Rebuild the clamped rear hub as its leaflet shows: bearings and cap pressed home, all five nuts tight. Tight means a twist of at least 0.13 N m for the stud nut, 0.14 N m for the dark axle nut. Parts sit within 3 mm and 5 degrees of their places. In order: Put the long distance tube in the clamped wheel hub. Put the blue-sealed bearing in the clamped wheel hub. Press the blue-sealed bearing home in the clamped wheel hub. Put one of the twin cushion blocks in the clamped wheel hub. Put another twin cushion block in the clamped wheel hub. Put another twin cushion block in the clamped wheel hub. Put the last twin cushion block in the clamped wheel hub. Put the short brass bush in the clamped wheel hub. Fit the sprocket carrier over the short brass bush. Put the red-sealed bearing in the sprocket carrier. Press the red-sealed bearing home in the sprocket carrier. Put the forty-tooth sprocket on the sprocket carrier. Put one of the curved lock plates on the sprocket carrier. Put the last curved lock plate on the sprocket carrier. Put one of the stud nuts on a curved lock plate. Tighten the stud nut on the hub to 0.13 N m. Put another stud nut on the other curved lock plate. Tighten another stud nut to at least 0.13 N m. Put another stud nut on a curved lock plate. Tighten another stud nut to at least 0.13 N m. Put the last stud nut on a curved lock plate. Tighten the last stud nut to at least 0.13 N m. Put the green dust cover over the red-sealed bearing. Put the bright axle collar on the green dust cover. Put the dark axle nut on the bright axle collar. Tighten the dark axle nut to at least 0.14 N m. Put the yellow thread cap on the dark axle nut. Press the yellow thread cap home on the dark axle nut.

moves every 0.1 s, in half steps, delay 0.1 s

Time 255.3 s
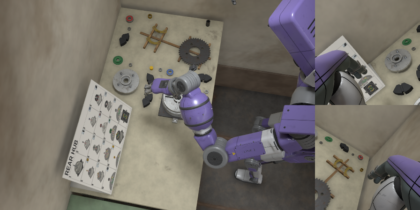C568 R558820503500600500405500532096t515488623i521606624m504606625r487607622e655754502 L493832396500600500595500469096t515512623i521394624m504394625r487393622e544824331

hold
R498500487
R494500468
R490500443
R486500421
R483500409
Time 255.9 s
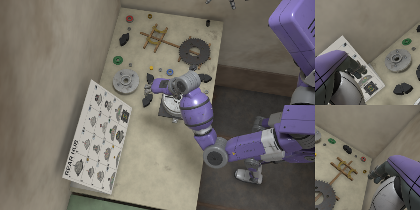C568 R556820493500600500405500532096t515488623i521606624m504606625r487607622e650750500 L493832396500600500595500469096t515512623i521394624m504394625r487393622e544824331

R482500404
R485500419
R488500437
R492500462
hold
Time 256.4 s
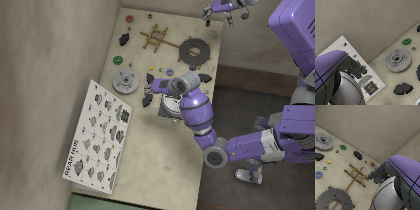C568 R553820474500600500405500532096t515488623i521606624m504606625r487607622e639741495 L493832396500600500595500469096t515512623i521394624m504394625r487393622e544824331

hold
R501500502
hold
R500504500 L500504500
R500518500499500498500e495520506 L500520500499500498500e503528510
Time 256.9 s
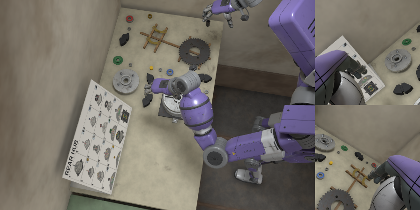C568 R553820474500600500405500532096t515488623i521606624m504606625r487607622e639741495 L493832396500600500595500469096t515512623i521394624m504394625r487393622e544824331

R498538501e495546514 L500542500e501560522
R498550501e497564517 L500554500e499580526
R500544500500500500500e502566516 L500544500500500500500e497576527
R502534499e507560512 L500530500e495564526
R502518499501500502500e509544508 L500514500501500502500e496546525
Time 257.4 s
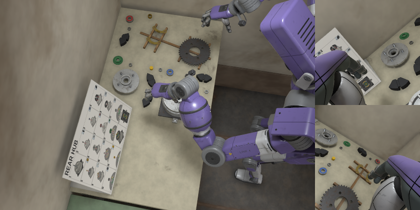C568 R553830474501600499405501532096t515488623i521606624m504606625r487607622e638753498 L493843396501600500595499469096t515512623i521394624m504394625r487393622e545839336

R500500500 L500496500e500522520
hold
hold
hold
hold
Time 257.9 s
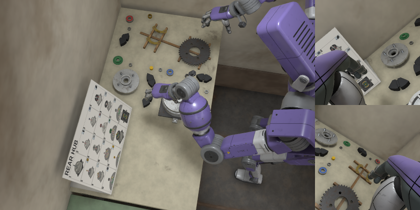C568 R553831474500600500405500532096t515488623i521606624m504606625r487607622e640758499 L493843396500600500595500469096t515512623i521394624m504394625r487393622e544845340

E505500
E525502
E552504
E570505
E568504
hold
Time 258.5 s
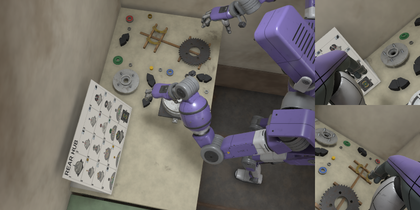C568 R553831474500600500405500532096t515488623i521606624m504606625r487607622e640758499 L493843396500600500595500469096t515512623i521394624m504394625r487393622e544845340

hold
hold
hold
hold
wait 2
B500501499
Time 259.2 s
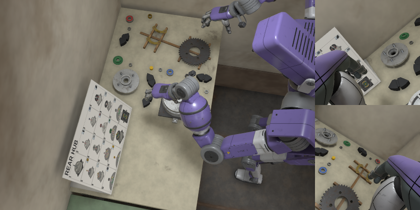C568 R553831474500600500405500532096t515488623i521606624m504606625r487607622e640758499 L493843396500600500595500469096t515512623i521394624m504394625r487393622e544845340

B501504495
B504509487
R499500498 B506514478
B508520470
B510525464
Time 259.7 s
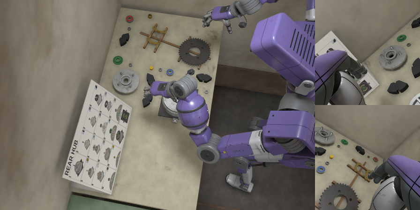C568 R554831474500600500407500536096t515488623i521606624m504606625r487607622e641758497 L491843399500600500593500464096t515512623i521394624m504394625r487393622e541845341

B512529458
B514532452
B515534448
B516536446
B516536446
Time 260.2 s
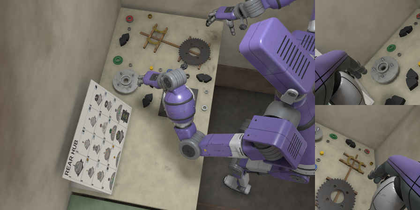C568 R559831474500600500415500553096t515488623i521606624m504606625r487607622e650758479 L483843412500600500585499447096t515512623i521394624m504394625r487393622e520844346

L500500500501500502500 B516536446
B516536446
B515534449
B513530455
B511527460
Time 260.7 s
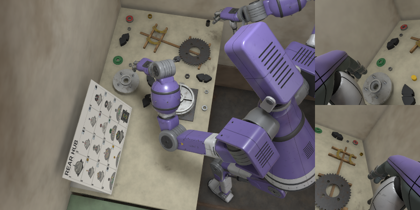C568 R563831473500600500427500568096t515488623i521606624m504606625r487607622e654758461 L477843427500600500574500432096t515512623i521394624m504394625r487393622e501845355

B510523465
B508519472
B505513481
B503508489
hold
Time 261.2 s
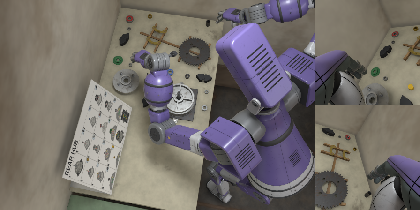C568 R565831472500600500433500574096t515488623i521606624m504606625r487607622e654758453 L476844434500600500567500426096t515512623i521394624m504394625r487393622e494845360

L501500501
hold
hold
hold
R508504500500486500500
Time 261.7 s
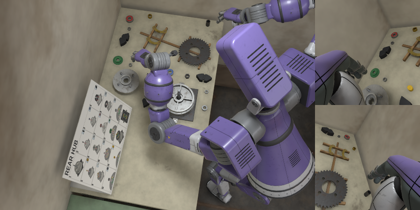C568 R566831473500600500433500574096t515488623i521606624m504606625r487607622e654758452 L476843435500600500567500426096t515512623i521394624m504394625r487393622e493845360

R517510499500470500500
R524514500500456500500
R527516500500452500500
R525514499500456500500
R520512499500462500500
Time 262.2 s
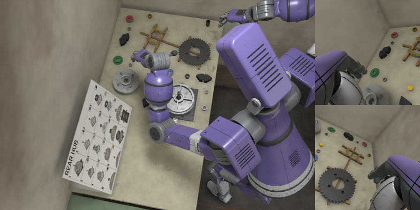C568 R572834472500600500412500547096t515488623i521606624m504606625r487607622e666772452 L476843435500600500567500426096t515512623i521394624m504394625r487393622e493845360

R511508499500478500500
hold
R500500500
hold
hold
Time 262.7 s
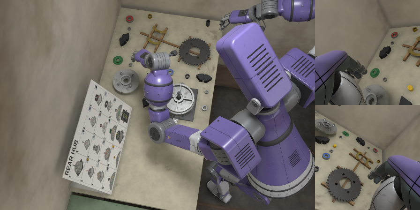C568 R573835472500600500407500538096t515488623i521606624m504606625r487607622e669776451 L476843435500600500567500426096t515512623i521394624m504394625r487393622e493845360

R501500501
R503500506501502501500
R508500510500506503500
R512500514497508503500
R515500516497510503500e513522495
R515502519499512504500e517526494
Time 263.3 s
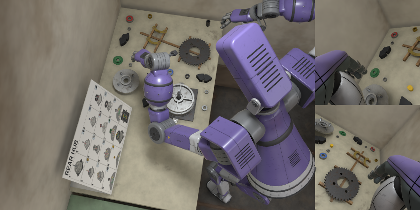C568 R575835474498600499409499542096t515488623i521606624m504606625r487607622e671780451 L476843435500600500567500426096t515512623i521394624m504394625r487393622e493845360

R515504519497512506500e520536493
R512506519495512506500e515546498
R506510517493510507500e510552501
R499512513492508506500e502558507
R490512508492508506500e496558513
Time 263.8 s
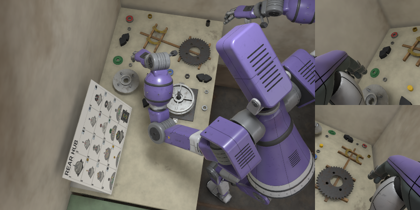C568 R577837479492600495414496551096t515488623i521606624m504606625r487607622e675792450 L476844435500600500567500426096t515512623i521394624m504394625r487393622e493845360

R480514504493506505500e488560516
R470512500493502505500e477556522
R463512496494498503500e466550526
R453506492497494503500e460540529
R448502488500492500500e452534532
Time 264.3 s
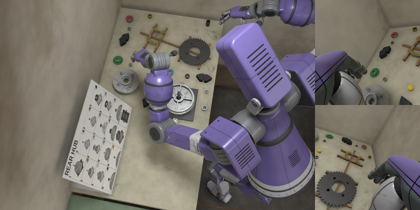C568 R570840479488599489415496553096t515488623i521606624m504606625r487607622e668806456 L476843435500600500567500426096t515512623i521394624m504394625r487393622e493845360

R446498486500490497500e448524534
R445494483503490497500e443514532
R448492483505490494500e445504531
R451490482508490494500e445496528
R455488486508490494500e447490525
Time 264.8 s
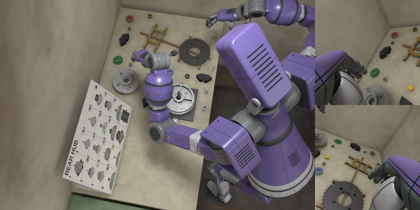C568 R556839475493599490411498545096t515488623i521606624m504606625r487607622e653809465 L476844435500600500567500426096t515512623i521394624m504394625r487393622e493845360

R463488488510492492500e454486521
R470488489510492492500e460484517
R474486493510494495500e467482513
R483492495507496495500e478488510
R487492496506498497500e483490506
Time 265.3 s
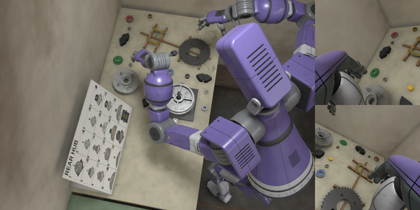C568 R548836473499600498408500539096t515488623i521606624m504606625r487607622e644805469 L476843435500600500567500426096t515512623i521394624m504394625r487393622e493845360

Re492494503
hold
R500502500500498500500
R499500499
R499500499500500500500
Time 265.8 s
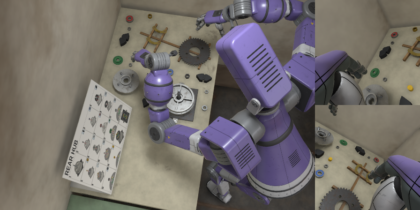C568 R547835472500600500407500537096t515488623i521606624m504606625r487607622e642804469 L476843435500600500567500426096t515512623i521394624m504394625r487393622e493845360

hold
Rr500498500
Ri501500500m501500500r500475500
Ri502500500m502500500r501445484
Rr502440459
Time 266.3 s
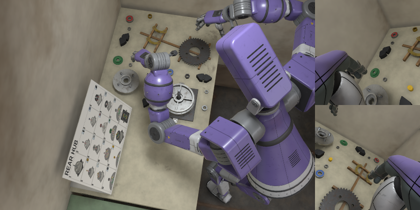C568 R546835472500600500407500538096t515488623i522606624m504606625r487593622e642804469 L476843435500600500567500426096t515512623i521394624m504394625r487393622e493845360

Ri502500500r503460446
Rr502487462
Rr501498482
Rr500500495
R502504504t500503501i500494501m500497500r500499497 L500502494500502500500
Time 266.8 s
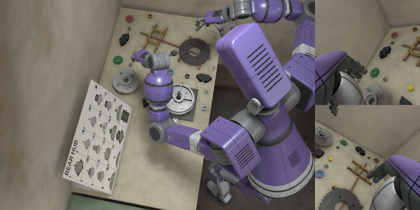C568 R546835472500600500407500538096t515488623i524605624m506606625r490541568e642804469 L476843435500600500567500426096t515512623i521394624m504394625r487393622e493845360

R504516520501498499500t500509501i500488501m500491500 L500504476500506500500
R506532538504496498500t500512501i500486501m500488500 L499510453500512500500
R508548559507494498500t500511501i500488500m500488500 L498516425500520500500
R511562575507492498500t500511500i500489500m500488500 L497520405500526500500e488524400
R511566580507492498500t500512500i500489500m500488500 L498522398499528499500e480508376
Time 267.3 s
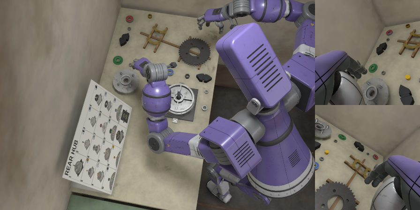C568 R548845484501600504406500534073t515502625i524587626m506591625r490540566e644807468 L476846420499600501556501417096t515512623i521394624m504394625r487393622e491850346

R511570583507492498500t500511500i500489500m500488500 L498524393499530499500e487502366
R511568580508492497500t500511500i500490500m501488500 L498524395499530499500
R511568583510490498500t500510500i500495500m501495500 L497524394499530499500
R511568583510490498500t500503500i500497500m500495500 L498522395499528499500
R511568583510492498500t500503500m500497500 L498520401499526499500
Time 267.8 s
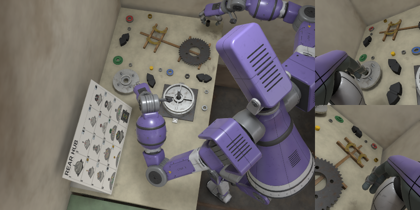C568 R551861504503599510404500526045t515517625i524575626m507578625r490540566e643812468 L475852395500600500535500406096t515512623i521394624m504394625r487393622e491850319

R512566579507492498500t500502499i500497499 L499516424499522499500
R512564576507492498500t501515497i499492498m500493498r500501498 L498512446500516500500
R510552563508494500500t500503500i500498500m500498500r500501500 L499508472
R506536544506496500500t500499500i500502500m500501500r500500501
R501518523t499494501i500505501m500503501 L500500500499500499500
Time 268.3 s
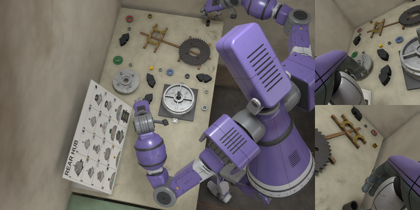C568 R554878524503599516402500520034t515523624i523571625m506573625r490541566e634819469 L475855380499600501521501402096t515512623i521394624m504394625r487393622e498850299

R499506507
R500500500503500500500
hold
hold
R494516497500498500500
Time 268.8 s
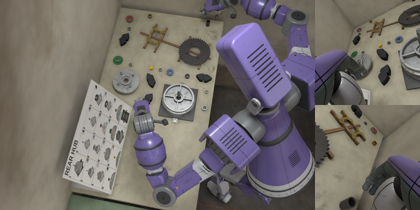C568 R554878524503598517402500519040t515520624i523574625m506574625r490540567e634820469 L475855380500600500521500402096t515512623i521394624m504394625r487393622e497850300

R488534495
R488544495
R494542497e487512499
R500532500
R500522500
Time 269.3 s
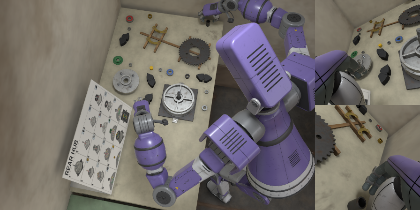C568 R552887524503598517402500519040t515520624i523574625m506574625r490540567e631823468 L475855380500600500521500402096t515512623i521394624m504394625r487393622e497850300

R499512499
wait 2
Rt500503500i500498500m500497500
Rt500505500i500495500m500495500
Rm500495500
Rt500504500i500495500m500495500
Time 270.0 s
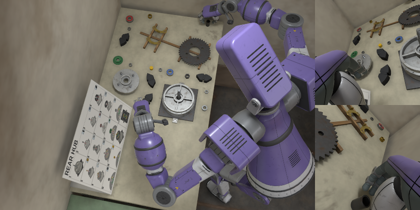C568 R552889524503598517402500519035t515522624i523572625m506572625r490540567e630824468 L475855380500600500521500402096t515512623i521394624m504394625r487393622e497850300

Rt500503500i500495500m500495500
Rt500503500i500495500m500495500
Rt500503500i500495500m500495500
Rt500503500i500495500m500495500
Rt500503500i500495500m500495500
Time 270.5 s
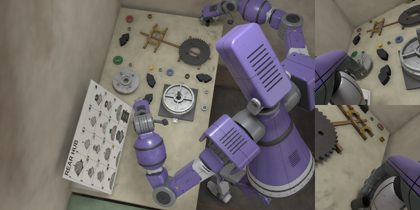C568 R552889524503598517402500519021t515527624i523564625m506564625r490540567e630824468 L475855380500600500521500402096t515512623i521394624m504394625r487393622e497850300

Rt500504500i500495500m500495500
Rt500504500i500495500m500495500
Rt500501500i500499500m500499500
Rt500507498i500497499m500497498r500500498
Rt501514496i499495498m499494497r500500497
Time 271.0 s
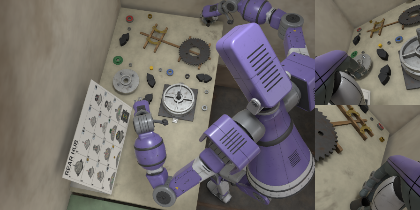C568 R552889524503598517402500519016t515528625i524560626m506560626r490540567e630824468 L475855380500600500521500402096t515512623i521394624m504394625r487393622e497850300

R501498499t502518494i499493497m499492496
R498482490i499493497r500500497
R492464476t501517495i499491497m500491496r500500497
R481452447
R472452421t500516495r500500497
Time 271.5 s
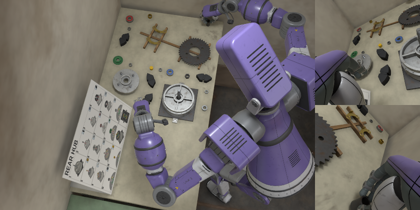C568 R551886521503598517402500519013t516531624i524560625m506559625r490540562e632822468 L475855380500600500521500402096t515512623i521394624m504394625r487393622e497850300

R466452404i498491497r500500497
R464452403
R464452403t501516495r500501497
R463452401e493486505
R463452401
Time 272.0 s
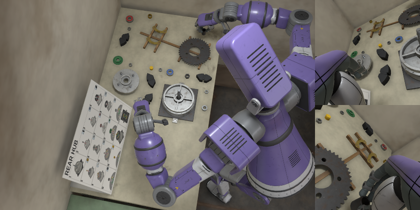C568 R542872495503598518402500519013t515531624i524559625m506559625r490541558e637817469 L475855380500600500521500402096t515512623i521394624m504394625r487393622e497850300

R464452403r500501499
R464452400
R464450400
R464450400r499501499
R466452404e439490507
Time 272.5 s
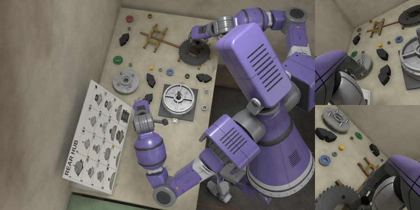C568 R532859469503598518402500519013t515531624i524559625m506559625r490542556e627817470 L475855380500600500521500402096t515512623i521394624m504394625r487393622e497849300

R464456403e431488505
R464460400e421490501
R461466394e411494494
R462476393e403498488
R461486394e400500479
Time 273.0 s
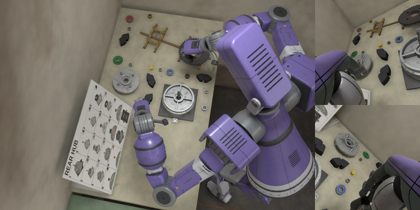C568 R524849446503598518402500519013t515531624i524559625m506559625r489543555e611815471 L475855380500600500521500402096t515512623i521394624m504394625r487393622e497850300

R462496393e398502469
R461496391
R464502400
R474514428
R485526457
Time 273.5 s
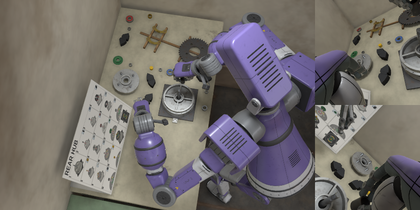C568 R513848415503598517402500519013t515531624i524559625m506559625r489543555e581816460 L475855380500600500521500402096t515512623i521394624m504394625r487393622e497849300

R495520482
hold
R500502500
hold
hold
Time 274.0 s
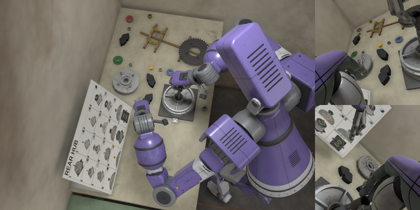C568 R512851412503598517402500519013t515531624i524559625m506559625r489543555e580818458 L475855380500600500521500402096t515512623i521394624m504394625r487393622e497849300

R496502502496500502500
R493508505492500503500
R495516506
R499524501
R499540499
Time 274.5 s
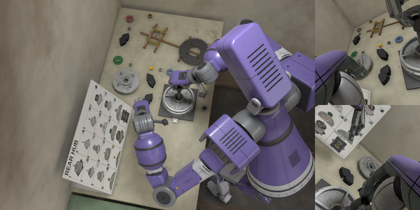C568 R511853412502599514402499519013t515531624i524559625m506559625r489543555e582820459 L475855380500600500521500402096t515512623i521394624m504394625r487393622e497849300

R499552499e510522498
R500560500e513526498 Le502506504
R501560501e513528498
R501562501
R500558500
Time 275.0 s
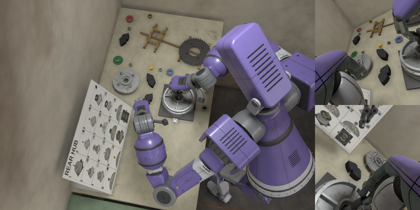C568 R511868412502599514402499519013t515531624i524559625m506559625r489543555e584827458 L475855380500600500521500402096t515512623i521394624m504394625r487393622e497850300

R501548499
R500532500
R500516500
hold
hold
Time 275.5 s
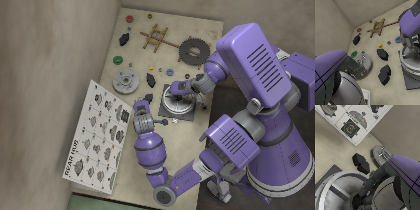C568 R511877412502599514402499519013t515531624i524559625m506559625r489543555e586832457 L475855380500600500521500402096t515512623i521394624m504394625r487393622e497850300

hold
Lr500502500
Li501500500m501500500r500520501
Ri497490496 Li502500500r501552487
Lm502500500r502563458
Li502500500r502544447
Lr502516459
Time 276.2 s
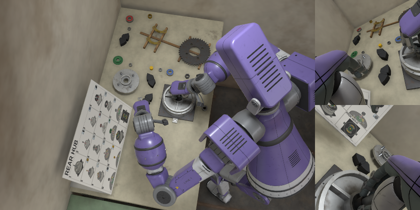C568 R511877412502599514402499519013t515531624i523559625m506559625r489543555e586832457 L475855380500600500521500402096t515512623i523394624m506394625r489459586e497850300

Lr501502484
Lr500500494
Rt501513497i499493498m500494498 Lt500498501i500506501m500503500r500500497
Rt500504499i500498499m500498499 Lt500492501i500511501m500508500
Rt500499500i500501500m500501500 Lt500489501i500514501m500512500
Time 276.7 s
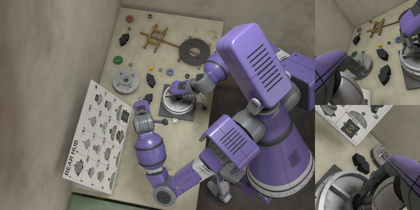C568 R511877412502599514402499519014t515530624i523559625m506559626r489543555e586832457 L475855380500600500521500402096t515510624i524401625m506397625r490460567e497850300

Ri500501500m500501500 Lt500488501i500512500m500512500
R500496500t500499500i500502500m500502500 L502502504t500488500i500511500m500512500
R500476500t500498500i500502500m500502500 L508508524t500488500i500511500m500512500
R500450500t500497500i499504500m500504500 L519514550500502500500t500488500i500504500m500511500
R500426500i500505500m500505500r500499503e483458509 L528522579500504500500t500495500i500504500m500505500
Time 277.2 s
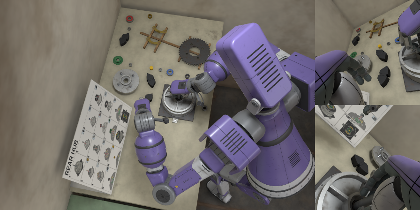C568 R511873412502599514402499519019t515528624i523562625m506562626r489543555e586831457 L476856384500600500521500402062t515493624i524417626m506414625r490460566e497851301

R501410501t500499500r501498506e482448511 L534528599500506500500t500496500m500504500
R505402507t500501500r501497507e488444513 L539530609500506500500t500497500i500504500r500500499
R516410515r501498506e501450517 L539530609501506501500t501485498i499509499m500508498r500500497
R540430536497502500500r500500505 L540530610501506501500t500497500i500502500m500502500r500500499
R562460559496504499500 L540530610501506501500t500502500i500498500m500499500r500500501
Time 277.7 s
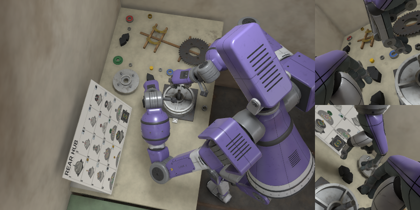C568 R515849416501599513402499519025t515527624i523566625m506566626r490540564e586817462 L486864412500600499515499401040t516479624i523425625m506423624r490460564e495856327

R578486574494504500500 L542530611501506499500
R584504577494504500500r500500501 L540530610501506499500
R586512578494504500500e639498529 L540532610501506501500
R583512578496504502500e642492516 L538532607501506501500
R584514577494506500500e645486505 L536538600501506501500
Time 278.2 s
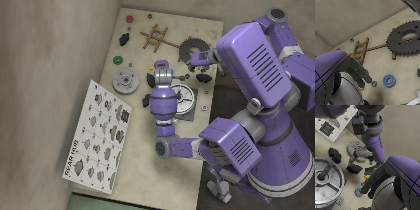C568 R536849436501600509403499523024t515527624i523566625m506566626r490540566e619817471 L497872441500600499509499400051t515486624i524420625m506420625r490460566e501857351

R584512577e642480489 L531542585
R586514578496504499500e645472478 L519548553501502499500
R583512578494506500500 L507546520
R584514580494506500500 L501536501
R583512578496504502500 L499512499501500501500
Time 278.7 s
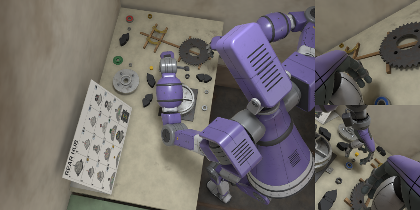C568 R558853456501600504404500527024t515527624i523566625m506566626r490540566e655809464 L501883453500600499507499400051t515486624i524420625m506420625r490460566e506858359

R586512578496504502500
R580512576494506500500 L500500500
R568510565
R550508549497502500500
R527504524
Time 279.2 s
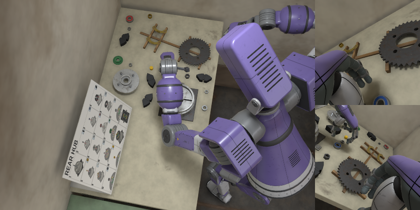C568 R577855473500600500405500530024t515527624i523566625m506566626r490540566e674800452 L501883453500600500507500400051t515486624i524420625m506420625r490460566e506858359

R509502508500502500500
R500500500
hold
hold
Le477486493
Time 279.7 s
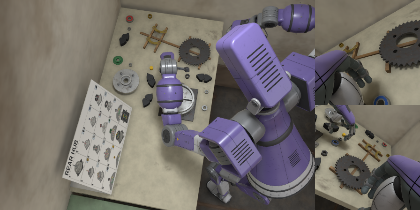C568 R579855474500600500405500531024t515527624i523566625m506566626r490540566e674799451 L501883453500600500507500400051t515486624i524420625m506420625r490460566e506858359

Le451466485
Le438452484
Le441448487
L500500500e446446491
Le450442495
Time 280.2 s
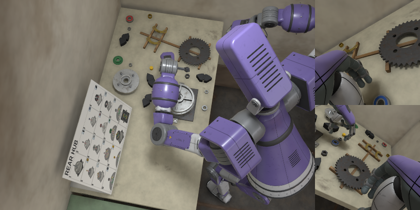C568 R578855474500600500405500531024t515527624i523566625m506566626r490540566e674799451 L501883453500600500508500400051t515486624i524420625m506420625r490460566e492847356

Le453440498
Le459438500
Le465436503
Le471436506
Le475434510
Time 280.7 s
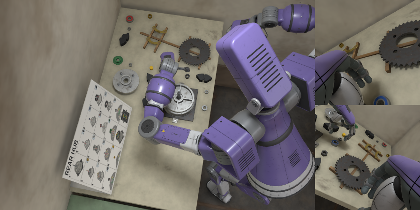C568 R578855474500600500405500531024t515527624i523566625m506566626r490540566e674799451 L501883453500600500507500400051t515486624i524420625m506420625r490460566e482830357

Le478434512
Le484434515
hold
L500498500
hold
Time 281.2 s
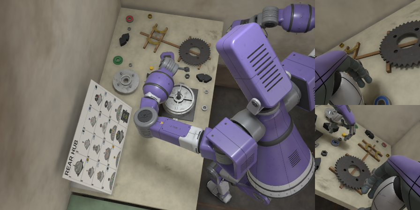C568 R578855474500600500405500531024t515527624i523566625m506566626r490540566e674799451 L501883453500600500507500400051t515486624i524420625m506420625r490460566e479819359

hold
L501518499e501504501
L503538497e504514501
L501546499
L500542500
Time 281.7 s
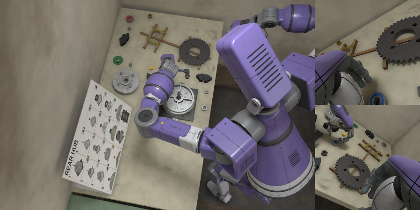C568 R578855474500600500405500531024t515527624i523566625m506566626r490540566e674799451 L502889453500600500507500400051t515486624i524420625m506420625r490460566e480821360

L500532500
L500524500
L500512500
hold
hold
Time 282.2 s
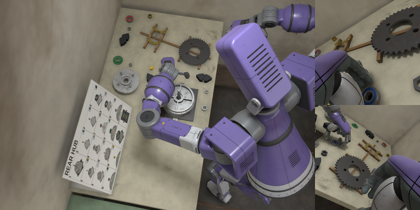C568 R578855474500600500405500531024t515527624i523566625m506566626r490540566e674799451 L502894453500600500507500400051t515486624i524420625m506420625r490460566e481824360

hold
Lt500495500i500505500m500505500
hold
Lt500495500i500505500
Lt500496500i500505500m500504500
Lt500496500i500505500m500504500
Li500505500m500504500
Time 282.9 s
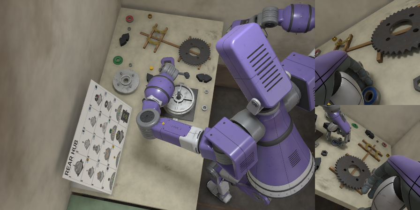C568 R578855474500600500405500531024t515527624i523566625m506566626r490540566e674799451 L502895453500600500507500400038t515480624i524428625m506427625r490460566e481824360

Lt500496500i500505500m500504500
Lt500496500i500505500m500504500
Lt499496500i500505500m500504500
Lt500498500i500502500m500501500
Lt500492498i499503499m500502499r500500498
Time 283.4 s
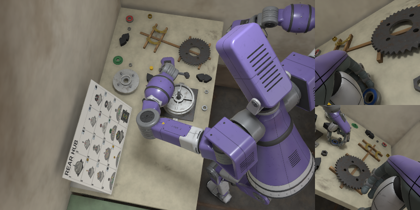C568 R578855474500600500405500531024t515527624i523566625m506566626r490540566e674799451 L502894453500600500507500400032t515478625i524433626m506430625r490460566e481824360

Lt501486497i499505498m500504498r500500497
L501488496t501485496i499507498m500506498
L502464491500502500500t501486497i499509498m500507498r500500497
L505436477500506500500r500500497
L511418456500508500500e471450457
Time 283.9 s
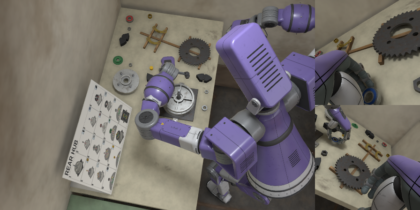C568 R578855474500600500405500531024t515527624i523566625m506566626r490540566e674799451 L502888451500600500506500400029t515476624i524433626m506430625r490460562e479821358

L514406440500510500500m500507498r500500497e468442443
L517404434500512500500e472444442
L517404434499514499500e476446440
L517402434499514499500t502486497r500499497e480444439
L518404430499514499500
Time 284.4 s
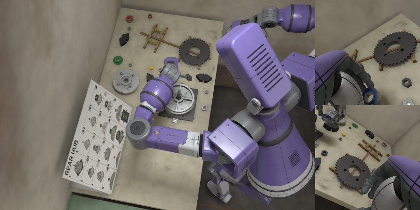C568 R578855474500600500405500531024t515527624i523566625m506566626r490540566e674799451 L506865436500600501496501400029t515476624i524433626m506431625r490460559e473809345

L520414421499514499500
L521438414499516499500
L521472411499516499500r500499499
L518506430499514499500
L510532466
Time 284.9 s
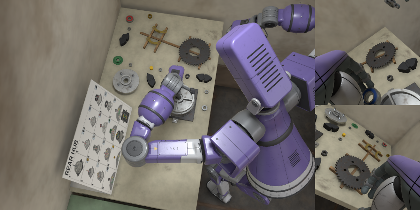C568 R578855474500600500405500531024t515527624i523566625m506566626r490540566e674799451 L511851414500600501482501402029t516476624i524433626m506431625r490458556e471801323

L504536490
L500520500
hold
hold
hold
L501508501
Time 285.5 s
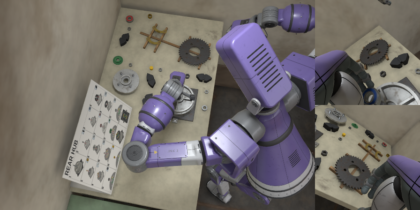C568 R578855474500600500405500531024t515527624i523566625m506566626r490540566e674799451 L511856412500600500481500402029t516476624i524433626m506431625r490458556e471803322

L501516501e500498506
L501528501e500504506
L499534501500500500500
L500546500
L500554500
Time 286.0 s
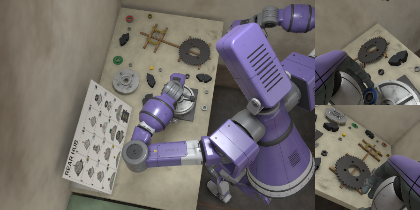C568 R578855474500600500405500531024t515527624i523566625m506566626r490540566e674799451 L511862413500600500481500402029t516476624i524433626m506431625r490458556e471806323

L500560500
L500558500
L501546499
L501532499
L500516500
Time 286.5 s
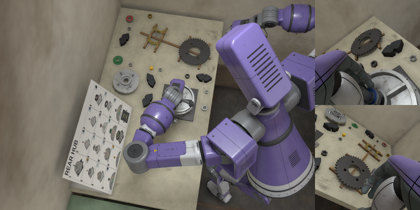C568 R578855474500600500405500531024t515527624i523566625m506566626r490540566e674799451 L512876413500600500481500402029t516476624i524433626m506431625r490458556e472812324

L500506500
hold
hold
Lt500489498i499506499m500505499r500499500
Lt500496500i500502500m500502500r500499500
Lt500501500i500499500m500499500r500501500
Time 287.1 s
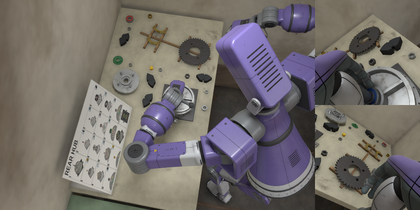C568 R578855474500600500405500531024t515527624i523566625m506566626r490540566e674799451 L512877413500600500481500402030t516476624i524433626m506431625r490457556e472813324

L500498500t500501500i500499500r500501500
L500486500t500502500i500498500m500498500
L499474501t500502500i500498500m500498500
L499480499t500503500i500495500m500496500r500500501
Lm500497500r500501505
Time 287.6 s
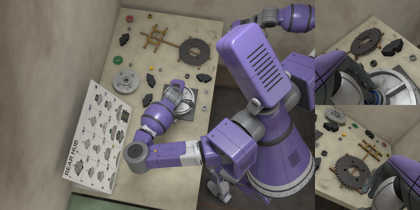C568 R578855474500600500405500531024t515527624i523566625m506566626r490540566e674799451 L511874413500600500481500402035t515479625i524430626m506428625r490458556e472811324

L500500500r500502506
Lr500502506
Lr500501505
Lr500500504
Lt500493500i500508500m500506500r500500503
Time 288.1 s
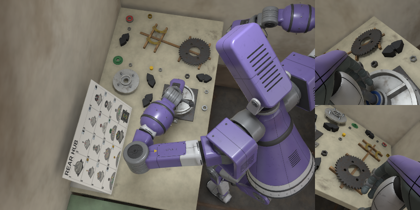C568 R578855474500600500405500531024t515527624i523566625m506566626r490540566e674799451 L511874413500600500481500402040t515481625i524426626m506426625r490460564e472811324

Lt500487500i500513500m500511500
Li500507500m500512500r500500501
Lt500495500i500506499m500505500
Lt500500499i500503499
Lt500493498i499507499m500503499r500500499
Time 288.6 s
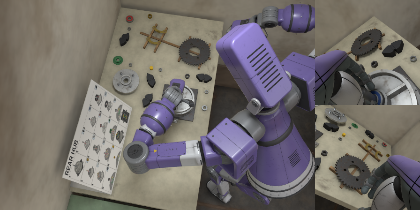C568 R578855474500600500405500531024t515527624i523566625m506566626r490540566e674799451 L511874413500600500481500402018t516469625i524436626m506437625r490460566e472811324

L500502500t500498500i500501500m500502500r500499500
L500506500t500494499i499502499m500504499r500500499
L500508500t501486496i499506498m500507497r500500497
L500508500t499501500i500499500m500499500r500500501
L500508500t499503501i501497501m500498501r500500501
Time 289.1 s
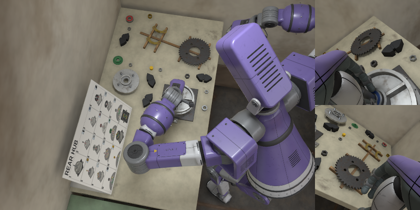C568 R578855474500600500405500531024t515527624i523566625m506566626r490540566e674799451 L511875412500600500481500402007t516465623i523443624m506442624r490460564e472812324

Lt499504501i501495501m500497502
Li501498501
hold
L500500500t500499500
L500502500t500499500
L500508500
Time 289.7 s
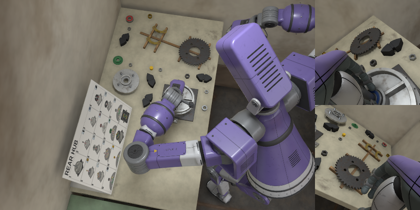C568 R578855474500600500405500531024t515527624i523566625m506566626r490540566e674799451 L511876413500600500481500402014t515468624i524439626m506438626r490460566e472812324

L500512500
L500516500i499500500
L500520500m500499500
L499524499
L497526497t501498500i500498500
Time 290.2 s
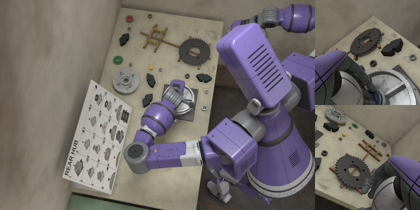C568 R579855474500600500405500531024t515527624i523566625m506566626r490540566e674799451 L512876413500600501481501402015t514469624i523440625m506439625r490460566e472813324

hold
hold
R484510491500488500500t500495500i500506500m500506500 L499502499t502503500i500494500m500496500e499492501
R466522477500476500500t500489500i500511500m500511500 L499476499i500493500m500495500
R447534463500462500500t500489500i500511500m500511500 L499440501t501504500m500495500
R435540452500454500500 L499412499i500499500m500499500
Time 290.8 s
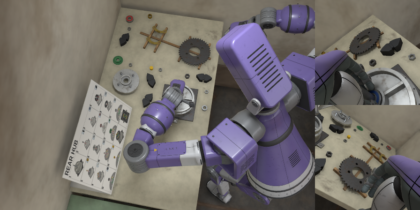C568 R574859471500600500402500520038t515521624i523574625m506574626r490540566e670803455 L511873413500600499481499402022t516471624i523433625m506434625r490460566e471809324

R428546448500448500500e427546544 L494406495500498500500t499501500i500502500
R424550444500444500500 L488408489500496500500
R421550444500442500500 L466426472500490500500
R422552443500442500500 L444448449500482500500
R428548445500446500500 L428478434500478500500
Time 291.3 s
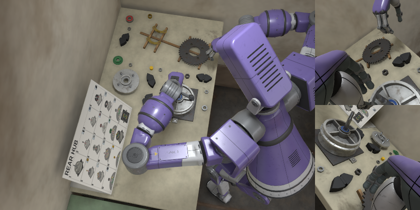C568 R555871457500600500404500471048t515516624i523578625m506578626r490540566e648817465 L507851409500600500487500401023t515472624i523435625m506434625r490460566e472800314

R431546445500448500500 L419498426500474500500
R444536460500460500500 L416508426500474500500
R460526472500472500500 L416508426500474500500
R479514484500486500500 L417508427500474500500
L425512431497476500500
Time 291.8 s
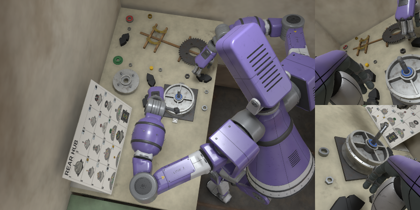C568 R540881446501600500422501438048t515515624i523578625m506578626r490540566e630826467 L485850390500600501510501400023t515472624i523435625m506434625r490460566e482800289

L442520450499482501500
L467528470500490500500
L485522487
L496510496
hold
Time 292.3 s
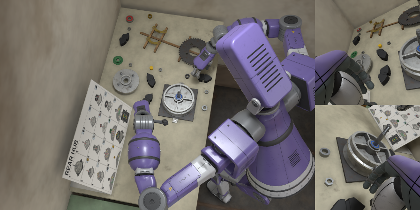C568 R540881446501600500422501438048t515515624i523578625m506578626r490540566e630826467 L475855380500600500521500402023t515472624i523435625m506434625r490460566e487800282

hold
hold
hold
R501518501
R500536503500500503500e501508496
R501544501
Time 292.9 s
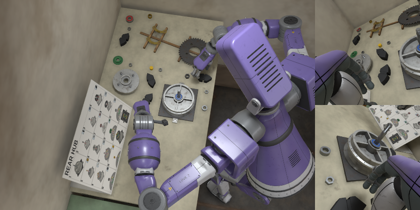C568 R540884446500600500422500438048t515515624i523578625m506578626r490540566e630827467 L475855380500600500521500402023t515472624i523435625m506434625r490460566e487800282

R500540500
R501534499
R500522500
R500512500
hold
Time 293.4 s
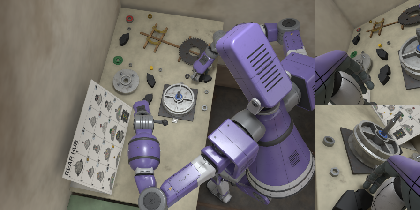C568 R540892446500600500422500438048t515515624i523578625m506578626r490540566e630829466 L475855380500600500521500402023t515472624i523435625m506434625r490460566e487800282

hold
hold
Rt500506500i500495500m500494500
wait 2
Rt500504500i500495500m500494500
Rt500504500i500495500m500494500
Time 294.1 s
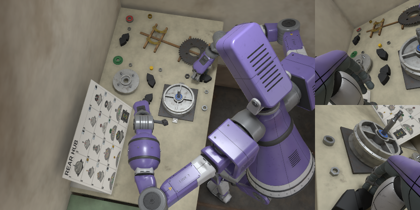C568 R540892446499600500422500438038t515520624i523574625m506572626r490540566e630830466 L475855380500600500521500402023t515472624i523435625m506434625r490460566e487800282

Rt500499500i501500500m500494500
Rt500501500i500499500m500499500
Rt501509498i500496499m500497498r500500499
Rt501519496i499491498m500494497r500500497
Rt502523494i499489498m499490496
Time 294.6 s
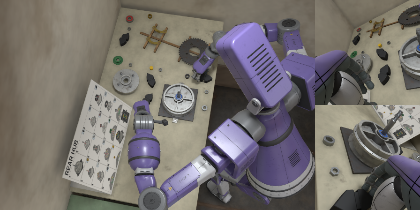C568 R540892446499600500422500438033t515522624i524571625m506568625r490540566e630830466 L475855380500600500521500402023t515472624i523435625m506434625r490460566e487800282

R500488500r500500497
R500468500i499488497m499489496r500500497
R494452489500514500500
R486448471500538500500r500500497
R481452458501556499500
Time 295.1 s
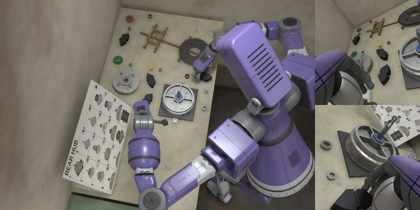C568 R539885444500600500418500443029t515524624i524569625m506567625r490540561e631827467 L475855380500600500521500402023t515472624i523435625m506434625r490460566e487800282

R478456453499564499500t501521494m500491497r500501497 L500500500
R477462452499566499500
R474464449500568500500
R474466452500568500500r500501498
R474466452499570501500
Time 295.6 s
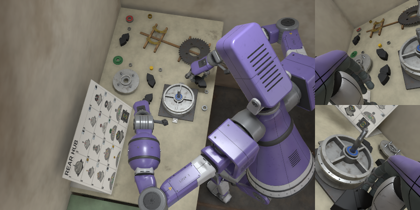C568 R533874432501600501400501498029t515524624i524569625m506567625r490541558e623832465 L475855380500600500521500402023t515472624i523435625m506434625r490460566e486800283

R475470453499568501500e408536479
R474476452500568500500e392536470
R474484452500568500500e385536454
R475490450500568500500e387534440
R481504458501558499500
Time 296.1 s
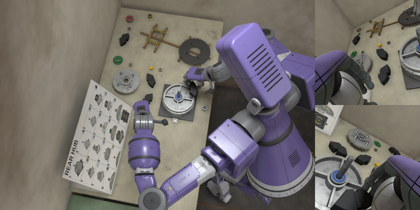C568 R526868420499600499417500556029t515524624i524569625m506567625r490542556e596841456 L475855380500600500521500402023t515472624i523435625m506434625r490460566e486800283

R484520470501542499500
R492526482500524497500e471514476
R497516494
hold
R500500500
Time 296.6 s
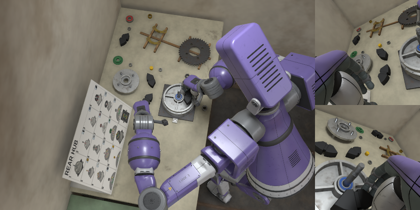C568 R524871414500600500436501576029t515524624i524569625m506567625r490542556e588845449 L475855380500600500521500402023t515472624i523435625m506434625r490460566e486800282

hold
R500502500500494500500
R499504501499486501500
R499510501499484501500
R499514501
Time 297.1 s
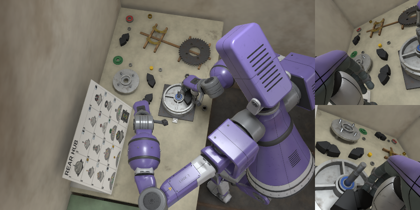C568 R524872414500600499430501571029t515524624i524569625m506567625r490542556e590844451 L475855380500600500521500402023t515472624i523435625m506434625r490460566e486800282

R500518500
R500518500
R500518500
R500518500
R501516499
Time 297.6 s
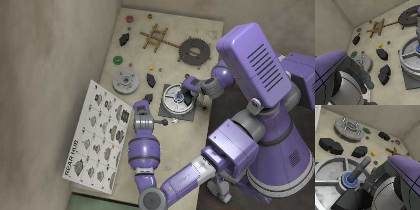C568 R524877414500600499429501571028t514524624i524569625m506567625r490542556e592846450 L475855380500600500521500402023t515472624i523435625m506434625r490460566e486800282

hold
R501502499
Rt503521494r500501500
hold
R499500499t501510498i499495499m500496499 L501504511500504500500t500506500i500494500m500494500
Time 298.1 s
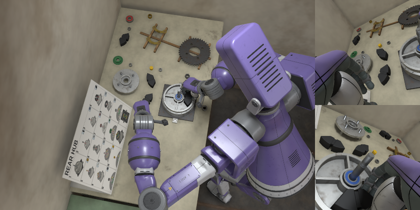C568 R524878414500600499429501571029t515524624i524569625m506567625r490543556e593846450 L475855380500600500521500402023t515472624i523435625m506434625r490460566e486800282

Rt499500500i500499500m500499500r500499500 L500512533500510500500t500512500i500488500m500489500
Rt499499500i500501500m500501500 L500524559500518500500t500512500i500488500m500488500
Rt499499500i500501500m500502500 L498532582500526500500e451508583
R501486501t500499500i500502500m500502500 L500538598500534500500
R503462506t500499500i500502500m500502500 L501538603500536503500
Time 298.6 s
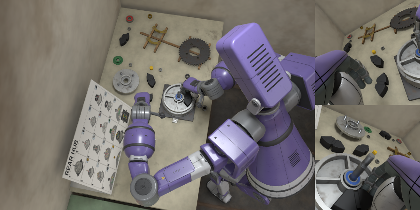C568 R524877414500600499429501571034t514522624i524572625m506569625r490542556e593846450 L475861397500600500502500400047t515484624i523422625m506422625r490460566e477802299

R510450531500494500500e510470528 L501542603500534500500
R525458571500488500500i500501500m500503500r500499504e555458555 L501540603500534500500
R540470601500484500500m500503500r500498506e598454565 L502540602501534501500
R549474612500482500500r500499508e622452559 L503540606501534501500
R557476606500480500500r500499506e631448546 L501538603501534501500
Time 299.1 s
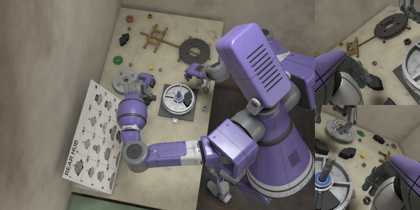C568 R531867433500600499422500563037t514521624i524573625m506573625r490540562e609836463 L475872424500600499470500404048t515485624i523422625m506421625r490460566e471809330

R567480599500480500500t501499500r500500504e639444532 L499540599501534501500
R579478588500480500500 L498534588501530501500
R590478582500480500500 L499526569501522501500
R595480573500480500500 L498516541501514501500
R600478572500480500500 L498508517
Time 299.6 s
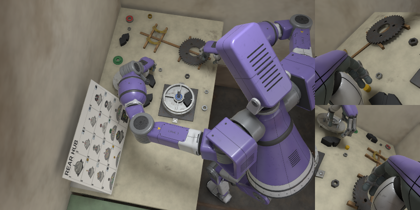C568 R550862454500600499412500548038t515520624i524573625m506573625r490540566e639824466 L475880444500600500450500414048t515485624i523422625m506421625r490460566e476816353

R597478569500480500500
R598480570500482500500 L499500499
R585482564500484500500
R569484552500486500500
R545490533500490500500
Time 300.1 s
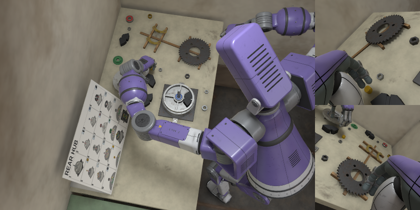C568 R574856471500600500406500533038t515520624i524573625m506573625r490540566e670804455 L475880445500600500448500414048t515485624i523422625m506421625r490460566e477817356

R519496515
hold
R500500500
hold
L500510500
L500528500
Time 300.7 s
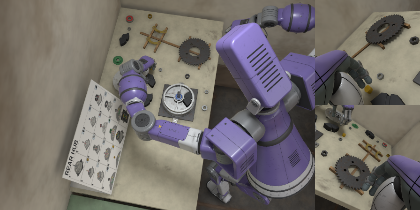C568 R578855474500600500405500530038t515520624i524573625m506573625r490540566e674799451 L475880445500600500448500414048t515485624i523422625m506421625r490460566e477817356

L501542499
L500544497
L499536499
L500528500e506508508
L501518501
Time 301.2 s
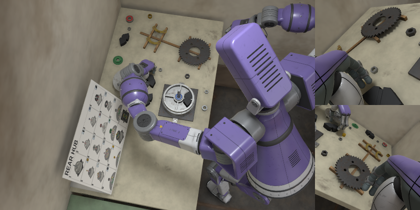C568 R578856474500600500405500530038t515520624i524573625m506573625r490540566e674799451 L475889444500600500448500414048t515485624i523422625m506421625r490460566e479822357

hold
hold
L499500499
hold
Lt500494500i500505500m500505500
hold
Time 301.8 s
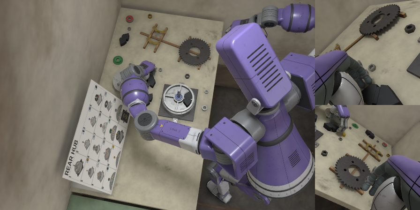C568 R578856474500600500405500530038t515520624i524573625m506573625r490540566e674799451 L475892445500600500448500414047t515484624i523423625m506422625r490460566e480822358

Lt500494500m500505500
Lt500495500i500504500m500505500
Lt500496500i500504500m500505500
Lt500501500i500499500m500505500
Lm500505500
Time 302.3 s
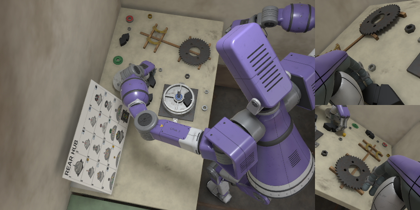C568 R578856474500600500405500530038t515520624i524573625m506573625r490540566e674799451 L475892445500600500448500414034t515478625i524428625m506430625r490460566e480822358

Lt500498500i500501500m500501500
Lt501491499i500505500m500502499r500500499
Lt501487498i500506499m500503498r500500497
L500486500t501490498i500505499m500505498
L500462500t501489498i499506499m500506498r500500497
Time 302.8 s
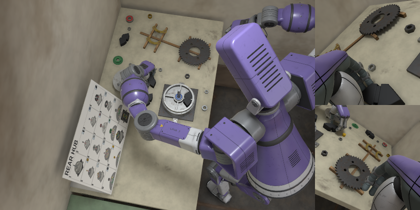C568 R578856474500600500405500530038t515520624i524573625m506573625r490540566e674799451 L475892444500600500448500414032t515477625i524429625m506431625r490460564e480822358

L511438488500508500500t501487497i499507499m500507498r500500497
L531422469500520500500t501486497
L553424445500532500500t501484495i499508498m500507497r500500497
L569432430500542500500t501482495i499509498m499508497r500499497e477464442
L577448421499546499500t501480495i499510498m499509497e482470446
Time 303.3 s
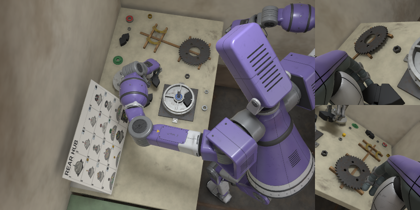C568 R578856474500600500405500530038t515520624i524573625m506573625r490540566e674799451 L485873434499600501432500427029t515475624i523429625m506433624r490459559e474813347

L580460416499550499500t501481495r500499497e488480448
L572482424499544499500r500499498e493492461
L547508451499530499500t501480494i499512497m500510497
L527522473499516499500i499513497r500499499
L509514490499506499500r500499499
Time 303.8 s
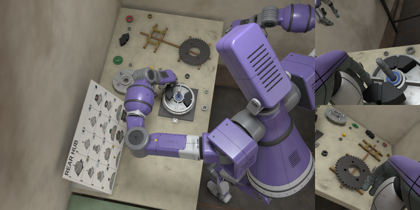C568 R578856474500600500405500530038t515520624i524573625m506573625r490540566e674799451 L499870419499600501413500451024t515472624i523430625m506436624r490458556e472811338

Lt501485496i499511497m500506498
Lt501488497i499509498m500504499
L501500501
hold
hold
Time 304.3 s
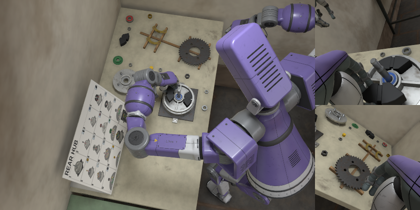C568 R578856474500600500405500530038t515520624i524573625m506573625r490540566e674799451 L500871419500600500412500452025t514473624i523431625m506435624r490457556e472812338

hold
L501500501
hold
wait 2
L499502504494518497500
L499504507488534492500
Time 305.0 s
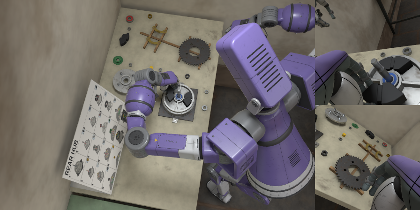C568 R578855474500600500405500530038t515520624i524573625m506573625r490540566e674799451 L500871419500600499410499456025t514473624i523431625m506435624r490457556e472812340

L500506508488534492500t502486497i499510498
L500510506491522498500t502484496i499511497m500506498
L500514503496512499500t502486497i499510498m500505499
L500516500t502487497i499509498m500504499
L500518500
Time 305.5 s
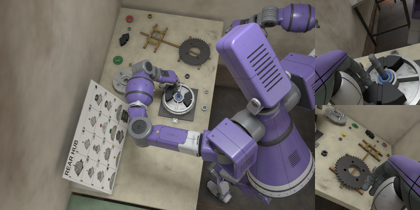C568 R578856474500600500405500530038t515520624i524573625m506573625r490540566e674799451 L500874420503600492404501473025t514473624i523431625m506436625r490457556e475815349

L500518500
L500518500499500501500
L500516500
L500510500
hold
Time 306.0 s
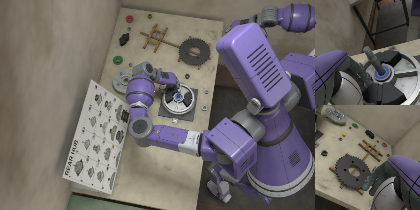C568 R578856474500600500405500530038t515520624i524573625m506573625r490540566e674799451 L500878420503600491404500473025t515473624i523431625m506436625r490457556e475817350

hold
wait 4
L499498499
hold
hold
L500500500
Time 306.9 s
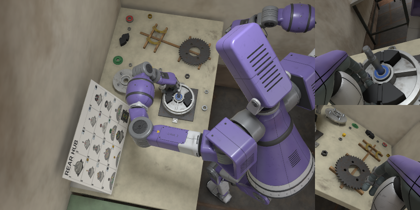C568 R578856474500600500405500530038t515520624i524573625m506573625r490540566e674799451 L500878420503600492404500473025t515473624i523431625m506436625r490457556e475817349

Lt501493499i500505499m500502500
Lt500499500i500501500m500501500
Lt500501500i500499500m500499500
Lt500501500i500498500m500498500
L499486499500498500500t500502500i500498500m500497500
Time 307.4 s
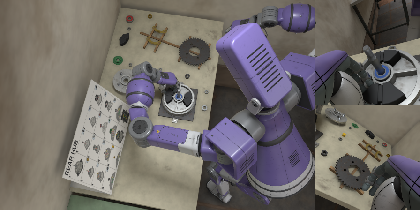C568 R578856474500600500405500530038t515520624i524573625m506573625r490540566e674799451 L500878420503600492404500473029t514475625i524429626m506435625r490457556e475817349

L497462500503494500500i500498500m500497500e492476488
L487454499504478501500
L477474495506452503500t500501500i500501500m500497500r500502504
L467494494507436504500m500497500r500501505
L464500495507430504500r500500507
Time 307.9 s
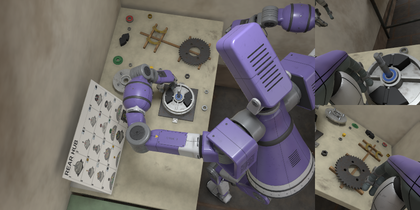C568 R578856474500600500405500530038t515520624i524573625m506573625r490540566e674799451 L495871419502600496416500445033t514477625i524428626m506430625r490459559e472812338

L466502496506430505500r500501506e493480434
L464504495506426508500r500501505
L464504495505428510500
L466502496503430508500
L466504496503428508500
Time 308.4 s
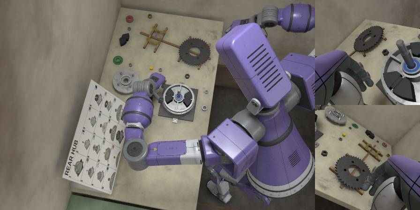C568 R578855474500600500405500530038t515520624i524573625m506573625r490540566e674799451 L486872418496600500466499406033t514477625i524429626m506429625r490459565e471808324

L467502497503428508500r500501501
L467506497502430510500
L465512500499430510500
L472526501500444508500
L483542501500466506500
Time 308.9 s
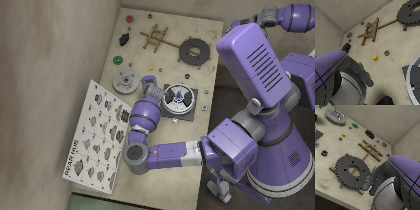C568 R578856474500600500405500530038t515520624i524573625m506573625r490540566e674799451 L477875418489599497525500403033t514477625i524429626m506429625r490460566e472811324

L493542499
L499522499
L500506500500500500500
hold
hold
L501518501t501505500i500495500m500495501
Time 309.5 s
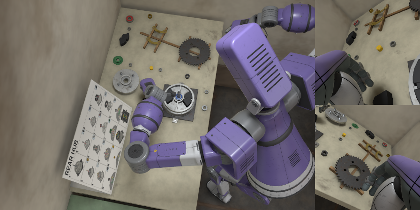C568 R578856474500600500405500530038t515520624i524573625m506573625r490540566e674799451 L476880418488599496531500405033t514477625i524429626m506429625r490460566e472814325

L503536500t501508500i500493500m500493501e502510507
L501546499m500493500
L499540499t500504500
L499534499
L500522500
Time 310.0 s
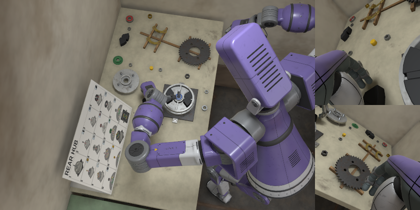C568 R578856474500600500405500530038t515520624i524573625m506573625r490540566e674799451 L477890417488599496531500405048t515484625i524422626m506422625r490460566e473818326

L501512501
hold
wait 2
Lt500494500i500506500m500505500
hold
Lt500494500i500506500m500505500
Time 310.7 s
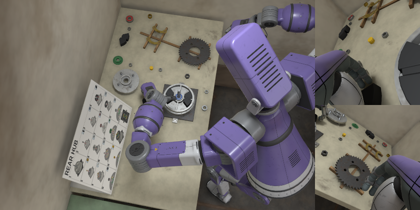C568 R578856474500600500405500530038t515520624i524573625m506573625r490540566e674799451 L477892418488599496531500405043t515482625i524425626m506424625r490460566e473819327

Lt500495500i500506500m500505500
Lt500495500i500506500m500505500
Li500506500m500505500
Lt500496499i500503499m500501499
Lt501487497i499505498m500504498r500499498
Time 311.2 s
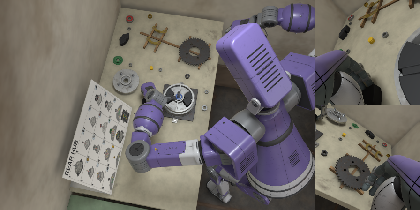C568 R578856474500600500405500530038t515520624i524573625m506573625r490540566e674799451 L477892418488599496531500405033t515478625i524432626m506429626r490460566e473819327

Lt502478494i499509497m500508497r500500497
Lt502478494i499510497m499509497
L501488499501502499500t502478494i499511497m499511497r500500497
L506468497501506499500i498512497r500500497
L519442491500518500500t502480494
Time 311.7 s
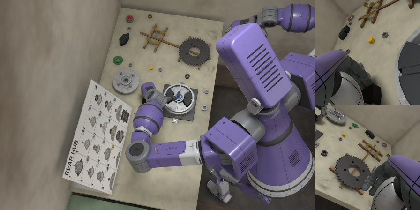C568 R578856474500600500405500530038t515520624i524573625m506573625r490540566e674799451 L477890417489599497530500405029t515475624i524432625m506430625r490460563e473818325

L537422483499534501500t501486496i499508498m500507498r500500497
L550412475500548500500t500488496m500509497e495444461
L555406472500554500500t500486496i500506499r500499497e498442460
L558404472500554500500t501483495m500510496r500499497e501448463
L558406472499554499500t501482495i499507498m500511496e503456470
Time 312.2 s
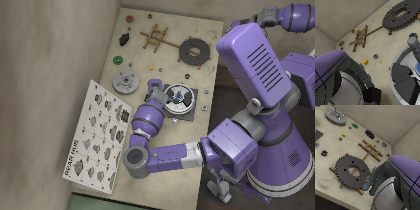C568 R578855474500600500405500530038t515520624i524573625m506573625r490540566e674799451 L488869412487599501494500400023t516472623i524436625m506431625r490459558e472805316

L561406472499556499500t501481495i499508498r500499498e503458473
L564412469499560499500r500499499
L568428467499564499500
L568458467499564499500
L558500472499558499500
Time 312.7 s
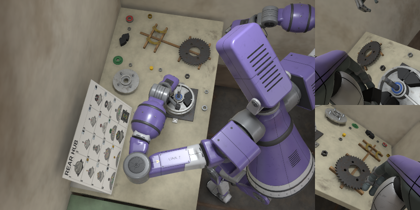C568 R578856474500600500405500530038t515520624i524573625m506573625r490540566e674799451 L502849405489599506449500414022t516471624i524437625m507431625r490458556e473798311

L547546478499544499500
L528578487500526497500
L513588495501512499500e499528507
L503582497t500483495i499506498m499511497r500499500e500522508
L501570499t501481494i499507498m499512496
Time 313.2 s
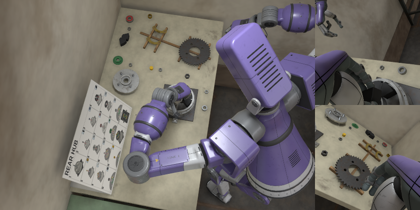C568 R578856474500600500405500530038t515520624i524573625m506573625r490540566e674799451 L513860400492599510424500435022t516471624i524437625m507431625r490458556e472803313

L500546500
L500522500
Lt500485495i499506498m499510496
Lt500488497i499504499m499509497
hold
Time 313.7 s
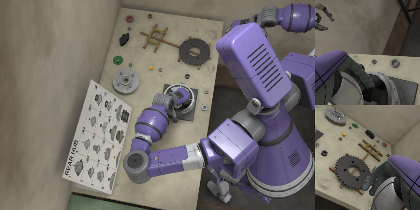C568 R578856474500600500405500530038t515520624i524573625m506573625r490540566e674799451 L513871400492599510424500435023t516472624i524437625m506431625r490457556e473806314

L503500500499490501500
L506502500497472506500t500487496m500508497
L508504500497464506500
L508508500499470504500t500485496
L506512500499482504500t500483495i499505498m500510496
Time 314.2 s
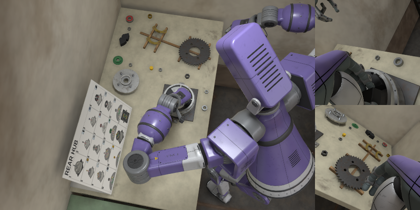C568 R578856474500600500405500530038t515520624i524573625m506573625r490540566e674799451 L514871400488599507435497424023t516472624i523437625m506432625r490457556e473807314

L503516500t500486496i499504499m500509497
L500518500t500487496i500504499m500508497
L500518500
L500514500
hold
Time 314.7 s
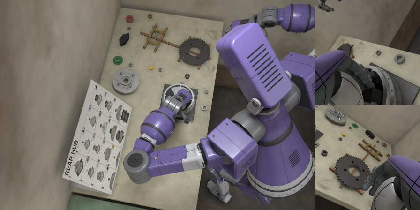C568 R578856474500600500405500530038t515520624i524573625m506573625r490540566e674799451 L514875400486599505441496419023t515472624i524437625m507431625r490457556e473809315

L500502500
hold
hold
R484500518500502500500t500495500i500505500m500506500 Lt500493499i500502500m500504499
R463500537500506500500 Lt499500500i500501500m500501500
R442500558500508500500 Lt500501500i500499500m500499500
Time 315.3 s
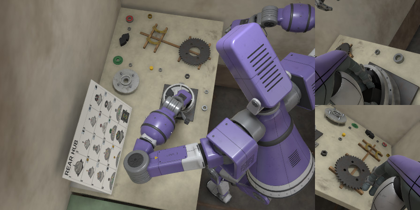C568 R576856476500600500405500531042t515518624i524575625m506576625r490540566e671802454 L514876400486599505441496419024t515473624i524437625m507431625r490457556e473809315

R430500574501510499500m500501500 L497498500499498499500t500501500i500498500m500498500
R423500579501510499500e412544549 L488480495500492497500t500501500i500497500m500498500
R420500582501510499500 L474462487500484497500t500502500i500497500m500498500
R423498579501510501500 L444456473500468494500
R426498576501510501500 L416454459498450490500i500498500m500500499r500501501
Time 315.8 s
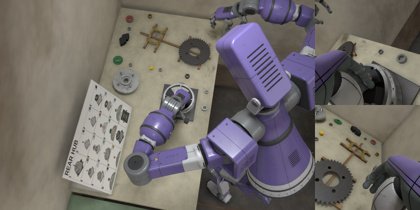C568 R558856496501600499408501540048t515515624i524578625m506578625r490540566e648814466 L510871398487599504448496415030t515475624i524433625m507428625r490457556e474806308

R439500564503510500500 L401456451498440490500t500501500i500497500m500501500r500501505
R454500547503508500500 L397454450499436489500t500501500i500497500r500501505
R477500525 L399456451501438490500r500501505
L401458451502440491500t500501500m499500500r500501505
L422466461501452493500i500499500r500501505
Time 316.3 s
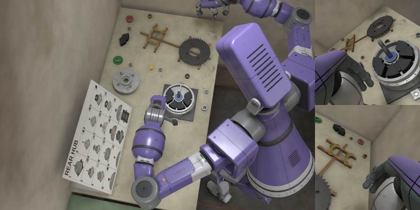C568 R546856508501600499411501545048t515515624i524578625m506578625r490540566e635816469 L485860385496600499500499400032t515477624i524430625m507429625r490459562e484801286

L445476471501466496500
L470486486501482499500
hold
L500500500500498500500
hold
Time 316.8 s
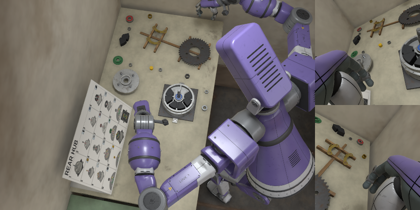C568 R546856508501600500411501545048t515515624i524578625m506578625r490540566e635816469 L475855380500600500521500402033t515477624i524429625m506429625r490459566e486800282

L500500500
B500499501
B502497507
B505492518
B509486532
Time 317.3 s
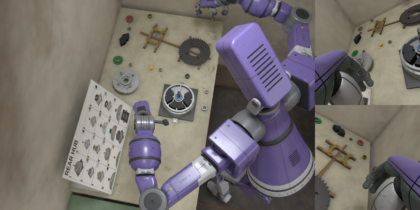C568 R544855508501600500410501544048t515515624i524578625m506578625r490540566e635816470 L475855379500600500523500403033t515477624i524429625m506429625r490459566e487800282

B512479544
B515475555
B518471564
R498500501 B521468573
B522466577
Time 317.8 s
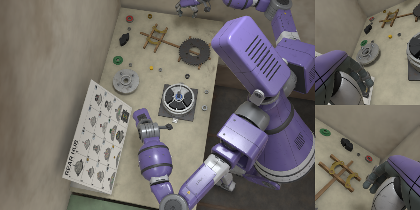C568 R515855510501600500403501524048t515515624i524578625m506578625r490540566e611816492 L475855369500600500543500410033t515477624i524429625m506429625r490459566e509800276

B523465579
B523466578
B522467575
B520469570
B518472563
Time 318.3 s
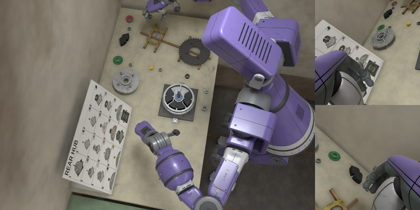C568 R481856503501600500400501498048t515515624i524578625m506578625r490540566e582816509 L478855357500600500565500424033t515477624i524429625m506429625r490459566e531800276

B515476554
B511482541
B507487529
B504493516
hold
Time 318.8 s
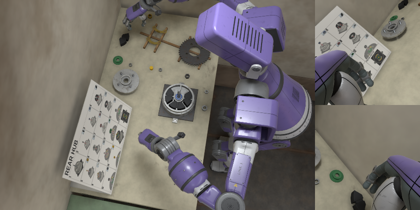C568 R460856495501600500402501482048t515515624i524578625m506578625r490540566e555816517 L481855350500600500576500435033t515477624i524429625m506429625r490459566e550800279

hold
hold
hold
hold
R486518503502502500500
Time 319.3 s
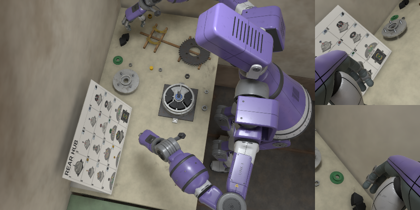C568 R461856494501600500402501482048t515515624i524578625m506578625r490540566e556816517 L481855350500600500576500435033t515477624i524429625m506429625r490459566e550800279

R470536504504502501500
R454558504509504502500
R443572509511506502500
R439578509511506502500
R439578509511506502500
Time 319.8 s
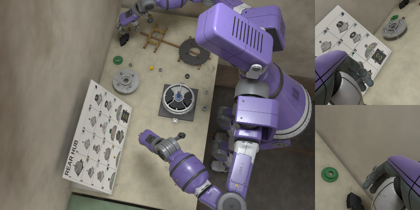C568 R448871497500600507401501486048t515515624i524578625m506578625r490540566e546823510 L481855350500600500576500435033t515477624i524429625m506429625r490459566e550800279

R451562509511504502500
R465546507509504502500
R482524503
hold
hold
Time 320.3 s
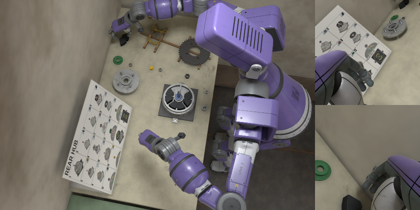C568 R441881498499599512401500489048t515515624i524578625m506578625r490540566e539826503 L481855350500600500576500435033t515477624i524429625m506429625r490459566e550800279

hold
R498518498500500502500
R498536498
R500546498
R500540498500498500500
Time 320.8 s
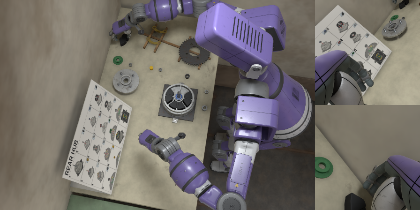C568 R440887498498599512401500489048t515515624i524578625m506578625r490540566e539829501 L481855350500600500576500435033t515477624i524429625m506429625r490459566e550800279

R500532498
R500522500
R500512500
hold
hold
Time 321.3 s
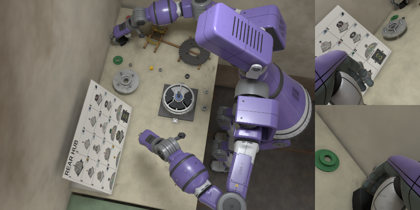C568 R440892498498599512401500488048t515515624i524578625m506578625r490540566e538831499 L481855350500600500576500435033t515477624i524429625m506429625r490459566e550800279

hold
Rt500506500i500495500m500495500
hold
Ri500495500m500495500
Rt500499500i500495500m500495500
Ri500495500m500495500
Ri500495500m501500500
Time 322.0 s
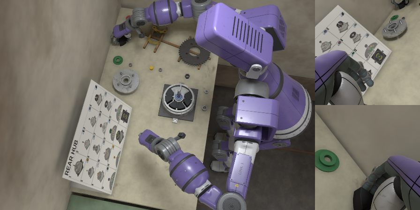C568 R440892498498599512401500488038t515519625i524572625m506572626r490540566e538831499 L481855350500600500576500435033t515477624i524429625m506429625r490459566e550800279

Ri500495500m500502500
Ri500495500
Rt500505499i500499499m500497499
Rt500510499i499498499m500493499r500500498
Rt500511498i499498499m500493498r500500497
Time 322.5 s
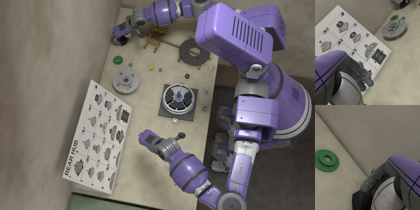C568 R440892498498599512401500488037t515518624i524566625m506573625r490540566e538831499 L481855350500600500576500435033t515477624i524429625m506429625r490459566e550800279

Ri499495499m500495499
R505490495500498500500t501510498i500493498m500494498r500500497
R512470490500492500500t501512498i499493498m500493498r500500497e514484522
R529454472500478500500t501513498i499493499e529480537
R554448451500462500500t501515497i499493499m499493498r500500497e546480549
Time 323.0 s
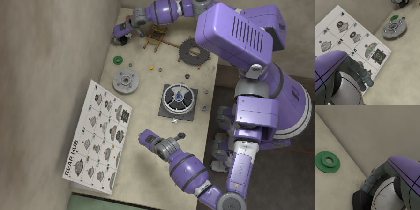C568 R441889497498599512401500486031t515521624i524566625m507569625r490540561e539830501 L481855350500600500576500435033t515477624i524429625m506429625r490459566e550800279

R573450432500448500500t501517496i499492498m499492497
R580448426500442500500t501518496i499491497m499491497r500501497
R582448424498442498500t501519495
R580448426498442498500t502521495i499489497m500489497
R580448426500442498500r500501499
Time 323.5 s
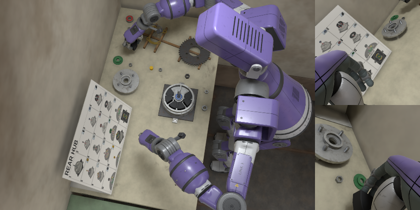C568 R461874478492599510419499441029t515522624i523565625m506568625r490541557e554824514 L481855350500600500576500435033t515477624i524429625m506429625r490459566e550800279

R582448424500442498500
R580446424500442498500
R582446424500440498500r500501499e504480509
R580448426500442498500e497482505
R580452424498440498500e489488498
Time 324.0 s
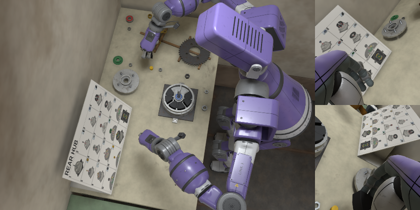C568 R482861459488599506459500409029t515522624i524564625m507567625r490543556e557820517 L481855350500600500576500435033t515477624i524429625m506429625r490459566e550800279

R583456420498438498500e482492493
R583470420500438498500
R585480419500436498500
R585490419500436498500
R579508422500442498500
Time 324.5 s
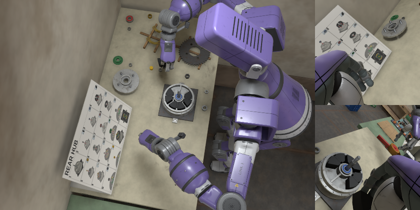C568 R503853438487599498514500401029t515522624i524564625m507567625r490543556e550820514 L481855350500600500576500435033t515477624i524429625m506429625r490459566e550800279

R572528430500446498500t502518496i499492498m499491497
R550548452500462498500t502520495i499491498m499490496
R528562475500480498500t502518496i499492498m499491497
R510566490498492500500t502515497i499494498m500492497e509526494
R504562497t502517497i499493498m500491497
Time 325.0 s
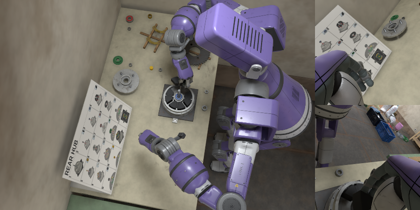C568 R517864424490599495547500412029t515522624i524564625m506567625r490543556e546828508 L481855350500600500576500435033t515477624i524429625m506429625r490459566e550800279

R500546500500500500500t502519495i499491497m500490496
R500522500t501517496i499492498m499492497
Rt501516496i499493498
Rt501515497i499494498
hold
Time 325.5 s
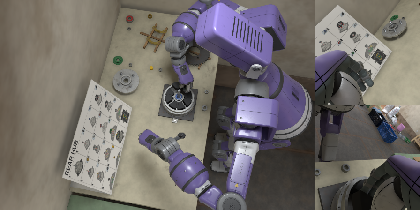C568 R517871424489599494548500412029t515522624i524564625m506567625r490543556e547830507 L481855350500600500576500435033t515477624i524429625m506429625r490459566e550800279

hold
R501502496504510501500
R502508491507518503500
R502514491505514503500
R502518498
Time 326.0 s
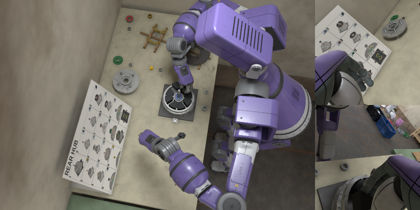C568 R517872423488599498541503409029t515522624i524565625m506567625r490543556e548831507 L481855350500600500576500435033t515477624i524429625m506429625r490459566e550800279

R502520500
R500520500
R500512500
hold
hold
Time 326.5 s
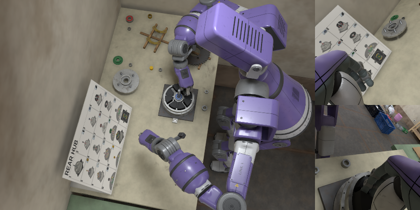C568 R518876423488599498540504408029t515521624i524564625m506567625r490543556e549832507 L481855350500600500576500435033t515477624i524429625m506429625r490459566e550800279

Ri499494499
Rt500512498i499496499m500494498
Rt500504500i500498500m500498500
R498502500t500499500i500500499m500501500
Rt500499500i500501500m500501500
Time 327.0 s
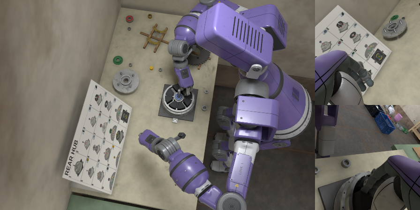C568 R518876423487599498540504408031t515520625i524565625m506568625r490543556e549832507 L481855350500600500576500435033t515477624i524429625m506429625r490459566e550800279

R500496500t500499500i500502500m500502500
R500474500502500498500t500498499i500503500m500502499
R500446500501500496500
R498416498502500489500t500500499i500505500m500503500r500499504
R498402498501500484500t500502500r500497506e462456493
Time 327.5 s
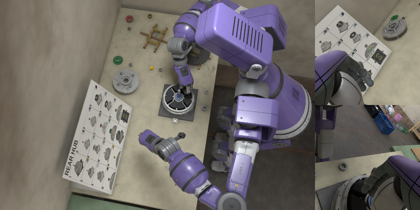C568 R518869423490599499540503408036t515518624i524568625m506571625r490543556e547830507 L481855350500600500576500435033t515477624i524429625m506429625r490459566e550800279

R496410499501500484500i500504501r500497507e464456492
R498436500502500487500r500499506
R500464500i500501500r500500504
R500488500t500501500r500500503
hold
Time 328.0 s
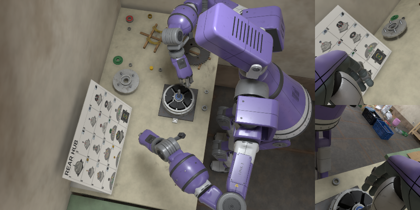C568 R517852423500600500540500408037t515520624i524572625m506573625r490540565e540822506 L481855350500600500576500435033t515477624i524429625m506429625r490459566e550800279

R500500500r500500501
hold
Re502528487
Re503556475
Re504568467
Re503568461
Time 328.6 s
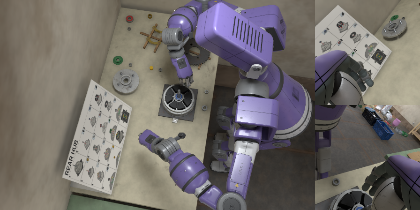C568 R517852423500600500540500408037t515521624i524572625m506573625r490540566e540831501 L481855350500600500576500435033t515477624i524429625m506429625r490459566e550800279

Re504568455
R500500500500498500500e505566448
Re504564442
Re504552446
hold
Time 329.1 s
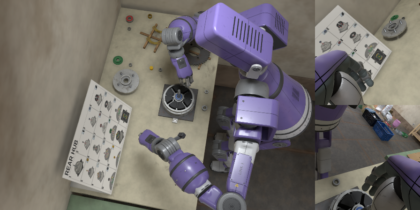C568 R517852423500600499541499409037t515521624i524572625m506573625r490540566e542848489 L481855350500600500576500435033t515477624i524429625m506429625r490459566e550800279

hold
hold
hold
R498502502500504500500i500501500m500501500
R493506520500516500500e517494527
R485510541500530502500e536482561
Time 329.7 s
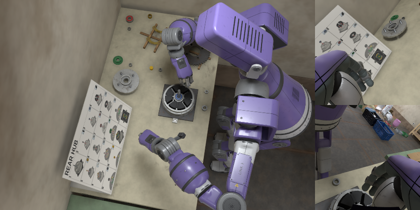C568 R517852423500600500538500408037t515521624i524573625m506573625r490540566e543848490 L481855349500600500576500435033t515477624i524429625m506429625r490459566e550800279

R477516565498546502500e561468588
R470522581499558504500e581472589
R466526592499568504500
R468524589501566504500
R466524590501566504500e582496538
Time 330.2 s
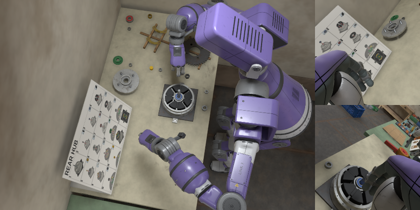C568 R511857440497600500497500400038t515521624i524573625m506574625r490540566e559843507 L481855350500600500576500435033t515477624i524429625m506429625r490459566e550800279

R467524587501566504500e576498527
R468526589503568504500
R466526592505568503500
R466526590505568503500
R465524588503568504500
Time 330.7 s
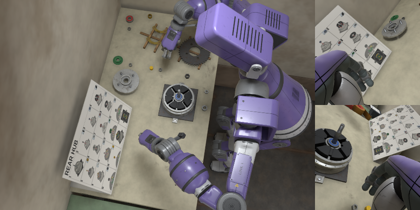C568 R502863464496600503440500420038t515521624i524573625m506574625r490540566e578840515 L481855350500600500576500435033t515477624i524429625m506429625r490459566e550800279

R464524590503568504500
R464526590505568503500
R464526590507568503500
R466526590504568501500
R464526590504568501500
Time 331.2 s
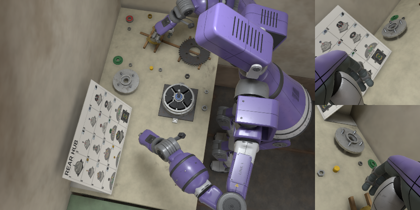C568 R492870491497600510403500476038t515521624i524573625m506574625r490540566e585841515 L481855350500600500576500435033t515477624i524429625m506429625r490459566e550800279

R463526588506566501500
R463526588506568499500
R463526588504568499500
R463526586504568499500
R461526588506568497500
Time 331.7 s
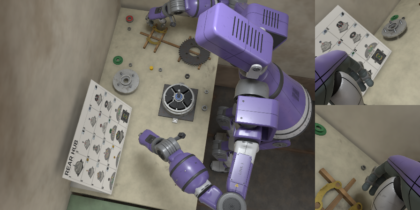C568 R484877515505599512407500536038t515521624i524573625m506574625r490540566e575847509 L481855350500600500576500435033t515477624i524429625m506429625r490459566e550800279

R461526588506568497500
R463524584504564497500
R470520567504552497500
R478514547504538497500
R488508523502520500500
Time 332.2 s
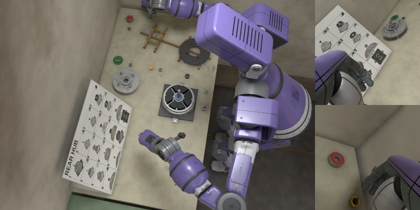C568 R476883537514599510439501579038t515521624i524573625m506574625r490540566e557847503 L481855350500600500576500435033t515477624i524429625m506429625r490459566e550800279

hold
R498500498
hold
R498504498
R497518496
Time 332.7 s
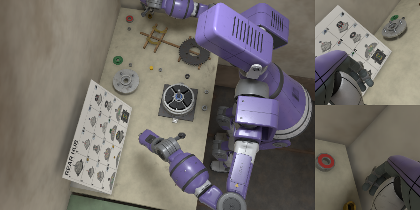C568 R475884538514599510444500583038t515521624i524573625m506574625r490540566e556846502 L481855350500600500576500435033t515477624i524429625m506429625r490459566e550800279

R499536496502500500500
R500546498
R500542500
R500532500
R500524500
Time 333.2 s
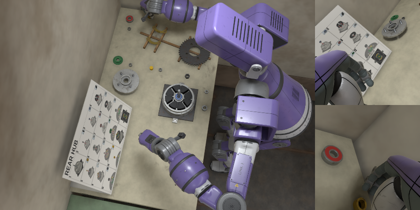C568 R474893538514598510444500583038t515521624i524573625m506574625r490540566e556849500 L481855350500600500576500435033t515477624i524429625m506429625r490459566e550800279

R500512500
hold
hold
Rt500504500i500496500m500495500
hold
Rt500504500i500496500m500495500
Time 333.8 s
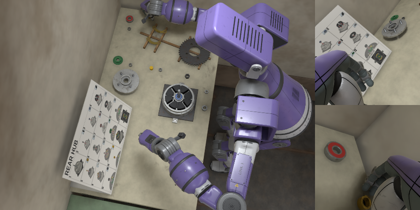C568 R474895538514598510444499583032t515523624i524571625m506570625r490540566e556849499 L481855350500600500576500435033t515477624i524429625m506429625r490459566e550800279

Rt500503500i500496500m500495500
Rt500503500i500496500m500495500
Rt500503500i500496500m500495500
Rt500503500i500496500m500495500
Rt499503500i500496500m500495500
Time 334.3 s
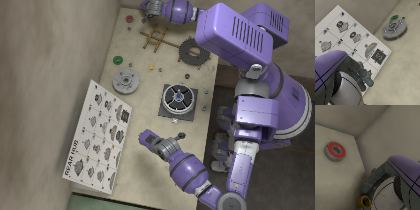C568 R474895538514598510444499583022t516527624i524566625m506563625r490540566e556849499 L481855350500600500576500435033t515477624i524429625m506429625r490459566e550800279

Rt499503500i500495500m500495500
Rt500499500i500495500m500500499
Rt500499500i500495500m500501499
Ri500495500
Ri500495500
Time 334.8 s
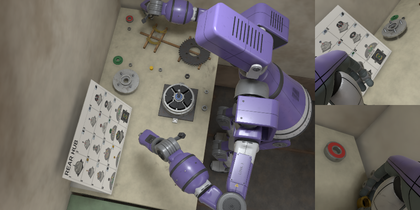C568 R474895538514598510444499583019t515527624i524559626m506562625r490540566e556849499 L481855350500600500576500435033t515477624i524429625m506429625r490459566e550800279

Rt500502500i500499500
Rt500507499i499499499m500498500r500500499
Rt501512497i499497498m500496499r500500497
Ri499496498
Rt501507498r500500497
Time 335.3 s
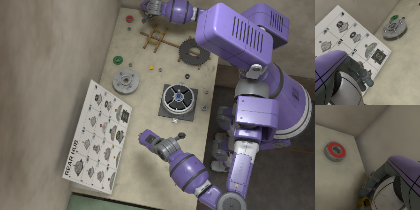C568 R474895538514598510444499583015t515530624i524558625m506562625r490540564e556849499 L481855350500600500576500435033t515477624i524429625m506429625r490459566e550800279

R500488500m500495498r500500497
R500466498t500507499
R506450479500488500500r500500497
R516448446500468500500
R527450418500450498500t500508498r500501497
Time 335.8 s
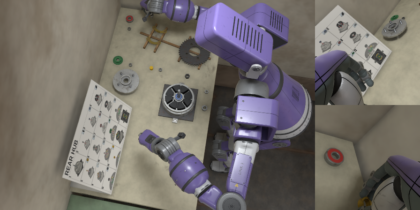C568 R476886533513598512436499576015t515529624i524557625m506561625r490540560e560849502 L481855350500600500576500435033t515477624i524429625m506429625r490459566e550800279

R532452400500440498500t501510497i499496499
R533458394498438498500t501511497m500495498r500501498
R533458390498436498500i499495499m499494498r500501498e552488527
R535458392498436498500
R535458394498436500500r500501499
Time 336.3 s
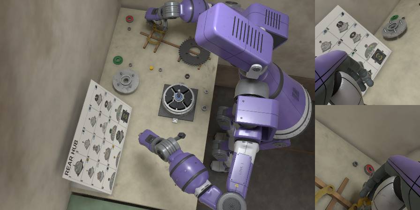C568 R483875509506598517407499536015t515530624i523557625m506562625r490542557e572849507 L481855350500600500576500435033t515477624i524429625m506429625r490459566e550800279

R533460394498436500500r500501499
R533458392498434498500
R533458392498434498500
R533458394498436498500
R535458392498436498500
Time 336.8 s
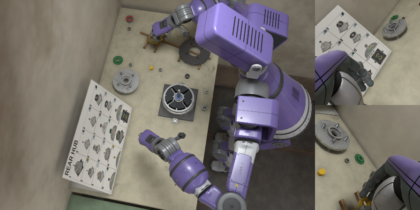C568 R492863478495598517403500474014t515530624i523557625m506561625r490543555e577844512 L481855350500600500576500435033t515477624i524429625m506429625r490459566e550800279

R535456392498434498500
R533460394498434500500
R531464395500436500500
R533472392500434498500
R534478386498432498500
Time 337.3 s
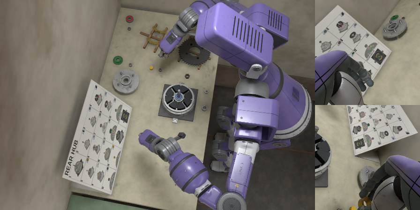C568 R501854450487598512434501425014t515530624i523557625m506561625r490543555e566843509 L481855350500600500576500435033t515477624i524429625m506429625r490459566e550800279

R534488386498432498500
R535494390498432498500
R535498390498432498500
R533500392500434500500
R526508412500446500500t500510497
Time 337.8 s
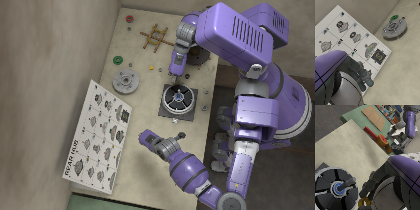C568 R510852420483598502491501400014t515530624i523557625m506561625r490543555e547846495 L481855350500600500576500435033t515477624i524429625m506429625r490459566e550800279

R516522444498466500500
R509524474498484498500
R504512491t499507498i500498499m501495498
R500502498500498500500
Rr500500501
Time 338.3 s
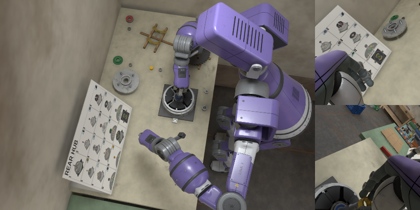C568 R512856412483599499507500400015t514529624i524557625m506561625r490543555e544848490 L481855350500600500576500435033t515477624i524429625m506429625r490459566e550800279

hold
R500504500498502498500
R502510500
R502518500498500498500e512514498
R502524500t501508498e516516497
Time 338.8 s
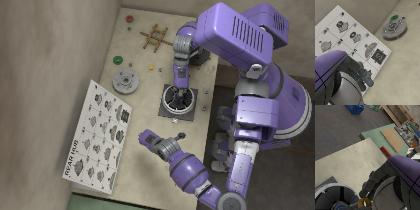C568 R512858412484599498507499400015t514529624i524557625m507561625r490543556e546850490 L481855350500600500576500435033t515477624i524429625m506429625r490459566e550800279

R500534500500500498500r500500499
R500546500t501509498m499494497
R500556500i499497499
R502558500
R500550500t501510498
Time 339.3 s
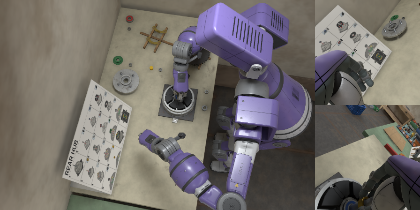C568 R512869412485599498507499400015t515529624i524557625m506561625r490543555e551854491 L481855350500600500576500435033t515477624i524429625m506429625r490459566e550800279

R500538500
R500522500
hold
hold
hold
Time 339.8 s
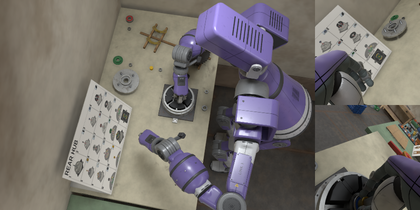C568 R512876412485599498507499400015t515529624i523557625m506561625r490543555e556856491 L481855350500600500576500435033t515477624i524429625m506429625r490459566e550800279

hold
Rt500507498i500498499m500496498
Rt500502500i500499500m500499500
Rt500499500i500501500m500501500
R500496500t500499500m500501500
R500476500t500498500i500502500m500502500
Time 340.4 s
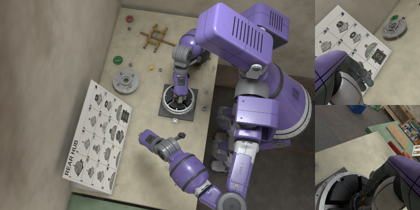C568 R512875412485599498507499400017t515528625i524558625m506562625r490543555e555856491 L481855350500600500576500435033t515477624i524429625m506429625r490459566e550800279

R500450500t500498500i500503500m500502500
R500426500t500495500i500508500m500506500r500499502
R498412500t500490500i500515500m500511500r500499505
R492404503500506500500t500486499i500519500m500516500r500499506
R483410507502514498500t500483499i500520500m500518500r500499505
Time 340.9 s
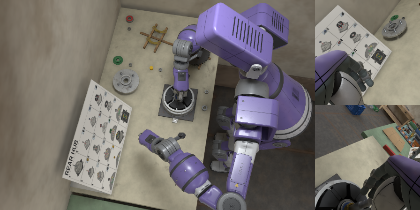C568 R512859412484599498507499400034t515521625i524569625m506571625r490542559e545849490 L481855350500600500576500435033t515477624i524429625m506429625r490459566e550800279

R458446516501532496500t500485500i500517500m500516500r500499505
R433484525499552496500t500491500r500499504
R422516531499562494500r500499503
R417532534499566494500r500500502e512516498
R417540534499566496500
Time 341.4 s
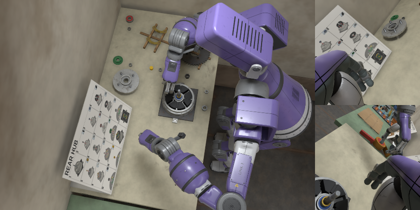C568 R500850417488599502473499404069t515505624i524589625m506589625r490540565e541845490 L481855350500600500576500435033t515477624i524429625m506429625r490459566e550800279

R418542531497566496500
R418542531497566496500
R418542531497566496500
R417542534498566498500
R417542534496566499500
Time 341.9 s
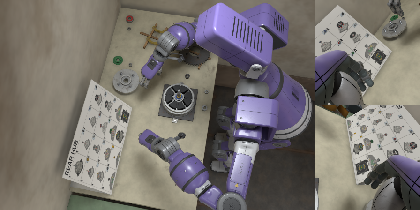C568 R476862427497600505420500441070t515505624i524589625m506589625r490541566e542850485 L481855350500600500576500435033t515477624i524429625m506429625r490459566e550800279

R419542533496566499500
R419542533496566501500
R417542534496566501500
R423540533496562501500
R436534526498552500500
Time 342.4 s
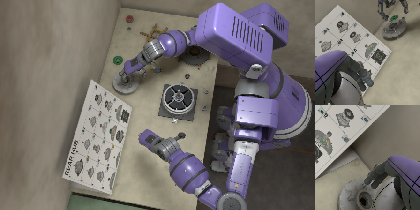C568 R455872436501600501400501496070t515505624i524589625m506589625r490541566e536852475 L481855350500600500576500435033t515477624i524429625m506429625r490459566e550800279

R455526519500538502500
R476514511500522502500
hold
hold
hold
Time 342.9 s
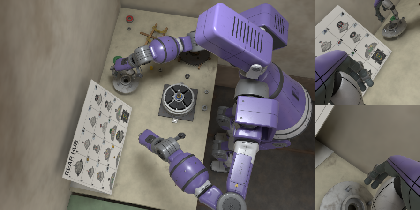C568 R447876439501600500402501519070t515505624i524589625m506589625r490541566e534851470 L481855350500600500576500435033t515477624i524429625m506429625r490459566e550800279

R498520500500498502500
R496540503
R498548502
R500544500
R500532500
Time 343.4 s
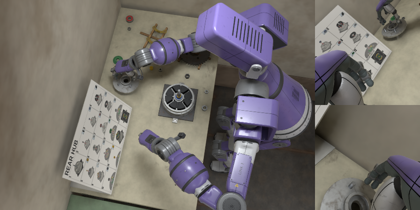C568 R447884439500600500402500518070t515505624i524589625m506589625r490541566e536854470 L481855350500600500576500435033t515477624i524429625m506429625r490459566e550800279

R500524500
R500512500
hold
hold
Rt500506500i500494500m500495500
hold
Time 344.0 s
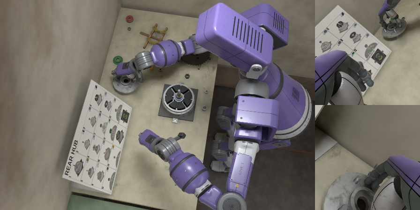C568 R447888439499600500402499518070t515504624i524589625m506589625r490541566e537854469 L481855350500600500576500435033t515477624i524429625m506429625r490459566e550800279

hold
Rt500506500i500495500m500495500
Rt500506500i500495500m500495500
Ri500495500
Rt500505500i500495500m500496500
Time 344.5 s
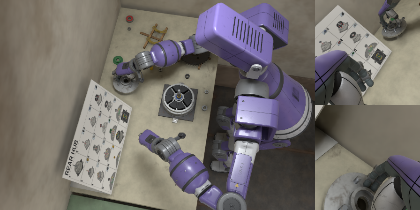C568 R447888439500600500402500518056t515510624i524581625m506582625r490541566e537854469 L481855350500600500576500435033t515477624i524429625m506429625r490459566e550800279

Rt500505500i500495500m500496500
Rt500505500i500495500m500496500
Rt500501500i500501500m500496500
Rt501515499i499494499m500495499r500500499
Rt502530495i499486498m500488497r500500497
Rt504542489i498480496m500482495
Rt504540489i498480496r500500497
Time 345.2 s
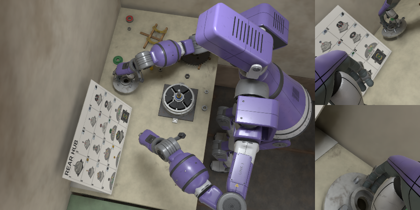C568 R447887439500600500402500518049t515514624i524577625m506577625r490541564e537854469 L481855350500600500576500435033t515477624i524429625m506429625r490459566e550800279

R504492499500498500500t504541488i498478495m500480494r500500497
R511472496500492500500
R530446486500480502500m499480494r500500497
R555426478500462502500r500500497e512492543
R574416470500448500500e516488552
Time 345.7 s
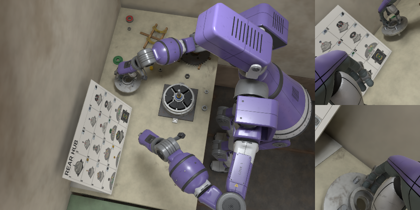C568 R453879437499600500400499504048t514514625i525577625m506577625r490541559e539854474 L481855350500600500576500435033t515477624i524429625m506429625r490459566e550800279

R581412467500442500500r500501497e513484548
R583414464500442500500e507482539
R585416464500442498500e500480535
R585416466500440498500r500501499
R583416466500440498500
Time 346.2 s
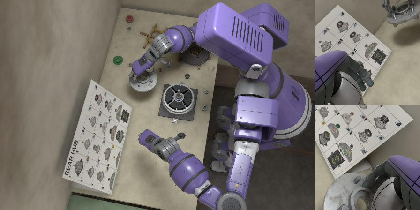C568 R474858428499600500411499454048t514514625i525577625m506577625r490542556e541850484 L481855350500600500576500435033t515477624i524429625m506429625r490459566e550800279

R585420466500440498500
R589428463500438498500
R592440461500434498500
R598456457500430498500e484472513
R592482461500436498500e492480514
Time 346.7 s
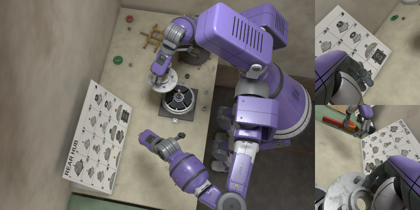C568 R498842418499600500450500413048t515514625i525577625m506576625r490542556e537843487 L481855349500600500576500435033t515477624i524429625m506429625r490459566e550800279

R589500465500438498500
R566520473500454498500
R534536486500476498500
R509534494
R502518500
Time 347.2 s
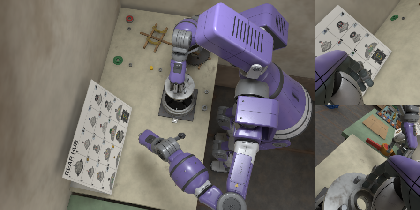C568 R511848412500600500481500402048t515514625i525577625m506577625r490542556e539846487 L481855350500600500576500435033t515477624i524429625m506429625r490459566e550800279

hold
hold
hold
hold
R498504498500498500500
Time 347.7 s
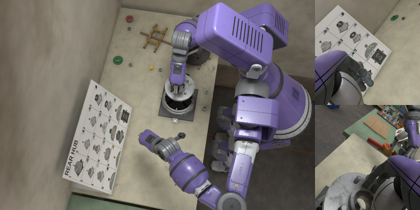C568 R511849412500600500481500402048t514514625i525577625m506577625r490542556e540846487 L481855350500600500576500435033t515477624i524429625m506429625r490459566e550800279

R497510496502496502500
R498518498
R500524500500498500500
R500538500t505541487i497478495m500481494r500501500
R500548500
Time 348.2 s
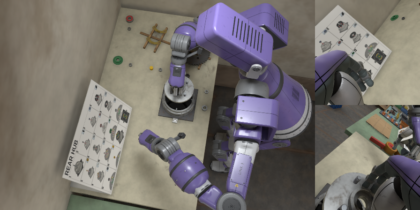C568 R511855412500600501483501401048t515514625i525577625m506577625r490543556e543849488 L481855350500600500576500435033t515477624i524429625m506429625r490459566e550800279

R500552500
R502554500
R500554500
R500552500
R500540500
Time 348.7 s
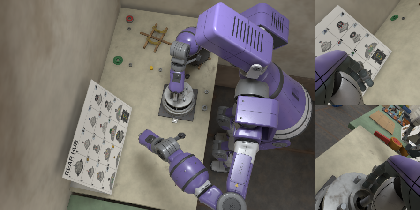C568 R511870412500600501483501401048t516514624i524577625m506577625r490543556e551854489 L481855350500600500576500435033t515477624i524429625m506429625r490459566e550800279

R502526500
R500510500
hold
hold
R500500500t502532493i498483497m500485496
Rt500511499i499494499m500495499
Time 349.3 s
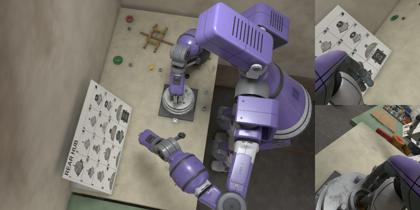C568 R511873412500600500483500401048t516514625i524577625m506577625r490543556e553856489 L481855350500600500576500435033t515477624i524429625m506429625r490459566e550800279

Rt500499500i500501500m500501500
R500496500t500499500i500501500m500501500
R500474500t500499500i500502500m500502500
R500448502t500499500i500502500m500502500
R497424507500504500500t500495499i500505500m500505500r500499501
R489414518500510500500t500497500i500503500m500503500r500499505
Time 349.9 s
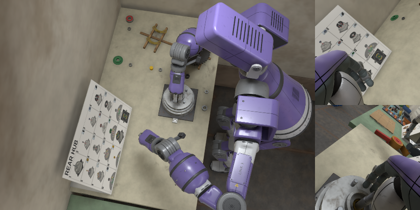C568 R511866412500600500483500401054t516511625i524580625m506580625r490543556e548852489 L481855350500600500576500435033t515477624i524429625m506429625r490459566e550800279

R475430549500524500500t500499500r500497507
R460458579500538500500t500502500r500498507e514478540
R449482597500548498500r500499505
R446494602500552498500r500500503
R444502604500552500500t499501500r500500502
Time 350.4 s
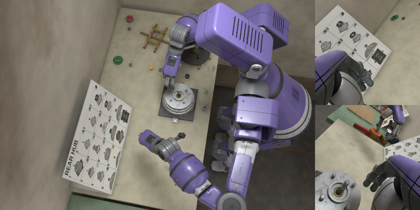C568 R502853430500600500455500411057t516510624i524583626m506582625r490540564e551846499 L481855350500600500576500435033t515477624i524429625m506429625r490459566e550800279

R446506606502552502500
R446512604502552500500
R446520604500552500500
R447526599500548502500
R447532597502548502500
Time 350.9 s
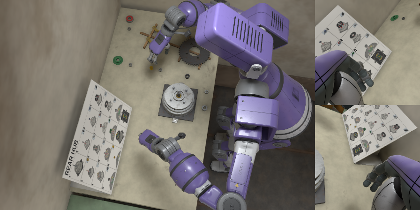C568 R488856457501600500419500442057t515511624i524583626m506582625r490540566e562844507 L481855350500600500576500435033t515477624i524429625m506429625r490459566e550800279

R447534599502550500500
R447536599500550500500
R447536599500550502500
R447536599502550502500
R449534597502548502500
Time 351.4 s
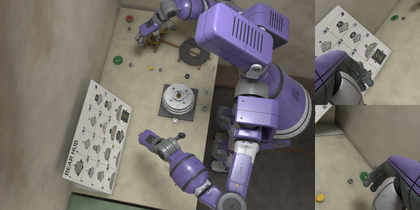C568 R474865483501600499402501483057t515511624i524583626m506582625r490540566e564844508 L481855350500600500576500435033t515477624i524429625m506429625r490459566e550800279

R447534597500550502500
R447536597500550500500
R445536598502550500500
R446536595502548502500
R446536595502550502500
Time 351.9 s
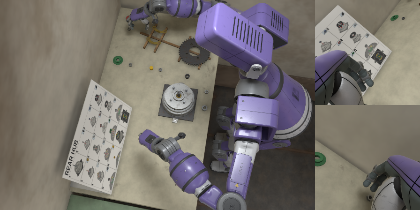C568 R461874510501600499404501527057t515511624i524583626m506582625r490540566e555844504 L481855350500600500576500435033t515477624i524429625m506429625r490459566e550800279

R446534595502550502500
R448532591502548502500
R459526573502536502500
R469520553502526502500
R482510526502514502500
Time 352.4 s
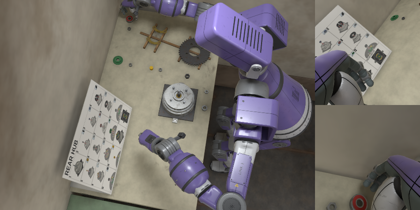C568 R449882533500600499422501562057t515511624i524583626m506582625r490540566e539836497 L481855350500600500576500435033t515477624i524429625m506429625r490459566e550800279

hold
hold
hold
hold
hold
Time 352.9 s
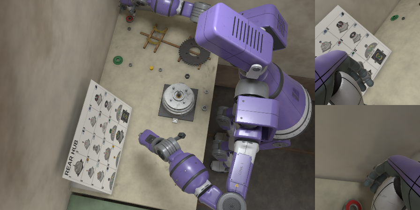C568 R447883535500600500424500565057t515511624i524583626m506582625r490540566e538836496 L481855350500600500576500435033t515477624i524429625m506429625r490459566e550800279

R498500498
hold
hold
hold
R502518498
R502536498500500498500
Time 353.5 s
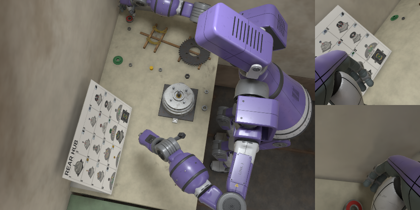C568 R447883534499600500424500565057t515511624i524583626m506582625r490540566e538835496 L481855350500600500576500435033t515477624i524429625m506429625r490459566e550800279

R502546500
R500542500
R500534500
R500522500
R500510502
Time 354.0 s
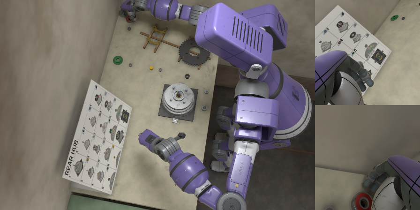C568 R448894534501600500424501565057t515511624i524583626m506582625r490540566e536837493 L481855350500600500576500435033t515477624i524429625m506429625r490459566e550800279

R500504500
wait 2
Rt500503500i499497500m500497500
Rt500505500i499495500m500495500
Ri500495500m500495500
Rt500505500i500495500m500495500
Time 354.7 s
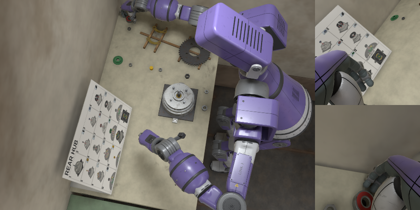C568 R447895534500600500424501565052t515513624i524580626m506580625r490540566e536837493 L481855350500600500576500435033t515477624i524429625m506429625r490459566e550800279

Rt500504500i500495500m500495500
Rt500504500i500495500m500495500
Rt500504500i500495500m500495500
Rt500504500i500495500m500495500
Rt500504500i500494500m500498500
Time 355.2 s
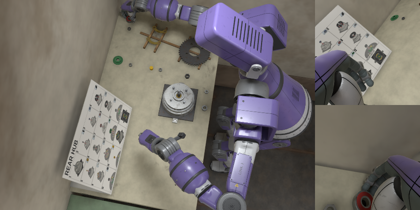C568 R448895534500600500424500565038t515519624i524572626m506572626r490540566e536837493 L481855350500600500576500435033t515477624i524429625m506429625r490459566e550800279

Rt500502499i500498499
Rt501508499i500497499m500496499r500500499
Rt501513498i499495499m500494498r500500497
R500496498t501511498i499496499m500495498
R500480490500498500500t501511498i499494499m500494498r500500497
R502464475500496500500r500500497
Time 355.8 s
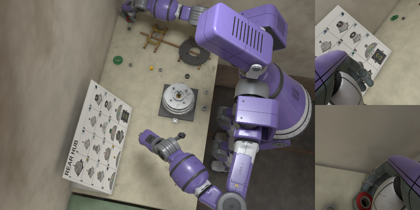C568 R447894534501600500424501565035t515521624i524571625m506571625r490540563e537837493 L481855350500600500576500435033t515477624i524429625m506429625r490459566e550800279

R506456442500488500500
R510454411500482500500t500512498r500500497
R511456394500480500500t500513498i499493499m500493498r500500497
R511456392498480500500t501515497i499492498m500492497
R510456388498478500500r500501498e514516497
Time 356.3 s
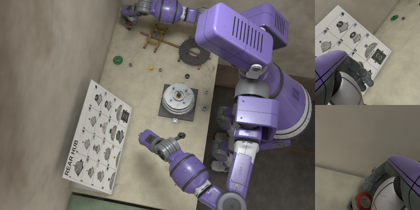C568 R449883514500600501416500555035t515521624i524571626m506571625r490541559e545845494 L481855350500600500576500435033t515477624i524429625m506429625r490459566e550800279

R510456390500478498500m500492498r500501498e505510495
R510456390500478498500m500493498e496506491
R509456386498476498500
R510456388498476500500i499493499r499501499
R510456390498478498500
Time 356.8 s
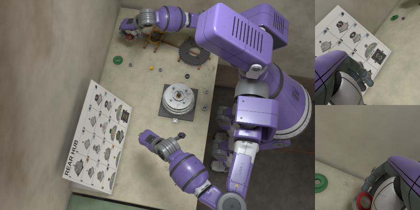C568 R452871486500600500407500537035t515521624i524570625m506570625r490542556e544847492 L481855350500600500576500435033t515477624i524429625m506429625r490459566e550800279

R511456392500480498500
R508454391500478500500
R510456390500478500500
R511458392498478498500
R510460390498478498500
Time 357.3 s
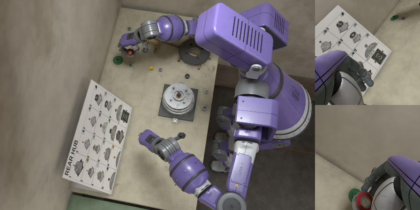C568 R455860457500600500402500518035t515521624i524570626m506570625r489542556e536847482 L481855350500600500576500435033t515477624i524429625m506429625r490459566e550800279

R510464390500478500500
R511472386500478500500
R511480386500478500500e468480461
R511490386500478500500e467466478
R511494384498476500500e465454484
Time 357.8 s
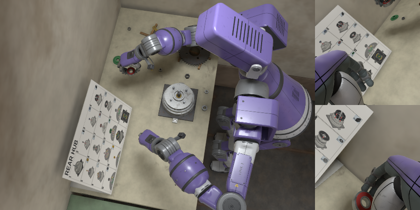C568 R457852427500600501400500498035t515521624i524570626m506570625r489542556e527842472 L481855349500600500576500435033t515477624i524429625m506429625r490459566e550800279

R511500386498478498500e466462472
R510500390498478498500e471476454
R508502409498482500500
R506500432500486500500
R504500465500492500500
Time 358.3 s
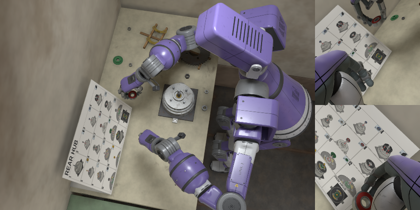C568 R460852402500600500402500481035t515521624i524570626m506570625r489542556e521836463 L481855349500600500576500435033t515477624i524429625m506429625r490459566e550800279

R502498489
hold
hold
hold
hold
hold
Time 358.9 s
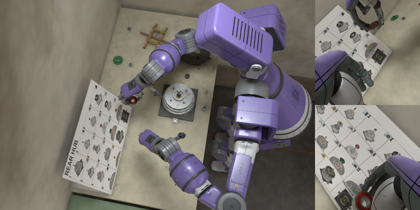C568 R460852397500600500403500477035t515521624i524570626m506570625r489542556e521836460 L481855350500600500576500435033t515477624i524429625m506429625r490459566e550800279

R500500502
hold
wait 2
B497502496
B488505486
B476511471
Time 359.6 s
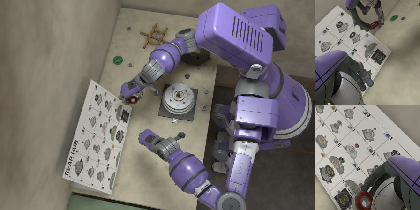C568 R461852399501600500402501479035t515521624i524570626m506570625r489542556e523836461 L482855351500600500575500434033t515477624i524429625m506429625r490459566e549800278

B464517457
B453522444
B446526435
B443528431
B443529430
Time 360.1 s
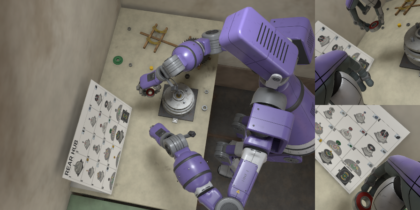C568 R482852408500600500400500496035t515521624i524570626m506570625r489542556e549836459 L494855357500600500563500422033t515477624i524429625m506429625r490459566e548800275

B446527433
B452523442
B459519451
B472514466
B484508480
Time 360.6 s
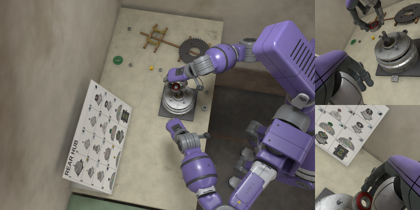C568 R510852413500600500402500519035t515521624i524570626m506570625r489542556e591836447 L510855361499600500543500410033t515477624i524429625m506429625r490459566e543800269

hold
hold
Rt500515497r500501500
hold
hold
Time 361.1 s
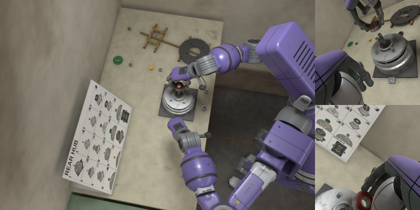C568 R511852414500600500402500520035t515521624i524570626m506570625r489543556e592836446 L510855361500600500542500409033t515477624i524429625m506429625r490459566e543800269

hold
hold
R500516497497500500500
R500530493494500499500
R500534493
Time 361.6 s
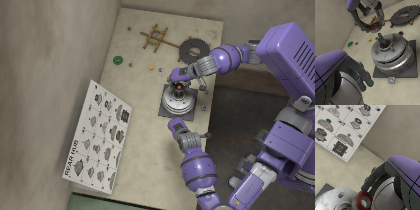C568 R511855413501600498402501520035t515521624i524570626m506570625r489543556e593838445 L510855361500600500542500409033t515477624i524429625m506429625r490459566e543800268

R500526497497500500500
R500528500
R500538500
R500546500
R500548500
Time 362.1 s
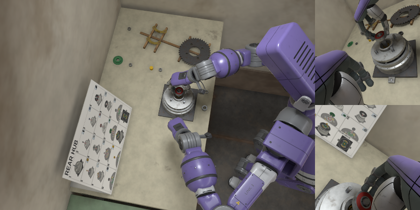C568 R511864412501600497402502520035t515521624i524570626m506570625r489543556e596842444 L510855361500600500542500409033t515477624i524429625m506429625r490459566e543800268

R500540500
R500526500
R502514499
R500504500
hold
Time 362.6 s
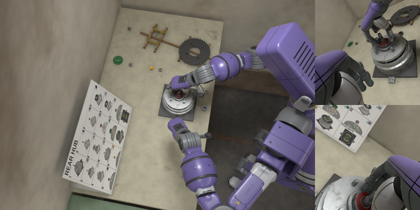C568 R511871412501600497402501520035t515521624i524570626m506570625r489543556e598845444 L510855361500600500542500409033t515477624i524429625m506429625r490459566e543800268

hold
Rt500508499i499496499m500497499
Rt500501500i500500501m500500501
Rt500499500i500501500m500501500
Rt500499500i500502500m500502500
R502490499503500500500t500498500i500502500m500503500
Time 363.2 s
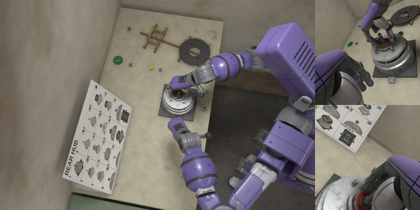C568 R511871412501600497402501520038t515519625i524571626m506571626r489543556e598845444 L510855361500600500542500409033t515477624i524429625m506429625r490459566e543800268

R502478499506500501500t500498500i500503500m500503500
R502480499506500501500i500503500m500504500
Ri500504500r500498504
Rr501497506
Rr501497507
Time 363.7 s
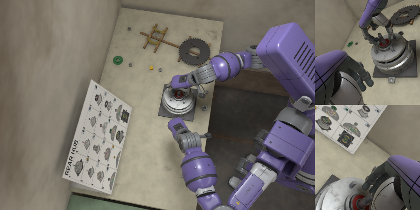C568 R511868412500600500402500520044t515517625i524576626m506576625r489542558e597844444 L510855361500600500542500409033t515477624i524429625m506429625r490459566e543800268

Rt500504500i500495499m500497500r501499507
Rt500510500i500489499m500491500r500500505
Rt500513500i500487500m500488500
Rt501506499i499497500m500497499
Rt503524493i498489497m500489496r500500498
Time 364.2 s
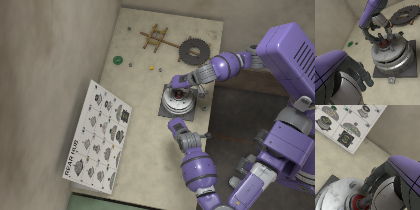C568 R511868412500600500402500520029t515525625i524568625m506569625r490540566e597844444 L510855361500600500542500409033t515477624i524429625m506429625r490459566e543800268

Rt500502500i500498500m501497500r500499500
Rt501512496i499491498m500493498r500500499
Rt503525488i499487495m500489495r500501498
R498502501t504534482i497482492m499485492r500500497
R498510501t503525488i498490496m499491496r500500497
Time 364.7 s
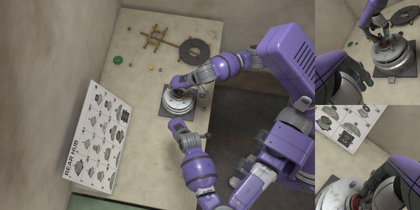C568 R512868412501600500402501520005t516538622i523557623m506559622r490541564e597844444 L510855361500600500542500409033t515477624i524429625m506429625r490459566e543800268

R497520502t502519493i499492498m499493498r500500497
R497528502t501511497i500496500m500497500r500500497
R497532502t500503499i501501501m501500501
R496526505t497497501i501506502m501502501r500501497
R499526506t497493502i501507502m501504502r500501497
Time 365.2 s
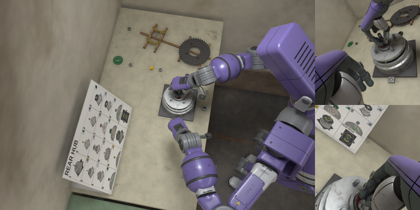C568 R511870411500600500402500520003t518538622i522554623m506560623r490540560e598845443 L510855361500600500543500409033t515477624i524429625m506429625r490459566e543800268

R499526506t497492502i501508502r500501499
Rr500500503
Rm500505502r500499505
Rt498497502i501504502m500503502
R502526506t498501500i500502501m500502501r500501500
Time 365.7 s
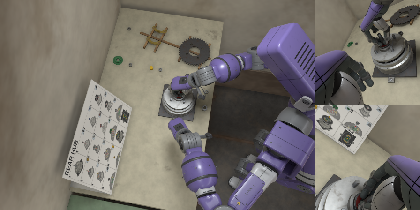C568 R511870412499600500402499520006t518536622i523556623m506559623r490541561e598845443 L511855361500600500542500409033t515477624i524429625m506429625r490459566e543800268

R502530506t498503500m500501501r500500497
R502534506t498502500
Rt498501500r500501497
Rr500501497
hold
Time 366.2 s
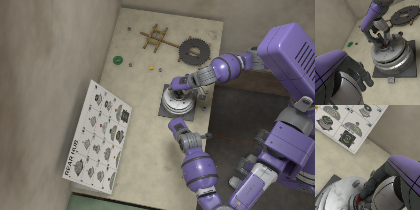C568 R511870411499600500402499520006t518537622i522556623m506560623r490542558e598846443 L511855361500600500542500409033t515477624i524429625m506429625r490459566e543800268

Rt498500501m500501501r500501498
R500528507
R500510507t499500500i500501500m500501500r500500501e500496507
R500482507t500499500e494486509
R499444506t500498500i500501500m500501500e484472509
R501410502t500499500i500502500m500502500
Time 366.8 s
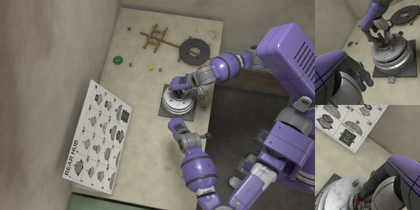C568 R511868412501600500402501520010t518534622i523557623m506561623r490542557e596843445 L510855361500600500542500409033t515477624i524429625m506429625r490459566e543800268

R502416499
R500436500t499499500i500503500m500502500r500500501
R498466501500500500500t498496501i501505501m500503501r500499504
R500490500t498494502i501506502m500504502r500499505
Rt498494502i501506502r500499505
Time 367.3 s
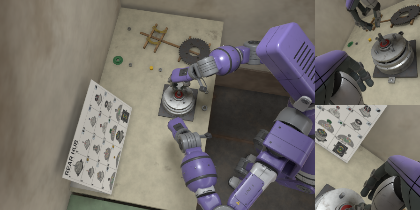C568 R511852412500600500402500520016t517532623i523562624m506564624r490541560e592836445 L510855361500600500542500409033t515477624i524429625m506429625r490459566e543800268

Rr500499505
Rt499498500m500501500 Lt500501500
Ri500501500 Lt500504501i499495501m500504498
Rt500499500i500501500m500501500 Lt500515502i497483502m499517487
Lt500526501i496473501m499526469
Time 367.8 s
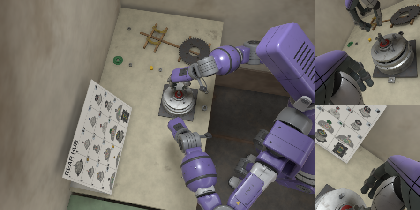C568 R511852412500600500402500520024t515527624i524567625m506567625r490540566e592836445 L510855361500600500542500409036t515479625i524426626m506431624r490459566e543800268

Lt500530498i495472497m500523460
Lt500522497i493482496m501511467
Li495492497m501502480
Lm501500491
Lm500500495
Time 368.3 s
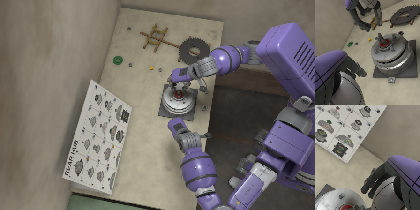C568 R511852412500600500402500520026t515527624i524567625m506567625r490540566e592836445 L510855361500600500542500409070t515512623i516398625m506456578r490459566e543800268

hold
Rt500496501i500506501m500497498
Rt499484503i497518503m499484486
Rt499471501i496531501m499479470
Rt500467498i493531497m500481458
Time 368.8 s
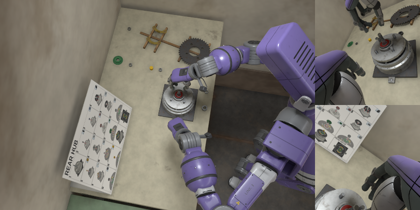C568 R511852412500600500402500520041t514512627i522585628m505552611r490540566e592836445 L510855361500600500542500409071t515512623i515396624m506456575r490459566e543800268

Rt501475496i494521495m501491465
Rm501497483
Rm501499494
Rm500500496
hold
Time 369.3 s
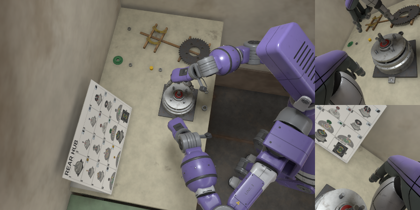C568 R511852412500600500402500520069t515488623i516601625m506543577r490540566e592836445 L510855361500600500542500409071t515512623i515396624m506456575r490459566e543800268

hold
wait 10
R502500503t499503501i499500500 L500496500i499501500
R507508524498502501500t499511501i499495500 L500476500t500495501i499506501
R516518550494504502500t500517501i500489500 L502454506t500489501i500511501
R527528576491504501500i500489500 L505448535500494497500t500487501i500510500
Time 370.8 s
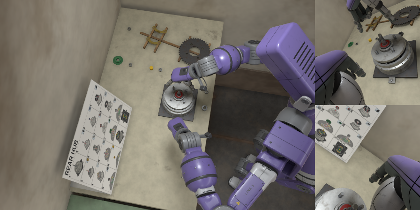C568 R512852414500600500402500521066t515491624i515600626m506543574r490540566e593837446 L510853361500600500542500409068t515511623i515400625m506456575r490459566e543800268

R535536598490506502500t500511500i500489500 L507452569503486493500t500487500
R536540607488508504500t500512500i500488500e578524555 L509472596504480492500t500488500i500507499
R535540610488508504500t500507500i500489500 L511492610506478491500t500487500i500510500
R536538607490508502500t500505500i500496500 L514510610506478491500t500489500i500511500
R537538608490508502500t500503500i500497500 L514522610508476490500t500496500i500503500m500500499e440510603
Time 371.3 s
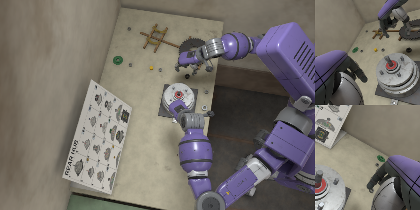C568 R520861438497599490403500526035t515512624i515581626m506543574r490540566e611843459 L513844380505600503553500415041t515491624i515414625m506456575r490459566e530800282

R538538610488508504500t500503500i500498500 L514532610509476491500t501490499i501509499m500500497r500500498e449514602
R537538608488508504500t500503500 L511540607507478493500t500499500i500503500m501500500r500501500
R538540606488508504500t500504500i500495500 L514550603507478493500t500497500i500506500
R537538608491508504500t501513499i501486498m500500497r500500498 L514552603510478493500t500502500i500499500m500500502
R536540607491508504500t500502500i500498500m500501500r500500501 L513554598510478493500t500501500i500499500
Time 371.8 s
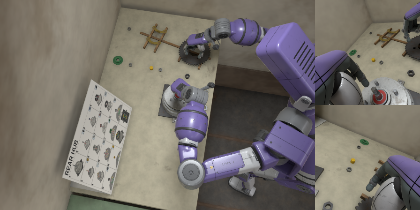C568 R531872469492597479406500534028t515516624i515576626m506543574r490540566e631845467 L517854411512599512571499430027t515483624i515425625m507456574r490460566e517807315

R536538607489508505500t500498500i500504500m500500501r500500501 L512554597508480494500e496538598
R536538604489508505500r500500501 L512554597508480494500e503536598
R536538604491508504500m500500501 L512554601509478496500e512542601
R530530584492506503500 L512554601509478496500e522546597
R521522561494504502500 L512554597509480496500e529544594
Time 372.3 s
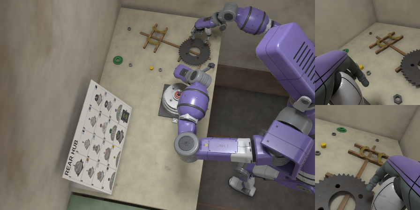C568 R540882496487595471408500540029t515516624i515577625m506543574r490540566e636844470 L521868438515597521583500444029t515484624i515423625m506456575r490460566e519818342

R511514534 L513556598509480496500e537544594
R504504512 L511554592509480496500e542540588
L508552567508484497500
L503546535
L499532513503496500500
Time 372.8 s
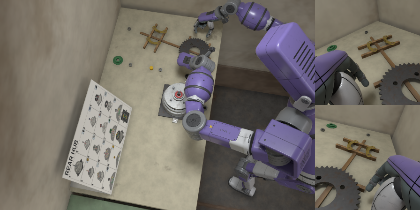C568 R542884502486594469409500541029t515516624i515577625m506543574r490540566e635843470 L524880459515594530590499457029t515484624i515423625m506456575r490460566e527826359

hold
hold
hold
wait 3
L497500500
hold
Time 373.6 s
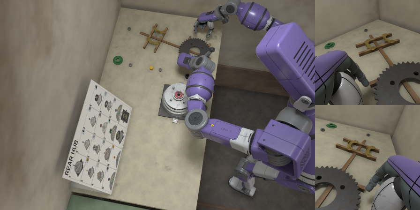C568 R542884502486594469409500541029t515516624i515577625m506543574r490540566e635843470 L523884461514594531591500459029t515484624i515423625m506456575r490460566e529828361

hold
L500500500
hold
R500508500 L502508499
R500522500500502500500 L502522499
R500536500 L503536500
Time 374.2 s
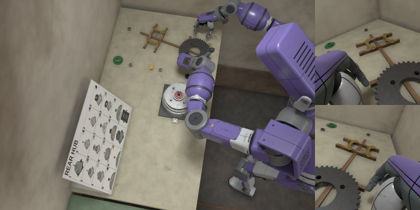C568 R542886502486594469409500541029t515516624i515577625m506543574r490540566e635844470 L523886461514594531591500459029t515484624i515423625m506456575r490460566e529830361

R500542500 L503544500
R500542500 L502542499
R500534500 L500534500e508510504
R500522500 L500520500
L500508500
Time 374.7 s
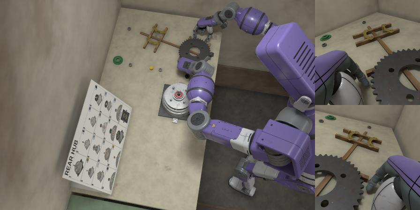C568 R542895502486594469409500542029t515516624i515577625m506543574r490540566e633846468 L524895461514594531591500459029t515484624i515423625m506456575r490460566e532833362

hold
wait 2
R497502495 L502502506
R495502489t499500500 L504502509
R494502487 L506502513i500499500
R494502487 L508502514
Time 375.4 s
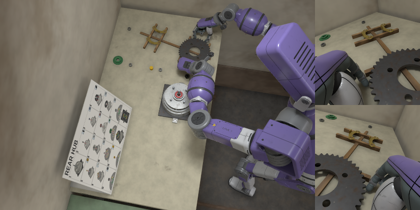C568 R542895501486594469409500542029t515517624i515577625m506543574r490540566e633846467 L524895462514594531591500459029t515484624i515423625m506456575r490460566e532833363

R494502487 L506502515t500501501
R496502488t501500501 L504502512
R494504487 L506504513
R494502487t503499501 L508504511t503499500i500501500
R494498487t505499501 L508498511t504498500i501501500
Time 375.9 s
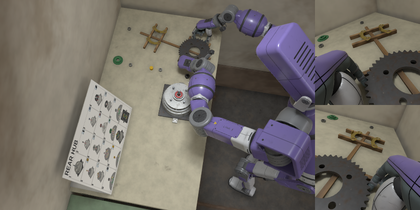C568 R541895499486594470409500542029t511517624i514578625m506543574r490540566e634847467 L525895464514594531591500459031t511485624i514422625m506456575r490460566e534833365

R495492489 L509492509t506498500
R495482489t507499500i502497500 L509482509i502502500
R495472489 L509472509
R496460491t508500500 L507456510t505493500i502507500m500500498r500499499
R496452491i503497500 L509448509t505488499i503512499m500500497r500500497e489472505
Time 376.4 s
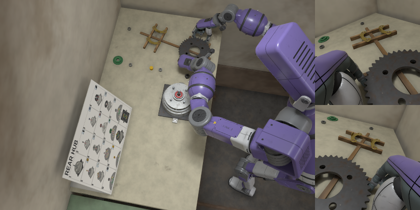C568 R541891499486594470409500542031t512515624i514578625m506543574r490540566e635846468 L525892464514594530591500459031t511485624i514422625m506456575r490460566e532832365

R494448492t508501500i503497500 L510444510t505485498i503514498m500500497
R493454490i503497500 L509450509t505489499i502511499m500500497r500500497
R493470490t508502500 L509466509t506493499i502507499m500500497r500500497
Rt506502500i502497500 Lt506497500i502504500m500500497
R495494489t503507499i501493499m500500499r500500499 Lt506498500i502503500m500500497r500499497
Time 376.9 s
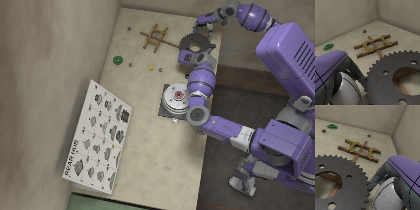C568 R541882499486594470409500542031t513515624i515578625m506543574r490540566e636844470 L524883464513594531592500460025t509480624i514425625m506456570r490460562e530827364

Rt502512499i501489499m500500497r500500497 Lt506499500i502502500r500499499
Rt503514498i502487498 Lm500500499
R494494487t503510499i502491499m500500497r500500497 L509490506t506499501i502501500m500500501r500500502
R486486473498496501500t504505500i502495500m500500497r500500497 L505482489t506499501m500500502
R479474453498494501500t504502500i501497500m500500497 L498472470502498499500m500500503r500500503
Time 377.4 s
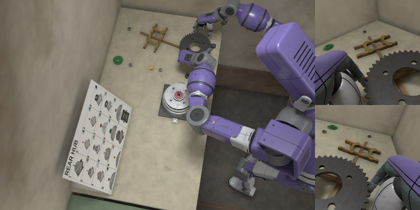C568 R541882498486594470409500542024t511520624i514574625m506543571r490540563e636844470 L524882464513594531591500460027t509482623i514424625m506456568r490459560e530827364

R472462432500492503500t505501500i502498500m500500497r500500497 L492460447502496499500t506499500
R469456417498492501500t505501500i502498500r500501499e490498500 L488452435502494499500m500500502e466478441
R466452409498490501500t505501500i502499500 L485446427502494499500i501501500r500500501e465472432
R464450410498490501500t505500500m500500501r500501502 L486446424502494499500m500500501e471472430
R463448409498490501500i502499500m500500502r500500502 L486446424502494499500m500500501e475474430
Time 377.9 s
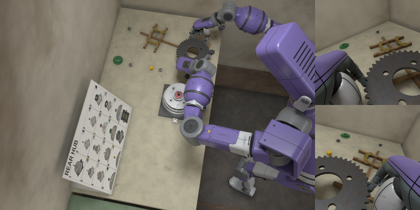C568 R535874484487594469407500538026t510519624i514576625m506543568r490541560e634843470 L521874449512594531593500464028t509483624i514423625m506456571r490459563e523824351

R466450409498490501500m500500503r500500502 L485448427502494499500e481474431
R467452408498488501500t505500501r500499502 L486450424500494500500e483474431
R467450411498488501500m500500502 L485448427500494500500e488472430
R466454409497490500500i502499501 L486452424502494499500m500500501r500500501e493474427
R463452406497490502500r500500501 L482450422503494500500e496472422
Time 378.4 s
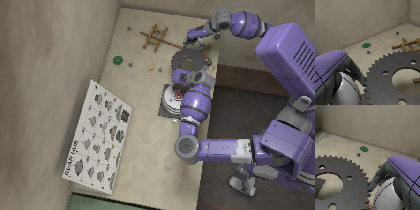C568 R526861462490594468405500530027t510518624i514576625m506543571r490540563e623842467 L515861425510594532596500472028t509483624i513423625m506456572r490459563e517816326

R465466402498490501500m500500501 L483466419500494500500e502478420
R464476400498488501500 L483474417500492500500e509480418
R464486400498488501500 L483484417502492499500e516482418
R465496402498488501500 L483494419502494499500
R473512424 L489512442500496500500
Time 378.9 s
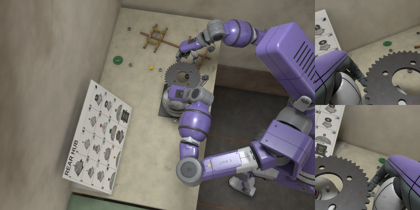C568 R518856441493594467403501523028t510517624i514577626m506543572r490540564e613842462 L510855405507594533598500479028t509483624i513423625m506457572r490459564e519812308

R483532448498494501500 L494532467500498500500
R492544471 L500544490
R497546482 L504548502
R498544487 L505544507
R499540488 L503538508
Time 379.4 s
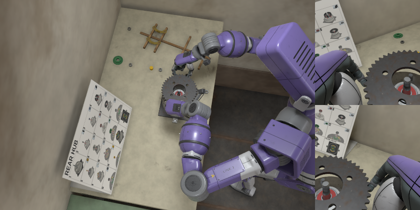C568 R514866432494594467402501520028t510517624i514577626m506543572r490540564e611847456 L507866394507595532598499482028t509483624i513423625m506457572r490459564e523815299

R499522488 L504520509
hold
hold
hold
R498500490 L501498509
R496504488498500501500 L500502507
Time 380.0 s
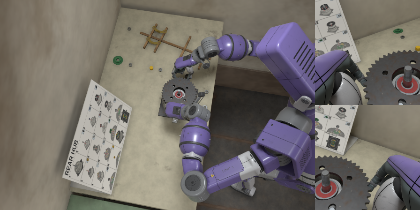C568 R515871432494594467402500520028t510517624i514577626m506543572r490540564e612848455 L507871394507594532598499482028t509483624i513423625m506457572r490459564e523817299

R498506487 L501506509
R498508487 L503508508
R499514488 L504512509e497500507
R499518488 L504514509
R498518490 L504514509
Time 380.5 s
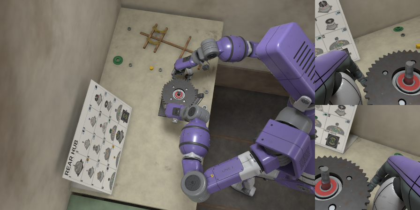C568 R514874431493594467402500521028t510517624i514577626m506543572r490540564e613850454 L507874394507595532598499482028t509483624i513423625m506457572r490459564e523818299

R498514490 L504514509
R499506488
L504498509
hold
L503498508
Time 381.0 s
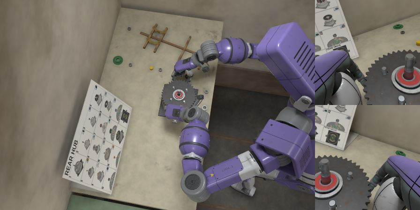C568 R514877431493594467402500520029t510517624i514578626m506543572r490540564e614850454 L507877394507594532598499482029t509483624i513422625m506457572r490459564e524819299

R499498491 Lt506499501
R501498502t505500500i501499499m500500501r500500501 L500496497t506500501i502501501
R502498510t505498500i501501499m500500502r500500502 L499496488t506502501i502499501m500500501r500501501
R504498519t504497500i501502500 L498498480t505502500i501498500m500500502r500501502
R506494525 L497494475500502500500t503502500
R508480529502496499500t501498500 L497478475497508500500
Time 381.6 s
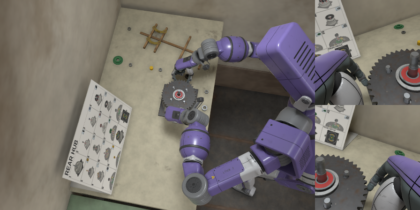C568 R515877435493594466402500520032t515515624i515580625m506543574r490540566e615850455 L506877391507594533598500480032t515485624i515421625m506457574r490460566e525818295

R513462535506490498500 L500460473494520502500t500501500
R525452560516480499500 L505454458486540505500
R540452584522472499500 L507454441481556508500
R548452600526468499500 L508454431479564512500
R548456600526468499500 L509456430480566514500
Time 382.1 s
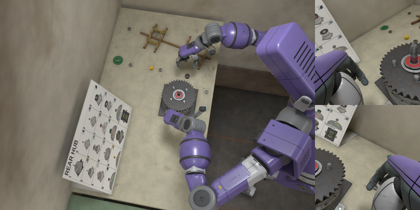C568 R523866452500598480400500501033t515514624i515580626m506543574r490540566e619841466 L508866378511598517584500446033t515486624i515420625m506457574r490460566e531807281

R546454600526468502500 L509456430482566515500
R545456595524468503500 L512458433484564516500
R539464580520474503500 L510464441489556515500
R528474561514480502500 L507472454492544513500
R515488531507490500500 L504486475495526506500
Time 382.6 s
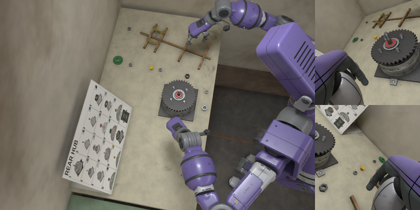C568 R533856474500600498403499478033t515514624i515580626m506543574r490540566e625833473 L510856362502600502549501413033t515486624i515420625m506457574r490460566e542800270

R504494512503496500500
R500500500
hold
hold
hold
B502498504
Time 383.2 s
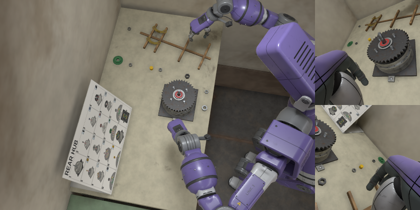C568 R535855477500600500403499474033t515514624i515580626m506543574r490540566e626831474 L510855360500600500542500409033t515486624i515420625m506457574r490460566e544799268

B505493514
L498500501 B510486529
B515479543
B520474555
B524470564
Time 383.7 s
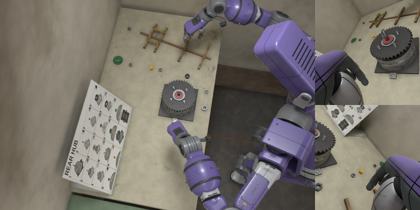C568 R524855475500600500406500465033t515514624i515580626m506543574r490540566e612831482 L510855356500600500550500414033t515486624i515420625m506457574r490460566e555799268

B526468569
B525468569
B524469566
B521472558
B517478547
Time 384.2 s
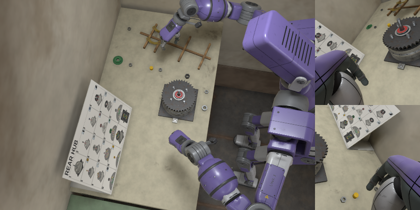C568 R497855466500600499417500444033t515514624i515580626m506543574r490540566e581831494 L512855347500600500570500428033t515486624i515420625m506457574r490460566e576799272

B512484534
B506491519
hold
R502498498
hold
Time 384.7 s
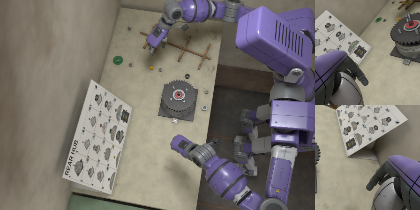C568 R488855461500600499423500437033t515514624i515580626m506543574r490540566e572831496 L513855344500600500576500435033t515486624i515420625m506457574r490460566e582799274

hold
hold
hold
hold
R500510520503494504500t500503500i500497500
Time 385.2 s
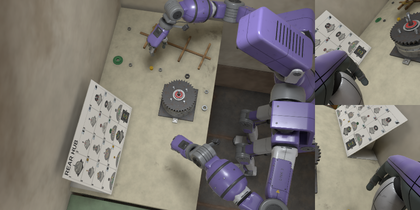C568 R488855460500600499422499437033t515514624i515580626m506543574r490540566e572831496 L513855344500600500576500434033t515486624i515420625m506457574r490460566e582799274

R500520543507488505500t500509500i500491500
R499534569510482508500t500512500i500488500
R500540584512478512500t500511500i500487500
R500546594513476514500t500510500i500494500
R500546596513476516500t500503500i500494500
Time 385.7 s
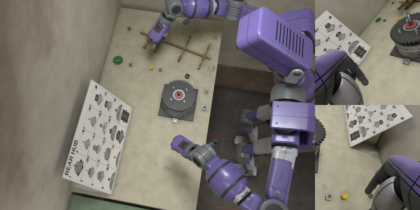C568 R487863476492599507432499426015t515525624i515567626m506543574r490540566e577832499 L513855344500600500576500434033t515486624i515420625m506457574r490460566e582799274

R499548600513476516500t500503500
R500546598513474516500t500502499i500495499
R500546596511474516500t501515496i502484495m500500498r500500498
R500544594511476516500t500501500i500498500m500500501r500500501
R500534573509480513500t500508498i501492497m500500499r500500499
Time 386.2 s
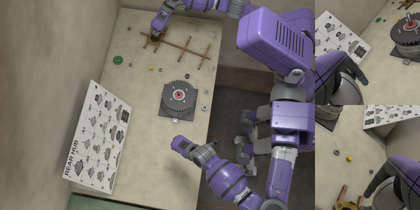C568 R487874500478597513449499414004t515532623i516559625m506543573r490540565e578832501 L513855344500600500576500434033t515486624i515420625m506457574r490460566e582799274

R500524553506486511500t499494502i498508502m500500502r500500501
R499514527i499506501
R498504511502498502500m500500501
hold
hold
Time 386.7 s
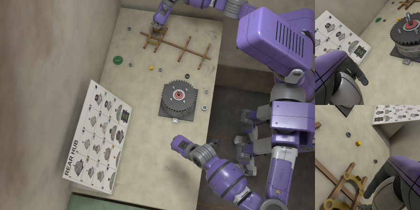C568 R487879512469594514458499409006t515531624i515561625m506543575r490540566e575829499 L513855344500600500576500434033t515486624i515420625m506457574r490460566e582799274

R502520498502500500500
R504540497
R502548498
R500540498
R500532498
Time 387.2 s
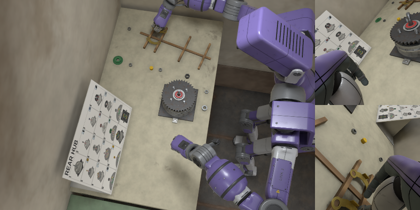C568 R487887511469594514458500409007t515531624i515562625m506543575r490540566e574832497 L513855344500600500576500434033t515486624i515420625m506457574r490460566e582799274

R500524500
hold
hold
R500500500
hold
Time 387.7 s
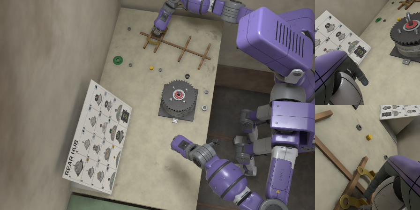C568 R487891511469594515458500409007t515531624i515562625m506543575r490540566e573832496 L513855344500600500576500434033t515486624i515420625m506457574r490460566e582799274

Rt500503500i500499500
R500500500500498500500t500505500i500496500
Rt500505500
Rt500505500i500496500
Rt500504500i500496500
Rt500504500i500496500
Rt500504500i500496500
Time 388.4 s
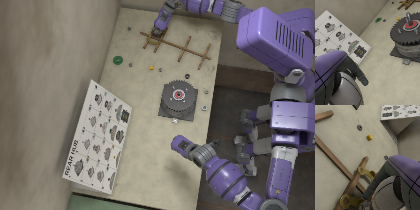C568 R487891511469594514459500409000t515537624i516557625m506543574r490540566e572832495 L513855344500600500576500434033t515486624i515420625m506457574r490460566e582799274

Rt500504500i500496500
R500498500t500501500
R500490500t501505498i501495498m500500499r500500499
R501478496500498500500t501509496i502491496m500500497r500500497
R511468471500484500500t502512495i502490495
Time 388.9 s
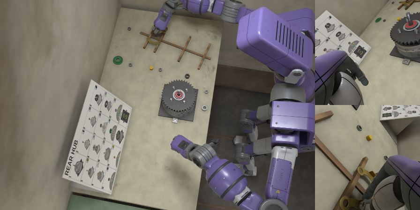C568 R487890511469594514459500409000t515540625i516553626m506543574r490540565e573832496 L513855344500600500576500434033t515486624i515420625m506457574r490460566e582799274

R523462441500470500500t501511496m500500497r500500497
R534460414500456500500m500500497r500500497e532512520
R540458399500446500500m500500497e525506515
R541458394500444500500m500500497r500500497
R542458390498442498500
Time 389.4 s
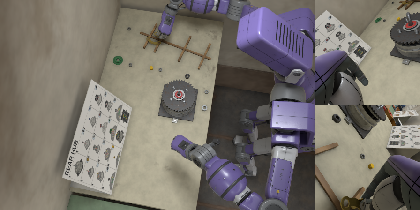C568 R494879491465594504493501400000t515541624i517553625m506543569r490541561e580835500 L513855344500600500576500434033t515486624i515420625m506457574r490460566e582799274

R540456392498442498500m500500497r500501497
R540456392498442498500
R540456392498442498500
R540456389500442498500m500500497r500501498
R538456391500444498500
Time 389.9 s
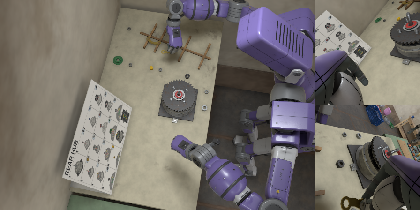C568 R505868463469594486543501409000t515541624i517553625m506544566r490542557e576835496 L513855344500600500576500434033t515486624i515420625m506457574r490460566e582799274

R538456391500442498500e457488466
R538454391498442500500m500501499r500501499e452468473
R537456393498444500500e450454475
R538456391498444498500e445448466
R538458389500442498500e440446454
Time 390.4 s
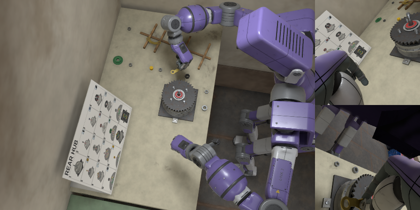C568 R515856434479594472582501442000t515541624i517553625m506545563r490543555e563827489 L513855344500600500576500434033t515486624i515420625m506457574r490460566e582799274

R535474396500446498500e445452445
R532494404500450498500e452466440
R522528437498468500500e475498454
R510558469498484500500e495524474
R502568491e506530489
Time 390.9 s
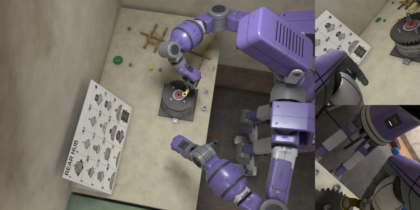C568 R523856411492594467598500479000t515541624i517553625m506545563r490543555e554822477 L513855344500600500576500434033t515486624i515420625m506457574r490460566e582799274

R502560498
R500534500500500500500
hold
hold
hold
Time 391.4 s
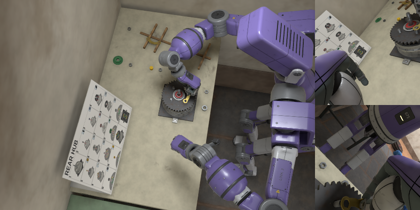C568 R524866410493594466598500480000t515541624i517553625m506545563r490543555e555826476 L513855344500600500576500434033t515486624i515420625m506457574r490460566e582799274

R498504502498510498500
R496510503497520496500
R498516502498516498500
R498518500
R500520500
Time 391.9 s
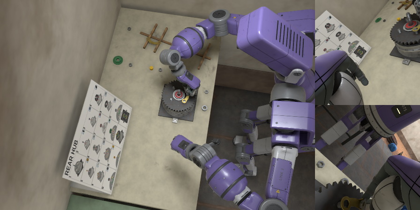C568 R523869411491593466596498471000t515541624i517553625m506545563r490543555e557828478 L513855344500600500576500434033t515486624i515420625m506457574r490460566e582799274

R500518500t502510497
R500512500
hold
R500500500
hold
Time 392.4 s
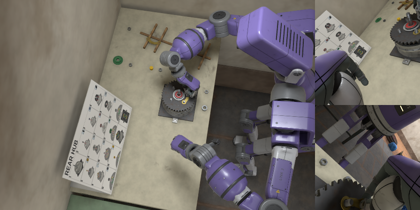C568 R523871411491593466596498471000t515541624i517553625m506545563r490543555e557829477 L513855344500600500576500434033t515486624i515420625m506457574r490460566e582799274

Rt502508497i501492497
Rt500503499i500497499
Rt500499500i500501500
Rt500499500i500501500
R500496500t500498500i500502500
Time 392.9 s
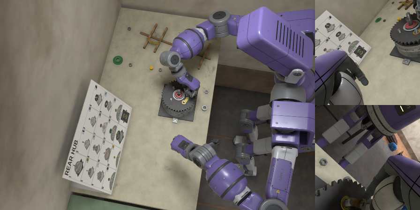C568 R523871411491593466596498471000t515540624i516555625m506545563r490543555e557829477 L513855344500600500576500434033t515486624i515420625m506457574r490460566e582799274

R499474504500502498500t500498500i500502500
R494454513500508500500t500493500i499506500m500500502r500499502
R476460545500528500500t500493500i499506500m500499505r500499505
R459482581500548500500m500499504r500499506e531484563
R447496604500560500500m500499507r500499505
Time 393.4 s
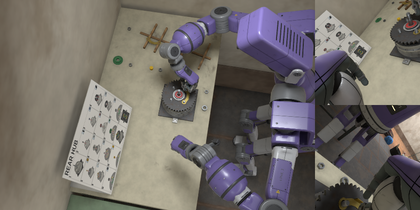C568 R518864420485594468588498453005t515533624i516561625m507544567r490542559e560826485 L513855344500600501576500434033t515486624i515420625m506457574r490460566e582799274

R447504604500562500500r500499505
R446510602502562500500m500500505r500499504
R446516602502562500500r500499504
R446522602502562502500m500500502
R445528606502562502500
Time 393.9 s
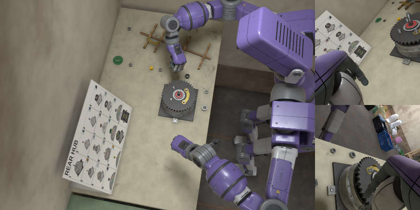C568 R503867448470594482549499413006t515532624i516562625m507543573r490540566e571825498 L513855344500600500576500434033t515486624i515420625m506457574r490460566e582799274

R446528602500562500500e527496525
R444528602500562500500
R446526600502562502500
R444530602502562502500
R444528600502562500500
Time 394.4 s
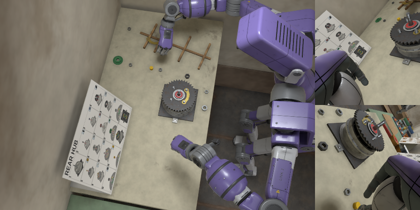C568 R489875476466594501494499400006t515532624i516562625m507543574r490540566e576825502 L513855344500600500576500434033t515486624i515420625m506457574r490460566e582799274

R446526592502558500500
R455520576502548502500
R467516553502532502500
R481508530502518502500
hold
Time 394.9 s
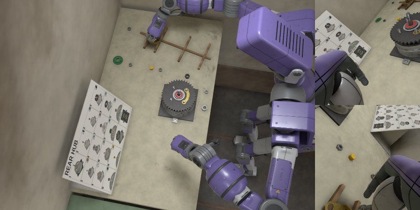C568 R479879494469594514459500409006t515532624i516562625m507543574r490540566e573825499 L513855344500600500576500434033t515486624i515420625m506457574r490460566e582799274

hold
R500500498500500500500
hold
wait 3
R500520498
R501538496
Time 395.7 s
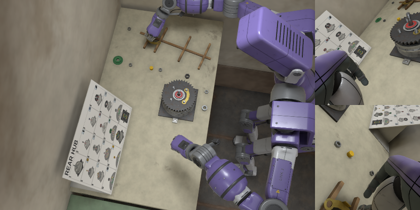C568 R479879494469594514458500409006t515532624i516562625m507543574r490540566e573826499 L513855344500600500576500434033t515486624i515420625m506457574r490460566e582799274

R501546496
R500542500
R500534500500498500500
R500524500
R500514500500500500500
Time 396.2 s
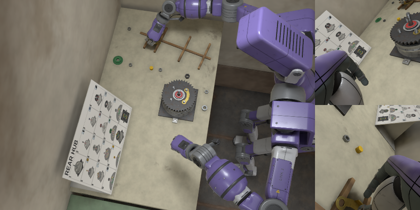C568 R479889494469594514459500409006t515532624i516562625m507543574r490540566e571829496 L513855344500600500576500434033t515486624i515420625m506457574r490460566e582799274

hold
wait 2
Rt500504500i500497500
hold
Rt500504500i500497500
Rt500504500i500496500
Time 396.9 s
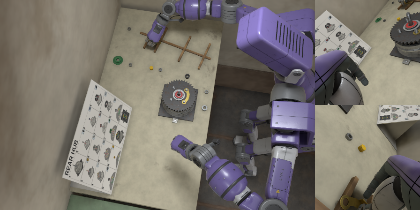C568 R479891494469594514459500409001t515535624i516559625m507543574r490540566e571830495 L513855344500600500576500434033t515486624i515420625m506457574r490460566e582799274

Rt500504500
Rt500504500i500496500
Rt500504500i500496500
Rt500504500i500496500
Rt500504500
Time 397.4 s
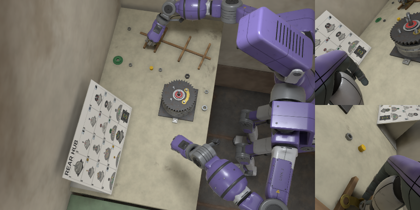C568 R479891494469594514459500409000t515539624i516555625m507543574r490540566e571830495 L513855344500600500576500434033t515486624i515420625m506457574r490460566e582799274

Rt501503499i501496499r500500499
Rt501507497i501492497m500500498r500500497
Rt501510495i502489495m500500497
R500494500m500500497r500500497
R500484500t501512496i502489496m500500497r500500497e502488510
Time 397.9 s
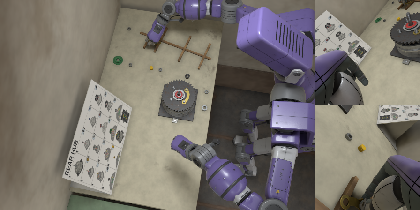C568 R479891494469594514459500409000t515541624i516553625m507543572r490540563e571830495 L513855344500600500576500434033t515486624i515420625m506457574r490460566e582799274

R503472485500508500500m500500497
R511464459500520500500m500500497r500500497
R517460431500532500500m500500497r500500497
R524460412500540500500
R524458402498544500500m500500497r500501497
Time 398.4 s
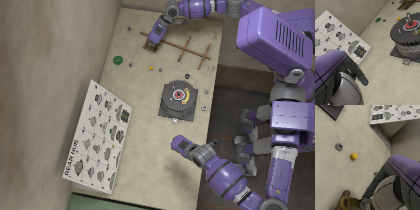C568 R481884487471594519447501415000t515541624i517553625m507543568r490540560e578827502 L513855344500600500576500434033t515486624i515420625m506457574r490460566e582799274

R525456397498546498500
R524454393498550498500e488508488
R524452392498552500500m500501498r500501499
R524452393498554502500
R524452392500554502500
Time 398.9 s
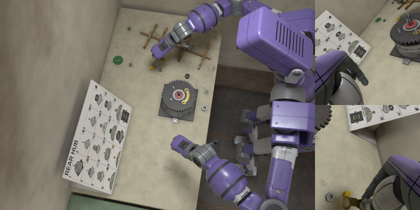C568 R489871458483594529414500448000t515541624i517553625m507544564r490542556e575828500 L513855344500600500576500434033t515486624i515420625m506457574r490460566e582799274

R524458390500554500500
R525468387500556498500
R527478385500558498500e423510384
R527488385502556500500e433506372
R525498395502550500500e444496378
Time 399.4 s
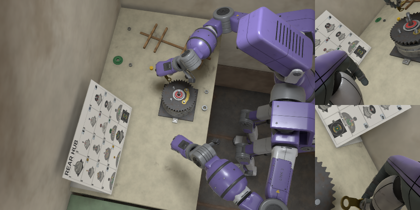C568 R495863431497594533400500491000t515541624i517553625m507544564r490542556e560832481 L513855344500600500576500434033t515486624i515420625m506457574r490460566e582800274

R519514421500538500500e463490411
R512528455500524498500e480490451
R503520485e492494481
hold
hold
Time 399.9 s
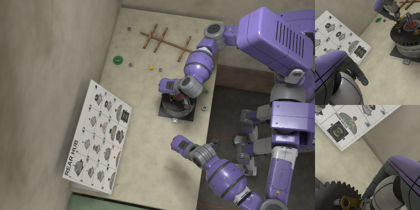C568 R499866414507594533402500520000t515541624i517553625m507544564r490542556e552830462 L513855344500600500576500434033t515486624i515420625m506457574r490460566e582799274

R500498500
R500500500500502502500
R500506500503510504500
R500514498505514503500
R500516498
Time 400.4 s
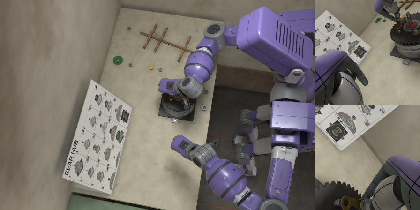C568 R499867414507594534403499524000t515541624i517553625m507544564r490542556e552831460 L513855344500600500576500434033t515486624i515420625m506457574r490460566e582799274

R500518498
R500518500
R500518500500502500500
hold
R500504500500500500500
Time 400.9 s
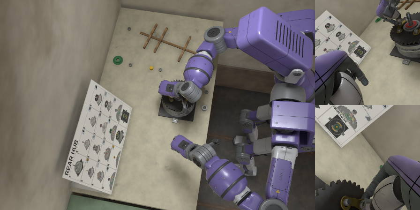C568 R499871414508593535404498527000t515541624i517553625m507544564r490542556e552833459 L513855344500600500576500434033t515486624i515420625m506457574r490460566e582799274

hold
Rt503511496m500501499r499501499
Rt502508497i501492497r500501500
Rt500502499i500498499m500499500r500500501
Rt500499500i500501500m500499501r501499501
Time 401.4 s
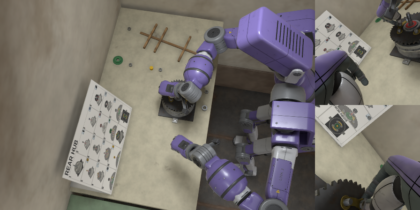C568 R499871414508593535404498527000t515541624i516553625m507545563r490543556e552833459 L513855344500600500576500434033t515486624i515420625m506457574r490460566e582799274

Rt500499500i500502500r500499500
R500496500t500498500i500502500
R500476500494500501500t500498500i500502500
R500452502486500503500t500495500i500504500m500500502r500500502e493472526
R499428506469500506500i499504500m500499505r500499505e494456554
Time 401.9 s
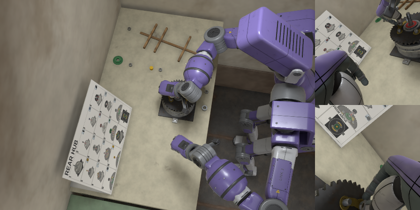C568 R499868414507594532404498527000t515538624i516556625m507544564r490542556e552831461 L513855344500600500576500434033t515486624i515420625m506457574r490460566e582799274

R502420508455502511500m500499504r500499506e503456571
R502428508455502511500m500498505r500499506e512472563
R503448506467500506500m500499504r500499505
R500474502
R500494500494500499500m500500502r500500502
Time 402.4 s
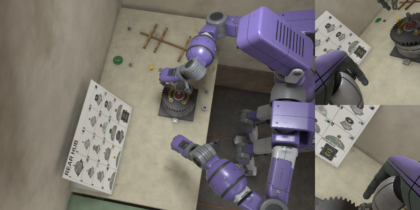C568 R499852415500600501404500527002t515534624i516560625m507542571r490540564e554825474 L513855344500600500576500434033t515486624i515420625m506457574r490460566e582799274

Rm499501502
R500502502500500500500
Rt500499500i500501500
R500500500t500494502i499508502m500500501
Rt500479503i499523503
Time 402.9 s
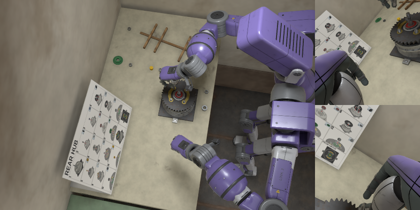C568 R499852415500600500404500527003t515534624i516560625m506543573r490540566e554825474 L513855344500600500576500434033t515486624i515420625m506457574r490460566e582799274

Rt500465501i499537500m500500501
Rt500461497i500537496
Rt500471496i501525495
hold
hold
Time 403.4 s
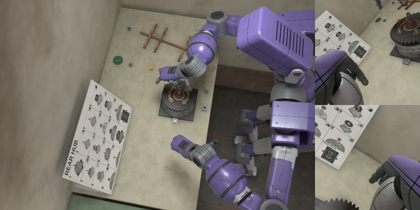C568 R499852415500600500404500528064t515493624i515602625m506543574r490540566e554825474 L513855344500600500576500434033t515486624i515420625m506457574r490460566e582799274

hold
hold
hold
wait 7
R509486502500490500500t500510502i499488502
R522474506500476500500t500516502i499482499
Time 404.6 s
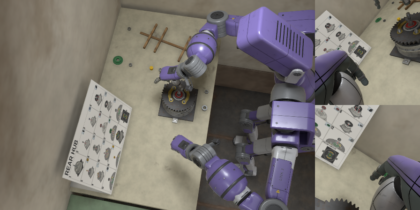C568 R500851415500600500403500525069t515489623i515604624m506543574r490540566e554824475 L513855344500600500576500434033t515486624i515420625m506457574r490460566e582799274

R539478511500456500500t500515499i500483496
R554494514500440500500t500511495i500488489
R560506515500434500500t500509489i501489484
R562512515500432500500t501511484i501489488e555502575
R562518517500430498500t501510486i502490493
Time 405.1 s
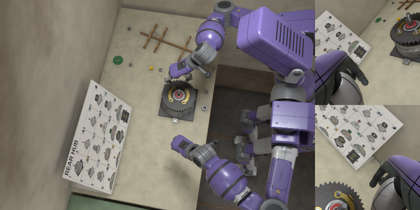C568 R513849418499600501403500474034t516511615i516577609m506543574r490540566e564825491 L513855344500600501576500434033t515486624i515420625m506457574r490460566e582799274

R562520517500430498500t501512492i501491499
R562524515498430498500t501511497i501495500
R564528516498430498500t500502500i500498500
R562530517500430498500t500501499i501496498m500500498r500500499
R560530515500430498500i500499500m500501500r500500501
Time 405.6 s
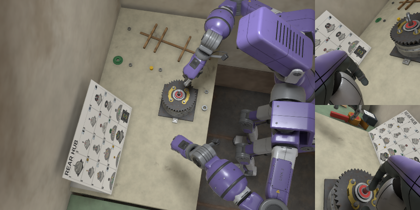C568 R528855422500600500433500426019t517522607i517570608m506543574r490540566e577825503 L513855344500600501576500434033t515486624i515420625m506457574r490460566e582799274

R560534515500430498500t500502499i500499500
R558542517500434500500t500501500i500500501m500500501r500500501
R552560515500442500500t500503500i500497499m500500499r500500499
R541580511500454498500t500500501i500499500m500499500r500500499
R523590506500472498500t500503500i500498499
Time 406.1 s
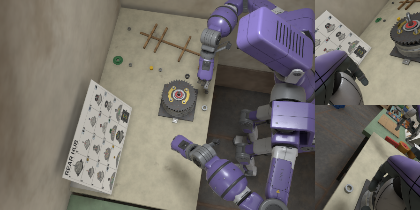C568 R543867425500600500485500401016t516524606i517567607m506544573r490540566e587827509 L513855344500600500576500434033t515486624i515420625m506457574r490460566e582799274

R509592502500488500500t501501500i500502500m500500501e513528493
R502582502r500500501
R500566500
R500538500
hold
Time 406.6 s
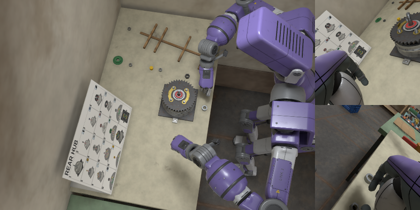C568 R545888426500600500493500400016t517525606i517569607m506543574r490540566e591835507 L513855344500600500576500434033t515486624i515420625m506457574r490460566e582799274

hold
hold
R498520500
R498540502
R500548500
R500544500
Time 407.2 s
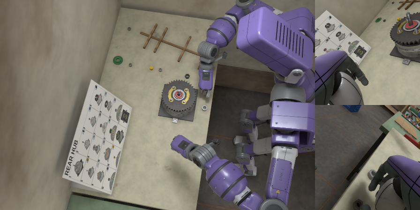C568 R545893426500600500493500400016t517525606i517569607m506543574r490540566e592837505 L513855344500600500576500434033t515486624i515420625m506457574r490460566e582799274

R500536500
R500524500
R500514500
hold
Ri500500501
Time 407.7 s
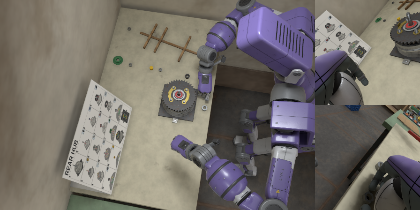C568 R545900426500600500493500400016t517525606i517569607m506543574r490540566e592839504 L513855344500600500576500434033t515486624i515420625m506457574r490460566e582799274

hold
Rt500503500i500498501
Rt500505500i500496501
hold
Ri500496501
Ri500496501
Rt500501501i500496501
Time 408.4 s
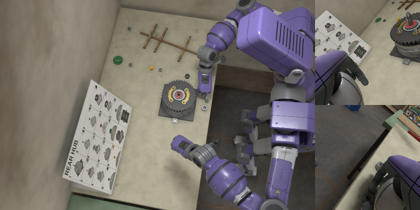C568 R545900426500600500493500400009t517530606i518565607m506543574r490540566e592840504 L513855344500600500576500434033t515486624i515420625m506457574r490460566e582799274

Rt500502501i500496501
Rt500503500i500496500
Rt500503500i500495500
Rt500500499i500499499
Rt500502499i500497499m500500498r500500498
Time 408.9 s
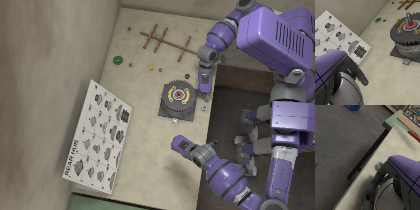C568 R545900426500600500493500400005t517532607i518561608m506543574r490540566e592840504 L513855344500600500576500434033t515486624i515420625m506457574r490460566e582799274

Rt501502498m500500497r500500497
R500502502t501503499m500500497
R500496502i501496499m500500497r500500497
R500486502m500500497r500500497
R500466500
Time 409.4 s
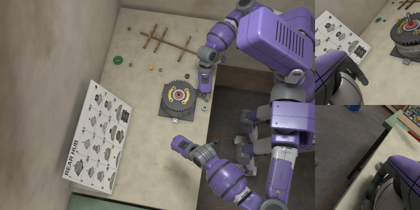C568 R545900426500600500493500400005t518532606i518561607m506543570r490540563e592839505 L513855344500600500576500434033t515486624i515420625m506457574r490460566e582799274

R500448500500502500500t499503499m500500497r500500497
R496428499500508500500
R489412498502516500500m500500497r500501497
R478412494500536500500e488466512
R470424492500556500500
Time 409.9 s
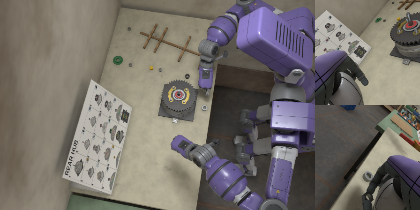C568 R544882426500600501484500401005t517532606i519560608m506544566r490541559e590832508 L513855344500600500576500434033t515486624i515420625m506457574r490460566e582799274

R466444490500564498500i500496498m500501498r500501499
R463454489500566498500
R463458489500568500500
R463458489500568502500
R463458489498566500500
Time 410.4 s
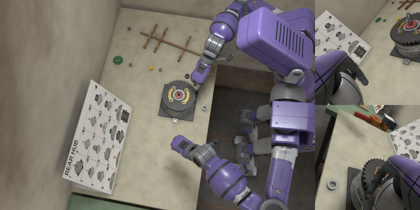C568 R535869423500600501437501422005t517532606i518560608m506544564r490542557e587832506 L513855344500600500576500434033t515486624i515420625m506457574r490460566e582799274

R463458487498566500500
R463460489500566500500
R463462489500568500500
R463480489500568500500
R465502488502562500500
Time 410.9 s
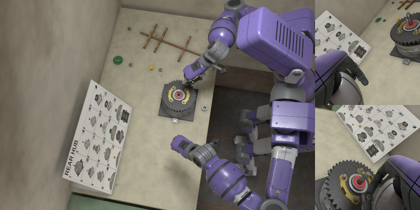C568 R524858420500600499402500478005t517532606i518560608m506544564r490542557e571835492 L513855344500600500576500434033t515486624i515420625m506457574r490460566e582799274

R476534492502542500500
R489558496502520500500e506522487
R498564500
R502554500
R502534500
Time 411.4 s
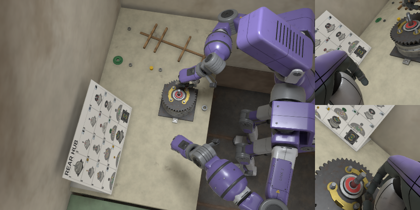C568 R520868419500600500400500505005t517532606i518560608m506545564r490542557e571841486 L513855344500600500576500434033t515486624i515420625m506457574r490460566e582799274

hold
hold
hold
R500506500501500504500
R500514500503500507500
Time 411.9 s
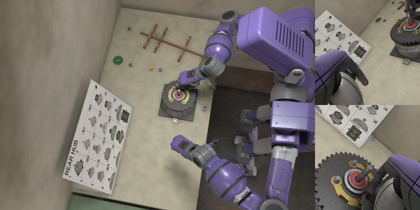C568 R520871419500600500400500505005t517532606i518560608m506545564r490542557e572842487 L513855344500600500576500434033t515486624i515420625m506457574r490460566e582799274

R500518500503500507500
R500518500501504504500
R502514500500522500500
R502508500500542500500
R502504498500556500500e479522445
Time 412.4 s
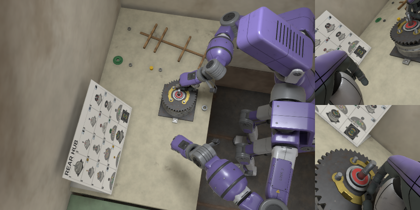C568 R520875419496600502401496515005t517533606i518561608m506545564r490542557e572846483 L513855344500600500576500434033t515486624i515420625m506457574r490460566e582799274

R501504496500562500500t502503499e469510443
R501504496500556498500e439450469
R501504496500546498500e421400491
R500500502502536500500e434398494
R502500502502520500500t501502499
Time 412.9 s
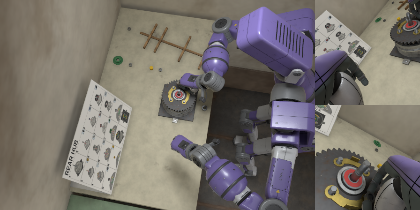C568 R520876419497600503419496558005t518533606i518561607m506545564r490542557e558832476 L513855344500600500576500434033t515486624i515420625m506457574r490460566e582799274

hold
hold
hold
R500500500i500497499e494488503
Rt500501500i500499500e493482503
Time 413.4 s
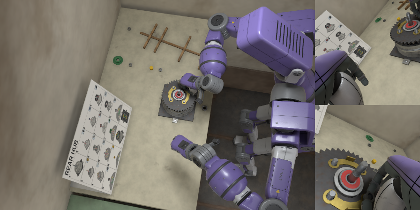C568 R520875419498600504422496562005t518533606i518561607m506545564r490542557e557830475 L513855344500600500576500434033t515486624i515420625m506457574r490460566e582799274

Rt500499500i500501500
R500498500t500498500i500502500e492484502
R502496500500504500500t500497500i500502500e489482498
R502492498498510500500t500497501i500503500e491484494
R503490495498512498500t499493501i499507500m500499503r500499503e492486491
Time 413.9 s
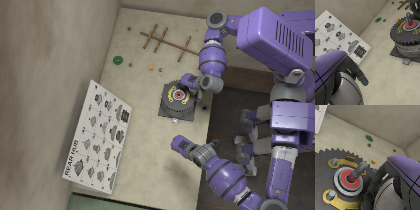C568 R521875419498600504423496564009t518530606i518563608m506545564r490542557e554826475 L513855344500600500576500434033t515486624i515420625m506457574r490460566e582799274

R503490493498510498500t498488501i498514499m500500506r500499505e490484490
R505492493498510498500t497484504i497516504m500500506r500498506e488482490
R505492493498512498500t496484511i498514511m500500506r500499505e488478488
R505492493498512500500t498489510m500499505r500499504e488476488
R505494493498510500500t498495506i500506507e488478488
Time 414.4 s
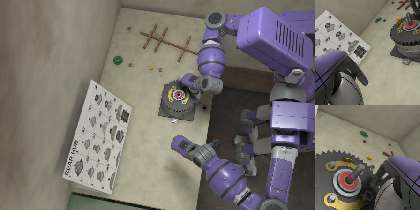C568 R522873417499600502430498572037t515511614i515582615m506544571r490540564e552821472 L513855344500600500576500434033t515486624i515420625m506457574r490460566e582799274

R505498493498510498500t500498502m500500502e490484490
R505498493498510498500t500499501i500502501
R506500491e493492487
R510502490500502500500t501499500e493490487
R521500492e494486491
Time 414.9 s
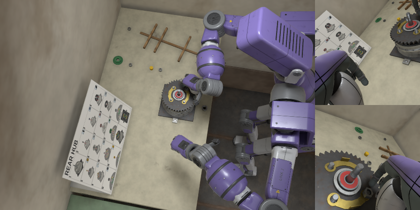C568 R523872415499600500436500577042t514508619i515586619m506543574r490540566e549818469 L513855344500600500576500434033t515486624i515420625m506457574r490460566e582800274

R529500494e495484493
R533500494e495484493
R526500495e495482493
R499498516e496462513
R470498534e499442525
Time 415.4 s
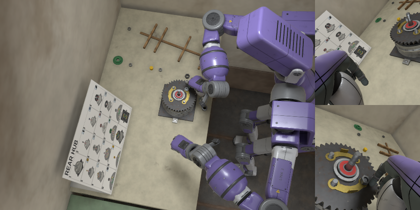C568 R530872414499600500436499576043t515507618i515587619m506543574r490540566e548812468 L513855344500600500576500434033t515486624i515420625m506457574r490460566e582799274

R446498506e488434490
R441498460e480460449
R476500448e484490448
R518502466e494508469
R533504500e500504502
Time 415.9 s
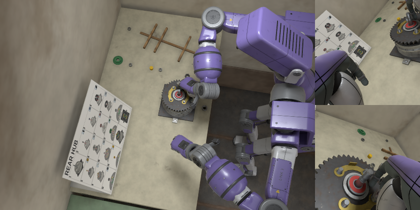C568 R521872410500600500436499577043t515507618i515587619m506544574r490540566e545804462 L513855344500600500576500434033t515486624i515420625m506457574r490460566e582799274

R524502520e505502517
R521502524
R528502521
R534502508i498495500
R527500501i499493500
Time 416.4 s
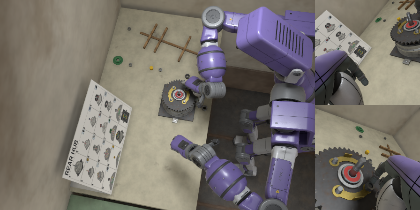C568 R526872413499600500436499576046t515507618i516591619m506544574r490540566e546804466 L513855344500600500576500434033t515486624i515420625m506457574r490460566e582799274

R501498518i500494500
R470496534i500499500e506468529
R446498504i500501500e494460491
R440498461e485480452
R476500450e487500454
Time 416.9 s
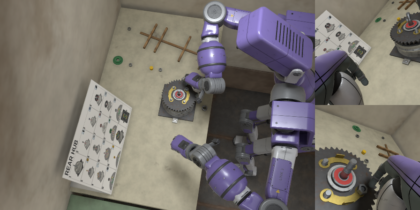C568 R522872415499600500436500577043t515507618i515585619m506544574r490540566e546800464 L513855344500600500576500434033t515486624i515420625m506457574r490460566e582800274

R520502466e494508471
R534502498e500504500
R524502518
R521504526i499500500
R528502521
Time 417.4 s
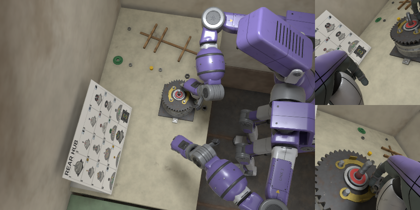C568 R524872411499600500435499576044t515507618i517588620m506544574r490540566e545801462 L513855344500600500576500434033t515486624i515420625m506457574r490460566e582800274

R532502510i498495500
R529500503i499493500
R501498518
R472498534i500498500
R446498504i500501500
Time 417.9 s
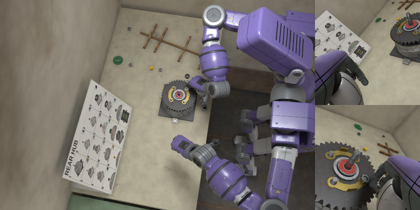C568 R528872416499600500436499577042t515507618i515585619m506544574r490540566e547801468 L513855344500600500576500434033t515486624i515420625m506457574r490460566e582800274

R440500463e488494458
R476502448
R518502466
R531502494i501498500
R525502515i502496500
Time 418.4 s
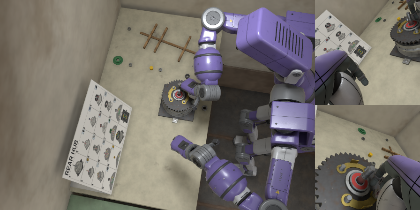C568 R523873410500600501436499577044t515507618i514589619m506544574r490540566e545801461 L513855344500600500576500434033t515486624i515420625m506457574r490460566e582800274

R523502522i501496500
R528502519
R532500508i499493500
R529500503i499492500
R503498518
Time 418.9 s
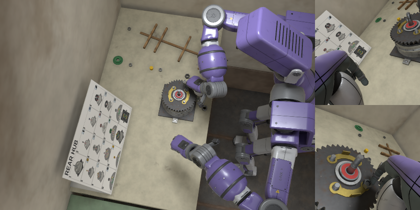C568 R529873414499600500436499577044t515507618i515588619m506544574r490540566e546802465 L513855344500600500576500434033t515486624i515420625m506457574r490460566e582800274

R472498534
R446498506i500502500e500486502
R440500463i500503500
R478500449
R520504466
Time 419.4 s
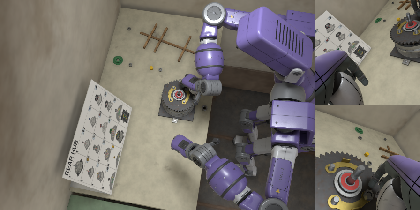C568 R520872412500600500436500577043t515507618i515586619m506544574r490540566e545801462 L513855344500600500576500434033t515486624i515420625m506457574r490460566e582800274

R531502494
R523502514
R511502516i500496500
R508500509i499495500
Ri499494500
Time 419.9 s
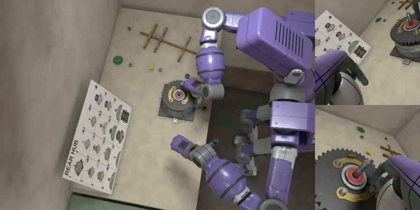C568 R524873412499600500436499577044t515507618i516589619m506544574r490540566e545801463 L513855344500600500576500434033t515486624i515420625m506457574r490460566e582800274

hold
R506500501i499494499
R516500507i499493499
R527500511
R534500506i499492500
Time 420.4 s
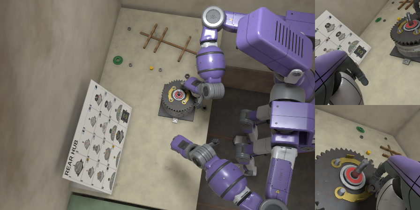C568 R525873413499600500436499577044t515507618i515589619m506544574r490540566e546801465 L513855344500600500576500434033t515486624i515420625m506457574r490460566e582800274

R529500501
R503498518i500493500e505490515
R472498534i500499500e510484529
R448498504i500504500e500490500
R441500460e488502460
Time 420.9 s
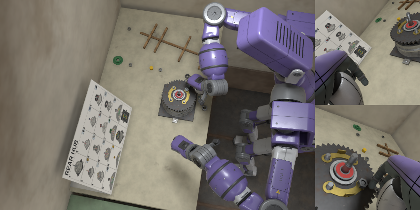C568 R526872418499600500436499577040t515507618i514581619m506544574r490540566e547800467 L513855344500600500576500434033t515486624i515420625m506457574r490460566e582799274

R476500450i501504500e487506452
R518502466
R532502496
R525502515
R523502522i500497500
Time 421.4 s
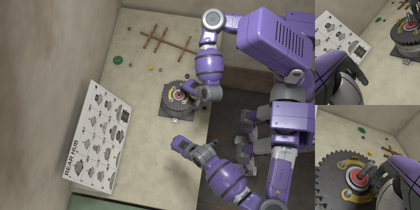C568 R523873410499600500436499577044t515507618i515588619m506544574r490540566e545801461 L513855344500600500576500434033t515486624i515420625m506457574r490460566e582800274

R530502519i499496500
R534500510i498494500
R529500503i499492500
R501500518
R472498534i500499500
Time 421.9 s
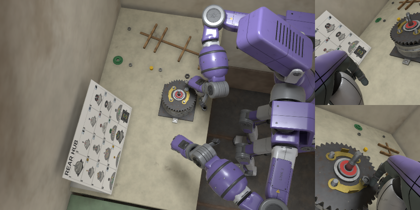C568 R530873414499600500436499577043t515507618i515585619m506544574r490540566e546802465 L513855344500600500576500434033t515486624i515420625m506457574r490460566e582800274

R448498504i500502500e500486500
R441498460i500503500e488494458
R478500449e487504454
R520504468e494510471
R532502496e500502500
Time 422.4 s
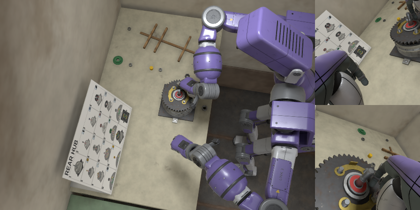C568 R521873411500600501436499577045t515507618i514590619m506544574r490540566e545801461 L513855344500600500576500434033t515486624i515420625m506457574r490460566e582800274

R525502515i502495500
R523504522i500496500
R528500517i499494500
R532500508
R529500503i499492500
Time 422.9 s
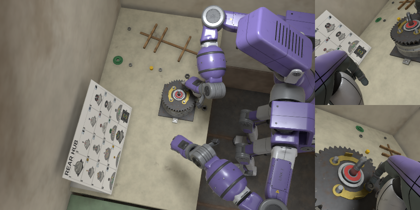C568 R526873413499600500436499577045t515507618i516591619m506544574r490540566e546801464 L513855344500600500576500434033t515486624i515420625m506457574r490460566e582800274

R503498518
R472498534i500498500
R446498506i500502500
R440498463i500503500e488496460
R478500449e487500454
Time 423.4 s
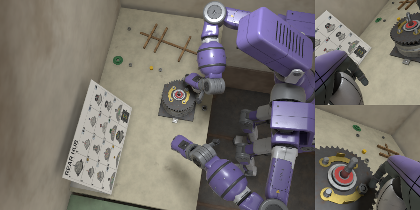C568 R524873417500600500436500577042t515507618i515584619m506544574r490540566e547801467 L513855344500600500576500434033t515486624i515420625m506457574r490460566e582800274

R520502468e494504471
R534502496
R523502516i502496501
R523504522i501496500
R530502519i499495500
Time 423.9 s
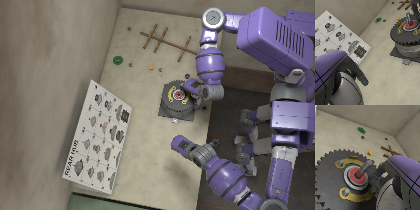C568 R524873412499600500436499577045t515507618i516590619m506544574r490540566e545801463 L513855344500600500576500434033t515486624i515420625m506457574r490460566e582799274

R534502508i499494500
R529500503i499492500
R503498518i500493500
R472498534i500499500
R446498506i500502500
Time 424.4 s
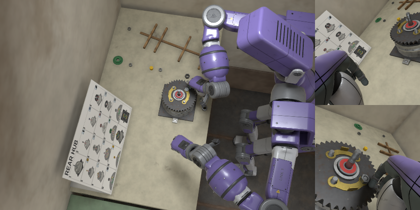C568 R528873416499600500436499577041t515507618i515583619m506544574r490540566e547801468 L513855344500600500576500434033t515486624i515420625m506457574r490460566e582799274

R440500463i500503500e488496458
R478500449
R520500466
R532502496
R525504515i502495500
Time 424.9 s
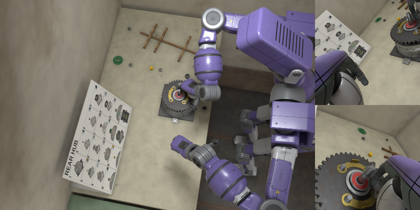C568 R523873410500600501436499577045t515507618i514589619m506544574r490540566e545801461 L513855344500600500576500434033t515486624i515420625m506457574r490460566e582799274

R523504522
R528502517i500495500
R532502508i499493500
R529500503i499492500
R503498518
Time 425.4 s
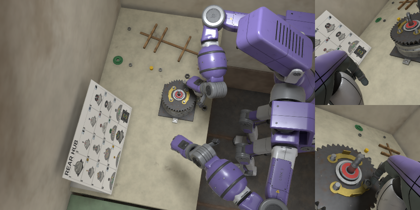C568 R529873414499600500436499577044t515507618i515588619m506544574r490540566e546802465 L513855344500600500576500434033t515486624i515420625m506457574r490460566e582799274

R474496534e508482531
R446498504i500502500
R440500463i500503500
R478500449i500503500
R522502467i500502500
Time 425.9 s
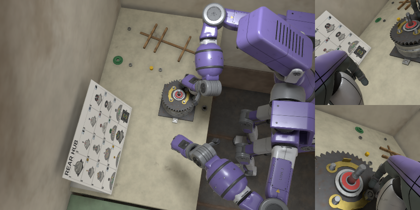C568 R520873412500600500436500577043t515507618i515585619m506544574r490540566e545801462 L513855344500600500576500434033t515486624i515420625m506457574r490460566e582800274

R533502494
R525504514i502496500
R523504524i500496500
R528504521i499495500e505496517
R534502510i498493500
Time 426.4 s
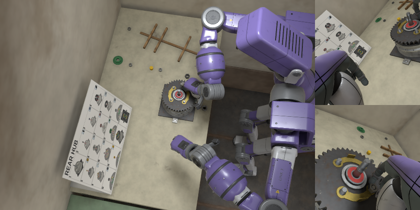C568 R526873413499600500436499576045t515507618i516591619m506544574r490540566e546802464 L513855344500600500576500434033t515486624i515420625m506457574r490460566e582799274

R529500501i499492500
R503500518
R472498534i500499500
R446498504i500503500
R440498461e488496458
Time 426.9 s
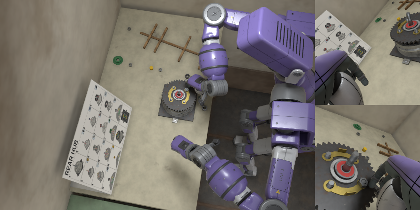C568 R526873418499600500436499577041t515507618i515583619m506544574r490540566e547801467 L513855344500600500576500434033t515486624i515420625m506457574r490460566e582799274

R476500448
R520500466
R534502496
R523504516i502494501
R511504516
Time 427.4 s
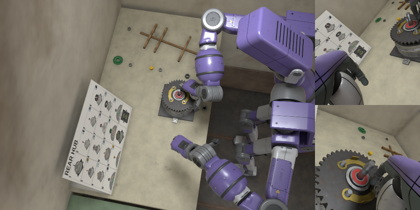C568 R524873411499600500436499577045t515507618i515590619m506544574r490540566e545801462 L513855344500600500576500434033t515486624i515420625m506457574r490460566e582799274

Ri500495500
Ri499494500
hold
R507502503i499493500
R516502509
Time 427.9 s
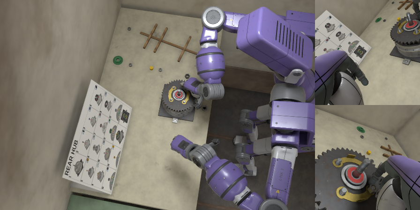C568 R524873412499600500436499576044t515507618i516589619m506544574r490540566e545801463 L513855344500600500576500434033t515486624i515420625m506457574r490460566e582799274

R527502511
R534502506i498492500
R531500500
R505500517i500492499
R474498534i501498500e508484531
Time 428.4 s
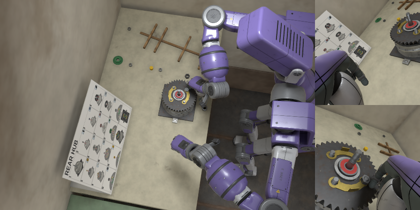C568 R529873415499600500436499576041t515507618i514581619m506544574r490540566e546802466 L513855344500600500576500434033t515486624i515420625m506457574r490460566e582799274

R446498506i501503500e500486500
R440498461i501505500e488496458
R476500448i500505500
R520502468
R533502494
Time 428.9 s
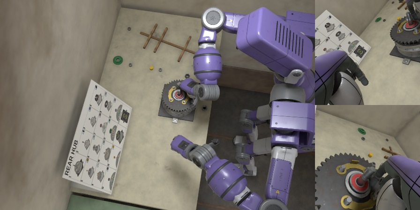C568 R522873410500600501436499577045t515507618i514591619m506544574r490540566e545801461 L513855344500600500576500434033t515486624i515420625m506457574r490460566e582800274

R525504515i502495500
R523504524i501495500
R528504521i499494500
R534502510
R529502501i499492500
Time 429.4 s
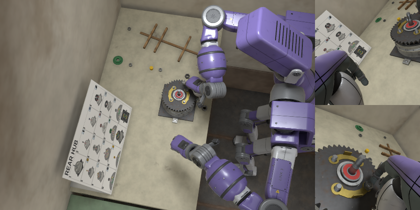C568 R528874414499600500436499577044t515507618i515589619m506544574r490540566e546802465 L513855344500600500576500434033t515486624i515420625m506457574r490460566e582800274

R503500518
R474498534i500496500
R448498504i500500501e500488500
R440498461i500503500e488494460
R476498450i500504500e489504451
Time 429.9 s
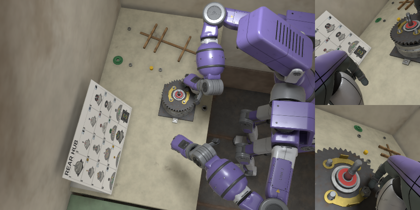C568 R521873414500600500436500577042t515507618i515583620m506544574r490540566e545800464 L513855344500600500576500434033t515486624i515420625m506457574r490460566e582800274

R520502468e494508471
R534504496e500504498
R525506515i502495500
R523504522i501495500
R528502519i500494500
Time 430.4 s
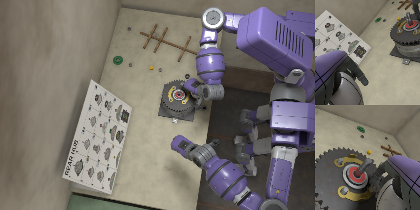C568 R525874412499600500436499577045t515507618i516590619m506544574r490540566e545801463 L513855344500600500576500434033t515486624i515420625m506457574r490460566e582800274

R532502508i499493500
R529502503
R505500517i499492500
R474498534
R446498506i500498501e500488502
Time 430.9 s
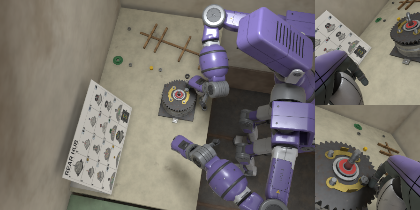C568 R527873417499600500436499577041t515507618i515582619m506544574r490540566e547801468 L513855344500600500576500434033t515486624i515420625m506457574r490460566e582800274

R440498461i500502500e488496458
R478498449i500504500e489506451
R520500468e495506473
R533504494i502500500
R525508515i502496500
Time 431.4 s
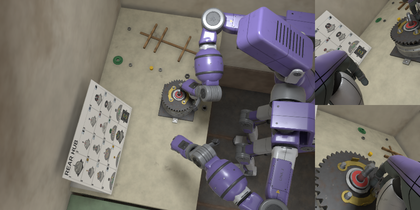C568 R523873410499600500436499577044t515507618i515589619m506544574r490540566e545801461 L513855344500600500576500434033t515486624i515420625m506457574r490460566e582799274

R523506522
R530504519i499495500
R532502508i499494501
R529502503i499493501
R504500520i499492501
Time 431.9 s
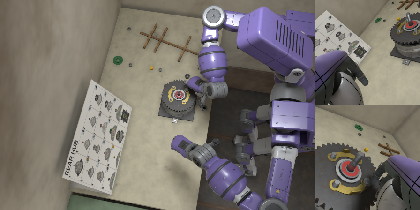C568 R529874414499600500436499577044t515507618i515588619m506544574r490540566e546802464 L513855344500600500576500434033t515486624i515420625m506457574r490460566e582799274

R476500533
R448500506e500492500
R440500463e488496460
R476500450i501502500e487502452
R520500466i501502500
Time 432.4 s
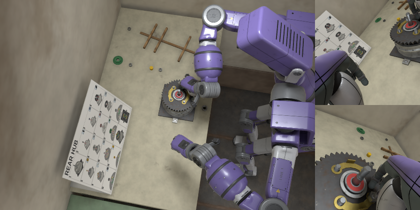C568 R520873412500600501436499577041t515507618i514583620m506544574r490540566e546801464 L513855344500600500576500434033t515486624i515420625m506457574r490460566e582799274

R533502494i502500500
R525506514i502496500
R523508522
R528504519i500495499
R534502510i499494500
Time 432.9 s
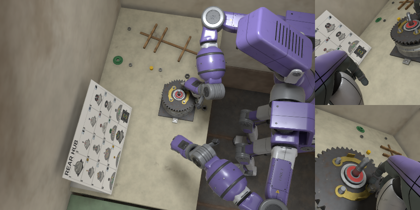C568 R526874413499600500436499576045t515507618i516590619m506544574r490540566e545801464 L513855344500600500576500434033t515486624i515420625m506457574r490460566e582800274

R531502504i499492500
R505500517i499492500
R474500534i500494500e510488529
R446498506e500488502
R440498463i500501500e488494460
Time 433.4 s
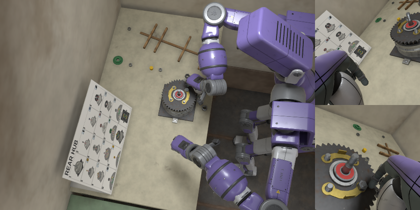C568 R524873417499600500436499577041t515507618i515581619m506544574r490540566e546800467 L513855344500600500576500434033t515486624i515420625m506457574r490460566e582799274

R476498450i500504500e487504456
R520500466e494508471
R533504494i501501500
R525506514i502497501
R523506522
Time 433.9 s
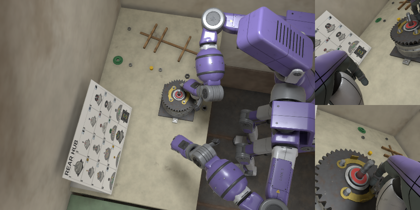C568 R524873411499600500436499577045t515507618i516590619m506544574r490540566e545801462 L513855344500600500576500434033t515486624i515420625m506457574r490460566e582799274

R530504519i500495501
R532504510
R529502503i499492500
R506502519
R476500533i499493500
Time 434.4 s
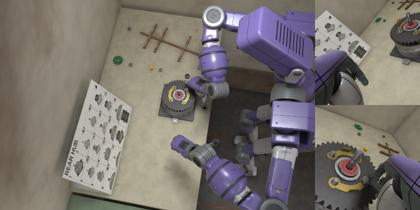C568 R529874415499600500436499576042t515507618i515584619m506544574r490540566e546802465 L513855344500600500576500434033t515486624i515420625m506457574r490460566e582799274

R448500506i499497500e500488502
R440498463i499500500
R476498450i500501500
R520502468i500504500
R531504494i502500500
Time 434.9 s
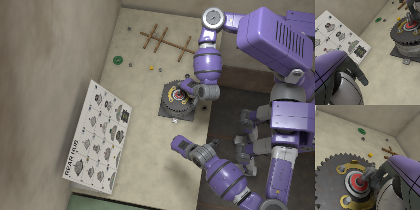C568 R522873410499600501436499577044t515507618i513588619m506544574r490540566e545801461 L513855344500600500576500434033t515486624i515420625m506457574r490460566e582799274

R523506514
R513506516i501497500
Ri500496500
hold
Ri499495500
R507504503
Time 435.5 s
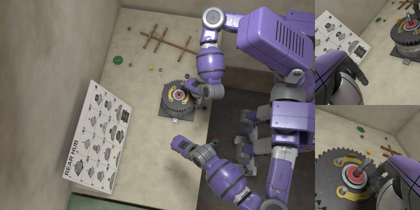C568 R524874412499600500436499576044t515507618i516589619m506544574r490540566e545802463 L513855344500600500576500434033t515486624i515420625m506457574r490460566e582799274

R516504509i499494500
R527504513i498494500
R534502508i498493500
R531502502i498491500e500500500
R505500517e503490518
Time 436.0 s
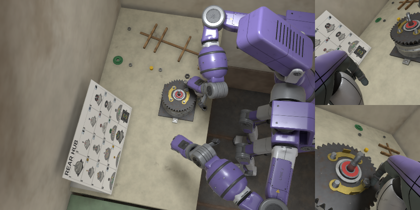C568 R529874414499600500436499577043t515507618i514585619m506544574r490540566e546802464 L513855344500600500576500434033t515486624i515420625m506457574r490460566e582799274

R474500534e508486531
R446498506
R440498463i501502501
R478500449i501504500
R522500467i501505500
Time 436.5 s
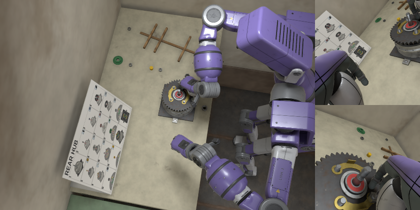C568 R520873411500600501436499577042t515507618i513585619m506544574r490540566e545801462 L513855344500600500576500434033t515486624i515420625m506457574r490460566e582800274

R533504494i502501500
R525506514
R523506522
R530504519i500496500e505498513
R534504508i499494500e501498506
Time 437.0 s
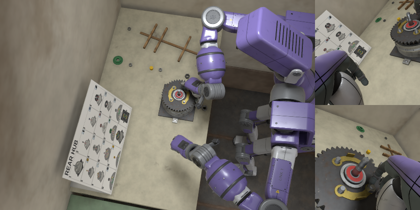C568 R526874413499600500436499577045t515507618i516591619m506544574r490540566e546801464 L513855344500600500576500434033t515486624i515420625m506457574r490460566e582799274

R529502503
R504500520i499492500
R474500534i500493500
R448498504
R440498461i500500501
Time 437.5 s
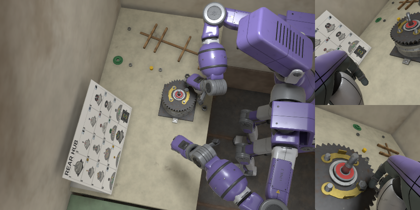C568 R524873417499600500436499577041t515507618i515582619m506544574r490540566e546801467 L513855344500600500576500434033t515486624i515420625m506457574r490460566e582800274

R476500450i500502501e489504451
R520500468i500504500e494502469
R533504494e499502496
R525508515e503504516
R523506522i501496500e505502524
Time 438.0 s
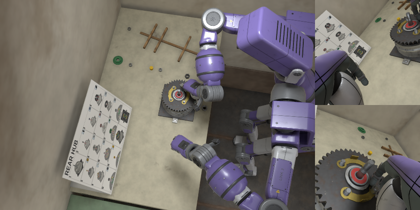C568 R524874411499600500436499577045t515507618i516590619m506544574r490540566e545801462 L513855344500600500576500434033t515486624i515420625m506457574r490460566e582799274

R528502519i500495500e505502517
R534502510i499494500e503504506
R529502503i499492500
R503500518i499492500
R474498534
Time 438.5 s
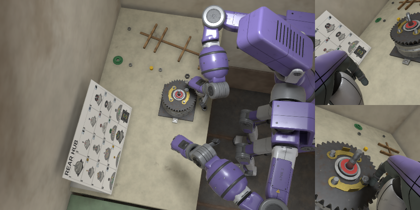C568 R529874414499600500436499576043t515507618i515586619m506544574r490540566e546801464 L513855344500600500576500434033t515486624i515420625m506457574r490460566e582799274

R448498506i499498501
R440498463i500501501
R471498455i500503500e488500458
R510500478i500504500e494498481
R530504498e500502500
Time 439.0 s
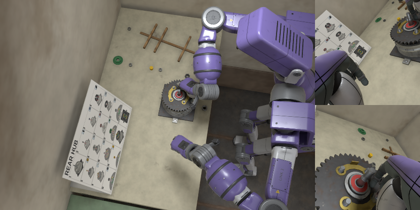C568 R521873411500600501436499577044t515507618i514588619m506544574r490540566e545801462 L513855344500600500576500434033t515486624i515420625m506457574r490460566e582800274

R530506508i502499500e503506506
R518506507i501499500e502502508
R509504502
Ri499496500
hold
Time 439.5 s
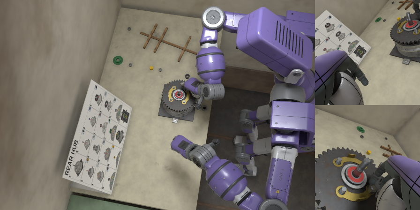C568 R524874412499600500436499576045t515507618i516589619m506544574r490540566e545801462 L513855344500600500576500434033t515486624i515420625m506457574r490460566e582800274

R506502501i499495500
R516502507i499494500
R525502512
R532502506i499492500
R531502500i499492500
R508500509i500492500
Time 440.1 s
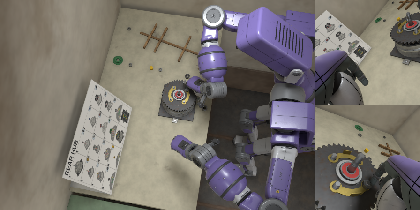C568 R529874414499600500436499577043t515507618i515586619m506544574r490540566e546801464 L513855344500600500576500434033t515486624i515420625m506457574r490460566e582800274

R484500521i500496501
R480500522i500499501
Ri500502501
Ri500504500
Ri500506500
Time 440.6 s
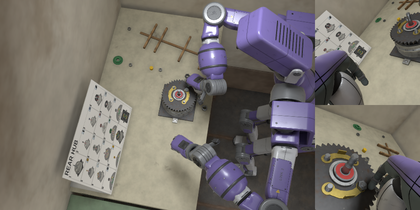C568 R527873417499600500436499577040t515507618i515579619m506544574r490540566e546801467 L513855344500600500576500434033t515486624i515420625m506457574r490460566e582800274

R500500500500498500500t500503497i500506500
R496500501500486500500t501509489
R492498502500474500500t501513489
R489500504500464500500t501511492e509478525
R489502504500456500500t501509497e512478528
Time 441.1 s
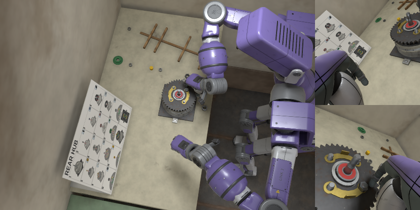C568 R526873417499600500427499568033t516517608i515586619m506544574r490540566e547798470 L513855344500600500576500434033t515486624i515420625m506457574r490460566e582799274

R489502504500454500500t500504499e513476534
R491504504500456498500t500502499
R489504504498456498500
R487506505498456500500
R487508505500460500500
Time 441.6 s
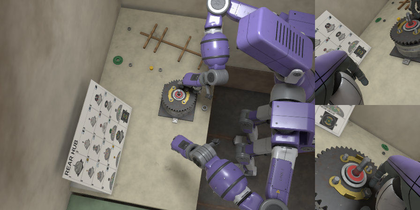C568 R523874418499600500407499537027t516523606i514585619m506544574r490540566e551794477 L513855344500600500576500434033t515486624i515420625m506457574r490460566e582800274

R489510504500464498500e515488528
R491512504500472498500t500502499i501490499m500500499r500500499
R492514502500478498500t501514496i504474494m500500497r500500498
R496516501499486496500t503525490i507461485r500500497
R502514498497492496500t503525489i507462482m500500497r500500497
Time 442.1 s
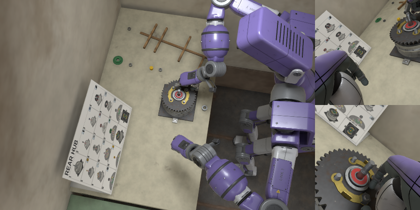C568 R520875420498600501400498507012t517530604i516570616m506544572r490540564e555792485 L513855344500600500576500434033t515486624i515420625m506457574r490460566e582800274

R500510498t500490504i500511498m500500502r500500502
Rt499482507i499512495m500500502
Rt499475509i499515495
Rt500481506i499510495m500500502
Rt500495503
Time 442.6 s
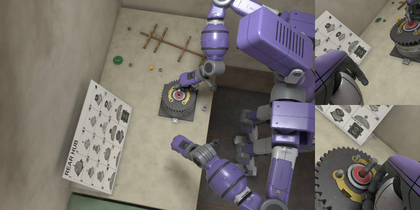C568 R521876419499600500400499505016t517525605i517568606m506543573r490540566e555793485 L514855344500600500576500434033t515486624i515420625m506457574r490460566e582800274

R498500498500500500500t500504500i499504500
Ri499503502
Rt500505499i499501502
Ri499500503
R497500496i499500503
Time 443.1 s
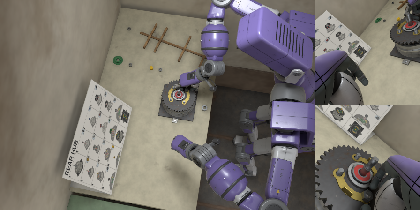C568 R521876420499600500400499505016t517526606i517570605m506543575r490540566e555793485 L513855344500600500576500434033t515486624i515420625m506457574r490460566e582800274

Ri499500503
Ri499500503
Ri500500503
Ri500500502
R499504496500502498500i500500502
R499504496500514498500i500500501
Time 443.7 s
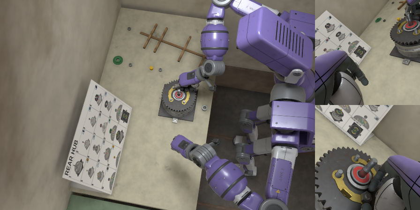C568 R520876420499600499400499505013t517527606i517568608m506543575r490540566e555793485 L513855344500600500576500434033t515486624i515420625m506457574r490460566e582800274

R499504496502526498500
R500504498502522498500i500500501
hold
hold
hold
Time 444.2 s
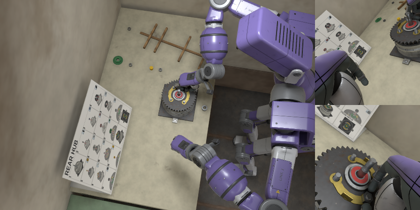C568 R520876419500600500402500518013t517527606i517567609m506543575r490540566e553795482 L513855344500600500576500434033t515486624i515420625m506457574r490460566e582800274

R500502498t500502501i500497500
R500504498t501504500i501494499
R500506498
R500506498t500502500i501494500
Rt500498500i501495500
R498504498500504500500i501495500
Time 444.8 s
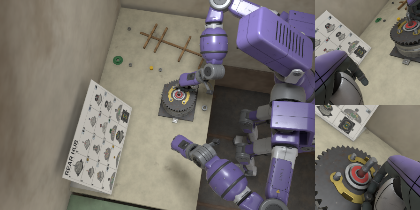C568 R520877419500600500402500518008t517529606i518561608m506543575r490540566e553795482 L513855344500600500576500434033t515486624i515420625m506457574r490460566e582800274

R500504498500522500500t500502499i500497498e490506480
R502504498500544500500t501514495i502490494m500500497r500501498
R502504498500556500500t503524488i504481486r500500497e478516457
R502504500500556500500t506530481i507474478m500500497
R500504500502556500500t506528482i506474479m500500497r500500497
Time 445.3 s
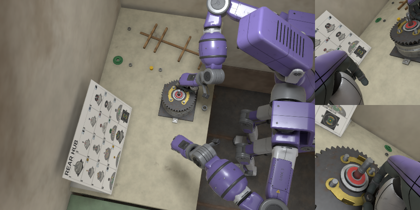C568 R520877419499600499412500547005t516532605i519560608m506543572r490540564e549798475 L513855344500600500576500434033t515486624i515420625m506457574r490460566e582800274

R500504500502554500500t506529481i506472478m500500497r500500497
R500504502502538500500m500500497
Ri507471476m500500497r500500497
hold
Rm500500497r500501497
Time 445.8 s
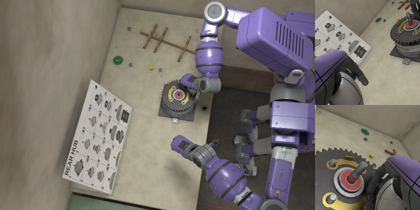C568 R520876418499600500429499571004t514533606i519561609m506543568r490540560e547802470 L513855344500600500576500434033t515486624i515420625m506457574r490460566e582800274

Rt507522486i505476483
Rt502508496i501490495m500500501r500500501
R499504504t500499500i501500500
R499502504500500500500t500498500i500501500
R499502504500496500500t500497500i500502500
R499500504500486500500t500497500i500503500
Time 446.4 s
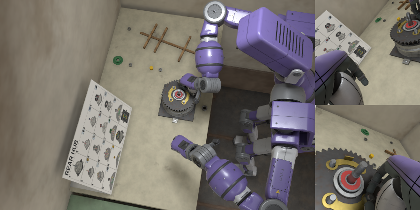C568 R520876419499600500428499570006t514531606i519562609m506543568r490541559e547801470 L513855344500600500576500434033t515486624i515420625m506457574r490460566e582800274

R500500502500476500500t500494502i499507500m500500501r500500501e507486515
R500500500500470500500t502494501i499507499m500500504r500500504
R500500500500472500500t504494500i499504499m500500505r500500505
R500502502500482498500t504497499i499500499m500500505r500500505
hold
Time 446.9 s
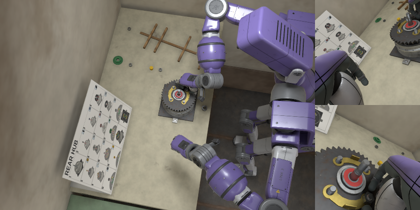C568 R520876419500600500415500553017t517524606i517568608m506543572r490540564e549799475 L513855344500600500576500434033t515486624i515420625m506457574r490460566e582799274

Rt501502500i500499500
Rm500500501r500500501
Ri500498500
R500502500t500504500i501495500
R500504500t500504500
Rt500504500i501495500
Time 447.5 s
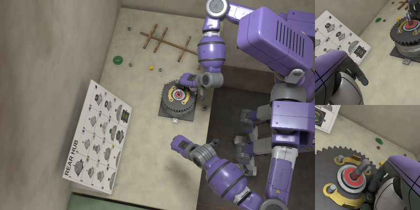C568 R520877419500600500415500552012t518527606i518565608m506543574r490540566e549799475 L513855344500600500576500434033t515486624i515420625m506457574r490460566e582799274

R500504500i500495500
Rt500502500i500495500
R500504500500502500500t500498501i500499500
R500506500500514500500t500506498i501493496m500500499r500500499
R502506500500526500500t502517492i504484490m500500497r500500497e492510479
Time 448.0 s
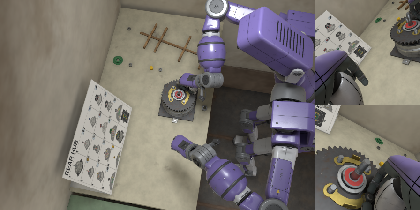C568 R520877419500600500415500553007t517530606i518560608m506543574r490540566e549799475 L513855344500600500576500434033t515486624i515420625m506457574r490460566e582799274

R502504500500534500500t504527485i506476482
R500504500500532500500t505528482i507474478m500500497r500500497
R500504500500522500500t505529482i507472478m500500497r500500497
Rt506529481m500500497
Ri507471477m500500497r500500497
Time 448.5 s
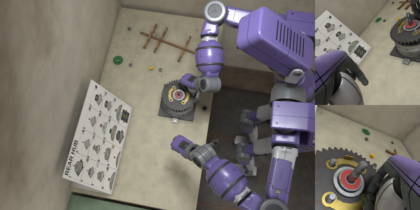C568 R521877419499600500429500571004t515533606i518561608m506543570r490541562e548801470 L513855344500600500576500434033t515486624i515420625m506457574r490460566e582799274

Ri507471476m500500497r500500497
Rt505522487i505476483r500500498
Rt502508496i502490495m500500501r500500501
R498504502t500499500i499500500r500500502
R498502502t500498500i500501500
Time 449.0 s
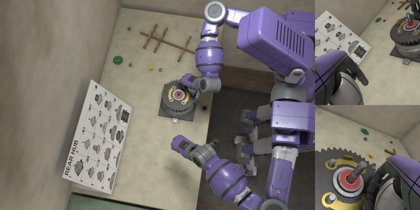C568 R521876419499600500429500571004t516533606i519561609m506543567r490540559e548801470 L513855344500600500576500434033t515486624i515420625m506457574r490460566e582799274

R498502502500500500500t499497500i499503500
R500500502500494500500t500497500i500503500
R500500502500490500500t500495501i499507500m500500501r500500501
R500500500500490500500t501495500m500500503r500500503
R500500500500490500500t501498500i499503499m500500504r500500504
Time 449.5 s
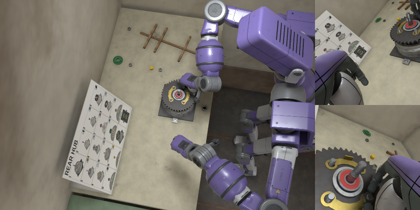C568 R520876419499600500426499568012t515528606i518566608m506543569r490541561e548801471 L513855344500600500576500434033t515486624i515420625m506457574r490460566e582799274

R500500498500492500500t502499500m500500504r500500504
R500500500t501501500m500500503
hold
Rr500500501
Rt501502500i500497500
R500502500t501504500i501495500
R500504500
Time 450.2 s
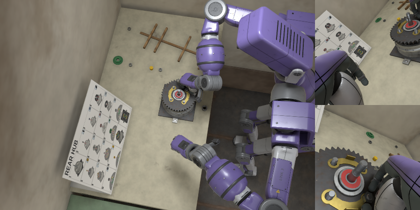C568 R520876419499600500424499564012t517528606i517566608m506543574r490540566e548801472 L513855344500600500576500434033t515486624i515420625m506457574r490460566e582799274

Rt500503500i500495500
R500506502i500495500
Rt500502500i500495500
R500504502502502498500i500501500
R500504500502512498500t501507498i502492496m500500499r500500499e494498489
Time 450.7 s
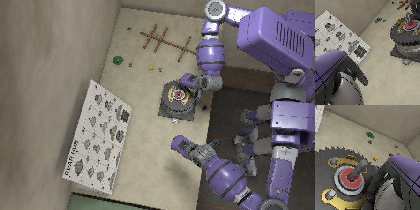C568 R520877419499600500424499564007t517530606i518561608m506543574r490540566e548801472 L513855344500600500576500434033t515486624i515420625m506457574r490460566e582799274

R500504500500518500500t502519491i504482488m500500497r500500497
R500504500500514500500t504528483i506473480
R500504500500506500500t505528483i506473479m500500497r500500497
Rt505529481i506472478m500500497r500500497
Ri507471477m500500497
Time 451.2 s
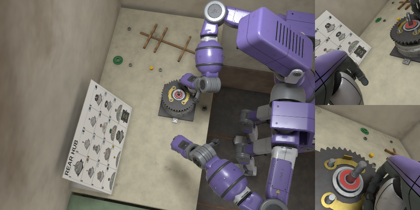C568 R521877419500600500430500571005t516533606i518561608m507543570r490541563e547801470 L513855344500600500576500434033t515486624i515420625m506457574r490460566e582800274

Rm500500497r500500497
Rm500500497r500500497
Rt504522487i505476484r500500498
R500504502t502508496i502491496m500500501r500500501
Rt500499500i500501500r500500502
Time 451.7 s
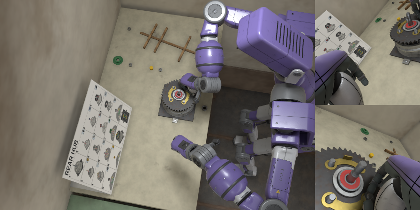C568 R521876419499600500430500571004t516533606i518561609m507543566r490541559e547801470 L513855344500600500576500434033t515486624i515420625m506457574r490460566e582800274

R500502502t500498500
R498500502500500500500t499497500i499502500
R498500502500494500500t500497501i500503500
R500500500500490500500t500495501i500506500m500500501r500500501
R500500500500490500500t500495501i499504500m500500504r500500503
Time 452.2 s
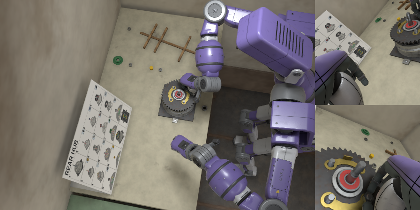C568 R521876419499600500428500569009t516530606i518564608m507543568r490541561e548801471 L513855344500600500576500434033t515486624i515420625m506457574r490460566e582800274

R500500500500490500500t501495500m500500505r500500504
Rt501496500i499500499r500500504
Rt501498500m500500503
Rt500502500
Rr500500501
R500496500t500501500i500501500
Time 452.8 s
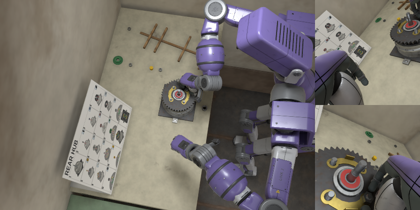C568 R521876419499600500424500565015t517525606i517567608m507543574r490540565e548800472 L513855344500600500576500434033t515486624i515420625m506457574r490460566e582800274

R500476500500498500500
R496454503500494500500i500501500
R485446517500478500500
R472452534500458500500e532450559
R464474546500442500500e546460579
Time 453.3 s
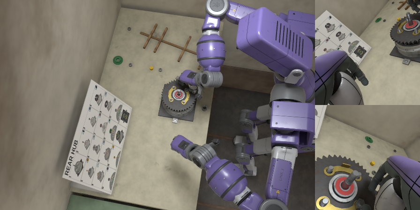C568 R518867421499600500418499557015t517526606i517568608m507543574r490540566e552792479 L513855344500600501576500434033t515486624i515420625m506457574r490460566e582800274

R459494551500434500500e555478585
R457508551500432500500e559492582
R455512551500434500500e557498573
R455516551498434500500e549500556
R457520551498434500500e540494541
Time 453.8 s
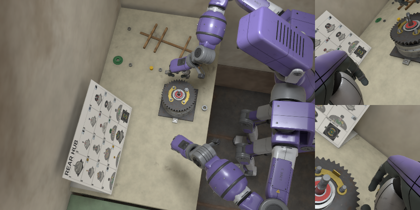C568 R508867435500600500400500501015t517526606i517568608m507543574r490540566e565789498 L513855344500600500576500434033t515486624i515420625m506457574r490460566e582800274

R459518551500436500500e530498529
R460520548500438498500e518502517
R465518541498446500500
R466512537498454502500e498512500
R470512532500458502500e501538506
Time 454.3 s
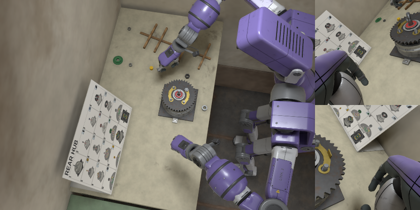C568 R499872446501600500412501453015t517526606i517568608m507543574r490540566e569789501 L513855344500600500576500434033t515486624i515420625m506457574r490460566e582799274

R472516532500458502500e504570509
R468522537500450502500e500592502
R471530538500448500500e489590486
R477542529500458500500
R485554517500474502500
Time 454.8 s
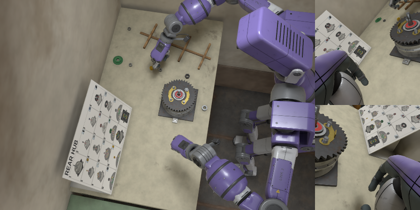C568 R490878456501600499441500419015t517526606i517568608m507543574r490540566e567809500 L513855344500600500576500434033t515486624i515420625m506457574r490460566e582799274

R493556507500488502500
R498550502
R500528500
hold
hold
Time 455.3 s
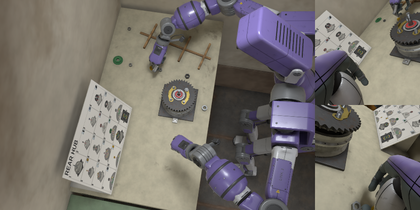C568 R488889457500600499448499415015t517526606i517568608m507543574r490540566e566816496 L513855344500600500576500434033t515486624i515420625m506457574r490460566e582799274

hold
R498520500
R498540500502500500500
R500550500
R500544500
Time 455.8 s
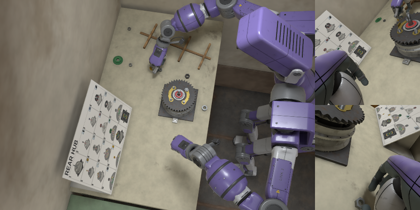C568 R488894458500600500448500415015t517526606i517568608m507543574r490540566e565819495 L513855344500600500576500434033t515486624i515420625m506457574r490460566e582799274

R500534500e493514487
R500524498
R500512500
hold
hold
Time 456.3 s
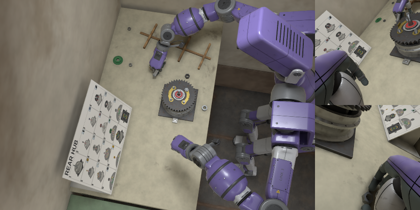C568 R488900457500600500448500415015t517526606i517568607m507543574r490540566e564823492 L513855344500600500576500434033t515486624i515420625m506457574r490460566e582799274

Rt500502500i500498501
Rt500505500i500496501
hold
Ri500496501
Ri500496501
Rt500502501i500496501
Ri500496501
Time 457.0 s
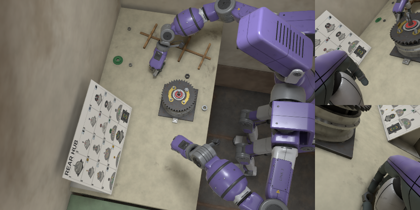C568 R488900457500600500448500415007t517531606i518562607m507543574r490540566e564823492 L513855344500600500576500434033t515486624i515420625m506457574r490460566e582799274

Rt500503500i500496501
Rt501499500i500500501
Rt501501499i500498499m500500499r500500499
R503506504t501502498i501497498m500500497r500500497
R503496504t500504499
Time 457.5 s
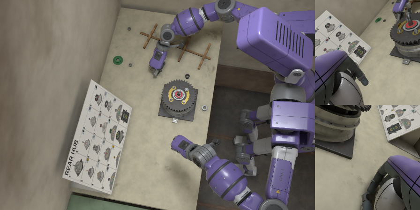C568 R488900457500600500448500415005t518532606i518561607m507543573r490541565e564823492 L513855344500600500576500434033t515486624i515420625m506457574r490460566e582799274

R504482499t500503499m500500497r500500497
R508458480500508500500i500496499m500500497r500500497
R518438458500520500500m500500497
R529422439500528500500t500503499m500500497r500500497
R535414428498532500500e503400524
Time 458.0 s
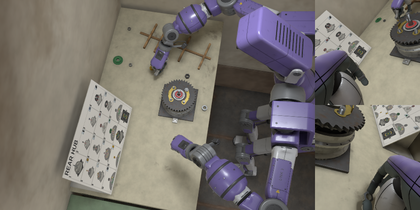C568 R491891452500600501441500420005t518532606i518561607m507543569r490541561e566816497 L513855344500600500576500434033t515486624i515420625m506457574r490460566e582799274

R536414424498532498500m500500497r500501497e495392507
R539424425497532496500e496422499
R541436417499536496500e497470496
R543454414500540498500m500501499r500501499e490502490
R531478429498534502500
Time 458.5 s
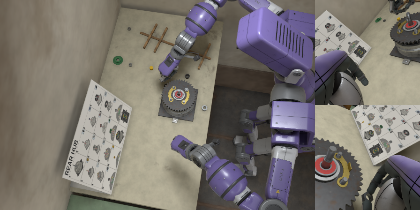C568 R502870429501600500417501444005t517532606i518561607m507543565r490542558e565797499 L513855344500600500576500434033t515486624i515420625m506457574r490460566e582799274

R521506449498524502500
R511518471498514500500
hold
hold
R500500500
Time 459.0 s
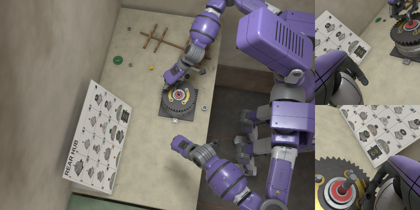C568 R505871422499600499411499454005t517532606i518561607m507544565r490542557e563800496 L513855344500600500576500434033t515486624i515420625m506457574r490460566e582800274

hold
R500506500500500502500
R500510502501500504500
R501516504501500506500
R500518502501502504500
R502516500502516500500
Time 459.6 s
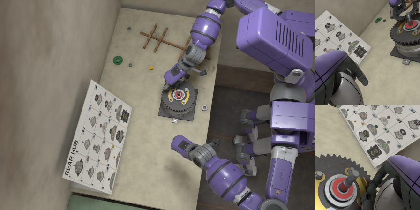C568 R505874423496600500411497454005t517533606i518561608m507544565r490542557e563803497 L513855344500600500576500434033t515486624i515420625m506457574r490460566e582800274

R502510500502536500500
R502506500500554500500e486520480
R502504500500562500500
R502502500500560500500
R502502500500556500500
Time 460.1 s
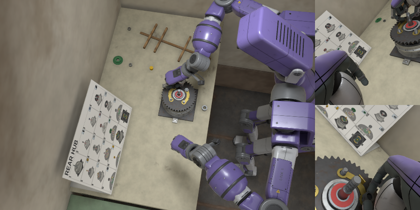C568 R505875423497600501400497497005t517533606i518560607m507544565r490542557e560808491 L513855344500600500576500434033t515486624i515420625m506457574r490460566e582799274

R502502500500540500500
R502502500502520500500
hold
hold
Rt501501500i501497499
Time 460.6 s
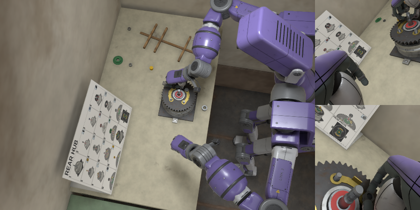C568 R506875423498600502401497515005t517533606i518561607m507544565r490542557e557810487 L513855344500600500576500434033t515486624i515420625m506457574r490460566e582799274

Rt500501500i500499500
Rt500499500i500501500
R500500500500498500500t500498500i500501500
R502496502500486500500t500497500i500502500e504486509
R502494502498474498500t500497501i500502500
R504492501498468498500t500494501i499507500m500500502r500499502
R507490503498468498500t499489500i498513499m500499505r500499505
R507490503500468498500t498486503i497518501m500499507r500498506
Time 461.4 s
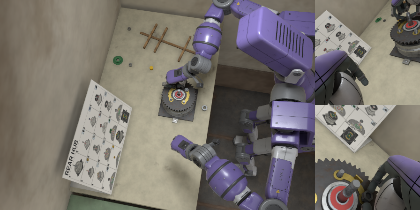C568 R506874423498600501400498494016t517525607i517569608m507544567r490541559e560807492 L513855344500600500576500434033t515486624i515420625m506457574r490460566e582799274

R507492503500468498500t498483510i498517511m500500506r500499506
R506492501500466498500t499487511i499509511m500500504
R506494501500468498500t499492508i500505509m500500503r500500503e514480518
R507496503498468498500t499497503
R507498503498470498500i500501501
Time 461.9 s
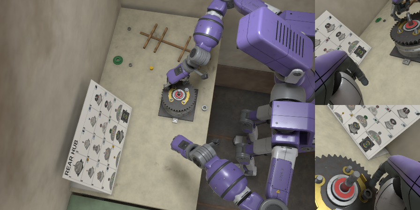C568 R508872423499600500406500465042t514508618i515586619m507543574r490540566e564803497 L513855344500600500576500434033t515486624i515420625m506457574r490460566e582799274

R511502504500480498500t501500500
R511502504t501500500
R513502516
R514500528
R514500532
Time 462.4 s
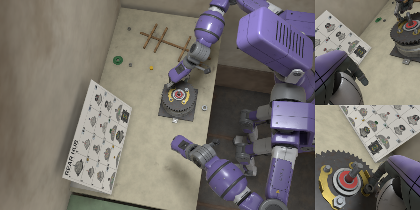C568 R511872427500600500410500457043t515508618i515588619m507543574r490540566e568802501 L513855344500600500576500434033t515486624i515420625m506457574r490460566e582799274

R511500524
R485500505i500496500
R460496481e470494473
R482498448e460496461
R523500430i500501500e467506466
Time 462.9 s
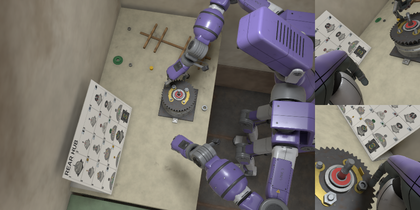C568 R508872425501600500410501457042t515508618i515586619m507543574r490540566e566802499 L513855344500600500576500434033t515486624i515420625m506457574r490460566e582799274

R544502463i500501500e492510491
R538504507e518506519
R510502531e523498524
R489502527e513496514
R481502528e510494510
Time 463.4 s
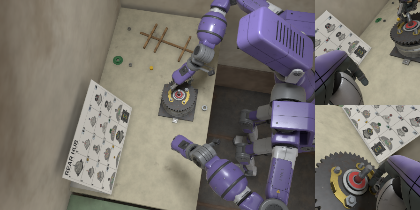C568 R514872423500600500410500457043t515508618i516587619m507543574r490540566e566803500 L513855344500600500576500434033t515486624i515420625m506457574r490460566e582799274

R486502535i498498500
R499500537i498495500
R506502529i499493500
R483498505i500493500
R459496479i500498500
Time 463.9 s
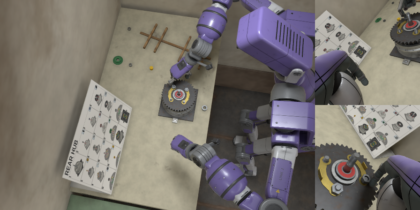C568 R512873430500600500410500457042t515508618i514586619m507543574r490540566e570802503 L513855344500600500576500434033t515486624i515420625m506457574r490460566e582799274

R482496447i501501500
R521500431e467506468
R542502463e493506493
R538504509e518502519
R512504532i500501500
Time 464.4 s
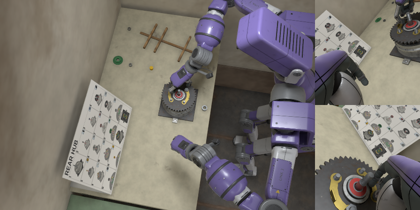C568 R513872420500600500410500457042t515508618i515586619m507543574r490540566e564803497 L513855344500600500576500434033t515486624i515420625m506457574r490460566e582799274

R491502526
R481500526i499499500
R484502534i497499500
R495502538i497496500
R504502532i498493500
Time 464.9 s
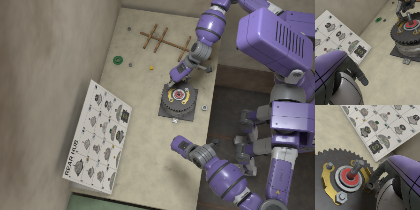C568 R512873428500600500410500457045t515508618i514591619m507543574r490540566e569802502 L513855344500600500576500434033t515486624i515420625m506457574r490460566e582799274

R483498507i500493500
R459496479i500498500
R482496447i501501500e460498461
R524500432e467504466
R542502465
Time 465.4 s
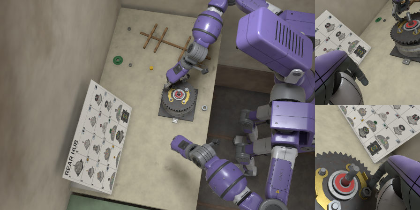C568 R510872421500600501409501457041t515508618i514584619m507543574r490540566e564802497 L513855344500600500576500434033t515486624i515420625m506457574r490460566e582799274

R540504507
R512504530i500501500
R489502529
R481502528i499499500
R484502534
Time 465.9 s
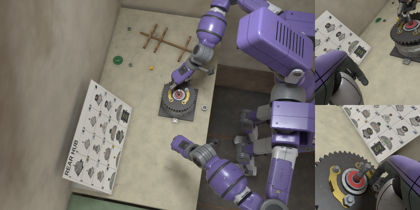C568 R513873424500600500410500456043t515508618i517589620m507543574r490540566e567803500 L513855344500600500576500435033t515486624i515420625m506457574r490460566e582799274

R497502537i497495500
R504500530i498493500
R483498507i499493500
R459496479i500498500e470492473
R482498447i501501500e460498461
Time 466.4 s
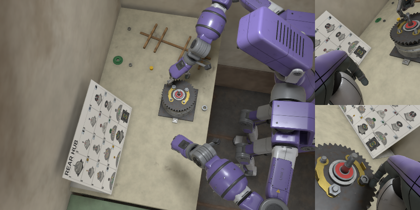C568 R509873428500600500410500457041t515508618i514584619m507543574r490540566e567801501 L513855344500600500576500434033t515486624i515420625m506457574r490460566e582799274

R521500431e467508466
R544500463e495510495
R540504507e518504519
R510504531
R491502526
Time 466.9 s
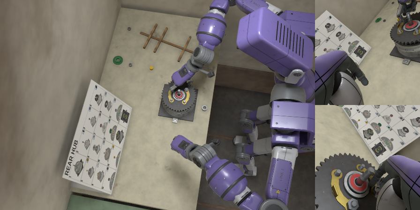C568 R515873422500600500410500457043t515508618i516587619m507543574r490540566e566802499 L513855344500600500576500434033t515486624i515420625m506457574r490460566e582799274

R485500517
hold
hold
Ri497496499
Ri497494499
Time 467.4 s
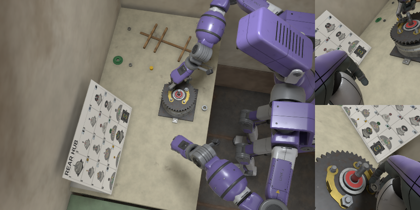C568 R513873424500600500410500456044t515508618i517590619m507543574r490540566e567802500 L513855344500600500576500434033t515486624i515420625m506457574r490460566e582799274

hold
Ri497492500
Ri498492500
Ri498491500
Ri499491500
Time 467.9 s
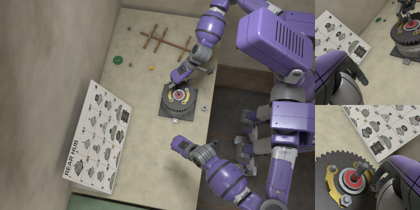C568 R513873424500600500410500456044t515508618i514590619m507543574r490540566e566802500 L513855344500600500576500434033t515486624i515420625m506457574r490460566e582799274

Ri499490500
hold
R500502508i500490500
R498502519i500489499
R495502529
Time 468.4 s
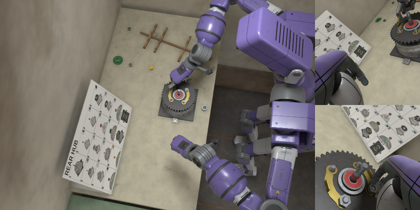C568 R512873425500600500410500456044t515508618i514589619m507543574r490540566e567802500 L513855344500600500576500434033t515486624i515420625m506457574r490460566e582799274

R502502534i500488499
R507500525
R482498503i501494500
R459496477i501504501
R483498444i501508501e460500461
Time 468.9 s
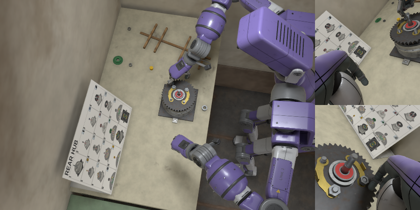C568 R510873429500600500410500457038t515508618i514577619m507543574r490540566e569801502 L514855344500600500576500434033t515486624i515420625m506457574r490460566e582799274

R526500434e469506467
R543502471i500505500
R538504509
R510504531
R489502527
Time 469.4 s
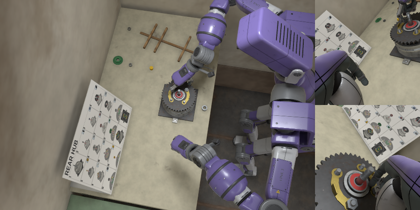C568 R515873422500600500410500457043t515508618i515587619m507543574r490540566e565803499 L513855344500600500576500434033t515486624i515420625m506457574r490460566e582799274

R481502528
R484502536
R497502537i497496500
R503502528i498493500
R480498502i499494500
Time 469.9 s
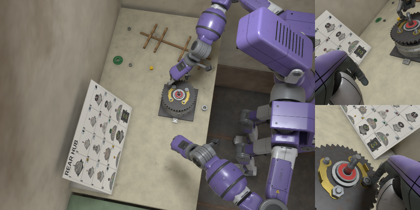C568 R512873430500600500410500457042t515508618i514587619m507543574r490540566e570802503 L513855344500600500576500434033t515486624i515420625m506457574r490460566e582799274

R459496477i500499500e468492470
R485496446i501501500e459496459
R526500434
R545500469
R538504509
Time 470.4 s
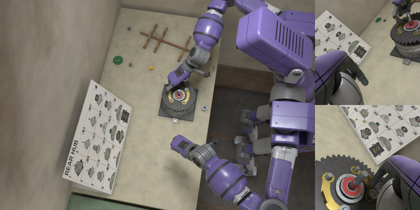C568 R511873420500600500410500457042t515508618i514585619m507543574r490540566e564802497 L513855344500600500576500434033t515486624i515420625m506457574r490460566e582799274

R508502531
R487504527
R481504530
R488502535
R499502537i497495500
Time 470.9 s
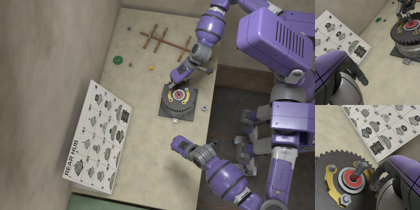C568 R512873426500600500410500456045t515508618i516592619m507543574r490540566e568802501 L513855344500600501576500434033t515486624i515420625m506457574r490460566e582799274

R503502528i498493500
R480498504i499493500e490494490
R461496477i501499500e468492470
R485498444i501501500e460500461
R524500432e469510467
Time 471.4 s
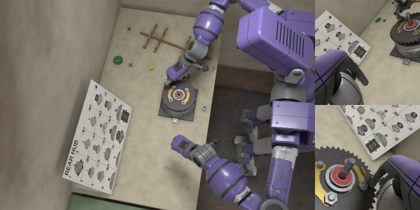C568 R508873427501600500410501457041t515508618i514585619m507543574r490540566e567801500 L513855344500600500576500434033t515486624i515420625m506457574r490460566e582799274

R543500469e497510496
R542502506e520504521
R513504526
R489502527
R479504530
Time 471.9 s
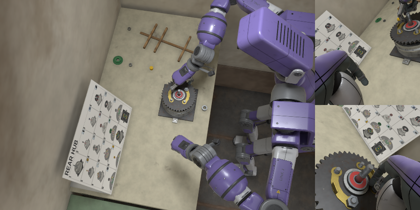C568 R514873423500600500410500456043t515508618i517587619m507543574r490540566e566802500 L513855344500600501576500435033t515486624i515420625m506457574r490460566e582799274

R484502536
R497504539
R504502530i498493500
R481500506i499492500
R461496479
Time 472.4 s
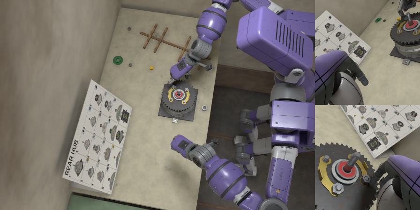C568 R511873429500600500410500457042t515508618i515585619m507543574r490540566e569801502 L513855344500600500576500434033t515486624i515420625m506457574r490460566e582799274

R485498446i500501500e459500459
R526500434
R543500469
R540500505i502498500
R521502514i504491500
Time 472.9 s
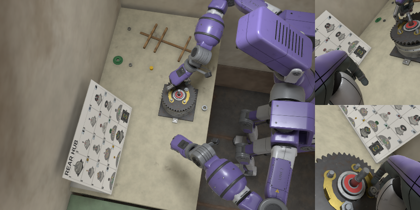C568 R513873422500600500409500458046t515508618i513593619m507543574r490540566e565802498 L513855344500600500575500434033t515486624i515420625m506457574r490460566e582799274

R496504521i503491500
R483504530i501492500
R486504535i500492500
R499504539
R504504532i498490500
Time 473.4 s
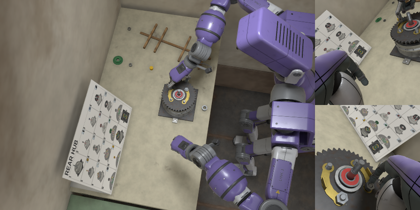C568 R512873428500600500410500457044t515508618i516590619m507543574r490540566e569802502 L513855344500600500576500434033t515486624i515420625m506457574r490460566e582799274

R483500507i499489500e493492493
R463498479e470490473
R485498446i499500501e462500462
R524498434i500505500e472510469
R541498472i500506500e497508496
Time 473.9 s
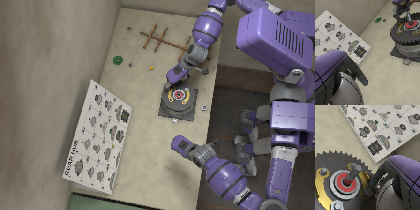C568 R509873422500600501409501458042t515508618i513585620m507543574r490540566e564801497 L513855344500600500576500434033t515486624i515420625m506457574r490460566e582799274

R543500502e518504519
R523502512i503495500
R501502514i504487501
R492504522i505483501
R495502529i504483500
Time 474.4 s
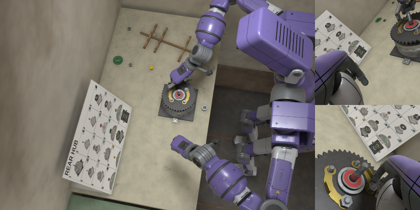C568 R512873425500600500409500458045t515508618i514592619m507543574r490540566e567802500 L513855344500600500576500435033t515486624i515420625m506457574r490460566e582799274

R506502531i503486500
R505502526i501487499
R482500503i501489500
R464498481
R486498448i500502501e462500462
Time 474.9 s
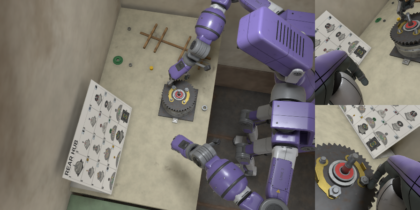C568 R508873428500600500410500457038t515508618i517577619m507543574r490540566e567801500 L513855344500600500576500434033t515486624i515420625m506457574r490460566e582799274

R526500434i499507500e470504469
R543498469i498508500
R545498502i502502500
R523500512
R502504512i504487501
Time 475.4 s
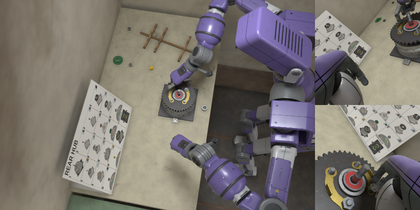C568 R513873423500600501409500459049t515508618i512599618m507543574r490540566e566802499 L513855344500600500576500434033t515486624i515420625m506457574r490460566e582800274

R498506509i505483501
R501504506i504482500
Ri504484500
Ri504485500
Rt499500500i504485499
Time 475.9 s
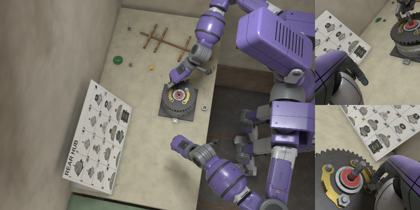C568 R512873425500600500409500458045t515507618i514591619m507543574r490540566e566802499 L513855344500600500576500434033t515486624i515420625m506457574r490460566e582800274

R508502500t498500500i504485499
R504502511i504484499
R504502522i504484499
R510502529t500500501
R509502527t501500500
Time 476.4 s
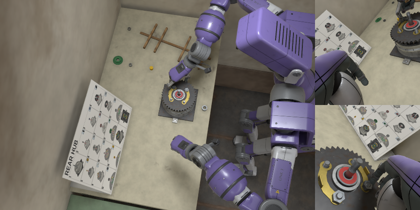C568 R511873427500600500409500458042t514507618i517586619m507543574r490540566e567801501 L513855344500600500576500434033t515486624i515420625m506457574r490460566e582800274

R485500505i501489499
R463498479i500497500e470492471
R485496444i499505501e462498462
R526498434i498511501e472508469
R545500469i498511500e497508496
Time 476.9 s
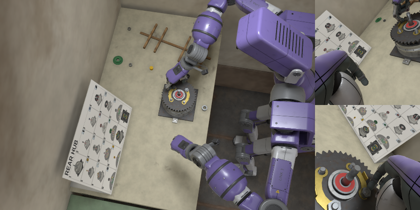C568 R508873423500600501409501458039t515507618i515580619m507543574r490540566e564801498 L513855344500600500576500434033t515486624i515420625m506457574r490460566e582799274

R545500500i501505500
R525502512i503497500
R501504516i504489501
R494506522i505484501
R495504529i504484501
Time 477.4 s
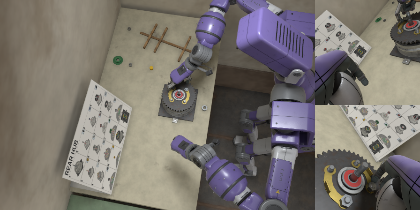C568 R512873425500600500409500458046t515507618i514593619m507543574r490540566e567801500 L513855344500600500576500435033t515486624i515420625m506457574r490460566e582799274

R504502530i503487500
R505502526i501487500
R483502505
R466500480i500493500
R488498447i499499500e462498462
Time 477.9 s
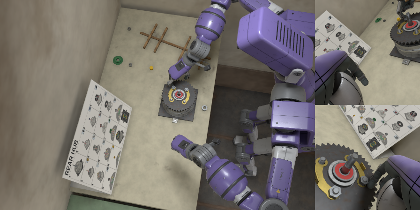C568 R508873428500600500410500457039t515507618i517578619m507543574r490540566e567801500 L513855344500600500576500434033t515486624i515420625m506457574r490460566e582799274

R526498434i499504500
R543498471i499506500
R545500502i502501500
R525502512i503495500
R501504514i504487501
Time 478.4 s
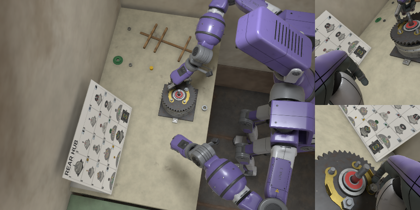C568 R513873423500600501409500459049t515507618i512598618m507543574r490540566e566802499 L513855344500600500576500434033t515486624i515420625m506457574r490460566e582800274

R494504522i505483501
R496504531i504482500
R506504531i503486500
R505502527
R483500505i501489500e493490493
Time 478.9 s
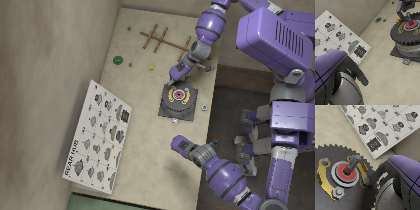C568 R512873429500600500410500457041t515507618i516583619m507543574r490540566e569801502 L513855344500600500576500434033t515486624i515420625m506457574r490460566e582800274

R464500481e470490471
R487498445i500499500
R526498432i498507500
R543498469i498508500
R545500502i502503500
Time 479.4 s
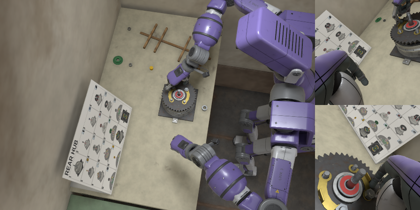C568 R511873422500600501409500459045t515507618i512591619m507543574r490540566e564801497 L513855344500600500575500434033t515486624i515420625m506457574r490460566e582799274

R525502512i503496500
R501504516i504487501
R492504522i505483501
R495504529i505484500
R506504531i503487500e520492519
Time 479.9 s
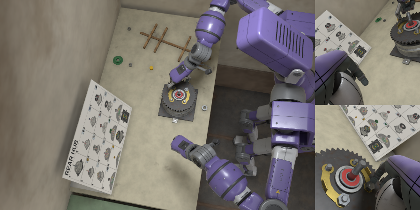C568 R511874426500600500410500457045t515507618i516591619m507543574r490540566e567801500 L513855344500600500576500435033t515486624i515420625m506457574r490460566e582799274

R507502527i501487500
R483500505i500488500
R464500480
R486498446
R526498434i499505500
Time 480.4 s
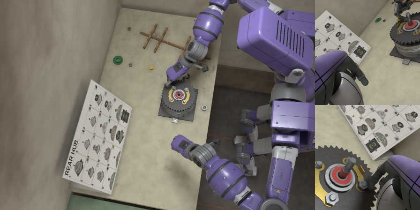C568 R508873424501600500410501457038t514507618i516578619m507543574r490540566e565801498 L513855344500600500576500434033t515486624i515420625m506457574r490460566e582799274

R543498471i499507500e498504498
R545500502i502502500e516496517
R525502512
R503504514i504486501
R494504522i505482501
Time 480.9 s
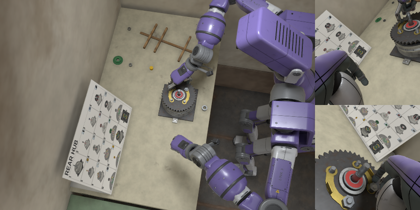C568 R512873424500600500409500458048t515507618i513598618m507543574r490540566e566801499 L513855344500600500576500435033t515486624i515420625m506457574r490460566e582799274

R496504531i505481501
R504502532i504485500
R505502527i501486499
R483502505i500487499
R466500480
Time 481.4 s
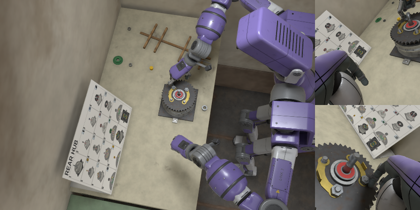C568 R511874429500600500410500457039t515507618i517578618m507543574r490540566e568800502 L513855344500600500576500434033t515486624i515420625m506457574r490460566e582799274

R487498445i499500500
R524498432i498508501e469504467
R534498465i499509501
R532498496i502503500
R520502510i503498500
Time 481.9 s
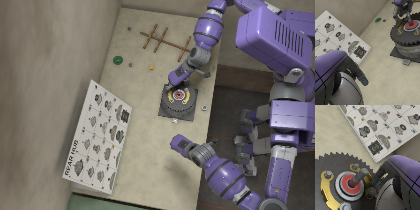C568 R511873422500600501409500460045t515507618i512591619m507543574r490540566e563801496 L513855345500600500575500434033t515486624i515420625m506457574r490460566e582799274

R511504514i504493500
R507504513i504489500
Ri504487500
Ri504484500
Ri504485501
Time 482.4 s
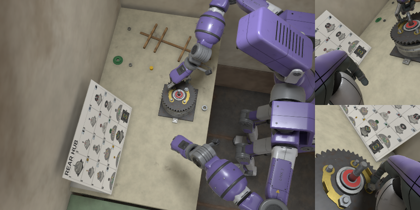C568 R512874425500600500409500458046t515508618i514593619m507543574r490540566e566801499 L513855344500600500576500434033t515486624i515420625m506457574r490460566e582799274

R507502503i504484500
R503502514t499500501i503484500
R503502524i503484500
R508504529i502484499
R509502525
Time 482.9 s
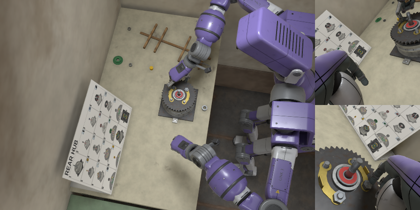C568 R511873428500600500410500457042t514507619i516585620m507543574r490540566e568800501 L513855344500600500576500434033t515486624i515420625m506457574r490460566e582799274

R485502507t501500500i501488499
R464498481i501495500e473490475
R485498446i499502500
R526498434i498509501
R545500469t500500499i498510500
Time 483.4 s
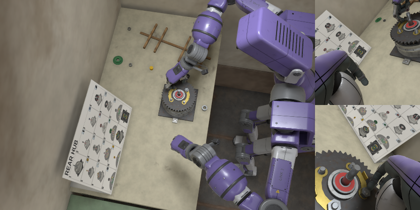C568 R509873422500600501409501458041t515507619i513583619m507543574r490540566e563800496 L513855344500600500576500434033t515486624i515420625m506457574r490460566e582799274

R547500499i502504500
R525502512t498500500i503496500
R501504516t499500500i504487501
R492504524t499500500i505483501
R495504529i505484500
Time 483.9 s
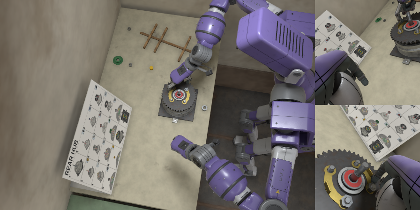C568 R512874425500600501409500458046t515507618i513594619m507543574r490540566e566801499 L513855344500600500576500435033t515486624i515420625m506457574r490460566e582799274

R504502530t499500501i503487500e520492521
R505502527i501487500e518490517
R483500507t501500500i501488500e495492495
R466498480i500492500e472496473
R487498445i499500500e465502466
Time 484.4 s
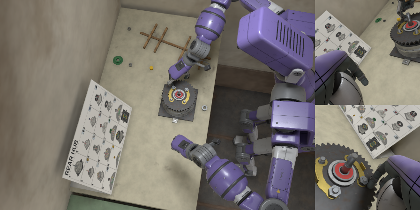C568 R509873429500600500410500457039t514507619i517579619m507543574r490540566e568799501 L514855344500600500576500434033t515486624i515420625m506457574r490460566e582799274

R524498432i498506500
R534498465i498508500
R532500496i502503500
R520502510
R511504516i504492500
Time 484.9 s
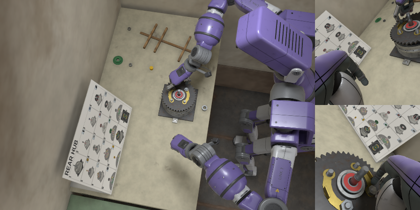C568 R512873423500600500409500459047t515508618i512595619m507543574r490540566e565801498 L513855344500600500576500434033t515486624i515420625m506457574r490460566e582799274

R507504513i504489500
Ri504487500
Ri504484500
Rt498500500i503482500
R505502505i503481500
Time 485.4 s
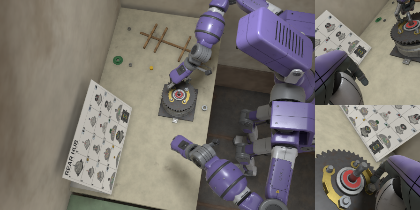C568 R512874424500600500409500458047t516507618i515595619m507543574r490540566e566801499 L513855344500600500576500434033t515486624i515420625m506457574r490460566e582799274

R503502516i503479500
R503502526t498500501i503481500
R510504529t498500501i503483499
R511504524t501500500
R495502507
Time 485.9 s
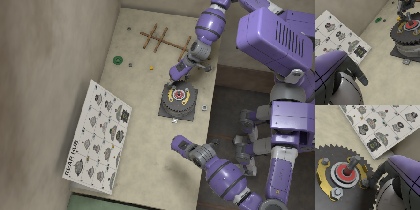C568 R512874429500600500409500457039t513507619i517578619m507543574r490540566e569800502 L513855344500600500576500434033t515486624i515420625m506457574r490460566e582799274

R478498490i501495499e483488485
R477498488i499502500
Ri499506501
Ri498508501
Ri498510501
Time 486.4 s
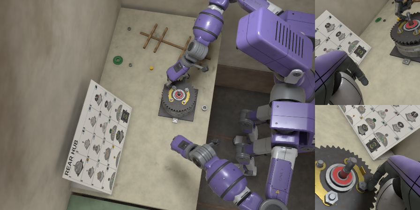C568 R509873428500600500410500457038t515507618i517577619m507543574r490540566e566799500 L513855344500600500576500434033t515486624i515420625m506457574r490460566e582800274

hold
Ri499505499
R498498498t500506492i500496490
R495498495t501512488i501490488
R494498491t501512490i502489491
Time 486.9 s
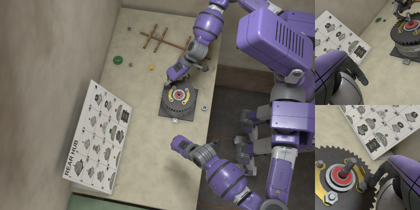C568 R508873427500600500410500457033t516513612i515579611m507543574r490540566e566799499 L513855344500600500576500434033t515486624i515420625m506457574r490460566e582799274

R494502491500498500500t501510495i501490497
R492502491t501505498i501495499
R492504491500498500500i501495500
R492504489i500497500
R494504489500498500500t500501500i500497500
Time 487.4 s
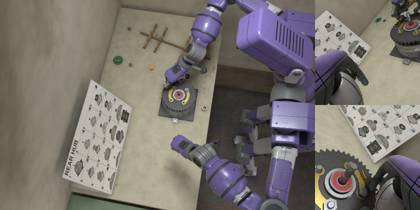C568 R506874425500600500410500456018t517523606i517569608m507543574r490540566e564799497 L513855344500600500576500434033t515486624i515420625m506457574r490460566e582799274

R494504491t500503500
R494506491500498500500t500504500
R494508491t500504499i501495498m500500499r500500499
R495508493t500501500i500499500m499500500r499500500
R497506494t500503499i500497499m500500499r500500499
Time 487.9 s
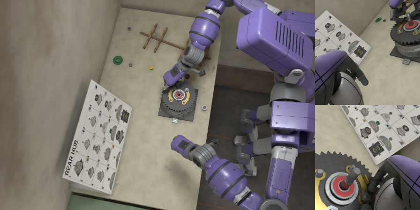C568 R505875422500600500411501455012t517527606i518564607m506543574r490540566e562801495 L513855344500600500576500434033t515486624i515420625m506457574r490460566e582799274

R497504496t500500501i499503501m500500501r500500501
R498504498i500502501
R500504500
hold
hold
R500502500
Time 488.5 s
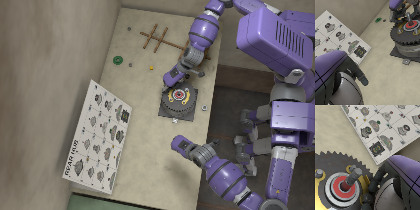C568 R504876422500600500411500455013t517527607i518567608m506543575r490540567e562801495 L513855344500600500576500434033t515486624i515420625m506457574r490460566e582799274

hold
hold
R500504500i499501500
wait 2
R502502500500502500500
R504502501500522500500
R506502501500540500500i499501501
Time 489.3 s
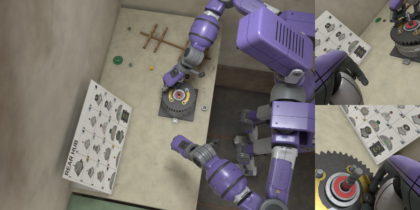C568 R505876422500600500409500460013t517527607i517567607m506543575r490540567e562802494 L513855344500600500576500434033t515486624i515420625m506457574r490460566e582799274

R504502501500532500500
hold
R498502502502504500500
Ri499500502
hold
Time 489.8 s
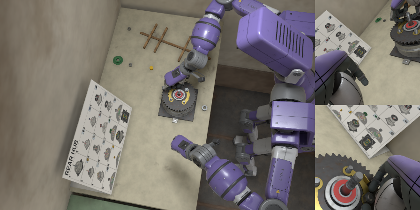C568 R505876422500600500404500474013t517527607i517567607m506543575r490540567e561805493 L513855344500600500576500434033t515486624i515420625m506457574r490460566e582799274

Rt501503499i500498501
R500506502t501505499i501495500
R500508502
Rt500503500i500495500
R502508500t500497500i500496501
Ri500496501
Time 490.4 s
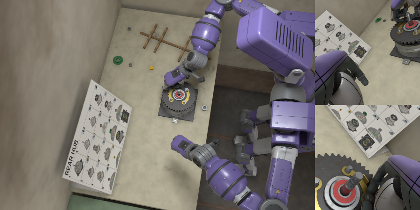C568 R505876422500600500404500474007t518531606i518562607m506543575r490540567e561805493 L513855344500600500576500434033t515486624i515420625m506457574r490460566e582799274

R500508502500502498500i500496501e497498496
R502508502500520498500t501511496i502492496m500500498r500500498e495504493
R504508501500540498500t502523489i504482488m500500497r500500497e486510480
R505508503502550498500t504531482i506476481m500500497
R504508501502552500500i505475481m500500497r500500497
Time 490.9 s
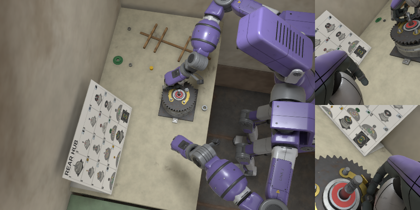C568 R505877422500600499400500492005t518531606i519560607m507543572r490540564e559806490 L513855344500600500576500434033t515486624i515420625m506457574r490460566e582799274

R504508501502552500500t503529480i506473479m500500497r500500497
R504508501500550498500m500500497
R502508502500532498500i506472478m500500497r500500497
Rm500500497
Rm500500497r500501497
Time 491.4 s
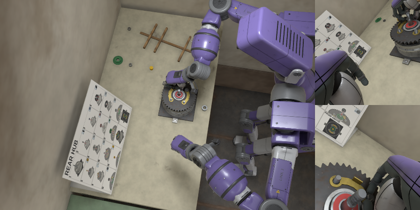C568 R506876422500600500404500528004t517534606i519561608m507543568r490540560e555809485 L513855344500600500576500434033t515486624i515420625m506457574r490460566e582799274

hold
Rt504522486i505476484m500500498r500500498
R500508502t501508496i501491496m500500501r500499501
R500506502t500499500i500501500
R500506502502492498500t500499500
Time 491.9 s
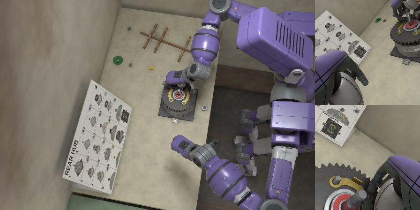C568 R506876422500600500404500528004t517533606i518561608m507543566r490540559e555809485 L513855344500600500576500434033t515486624i515420625m506457574r490460566e582799274

R500504502500476500500t500498500i500502500e509490517
R498504502500442500500t500497501i500503501
R498502500500408500500t500494502i499506501m500500501r500500501e532470549
R498502500500394498500t500493502i499506501m500500504r500500504
R500504498500396498500t500496500i498506501m500500506r500500505e517450525
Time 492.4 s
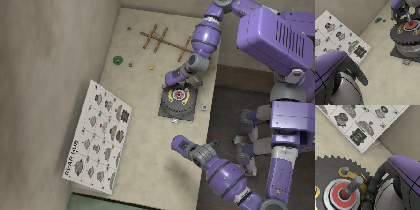C568 R506877422501600501404501470012t517527608i518566607m507543568r490540560e561803493 L513855344500600500576500434033t515486624i515420625m506457574r490460566e582799274

R498502498498430500500t500499499i499505501r500500505
R498500498498472500500i499504502m500500504
Rr500500502
R501502496500498500500
R501502496i499502502
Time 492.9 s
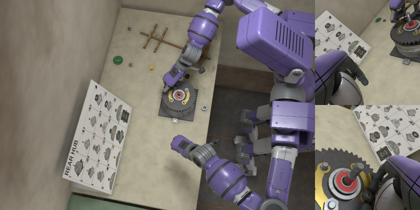C568 R505876423500600500418500443014t517526607i517568607m507543574r490540566e562798495 L513855344500600500576500434033t515486624i515420625m506457574r490460566e582799274

Rt501502500i500500502
R501504496t500505500i500496501
R499506496
R501508496t500503500i501495500
R504508497i500495501
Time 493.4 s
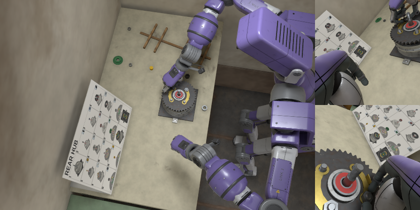C568 R504876422500600500418500443008t517531607i518564607m507543574r490540566e561798494 L513855344500600500576500434033t515486624i515420625m506457574r490460566e582799274

R504508499t500501500i500496501
R504508499500502500500t500496500i500496501
R506510499502522498500i500495501e497512496
R506510501502546498500e495522493
R506508501502560500500t501505498i501497498
R505510503502562500500t502518492i503487492m500500498r500500498
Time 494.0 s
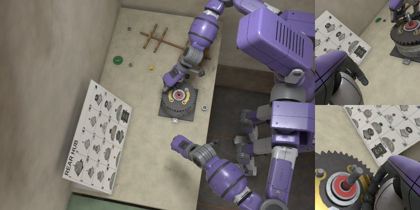C568 R505876422500600500408500461009t517527607i518560607m507543574r490540566e561802493 L513855344500600500576500434033t515486624i515420625m506457574r490460566e582799274

R505510503502564498500t503528484i505478484m500500497r500500497
R503508504500564498500t504530481i505475481m500500497e478520468
R503508504500566500500t505530481i504473481m500500497r500500497e477518464
R503506504502562500500m500500497r500500497e476518460
R502506502502542500500m500500497
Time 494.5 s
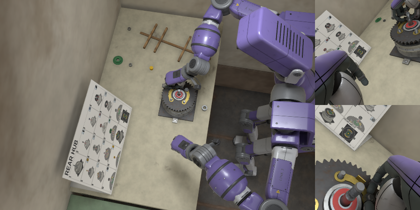C568 R505877422500600499401500516004t514533606i519561607m507543570r490540562e556807486 L513855344500600500576500434033t515486624i515420625m506457574r490460566e582799274

Rt509528480i506473480m500500497r500500497
hold
Rm500500497r500501497
Rt508523486i505477485
Rt503510495i502490495m500500499r500500501
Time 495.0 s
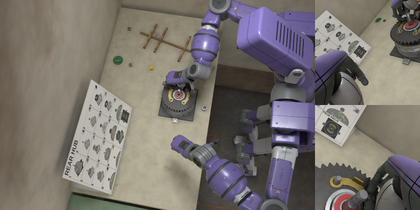C568 R505877422499600500404499528004t514534606i519561607m507543566r490541558e555808484 L513855344500600500576500434033t515486624i515420625m506457574r490460566e582799274

R500506502t499499500i501500500m500500502
R500504502500492498500i500501500
R498504500500478498500t499497500i499502500
R498502500500446498500t500497500i499503500e521484535
R498502502500412500500t499495502i499505501
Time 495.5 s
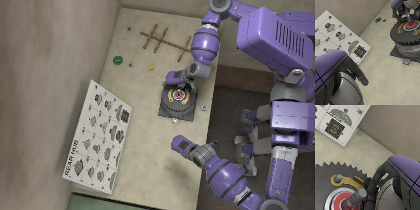C568 R505877422500600500402500521005t513532606i519562607m507543567r490540559e555808485 L513855344500600500576500434033t515486624i515420625m506457574r490460566e582799274

R498502500500394500500t499495501i499505501e534464550
R498502500500392500500i500505501e520446529
R498500498498424500500t500499499
R498500498t500501499
hold
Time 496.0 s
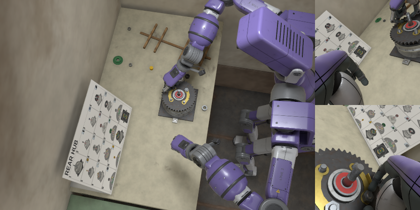C568 R505877423500600501416500445014t512526607i518567606m507543567r490540559e561798494 L513855344500600500576500434033t515486624i515420625m506457574r490460566e582799274

R503500493500498500500i500502502
hold
Rt505501500i499501502m500500507r500500507
R501504496t505504500i500497501
Ri500496501
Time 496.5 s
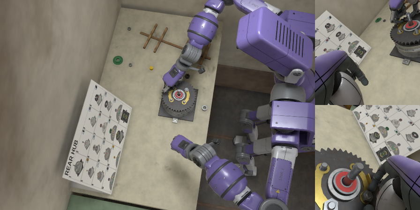C568 R505876422500600500418500443012t515528606i517567607m507543571r490540563e561798494 L513855344500600500576500434033t515486624i515420625m506457574r490460566e582799274

R502506498i501496501
R504508497t501502501i501496501
Ri500496501e497498496
Rt500497500i500496501
R506510499502518498500i500496501
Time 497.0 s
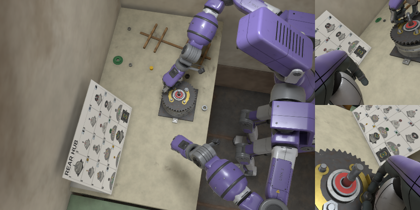C568 R504876422499600500418499442006t517532607i518563607m507543574r490540566e561797494 L513855344500600500576500434033t515486624i515420625m506457574r490460566e582799274

R506510499502540498500t501508496i501492496m500500499r500500499
R506510501502552498500t503521489i504483489m500500497r500500497
R505508503500554500500t504530481i506475481e491526487
R503506504500538500500t505530481m500500497r500500497
R500508502502520500500t506530480i506473480m500500497r500500497
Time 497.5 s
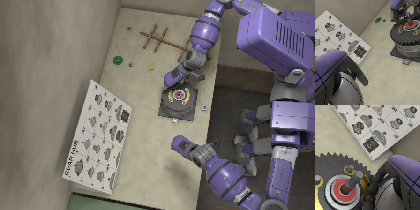C568 R505877422500600500404500471006t516531606i518561607m507543572r490540564e560802493 L513855344500600500576500434033t515486624i515420625m506457574r490460566e582799274

R498508502m500500497
R498508502m500500497r500500497
Rt506525483i505475483
Rt503511494i502488494m499500500r500500499
R498506502t500499500i500499500m500500502r500500502
R500506502500498498500t500499500i500501500r500500502
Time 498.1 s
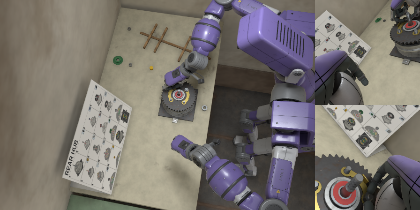C568 R505876422499600500402499479005t515532606i519562607m506543568r490540560e560803492 L513855344500600500576500434033t515486624i515420625m506457574r490460566e582799274

R500504502500492498500t499498500i499502500
R498502500500480500500t500497500i500503500
R498502500502468500500t500496501i500504501
R498500500500460500500t500497500i500504501
R498500500500458500500i499504501
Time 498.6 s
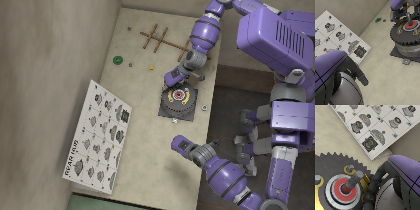C568 R505877422500600500408500462011t515528607i519565606m507543570r490540562e561800494 L513855344500600500576500434033t515486624i515420625m506457574r490460566e582799274

R498502500500470500500i499503501
R500502498
hold
Ri500502502
Rt503501500i500501502m499500505r500500504
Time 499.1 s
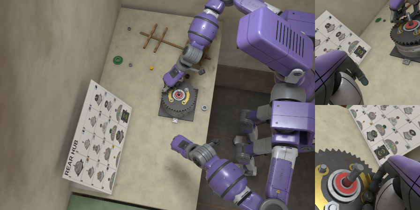C568 R505877422500600500416500446012t515527606i518566606m507543570r490540562e562799494 L513855344500600500576500434033t515486624i515420625m506457574r490460566e582799274

Rt503505500i500497501
R500506498500498500500i500496501r500500504
Re495496495
R502508498t500499500i500496501
Rt500497500i500496501
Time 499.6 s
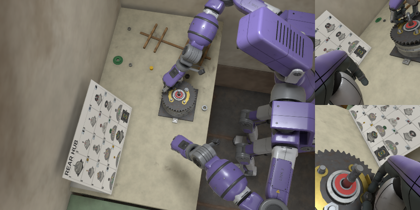C568 R504877422499600500416499445007t517531606i518564607m506543574r490540566e561798494 L513855344500600500576500434033t515486624i515420625m506457574r490460566e582800274

R504508499502502498500
R504510501502518498500i500496501
R506510501502538498500i500496501
R504508501502552498500i500496501
R503508504502556500500t500503499i500498499
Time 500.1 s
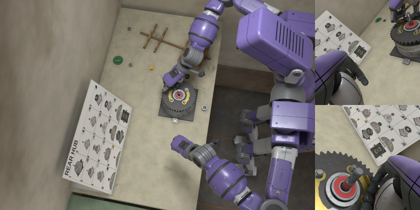C568 R505876422500600500408500461009t517528606i518560607m506543574r490540566e560802493 L513855344500600500576500434033t515486624i515420625m506457574r490460566e582800274

R503508504502540500500t502516493i503488493m500501498r500500498
Rt503526486i505479485m501500497r500500497
R501508504t504530481i506474480
R500508502500502500500m500500497r500500497
Rt505530479i506472478m500500497r500500497
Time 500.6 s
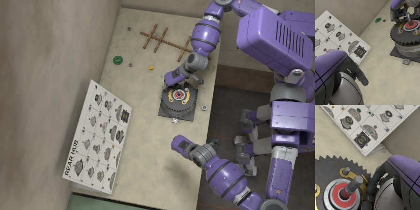C568 R505876422500600500402500482006t517531607i519560607m507543572r490540564e559804492 L513855344500600500576500434033t515486624i515420625m506457574r490460566e582800274

Rt505529480i507472479m500500497
Rm500500497r500500497
Rt504525484i506475483
Rt501511494i502488494m499500500r500500499
R501506504t500499500i501500500m500500502r500500502
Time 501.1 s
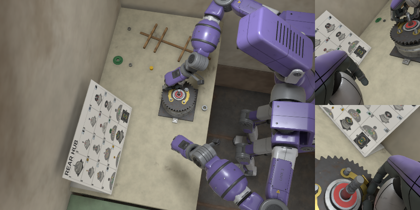C568 R505876422499600500402499482004t517533607i518560607m506543567r490540559e560804492 L513855344500600500576500434033t515486624i515420625m506457574r490460566e582800274

R501506504501498496500t500499500i500501500r500500502
R499504504499492496500t500497500i500502500e500488500
R498502502500478498500t500496501i500503501
R498502502500464500500t499494501i499505501
R501502504500454498500t499494501i499506501
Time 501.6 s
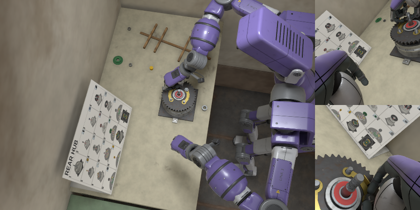C568 R505877421499600501406500467007t518531606i518562607m506543569r490541561e560802493 L513855344500600500576500434033t515486624i515420625m506457574r490460566e582799274

R501502504500450498500t499494500
R501502504498466498500t498493500i500505501
Rt496492500i500504501
R502502502t494492500
R504502501500498500500t493492499
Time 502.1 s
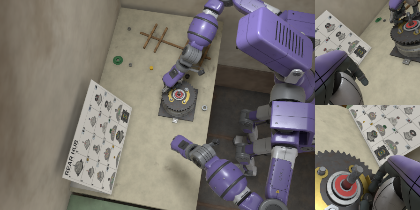C568 R504876422500600500416500446010t522530607i518566607m506543569r490541561e561799494 L513855344500600500576500434033t515486624i515420625m506457574r490460566e582799274

Rt495495499i500501501m500500505r500500505
Rt496500498i501497499m500500503r500500503
Rt496505497i501493498m500500499r500501500
R505502503498520500500t497507496i502491497r500500497
R505502503500552500500t497503497i501495498m500500497r500500497e497524496
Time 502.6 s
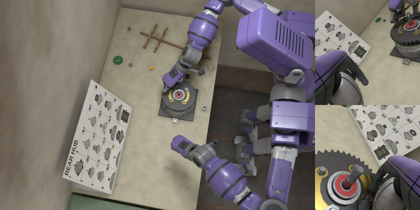C568 R505877422500600501413501451006t520532606i518562605m506543570r490541563e561800494 L513855344500600500576500434033t515486624i515420625m506457574r490460566e582799274

R503500504500572500500t497500499i500500501m500500497r500500497
R501500504498576500500t499494500i499504502m500500497e481524473
R500500502498576502500i499505503m500501498r500501498
R502500500500574502500t500495501i499505502m500500501r500500501
R502500500500552500500t500498501m500500506r500499506
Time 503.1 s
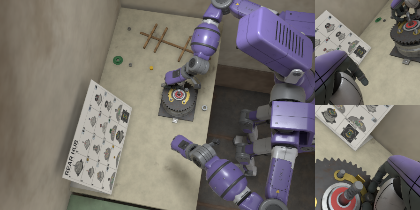C568 R505877422500600500401500515013t517527606i518565607m506544567r490541559e556806487 L513855344500600500576500434033t515486624i515420625m506457574r490460566e582800274

Rm500499507r500499506
Rm500500506r500499505
Rr500500502
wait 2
R500502498t501501501i500498500
R500504498t501505500i500495500
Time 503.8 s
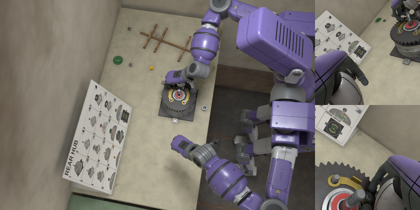C568 R505877422500600500403500525013t516527606i517567608m506543574r490540566e555807485 L513855344500600500576500434033t515486624i515420625m506457574r490460566e582800274

R500506498
R500506498i501495500
Rt501498500i500495500
R500506500500502500500
R500506500500506500500t502506497i501494497m500500499r500500499e497496493
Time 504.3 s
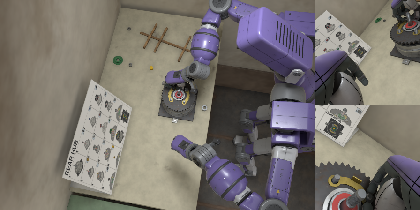C568 R505877422500600500403500525009t516528606i518560607m506543574r490540566e555808485 L513855344500600500576500434033t515486624i515420625m506457574r490460566e582800274

R502506500500508500500t504518492i503486492m500500497r500500497e494496489
Rt505528484i505478484e497502493
Rt506530481i506475480m500500497r500500497
R500506498502502498500t507531479i507472478m500500497r500500497
Rm500500497
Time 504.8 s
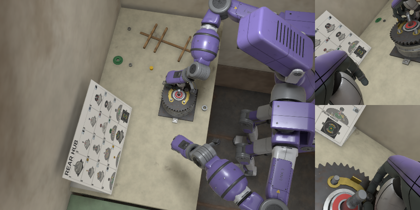C568 R505877422500600500404500528006t515531607i518561608m507544571r490540562e554807484 L513855344500600500576500434033t515486624i515420625m506457574r490460566e582799274

Rm500500497r500500497
Rt507530479m500500497r500500497
Rt505524485i505476484r500500498
R498506500t502509496i502491496m500500501r500500501
R498504500t500499500i500500499r500500502
R498504500500500500500t500498500i500501500
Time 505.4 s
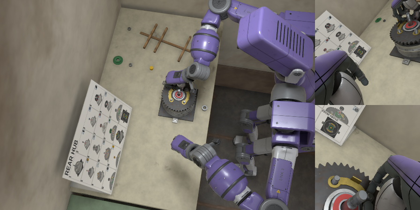C568 R505877422501600500404501529006t515532607i518562608m507543568r490540560e554807484 L513855344500600500576500434033t515486624i515420625m506457574r490460566e582799274

R498502500t500497500i499502500
R500502500500498500500t500497500i499503500
R500500500500496500500t500495500i499505500
R500500500500496500500t500495500i499505500
R500500500500496502500i499505500
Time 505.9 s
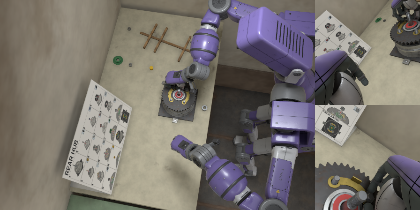C568 R505877422501600500404501527012t514528606i517565608m507544569r490540561e555807484 L513855344500600500576500434033t515486624i515420625m506457574r490460566e582799274

Rt500497500
Ri500500501
Rt501499501
hold
Rt503501500i500497500m500500506r500500505
R500504500t504505500i501494500
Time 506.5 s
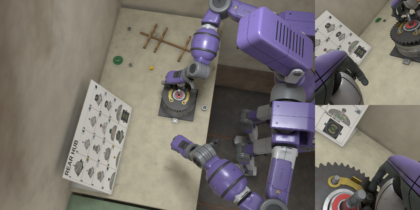C568 R505876422500600500403500526016t514524607i517568608m507544569r490540561e555807485 L513855344500600500576500434033t515486624i515420625m506457574r490460566e582799274

R498506498t503505500
R498506498i501495500
R500506498t502503500i501495500
R502506498t501498500i500495500
Rt502498500i499500500
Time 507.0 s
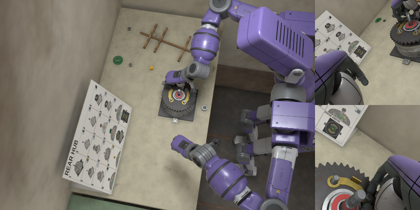C568 R505877422500600500403500525008t516529607i519560608m507544574r490540566e555807485 L513855344500600500576500434033t515486624i515420625m506457574r490460566e582799274

R502506498502504498500t503511495i502490494m500500498r500500499
R502506498502506498500t504523488i504481487m500500497r500500497
R502504498500506500500t506531481i506475480
Ri506474479m500500497r500500497
Rt506531479i506471477m500500497r500500497
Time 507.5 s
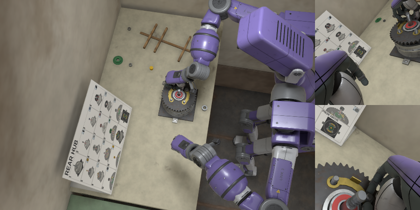C568 R505877422500600500404500529007t515530607i518561608m507544572r490540563e554807484 L513855344500600500576500434033t515486624i515420625m506457574r490460566e582799274

Ri507471477m500500497
Rm500500497r500500497
hold
Rt505523485i505475483m500500498
Rt502509496i502490496m500500501r500500501
R498506500t500499500i500501500
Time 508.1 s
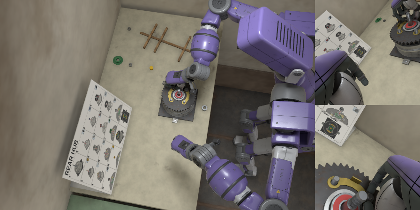C568 R505877422500600500404500529006t515532607i518561609m507544567r490540559e554807484 L513855344500600500576500434033t515486624i515420625m506457574r490460566e582799274

R498504500t500498500
R500502500t500497500i500503500
R500500500t500497500i499503500
R500498500500496500500t500495501i499506500m500500501r500500501
R500498500500478500500t502495500i499506500m500500503r500500503
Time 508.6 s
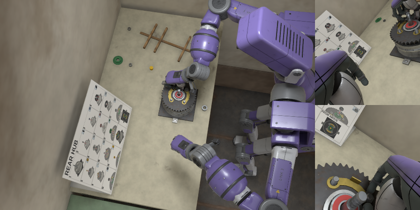C568 R505876422500600500404500528011t514528607i518565608m507544569r490540560e554807484 L513855344500600500576500434033t515486624i515420625m506457574r490460566e582799274

R498500500500458500500i500503500m500500504r500500504
R498500500500446500500t503498499m500500504r500500504e521482535
R498500500500450500500t502501499i500499500r500500503
R500500500500468500500
Rt500502500m500500501
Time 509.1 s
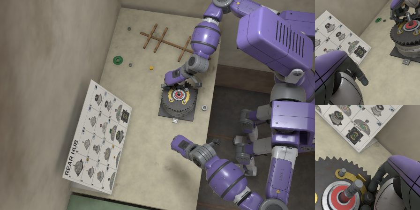C568 R505876422500600501401500490015t517525606i517567608m507544573r490540565e559804491 L513855344500600500576500434033t515486624i515420625m506457574r490460566e582799274

hold
hold
R500504500t500504500i500495500
R500506500
R500506500t500504500i500495500
R500506500i500500501
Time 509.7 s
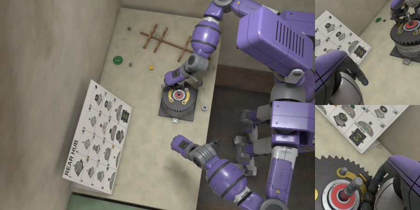C568 R505877422500600500401500489010t517529607i518564608m507543574r490540566e559804491 L513855344500600500576500434033t515486624i515420625m506457574r490460566e582799274

Rt500503498i501495498
R502506500500502500500t502515492i503484491m500500498r500500498
R502506500500520500500t504525484i506475483m500500497r500500497
R502506500500540498500t504529481i507473480m500500497e483510475
R503504495500552498500t503530481i506473480m500500497r500500497
R501504496502550500500t503530480m500500497r500500497
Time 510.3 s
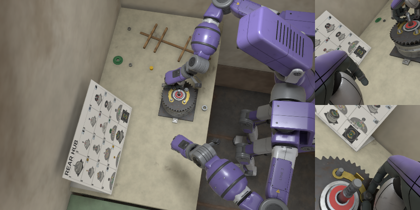C568 R505877423500600500400500503007t518530606i518561607m507543571r490540563e558806489 L513855344500600500576500434033t515486624i515420625m506457574r490460566e582799274

R502504498502534500500t505530480m500500497
R500506498i506472479m500500497r500500497
hold
Rt508529479m500500497r500501497
Rt506523485i504477485
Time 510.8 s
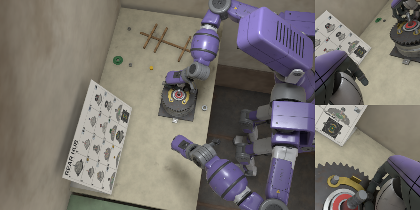C568 R505877422500600500404500527006t514532607i518562608m507544567r490540559e555808484 L513855344500600500576500434033t515486624i515420625m506457574r490460566e582799274

R500506500t502509496i501491496m500500501r500500501
R500504500t500499500i500501500
Rt500498500
R500502500t500497500i500502500
R500498500t500497500i500503500
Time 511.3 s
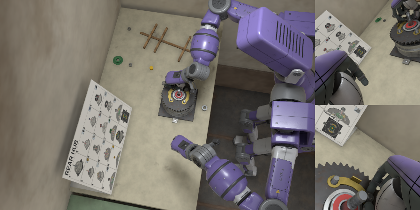C568 R505877422500600500404500527007t514531607i518562607m507544567r490541559e555808484 L513855344500600500576500434033t515486624i515420625m506457574r490460566e582799274

R500496500500494500500t500495500i500505500
R500498500498466500500t500497500i499505500m500500501r500500501e512484522
R498500500498436500500t502498500i499502500m500500504r500500504
R498498500500420500500t503500500m500500505r500500505
R498498500500416500500m500500505r500500505e528474539
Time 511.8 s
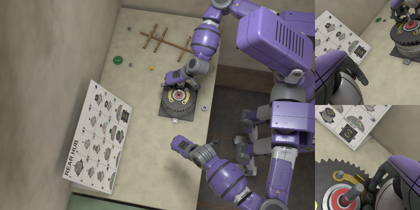C568 R505876422500600500401501489014t515526607i517567608m507543571r490540562e559804491 L513855344500600500576500434033t515486624i515420625m506457574r490460566e582799274

R498500500500416500500
R500500498498422500500
R501500496498450500500
hold
Ri501497499
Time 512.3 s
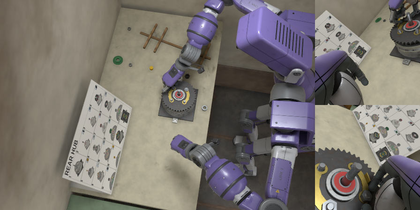C568 R504876423500600501419500441015t517527607i517569609m507543573r490540565e562798494 L513855344500600500576500434033t515486624i515420625m506457574r490460566e582799274

hold
Rt501503500i501495499m499500501r500500501
R505504493t501504500i501494499
R505508495i501494499
R507508495i501494499
R507508495t500501500i501494499
Rt500497499i501494499
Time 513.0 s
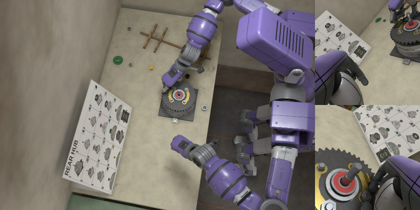C568 R503877422499600500419499441010t517530607i517566609m506543574r490540566e561798494 L513855344500600500576500434033t515486624i515420625m506457574r490460566e582799274

hold
R509508496502504498500i501494499e497500496
R509508496502510498500t500498500e497502496
Ri501494499
hold
Ri501494499
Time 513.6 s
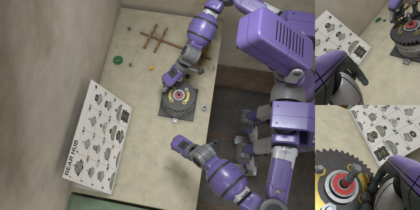C568 R503877422499600500417499445013t517527606i517565609m506543574r490540566e561798494 L513855344500600500576500434033t515486624i515420625m506457574r490460566e582799274

hold
Ri501494499
hold
Ri501493499
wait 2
Ri501493499
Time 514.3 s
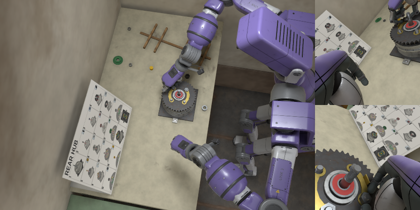C568 R503876422499600500417499445012t517526606i517564609m506543574r490540566e561798494 L513855344500600500576500434033t515486624i515420625m506457574r490460566e582799274

hold
hold
Ri501493498
hold
Ri501493498
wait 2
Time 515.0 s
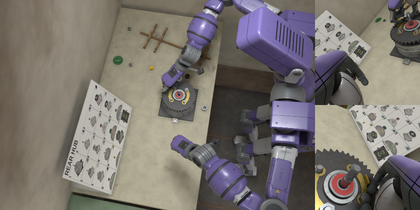C568 R503876422499600500416499445012t517526606i517563609m506543574r490540566e561798494 L513855344500600500576500434033t515486624i515420625m506457574r490460566e582799274

Rt500501500i501496498
Rt501514495i503485491m500500498r500500498
Rt503525488i506475482m501500497r500500497
R509508496500500498500t504530482i507470476
Rt504528483i507472478m500500497r500500497
Rt505526484i506475481r500500497
R512504488t504512495i503487493m500500499r500500499
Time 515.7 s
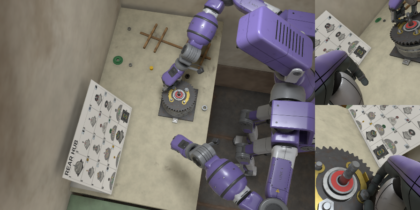C568 R503877424499600500416499446000t514541601i519554605m506543570r490541562e561799494 L513855344500600500576500434033t515486624i515420625m506457574r490460566e582799274

R518500488t502488506i499508503m500500502r500500502
R516500489t502483506i498513503r500500504
R516500489i498513502m500500502r500500503
R512498488m500500502
R505496485t501497500
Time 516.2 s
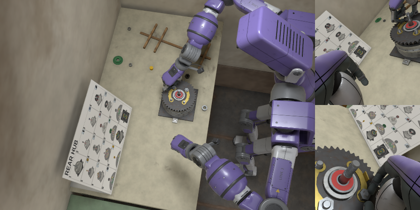C568 R504877424500600500416500446010t516528606i518562606m506543572r490540565e562798495 L513855344500600500576500434033t515486624i515420625m506457574r490460566e582799274

R503496485500504500500i499504501
R504496487500510500500t500501499i499504501
R505500493502512500500t500502499
hold
R503502495500502500500i500499499
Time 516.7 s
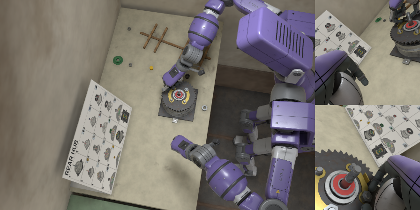C568 R504876422500600500413500451013t517528606i517569608m506543573r490540565e562799494 L513855344500600500576500434033t515486624i515420625m506457574r490460566e582799274

hold
Rt500499501m500500501r500500501
R504502497t501503501i501495500
R504506497
R504508497t501504500
R504510497i501494499
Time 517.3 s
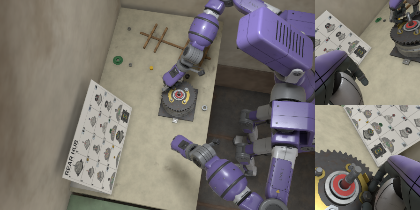C568 R504877422499600500413499451010t517530606i517567608m506543574r490540566e562800495 L513855344500600500576500434033t515486624i515420625m506457574r490460566e582799274

Rt500497500i501494499
hold
R506508497502510498500
R508508498502526498500i501494500
R508506498502526498500
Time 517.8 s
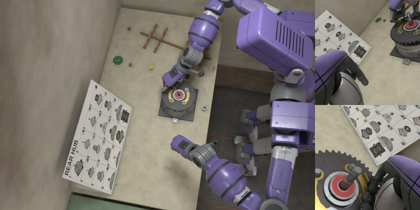C568 R504877422499600500409499458011t517528606i518564608m506543574r490540566e561801494 L513855344500600500576500434033t515486624i515420625m506457574r490460566e582799274

hold
Ri501494499
R506508499500502498500i501493499
hold
hold
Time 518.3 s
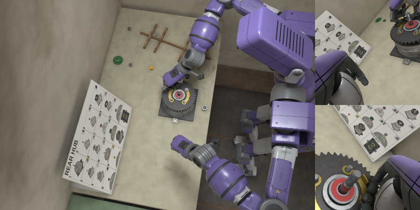C568 R504876422499600500407499464011t517527607i518563609m506543574r490540566e561802494 L513855344500600500576500434033t515486624i515420625m506457574r490460566e582799274

Ri500498499
R506506501i500499499
R506504501i500501500
R506502499502508500500t500499500
R504498499502514500500t500497500i500501500
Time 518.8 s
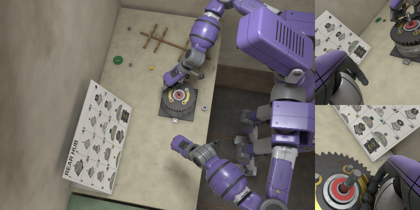C568 R504876422500600500406500465012t517527606i517565609m506543574r490540566e561803494 L513855344500600500576500434033t515486624i515420625m506457574r490460566e582799274

R502498500500512500500t500496500i500502500
R502498500t500496500i500503500
R502496500500504500500t499492500i499511498
R502494502t498488506i498518499e498490498
R504494501502504500500t498485513i498520508
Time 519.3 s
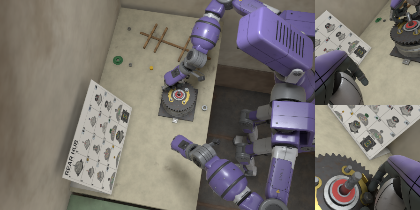C568 R505876422500600500404500471026t517518608i516575608m506543574r490540566e561802494 L513855344500600500576500434033t515486624i515420625m506457574r490460566e582799274

R507496503500504498500t499490513i499512511
R509496502500504498500t499493508
R511504504500504498500t498492503i500499503
R511506504500504500500t498490501
R511506504500504500500t499490500
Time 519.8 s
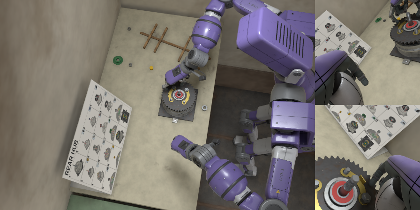C568 R507873423501600500403500474040t513510619i515587619m506543574r490540566e561801494 L513855344500600500576500434033t515486624i515420625m506457574r490460566e582799274

R513506504500504500500t499492500
R513508504500504500500
R511508504t502498499
R511508504
Rt503500499
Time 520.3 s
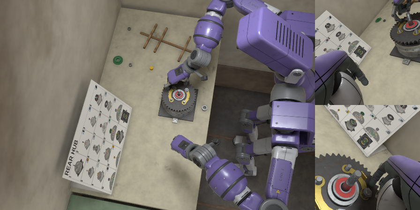C568 R509873423501600500403501477045t513505618i515587619m506543574r490540566e562801495 L513855344500600500576500434033t515486624i515420625m506457574r490460566e582799274

hold
Rt502501500i500498501
Rt502502500
R502506502i500497501
R509506504
R517506505t501500500
R522506506t500500501
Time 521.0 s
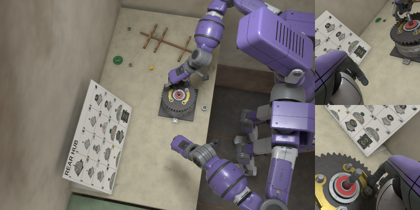C568 R510873423500600500403500476043t515507618i515588620m506543574r490540566e563802496 L513855344500600500576500434033t515486624i515420625m506457574r490460566e582799274

R520506506i501497500
R514508510t500499502i501496500
R512508510i501494500
R508508511t499497501
R506508511t498497501i501491500
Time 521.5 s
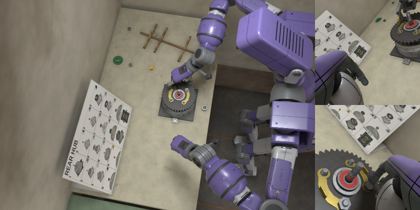C568 R513873425500600500403500477043t517509619i515591620m506543574r490540566e565802498 L513855344500600500576500434033t515486624i515420625m506457574r490460566e582799274

Rt497496501i500490500
Ri501490499
Rt497498500i501490499
hold
Ri501491500
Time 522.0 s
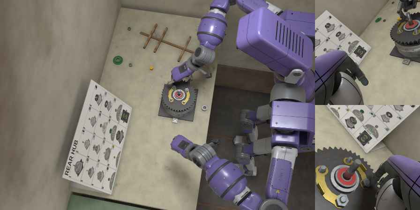C568 R513873426501600500403501477045t515505620i514587619m506543574r490540566e565802499 L513855344500600500576500434033t515486624i515420625m506457574r490460566e582799274

hold
R508506500t499501500i502491500
R512506500
R514506499
R516506497t500502499i502490500
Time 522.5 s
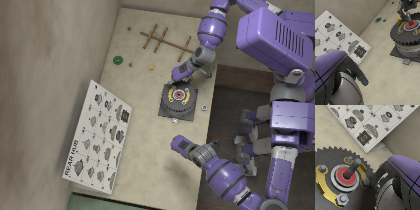C568 R513873426500600500403500477045t514506620i514588619m506543574r490540566e566802499 L513855344500600500576500434033t515486624i515420625m506457574r490460566e582799274

R516506497t501502499
R516506497
Ri503487499
hold
Ri504486499
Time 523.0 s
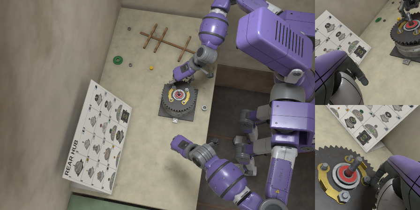C568 R515874427499600500402499478044t515508619i513589619m506543574r490540566e566802500 L513855344500600500576500434033t515486624i515420625m506457574r490460566e582799274

Ri504488500
hold
R502504498i502501501
R499504506i501504501
R497504515i501506502e508492509
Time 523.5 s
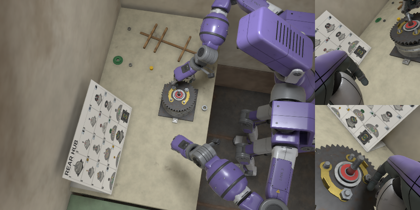C568 R516874427500600500403500477037t515508619i517575618m506543574r490540566e567803500 L513855344500600500576500434033t515486624i515420625m506457574r490460566e582799274

R484504513i500508502e500490502
R473504505i499509501
R468504492i498510501
R470504483i498511501
R483506477i498509500
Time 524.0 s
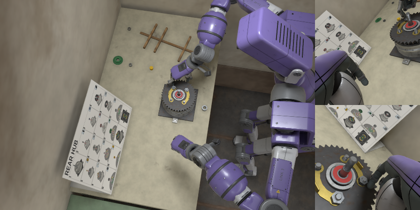C568 R511873427500600500403500477040t515508619i516583619m506543574r490540566e565801498 L513855344500600500576500434033t515486624i515420625m506457574r490460566e582800274

R497508474i499507500
hold
Rt502499500
Ri499500500
Rt503499500i500499500
R502506498t503499500
R510506500i500498500
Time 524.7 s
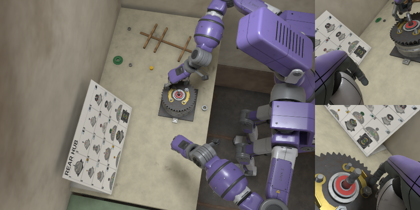C568 R509873424500600500403500477044t514508618i514590619m506543574r490540566e562802496 L513855344500600500576500434033t515486624i515420625m506457574r490460566e582800274

R519506502t503499500i500497500
R522506506
R520506506i501497500
R514506508i501496500
R512506508
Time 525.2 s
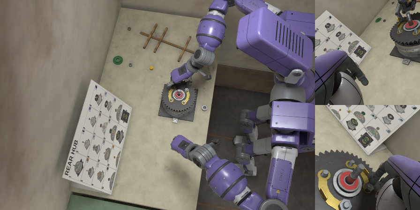C568 R513873424500600500403500477044t517508618i515591619m506543574r490540566e564802498 L513855344500600500576500434033t515486624i515420625m506457574r490460566e582800274

R510506510t499498500i500492500
R508506511i500490500
R508506511i500488500
Rt498499500i500486500
R508506500500500500500i502488501
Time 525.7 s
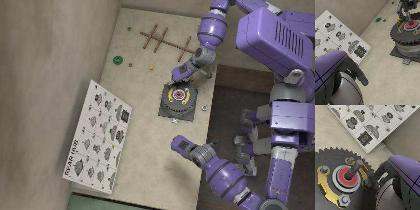C568 R514874426500600500403500477045t516507618i514590619m506543574r490540566e565802499 L513855344500600500576500434033t515486624i515420625m506457574r490460566e582800274

R506506499t499501500
hold
Ri502490500
hold
R505506505i503491500e502494502
R500506512
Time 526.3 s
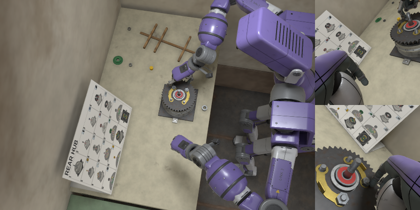C568 R514873427499600500403499477042t515507618i514587619m506543574r490540566e566802499 L513855344500600500576500434033t515486624i515420625m506457574r490460566e582799274

R490506510
R480504502
R477504488i500499500
R482504479i499504500
R492506477i499506500
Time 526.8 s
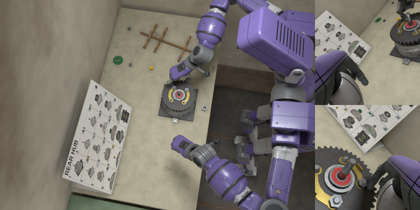C568 R510873427500600500403500477038t514507618i517577619m506543574r490540566e564801497 L513855344500600500576500434033t515486624i515420625m506457574r490460566e582799274

R499506482i499506500
R502506489i499506501
Rt502500501i499506501
Ri499506501
Ri499506501
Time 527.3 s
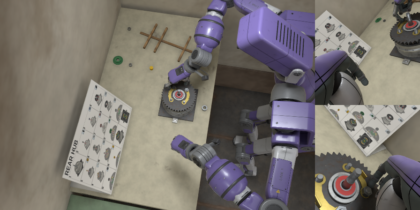C568 R509873423500600500403500477041t514507618i515583619m506543574r490540566e563802495 L513855344500600500576500434033t515486624i515420625m506457574r490460566e582799274

R500504500t502500500i499505500
R502484500500502500500
R504464497500508500500t503499500e498474498
R517462491500530500500t500499500i500499500e487478486
R532476484500550500500t499500500i501498500e473494466
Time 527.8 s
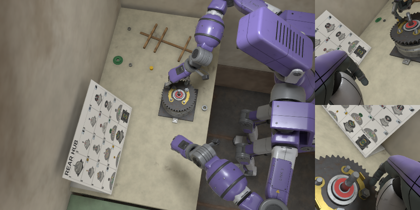C568 R510870423500600500402500479044t516507618i514589619m506543574r490540566e563800496 L513855344500600500576500434033t515486624i515420625m506457574r490460566e582799274

R541490480500562500500i501497500
R541498480502566500500
R541500480502568500500i500499500
R539504482502566500500e463522434
R534516485500554500500e473522442
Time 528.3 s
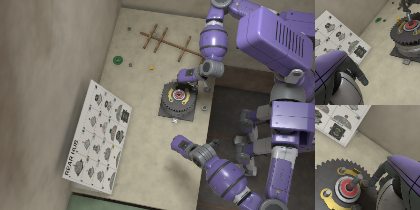C568 R520867418500600500407500537042t515508618i515586619m506543574r490540566e552803481 L513855344500600500576500434033t515486624i515420625m506457574r490460566e582799274

R526530487500540500500e478518451
R515538493502522498500e485510466
R504534497e493506483
R500520500e497502494
hold
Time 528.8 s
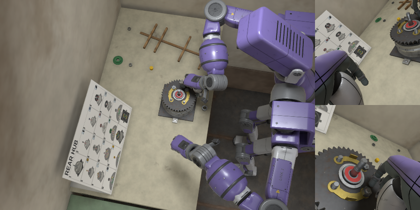C568 R524874416500600500419500559042t515508618i515586619m506543574r490540566e549805473 L513855344500600500576500434033t515486624i515420625m506457574r490460566e582799274

hold
hold
R507504497
R515504491498498498500
R519504490
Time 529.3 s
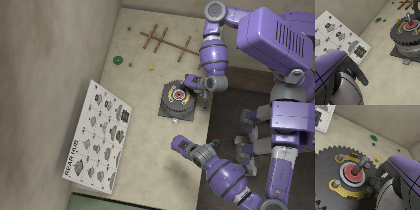C568 R525874416499600501419499559043t515508618i515588619m506543574r490540566e549805473 L513855344500600500576500434033t515486624i515420625m506457574r490460566e582799274

R519504490
R515504495499500496500i500496501
R514504499i500493501
R513504502i500490501
R513504502i501489501
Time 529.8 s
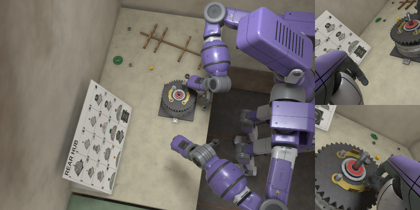C568 R529873415500600500419500559045t515508618i514592619m506543574r490540566e549806472 L513855344500600500576500434033t515486624i515420625m506457574r490460566e582799274

Ri501489500
R507506497i501489500
Ri501489500
Ri502488500
hold
Ri502487500
R506504497t500502497i501492500
R509502502t501508488i501495500
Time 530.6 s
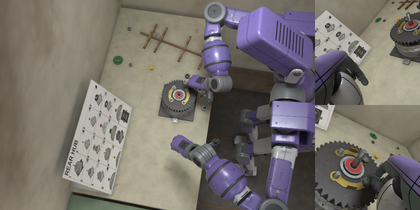C568 R529873415500600500419499559043t515508618i515590619m506543574r490540566e549807473 L513855344500600500576500434033t515486624i515420625m506457574r490460566e582799274

R514496508t501512488i500497500
R512476508t501511491e502472512
R502452508t501509497e500440508
R488438521500496500500t500501499i500493497e509432527
R475442541500494500500t500509498i502478494m500500498r500500498e526446548
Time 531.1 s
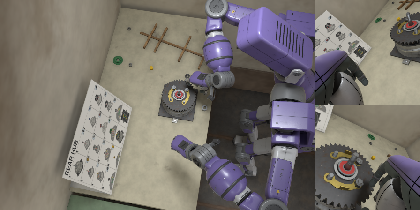C568 R530865418500600500418500558027t517522606i515585619m506543574r490540566e550797476 L513855344500600500576500434033t515486624i515420625m506457574r490460566e582800274

R462474568500492500500t500501500i500496493m500501500r500500501e541470574
R452510589500490500500t500500501i501497491r500500501e551492584
R447532598500490498500i501500493r500500501e557516585
R447530596500490500500i501493496m500500501e560520578
R447534598500488500500t501500500i501494499e560518566
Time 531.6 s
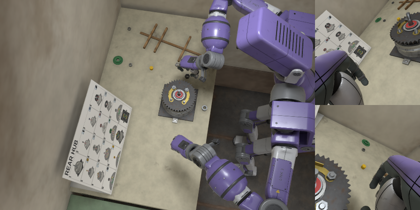C568 R518866440501600499414501551020t516523607i517572608m506544574r490540566e563796496 L513855344500600500576500434033t515486624i515420625m506457574r490460566e582799274

R449534595500488500500t501507498i501493498m500499500r500500499e556512557
R446532598500488502500t502519493i503484492m500500497r500500497e549508545
R449534595500490502500t500501500i500499500m499500500r500499500e541510535
R449532597500490502500t500504499i501495499m500500499r500500499e538510529
R454532600500490500500t499490503i498509504m500500502r500500502e535512526
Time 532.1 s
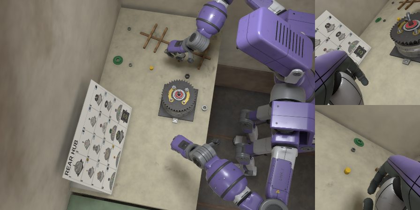C568 R505875465501600500409501541007t517531605i518563606m506544573r490540565e575798507 L513855344500600500576500434033t515486624i515420625m506457574r490460566e582799274

R463534603500488500500e535512524
R473534605498488502500i499506502e533510522
R482532609498490502500
R492530607500490502500
R494528607500490502500
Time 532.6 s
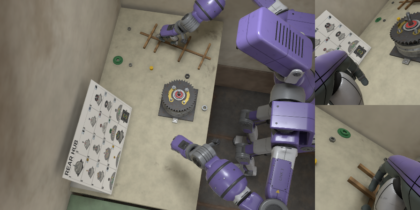C568 R499883493501600499405501532016t517525606i517568608m506544574r490540566e584801513 L513855344500600500576500434033t515486624i515420625m506457574r490460566e582800274

R498530604500490500500e514508508
R498526584500492500500e504500501
R498516565500494502500e504502501
R498510533
R500504510
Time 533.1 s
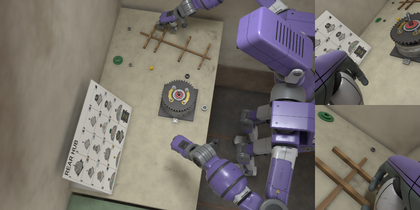C568 R498889513501600499403501526016t517525606i517568608m506544574r490540566e586803514 L513855344500600500576500434033t515486624i515420625m506457574r490460566e582799274

R500500500502500500500
hold
hold
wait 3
R500498500
hold
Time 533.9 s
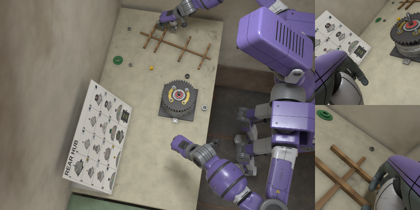C568 R498889513501600500403501526016t517525606i517568608m506544574r490540566e586803514 L513855344500600500576500434033t515486624i515420625m506457574r490460566e582799274

hold
hold
B500499504
B502496515
B505492530
B508487546
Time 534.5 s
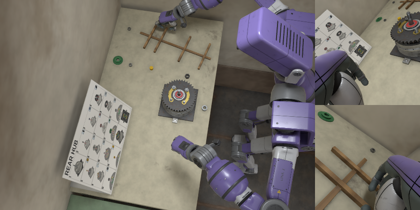C568 R495888510501600500403501523016t517525606i517568608m506544574r490540566e580803514 L515855341500600501577500437033t515486624i515420625m506457574r490460566e587799274

B510484558
B511481568
B512481572
B512480573
B512481569
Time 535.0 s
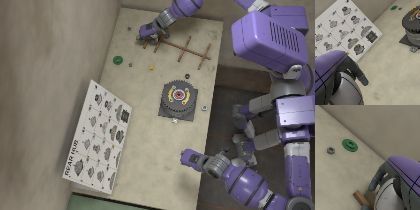C568 R467888487501600500400501500016t517525606i517568608m506544574r490540566e549803509 L525855327500600500590500456033t515486624i515420625m506457574r490460566e612799277

B510484559
B508488546
B505491533
B503495518
hold
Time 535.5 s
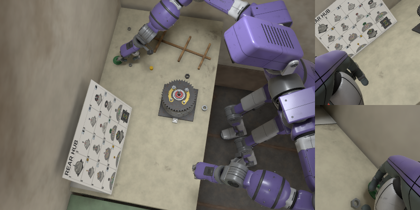C568 R450889464501600500402501482016t517525606i517568608m506544574r490540566e529803502 L535855317500600501596500473033t515486624i515420625m506457574r490460566e628799283

hold
hold
hold
hold
R502520507
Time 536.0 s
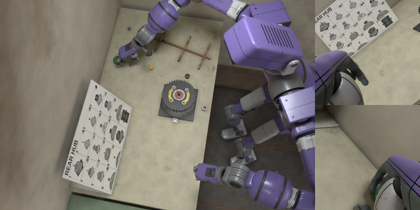C568 R450889464501600500402501482016t517525606i517568608m506544574r490540566e529803502 L535855317500600500596500473033t515486624i515420625m506457574r490460566e627799283

R505540512500502502500
R504550509
R501546502
R500536500
R500526500
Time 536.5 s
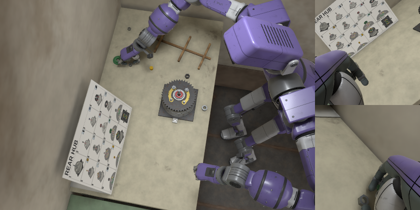C568 R451899465500600500401500483016t517525606i517568608m506544574r490540566e528809500 L535855317500600500596500473033t515486624i515420625m506457574r490460566e627799283

R500512500
hold
hold
Rt501502501i500498501
Rt501504501i500496501
hold
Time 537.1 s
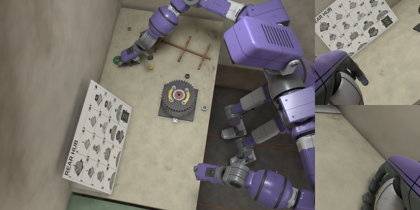C568 R450900465499600500401499483015t517525606i517567607m506544574r490540566e528809500 L535855317500600500596500473033t515486624i515420625m506457574r490460566e627799283

Rt501504501i501496501
Ri500496501
Rt500503500i500496501
Rt500503500i500496501
Rt500503500i500495500
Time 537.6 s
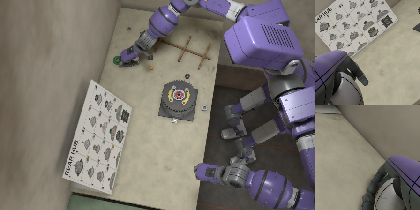C568 R450900465499600500401499483007t517530606i518561607m506544574r490540566e528809500 L535855317500600500596500473033t515486624i515420625m506457574r490460566e627799283

Rt500503500
Rt500500499i500499499m500500499
Rt501502498i501498498m500500497r500500497
hold
R502506500t501503499i501496499m500500497r500500497
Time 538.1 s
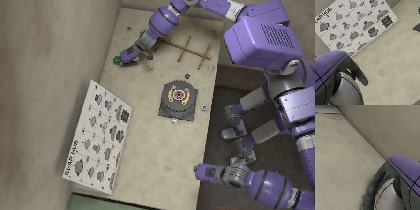C568 R450900465499600500401499483005t518532605i519561606m506544572r490540564e528809500 L535855317500600500596500473033t515486624i515420625m506457574r490460566e627799283

R502496500t500502500i500496500m500500497r500500497
R504486499500496498500
R514472487500480500500m500500497r500500497
R526464471500460500500
R533462461500448500500m500500497r500501497e510474517
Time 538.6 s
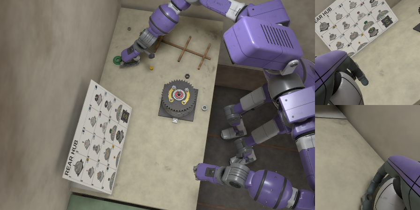C568 R452896464500600500403500474005t518532606i518560608m506544568r490540560e529807501 L535855317500600500596500473033t515486624i515420625m506457574r490460566e627799283

R537466458500440498500
R540468455500436498500
R541462453498432500500m500501498r500501499
R543462451498430500500
R544462449498430500500
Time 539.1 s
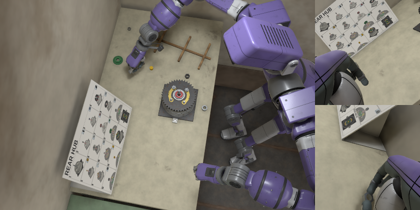C568 R462887452500600500432500427005t518532606i518560608m506544565r490542558e532804506 L535855317500600500596500473033t515486624i515420625m506457574r490460566e627799283

R544464449500430500500
R541464451500430500500e487502484
R543464451500430498500e479496476
R541464453500432498500e480496474
R543466451500430498500e477498469
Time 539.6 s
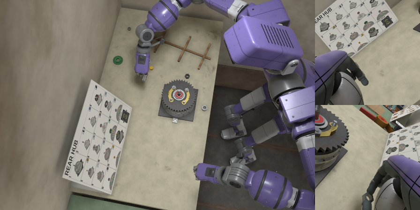C568 R474877438500600500494500400005t518532606i518560608m506545564r490542557e530805502 L535855317500600500596500473033t515486624i515420625m506457574r490460566e627799283

R541464453500432500500e472494464
R541464453500434500500e471492460
R541464453500432498500e471492453
R541464451500432498500e468490447
R541466453500434498500e472490448
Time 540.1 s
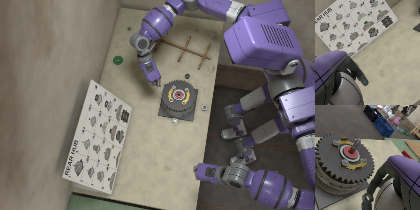C568 R485867425499600500553500415005t518532606i518560608m506545564r490542557e522803492 L535855317500600500596500473033t515486624i515420625m506457574r490460566e627799283

R543464453500432498500e472488441
R541466453500434498500e473486437
R541466453500434500500e475484436
R541468453500434500500e477486434
R540478455500434500500e480490431
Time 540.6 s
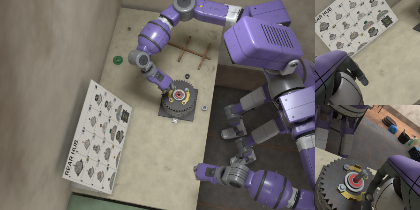C568 R496858413499600500593500462005t518532606i518560608m506545564r490542557e515800476 L535855317500600500596500473033t515486624i515420625m506457574r490460566e627799283

R540502456500438498500e484502432
R527530468500456500500e490514448
R514558485500478500500e495528470
R505564495500492500500e500532484
R500560500e501530490
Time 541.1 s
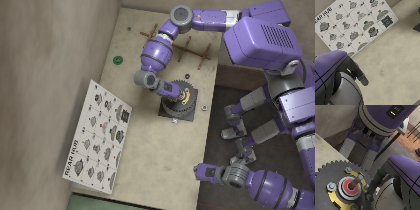C568 R503867406500600500600500495005t518532606i518560608m506545564r490542557e513804464 L535855317500600500596500473033t515486624i515420625m506457574r490460566e627799283

R500536500
R500516500
R500500500
hold
hold
R498504501500500498500
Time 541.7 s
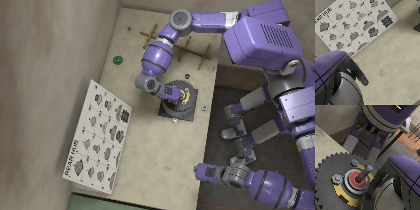C568 R503871406500600500600500495005t518532606i518560608m506545564r490542557e513806464 L535855317500600500596500473033t515486624i515420625m506457574r490460566e627799283

R498512501499500496500
R498516500499500496500
R498518500500502498500
R500514500500520500500
R500510502500540500500
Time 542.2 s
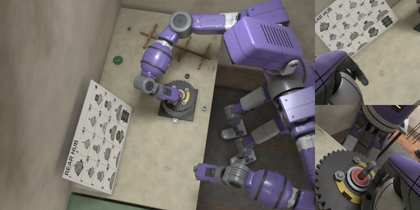C568 R502875406502600500599498490005t518532606i518560608m506545564r490542557e514809463 L535855317500600501596500473033t515486624i515420625m506457574r490460566e627799283

R498504501500556500500e509500548
R498504501500562500500
R498502501500560500500
R498502501498554500500
R498502501498536500500
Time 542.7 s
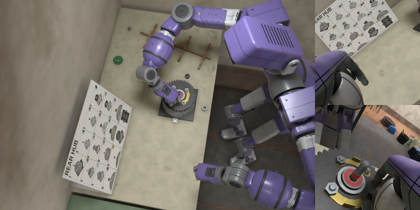C568 R502875406502600499582498443005t518533606i518561608m506545564r490542557e517809477 L535855317500600501596500473033t515486624i515420625m506457574r490460566e627799283

Re502494515
hold
R500502500
hold
Rt500501500i500498500
Rt500499500i500501500
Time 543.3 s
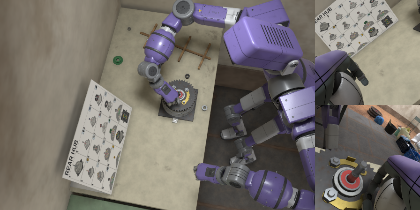C568 R502875406502600498578497438006t518532606i518562608m506545564r490542557e517809479 L535855317500600500596500473033t515486624i515420625m506457574r490460566e627800283

hold
R500500500t500498500i500502500
R500496502502504500500t500497500i500502500
R497492503502508500500t499495500i499505500m500500501
R497492505502512500500t499490501i499510500m500499505r500499504
R497492505500512502500t497487502i498514500m500500506r500499505
R497492505500512502500t498483509i498517507m500500506r500498506
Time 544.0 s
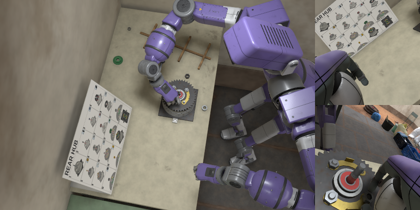C568 R501874407501600499573498432021t517522607i517572608m506544568r490541560e518808481 L535855317500600500596500473033t515486624i515420625m506457574r490460566e627800283

R497490505500510500500t497487511i498514511m500500505r500499505
R494492507502510500500t499492509i499509510m500499504
R496494507502512500500r500500502
R496496507502512500500t500498502
R496500509500510500500t501498501
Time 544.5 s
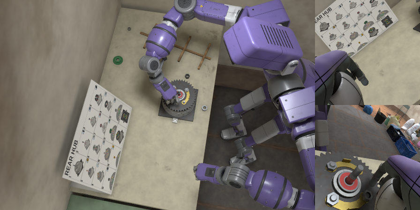C568 R500872409500600500566500425041t514509618i515586620m506543574r490540566e519806485 L535855317500600500596500473033t515486624i515420625m506457574r490460566e627800283

R493502511500508500500
R493502511
R483500508
R469500507
R466500506
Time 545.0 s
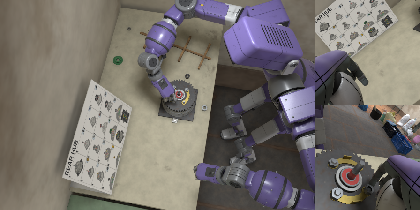C568 R496872411500600500563499423044t515507619i515588620m506543574r490540566e519807485 L535855317500600500596500473033t515486624i515420625m506457574r490460566e627800283

R470500505
R495500486e495494486
R523498465e494490484
R551496486
R563500535
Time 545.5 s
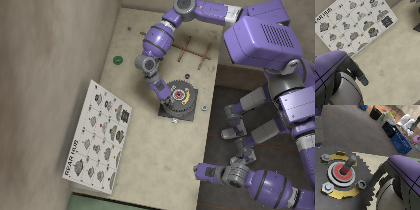C568 R498872408500600500564500423043t515507619i515586620m506543574r490540566e519806483 L535855317500600501596500473033t515486624i515420625m506457574r490460566e627799283

R532502553
R486504538
R467504506
R475502483
R479500476
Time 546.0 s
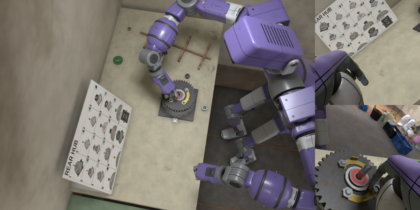C568 R499872414501600500564499423043t515507619i517587620m506543574r490540566e521807488 L535855317500600500596500473033t515486624i515420625m506457574r490460566e627799283

R472500481
R468500490e489496477
R469500498i499494500
R493498486i500494500
R523498465
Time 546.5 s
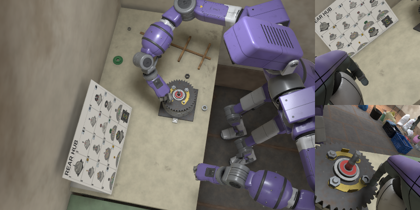C568 R493872412501600500563500423043t515507619i515586620m506543574r490540566e519806483 L535855317500600500596500473033t515486624i515420625m506457574r490460566e627799283

R550498488i500501500
R564498533e524490560
R532500551e525492556
R486502538500500500500e510498519
R467504508e495500488
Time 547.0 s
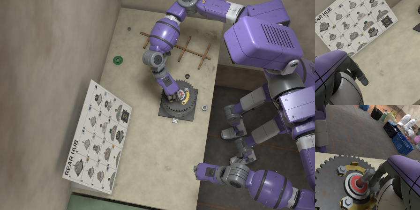C568 R501872415500600500563500423043t515507619i515586620m506543574r490540566e522805490 L535855318500600500596500473033t515486624i515420625m506457574r490460566e627799283

R475504483
R479502476
R474502481
R468500490i499496500
R469500498i499494500
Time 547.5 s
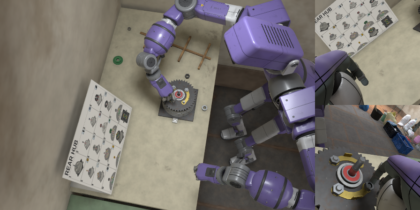C568 R496872411500600500564500423045t515507619i515591620m506543574r490540566e519806485 L535855317500600500596500473033t515486624i515420625m506457574r490460566e627799283

R491500485i500493500
R523498465i500498500
R550496488i500501500e507490520
R563498535e524486560
R534500552
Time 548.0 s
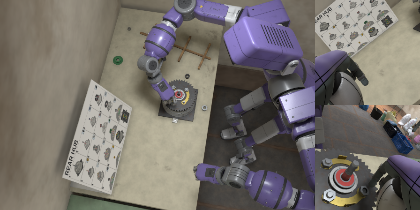C568 R501872411500600500564500423043t515507619i515586620m506543574r490540566e520805487 L535855317500600501596500473033t515486624i515420625m506457574r490460566e627799283

R488502538
R467504508
R475504483
R479504476i500499500
R474500481
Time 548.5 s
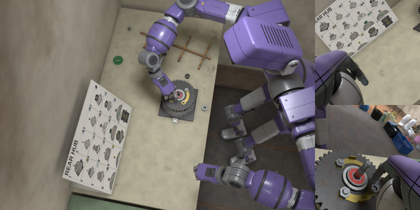C568 R498873413501600500564500423044t515507619i516589620m506543574r490540566e521806488 L535855317500600500596500473033t515486624i515420625m506457574r490460566e627799283

R468500490i499496500
R469500498i499494500
R493500486i500494500
R523496465i500498500e495492486
R550496488i500501500e506488518
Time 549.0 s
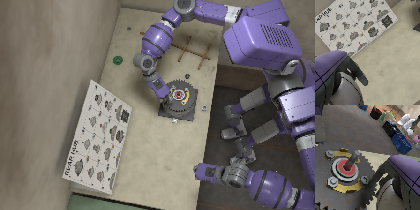C568 R494873410500600500564500423042t515507619i515585619m506543574r490540566e518807483 L535855317500600500596500473033t515486624i515420625m506457574r490460566e627799283

R564498533e525488558
R534504552
R486502538
R469506509
R475504485
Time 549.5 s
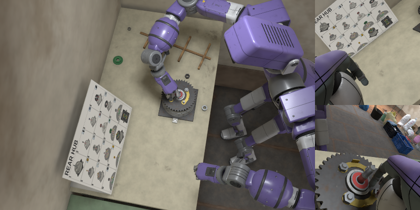C568 R499872415500600500563500423043t515507619i515587619m506543574r490540566e521806490 L535855317500600500596500473033t515486624i515420625m506457574r490460566e627799283

R486504482i500499500
R492502490
Ri499497500
hold
Ri499496500
R487500495
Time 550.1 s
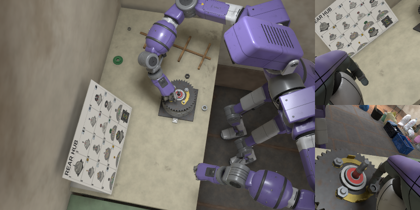C568 R498873413500600500564500423044t515507619i516589619m506543574r490540566e520806487 L535855317500600500596500473033t515486624i515420625m506457574r490460566e627799283

R476500490i499495500
R467500492
R469500500i499492500
R493498486
R523496465i501498500e493492486
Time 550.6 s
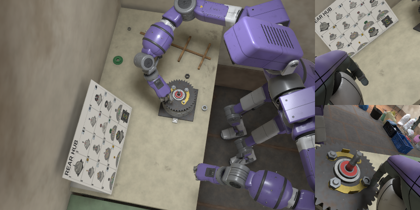C568 R492873412500600500563500423042t515507619i514584619m506543574r490540566e518807483 L535855317500600500596500473033t515486624i515420625m506457574r490460566e627799283

R551496486i501503500e506488518
R562498532e525488558
R532502551i500503500
R488504540
R468506511
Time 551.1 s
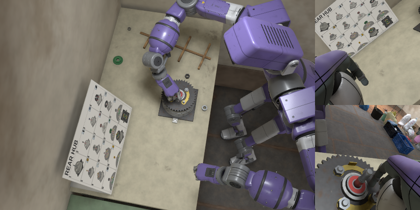C568 R502872415500600500563500423043t515507619i515587619m506543574r490540566e522805490 L535855318500600500596500473033t515486624i515420625m506457574r490460566e627799283

R473506485
R477504476
R472502479i499498500
R468502490i499496500
R468502498i499494500
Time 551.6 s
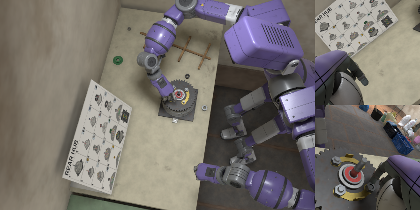C568 R496873412500600500564500423045t515507619i516591619m506543574r490540566e519807485 L535855317500600500596500473033t515486624i515420625m506457574r490460566e627799283

R491500485i499493500
R523496465i500496500e493492486
R551496486i500501500e506488518
R564498533e525488558
R532502551
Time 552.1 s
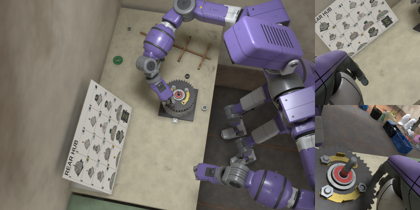C568 R500873409500600501564500423042t515507619i515585619m506543574r490540566e520805487 L535855317500600501596500473033t515486624i515420625m506457574r490460566e627799283

R486504538
R468506511
R474504487i502495500
R479500478i501496500
R472498481i500495500
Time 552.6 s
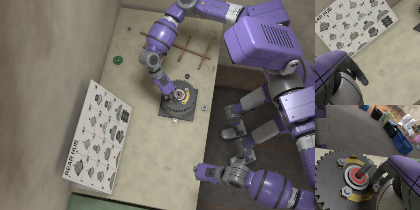C568 R498873413500600500564500423044t515507619i516589619m506543574r490540566e520806486 L535855317500600500596500473033t515486624i515420625m506457574r490460566e627799283

R468500490i500494500
R469500498i500493500
R491500487i500493500
R521498466i500495500e493492486
R551496486i500501500
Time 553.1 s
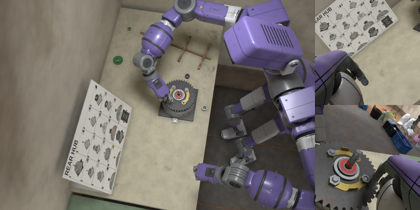C568 R494873410500600500564500423041t515507619i516583619m506543574r490540566e518807482 L535855318500600500596500473033t515486624i515420625m506457574r490460566e627799283

R564498533i500503500
R532500551
R488504540
R468504511
R474504487i501493500
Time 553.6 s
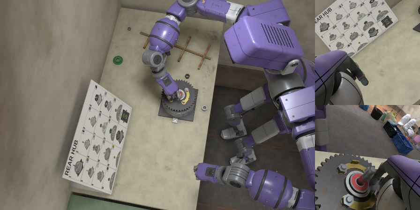C568 R500873415500600500563500422045t515507619i514591619m506543574r490540566e521806489 L535855317500600500596500473033t515486624i515420625m506457574r490460566e627799283

R479502478
R472500479i499495500e485496469
R468500490i499494500
R468500498
R491498487i500493500
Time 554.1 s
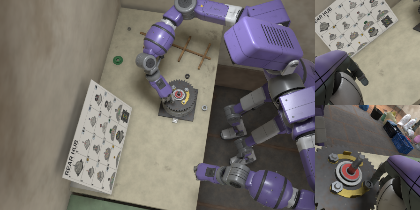C568 R494873411500600500564500423044t515507619i515587619m506543574r490540566e518806483 L535855317500600500596500473033t515486624i515420625m506457574r490460566e627800283

R523496465i500498500
R551496486i500502500
R564498533i500503500e525488558
R530500553i500503500
R486502540
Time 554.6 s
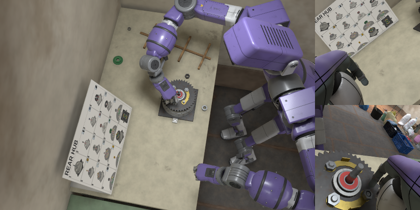C568 R503873412500600500564500423042t515507619i515585619m506543574r490540566e521805490 L535855317500600501596500473033t515486624i515420625m506457574r490460566e627799283

R467504508
R475504485i502494500
R479502478i501495500
R474500481
R468500490i500494500
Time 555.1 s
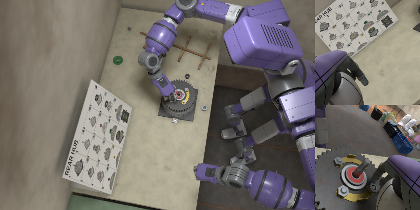C568 R497873412500600500564500423045t515507619i516589619m506543574r490540566e519807485 L535855317500600500596500473033t515486624i515420625m506457574r490460566e627799283

R469502500i500493500
R491500487i500493500
R523496465i500497500e493492486
R551496486i499502500e506488518
R563498535i500503500e525488558
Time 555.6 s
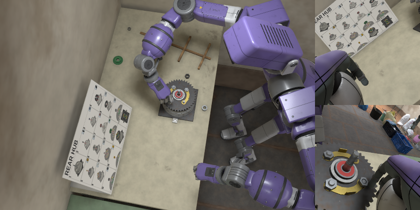C568 R496873407500600500564500423041t515507619i515582619m506543574r490540566e518806483 L535855317500600500596500473033t515486624i515420625m506457574r490460566e627800283

R532502553i500503500
R488502540i500502500
R469504509
R474504487i502495501
R479504478i501496501
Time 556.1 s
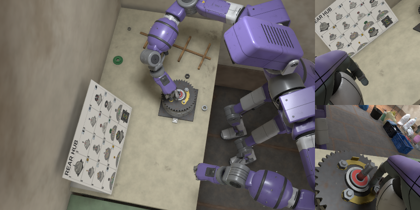C568 R499873414500600500564500423044t515507619i515589619m506543574r490540566e521806488 L535855317500600501596500473033t515486624i515420625m506457574r490460566e627799283

R474502481i500495500
R468500490i499494500
R469500498i499493500
R491500485i499493500
R521498464e493492486
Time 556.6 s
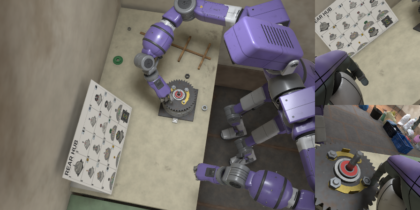C568 R493873411500600500564500423043t515507619i515586620m506543574r490540566e519807483 L535855317500600500596500473033t515486624i515420625m506457574r490460566e627799283

R550498488e506488518
R564498533i500501500e526488560
R534500554i501503500e525494556
R488502540
R468504511i501501500
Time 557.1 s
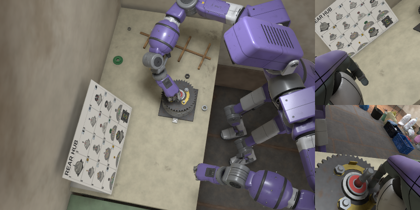C568 R502873414500600500563500423044t515507619i513589619m506543574r490540566e521805490 L535855318500600500596500473033t515486624i515420625m506457574r490460566e627799283

R476504488i502496500
R487504484i501496500
R492502492
hold
Ri499495500
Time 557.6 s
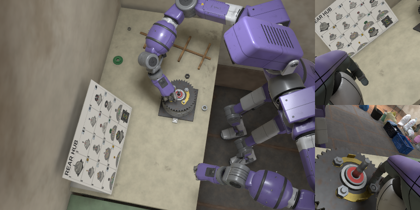C568 R498874413500600500564500423044t515507619i516589619m506543574r490540566e520806487 L535855317500600500596500473033t515486624i515420625m506457574r490460566e627799283

hold
hold
R487500495i498494500
R476500488
R469502492i498493500
R469502500
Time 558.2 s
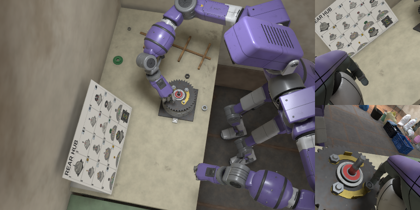C568 R495873411500600500564500423044t515507619i514588619m506543574r490540566e519806485 L535855317500600500596500473033t515486624i515420625m506457574r490460566e627799283

R493500488i501494500
R523498465
R551498486i501500500e506488518
R564498533i500503500e523482557
R532498551i500505500
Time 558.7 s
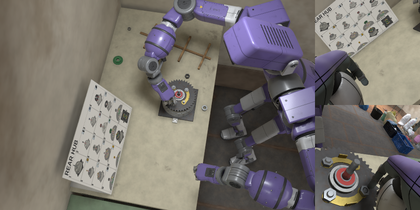C568 R501873411500600501564501423041t515507619i515582619m506543574r490540566e520805487 L535855317500600501596500473033t515486624i515420625m506457574r490460566e627800283

R486500538
R468506511i501501500
R476506488i502497500
R479504478
R474500481i500496500
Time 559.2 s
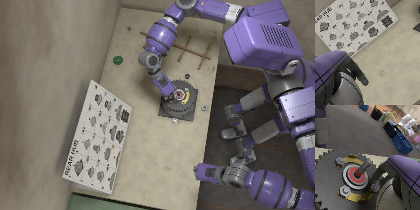C568 R498874413501600500564500423044t515507619i516589619m506543574r490540566e520806488 L535855317500600500596500473033t515486624i515420625m506457574r490460566e627799283

R468502490
R469502498
R493500488i500494501
R521498464i500495501
R549498486e506490516
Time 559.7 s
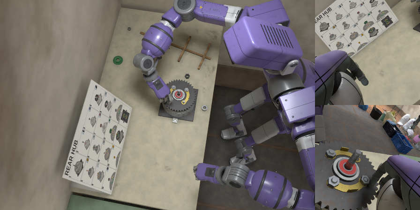C568 R494873410500600500564500423042t515507619i516584619m506543574r490540566e518807483 L535855318500600500596500473033t515486624i515420625m506457574r490460566e627799283

R564500533i499500500e525484558
R534500554i500502500
R486500538i500503500
R467504510i501501500
R474506487i502496500
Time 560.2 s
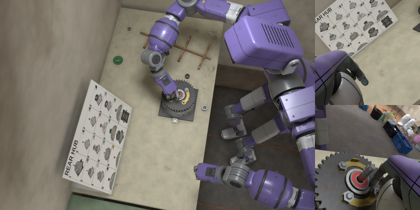C568 R499873415500600500563500423044t515507619i515588620m506543574r490540566e521805489 L535855317500600501596500473033t515486624i515420625m506457574r490460566e627799283

R479506478i501497500
R474502481i500496500
R468502490i499495500
R468502498
R491500487i499493500
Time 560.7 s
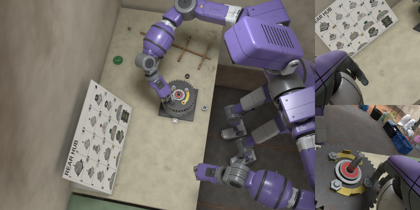C568 R493874411501600500564500423044t515507619i515588619m506543574r490540566e518807483 L535855317500600500596500473033t515486624i515420625m506457574r490460566e627799283

R521500466e493492486
R549500488
R564500533i499501500
R534500552
R488500538i500503500
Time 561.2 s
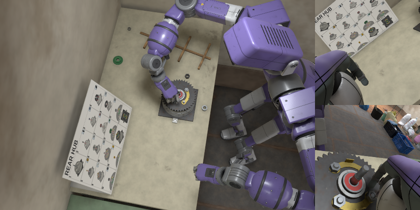C568 R503873412500600500564500423041t515507619i514583619m506543574r490540566e520805487 L535855317500600501596500473033t515486624i515420625m506457574r490460566e627799283

R467504510
R472506489
R479504478
R474502481i500497500e487498470
R468502490i499496500e488496474
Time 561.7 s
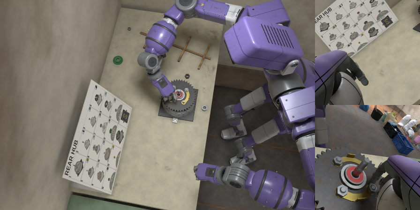C568 R497874412501600500564500423044t515507619i516589619m506543574r490540566e520807486 L535855317500600500596500473033t515486624i515420625m506457574r490460566e627799283

R468502498i499495500
R491502485i500494500
R521500466
R549500488i500498501
R562500532
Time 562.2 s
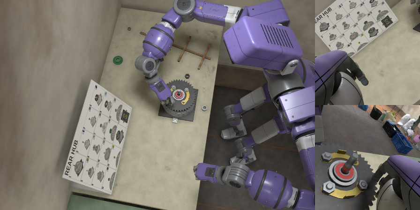C568 R498873408500600500564500423042t515507619i515583619m506543574r490540566e518806483 L535855317500600501596500473033t515486624i515420625m506457574r490460566e627799283

R532500551i499501501e524490553
R488502540i500502500
R468504513
R474508489
R476506480
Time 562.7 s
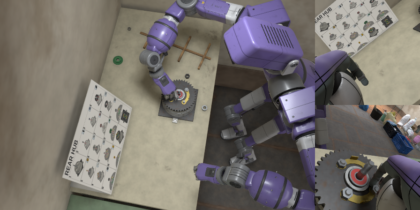C568 R499874414501600500564500423044t515507619i515588619m506543574r490540566e521805489 L535855317500600501596500473033t515486624i515420625m506457574r490460566e627799283

R472504481
R468504490i499496500
R468504498i499495500
R489502487i499494500
R521500466i499494500e493492486
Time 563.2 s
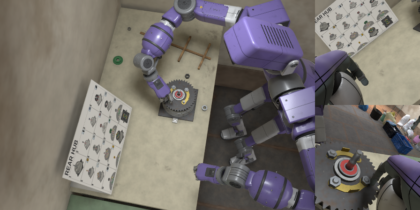C568 R493874410501600500564499423043t515507619i516585619m506543574r490540566e518807482 L535855317500600500596500473033t515486624i515420625m506457574r490460566e627799283

R549500488e506488518
R562500532i499501501e525488558
R534500552
R488502540i500503500
R468506511
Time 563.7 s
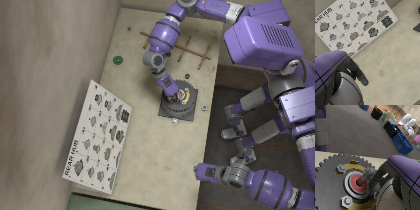C568 R501873415500600500563500423044t515507619i513588619m506543574r490540566e521805490 L535855318500600500596500473033t515486624i515420625m506457574r490460566e627799283

R472508487i503498500
R479506478i502498500
R472504479i500498500
R468504490
R468504498i498495501
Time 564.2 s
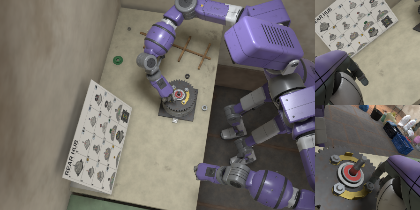C568 R495874411501600500564499423045t515507619i516590619m506543574r490540566e519807484 L535855317500600500596500473033t515486624i515420625m506457574r490460566e627799283

R489502487
R519500466i499494501e494492484
R547500487e506488518
R563500530e523488557
R534502552i499502500e525494556
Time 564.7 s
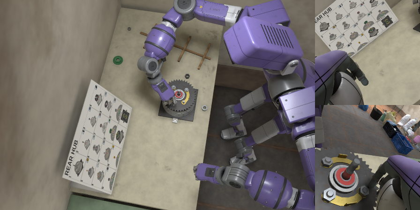C568 R499873409500600500564500423041t514507619i515583620m506543574r490540566e518806483 L535855317500600501596500473033t515486624i515420625m506457574r490460566e627799283

R490502541i500502500
R468506511
R474510487
R485506484
hold
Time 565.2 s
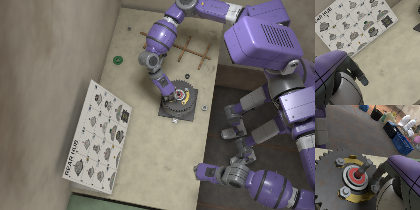C568 R499874413501600500564499423043t515507619i516586619m506543574r490540566e520806487 L535855317500600500596500473033t515486624i515420625m506457574r490460566e627799283

hold
R484504492
R472504487
R465504491i498497500
R469504498
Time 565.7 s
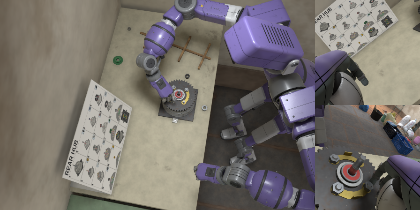C568 R495874411501600500564499423044t515507619i515589619m506543574r490540566e519807483 L535855317500600500596500473033t515486624i515420625m506457574r490460566e627799283

R496502483i499495500
R525500467e494492490
R553500495i500497500e510486527
R560500540i500501501e524488560
R526502552t501501500i501502500
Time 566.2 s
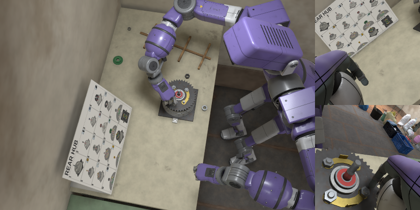C568 R502873411500600500564500423041t514507619i514583619m506543574r490540566e520805487 L535855317500600501596500473033t515486624i515420625m506457574r490460566e627799283

R481502534i501503500
R467506506
R475508483
R477504478
R472504481i499498501
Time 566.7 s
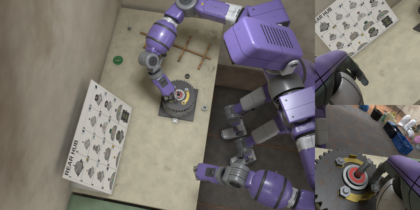C568 R498874413501600500564499423043t515508619i517589619m506543574r490540566e520806486 L535855317500600500596500473033t515486624i515420625m506457574r490460566e627800283

R465504491
R470504497i498494501
R496502483
R525502467i499494500e495492488
R551500494i499497500e510486525
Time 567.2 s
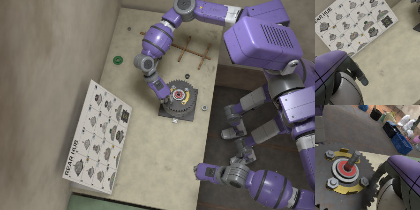C568 R496873408501600500564499423040t515508619i515581619m506543574r490540566e518806482 L535855318500600500596500473033t515486624i515420625m506457574r490460566e627800283

R559500536i499502500e525488558
R527502550i500503500e524494551
R483502535i500503500
R468506504i502501500
R473508485
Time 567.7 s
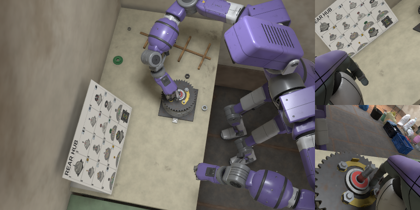C568 R500873415500600500563500423043t515508619i514588619m506543574r490540566e521805490 L535855317500600500596500473033t515486624i515420625m506457574r490460566e627799283

R477504478i501498500
R472504481
R466504489i498496501
R470504497
R496502483i499494501
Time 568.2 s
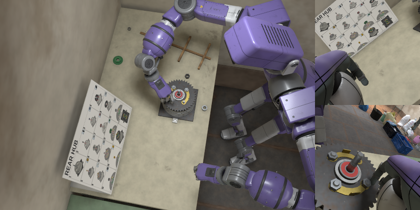C568 R494874411501600500564499423044t515508619i515589619m506543574r490540566e518807483 L535855317500600500596500473033t515486624i515420625m506457574r490460566e627799283

R525500467e496492491
R551500494i499497500e508488525
R559500536i499502500e523488557
R525502550i500502500
R481502532i500503500
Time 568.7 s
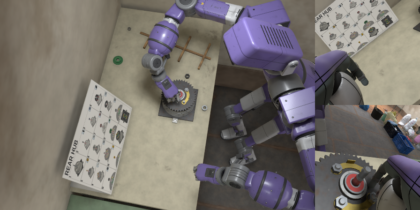C568 R503873413500600500564500423041t514508619i514584619m506543574r490540566e520805487 L535855317500600501596500473033t515486624i515420625m506457574r490460566e627800283

R468506504
R475508485i502498500
R477504478i501498500
R470504480
R465504491
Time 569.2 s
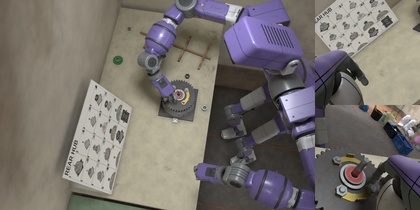C568 R497874412501600500564499423044t515508619i516589619m506543574r490540566e520806486 L535855317500600500596500473033t515486624i515420625m506457574r490460566e627800283

R469504498i499496501
R496502483i499495501
R525500467e495492488
R551500494i499497500e509486523
R559500536i499502500e525488558
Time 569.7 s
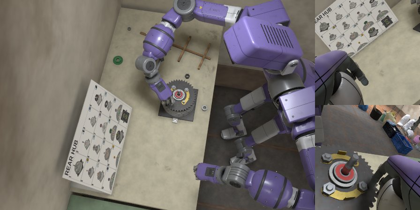C568 R497873407500600500564500423040t515508619i515582619m506543574r490540566e518806482 L535855317500600500596500473033t515486624i515420625m506457574r490460566e627800283

R527502550i500502500e524494551
R481502532i500503500
R468506504
R475508483i502497500
R477504478
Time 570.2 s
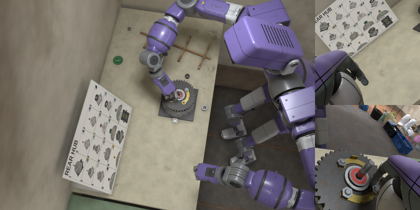C568 R499874413501600500564499423043t515508619i516587619m506543574r490540566e520805487 L535855317500600500596500473033t515486624i515420625m506457574r490460566e627799283

R470504480
R465504491
R470504497i498495501
R496502483
R525500467i499494501e496492491
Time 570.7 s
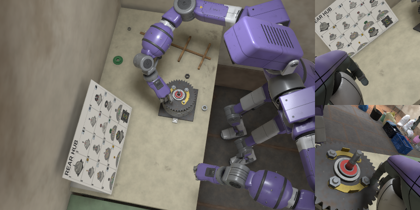C568 R494874410501600500564499423042t515508619i516586619m506543574r490540566e518806482 L535855317500600500596500473033t515486624i515420625m506457574r490460566e627799283

R551500494e508488525
R559500536i499502501e523488557
R525502550i500502500
R481502534i500502500
R468506504i502500500
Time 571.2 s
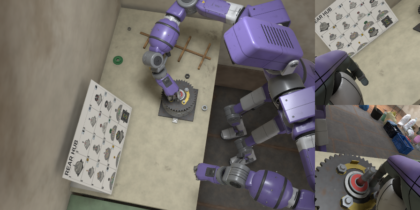C568 R501873415500600500563500423043t515508619i513588620m506543574r490540566e521805490 L535855317500600500596500473033t515486624i515420625m506457574r490460566e627800283

R475508483i502498500
R477504478i501498500
R472504481
R465504491
R470504497
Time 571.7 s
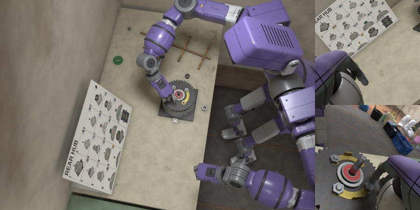C568 R495874411501600500564499423044t515508619i516589619m506543574r490540566e518806483 L535855317500600500596500473033t515486624i515420625m506457574r490460566e627800283

R497502481i499495500
R525500467i499495500e495492488
R551500494i498498500e509486523
R561500536e525486558
R532500543i500501501
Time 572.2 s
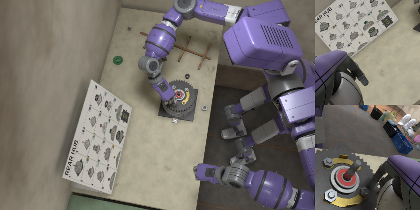C568 R502873411500600500564500423041t513508618i514584619m506543574r490540566e520804487 L535855317500600501596500473033t515486624i515420625m506457574r490460566e627799283

R492502523i501502500
R471504501i502501500
R469508492
R481506493
Rt497498500
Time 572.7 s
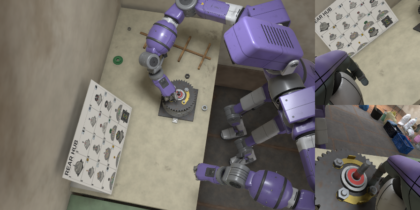C568 R499874413500600501564500423041t519509618i516588619m506543574r490540566e520805487 L535855317500600500596500473033t515486624i515420625m506457574r490460566e627799283

Rt495498500
R492506498t494497500i499498500
R494506499
R503504497t493497500
R512500493t493497500i500497500
R512488493t494498500
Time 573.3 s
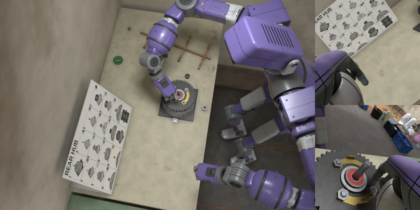C568 R500874412500600500563500423043t513506618i515585619m506543574r490540566e520805487 L535855317500600500596500473033t515486624i515420625m506457574r490460566e627799283

R509474496i500499501
R502476499t502501500i500501500
Rt504502500
hold
Ri500501500
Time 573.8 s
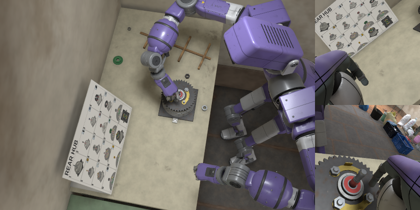C568 R501870412500600500564500423043t514507618i515586619m506543574r490540566e520804488 L535855317500600500596500473033t515486624i515420625m506457574r490460566e627799283

hold
R493504494
R486508490
R490516491e493502486
R497522497
R500514500
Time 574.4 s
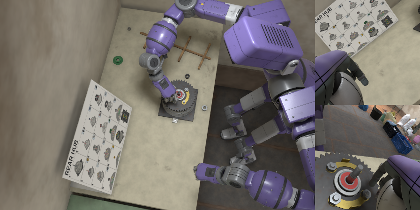C568 R499872410500600500564500423043t515507618i515586619m506543574r490540566e519805485 L535855317500600500596500473033t515486624i515420625m506457574r490460566e627800283

hold
R500502500
hold
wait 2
R483500504
R465500508
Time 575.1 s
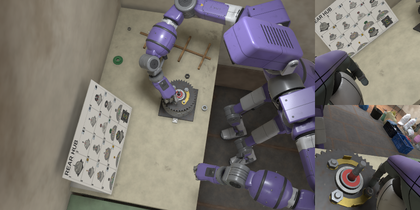C568 R498873410500600500564500423043t515507618i515586619m506543574r490540566e519805485 L535855317500600500596500473033t515486624i515420625m506457574r490460566e627800283

R461502509
R469500507
R498498483i500498500
R530496464
R557496496e512486528
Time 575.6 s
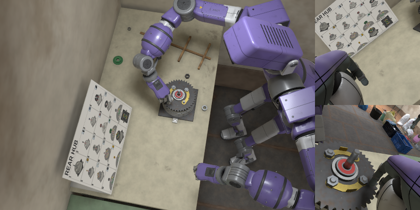C568 R494873409500600500564500423043t515507618i515586619m506543574r490540566e518806482 L535855317500600500596500473033t515486624i515420625m506457574r490460566e627800283

R564498541e527484565
R526498554e524492553
R482502537e508502517
R466502504
R475506483i502494500
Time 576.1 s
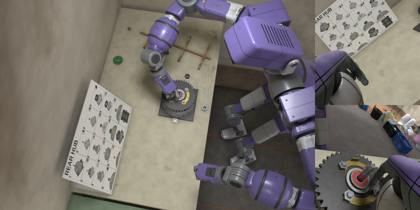C568 R499873415500600500563500423044t515507618i515588619m506543574r490540566e521804489 L535855317500600500596500473033t515486624i515420625m506457574r490460566e627799283

R477504476
R468502480500500502500i499496500
R463502491
R469500498i499493500
R498498483i500494500
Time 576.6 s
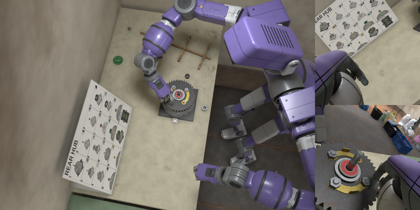C568 R492874411500600500564500423042t515507618i515585619m506543574r490540566e518806483 L535855317500600500596500473033t515486624i515420625m506457574r490460566e627799283

R529496466
R557496496i500501500e510486527
R564498539i500503500e526484562
R532498545
R492500523
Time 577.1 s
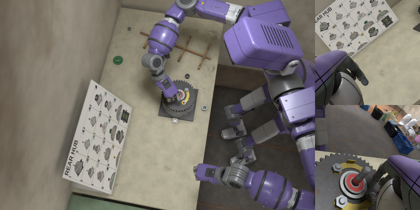C568 R503873413499600500564500423043t515507618i514587619m506543574r490540566e521804490 L535855318500600500596500473033t515486624i515420625m506457574r490460566e627799283

R471504501
R469506492
R481504493
hold
hold
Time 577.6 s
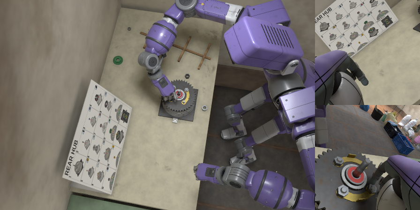C568 R498874413500600500564500423044t515507618i516589619m506543574r490540566e520805486 L535855317500600500596500473033t515486624i515420625m506457574r490460566e627799283

Ri499496500
hold
R488500499i498495500
R482500499i498494501
R480500499
R480500497i497491500
R480502497i497488500
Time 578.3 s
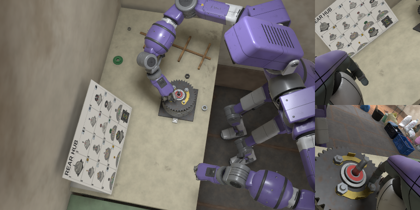C568 R497873413501600500565500424046t515507618i517593620m506543574r490540566e519806485 L535855317500600500596500473033t515486624i515420625m506457574r490460566e627799283

R482502499i498486499
R491500504i501488500
R494502507i501489499
Ri501495500
Ri501498500
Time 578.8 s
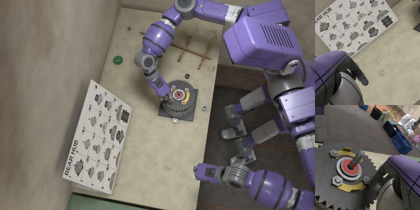C568 R493873413500600500564500423040t515507618i514580619m506543574r490540566e519806484 L535855317500600500596500473033t515486624i515420625m506457574r490460566e627799283

Ri501500500
Ri501502500
R500500500i501503500
R495500495i501504500
R493500488i501505501
R499500481i501505501
R510500478e495494488
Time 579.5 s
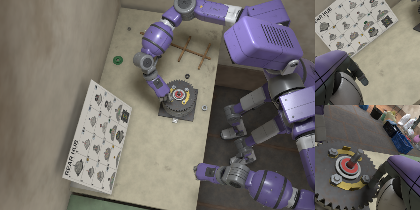C568 R492873411500600500564500423041t515507618i515584619m506543574r490540566e518806482 L535855317500600500596500473033t515486624i515420625m506457574r490460566e627799283

R522500485i500503500e498492500
R528500497i500503500e505494514
R518500511e508498518
R505502522e508498518
R495502521i500499500
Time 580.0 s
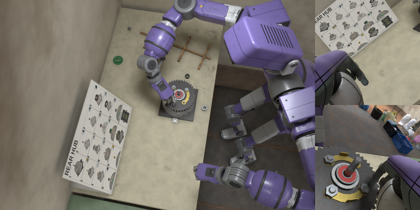C568 R497873410500600500564500423043t515507618i516588620m506543574r490540566e519805484 L535855317500600500596500473033t515486624i515420625m506457574r490460566e627799283

R490502516i500498500
R489500510
R488500505i500494500
R487502501i500492500
R489502501i501490500
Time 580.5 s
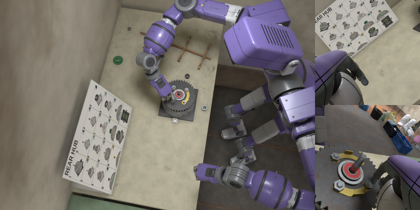C568 R495873412500600500564500423046t515507618i514592619m506543574r490540566e519805485 L535855317500600501596500473033t515486624i515420625m506457574r490460566e627799283

R491500502i501490500
R493500504i501489500
Ri501488500
Ri502491500
Ri502495500
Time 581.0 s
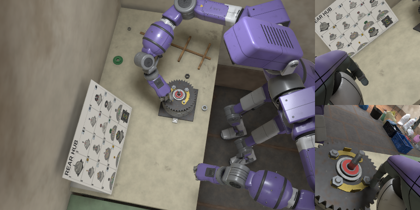C568 R494873412500600500564500423042t515507618i514584619m506543574r490540566e519805484 L535855317500600500596500473033t515486624i515420625m506457574r490460566e627799283

hold
Ri502499500
R495500497i502501500
R492500490i502502500
R499500481i501503500
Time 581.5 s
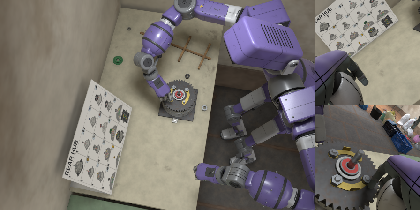C568 R493873412500600500564500423040t515507618i516581619m506543574r490540566e519805484 L535855317500600500596500473033t515486624i515420625m506457574r490460566e627799283

R510498478i500504500
R520498485
R526500496i499503500
R518502511
R507502522
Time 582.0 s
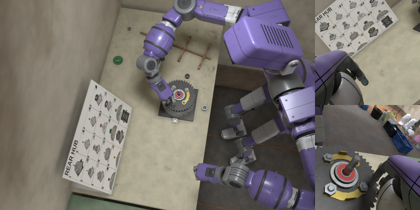C568 R497873409500600500564500423042t515507618i516586619m506543574r490540566e518806483 L535855317500600500596500473033t515486624i515420625m506457574r490460566e627799283

R495500521
R490500516e501494504
R487500509
R489500503i500494500
R489502501i500492501
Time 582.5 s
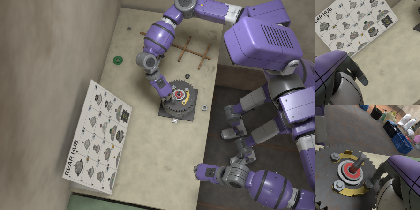C568 R495873412500600500564500423046t515507618i515592619m506543574r490540566e519805485 L535855317500600501596500473033t515486624i515420625m506457574r490460566e627799283

R491502502i500491501
R493502504i501490501
R493502504i502490500
Ri502489500
Ri502493500
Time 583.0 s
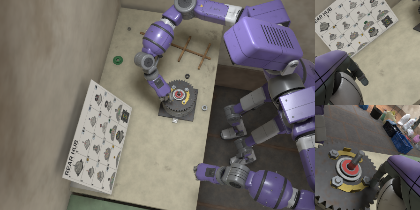C568 R493873412500600500564500423042t515507618i514585619m506543574r490540566e519805484 L535855317500600500596500473033t515486624i515420625m506457574r490460566e627799283

Ri502496500
hold
Ri502498500
R497502497i502499500
R492502492i502501500
R499500481
R510498478i500503500
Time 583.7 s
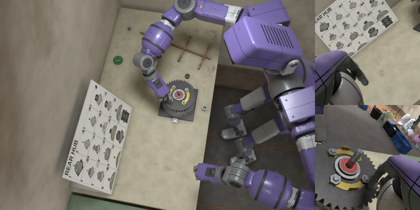C568 R493873411500600500564500423041t515507618i517582619m506543574r490540566e518806482 L535855317500600500596500473033t515486624i515420625m506457574r490460566e627799283

R522498485i500503500
R526500496i499503500
R518502511
R507502522
R495500521i499501500
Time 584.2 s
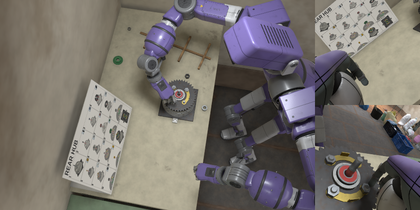C568 R497874410500600500564500423042t515507618i516586619m506543574r490540566e519806484 L535855317500600500596500473033t515486624i515420625m506457574r490460566e627799283

R490500516
R489502510i500497500e499494498
R488502505
R487500501i501492500
R489502501i501491500
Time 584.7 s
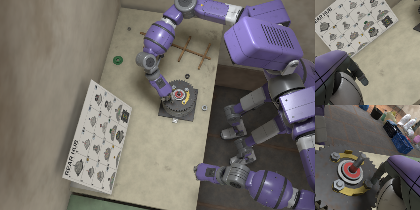C568 R495873412500600500564500423046t515507618i514592619m506543574r490540566e519805484 L535855317500600501596500473033t515486624i515420625m506457574r490460566e627799283

Ri501490500
R495500505i501489500
R495500505i502489500
Ri502488500
Ri502491500
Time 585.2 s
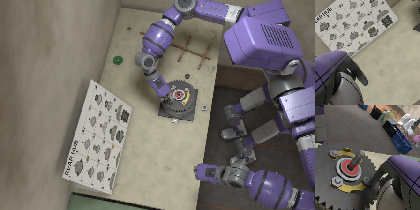C568 R493873412500600500563500423042t515507618i514584619m506543574r490540566e519805484 L535855317500600501596500473033t515486624i515420625m506457574r490460566e627799283

Ri502494500
hold
R494502499i503495500
R492502492i503496500
R499500481
R510498478i500502501
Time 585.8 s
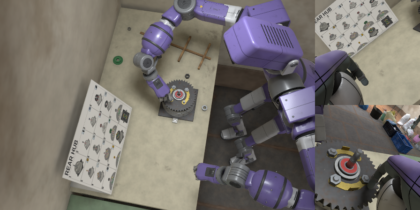C568 R493873411500600500564500423039t515507618i517580619m506543574r490540566e518805482 L535855317500600500596500473033t515486624i515420625m506457574r490460566e627799283

R520498485i499505500
R528500497i498506500
R520502511
R507502522
R495502521
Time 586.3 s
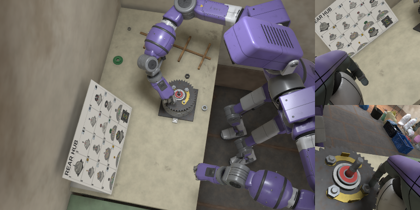C568 R497873411500600500564500423043t515507618i515587619m506543574r490540566e519805485 L535855317500600500596500473033t515486624i515420625m506457574r490460566e627799283

R490500516
R487500509
R488502505i501495500
R489502501i501492500
R489500501i501491500
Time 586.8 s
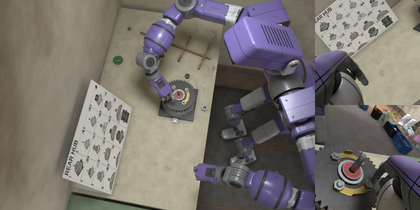C568 R495874412500600500564500423046t515507618i514592619m506543574r490540566e519806485 L535855317500600501596500473033t515486624i515420625m506457574r490460566e627799283

R491500502i501490500
Ri502489500
R497502505i502489500
Ri502489500
Ri502488500
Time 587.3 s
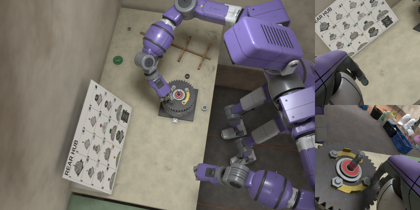C568 R494873412500600500564500423044t515507618i514590619m506543574r490540566e519806484 L535855317500600501596500473033t515486624i515420625m506457574r490460566e627799283

hold
Ri502488500
Ri502488500
hold
Ri502488499
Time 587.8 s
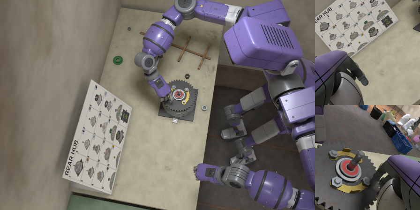C568 R494873412500600500564500423043t515507618i514587619m506543574r490540566e519806484 L535855317500600501596500473033t515486624i515420625m506457574r490460566e627799283

Ri503488499
R497502503e497494495
R493502494i502497500
R496500484i501502501
R506498477i499506501
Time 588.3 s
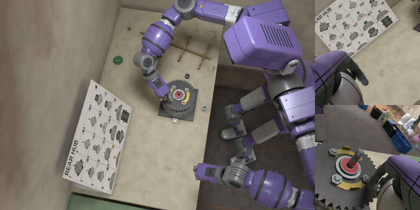C568 R493874411500600500564500423037t515507618i517576619m506543574r490540566e518805482 L535855317500600500596500473033t515486624i515420625m506457574r490460566e627799283

R515498481i498509501
R525498492i498508500
R524500504
R514502518
R501502521i500501500
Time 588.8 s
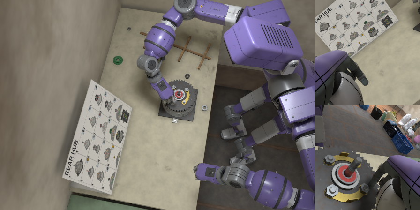C568 R497873410500600500564500423043t515507618i515586619m506543574r490540566e519805484 L535855317500600500596500473033t515486624i515420625m506457574r490460566e627799283

R491502518
R487500511
R488500507i501496500
R489500503i501492500
R487502501i501490500
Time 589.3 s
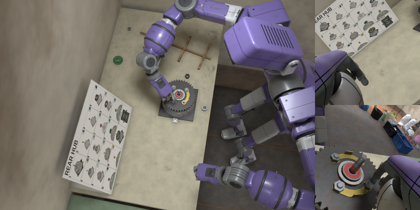C568 R495873412500600500564500423046t515507618i514593619m506543574r490540566e519806485 L535855317500600501596500473033t515486624i515420625m506457574r490460566e627799283

R489502501i501488500
R495502505
R497500505i502490500
hold
Ri502490500
Ri502490500
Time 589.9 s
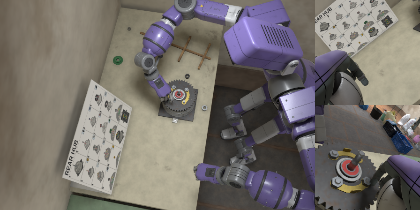C568 R494873412500600500564500423044t515507618i514588619m506543574r490540566e519806484 L535855317500600501596500473033t515486624i515420625m506457574r490460566e627799283

Ri502490500
R495500503t500505493i501496500e497492495
R490496498t501511488i501498500
R485488502500504500500t502512489
R488476514500512500500t502511494
R481474543500528500500t501507499i500499499
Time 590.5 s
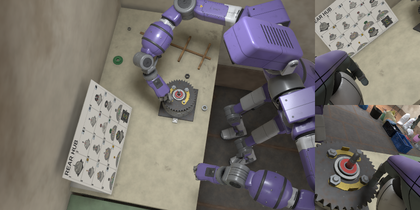C568 R492872413500600500562500421031t516518607i515586619m506543574r490540566e519804485 L535855317500600500596500473033t515486624i515420625m506457574r490460566e627799283

R468484577500550500500t500505499i501487496m500500499r500500499
R458496601500564500500t500497500i500498497m500500501r500500501e550490587
R454502610500570500500t500499500i501496490e558488587
R457504607500570500500i501495491m500500501r500500501e556492574
R454508608500572500500i501491493e556496566
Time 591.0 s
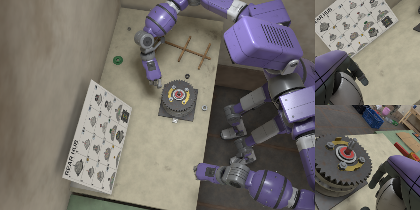C568 R483869435500600500517500401025t517521607i516579612m506543575r490540566e531802505 L535855317500600501596500473033t515486624i515420625m506457574r490460566e627799283

R454510610500572500500t500501500i501491498e556498557
R454516608500568500500t500501500e550500546
R456522609500570500500e544500538
R454522610500572500500t500501500e538500530
R454522610501572502500t500503499i500495499m500500499r500500499e531500524
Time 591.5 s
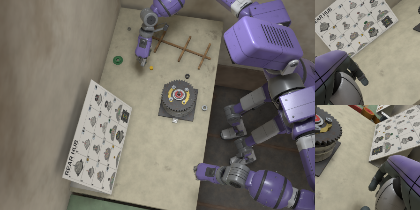C568 R471873463500600500454500411018t517523607i517569608m506543575r490540566e543801516 L535855317500600501596500473033t515486624i515420625m506457574r490460566e627799283

R454522610502570500500t501513495i502486494m500500497r500500497e523500516
R457522607502568500500t500501499i500499499m500500499r500500499e514500510
R454522608502572500500t500499501i499505501m500500501r500500501e505498503
R454524608502572500500e497500497
R453520606501570502500e486502490
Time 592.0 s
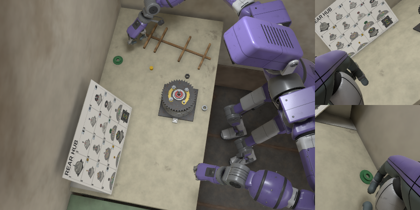C568 R459879492501600500409500458013t517527606i517566607m506543574r490540566e546802518 L535855317500600500596500473033t515486624i515420625m506457574r490460566e627799283

R454522608501570502500e475504483
R455522606502570500500t500499500e466504473
R461526589502558500500
R474532555502538500500
R486532530502520500500
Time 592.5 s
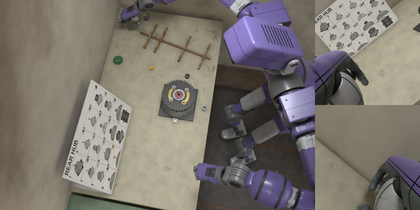C568 R449885518500600500401500514016t517525606i517569607m506543574r490540566e539804512 L535855317500600500596500473033t515486624i515420625m506457574r490460566e627799283

R493518511
hold
hold
hold
R498522500
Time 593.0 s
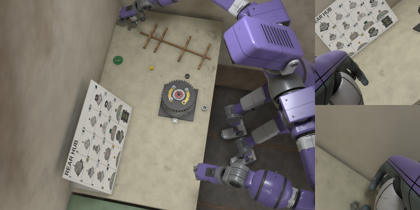C568 R448888520500600500402500519016t517525606i517569607m506543574r490540566e538806511 L535855317500600500596500473033t515486624i515420625m506457574r490460566e627799283

R498542500
R498552500
R498548500
R500538500
R502526500500500500500
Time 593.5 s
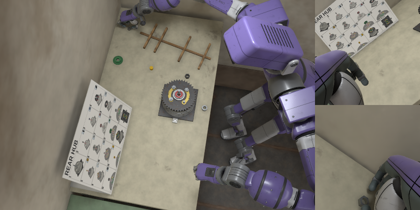C568 R447899520500600500402500519016t517525606i517569607m506543575r490540566e535813506 L535855317500600500596500473033t515486624i515420625m506457574r490460566e627799283

R500514500
hold
hold
hold
Rt501504500i500496501
hold
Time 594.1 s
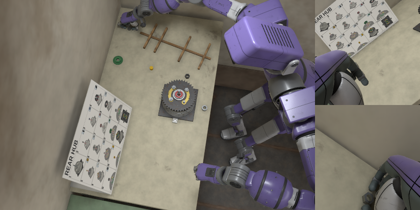C568 R447900520499600500402499520016t517525606i517568607m506543574r490540566e534815506 L535855317500600501596500473033t515486624i515420625m506457574r490460566e627799283

Rt501504501
Rt500503501i500496501
Ri500496501
Rt500502501i500496501
Rt500503501i500496501
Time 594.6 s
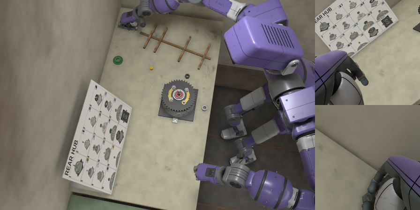C568 R447900520499600500402499520008t517530606i518562607m507543574r490540566e534815506 L535855317500600501596500473033t515486624i515420625m506457574r490460566e627799283

Rt500503500i500496500
Rt501504500i501496500
Rt501500499i500499499
Rt501502499i501497499m500500497r500500497
hold
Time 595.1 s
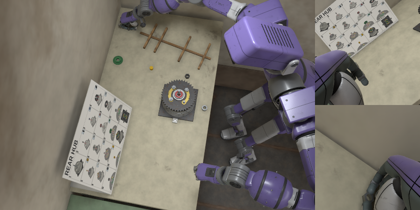C568 R447900520499600500402499520006t517531606i518560607m507543574r490540566e534815506 L535855317500600501596500473033t515486624i515420625m506457574r490460566e627799283

R504504499m500500497r500500497
R504496499t500502499i500496499m500500497r500500497
R503482497500496498500
R504462493500492498500t500503499i500495499m500500497r500500497
R515452475498478500500e523462533
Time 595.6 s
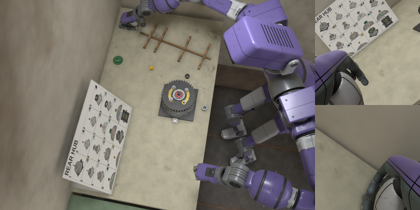C568 R447898520500600500402500518005t518532606i518560608m507543570r490540561e536811508 L535855317500600500596500473033t515486624i515420625m506457574r490460566e627799283

R531460450498456500500i501495498m500500497r500501497e535466540
R541470434500438500500
R545472429500432500500
R546472425500428500500m500501498r500501499
R546472423498428500500
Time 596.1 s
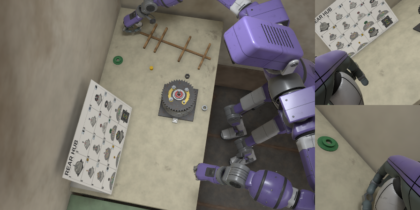C568 R456888506500600501404500472005t518532607i518560608m507543566r490541558e545807517 L535855317500600500596500473033t515486624i515420625m506457574r490460566e627799283

R546474425498430500500
R545474427498430500500
R546474425499430498500
R546474423499430498500e491494496
R546476423500430500500e485492492
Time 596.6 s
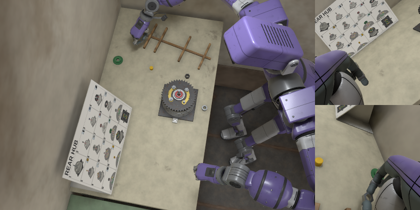C568 R468881486500600500439500421005t518532607i518560608m507544565r490542558e547806518 L535855317500600500596500473033t515486624i515420625m506457574r490460566e627799283

R546474425500428500500
R546472425499428498500
R544474424499430498500
R544474424499430498500
R545476427500430500500
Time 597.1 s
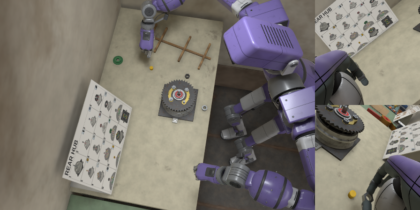C568 R479875466499600500498500400005t518532607i518560608m507544565r490542558e541806514 L535855317500600500596500473033t515486624i515420625m506457574r490460566e627800283

R545476427500430500500e463494468
R545476427500432498500e458492461
R544474424500432498500e457492456
R543474426500432498500e456494452
R543476428500432498500e457496448
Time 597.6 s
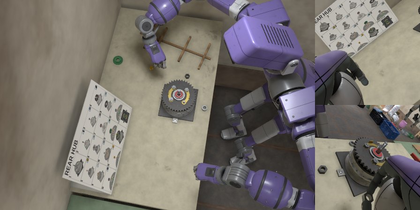C568 R490869449499600500552501415005t518532607i518560608m507544565r490542558e533804507 L535855317500600500596500473033t515486624i515420625m506457574r490460566e627799283

R545474427500432500500e456494444
R543474426498432500500e458492438
R546474425500430498500e458492430
R543474426500432498500e459490424
R545476427500432500500e462490420
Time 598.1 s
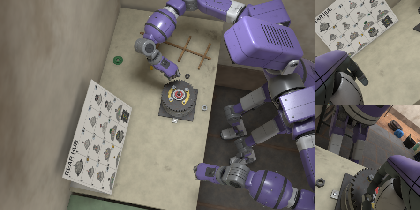C568 R501862430500600500592500462005t518532607i518560608m507544565r490542558e522802491 L535855317500600500596500473033t515486624i515420625m506457574r490460566e627799283

R545474427500432500500e468488416
R545474427500432500500e472488408
R542486430500434498500e478494408
R540506432500438498500e484502407
R532530446500452500500
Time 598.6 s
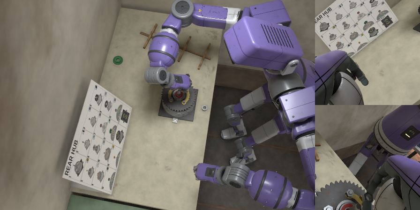C568 R514856409500600500596500529005t518532607i518560608m507544565r490542558e513800463 L535855317500600500596500473033t515486624i515420625m506457574r490460566e627799283

R518554469500472500500
R507566489500488500500t499502498
R502564499
R502546500
R500522500
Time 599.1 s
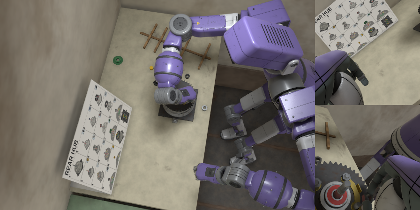C568 R518870403500600500589500547005t517532606i518560608m507544565r490542558e513808456 L535855317500600500596500473033t515486624i515420625m506457574r490460566e627799283

hold
hold
hold
R498506501
R496512501500500498500
R496516501e500502494
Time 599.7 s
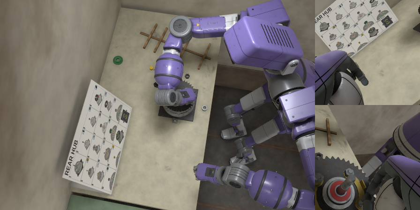C568 R518872403500600500589500546005t517532606i518560608m507544565r490542558e513809456 L535855317500600500596500473033t515486624i515420625m506457574r490460566e627799283

R498516500500504498500
R500514500502522500500
R498510500500542500500
R498504500500558500500
R498502501500562500500e505504547
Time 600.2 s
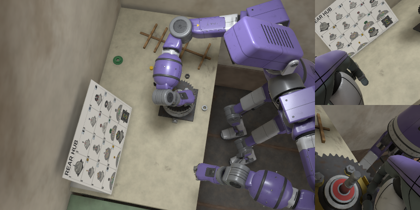C568 R517875403501600501596499527005t517533606i518561608m507544565r490542558e514811460 L535855317500600500596500473033t515486624i515420625m506457574r490460566e627799283

R498502500500560500500
R498502500500554500500
R498502501500534500500
hold
hold
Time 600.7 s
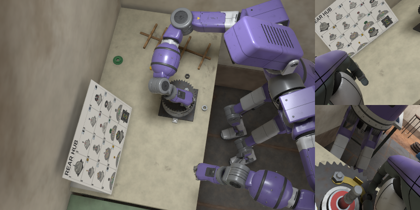C568 R517875403501600500599499485005t517533606i518561608m507544565r490542558e515812469 L535855317500600500596500473033t515486624i515420625m506457574r490460566e627799283

Rt500501500i501495498
Ri500498499
Rt500499500i500501500
R498500500500498500500t500498500
R498496500500486500500t500497500i500502500
R496494499498474500500t500497500i500502500
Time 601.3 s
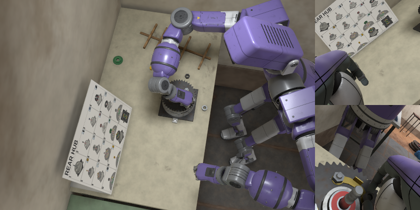C568 R517875403502600500599498486007t517531606i518562608m507544565r490542558e515812468 L535855317500600500596500473033t515486624i515420625m506457574r490460566e627799283

R494492499500468502500t500494501i499506500m500500501r500500501e493488471
R495492497500468502500t499490500i498512499m500499505r500499504e493486469
R495490497500468502500t498486503i497519500m500499507r500499505
R494492499500468500500t497484510i498518509m500500506r500499505
R492492498500468500500t499488511i499511511m500500504r500499505
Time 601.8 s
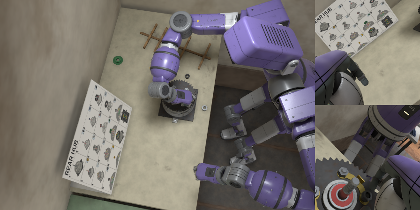C568 R515873402500600500599500512023t516521607i516575608m507543569r490541561e514810462 L535855317500600500596500473033t515486624i515420625m506457574r490460566e627799283

R492494498500466502500t499493508i500504509m500500503
R493496496500466502500t500497503
R493500496500470500500t499498501i500500501
R491502496500482500500t501499501
R489502495
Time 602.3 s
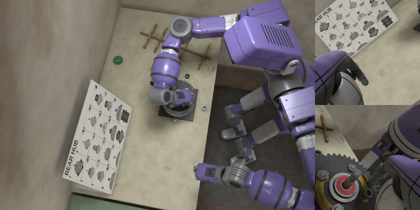C568 R513872402500600499591500542042t514508618i515586619m507543574r490540566e513809455 L535855317500600500596500473033t515486624i515420625m506457574r490460566e627799283

R487502484
R486500472e500494467
R486500467
R490500475i500498500
R517498496i501496500
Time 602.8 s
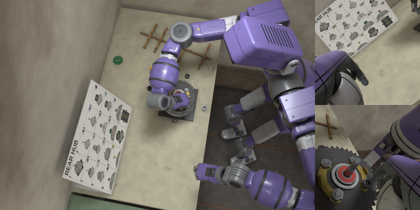C568 R510872396500600500590500543043t515508619i515588619m507543574r490540566e513809447 L535855317500600500596500473033t515486624i515420625m506457574r490460566e627799283

R540496520i500498500
R517496554i500499500
R475500568i500501500e500492558
R458504535i500501500e499492518
R460506496
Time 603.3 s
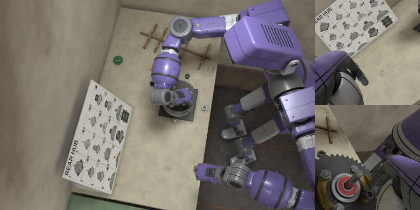C568 R512872404500600498591501542044t515508619i512590619m507543574r490540566e513808457 L535855317500600501596500473033t515486624i515420625m506457574r490460566e627799283

R482504481502496500500
R510502476
R519500472i499499500
R515500465i498499500
R503500462
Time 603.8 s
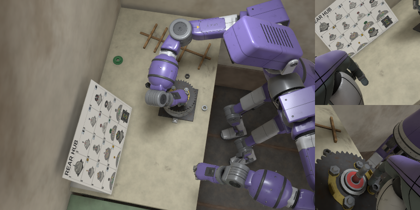C568 R510872400500600500590500544045t515508619i518592619m507543574r490540566e513809451 L535855318500600500596500473033t515486624i515420625m506457574r490460566e627799283

R495500470i498491500
R516498494i499491500
R538498520i500494500
R516498551i500501500e498492557
R477498568e499488560
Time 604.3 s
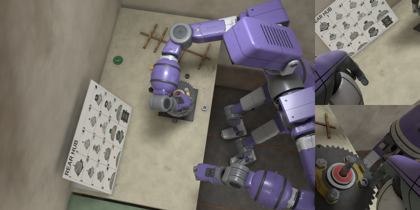C568 R515872398500600500590501543041t515508619i514583619m507543574r490540566e513809454 L535855317500600501596500473033t515486624i515420625m506457574r490460566e627799283

R458502535e499494518
R466506489
R489504468
R511502472
R517502473
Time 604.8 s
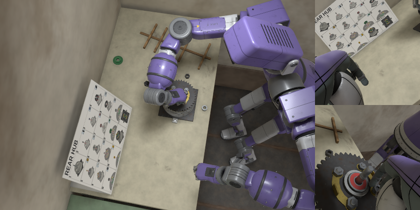C568 R508872402500600500590500543042t515508619i515586619m507543574r490540566e513808453 L535855317500600500596500473033t515486624i515420625m506457574r490460566e627799283

R515500467
R503500462
R496500468i498493500
R517498492i500492501
R540496522i500497500e497494534
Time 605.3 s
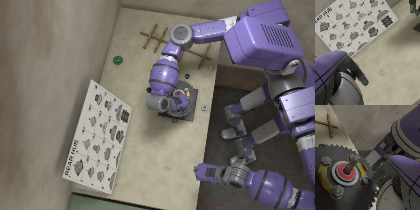C568 R510873395500600500590500543043t515508619i514588619m507543574r490540566e513809447 L535855317500600501596500473033t515486624i515420625m506457574r490460566e627799283

R517498554i501500500e497490559
R475500568e499490560
R458502537
R463504491i501502500
R489502468i500501500
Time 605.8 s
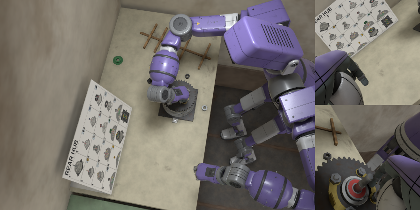C568 R509872405500600499590500543042t515508619i515587619m507543574r490540566e513808455 L535855318500600500596500473033t515486624i515420625m506457574r490460566e627799283

R511502472
R517502473
R512500468i498498500
R501500463i497495500
R497500470i498492500
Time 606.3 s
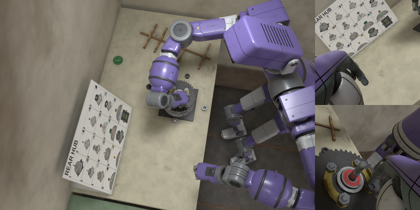C568 R510873398500600500590500544045t515508619i516592619m507543574r490540566e513809449 L535855318500600500596500473033t515486624i515420625m506457574r490460566e627799283

R518498492i499491500
R538496520i500496500e497494534
R515498553i501501500e496490557
R477500568e499490560
R458502537
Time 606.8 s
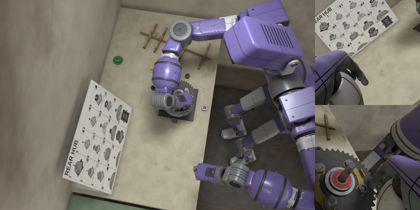C568 R513872402499600500590501543041t515508619i514584619m507543574r490540566e513808457 L535855317500600501596500473033t515486624i515420625m506457574r490460566e627799283

R463504491i501502500
R489504468i500501500
R509502473
R514500487
Ri498498500
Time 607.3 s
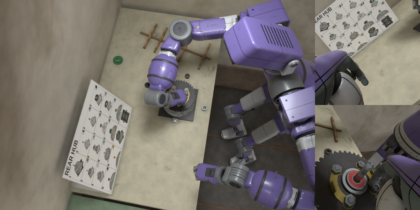C568 R509873402500600500590500543043t515508619i517588619m507543574r490540566e513809453 L535855317500600500596500473033t515486624i515420625m506457574r490460566e627799283

hold
Ri498497500
Ri497496500
Ri497495500
hold
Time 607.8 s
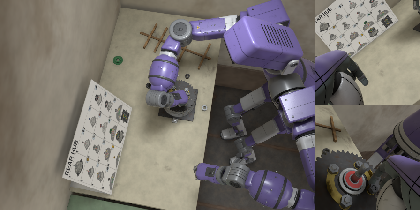C568 R509873401500600500590500544044t515508619i516589619m507543574r490540566e513809453 L535855318500600500596500473033t515486624i515420625m506457574r490460566e627799283

Ri498494500
Ri498493500
hold
Ri499492500
hold
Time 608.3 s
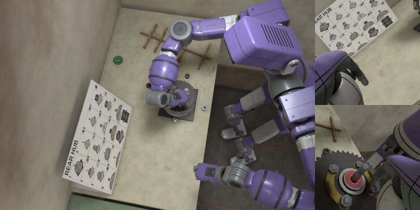C568 R510873401500600500590500544043t515508619i514589619m507543574r490540566e513809453 L535855317500600500596500473033t515486624i515420625m506457574r490460566e627799283

Ri500491500
R501500486
R504500474
R500500467i500490499
R490500467i500489499
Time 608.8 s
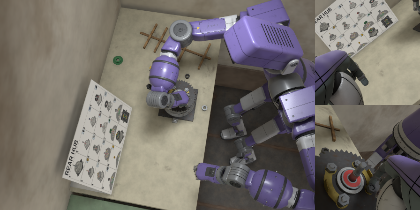C568 R511873399500600500590500544044t515508619i514589620m507543574r490540566e513809449 L535855318500600500596500473033t515486624i515420625m506457574r490460566e627799283

R504500484i501489499
R535498509e498494522
R531498541i501504501e496492548
R491498570i501507501e498490564
R462500552i501507501
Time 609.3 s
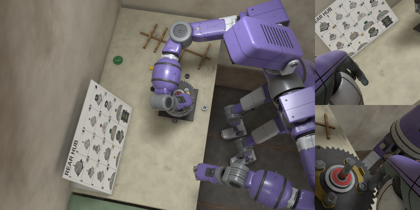C568 R514873401499600500590501543039t515508619i515580619m507543574r490540566e513808456 L535855317500600501596500473033t515486624i515420625m506457574r490460566e627799283

R457502506i500505500
R478504472
R503502470
R517502475
R516500471
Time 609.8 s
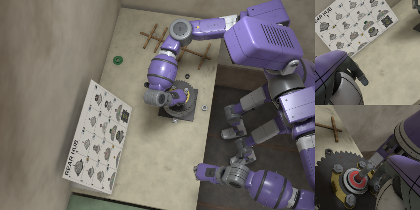C568 R509873402500600500590500543043t515508619i516589619m507543574r490540566e513809452 L535855317500600500596500473033t515486624i515420625m506457574r490460566e627799283

R507500465i498496500
R494500466i498493500
R506500483i500491500
R535498509i501492500e497494522
R531498541i501499500
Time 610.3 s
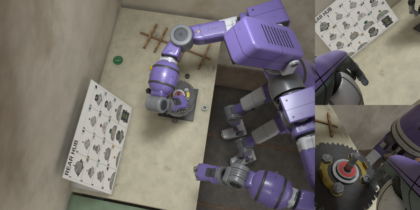C568 R511873396500600500590500543041t515508619i515585619m507543574r490540566e513809449 L535855317500600501596500473033t515486624i515420625m506457574r490460566e627799283

R491496570i500502500
R462498552i500503500
R459504506
R480504472
R503502470
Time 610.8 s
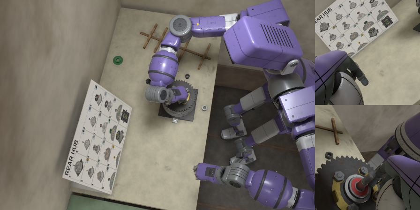C568 R508873404500600500590500543043t515508619i514589619m507543574r490540566e513809454 L535855318500600500596500473033t515486624i515420625m506457574r490460566e627799283

R517502475e501498480
R516502471e502496478
R507500465i498497500
R494502466i498493500
R506500483i499491500
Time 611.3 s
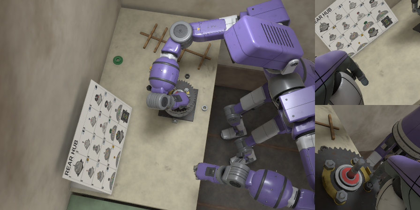C568 R510873398500600500590500544045t515508619i515592619m507543574r490540566e513809449 L535855318500600500596500473033t515486624i515420625m506457574r490460566e627799283

R535498509i500492500
R529496540i500499500
R491498570i501502500e498492565
R462500552e498490539
R459502506i501503500
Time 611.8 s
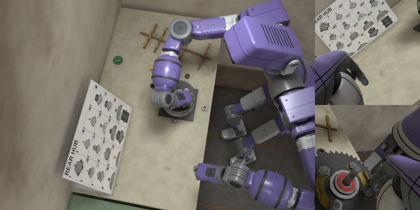C568 R511873405499600500590501543041t515508619i515584619m507543574r490540566e513808457 L535855317500600501596500473033t515486624i515420625m506457574r490460566e627799283

R478502474
R503504472
R517504475
R516502471
R507500463i498497501
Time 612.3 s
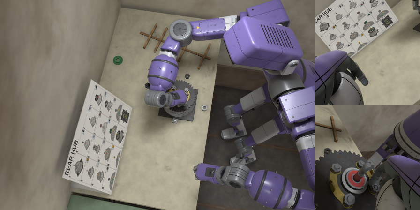C568 R509873401500600500590500544044t515508619i518590619m507543574r490540566e513809451 L535855318500600500596500473033t515486624i515420625m506457574r490460566e627799283

R497502464i497493501
R506500483i498490501
R535498509i500492500e498494522
R531496541i500499500e497492551
R491498570i501502500e498490565
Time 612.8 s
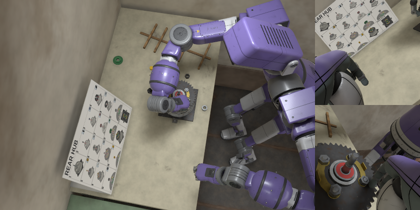C568 R514873397500600500590500543041t515508619i514583620m507543574r490540566e513809452 L535855317500600501596500473033t515486624i515420625m506457574r490460566e627799283

R462500554
R459502506i501503500
R478502474
R503504470
R515504475
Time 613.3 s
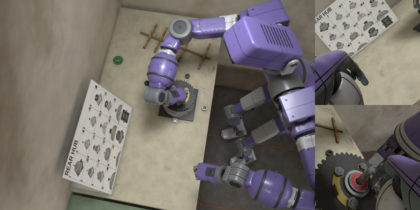C568 R508873402500600500590500543043t515508619i515588620m507543574r490540566e513809453 L535855317500600500596500473033t515486624i515420625m506457574r490460566e627800283

R516502469
R509502463i498497500
R497502464
R507502481i498491500
R533498508i500492499e498494522
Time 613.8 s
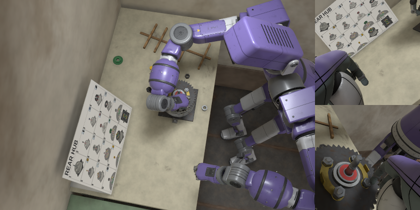C568 R510873395500600500590500543043t515508619i515589620m507543574r490540566e513810447 L535855317500600501596500473033t515486624i515420625m506457574r490460566e627800283

R529498540i500497500e498492549
R491498570i501501500e498490564
R462500552i501503501
R459500506
R480502472i500502500
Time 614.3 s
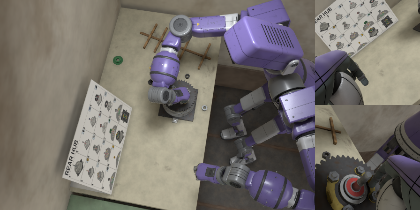C568 R510873406500600500590501543041t515508619i515585619m507543574r490540566e513808457 L535855317500600501596500473033t515486624i515420625m506457574r490460566e627799283

R503506470
R515504475i500498500
R516502471
R507502463
R498504460i497494500
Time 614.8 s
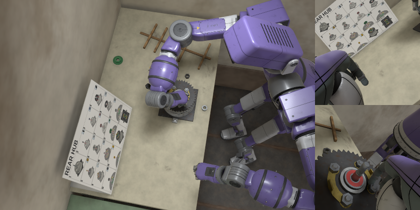C568 R510873400500600500590500544045t515508619i517592619m507543574r490540566e513810449 L535855318500600500596500473033t515486624i515420625m506457574r490460566e627799283

R507502479i497490500
R535498509i499491500e498494524
R529498540i500496500e496490548
R491498570i501500500
R462498552i501502500
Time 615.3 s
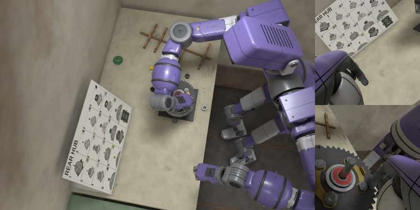C568 R514873399499600500590501543041t515508619i514583619m507543574r490540566e513809452 L535855317500600501596500473033t515486624i515420625m506457574r490460566e627799283

R456498510i502501500
R465502493i503495500
R488502489i505487500
R502502490i505481500
Rt499499500i505478500
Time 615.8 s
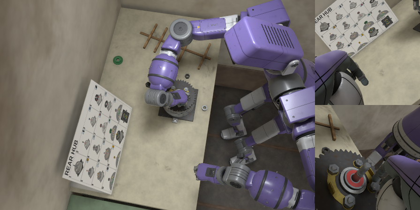C568 R509873401500600499591501542048t516508618i512599618m507543574r490540566e513809453 L535855318500600500596500473033t515486624i515420625m506457574r490460566e627799283

Rt499499500i505478500
Rt498499500i504476500
Ri504475499
Rt499500500i504475498
Rt501501500i505474498
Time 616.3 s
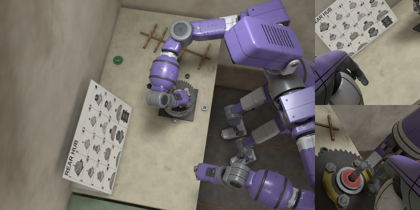C568 R511873401501600500591500543047t514507618i514595619m507543574r490540566e513810453 L535855317500600500596500473033t515486624i515420625m506457574r490460566e627799283

R492502490t499501500i505473497
R495502478i505472497
R490502475t500501500i504475496
R484502473t501500500
R501500490i503483497e501492490
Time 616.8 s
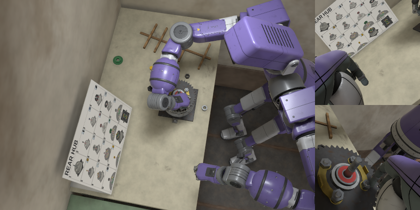C568 R511874397500600499591500542040t513507618i516581618m507543574r490540566e513810449 L535855317500600500596500473033t515486624i515420625m506457574r490460566e627799283

R536498511i500505502
R529494542i497517504
R487496569i497520504
R458500553i497518502
R458502504i499510500
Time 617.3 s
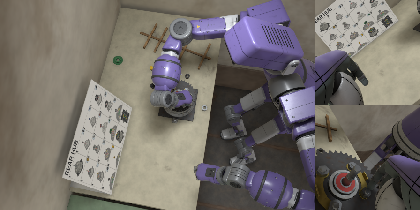C568 R511873405499600500590501543041t515507618i516583620m507543574r490540566e513809458 L535855317500600501596500473033t515486624i515420625m506457574r490460566e627799283

R481502470t499500500i499503500
R506506468t501500500e501498473
R517506475t501500500i501497500
R516504471t501500500i499496500
R507504465
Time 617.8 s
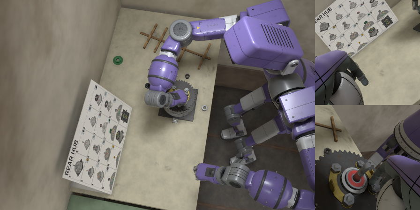C568 R509873401500600500590500544045t515507618i517590619m507543574r490540566e513809451 L535855318500600500596500473033t515486624i515420625m506457574r490460566e627799283

R495504464i497493500
R509502482i498491500
R534498511i500492500
R526496546e496492555
R486496571i501501500e498488565
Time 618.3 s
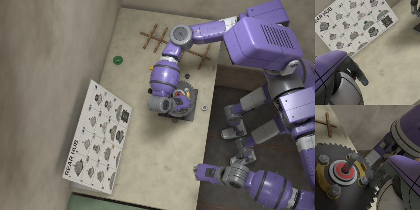C568 R514873398500600500590500543041t515507618i514584619m507543574r490540566e513809453 L535855317500600501596500473033t515486624i515420625m506457574r490460566e627799283

R462498546i501503500e500492533
R461502500e500500485
R481502470e499502463
R505506470
R517504475
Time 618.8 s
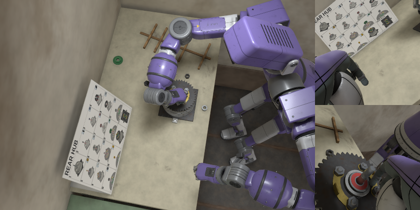C568 R508873402500600500590500543043t515507618i516588619m507543574r490540566e513809453 L535855317500600500596500473033t515486624i515420625m506457574r490460566e627799283

R516504471i498498501
R507504465
R495504464i497493501
R508502484i498490500
R536498511i499491500
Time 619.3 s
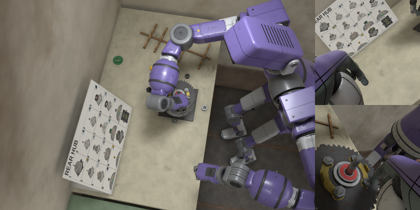C568 R510873395500600500590500543044t515507618i514589620m507543574r490540566e513810447 L535855317500600501596500473033t515486624i515420625m506457574r490460566e627799283

R526498544i500496500e497492553
R488498571i501501500e498488564
R466498551i501503500
R469500515
R483504485
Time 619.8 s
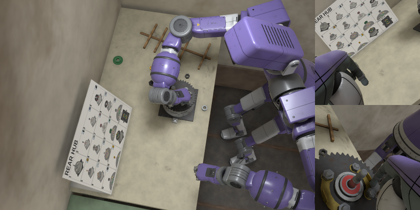C568 R511873404499600499591501542042t515507618i514586620m507543574r490540566e513808457 L536855317500600501596500473033t515486624i515420625m506457574r490460566e627799283

R497504470
R502504476
hold
hold
hold
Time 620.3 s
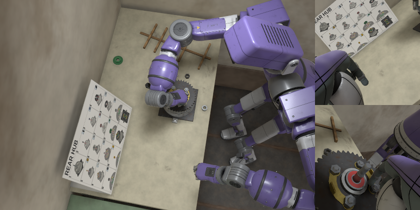C568 R509873402500600500590500544043t515507618i517588619m507543574r490540566e513809452 L535855318500600500596500473033t515486624i515420625m506457574r490460566e627799283

R502502500i497498500
R502500509i496497500
R501496513
R499490514
R499482510
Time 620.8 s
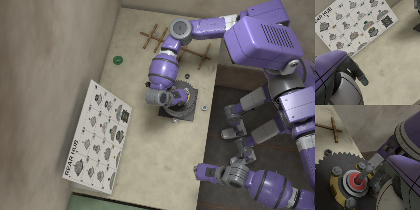C568 R509873404500600500590500543042t515507618i514585619m507543574r490540566e513809455 L535855317500600501596500473033t515486624i515420625m506457574r490460566e627799283

R499478504i501501500
R500484500
hold
hold
hold
R510500492
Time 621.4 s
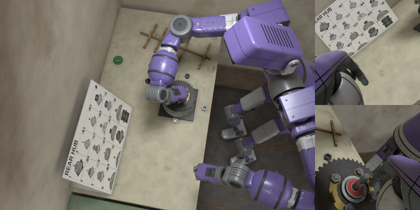C568 R509869405500600500590500543042t515507618i515586619m507543574r490540566e513807457 L535855317500600500596500473033t515486624i515420625m506457574r490460566e627799283

R520500485
R520506485e499498489
R513514489
R505520495
R502520499
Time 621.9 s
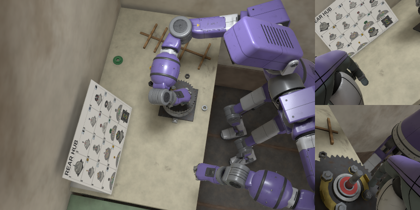C568 R512871402500600500590500543042t515507618i515586619m507543574r490540566e513808455 L535855317500600500596500473033t515486624i515420625m506457574r490460566e627799283

R500514500
hold
hold
R500502500500500500500
R499502498i501500500
R492502483
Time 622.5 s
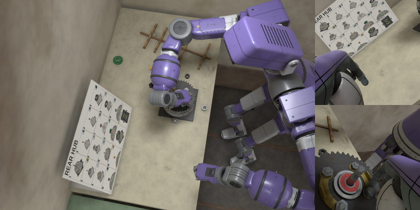C568 R513873402500600500590500543042t515507618i515586619m507543574r490540566e513809454 L535855317500600500596500473033t515486624i515420625m506457574r490460566e627799283

R483502469
R482502465
R486502472
R516498494i500494501
R540496522
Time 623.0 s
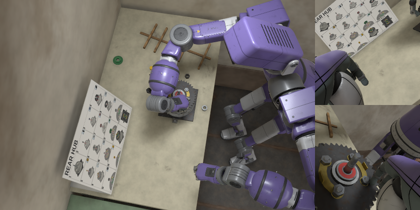C568 R510873395500600500590500543043t515507618i515587619m507543574r490540566e513810448 L535855317500600500596500473033t515486624i515420625m506457574r490460566e627799283

R515496555i500499500e497490559
R476498572i500501500e499486562
R465498541
R478502497i500502500
R493502469
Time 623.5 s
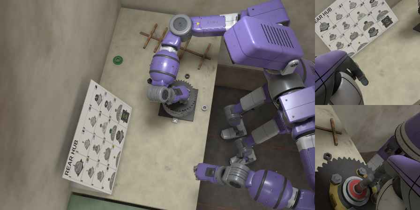C568 R510873406500600499590500543042t515507618i515586620m507543574r490540566e513808456 L535855318500600500596500473033t515486624i515420625m506457574r490460566e627799283

R502504469
R502504482
R502502490
Ri498496500
hold
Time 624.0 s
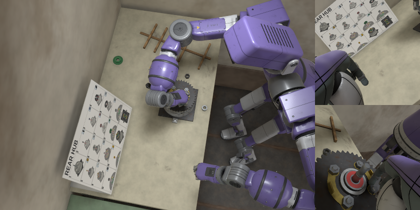C568 R509873402500600500590500544044t515507618i516589619m507543574r490540566e513809453 L535855318500600500596500473033t515486624i515420625m506457574r490460566e627799283

Ri498495500
Ri497495500
R500502494i497494500
R499502487
R497502479i497493500
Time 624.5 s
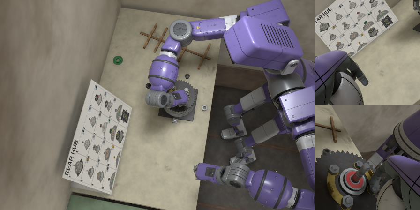C568 R509873402500600500590500544044t515507618i516589619m507543574r490540566e513809452 L535855318500600500596500473033t515486624i515420625m506457574r490460566e627799283

R498502477
R497502481i497489500
R498502483i498487500
R496502483i498484500
Ri501485499
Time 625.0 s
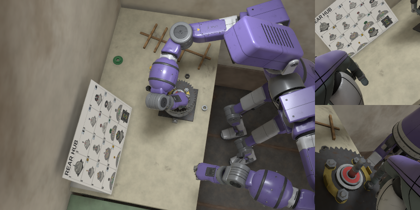C568 R510873398501600500590499544045t515507618i512592619m507543574r490540566e513810449 L535855317500600500596500473033t515486624i515420625m506457574r490460566e627799283

R493500496i502485499
hold
Ri501498500
Ri500503501
Ri500506501
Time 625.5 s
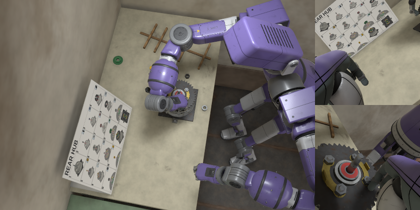C568 R509873397500600500590500543038t515508618i514577619m507543574r490540566e513810448 L535855317500600500596500473033t515486624i515420625m506457574r490460566e627799283

Ri501507501
R503502495i501509501
R511502490i501510501
R520500495i501510500
R526498504
R520498518i500501500e498494524
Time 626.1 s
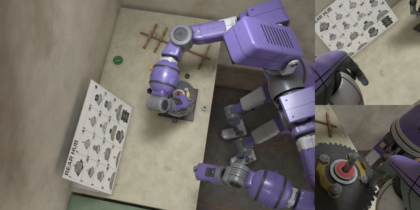C568 R512873396500600500590500543044t515507618i516588619m507543574r490540566e513810449 L535855317500600500596500473033t515486624i515420625m506457574r490460566e627799283

R508500525i499498500e498492526
R493500521
R481502512
R478500498
R483502494
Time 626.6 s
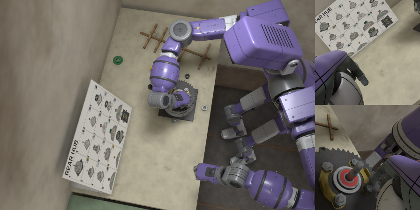C568 R511873400500600500590500543045t516507618i514591619m507543574r490540566e513809451 L535855317500600500596500473033t515486624i515420625m506457574r490460566e627799283

R488502491i502495500
R492500492i502492500
R494500490i502490500
R496500491i502489500
R494500492i502487500
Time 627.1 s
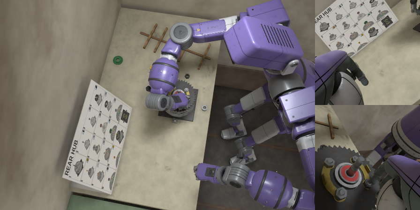C568 R510873398500600500590500543045t515507618i514592619m507543574r490540566e513810449 L535855317500600500596500473033t515486624i515420625m506457574r490460566e627799283

Ri502487500
Ri502486500
Ri502485500
Ri502484500
Ri502483500
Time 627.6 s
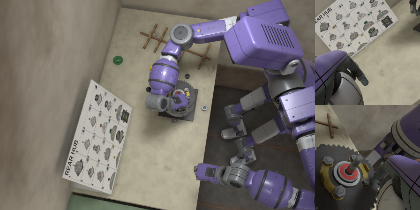C568 R510873397500600500590500543045t515507618i514591619m507543574r490540566e513810448 L535855317500600500596500473033t515486624i515420625m506457574r490460566e627799283

hold
Ri503483499
R492502500
Ri503484499
R491502502i503486499
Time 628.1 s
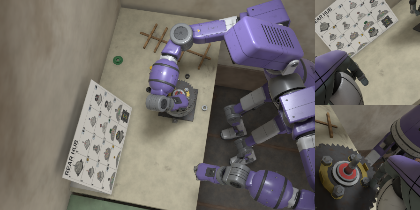C568 R509873397500600500590500543037t515507618i516576618m507543574r490540566e513810448 L535855317500600501596500473033t515486624i515420625m506457574r490460566e627799283

Ri501499500
Ri500504501
R503500497i500508501
R507500489i500511501
R515500489i499512501
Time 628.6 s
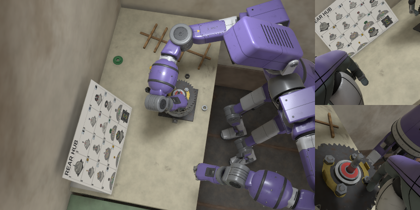C568 R509873396500600500590500543037t515507618i517575619m507543574r490540566e513810448 L535855317500600500596500473033t515486624i515420625m506457574r490460566e627799283

R523500498i499511501
R524498512i499505500
R514500524
R500500525
R486502515i499499500
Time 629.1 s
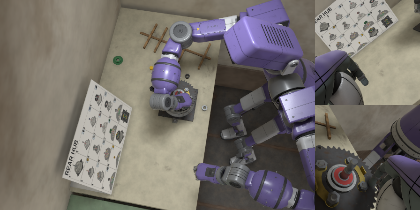C568 R513873399500600500590500543043t515507618i516587619m507543574r490540566e513810452 L535855317500600500596500473033t515486624i515420625m506457574r490460566e627799283

R478502505e499492496
R481500495
R485500492i501497500
R490500491i502494500
R492500492i502492500
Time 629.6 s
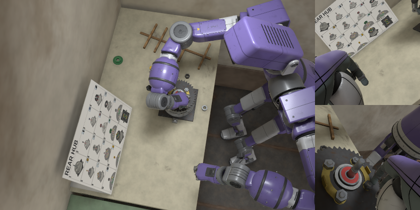C568 R510873399500600500590500543046t515507618i514593619m507543574r490540566e513809450 L535855317500600500596500473033t515486624i515420625m506457574r490460566e627799283

R494500490i502490500
Ri502489500
R493502494i503488500
Ri503488500
Ri503487500
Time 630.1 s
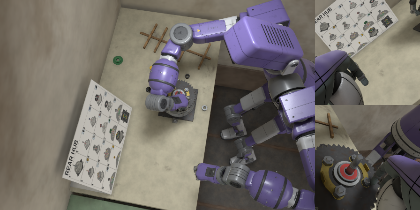C568 R510873397500600500590500543045t515507618i515591619m507543574r490540566e513809448 L535855317500600500596500473033t515486624i515420625m506457574r490460566e627799283

R494500500i502486500
Ri502486500
Ri502485500
R495500497
R499500489i503485500
R506500491i503486499
R521500499i501500500
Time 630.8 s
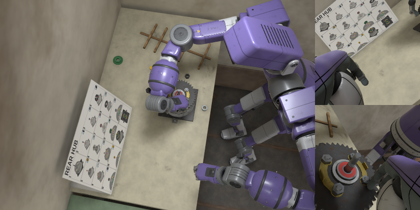C568 R510873396500600500590500543038t515507618i517577619m507543574r490540566e513809447 L535855317500600500596500473033t515486624i515420625m506457574r490460566e627799283

R524498512i498509500
R515498522i498511501
R500500523
R485502517
R480502505
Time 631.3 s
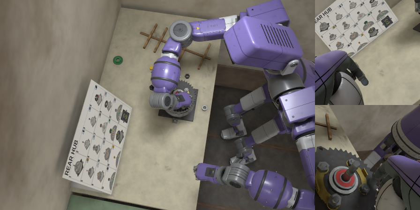C568 R512873400500600500590500543042t515507618i515586620m507543574r490540566e513810452 L535855317500600500596500473033t515486624i515420625m506457574r490460566e627799283

R481502495
R485500492
R490500491i501494500
R492500492i502492500
R494500490i502490500
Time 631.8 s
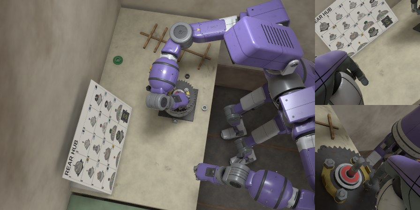C568 R510873398500600500590500543046t515507618i514593619m507543574r490540566e513810450 L535855317500600500596500473033t515486624i515420625m506457574r490460566e627799283

R496500493i502489500
R495500495i502488500
Ri502488499
R494500499i503487499
hold
Ri502487499
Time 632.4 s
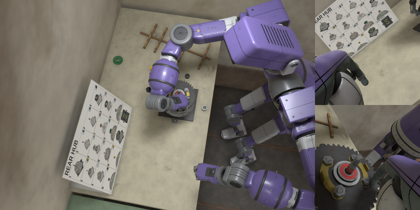C568 R510873397500600500590500543044t515507618i515590619m507543574r490540566e513810448 L535855317500600500596500473033t515486624i515420625m506457574r490460566e627799283

Ri502486500
hold
R496502499i503490500
R504502493i502499500
R512500493i501503501e500494494
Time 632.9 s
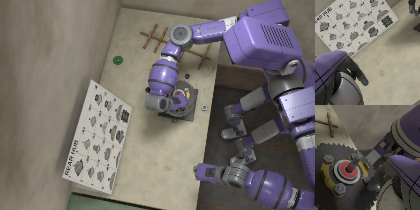C568 R509873396500600500590500543037t515507618i517575618m507543574r490540566e513810447 L535855317500600500596500473033t515486624i515420625m506457574r490460566e627799283

R523498498i500506501
R524498510i498508501
R515500522i498507500
R500500525
R486502515
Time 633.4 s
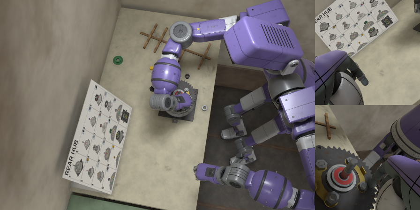C568 R513873399500600500590500543042t515507618i515585619m507543574r490540566e513809452 L535855317500600500596500473033t515486624i515420625m506457574r490460566e627799283

R480502505i500501500
R481500495
R485500492
R490500491i501495500
R492502492i502492500
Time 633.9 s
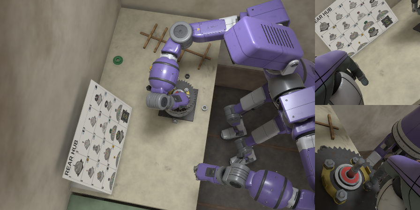C568 R510873398500600500590500543046t515507618i514593619m507543574r490540566e513810450 L535855317500600500596500473033t515486624i515420625m506457574r490460566e627799283

R494500490i502490500
R496500493i502489500
R495500495i502488500
hold
R494500499i503488500
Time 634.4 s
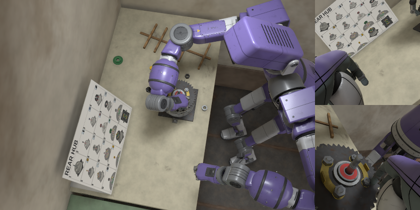C568 R510873397500600500590500543045t515507618i514590619m507543574r490540566e513810448 L535855317500600500596500473033t515486624i515420625m506457574r490460566e627799283

Ri503487500
R494500500
Ri502486500
Ri502485500
Ri502485499
Ri503485499
R499502498i502495499
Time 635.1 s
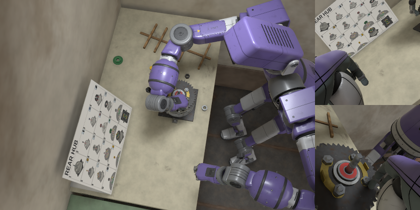C568 R509873396500600500590500543037t515507618i516576618m507543574r490540566e513810448 L535855317500600501596500473033t515486624i515420625m506457574r490460566e627799283

R506502491i501501501
R517500492i500505501
R525498500i499508501e498494508
R521498514i499509500
R512498526i499507500
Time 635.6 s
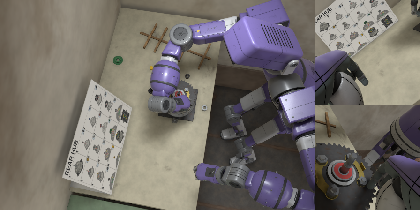C568 R513873396500600500590500543040t515507618i516582619m507543574r490540566e513809449 L535855317500600501596500473033t515486624i515420625m506457574r490460566e627799283

R498500524i499504500
R484502513
R479502501
R481500493
R485500492
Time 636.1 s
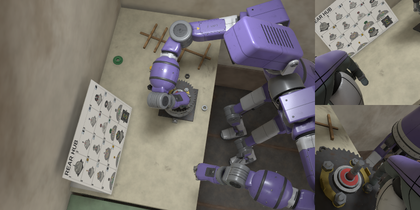C568 R511873399500600500590500543045t515507618i514590619m507543574r490540566e513809452 L535855317500600500596500473033t515486624i515420625m506457574r490460566e627799283

R490500491i501494500
R494502492i501491500
R496502491i502490500
R496500493i502489501
R493500494i502489501
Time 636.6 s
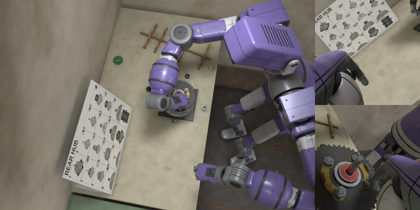C568 R510873397500600500590500543045t515507618i514591619m507543574r490540566e513810448 L535855317500600500596500473033t515486624i515420625m506457574r490460566e627799283

Ri502488500
hold
Ri503487500
Ri503486500
hold
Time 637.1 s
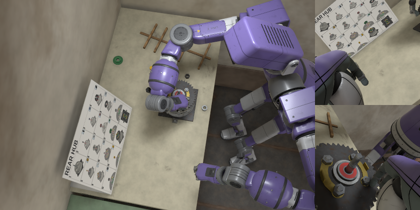C568 R509873396500600500590500543039t515507618i515580619m507543574r490540566e513810448 L535855317500600501596500473033t515486624i515420625m506457574r490460566e627799283

R500500498i502497500
R506500491i502500500
R516500494i501503500
R525500500i499506500
R521498514i498507500
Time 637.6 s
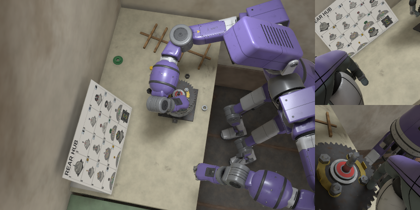C568 R512873396500600500590500543039t515507618i517580619m507543574r490540566e513810448 L535855317500600500596500473033t515486624i515420625m506457574r490460566e627799283

R513498524i498506500e497492528
R498500524i499504500e497490520
R484502515
R479502503
R481502495
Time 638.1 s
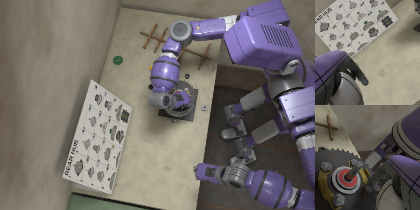C568 R511873400500600500590500543044t515507618i514589619m507543574r490540566e513809452 L535855317500600500596500473033t515486624i515420625m506457574r490460566e627799283

R485500492
R490500491i501494501
R494502490i502491501
R496502491i502489501
R496500493i502489500
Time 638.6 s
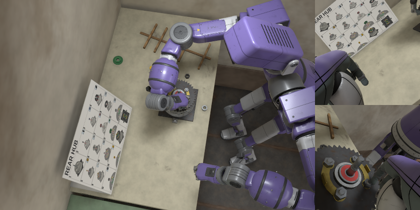C568 R510873398500600500590500543045t515507618i514592619m507543574r490540566e513809449 L535855317500600500596500473033t515486624i515420625m506457574r490460566e627799283

R493500496i502489500
Ri502488499
hold
Ri502487499
Ri502487499
Ri503486499
R495500495
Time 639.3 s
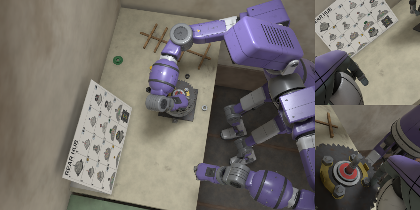C568 R510873397500600500590500543044t515507618i514589619m507543574r490540566e513810448 L535855317500600500596500473033t515486624i515420625m506457574r490460566e627799283

R501500490i503488500
R514500493i501499501
R525498500i499505501
R523498514i499509501
R514500524i499508500
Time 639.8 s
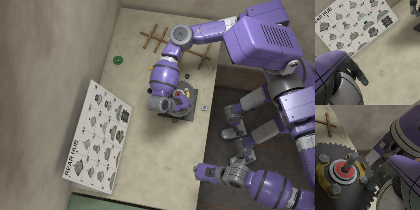C568 R512873396500600500590500543039t515507618i516579619m507543574r490540566e513810449 L535855317500600500596500473033t515486624i515420625m506457574r490460566e627799283

R498502524i499506500
R482502514
R479500503
R481500493
R486500490i501496500
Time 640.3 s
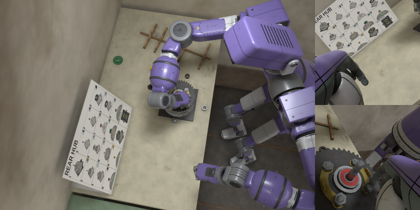C568 R511873400500600500590500543044t515507618i514590619m507543574r490540566e513810452 L535855317500600500596500473033t515486624i515420625m506457574r490460566e627799283

R490500489i501493500
R494500492i502491500
R496500493i502490500e501492490
R496500493i502489500
Ri502488500
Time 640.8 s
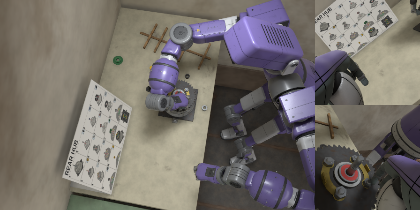C568 R510873397500600500590500543045t515507618i514591619m507543574r490540566e513809448 L535855317500600500596500473033t515486624i515420625m506457574r490460566e627799283

R494502499i502488500
Ri503488500
Ri503487500
hold
Ri502486500
R492500500i502486500
R489500501i502486500
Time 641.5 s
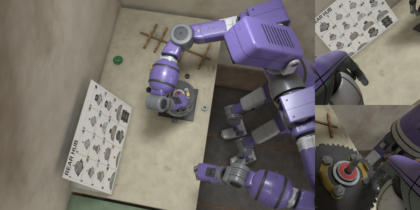C568 R510873396500600500590500543043t515507618i514587619m507543574r490540566e513809448 L535855317500600500596500473033t515486624i515420625m506457574r490460566e627799283

R489500503i503487499
R493502504i502498500
Ri501503500
Ri500507501
Ri500509501
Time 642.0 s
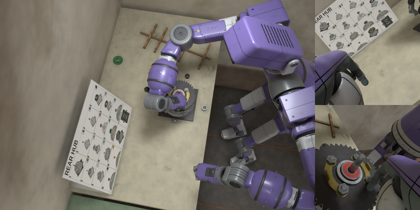C568 R508873397500600500590500543037t515507618i517575618m507543574r490540566e513809448 L535855317500600500596500473033t515486624i515420625m506457574r490460566e627799283

Ri499511501
Ri499513501
Ri499514501
Ri499514500
R504502501i499515500
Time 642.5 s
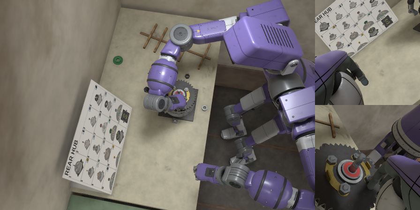C568 R507873397500600500590500543039t515507618i516579619m507543574r490540566e513809448 L535855317500600501596500473033t515486624i515420625m506457574r490460566e627799283

Ri499515500
R510500494i499515500
R514498485i499516499
R522500487i498515499
R526500496i499504499
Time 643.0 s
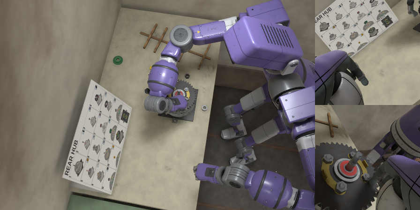C568 R510873395500600500590500543047t515507618i515596619m507543574r490540566e514810446 L535855317500600500596500473033t515486624i515420625m506457574r490460566e627799283

R525500506i500493501
R525500515i501490501
R515500522
R504502526
R498504518
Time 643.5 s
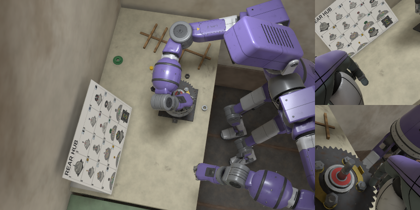C568 R514873399500600500590500543043t515507618i515587620m507543574r490540566e513810452 L535855317500600501596500473033t515486624i515420625m506457574r490460566e627799283

Ri500499500
hold
R500500500
hold
R492500498t499500500
R485500494
R482500491e498492483
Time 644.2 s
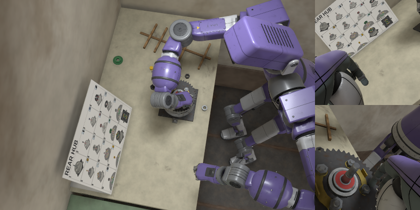C568 R514873400500600500590500543042t515507618i515586620m507543574r490540566e513810453 L535855317500600500596500473033t515486624i515420625m506457574r490460566e627799283

R481500493
R483500494
R484500496i501496500
R487500495i501494500
R489500495i502491500
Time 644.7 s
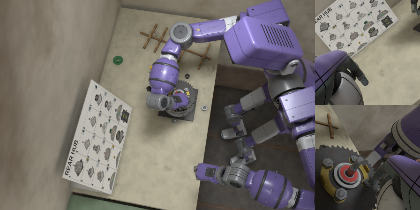C568 R510873398500600500590500543046t514507618i514593619m507543574r490540566e513809449 L535855317500600500596500473033t515486624i515420625m506457574r490460566e627799283

Ri502489500
Ri502488500
Rt501500500i503487500
Ri503486500
Ri503485500
R494500500i503483499
R494500499i503483499
R493500496i503482499
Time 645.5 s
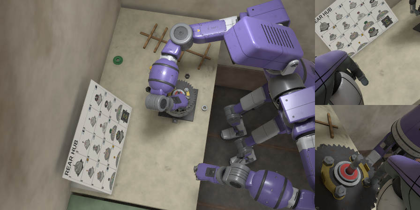C568 R509873397500600500590500543045t515507618i514591619m507543574r490540566e513809448 L535855317500600500596500473033t515486624i515420625m506457574r490460566e627799283

R493502496i503482499
R494502500
Ri501499500
Ri500506501
Ri499510501
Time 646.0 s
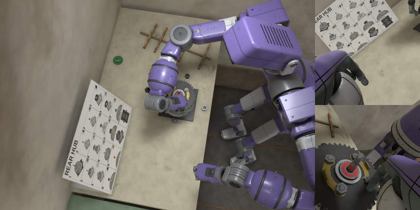C568 R508873397500600500590500543036t515507618i517573618m507543574r490540566e513809448 L535855317500600500596500473033t515486624i515420625m506457574r490460566e627799283

Ri499512501
R503500495i499512501
R507498489i499512501
R517498492i499510501
R523498498i499502500
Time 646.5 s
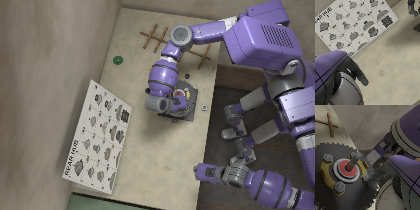C568 R509873395500600500590500543043t515507618i516588619m507543574r490540566e513809446 L535855317500600500596500473033t515486624i515420625m506457574r490460566e627799283

R522500510i500498500
R518500517
R511500515i500498500
hold
hold
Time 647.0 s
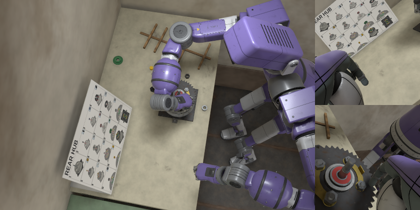C568 R514873397500600500590500543043t515507618i515587619m507543574r490540566e513810451 L535855317500600500596500473033t515486624i515420625m506457574r490460566e627799283

hold
hold
R501500504t500504494i500495493
R504498507t501510488i501490488
R506500510500502500500t501512489i501488489
R506500508t501511493i501490494
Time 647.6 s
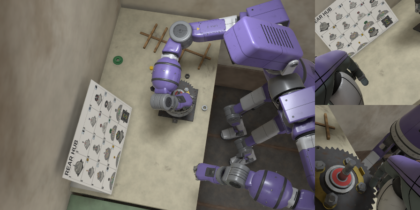C568 R515873398500600500590500543032t516514611i516579611m507543574r490540566e513810452 L535855317500600500596500473033t515486624i515420625m506457574r490460566e627799283

R506502508500502500500t501509498i501491499
R506502510500502500500t501503499i501495500
R505504512t500501500i500496500
R506504510500502500500i500498500
R506506510t500501500
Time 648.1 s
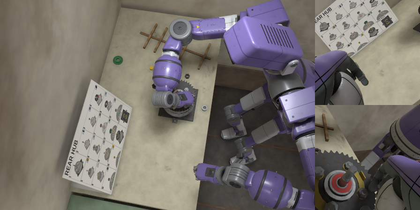C568 R516873401500600500591500541018t517523606i517568608m507543574r490540566e513810455 L535855317500600500596500473033t515486624i515420625m506457574r490460566e627799283

R506506510500502500500t500504500e500496508
R504506507t501504499i501495499m500500499r500500499
R503504505500502500500t500502500i500499500m499500500r500500501
R503506505t500503499i500497499r500500499
R501504502t500500501i500502500m500500501r500500501
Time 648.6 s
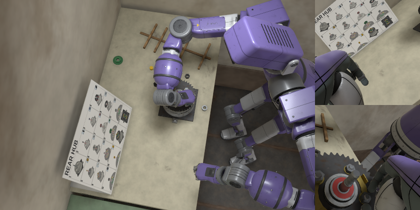C568 R517875403500600500592500540013t517527606i518565607m506543574r490540565e513810457 L535855317500600500596500473033t515486624i515420625m506457574r490460566e627799283

R502504500
R500504500
hold
hold
Rt500500499
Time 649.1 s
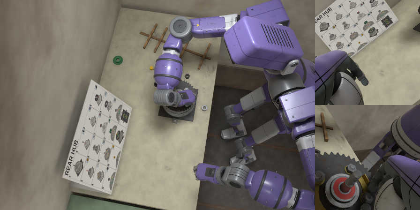C568 R517876403500600500592500540013t517527606i518567607m506543574r490540566e513810457 L535855317500600500596500473033t515486624i515420625m506457574r490460566e627799283

hold
Rt500503499i500498500
R500504500t500505500i500496500
R500506500i500496500
R500506500i500496500
Rt500502500i500496500
Rt500497500i500496501
R500502500500502500500t501508495i502491495m500500498r500500498
R500504500500510500500t503521488i504481488m500500497r500500497
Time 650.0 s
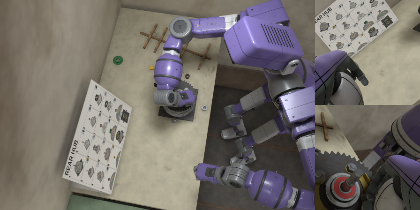C568 R518876403500600500592500540007t517530606i518561608m506543574r490540566e513811457 L535855317500600500596500473033t515486624i515420625m506457574r490460566e627799283

R498502500500518500500t504529481i506475480m500500497
R498502500500516500500m500500497r500500497
Rt505530480i506473479m500500497r500500497
Ri506472478m500500497
Rm500500497r500500497
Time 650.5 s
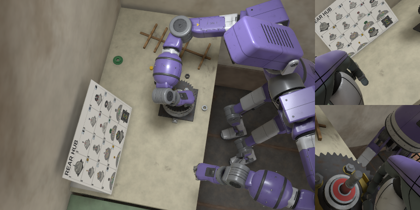C568 R517876403500600500595500531005t517533606i518561608m507543570r490540562e514811459 L535855317500600500596500473033t515486624i515420625m506457574r490460566e627799283

hold
Rt505529479m500500497r500501497
Rt504523485i505477484r500500498
Rt501509496i501491496m500500501r500500501
Rt500499500i500501500
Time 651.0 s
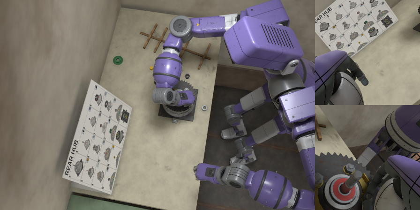C568 R517876403500600500595500531005t517533606i518561608m507543566r490541558e514811459 L535855317500600500596500473033t515486624i515420625m506457574r490460566e627799283

Rt500499500
R502500500t500498500i500503500
R501476502t500497500i500503500
R500446502500502500500t500494501i499507500m500500501r500500501
R492418506500510500500t500492501i499507500m500500503r500500503e496454517
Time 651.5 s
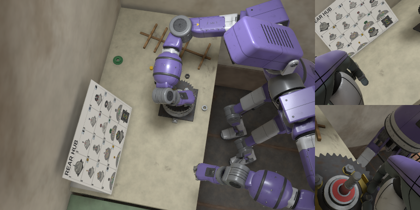C568 R517873403500600500595500531009t517530606i518564608m507543568r490540560e513809460 L535855317500600500596500473033t515486624i515420625m506457574r490460566e627799283

R482408514502522500500t500495500i499505500m500500505r500500504e497448528
R464434528504542499500r500500504e503464544
R451464539504560499500m500500503r500500503e510484560
R443488545504570499500m500500502r500500502e512494565
R443498547504572499500e515498564
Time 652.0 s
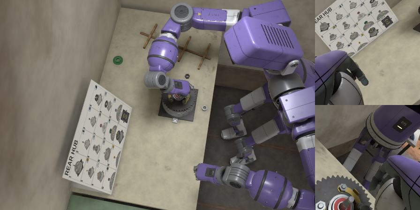C568 R509857410500600503600500496018t517524607i517570608m507543573r490540565e515801472 L535855317500600501596500473033t515486624i515420625m506457574r490460566e627799283

R443500545504572499500
R441502547506572500500
R443506547505570497500
R441510547505570497500e519502546
R443516547503570497500e520502544
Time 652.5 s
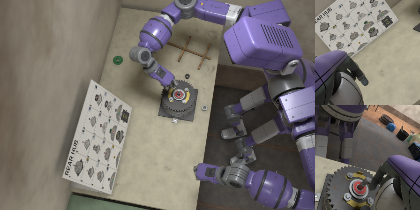C568 R494857422505600505577499436018t517524607i517570608m506543574r490540566e520802486 L535855317500600501596500473033t515486624i515420625m506457574r490460566e627799283

R443520547503572497500e520504542
R442526549503572497500e523508541
R441530547503572497500e522510536
R443532547501570496500e519510532
R445530548501570496500
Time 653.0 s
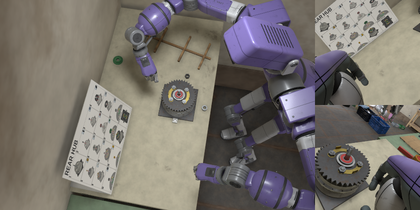C568 R479864434512599503522500402018t517524607i517570608m506543574r490540566e525804496 L535855317500600501596500473033t515486624i515420625m506457574r490460566e627799283

R442528549501572496500
R443530547499570496500
R443530547499570498500
R443530547499570498500e514502518
R445530548497570497500
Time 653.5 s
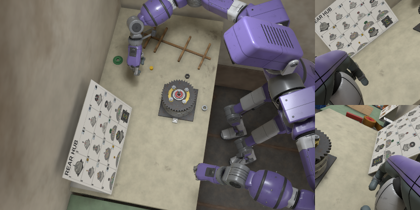C568 R464872447516599493458500409018t517524607i517570608m506543574r490540566e530806502 L535855317500600500596500473033t515486624i515420625m506457574r490460566e627799283

R445528548497570497500
R447532548497570497500
R447530546498570500500
R445532548498572500500e493492494
R445530548496570499500e485486484
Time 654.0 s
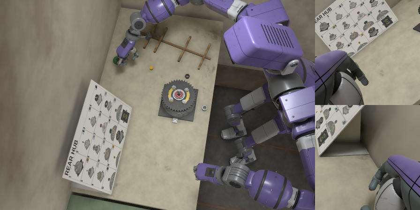C568 R451879458511598482415500447018t517524607i517570608m506543574r490540566e531807504 L535855317500600500596500473033t515486624i515420625m506457574r490460566e627799283

R445530546496570499500
R447528544496568499500
R453524538498560501500e477500469
R464520530498546501500e484510475
R477512517500528502500e490510483
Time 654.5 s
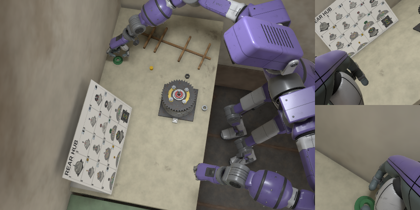C568 R436886471497597474401500510018t517524607i517570608m506543574r490540566e526806497 L535855317500600500596500473033t515486624i515420625m506457574r490460566e627799283

hold
hold
hold
R502522499500500498500t500497500i500502500
R502540499500502498500t499496500i499504500
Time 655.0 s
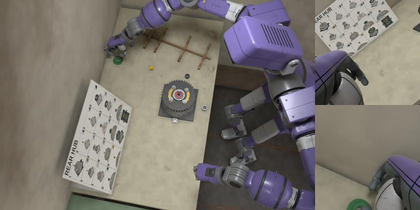C568 R434888472495597474402499518018t517524607i517570608m506543574r490540566e525807495 L535855317500600500596500473033t515486624i515420625m506457574r490460566e627799283

R502548499
R500544500
R500536500t500499500
R500524500
hold
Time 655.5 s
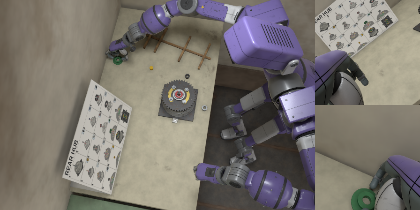C568 R434898472495597475402500519024t516520607i516574608m506543574r490540566e524814492 L535855317500600500596500473033t515486624i515420625m506457574r490460566e627799283

R500504500
hold
hold
Rt501505500i501495500
hold
hold
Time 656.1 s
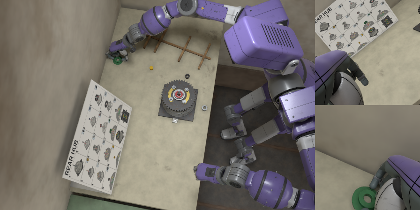C568 R434899472495597475402500519019t517523606i517570607m506543574r490540566e524815491 L535855317500600500596500473033t515486624i515420625m506457574r490460566e627799283

Rt500503500i500495500
Ri500495500
Rt500499500i499500500
R502504500t499500500i500499499m500500499
Rt500503499i501497498m500500497r500500497
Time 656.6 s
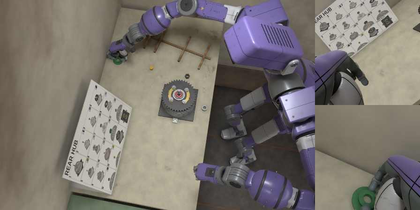C568 R434899472495597475402500519017t517524606i517568607m507543574r490540566e524815491 L535855317500600500596500473033t515486624i515420625m506457574r490460566e627799283

Rt500504499i501495498
Rm500500497r500500497
R500498500t500505499i501493498m500500497r500500497
R500488500m500500497
R510474492500496500500t500504499i501494499m500500497r500500497
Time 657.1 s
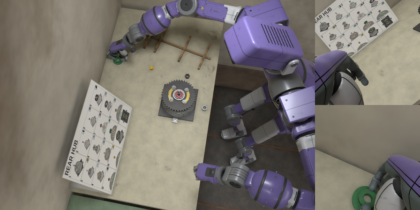C568 R434898472495597475402500519015t518525606i517567607m507543569r490540561e524814492 L535855317500600500596500473033t515486624i515420625m506457574r490460566e627799283

R528462478500488500500t499502499i500496499m500500497r500500497
R549450461500480500500i500497500m500500497r500501498e526456552
R567444449500474500500i500497499m500501498e535456558
R575442441500470500500t500503498r500501499e538458555
R580442438498468500500i501495498m500501499r500501499
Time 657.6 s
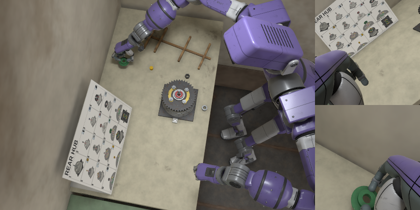C568 R445887464499597475400500504015t517526607i517567608m507544566r490541558e529805501 L535855317500600501596500473033t515486624i515420625m506457574r490460566e627799283

R582442436499468498500t500504498m500501498
R580440438498468500500i501494497r500501499
R580442438500468498500t500505498i501493497r500501498
R580442438500466498500m500500499
R580442436499466498500e520476518
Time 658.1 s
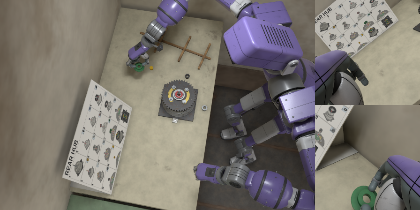C568 R468871446506597476404500473015t517526607i517567608m507545563r490543556e539797513 L535855317500600500596500473033t515486624i515420625m506457574r490460566e627799283

R580442438498468500500
R580448438500468500500
R583452434500466498500
R585466433499464498500
R588478429499464498500
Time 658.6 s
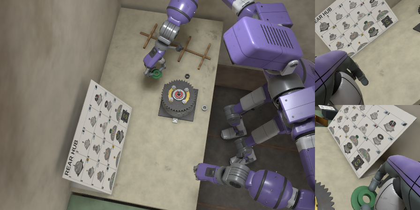C568 R490858429513597478416499446015t517526607i517567608m507545563r490543556e542794515 L535855317500600500596500473033t515486624i515420625m506457574r490460566e627800283

R588490429500464498500e481484485
R588496429500464498500t500504498i501494498
R572506442498470500500
R547522462498482500500
R523524481498490500500t500503498i501495498
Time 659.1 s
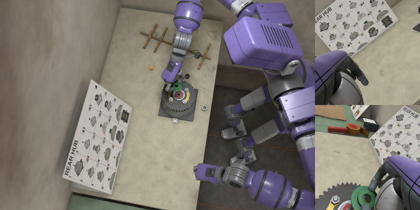C568 R510858414519597483433500425015t517526607i517567608m507545563r490543556e537792510 L535855317500600501596500473033t515486624i515420625m506457574r490460566e627799283

R510514494t500501499i501497499m500500501r500500501
Rm500499502r500499502
R500500500m500499503r500499503
hold
R498504500506500500500
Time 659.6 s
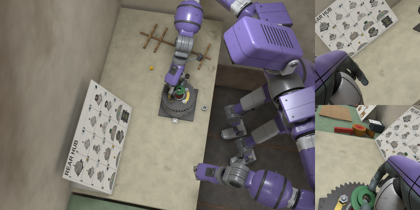C568 R511860413519597483435499424015t518526607i518567608m507544566r490542558e536793510 L535855317500600500596500473033t515486624i515420625m506457574r490460566e627799283

R498508500518500502500
R499514498520500503500
R499520498
R500532500
R500546502
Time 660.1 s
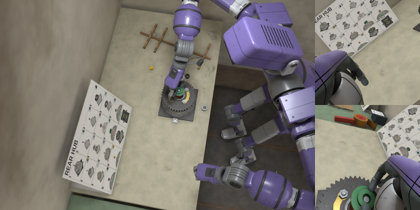C568 R511865413518598493435506424015t518526607i518567608m507544566r490542559e532793505 L535855317500600500596500473033t515486624i515420625m506457574r490460566e627799283

R500550500e491518494
R500540500e493514494
R500524500e495506495
Re499504498
hold
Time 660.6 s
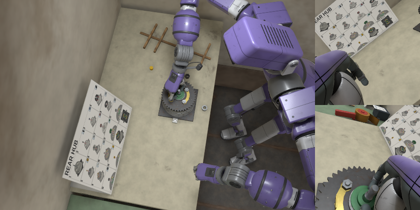C568 R511873413518598492435506424015t518526606i518567608m507544566r490542559e530796504 L535855317500600500596500473033t515486624i515420625m506457574r490460566e627799283

Rt499502499i500496498
Rt499501499i500497499m500500501
Rt500501500i500498500
Rt501500500i501500500m500500499
Rt500499500i500501500m500500499
Rt500498500i500502500
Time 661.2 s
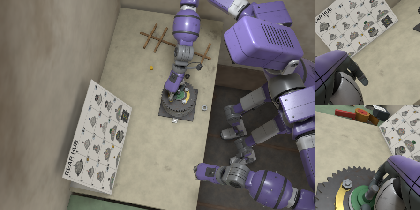C568 R511873413518598493435506424015t518526606i518568608m507544566r490542559e530796504 L535855317500600500596500473033t515486624i515420625m506457574r490460566e627799283

R500488500t499497500i499503500
R500466500501500504500t500496500i500503500
R500438498505502512500t499497500i499504500m500500502r500499502
R504416499509502521500m500499505r500499504
R505416497509500523500m500500506r500499505
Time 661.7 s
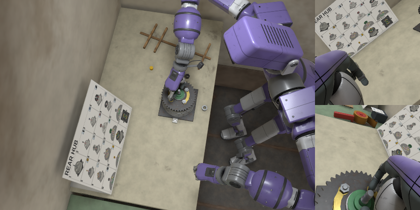C568 R510865413513599495434505425022t517521606i517572608m507544567r490541560e532792505 L535855317500600500596500473033t515486624i515420625m506457574r490460566e627799283

R504430499507500520500m500500506r500499505e504464499
R502456499505500514500
R500478500
R500496500502500500500m500500501r500500501
hold
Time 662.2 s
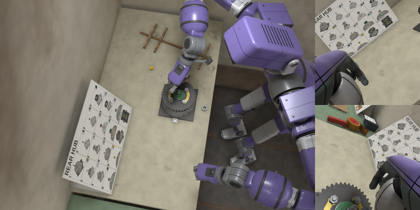C568 R511852413500600499434499425022t517521606i517573608m507544573r490540565e533787505 L535855317500600500596500473033t515486624i515420625m506457574r490460566e627799283

hold
Rt500499501i500501502m500500501
Rt501495509i500508510m499501512
Rt501484516i501520516m498514534
Rt499473516i503528514m499537547
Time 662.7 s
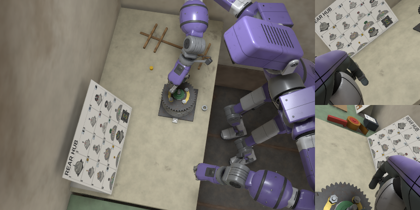C568 R511852413500600500434500425033t518516615i516582618m506544587r490540566e533786505 L535855317500600500596500473033t515486624i515420625m506457574r490460566e627799283

Rt501473508i506523506m501558538
Rt499482501i506511500m502550519
Rt498492498i505503499m501530503
Rt497497499m500511499
hold
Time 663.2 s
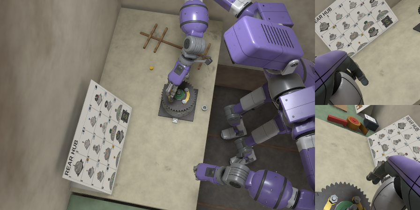C568 R511852413500600500434500425096t515489623i523602626m506605625r490540566e533787505 L535855317500600500596500473033t515486624i515420625m506457574r490460566e627799283

hold
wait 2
R516508496500486500500t500512502i500497500m500494500
R531518491500468500500t500518502i500491500m500488500
R549530488500452500500t500517501m500487500
R560536484500444500500t500512500m500487500
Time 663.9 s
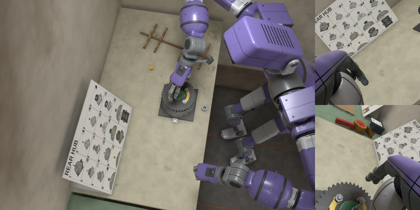C568 R515854412500600500446500416081t515501625i523595627m506598625r490540566e533788505 L535855317500600500596500473033t515486624i515420625m506457574r490460566e627799283

R566540484500438500500t500511500i500494499m500488500e488502489
R567540482498436500500i500490499m500488500
R565538481498436500500t500507500i500489500m500488500
R564540483500438498500i500489500m500495500e473516468
R562546485500440500500t500503500i500495500m500495500
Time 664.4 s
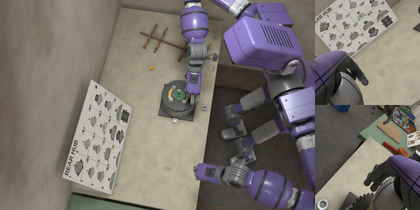C568 R532864407500600500499500400052t515514624i524582625m506579625r490540566e528790500 L535855317500600500596500473033t515486624i515420625m506457574r490460566e627799283

R555552485500446500500t500503500i500495500m500497500
R537556491500462500500t501500500i500499500m500499500
R520558495500480500500t501505500i500496500m500498500r500500499e485542480
R509554498t501500500i500499500m501500500r500500501e494548492
R502544500t500505500i500497500m500497500r500500499e499540498
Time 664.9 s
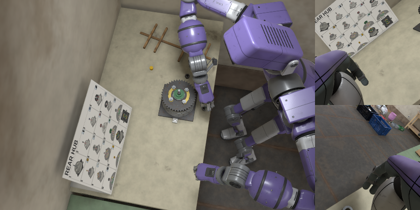C568 R542877404500600500533500406045t515517624i523577625m506577625r490540566e523796492 L535855317500600500596500473033t515486624i515420625m506457574r490460566e627799283

R500526502t499500500i501500500m500499500r500500501e500522498
Ri501500500e502508500
Ri500501500m500501500
R500500500t500499500
R500504500
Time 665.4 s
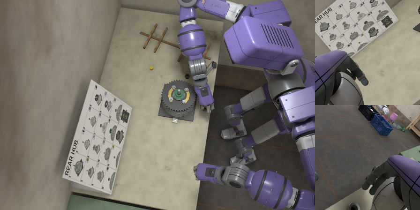C568 R543883405500600500533500406041t515519624i524575625m506575625r490540566e522802492 L535855317500600500596500473033t515486624i515420625m506457574r490460566e627799283

R498518500
R498536500
R500546500
R500544500
R500534500
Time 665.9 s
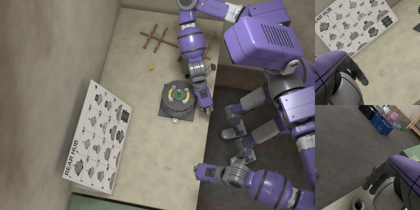C568 R542890404500600500533500406042t515519624i524575625m506575625r490540566e522806491 L535855317500600500596500473033t515486624i515420625m506457574r490460566e627799283

R500524500
R500512500
R500504500
hold
hold
Rt500505500i500495500m500495500
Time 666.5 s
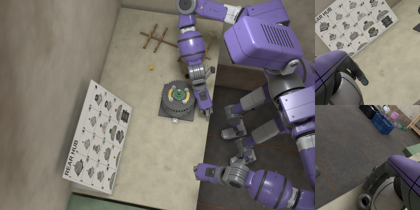C568 R542895404500600500533500406042t515519624i524575625m506575625r490540566e522810490 L535855317500600500596500473033t515486624i515420625m506457574r490460566e627799283

hold
Rt500505500i500495500
Rt500504500i500495500m500495500
Rt500504500i500495500m500495500
Rt500504500i500495500
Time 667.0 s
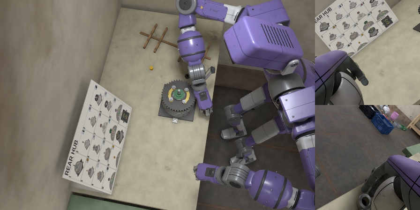C568 R542895404500600500533500406030t515524625i524569625m506569625r490540566e522810490 L535855317500600500596500473033t515486624i515420625m506457574r490460566e627799283

Rt500505500i500495500m500495500
Rt500505500i500495500m500495500
Rt500500499i500499500
Rt500503499i500498499m500500499
Rt501508498i499496499m500499499r500500498
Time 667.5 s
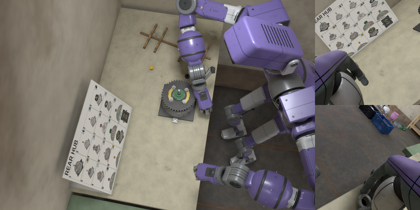C568 R542895404500600500533500406023t515526624i524564626m506564625r490540566e522810490 L535855317500600500596500473033t515486624i515420625m506457574r490460566e627799283

Rt501513497i499495498m500497498r500500497
R500490500t501513497i499494498m500495498
R500470500r500500497
R500446500r500500497
R500426500
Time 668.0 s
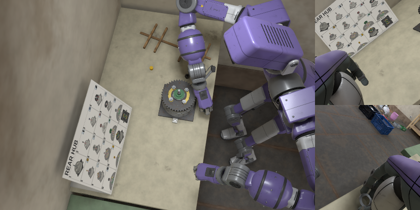C568 R542889405500600500533500406020t515529624i524564625m506564625r490540562e522806491 L535855317500600500596500473033t515486624i515420625m506457574r490460566e627799283

R494412500500504498500r500500497e506440518
R483406504500508498500e513436524
R469410509500516500500r500501497e523446533
R450414512500524500500e529458538
R433424518500532498500e532466537
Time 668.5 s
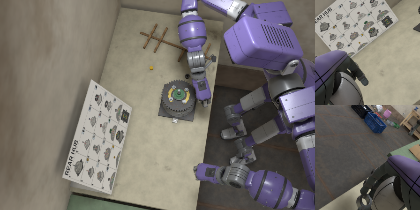C568 R536866406500600500522500403020t515529624i524564625m506564625r490541558e527792499 L535855317500600501596500473033t515486624i515420625m506457574r490460566e627799283

R418432521500538500500r500501498e531470533
R412446521502542500500
R408456522500544500500
R423482520500536500500r500501499
R451510512500522500500
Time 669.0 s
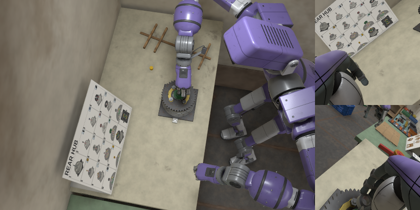C568 R516853411500600499489499401020t515529624i524564625m506564625r490542556e533787505 L535855317500600500596500473033t515486624i515420625m506457574r490460566e627799283

R476522506502512500500
R491514502
hold
hold
R500508500500500502500
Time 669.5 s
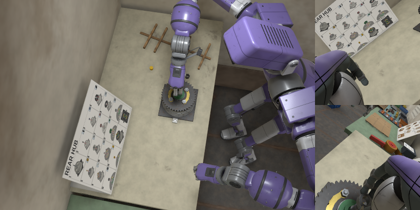C568 R511856413501600500482500402020t515529624i524564625m506564625r490543556e533788506 L535855317500600500596500473033t515486624i515420625m506457574r490460566e627799283

R500514500
R500518500
R500520500
R500532500e495510497
R502542500e492512492
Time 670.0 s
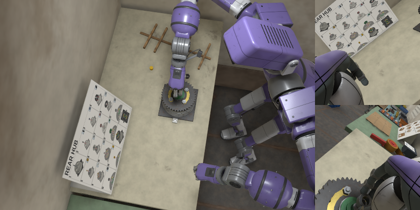C568 R511861413500600500481500402020t515529624i524564625m506564625r490543556e532791505 L535855317500600500596500473033t515486624i515420625m506457574r490460566e627799283

R500542500e492512492
R500532500e495512497
R500516500e498508500
R502506500498500500500e500502500
Re500498498
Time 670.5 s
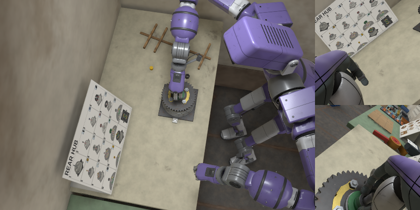C568 R511868412500600499482499402020t515529624i524564625m506564624r490543556e531793504 L535855317500600500596500473033t515486624i515420625m506457574r490460566e627799283

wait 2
R500502500
hold
Rt500506499i499497500m500498500
Rt501500500i500500501m500499500
Rt500499500i500501500m500501500
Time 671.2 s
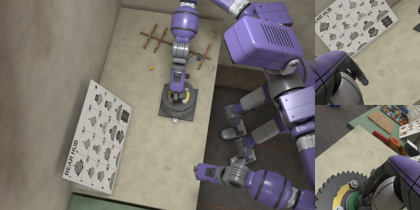C568 R511868412500600499482499402020t515529624i524564625m506564625r490543556e531793504 L535855317500600500596500473033t515486624i515420625m506457574r490460566e627799283

Rt500498500i500502500m500502500
R498492500t500498500i500502499m500503500
R498476500t500498500i500503500m500503500
R500454500t500497500i500503500m500503500
R500438500i500503500r500499503
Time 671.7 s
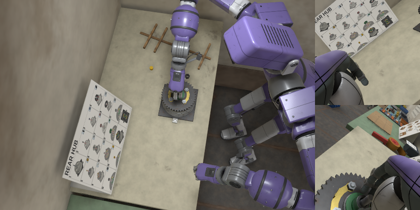C568 R511863413500600499481499402027t515525624i524568625m506568625r490543556e532791505 L535855317500600500596500473033t515486624i515420625m506457574r490460566e627799283

R500438500502500500500m500502500r500499505
R500448500i500502500m500502500r500499506
R500466500r500499506
R500484500r500499505
Rr500499504
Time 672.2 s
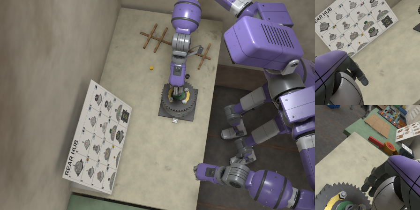C568 R511852413500600500481500402032t515524624i524570625m506570625r490541564e534787506 L535855317500600500596500473033t515486624i515420625m506457574r490460566e627799283

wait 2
Rt500498500i500502500m500499500
Rt500491501i499511502m499492496
Rt500479502i496523502m499476477
Rt500470500i494530499m499476462
Rt500473497i492524496m501484460
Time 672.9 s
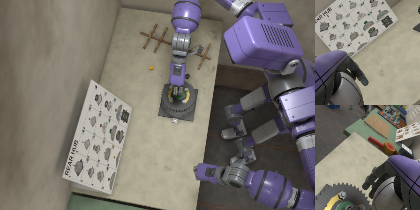C568 R511852413500600500481500402045t515510626i522587628m504554612r490540566e534787506 L535855317500600500596500473033t515486624i515420625m506457574r490460566e627799283

Rm501495475
Rt500492498m501498489
Rm501499494
Rm500500495
hold
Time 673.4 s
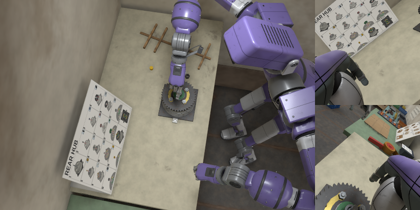C568 R511852413500600500481500402070t515488623i515602625m506543578r490540566e534787506 L535855317500600500596500473033t515486624i515420625m506457574r490460566e627799283

hold
R506512518500482500500t500505502i500494501
R512526536500462498500t500511502i500489501
R516536551500446498500t500511501i500490500
R519544563500434500500t500512501
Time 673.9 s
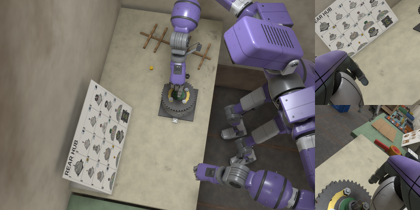C568 R513855417500600500499500400060t515494624i515593627m506544574r490540566e536791509 L535855317500600501596500473033t515486624i515420625m506457574r490460566e627799283

R522546567500428500500t500507499i500494491e511526513
R522548567500426500500t500504498i500489484e505522505
R521546565500428500500t500506493i501489483e498518500
R521548565500428500500t500510486i501490489e495516497
R523550566502428500500t500511483i501492496e490516491
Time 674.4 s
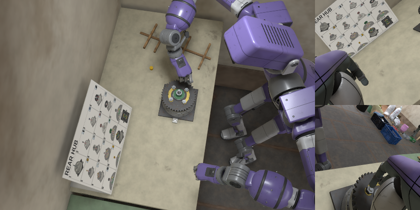C568 R518867435500600500559500419039t515507622i516578610m506544574r490540566e538798511 L535855317500600501596500473033t515486624i515420625m506457574r490460566e627799283

R521552563502432500500t501509487i501497499e488516489
R515562547502448500500t501508495i500499500e487520486
R507568529502470500500t500501500i501497499m500500499e487522486
R503562511502486500500t500501499i500498500m501500500e485520484
R501552504t500500499i500499500e490518489
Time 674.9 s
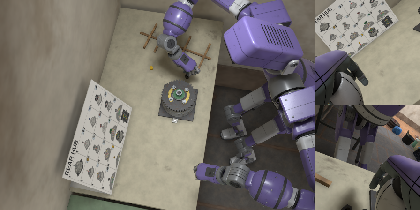C568 R523883447500600500588500453024t516519608i517572607m506544574r490540566e535803508 L535855317500600500596500473033t515486624i515420625m506457574r490460566e627799283

R500532500t500504498i500498499m500500499r500500499e495510495
Rt500502499i500500501m499500500r500500501e497500497
Rt500499500i500499500
Rt500502500i500497500m500500499r500500499
Rt500501500i500499499m500500501r500499500
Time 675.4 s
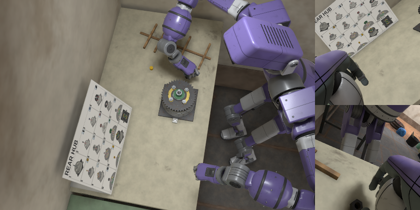C568 R523888447500600501589500454022t516520606i517571608m506544574r490540566e534804507 L535855317500600500596500473033t515486624i515420625m506457574r490460566e627799283

Rt500504499i500498499m500500499r500500499
R500512500t501501500i500502500m500500501r500500501
R500530500498502500500i500502501
R500546500
R498548500
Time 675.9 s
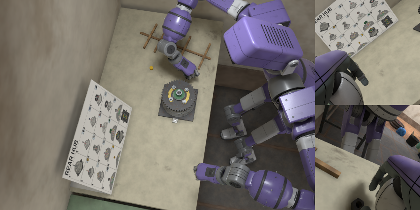C568 R523892447501600500588500453019t517523606i517570607m506544574r490540566e533807506 L535855317500600500596500473033t515486624i515420625m506457574r490460566e627799283

R500544500500500502500
R500532500
R500518500
R500508500
hold
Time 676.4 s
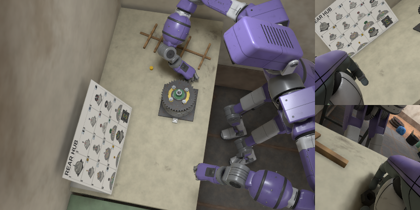C568 R523900447500600500588500453019t517523606i517571607m506544574r490540566e532810504 L535855317500600500596500473033t515486624i515420625m506457574r490460566e627799283

Ri499501501
hold
Rt500504500i500496501
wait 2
Rt500503501i500496501
Ri500496501
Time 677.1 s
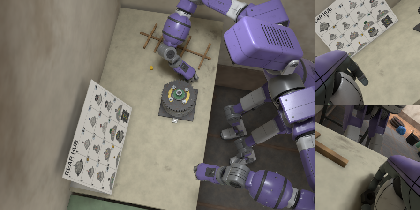C568 R523900447500600500588500453015t517526606i517567606m506544574r490540566e532810504 L535855317500600500596500473033t515486624i515420625m506457574r490460566e627799283

Rt500502501
Rt500503500i500496501
Rt500503500i500496501
Rt500504500
Rt500499500i500500501
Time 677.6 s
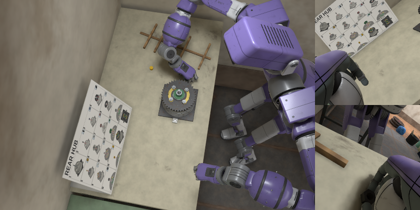C568 R523900447500600500588500453009t517529606i518563607m506544574r490540566e532810504 L535855317500600501596500473033t515486624i515420625m506457574r490460566e627799283

Rt500501499i500498499m500500499r500500498
Rt501502499m500500497r500500497
R500502502t501503499i501497499
R500494502m500500497r500500497
R500482502i500496500m500500497r500500497
R500464500i500496499m500500497
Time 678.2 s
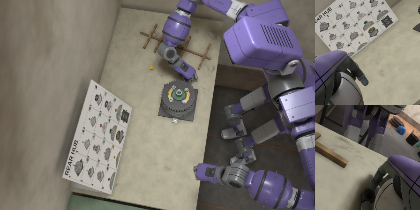C568 R522899447500600500588500453009t518530606i518563607m506544570r490540562e533809505 L535855317500600500596500473033t515486624i515420625m506457574r490460566e627799283

R499444498500502500500t500502499m500500497r500500497e507472512
R498424493500504500500e512464517
R494412482500510498500m500500497r500501498e511464515
R490408467500520498500e508468510
R484414449500530498500e498470500
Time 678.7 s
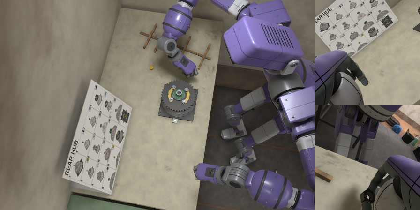C568 R521879443500600500584500446008t518530606i518563607m506544566r490541559e535801509 L535855317500600500596500473033t515486624i515420625m506457574r490460566e627799283

R477420434500540500500m500501499r500501499e492472492
R472426423500546500500e485472484
R473432421500548500500e483472479
R470442414500552500500e480470474
R470460414500554498500
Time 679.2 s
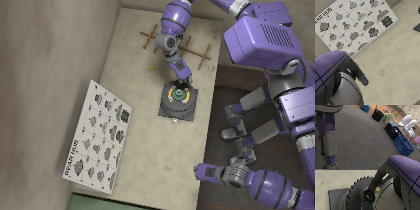C568 R515860424500600501555501417009t518530606i518563607m506545565r490542558e531794504 L535855317500600500596500473033t515486624i515420625m506457574r490460566e627799283

R474482425498546500500
R484512450498530500500
R493522478498516500500
R496516493
hold
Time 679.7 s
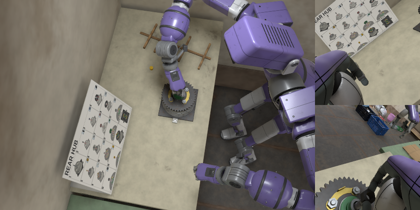C568 R510860412501600500533500406009t518530606i518563607m506545565r490542558e527793499 L535855317500600500596500473033t515486624i515420625m506457574r490460566e627799283

hold
hold
R500506500498500501500
R500512502495500503500
R500518502
R500520502
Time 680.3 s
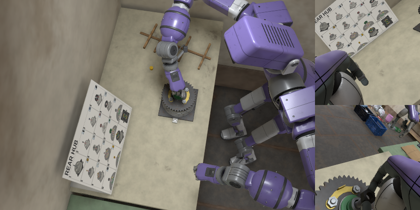C568 R510863412500600498533498406009t518530606i518563607m506545565r490542558e528794500 L535855317500600500596500473033t515486624i515420625m506457574r490460566e627799283

R500522500500504500500
R500520500500510500500
R500516500500530500500t499502499i501495498e505488505
R500512502500550500500
R501506504500560500500e517478521
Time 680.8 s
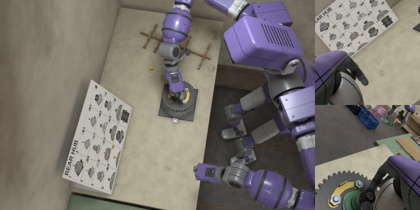C568 R510867412499600498513498401009t517530606i518563607m506545565r490542558e529793501 L535855317500600500596500473033t515486624i515420625m506457574r490460566e627799283

R501506504500562500500e519500523
R501506502500560500500e517520523
R501504502500554500500
R500502502500536500500
hold
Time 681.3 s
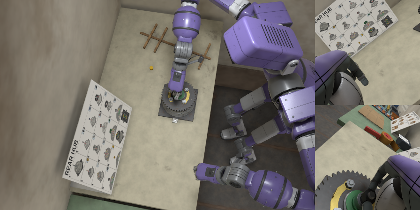C568 R510868413498600498466498406008t516531606i518563607m506545565r490542558e532795506 L535855317500600500596500473033t515486624i515420625m506457574r490460566e627799283

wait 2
Rt500501500i500498499
Rt500501500i500499500
R500500500t500499500i500501500
R500498502t500498500i500501500
R500496502500496500500t500497500i500502500
R499494504502490500500t500497500i500503500
R500492506502488500500t500492502i499508500m500499503r500499503
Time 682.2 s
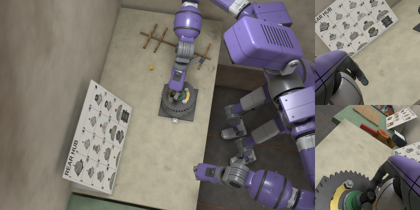C568 R510867413498600498466498406011t516529606i518565607m506545565r490542558e533795506 L535855317500600500596500473033t515486624i515420625m506457574r490460566e627799283

R501492504500488500500t499488502i498515500m500499506r500499505
R500492506500488498500t497484509i497518509m500499507r500499506
R500492506500488498500t498484513i498518517m500500506r500499505
R500490506502488500500t499481515i499516516m500500504
R500490506502486500500t502487510
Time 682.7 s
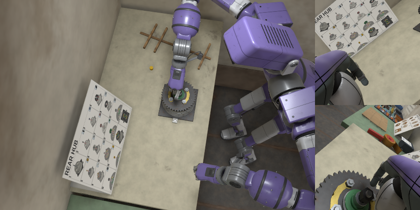C568 R510865414499600499477499403038t514512615i515586617m506543572r490541564e533793507 L535855317500600500596500473033t515486624i515420625m506457574r490460566e627799283

R500492506500486500500i500504502r500500501
R500494506500488498500t500497501i500501500
R502494509500488498500
R502492509500488500500
R500496506500488500500
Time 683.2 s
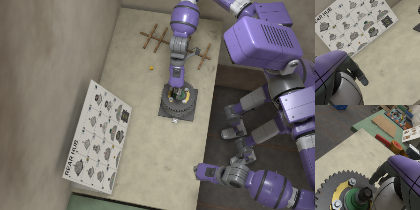C568 R511863416500600500489500401057t515498625i515596625m506543574r490540566e534793508 L535855317500600500596500473033t515486624i515420625m506457574r490460566e627799283

R500498506502488500500e499494498
R502502509502490500500
R501500511500492500500
R503502513
R499502512
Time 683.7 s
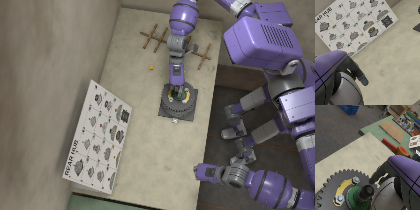C568 R511862419499600500498500400058t514497625i515596625m506543574r490540566e535792509 L535855317500600501596500473033t515486624i515420625m506457574r490460566e627799283

R489500518
R478500523
R479500526
R487502526i501496501
R503502528i501495502
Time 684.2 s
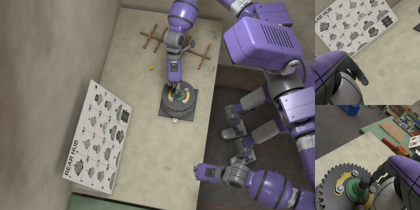C568 R508862424499600500499500400060t514497625i514600624m506543574r490540566e538794512 L535855317500600501596500473033t515486624i515420625m506457574r490460566e627799283

R516502527i501494502
R530500520i502493502
R541502508
R542502490i504499501
R531500477i502502500
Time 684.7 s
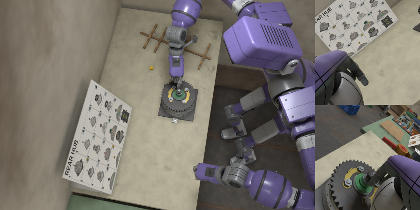C568 R513863429499600500498500400056t514497625i515593626m506543574r490540566e544795516 L535855317500600500596500473033t515486624i515420625m506457574r490460566e627799283

R512500470i500502499e478484482
R493500471i499503499e471484474
R477500478e473494475
R472500489e482498483
R467500500e490500491
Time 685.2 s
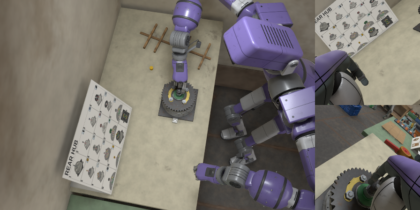C568 R514863422500600500499500400058t515497625i517596626m506543574r490540566e538793511 L535855317500600500596500473033t515486624i515420625m506457574r490460566e627799283

R467500510i497499500
R475500518
R485500525i497494501
R501502529i499493501
R515502529i500492501
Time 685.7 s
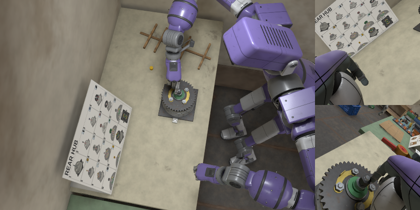C568 R507863425499600500499500400060t514497625i513600624m506543574r490540566e539794513 L535855317500600500596500473033t515486624i515420625m506457574r490460566e627800283

R530502520i502494501
R537500507
R537500491i503501501
R528500478i502503500
R511500472i501503500
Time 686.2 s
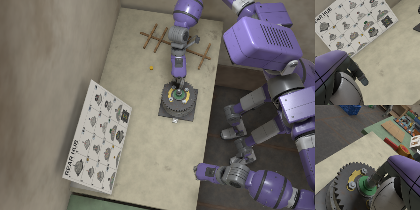C568 R515863427499600500499500400056t515497625i514592626m506543574r490540566e543795516 L535855317500600500596500473033t515486624i515420625m506457574r490460566e627800283

R493500471i500504499
R479500478
R470500488e479492478
R467500500
R467500510
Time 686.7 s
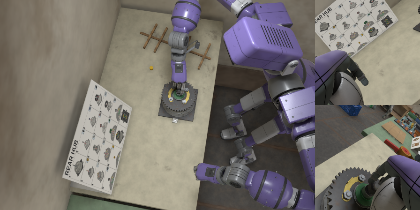C568 R512863422500600500500500400059t515497625i517599625m506543574r490540566e537793511 L535855317500600500596500473033t515486624i515420625m506457574r490460566e627799283

R474502520
R485500525i498494501
R501500529i499493502
R515502529i500492502
R530502520
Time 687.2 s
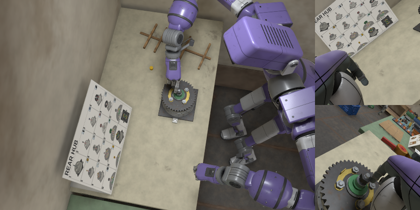C568 R508863426499600500499500400059t514497625i512599625m506543574r490540566e541795514 L535855317500600501596500473033t515486624i515420625m506457574r490460566e627799283

R539502510i503495501
R539500493
R530500479i503502500
R512500470i501503500
R493502471i500504500e471490474
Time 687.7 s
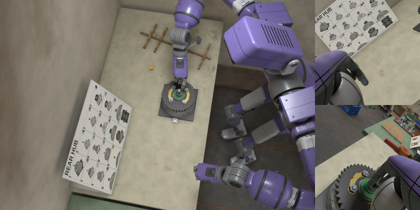C568 R516863426499600500499500400056t514497625i515592626m506543574r490540566e543795516 L535855317500600500596500473033t515486624i515420625m506457574r490460566e627799283

R478500480e475488477
R472500489i499502499
R478500497
hold
Ri498497500
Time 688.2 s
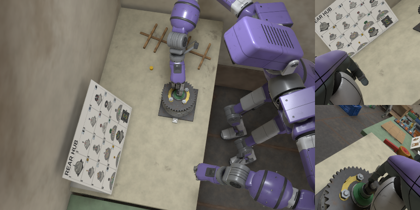C568 R512863421500600500499500400059t515497625i516599625m506543574r490540566e537794511 L535855317500600500596500473033t515486624i515420625m506457574r490460566e627799283

hold
Ri498495501
R495500503
R486500507i498494501
R476500513
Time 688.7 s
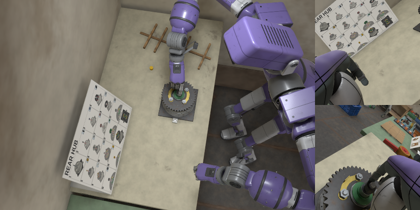C568 R511863421499600500499500400059t514497625i515599625m506543574r490540566e537794511 L535855317500600500596500473033t515486624i515420625m506457574r490460566e627799283

R479500519i498493501
R487502526i499492502
R501502529i501492502
R515500529
R531500518i502497500
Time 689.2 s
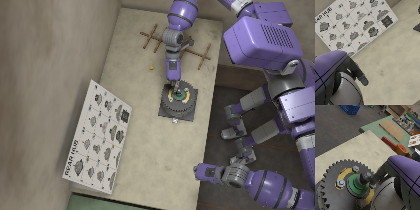C568 R508863427499600500499500400056t514497625i513592626m506543574r490540566e541795514 L535855317500600500596500473033t515486624i515420625m506457574r490460566e627799283

R537500507i502500500
R533500492i501504500
R526500480i501505500
R509500471i500505499
R493500471
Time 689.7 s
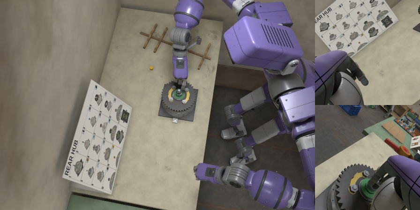C568 R516863426499600500499500400057t515497625i515595626m506543574r490540566e542795515 L535855317500600500596500473033t515486624i515420625m506457574r490460566e627799283

R479500478e473490475
R470500488e480492481
R467500500e488496489
R468502511
R474500520i498496501
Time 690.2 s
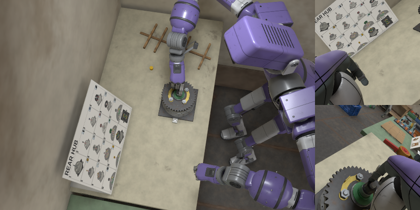C568 R510863422499600500499500400060t515497625i516601624m506543574r490540566e537794511 L535855317500600501596500473033t515486624i515420625m506457574r490460566e627799283

R485500525i498494501
R503502528i499493502
R518502527i500492502
R530502520i502493502
R539502510i504494501
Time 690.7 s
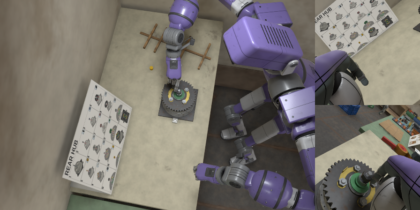C568 R509863428499600500498500400057t514497625i511595626m506543574r490540566e542795515 L535855317500600500596500473033t515486624i515420625m506457574r490460566e627799283

R539500493i504499500
R530500479i502503499
R512500470i500504499
R495502472i500504500
R479500478i500503500e473490475
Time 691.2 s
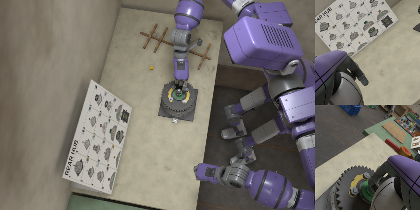C568 R516863425499600500499500400056t515497625i515593626m506543574r490540566e541795515 L535855317500600500596500473033t515486624i515420625m506457574r490460566e627799283

R470500488
R465500499
R467502510i497499500
R474500520
R485500527i497494501
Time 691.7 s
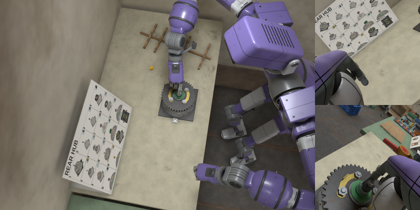C568 R510864422500600500499500400060t515497625i516601625m506543574r490540566e537794510 L535855317500600501596500473033t515486624i515420625m506457574r490460566e627799283

R501500529i499493501
R516502527i500492501
R530502520i502493501
R539500508i504496501
R543500492
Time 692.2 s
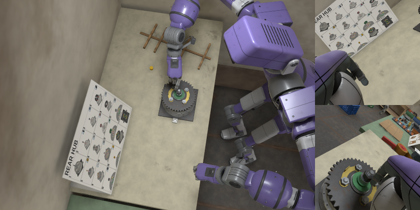C568 R511864428499600500498500400055t514497625i512591625m506543574r490540566e543796516 L535855317500600500596500473033t515486624i515420625m506457574r490460566e627799283

R530500479i503502500
R509502471i501503500
R493502471i500504500e471486476
R481500479e473490475
R471498491
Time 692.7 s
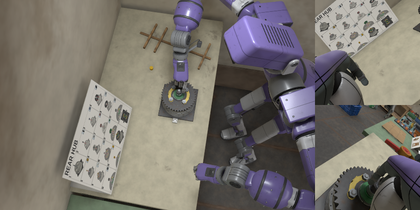C568 R515864423499600500499500400057t515497625i516595626m506543574r490540566e540795513 L535855317500600500596500473033t515486624i515420625m506457574r490460566e627799283

R467498502i498501499
R467502510
R473500518i497496500
R485500525i498493501
R503502530
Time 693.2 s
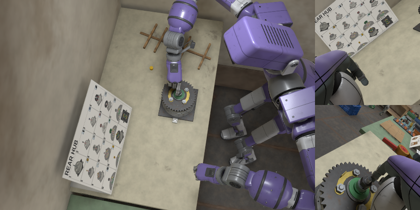C568 R508864423499600500499500400060t515497625i515601624m506543574r490540566e537795511 L535855317500600501596500473033t515486624i515420625m506457574r490460566e627799283

R515502529i500493502
R530502520i502493502
R539502510
R543502494i504498501
R532500479i503502500
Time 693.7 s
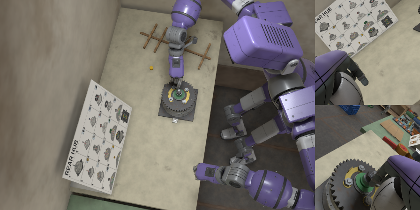C568 R512864428499600500498500400055t514497625i513591626m506543574r490540566e543796516 L535855318500600500596500473033t515486624i515420625m506457574r490460566e627799283

R512500470i501504500
R493502469i500504499e470486474
R479500478e473486477
R469500490e482494483
R467498502e490502489
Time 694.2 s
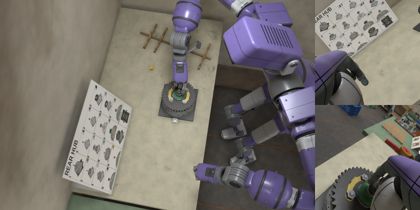C568 R514864422500600500499500400058t515497625i517596625m506543574r490540566e538794511 L535855317500600500596500473033t515486624i515420625m506457574r490460566e627800283

R467498510i497499500
R475502518i497496501
R485502525i498494502
R501500529i499493502
R515500529i501492502
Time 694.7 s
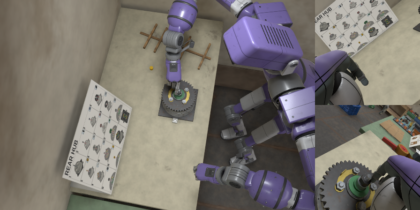C568 R507864425499600500499500400060t514497625i513600625m506543574r490540566e539795513 L535855317500600501596500473033t515486624i515420625m506457574r490460566e627799283

R530502520i502495501
R541500508i504495501
R545502493
R530500479i503502500
R509502471i501503500
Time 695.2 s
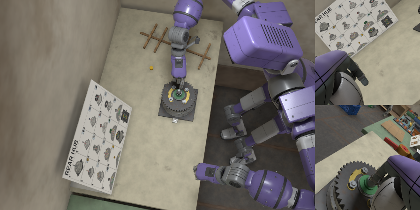C568 R515864427499600500499500400056t514497625i515592626m506543574r490540566e543796516 L535855317500600500596500473033t515486624i515420625m506457574r490460566e627799283

R493502471i500504499
R479500478
R472498489
R478498497
Ri497499500
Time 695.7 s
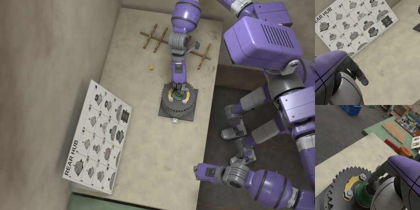C568 R513864422500600500499500400058t515497625i517597625m506543574r490540566e538795511 L535855317500600500596500473033t515486624i515420625m506457574r490460566e627799283

hold
hold
Ri498496501
R495500503i498495501
R486502507
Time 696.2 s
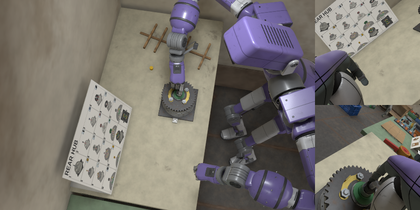C568 R512864421499600500499500400059t515497625i515599625m506543574r490540566e537795511 L535855317500600500596500473033t515486624i515420625m506457574r490460566e627799283

R476502513i498494501
R476502521i499493501e503494503
R485502527e510494509
R503500530i501492502e519504515
R516498527i502495501
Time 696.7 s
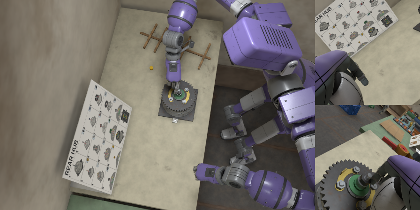C568 R507864425499600500499500400057t514497625i513595625m506543574r490540566e539795513 L535855317500600500596500473033t515486624i515420625m506457574r490460566e627800283

R533502523i502497501
R544502515i502500500
R540498496i501503500
R529498474i501504499
R512500460i500504499
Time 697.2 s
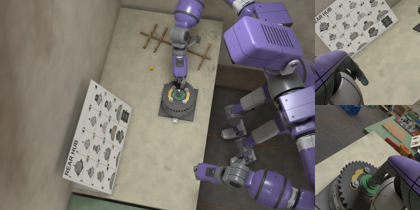C568 R516864428499600500499500400056t515497625i515593626m506543574r490540566e544796516 L535855317500600500596500473033t515486624i515420625m506457574r490460566e627799283

R494502457
R474500463
R464500472e467488469
R473500485e479490478
Re494498492
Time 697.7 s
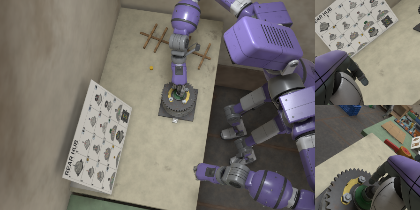C568 R512864419500600500499500400058t515497625i515596625m506543574r490540566e535794509 L535855317500600500596500473033t515486624i515420625m506457574r490460566e627800283

R500498502500500500500
R500500502
hold
hold
hold
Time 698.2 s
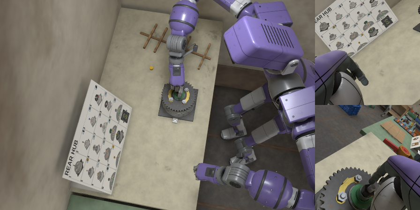C568 R511864419500600500499500400058t515497625i515596625m506543574r490540566e535794509 L535855317500600501596500473033t515486624i515420625m506457574r490460566e627799283

R500500494500496500500t500504500i500494500
R499500489500492500500t500508498i500488491
R499502487500488500500t500511492i500488489
R499502489500486500500t500511487i501488483
R499502489500484500500t501511484i502490489
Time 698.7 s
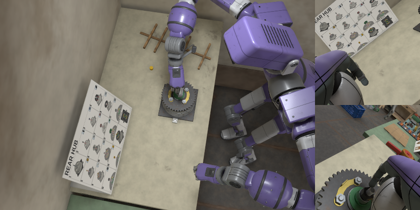C568 R511864417500600500505500400041t515507621i515583616m506543574r490540566e533794507 L535855317500600500596500473033t515486624i515420625m506457574r490460566e627799283

R499502489500484500500t502510488i502489493
R499504489500484500500t502512494i501492499
R501506490500484500500t501509497i501494498m500500499r500500499
R500506492500484500500t500501499i500499500m500500501r500500501
R500508492500484500500t500501499i500499500
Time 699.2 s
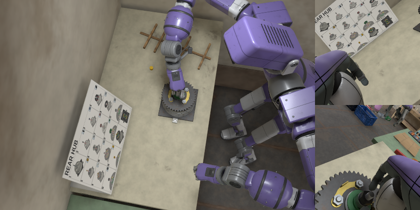C568 R511866414500600500522500402018t517523606i517569607m506543573r490540565e529796502 L535855317500600500596500473033t515486624i515420625m506457574r490460566e627799283

R498508491500484500500i500500501m500500501r500500501
R498508491500484500500t500502500
R500506494500488500500t500507498i501492497m500500499r500500499
R500506498500494500500t501516495i503484493m500500497r500500497
R500506500500498500500t500500501i500501501m500501500r500500499
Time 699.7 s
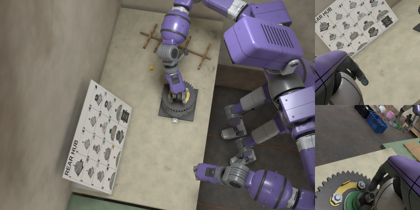C568 R511867412500600500533500406011t517528605i518564606m506543573r490540565e527798499 L535855317500600500596500473033t515486624i515420625m506457574r490460566e627799283

Ri499506502m500500501r500500501
R500506500t500495502i499507502
R498504500t500497501i499503501
Rt500499500
Ri500499500
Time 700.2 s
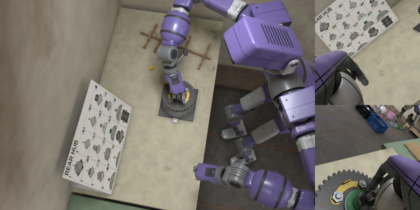C568 R511868412500600500533500406018t517524607i517570608m506543574r490540566e527799499 L535855317500600500596500473033t515486624i515420625m506457574r490460566e627799283

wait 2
R502502499500474500500e488500483
R502502499500454500500
R500502498500464500500
hold
R500500502500498500500
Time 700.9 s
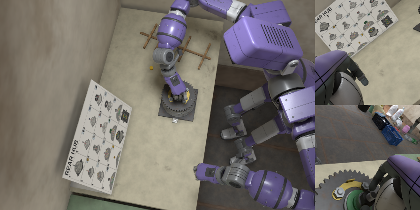C568 R511869412500600500553500415018t517524606i517570608m506543574r490540566e524799495 L535855317500600500596500473033t515486624i515420625m506457574r490460566e627799283

hold
hold
R500502500t500503500i500497500
R502504500t500505500i500495500
Ri501495500
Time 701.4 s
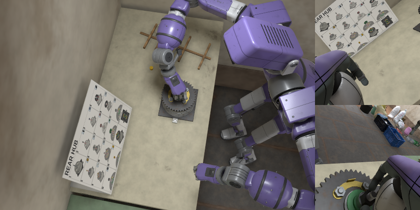C568 R511869412500600500553500415016t517525607i517568608m506543574r490540566e524800495 L535855317500600500596500473033t515486624i515420625m506457574r490460566e627799283

R500504500i501495500
Rt500499500i501495500
R500502500500502500500t500497500i500495500
R500500502500522500500t501503498i501495498r500500499
R500500502500544500500t502517493i503485491m500500498r500500497
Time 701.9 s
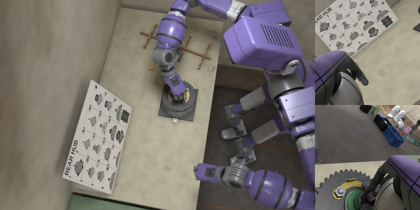C568 R511869412500600500552500414011t517526607i518562608m506543574r490540566e524800495 L535855317500600500596500473033t515486624i515420625m506457574r490460566e627799283

R497500503500554502500t503528485i505477482m500500497e520480528
R499502504500556500500t504530482i506473478r500500497
R499502504500558500500t505531481i505471477m500500497r500500497
R499502504500554500500t504531481m500500497r500500497
R500500502500534500500m500500497r500500497
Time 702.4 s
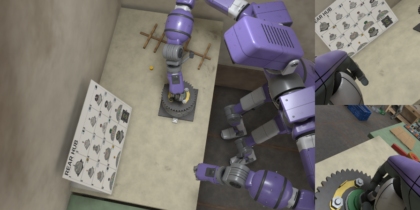C568 R511869412500600501502501400009t517530607i518563608m506544570r490540561e529795502 L535855317500600501596500473033t515486624i515420625m506457574r490460566e627799283

Rm500500497r500500497
hold
R498502500500504502500i507469476m500500497r500501497
hold
Rm500500497
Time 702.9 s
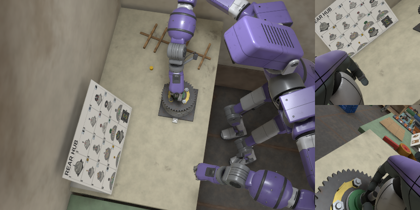C568 R511869412499600501496501400009t515530607i518564609m506544566r490541557e530794503 L535855317500600500596500473033t515486624i515420625m506457574r490460566e627799283

R498502500500504500500m500500497r500501499
R498502501500514500500
R498502501500528500500
R498502501500534500500e503492503
R496502501500534500500
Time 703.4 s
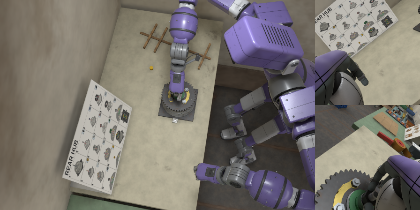C568 R511869413500600501482501402009t512531607i518564609m506544563r490542556e530793503 L535855317500600500596500473033t515486624i515420625m506457574r490460566e627799283

R494502500500524500500
R494502500t511529480i507469475m500501500r499501499
hold
hold
Rt507516492i502481490
Rt499500500i500499500m500499500r501499501
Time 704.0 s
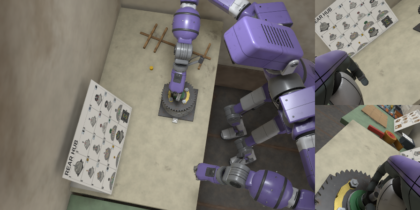C568 R511869413500600501473501404009t511531607i519565609m506545563r489543555e531794504 L535855317500600500596500473033t515486624i515420625m506457574r490460566e627799283

Rt498499500i498501500
Rt497498500i494506501
Rt499497500
R498498501t500497500i499504500
R500482500t503494500i499506499m500500504r500499503
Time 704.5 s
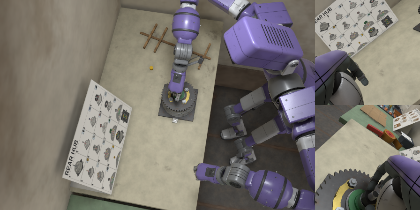C568 R511869413500600501472501404012t510528607i519566609m506544563r490542556e531794504 L535855317500600500596500473033t515486624i515420625m506457574r490460566e627799283

R500462500t505496500i499504499m500500506r500499505
R500440500t505497500i499502499m500500506r500499505
R500428500t504499500m500500506r500499506
R500434498m500500506r500499505
R500452500e510476502
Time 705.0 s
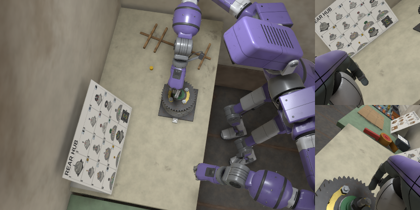C568 R511856413500600501471500404019t516523607i517571608m506544571r490540563e533788506 L535855317500600500596500473033t515486624i515420625m506457574r490460566e627799283

R500474500
hold
hold
hold
hold
Ri499500500
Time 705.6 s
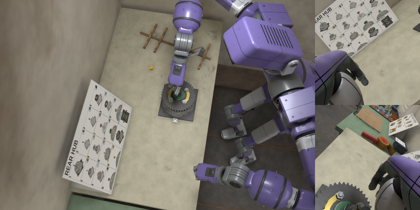C568 R511851413500600501471501404019t516523607i517571608m506544574r490540566e534786506 L535855317500600500596500473033t515486624i515420625m506457574r490460566e627800283

Rt501498504i499504506m500500505
Rt501489513i500514515m499505523
Rt501476517i501527516m499523542
Rt499469512i507529510m500554545
Ri506517503m501556529
Rt498488499i506508499m501541509
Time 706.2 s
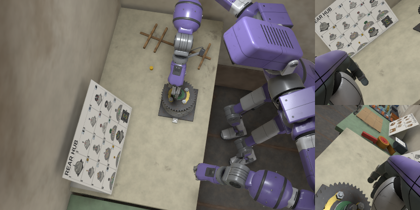C568 R511851413500600501471501404089t516492624i521604625m505588626r490540566e534786506 L535855317500600500596500473033t515486624i515420625m506457574r490460566e627800283

Rt499495499m501518500
hold
hold
R483502525500502500500t500502501i500499500m500497500
R464504551500504500500t500508501i500493500m500491499
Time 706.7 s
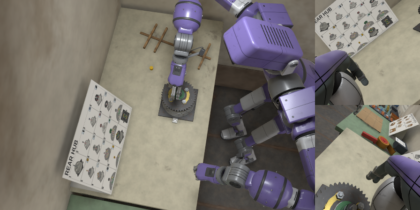C568 R509851414500600501471501404096t515488623i524602626m506606626r490540566e535787507 L535855317500600501596500473033t515486624i515420625m506457574r490460566e627800283

R446516575500508500500t500513502i500490500m500489500
R436530589500510500500t500514501m500488500
R433548592500510500500i500492499m500488500e535528534
R436562589500508500500i500490500m500488500e525522523
R442572582500508502500t500502498i500489500m500488500
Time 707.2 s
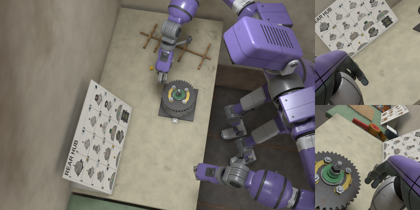C568 R494861436500600500464500407068t515504625i524588625m506587625r490540566e544794516 L535855317500600500596500473033t515486624i515420625m506457574r490460566e627799283

R442578582500508502500t500508499i500488500m500488500
R443580580500508500500t500510500i500489500m500488500
R445576579500508500500t500511500i500490500m500495500
R455564565t500511500i500495500m500495500
R465546549501504502500t500510500i500497500m500497500
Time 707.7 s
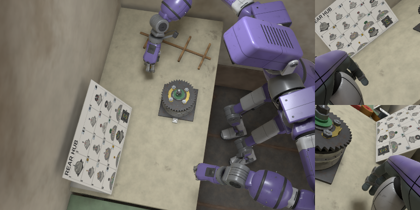C568 R480880456501600499458500409042t515516625i524572626m506574625r490540566e544801516 L535855317500600500596500473033t515486624i515420625m506457574r490460566e627799283

R482524524t500512498i499492498m500491498r500500499
R492508508t499500500i500499500m500498500r500500501
Rt500502500i500498500m500499500
R500500500t500498501i501503501m500503501
R502504500
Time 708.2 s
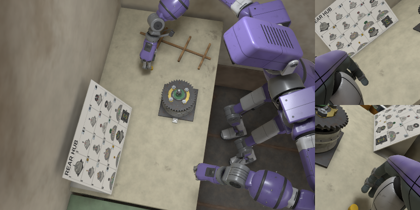C568 R478883459500600500457500410031t515523624i523569625m506569625r490540566e543803516 L535855317500600500596500473033t515486624i515420625m506457574r490460566e627799283

R500520500
R500536500i500501500
R500544500e483512485
R498544500
R498534500
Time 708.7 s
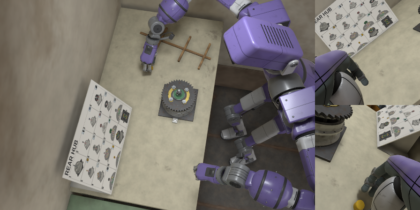C568 R477892459500600500457500410033t515523625i524570626m506570625r490540566e540805513 L535855317500600500596500473033t515486624i515420625m506457574r490460566e627799283

R502524500
R500510500
hold
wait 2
Rt500506500i500495500m500495500
hold
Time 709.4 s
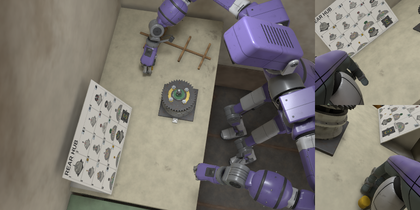C568 R478895459500600500457500410033t515523625i524570626m506570625r490540566e540807512 L535855317500600500596500473033t515486624i515420625m506457574r490460566e627799283

Rt500506500i500494500m500495500
Rt500505500i500494500m500495500
Rt500505500i500494500m500495500
Rt500505500i500494500m500495500
Rt500505500i500494500m500495500
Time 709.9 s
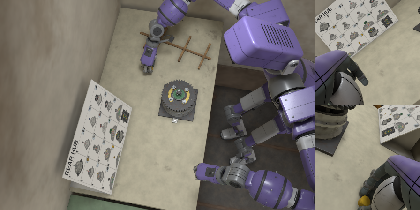C568 R478895459500600500457500410015t515531625i524561626m506562625r490540566e540807512 L535855317500600500596500473033t515486624i515420625m506457574r490460566e627799283

Rt500505500i500494500m500495500
Rt500501500i500499500m500495500
Rt500505499i499497499m500499499
Rt500509497i499495498m500498498r500500498
Rt501514496i498493498m500497498r500500497
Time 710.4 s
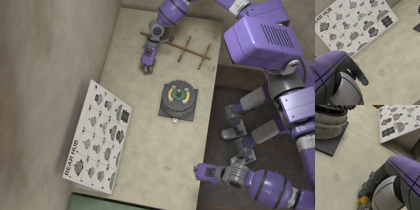C568 R478895459500600500457500410011t515532625i524558626m506558626r490540566e540807512 L535855317500600500596500473033t515486624i515420625m506457574r490460566e627799283

R503488497t501511497i499494498
R509466488r500500497
R522442470m500495498r500500497
R536424447
R548418434500500498500t502510497i498494498r500500497
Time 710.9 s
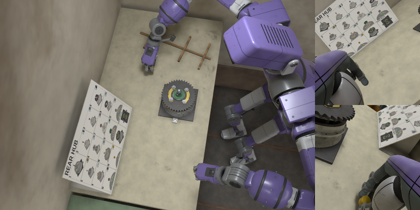C568 R480888456499600500457500410009t515534625i525557626m507559625r490540562e541803514 L535855317500600500596500473033t515486624i515420625m506457574r490460566e627799283

R553414429t502512496m499495497r500500497
R553416431i498493497m499494497
R552414426r500501497
R555418423m500495498
R557430422
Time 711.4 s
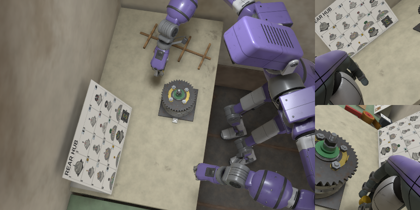C568 R494864436499600500457500410009t515534624i524557625m506558625r490541558e544794516 L535855317500600500596500473033t515486624i515420625m506457574r490460566e627799283

R561442414r499501499
R564460411
R560484418e456478460
R543512443498500500500r500501499e466492463
R522522470
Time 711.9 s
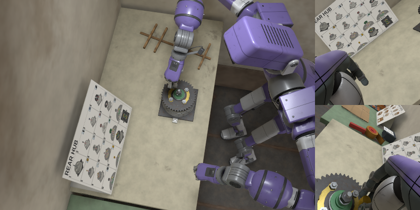C568 R509854415500600501457500410009t515534624i524557625m506558625r489542556e535789508 L535855317500600500596500473033t515486624i515420625m506457574r490460566e627799283

R509514488
hold
hold
hold
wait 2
R498500501
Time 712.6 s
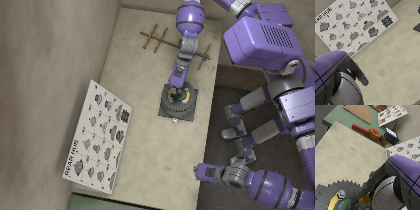C568 R511856412500600500457500410009t515534624i524557625m506558625r490543555e534790506 L535855317500600500596500473033t515486624i515420625m506457574r490460566e627800283

hold
hold
hold
R500506500501500504500
R502510500502500509500t503512496
R504514501
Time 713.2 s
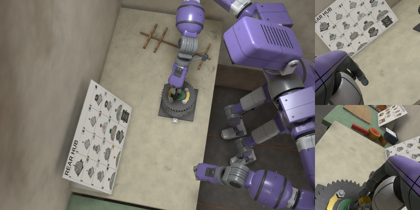C568 R511856413499600500457499410009t515534624i524557625m506558625r490543555e534790507 L535855317500600500596500473033t515486624i515420625m506457574r490460566e627800283

R502516500
R500516500
R500516500
hold
hold
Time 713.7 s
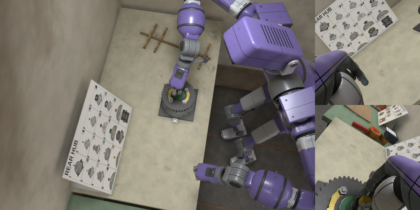C568 R511861413496600501457499410009t516534624i524557625m506558625r490543555e533792506 L535855317500600500596500473033t515486624i515420625m506457574r490460566e627800283

hold
Rt501509498i499494499m500496499
Rt500503499i500498499m500499499
Rt500499500i500501500m500501500
Rt500499500m500501500
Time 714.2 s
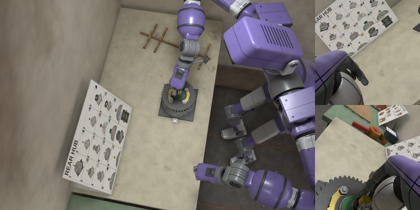C568 R511861413496600501457499410011t515533624i525558626m506559625r490543555e533792506 L535855317500600500596500473033t515486624i515420625m506457574r490460566e627800283

R498490501500500498500t500498500i499502500m500502500
R496480501499500496500t500498500i500502500m500503500
R494472500499500496500t500496500i500504500m500504500
R496474501499500496500m500503500
R498482500t500499500i500504500r500498504
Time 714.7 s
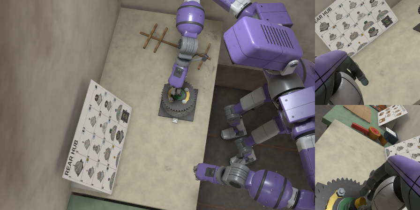C568 R511856413499600500457500410019t515529624i524563626m506563625r490543555e534790507 L535855317500600500596500473033t515486624i515420625m506457574r490460566e627800283

Ri500502500r500497506
R500500500r500498508
hold
Rr500500504
Rt515506500i501513501m500506502r500500503
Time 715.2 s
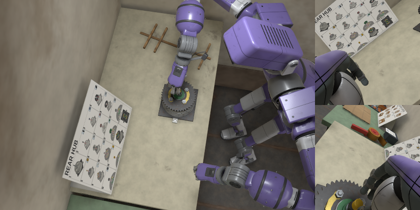C568 R511855413499600500457500410020t515529624i524564626m506564625r490540564e534790507 L535855317500600500596500473033t515486624i515420625m506457574r490460566e627800283

Rt538523491i502537498m500529505r500499517
Rt549541477i502562485m500562497r497525549
Rt537555461i501560476m498573483r494577549
Rt505557455i500541476m498560473r493599520
Rt494537468i500520483r496579489
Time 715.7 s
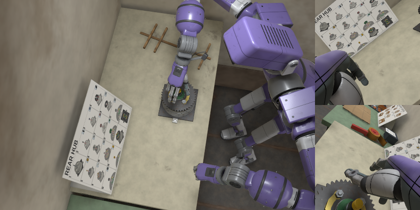C568 R511855413499600500457500410037t571585589i526634606m505640615r484605621e534790507 L535855317500600500596500473033t515486624i515420625m506457574r490460566e627800283

Rt489517486i500505495m499509492
Rt495501500i496490509m499492507r500510492
Rt496487510i491460526m499456521r500482511
Rt489473514i491429526m500411505r503430513
Rt478460510i494421514m502407468r506404480
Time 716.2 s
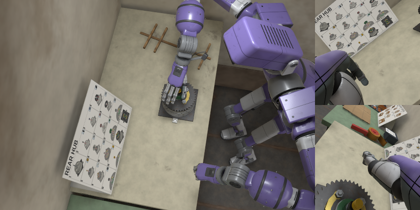C568 R511855413499600500457500410011t557596581i520619618m504625622r483630610e534790507 L535855317500600500596500473033t515486624i515420625m506457574r490460566e627800283

Rt468454499i499447502m503438449r507424454
Rt475468493i500479497r504466452
Rt484481493i500496499
Ri500496499m500499496r500500492
R500502500i501497499r500500497
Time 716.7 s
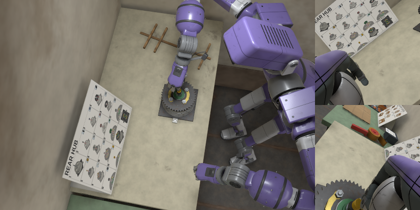C568 R511855413499600500457500410000t523546581i517552626m506544575r490540568e534790507 L535855317500600500596500473033t515486624i515420625m506457574r490460566e627800283

R500510500500500498500t498498499i501496499
R502518500r500500499e497502497
R502518500e497498497
R500514498e497502497
R500516500
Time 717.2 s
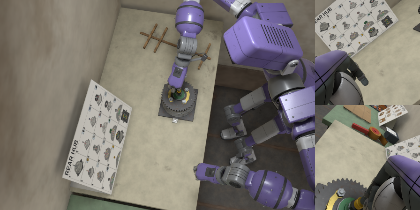C568 R510858413500600500457500410000t521544580i518546624m506544574r490540566e533790506 L535855317500600500596500473033t515486624i515420625m506457574r490460566e627800283

R501522502
R503528505500502498500i499503501
R503530505i499504501
R502530507
Ri499505502
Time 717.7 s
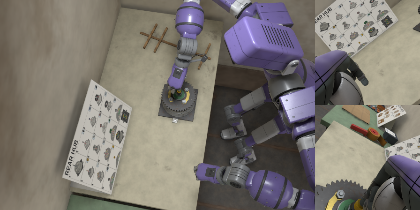C568 R510858412499600498456498410000t521543580i518543623m506544574r490540566e533791506 L535855317500600501596500473033t515486624i515420625m506457574r490460566e627799283

hold
Ri499506502
R504526509
R504508509i498507502
R499488514504496499500i498508503
R481468532502484499500i498508503
R466450553502472500500i499505502
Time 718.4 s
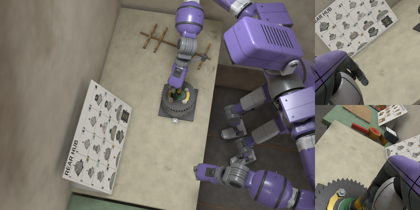C568 R510857413500600500457500410000t521543580i517547624m506544574r490540566e534790507 L535855317500600501596500473033t515486624i515420625m506457574r490460566e627800283

R454448569500462500500i500499500
R448456576500458500500
R445458577500456500500
R451462570500458500500
R461468558500464500500e497496497
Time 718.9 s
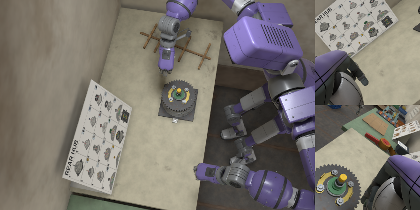C568 R498844433500600500491500400000t521544580i517549625m506544574r490540566e542791514 L535855317500600500596500473033t515486624i515420625m506457574r490460566e627799283

R473478541500476500500e494494492
R484488521500488500500e497496495
Re497500497
hold
hold
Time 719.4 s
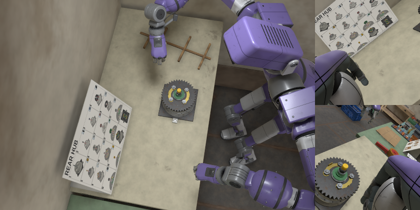C568 R492840440500600499506499400000t521544580i517548625m506544574r490540566e541790514 L535855317500600500596500473033t515486624i515420625m506457574r490460566e627799283

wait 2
Rt500501502i500502501m500500501
Rt499499516i499517504m499501510r500499505
Rt497482537i500535504m498513533r499502526
Rt495454541i501545501m498543547r498528551
Rt496449528i504540497m499557540r498556550
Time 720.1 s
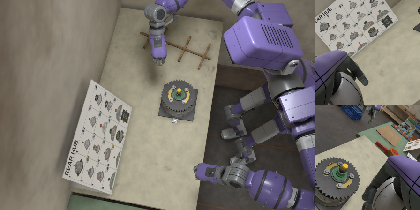C568 R493840440500600500506500400007t519538606i516572629m505548596r490538582e541790514 L535855317500600500596500473033t515486624i515420625m506457574r490460566e627799283

Ri504523497m499551519r499557530
Rt499481498i503513496m500522502r500538507
Rt499492498m500510499r500517498
Ri501504499r499511498
hold
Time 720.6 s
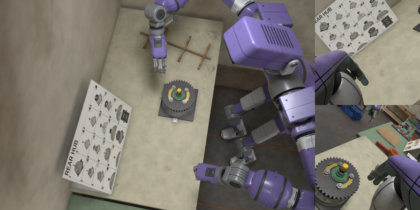C568 R493840440500600500506500400096t515489623i521605624m504603625r488601622e541790514 L535855317500600500596500473033t515486624i515420625m506457574r490460566e627799283

hold
hold
hold
hold
hold
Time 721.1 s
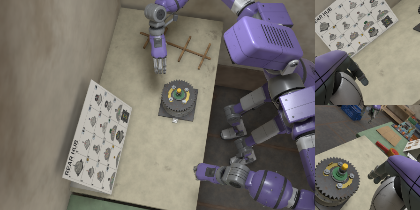C568 R493840440500600500506500400096t515488623i521606624m504606625r487606621e541790514 L535855317500600500596500473033t515486624i515420625m506457574r490460566e627799283

hold
hold
hold
hold
hold
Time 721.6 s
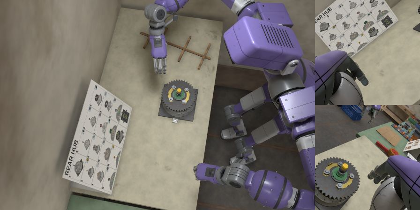C568 R493840440500600500506500400096t515488623i521606624m504606625r487606621e541790514 L535855317500600500596500473033t515486624i515420625m506457574r490460566e627799283

done
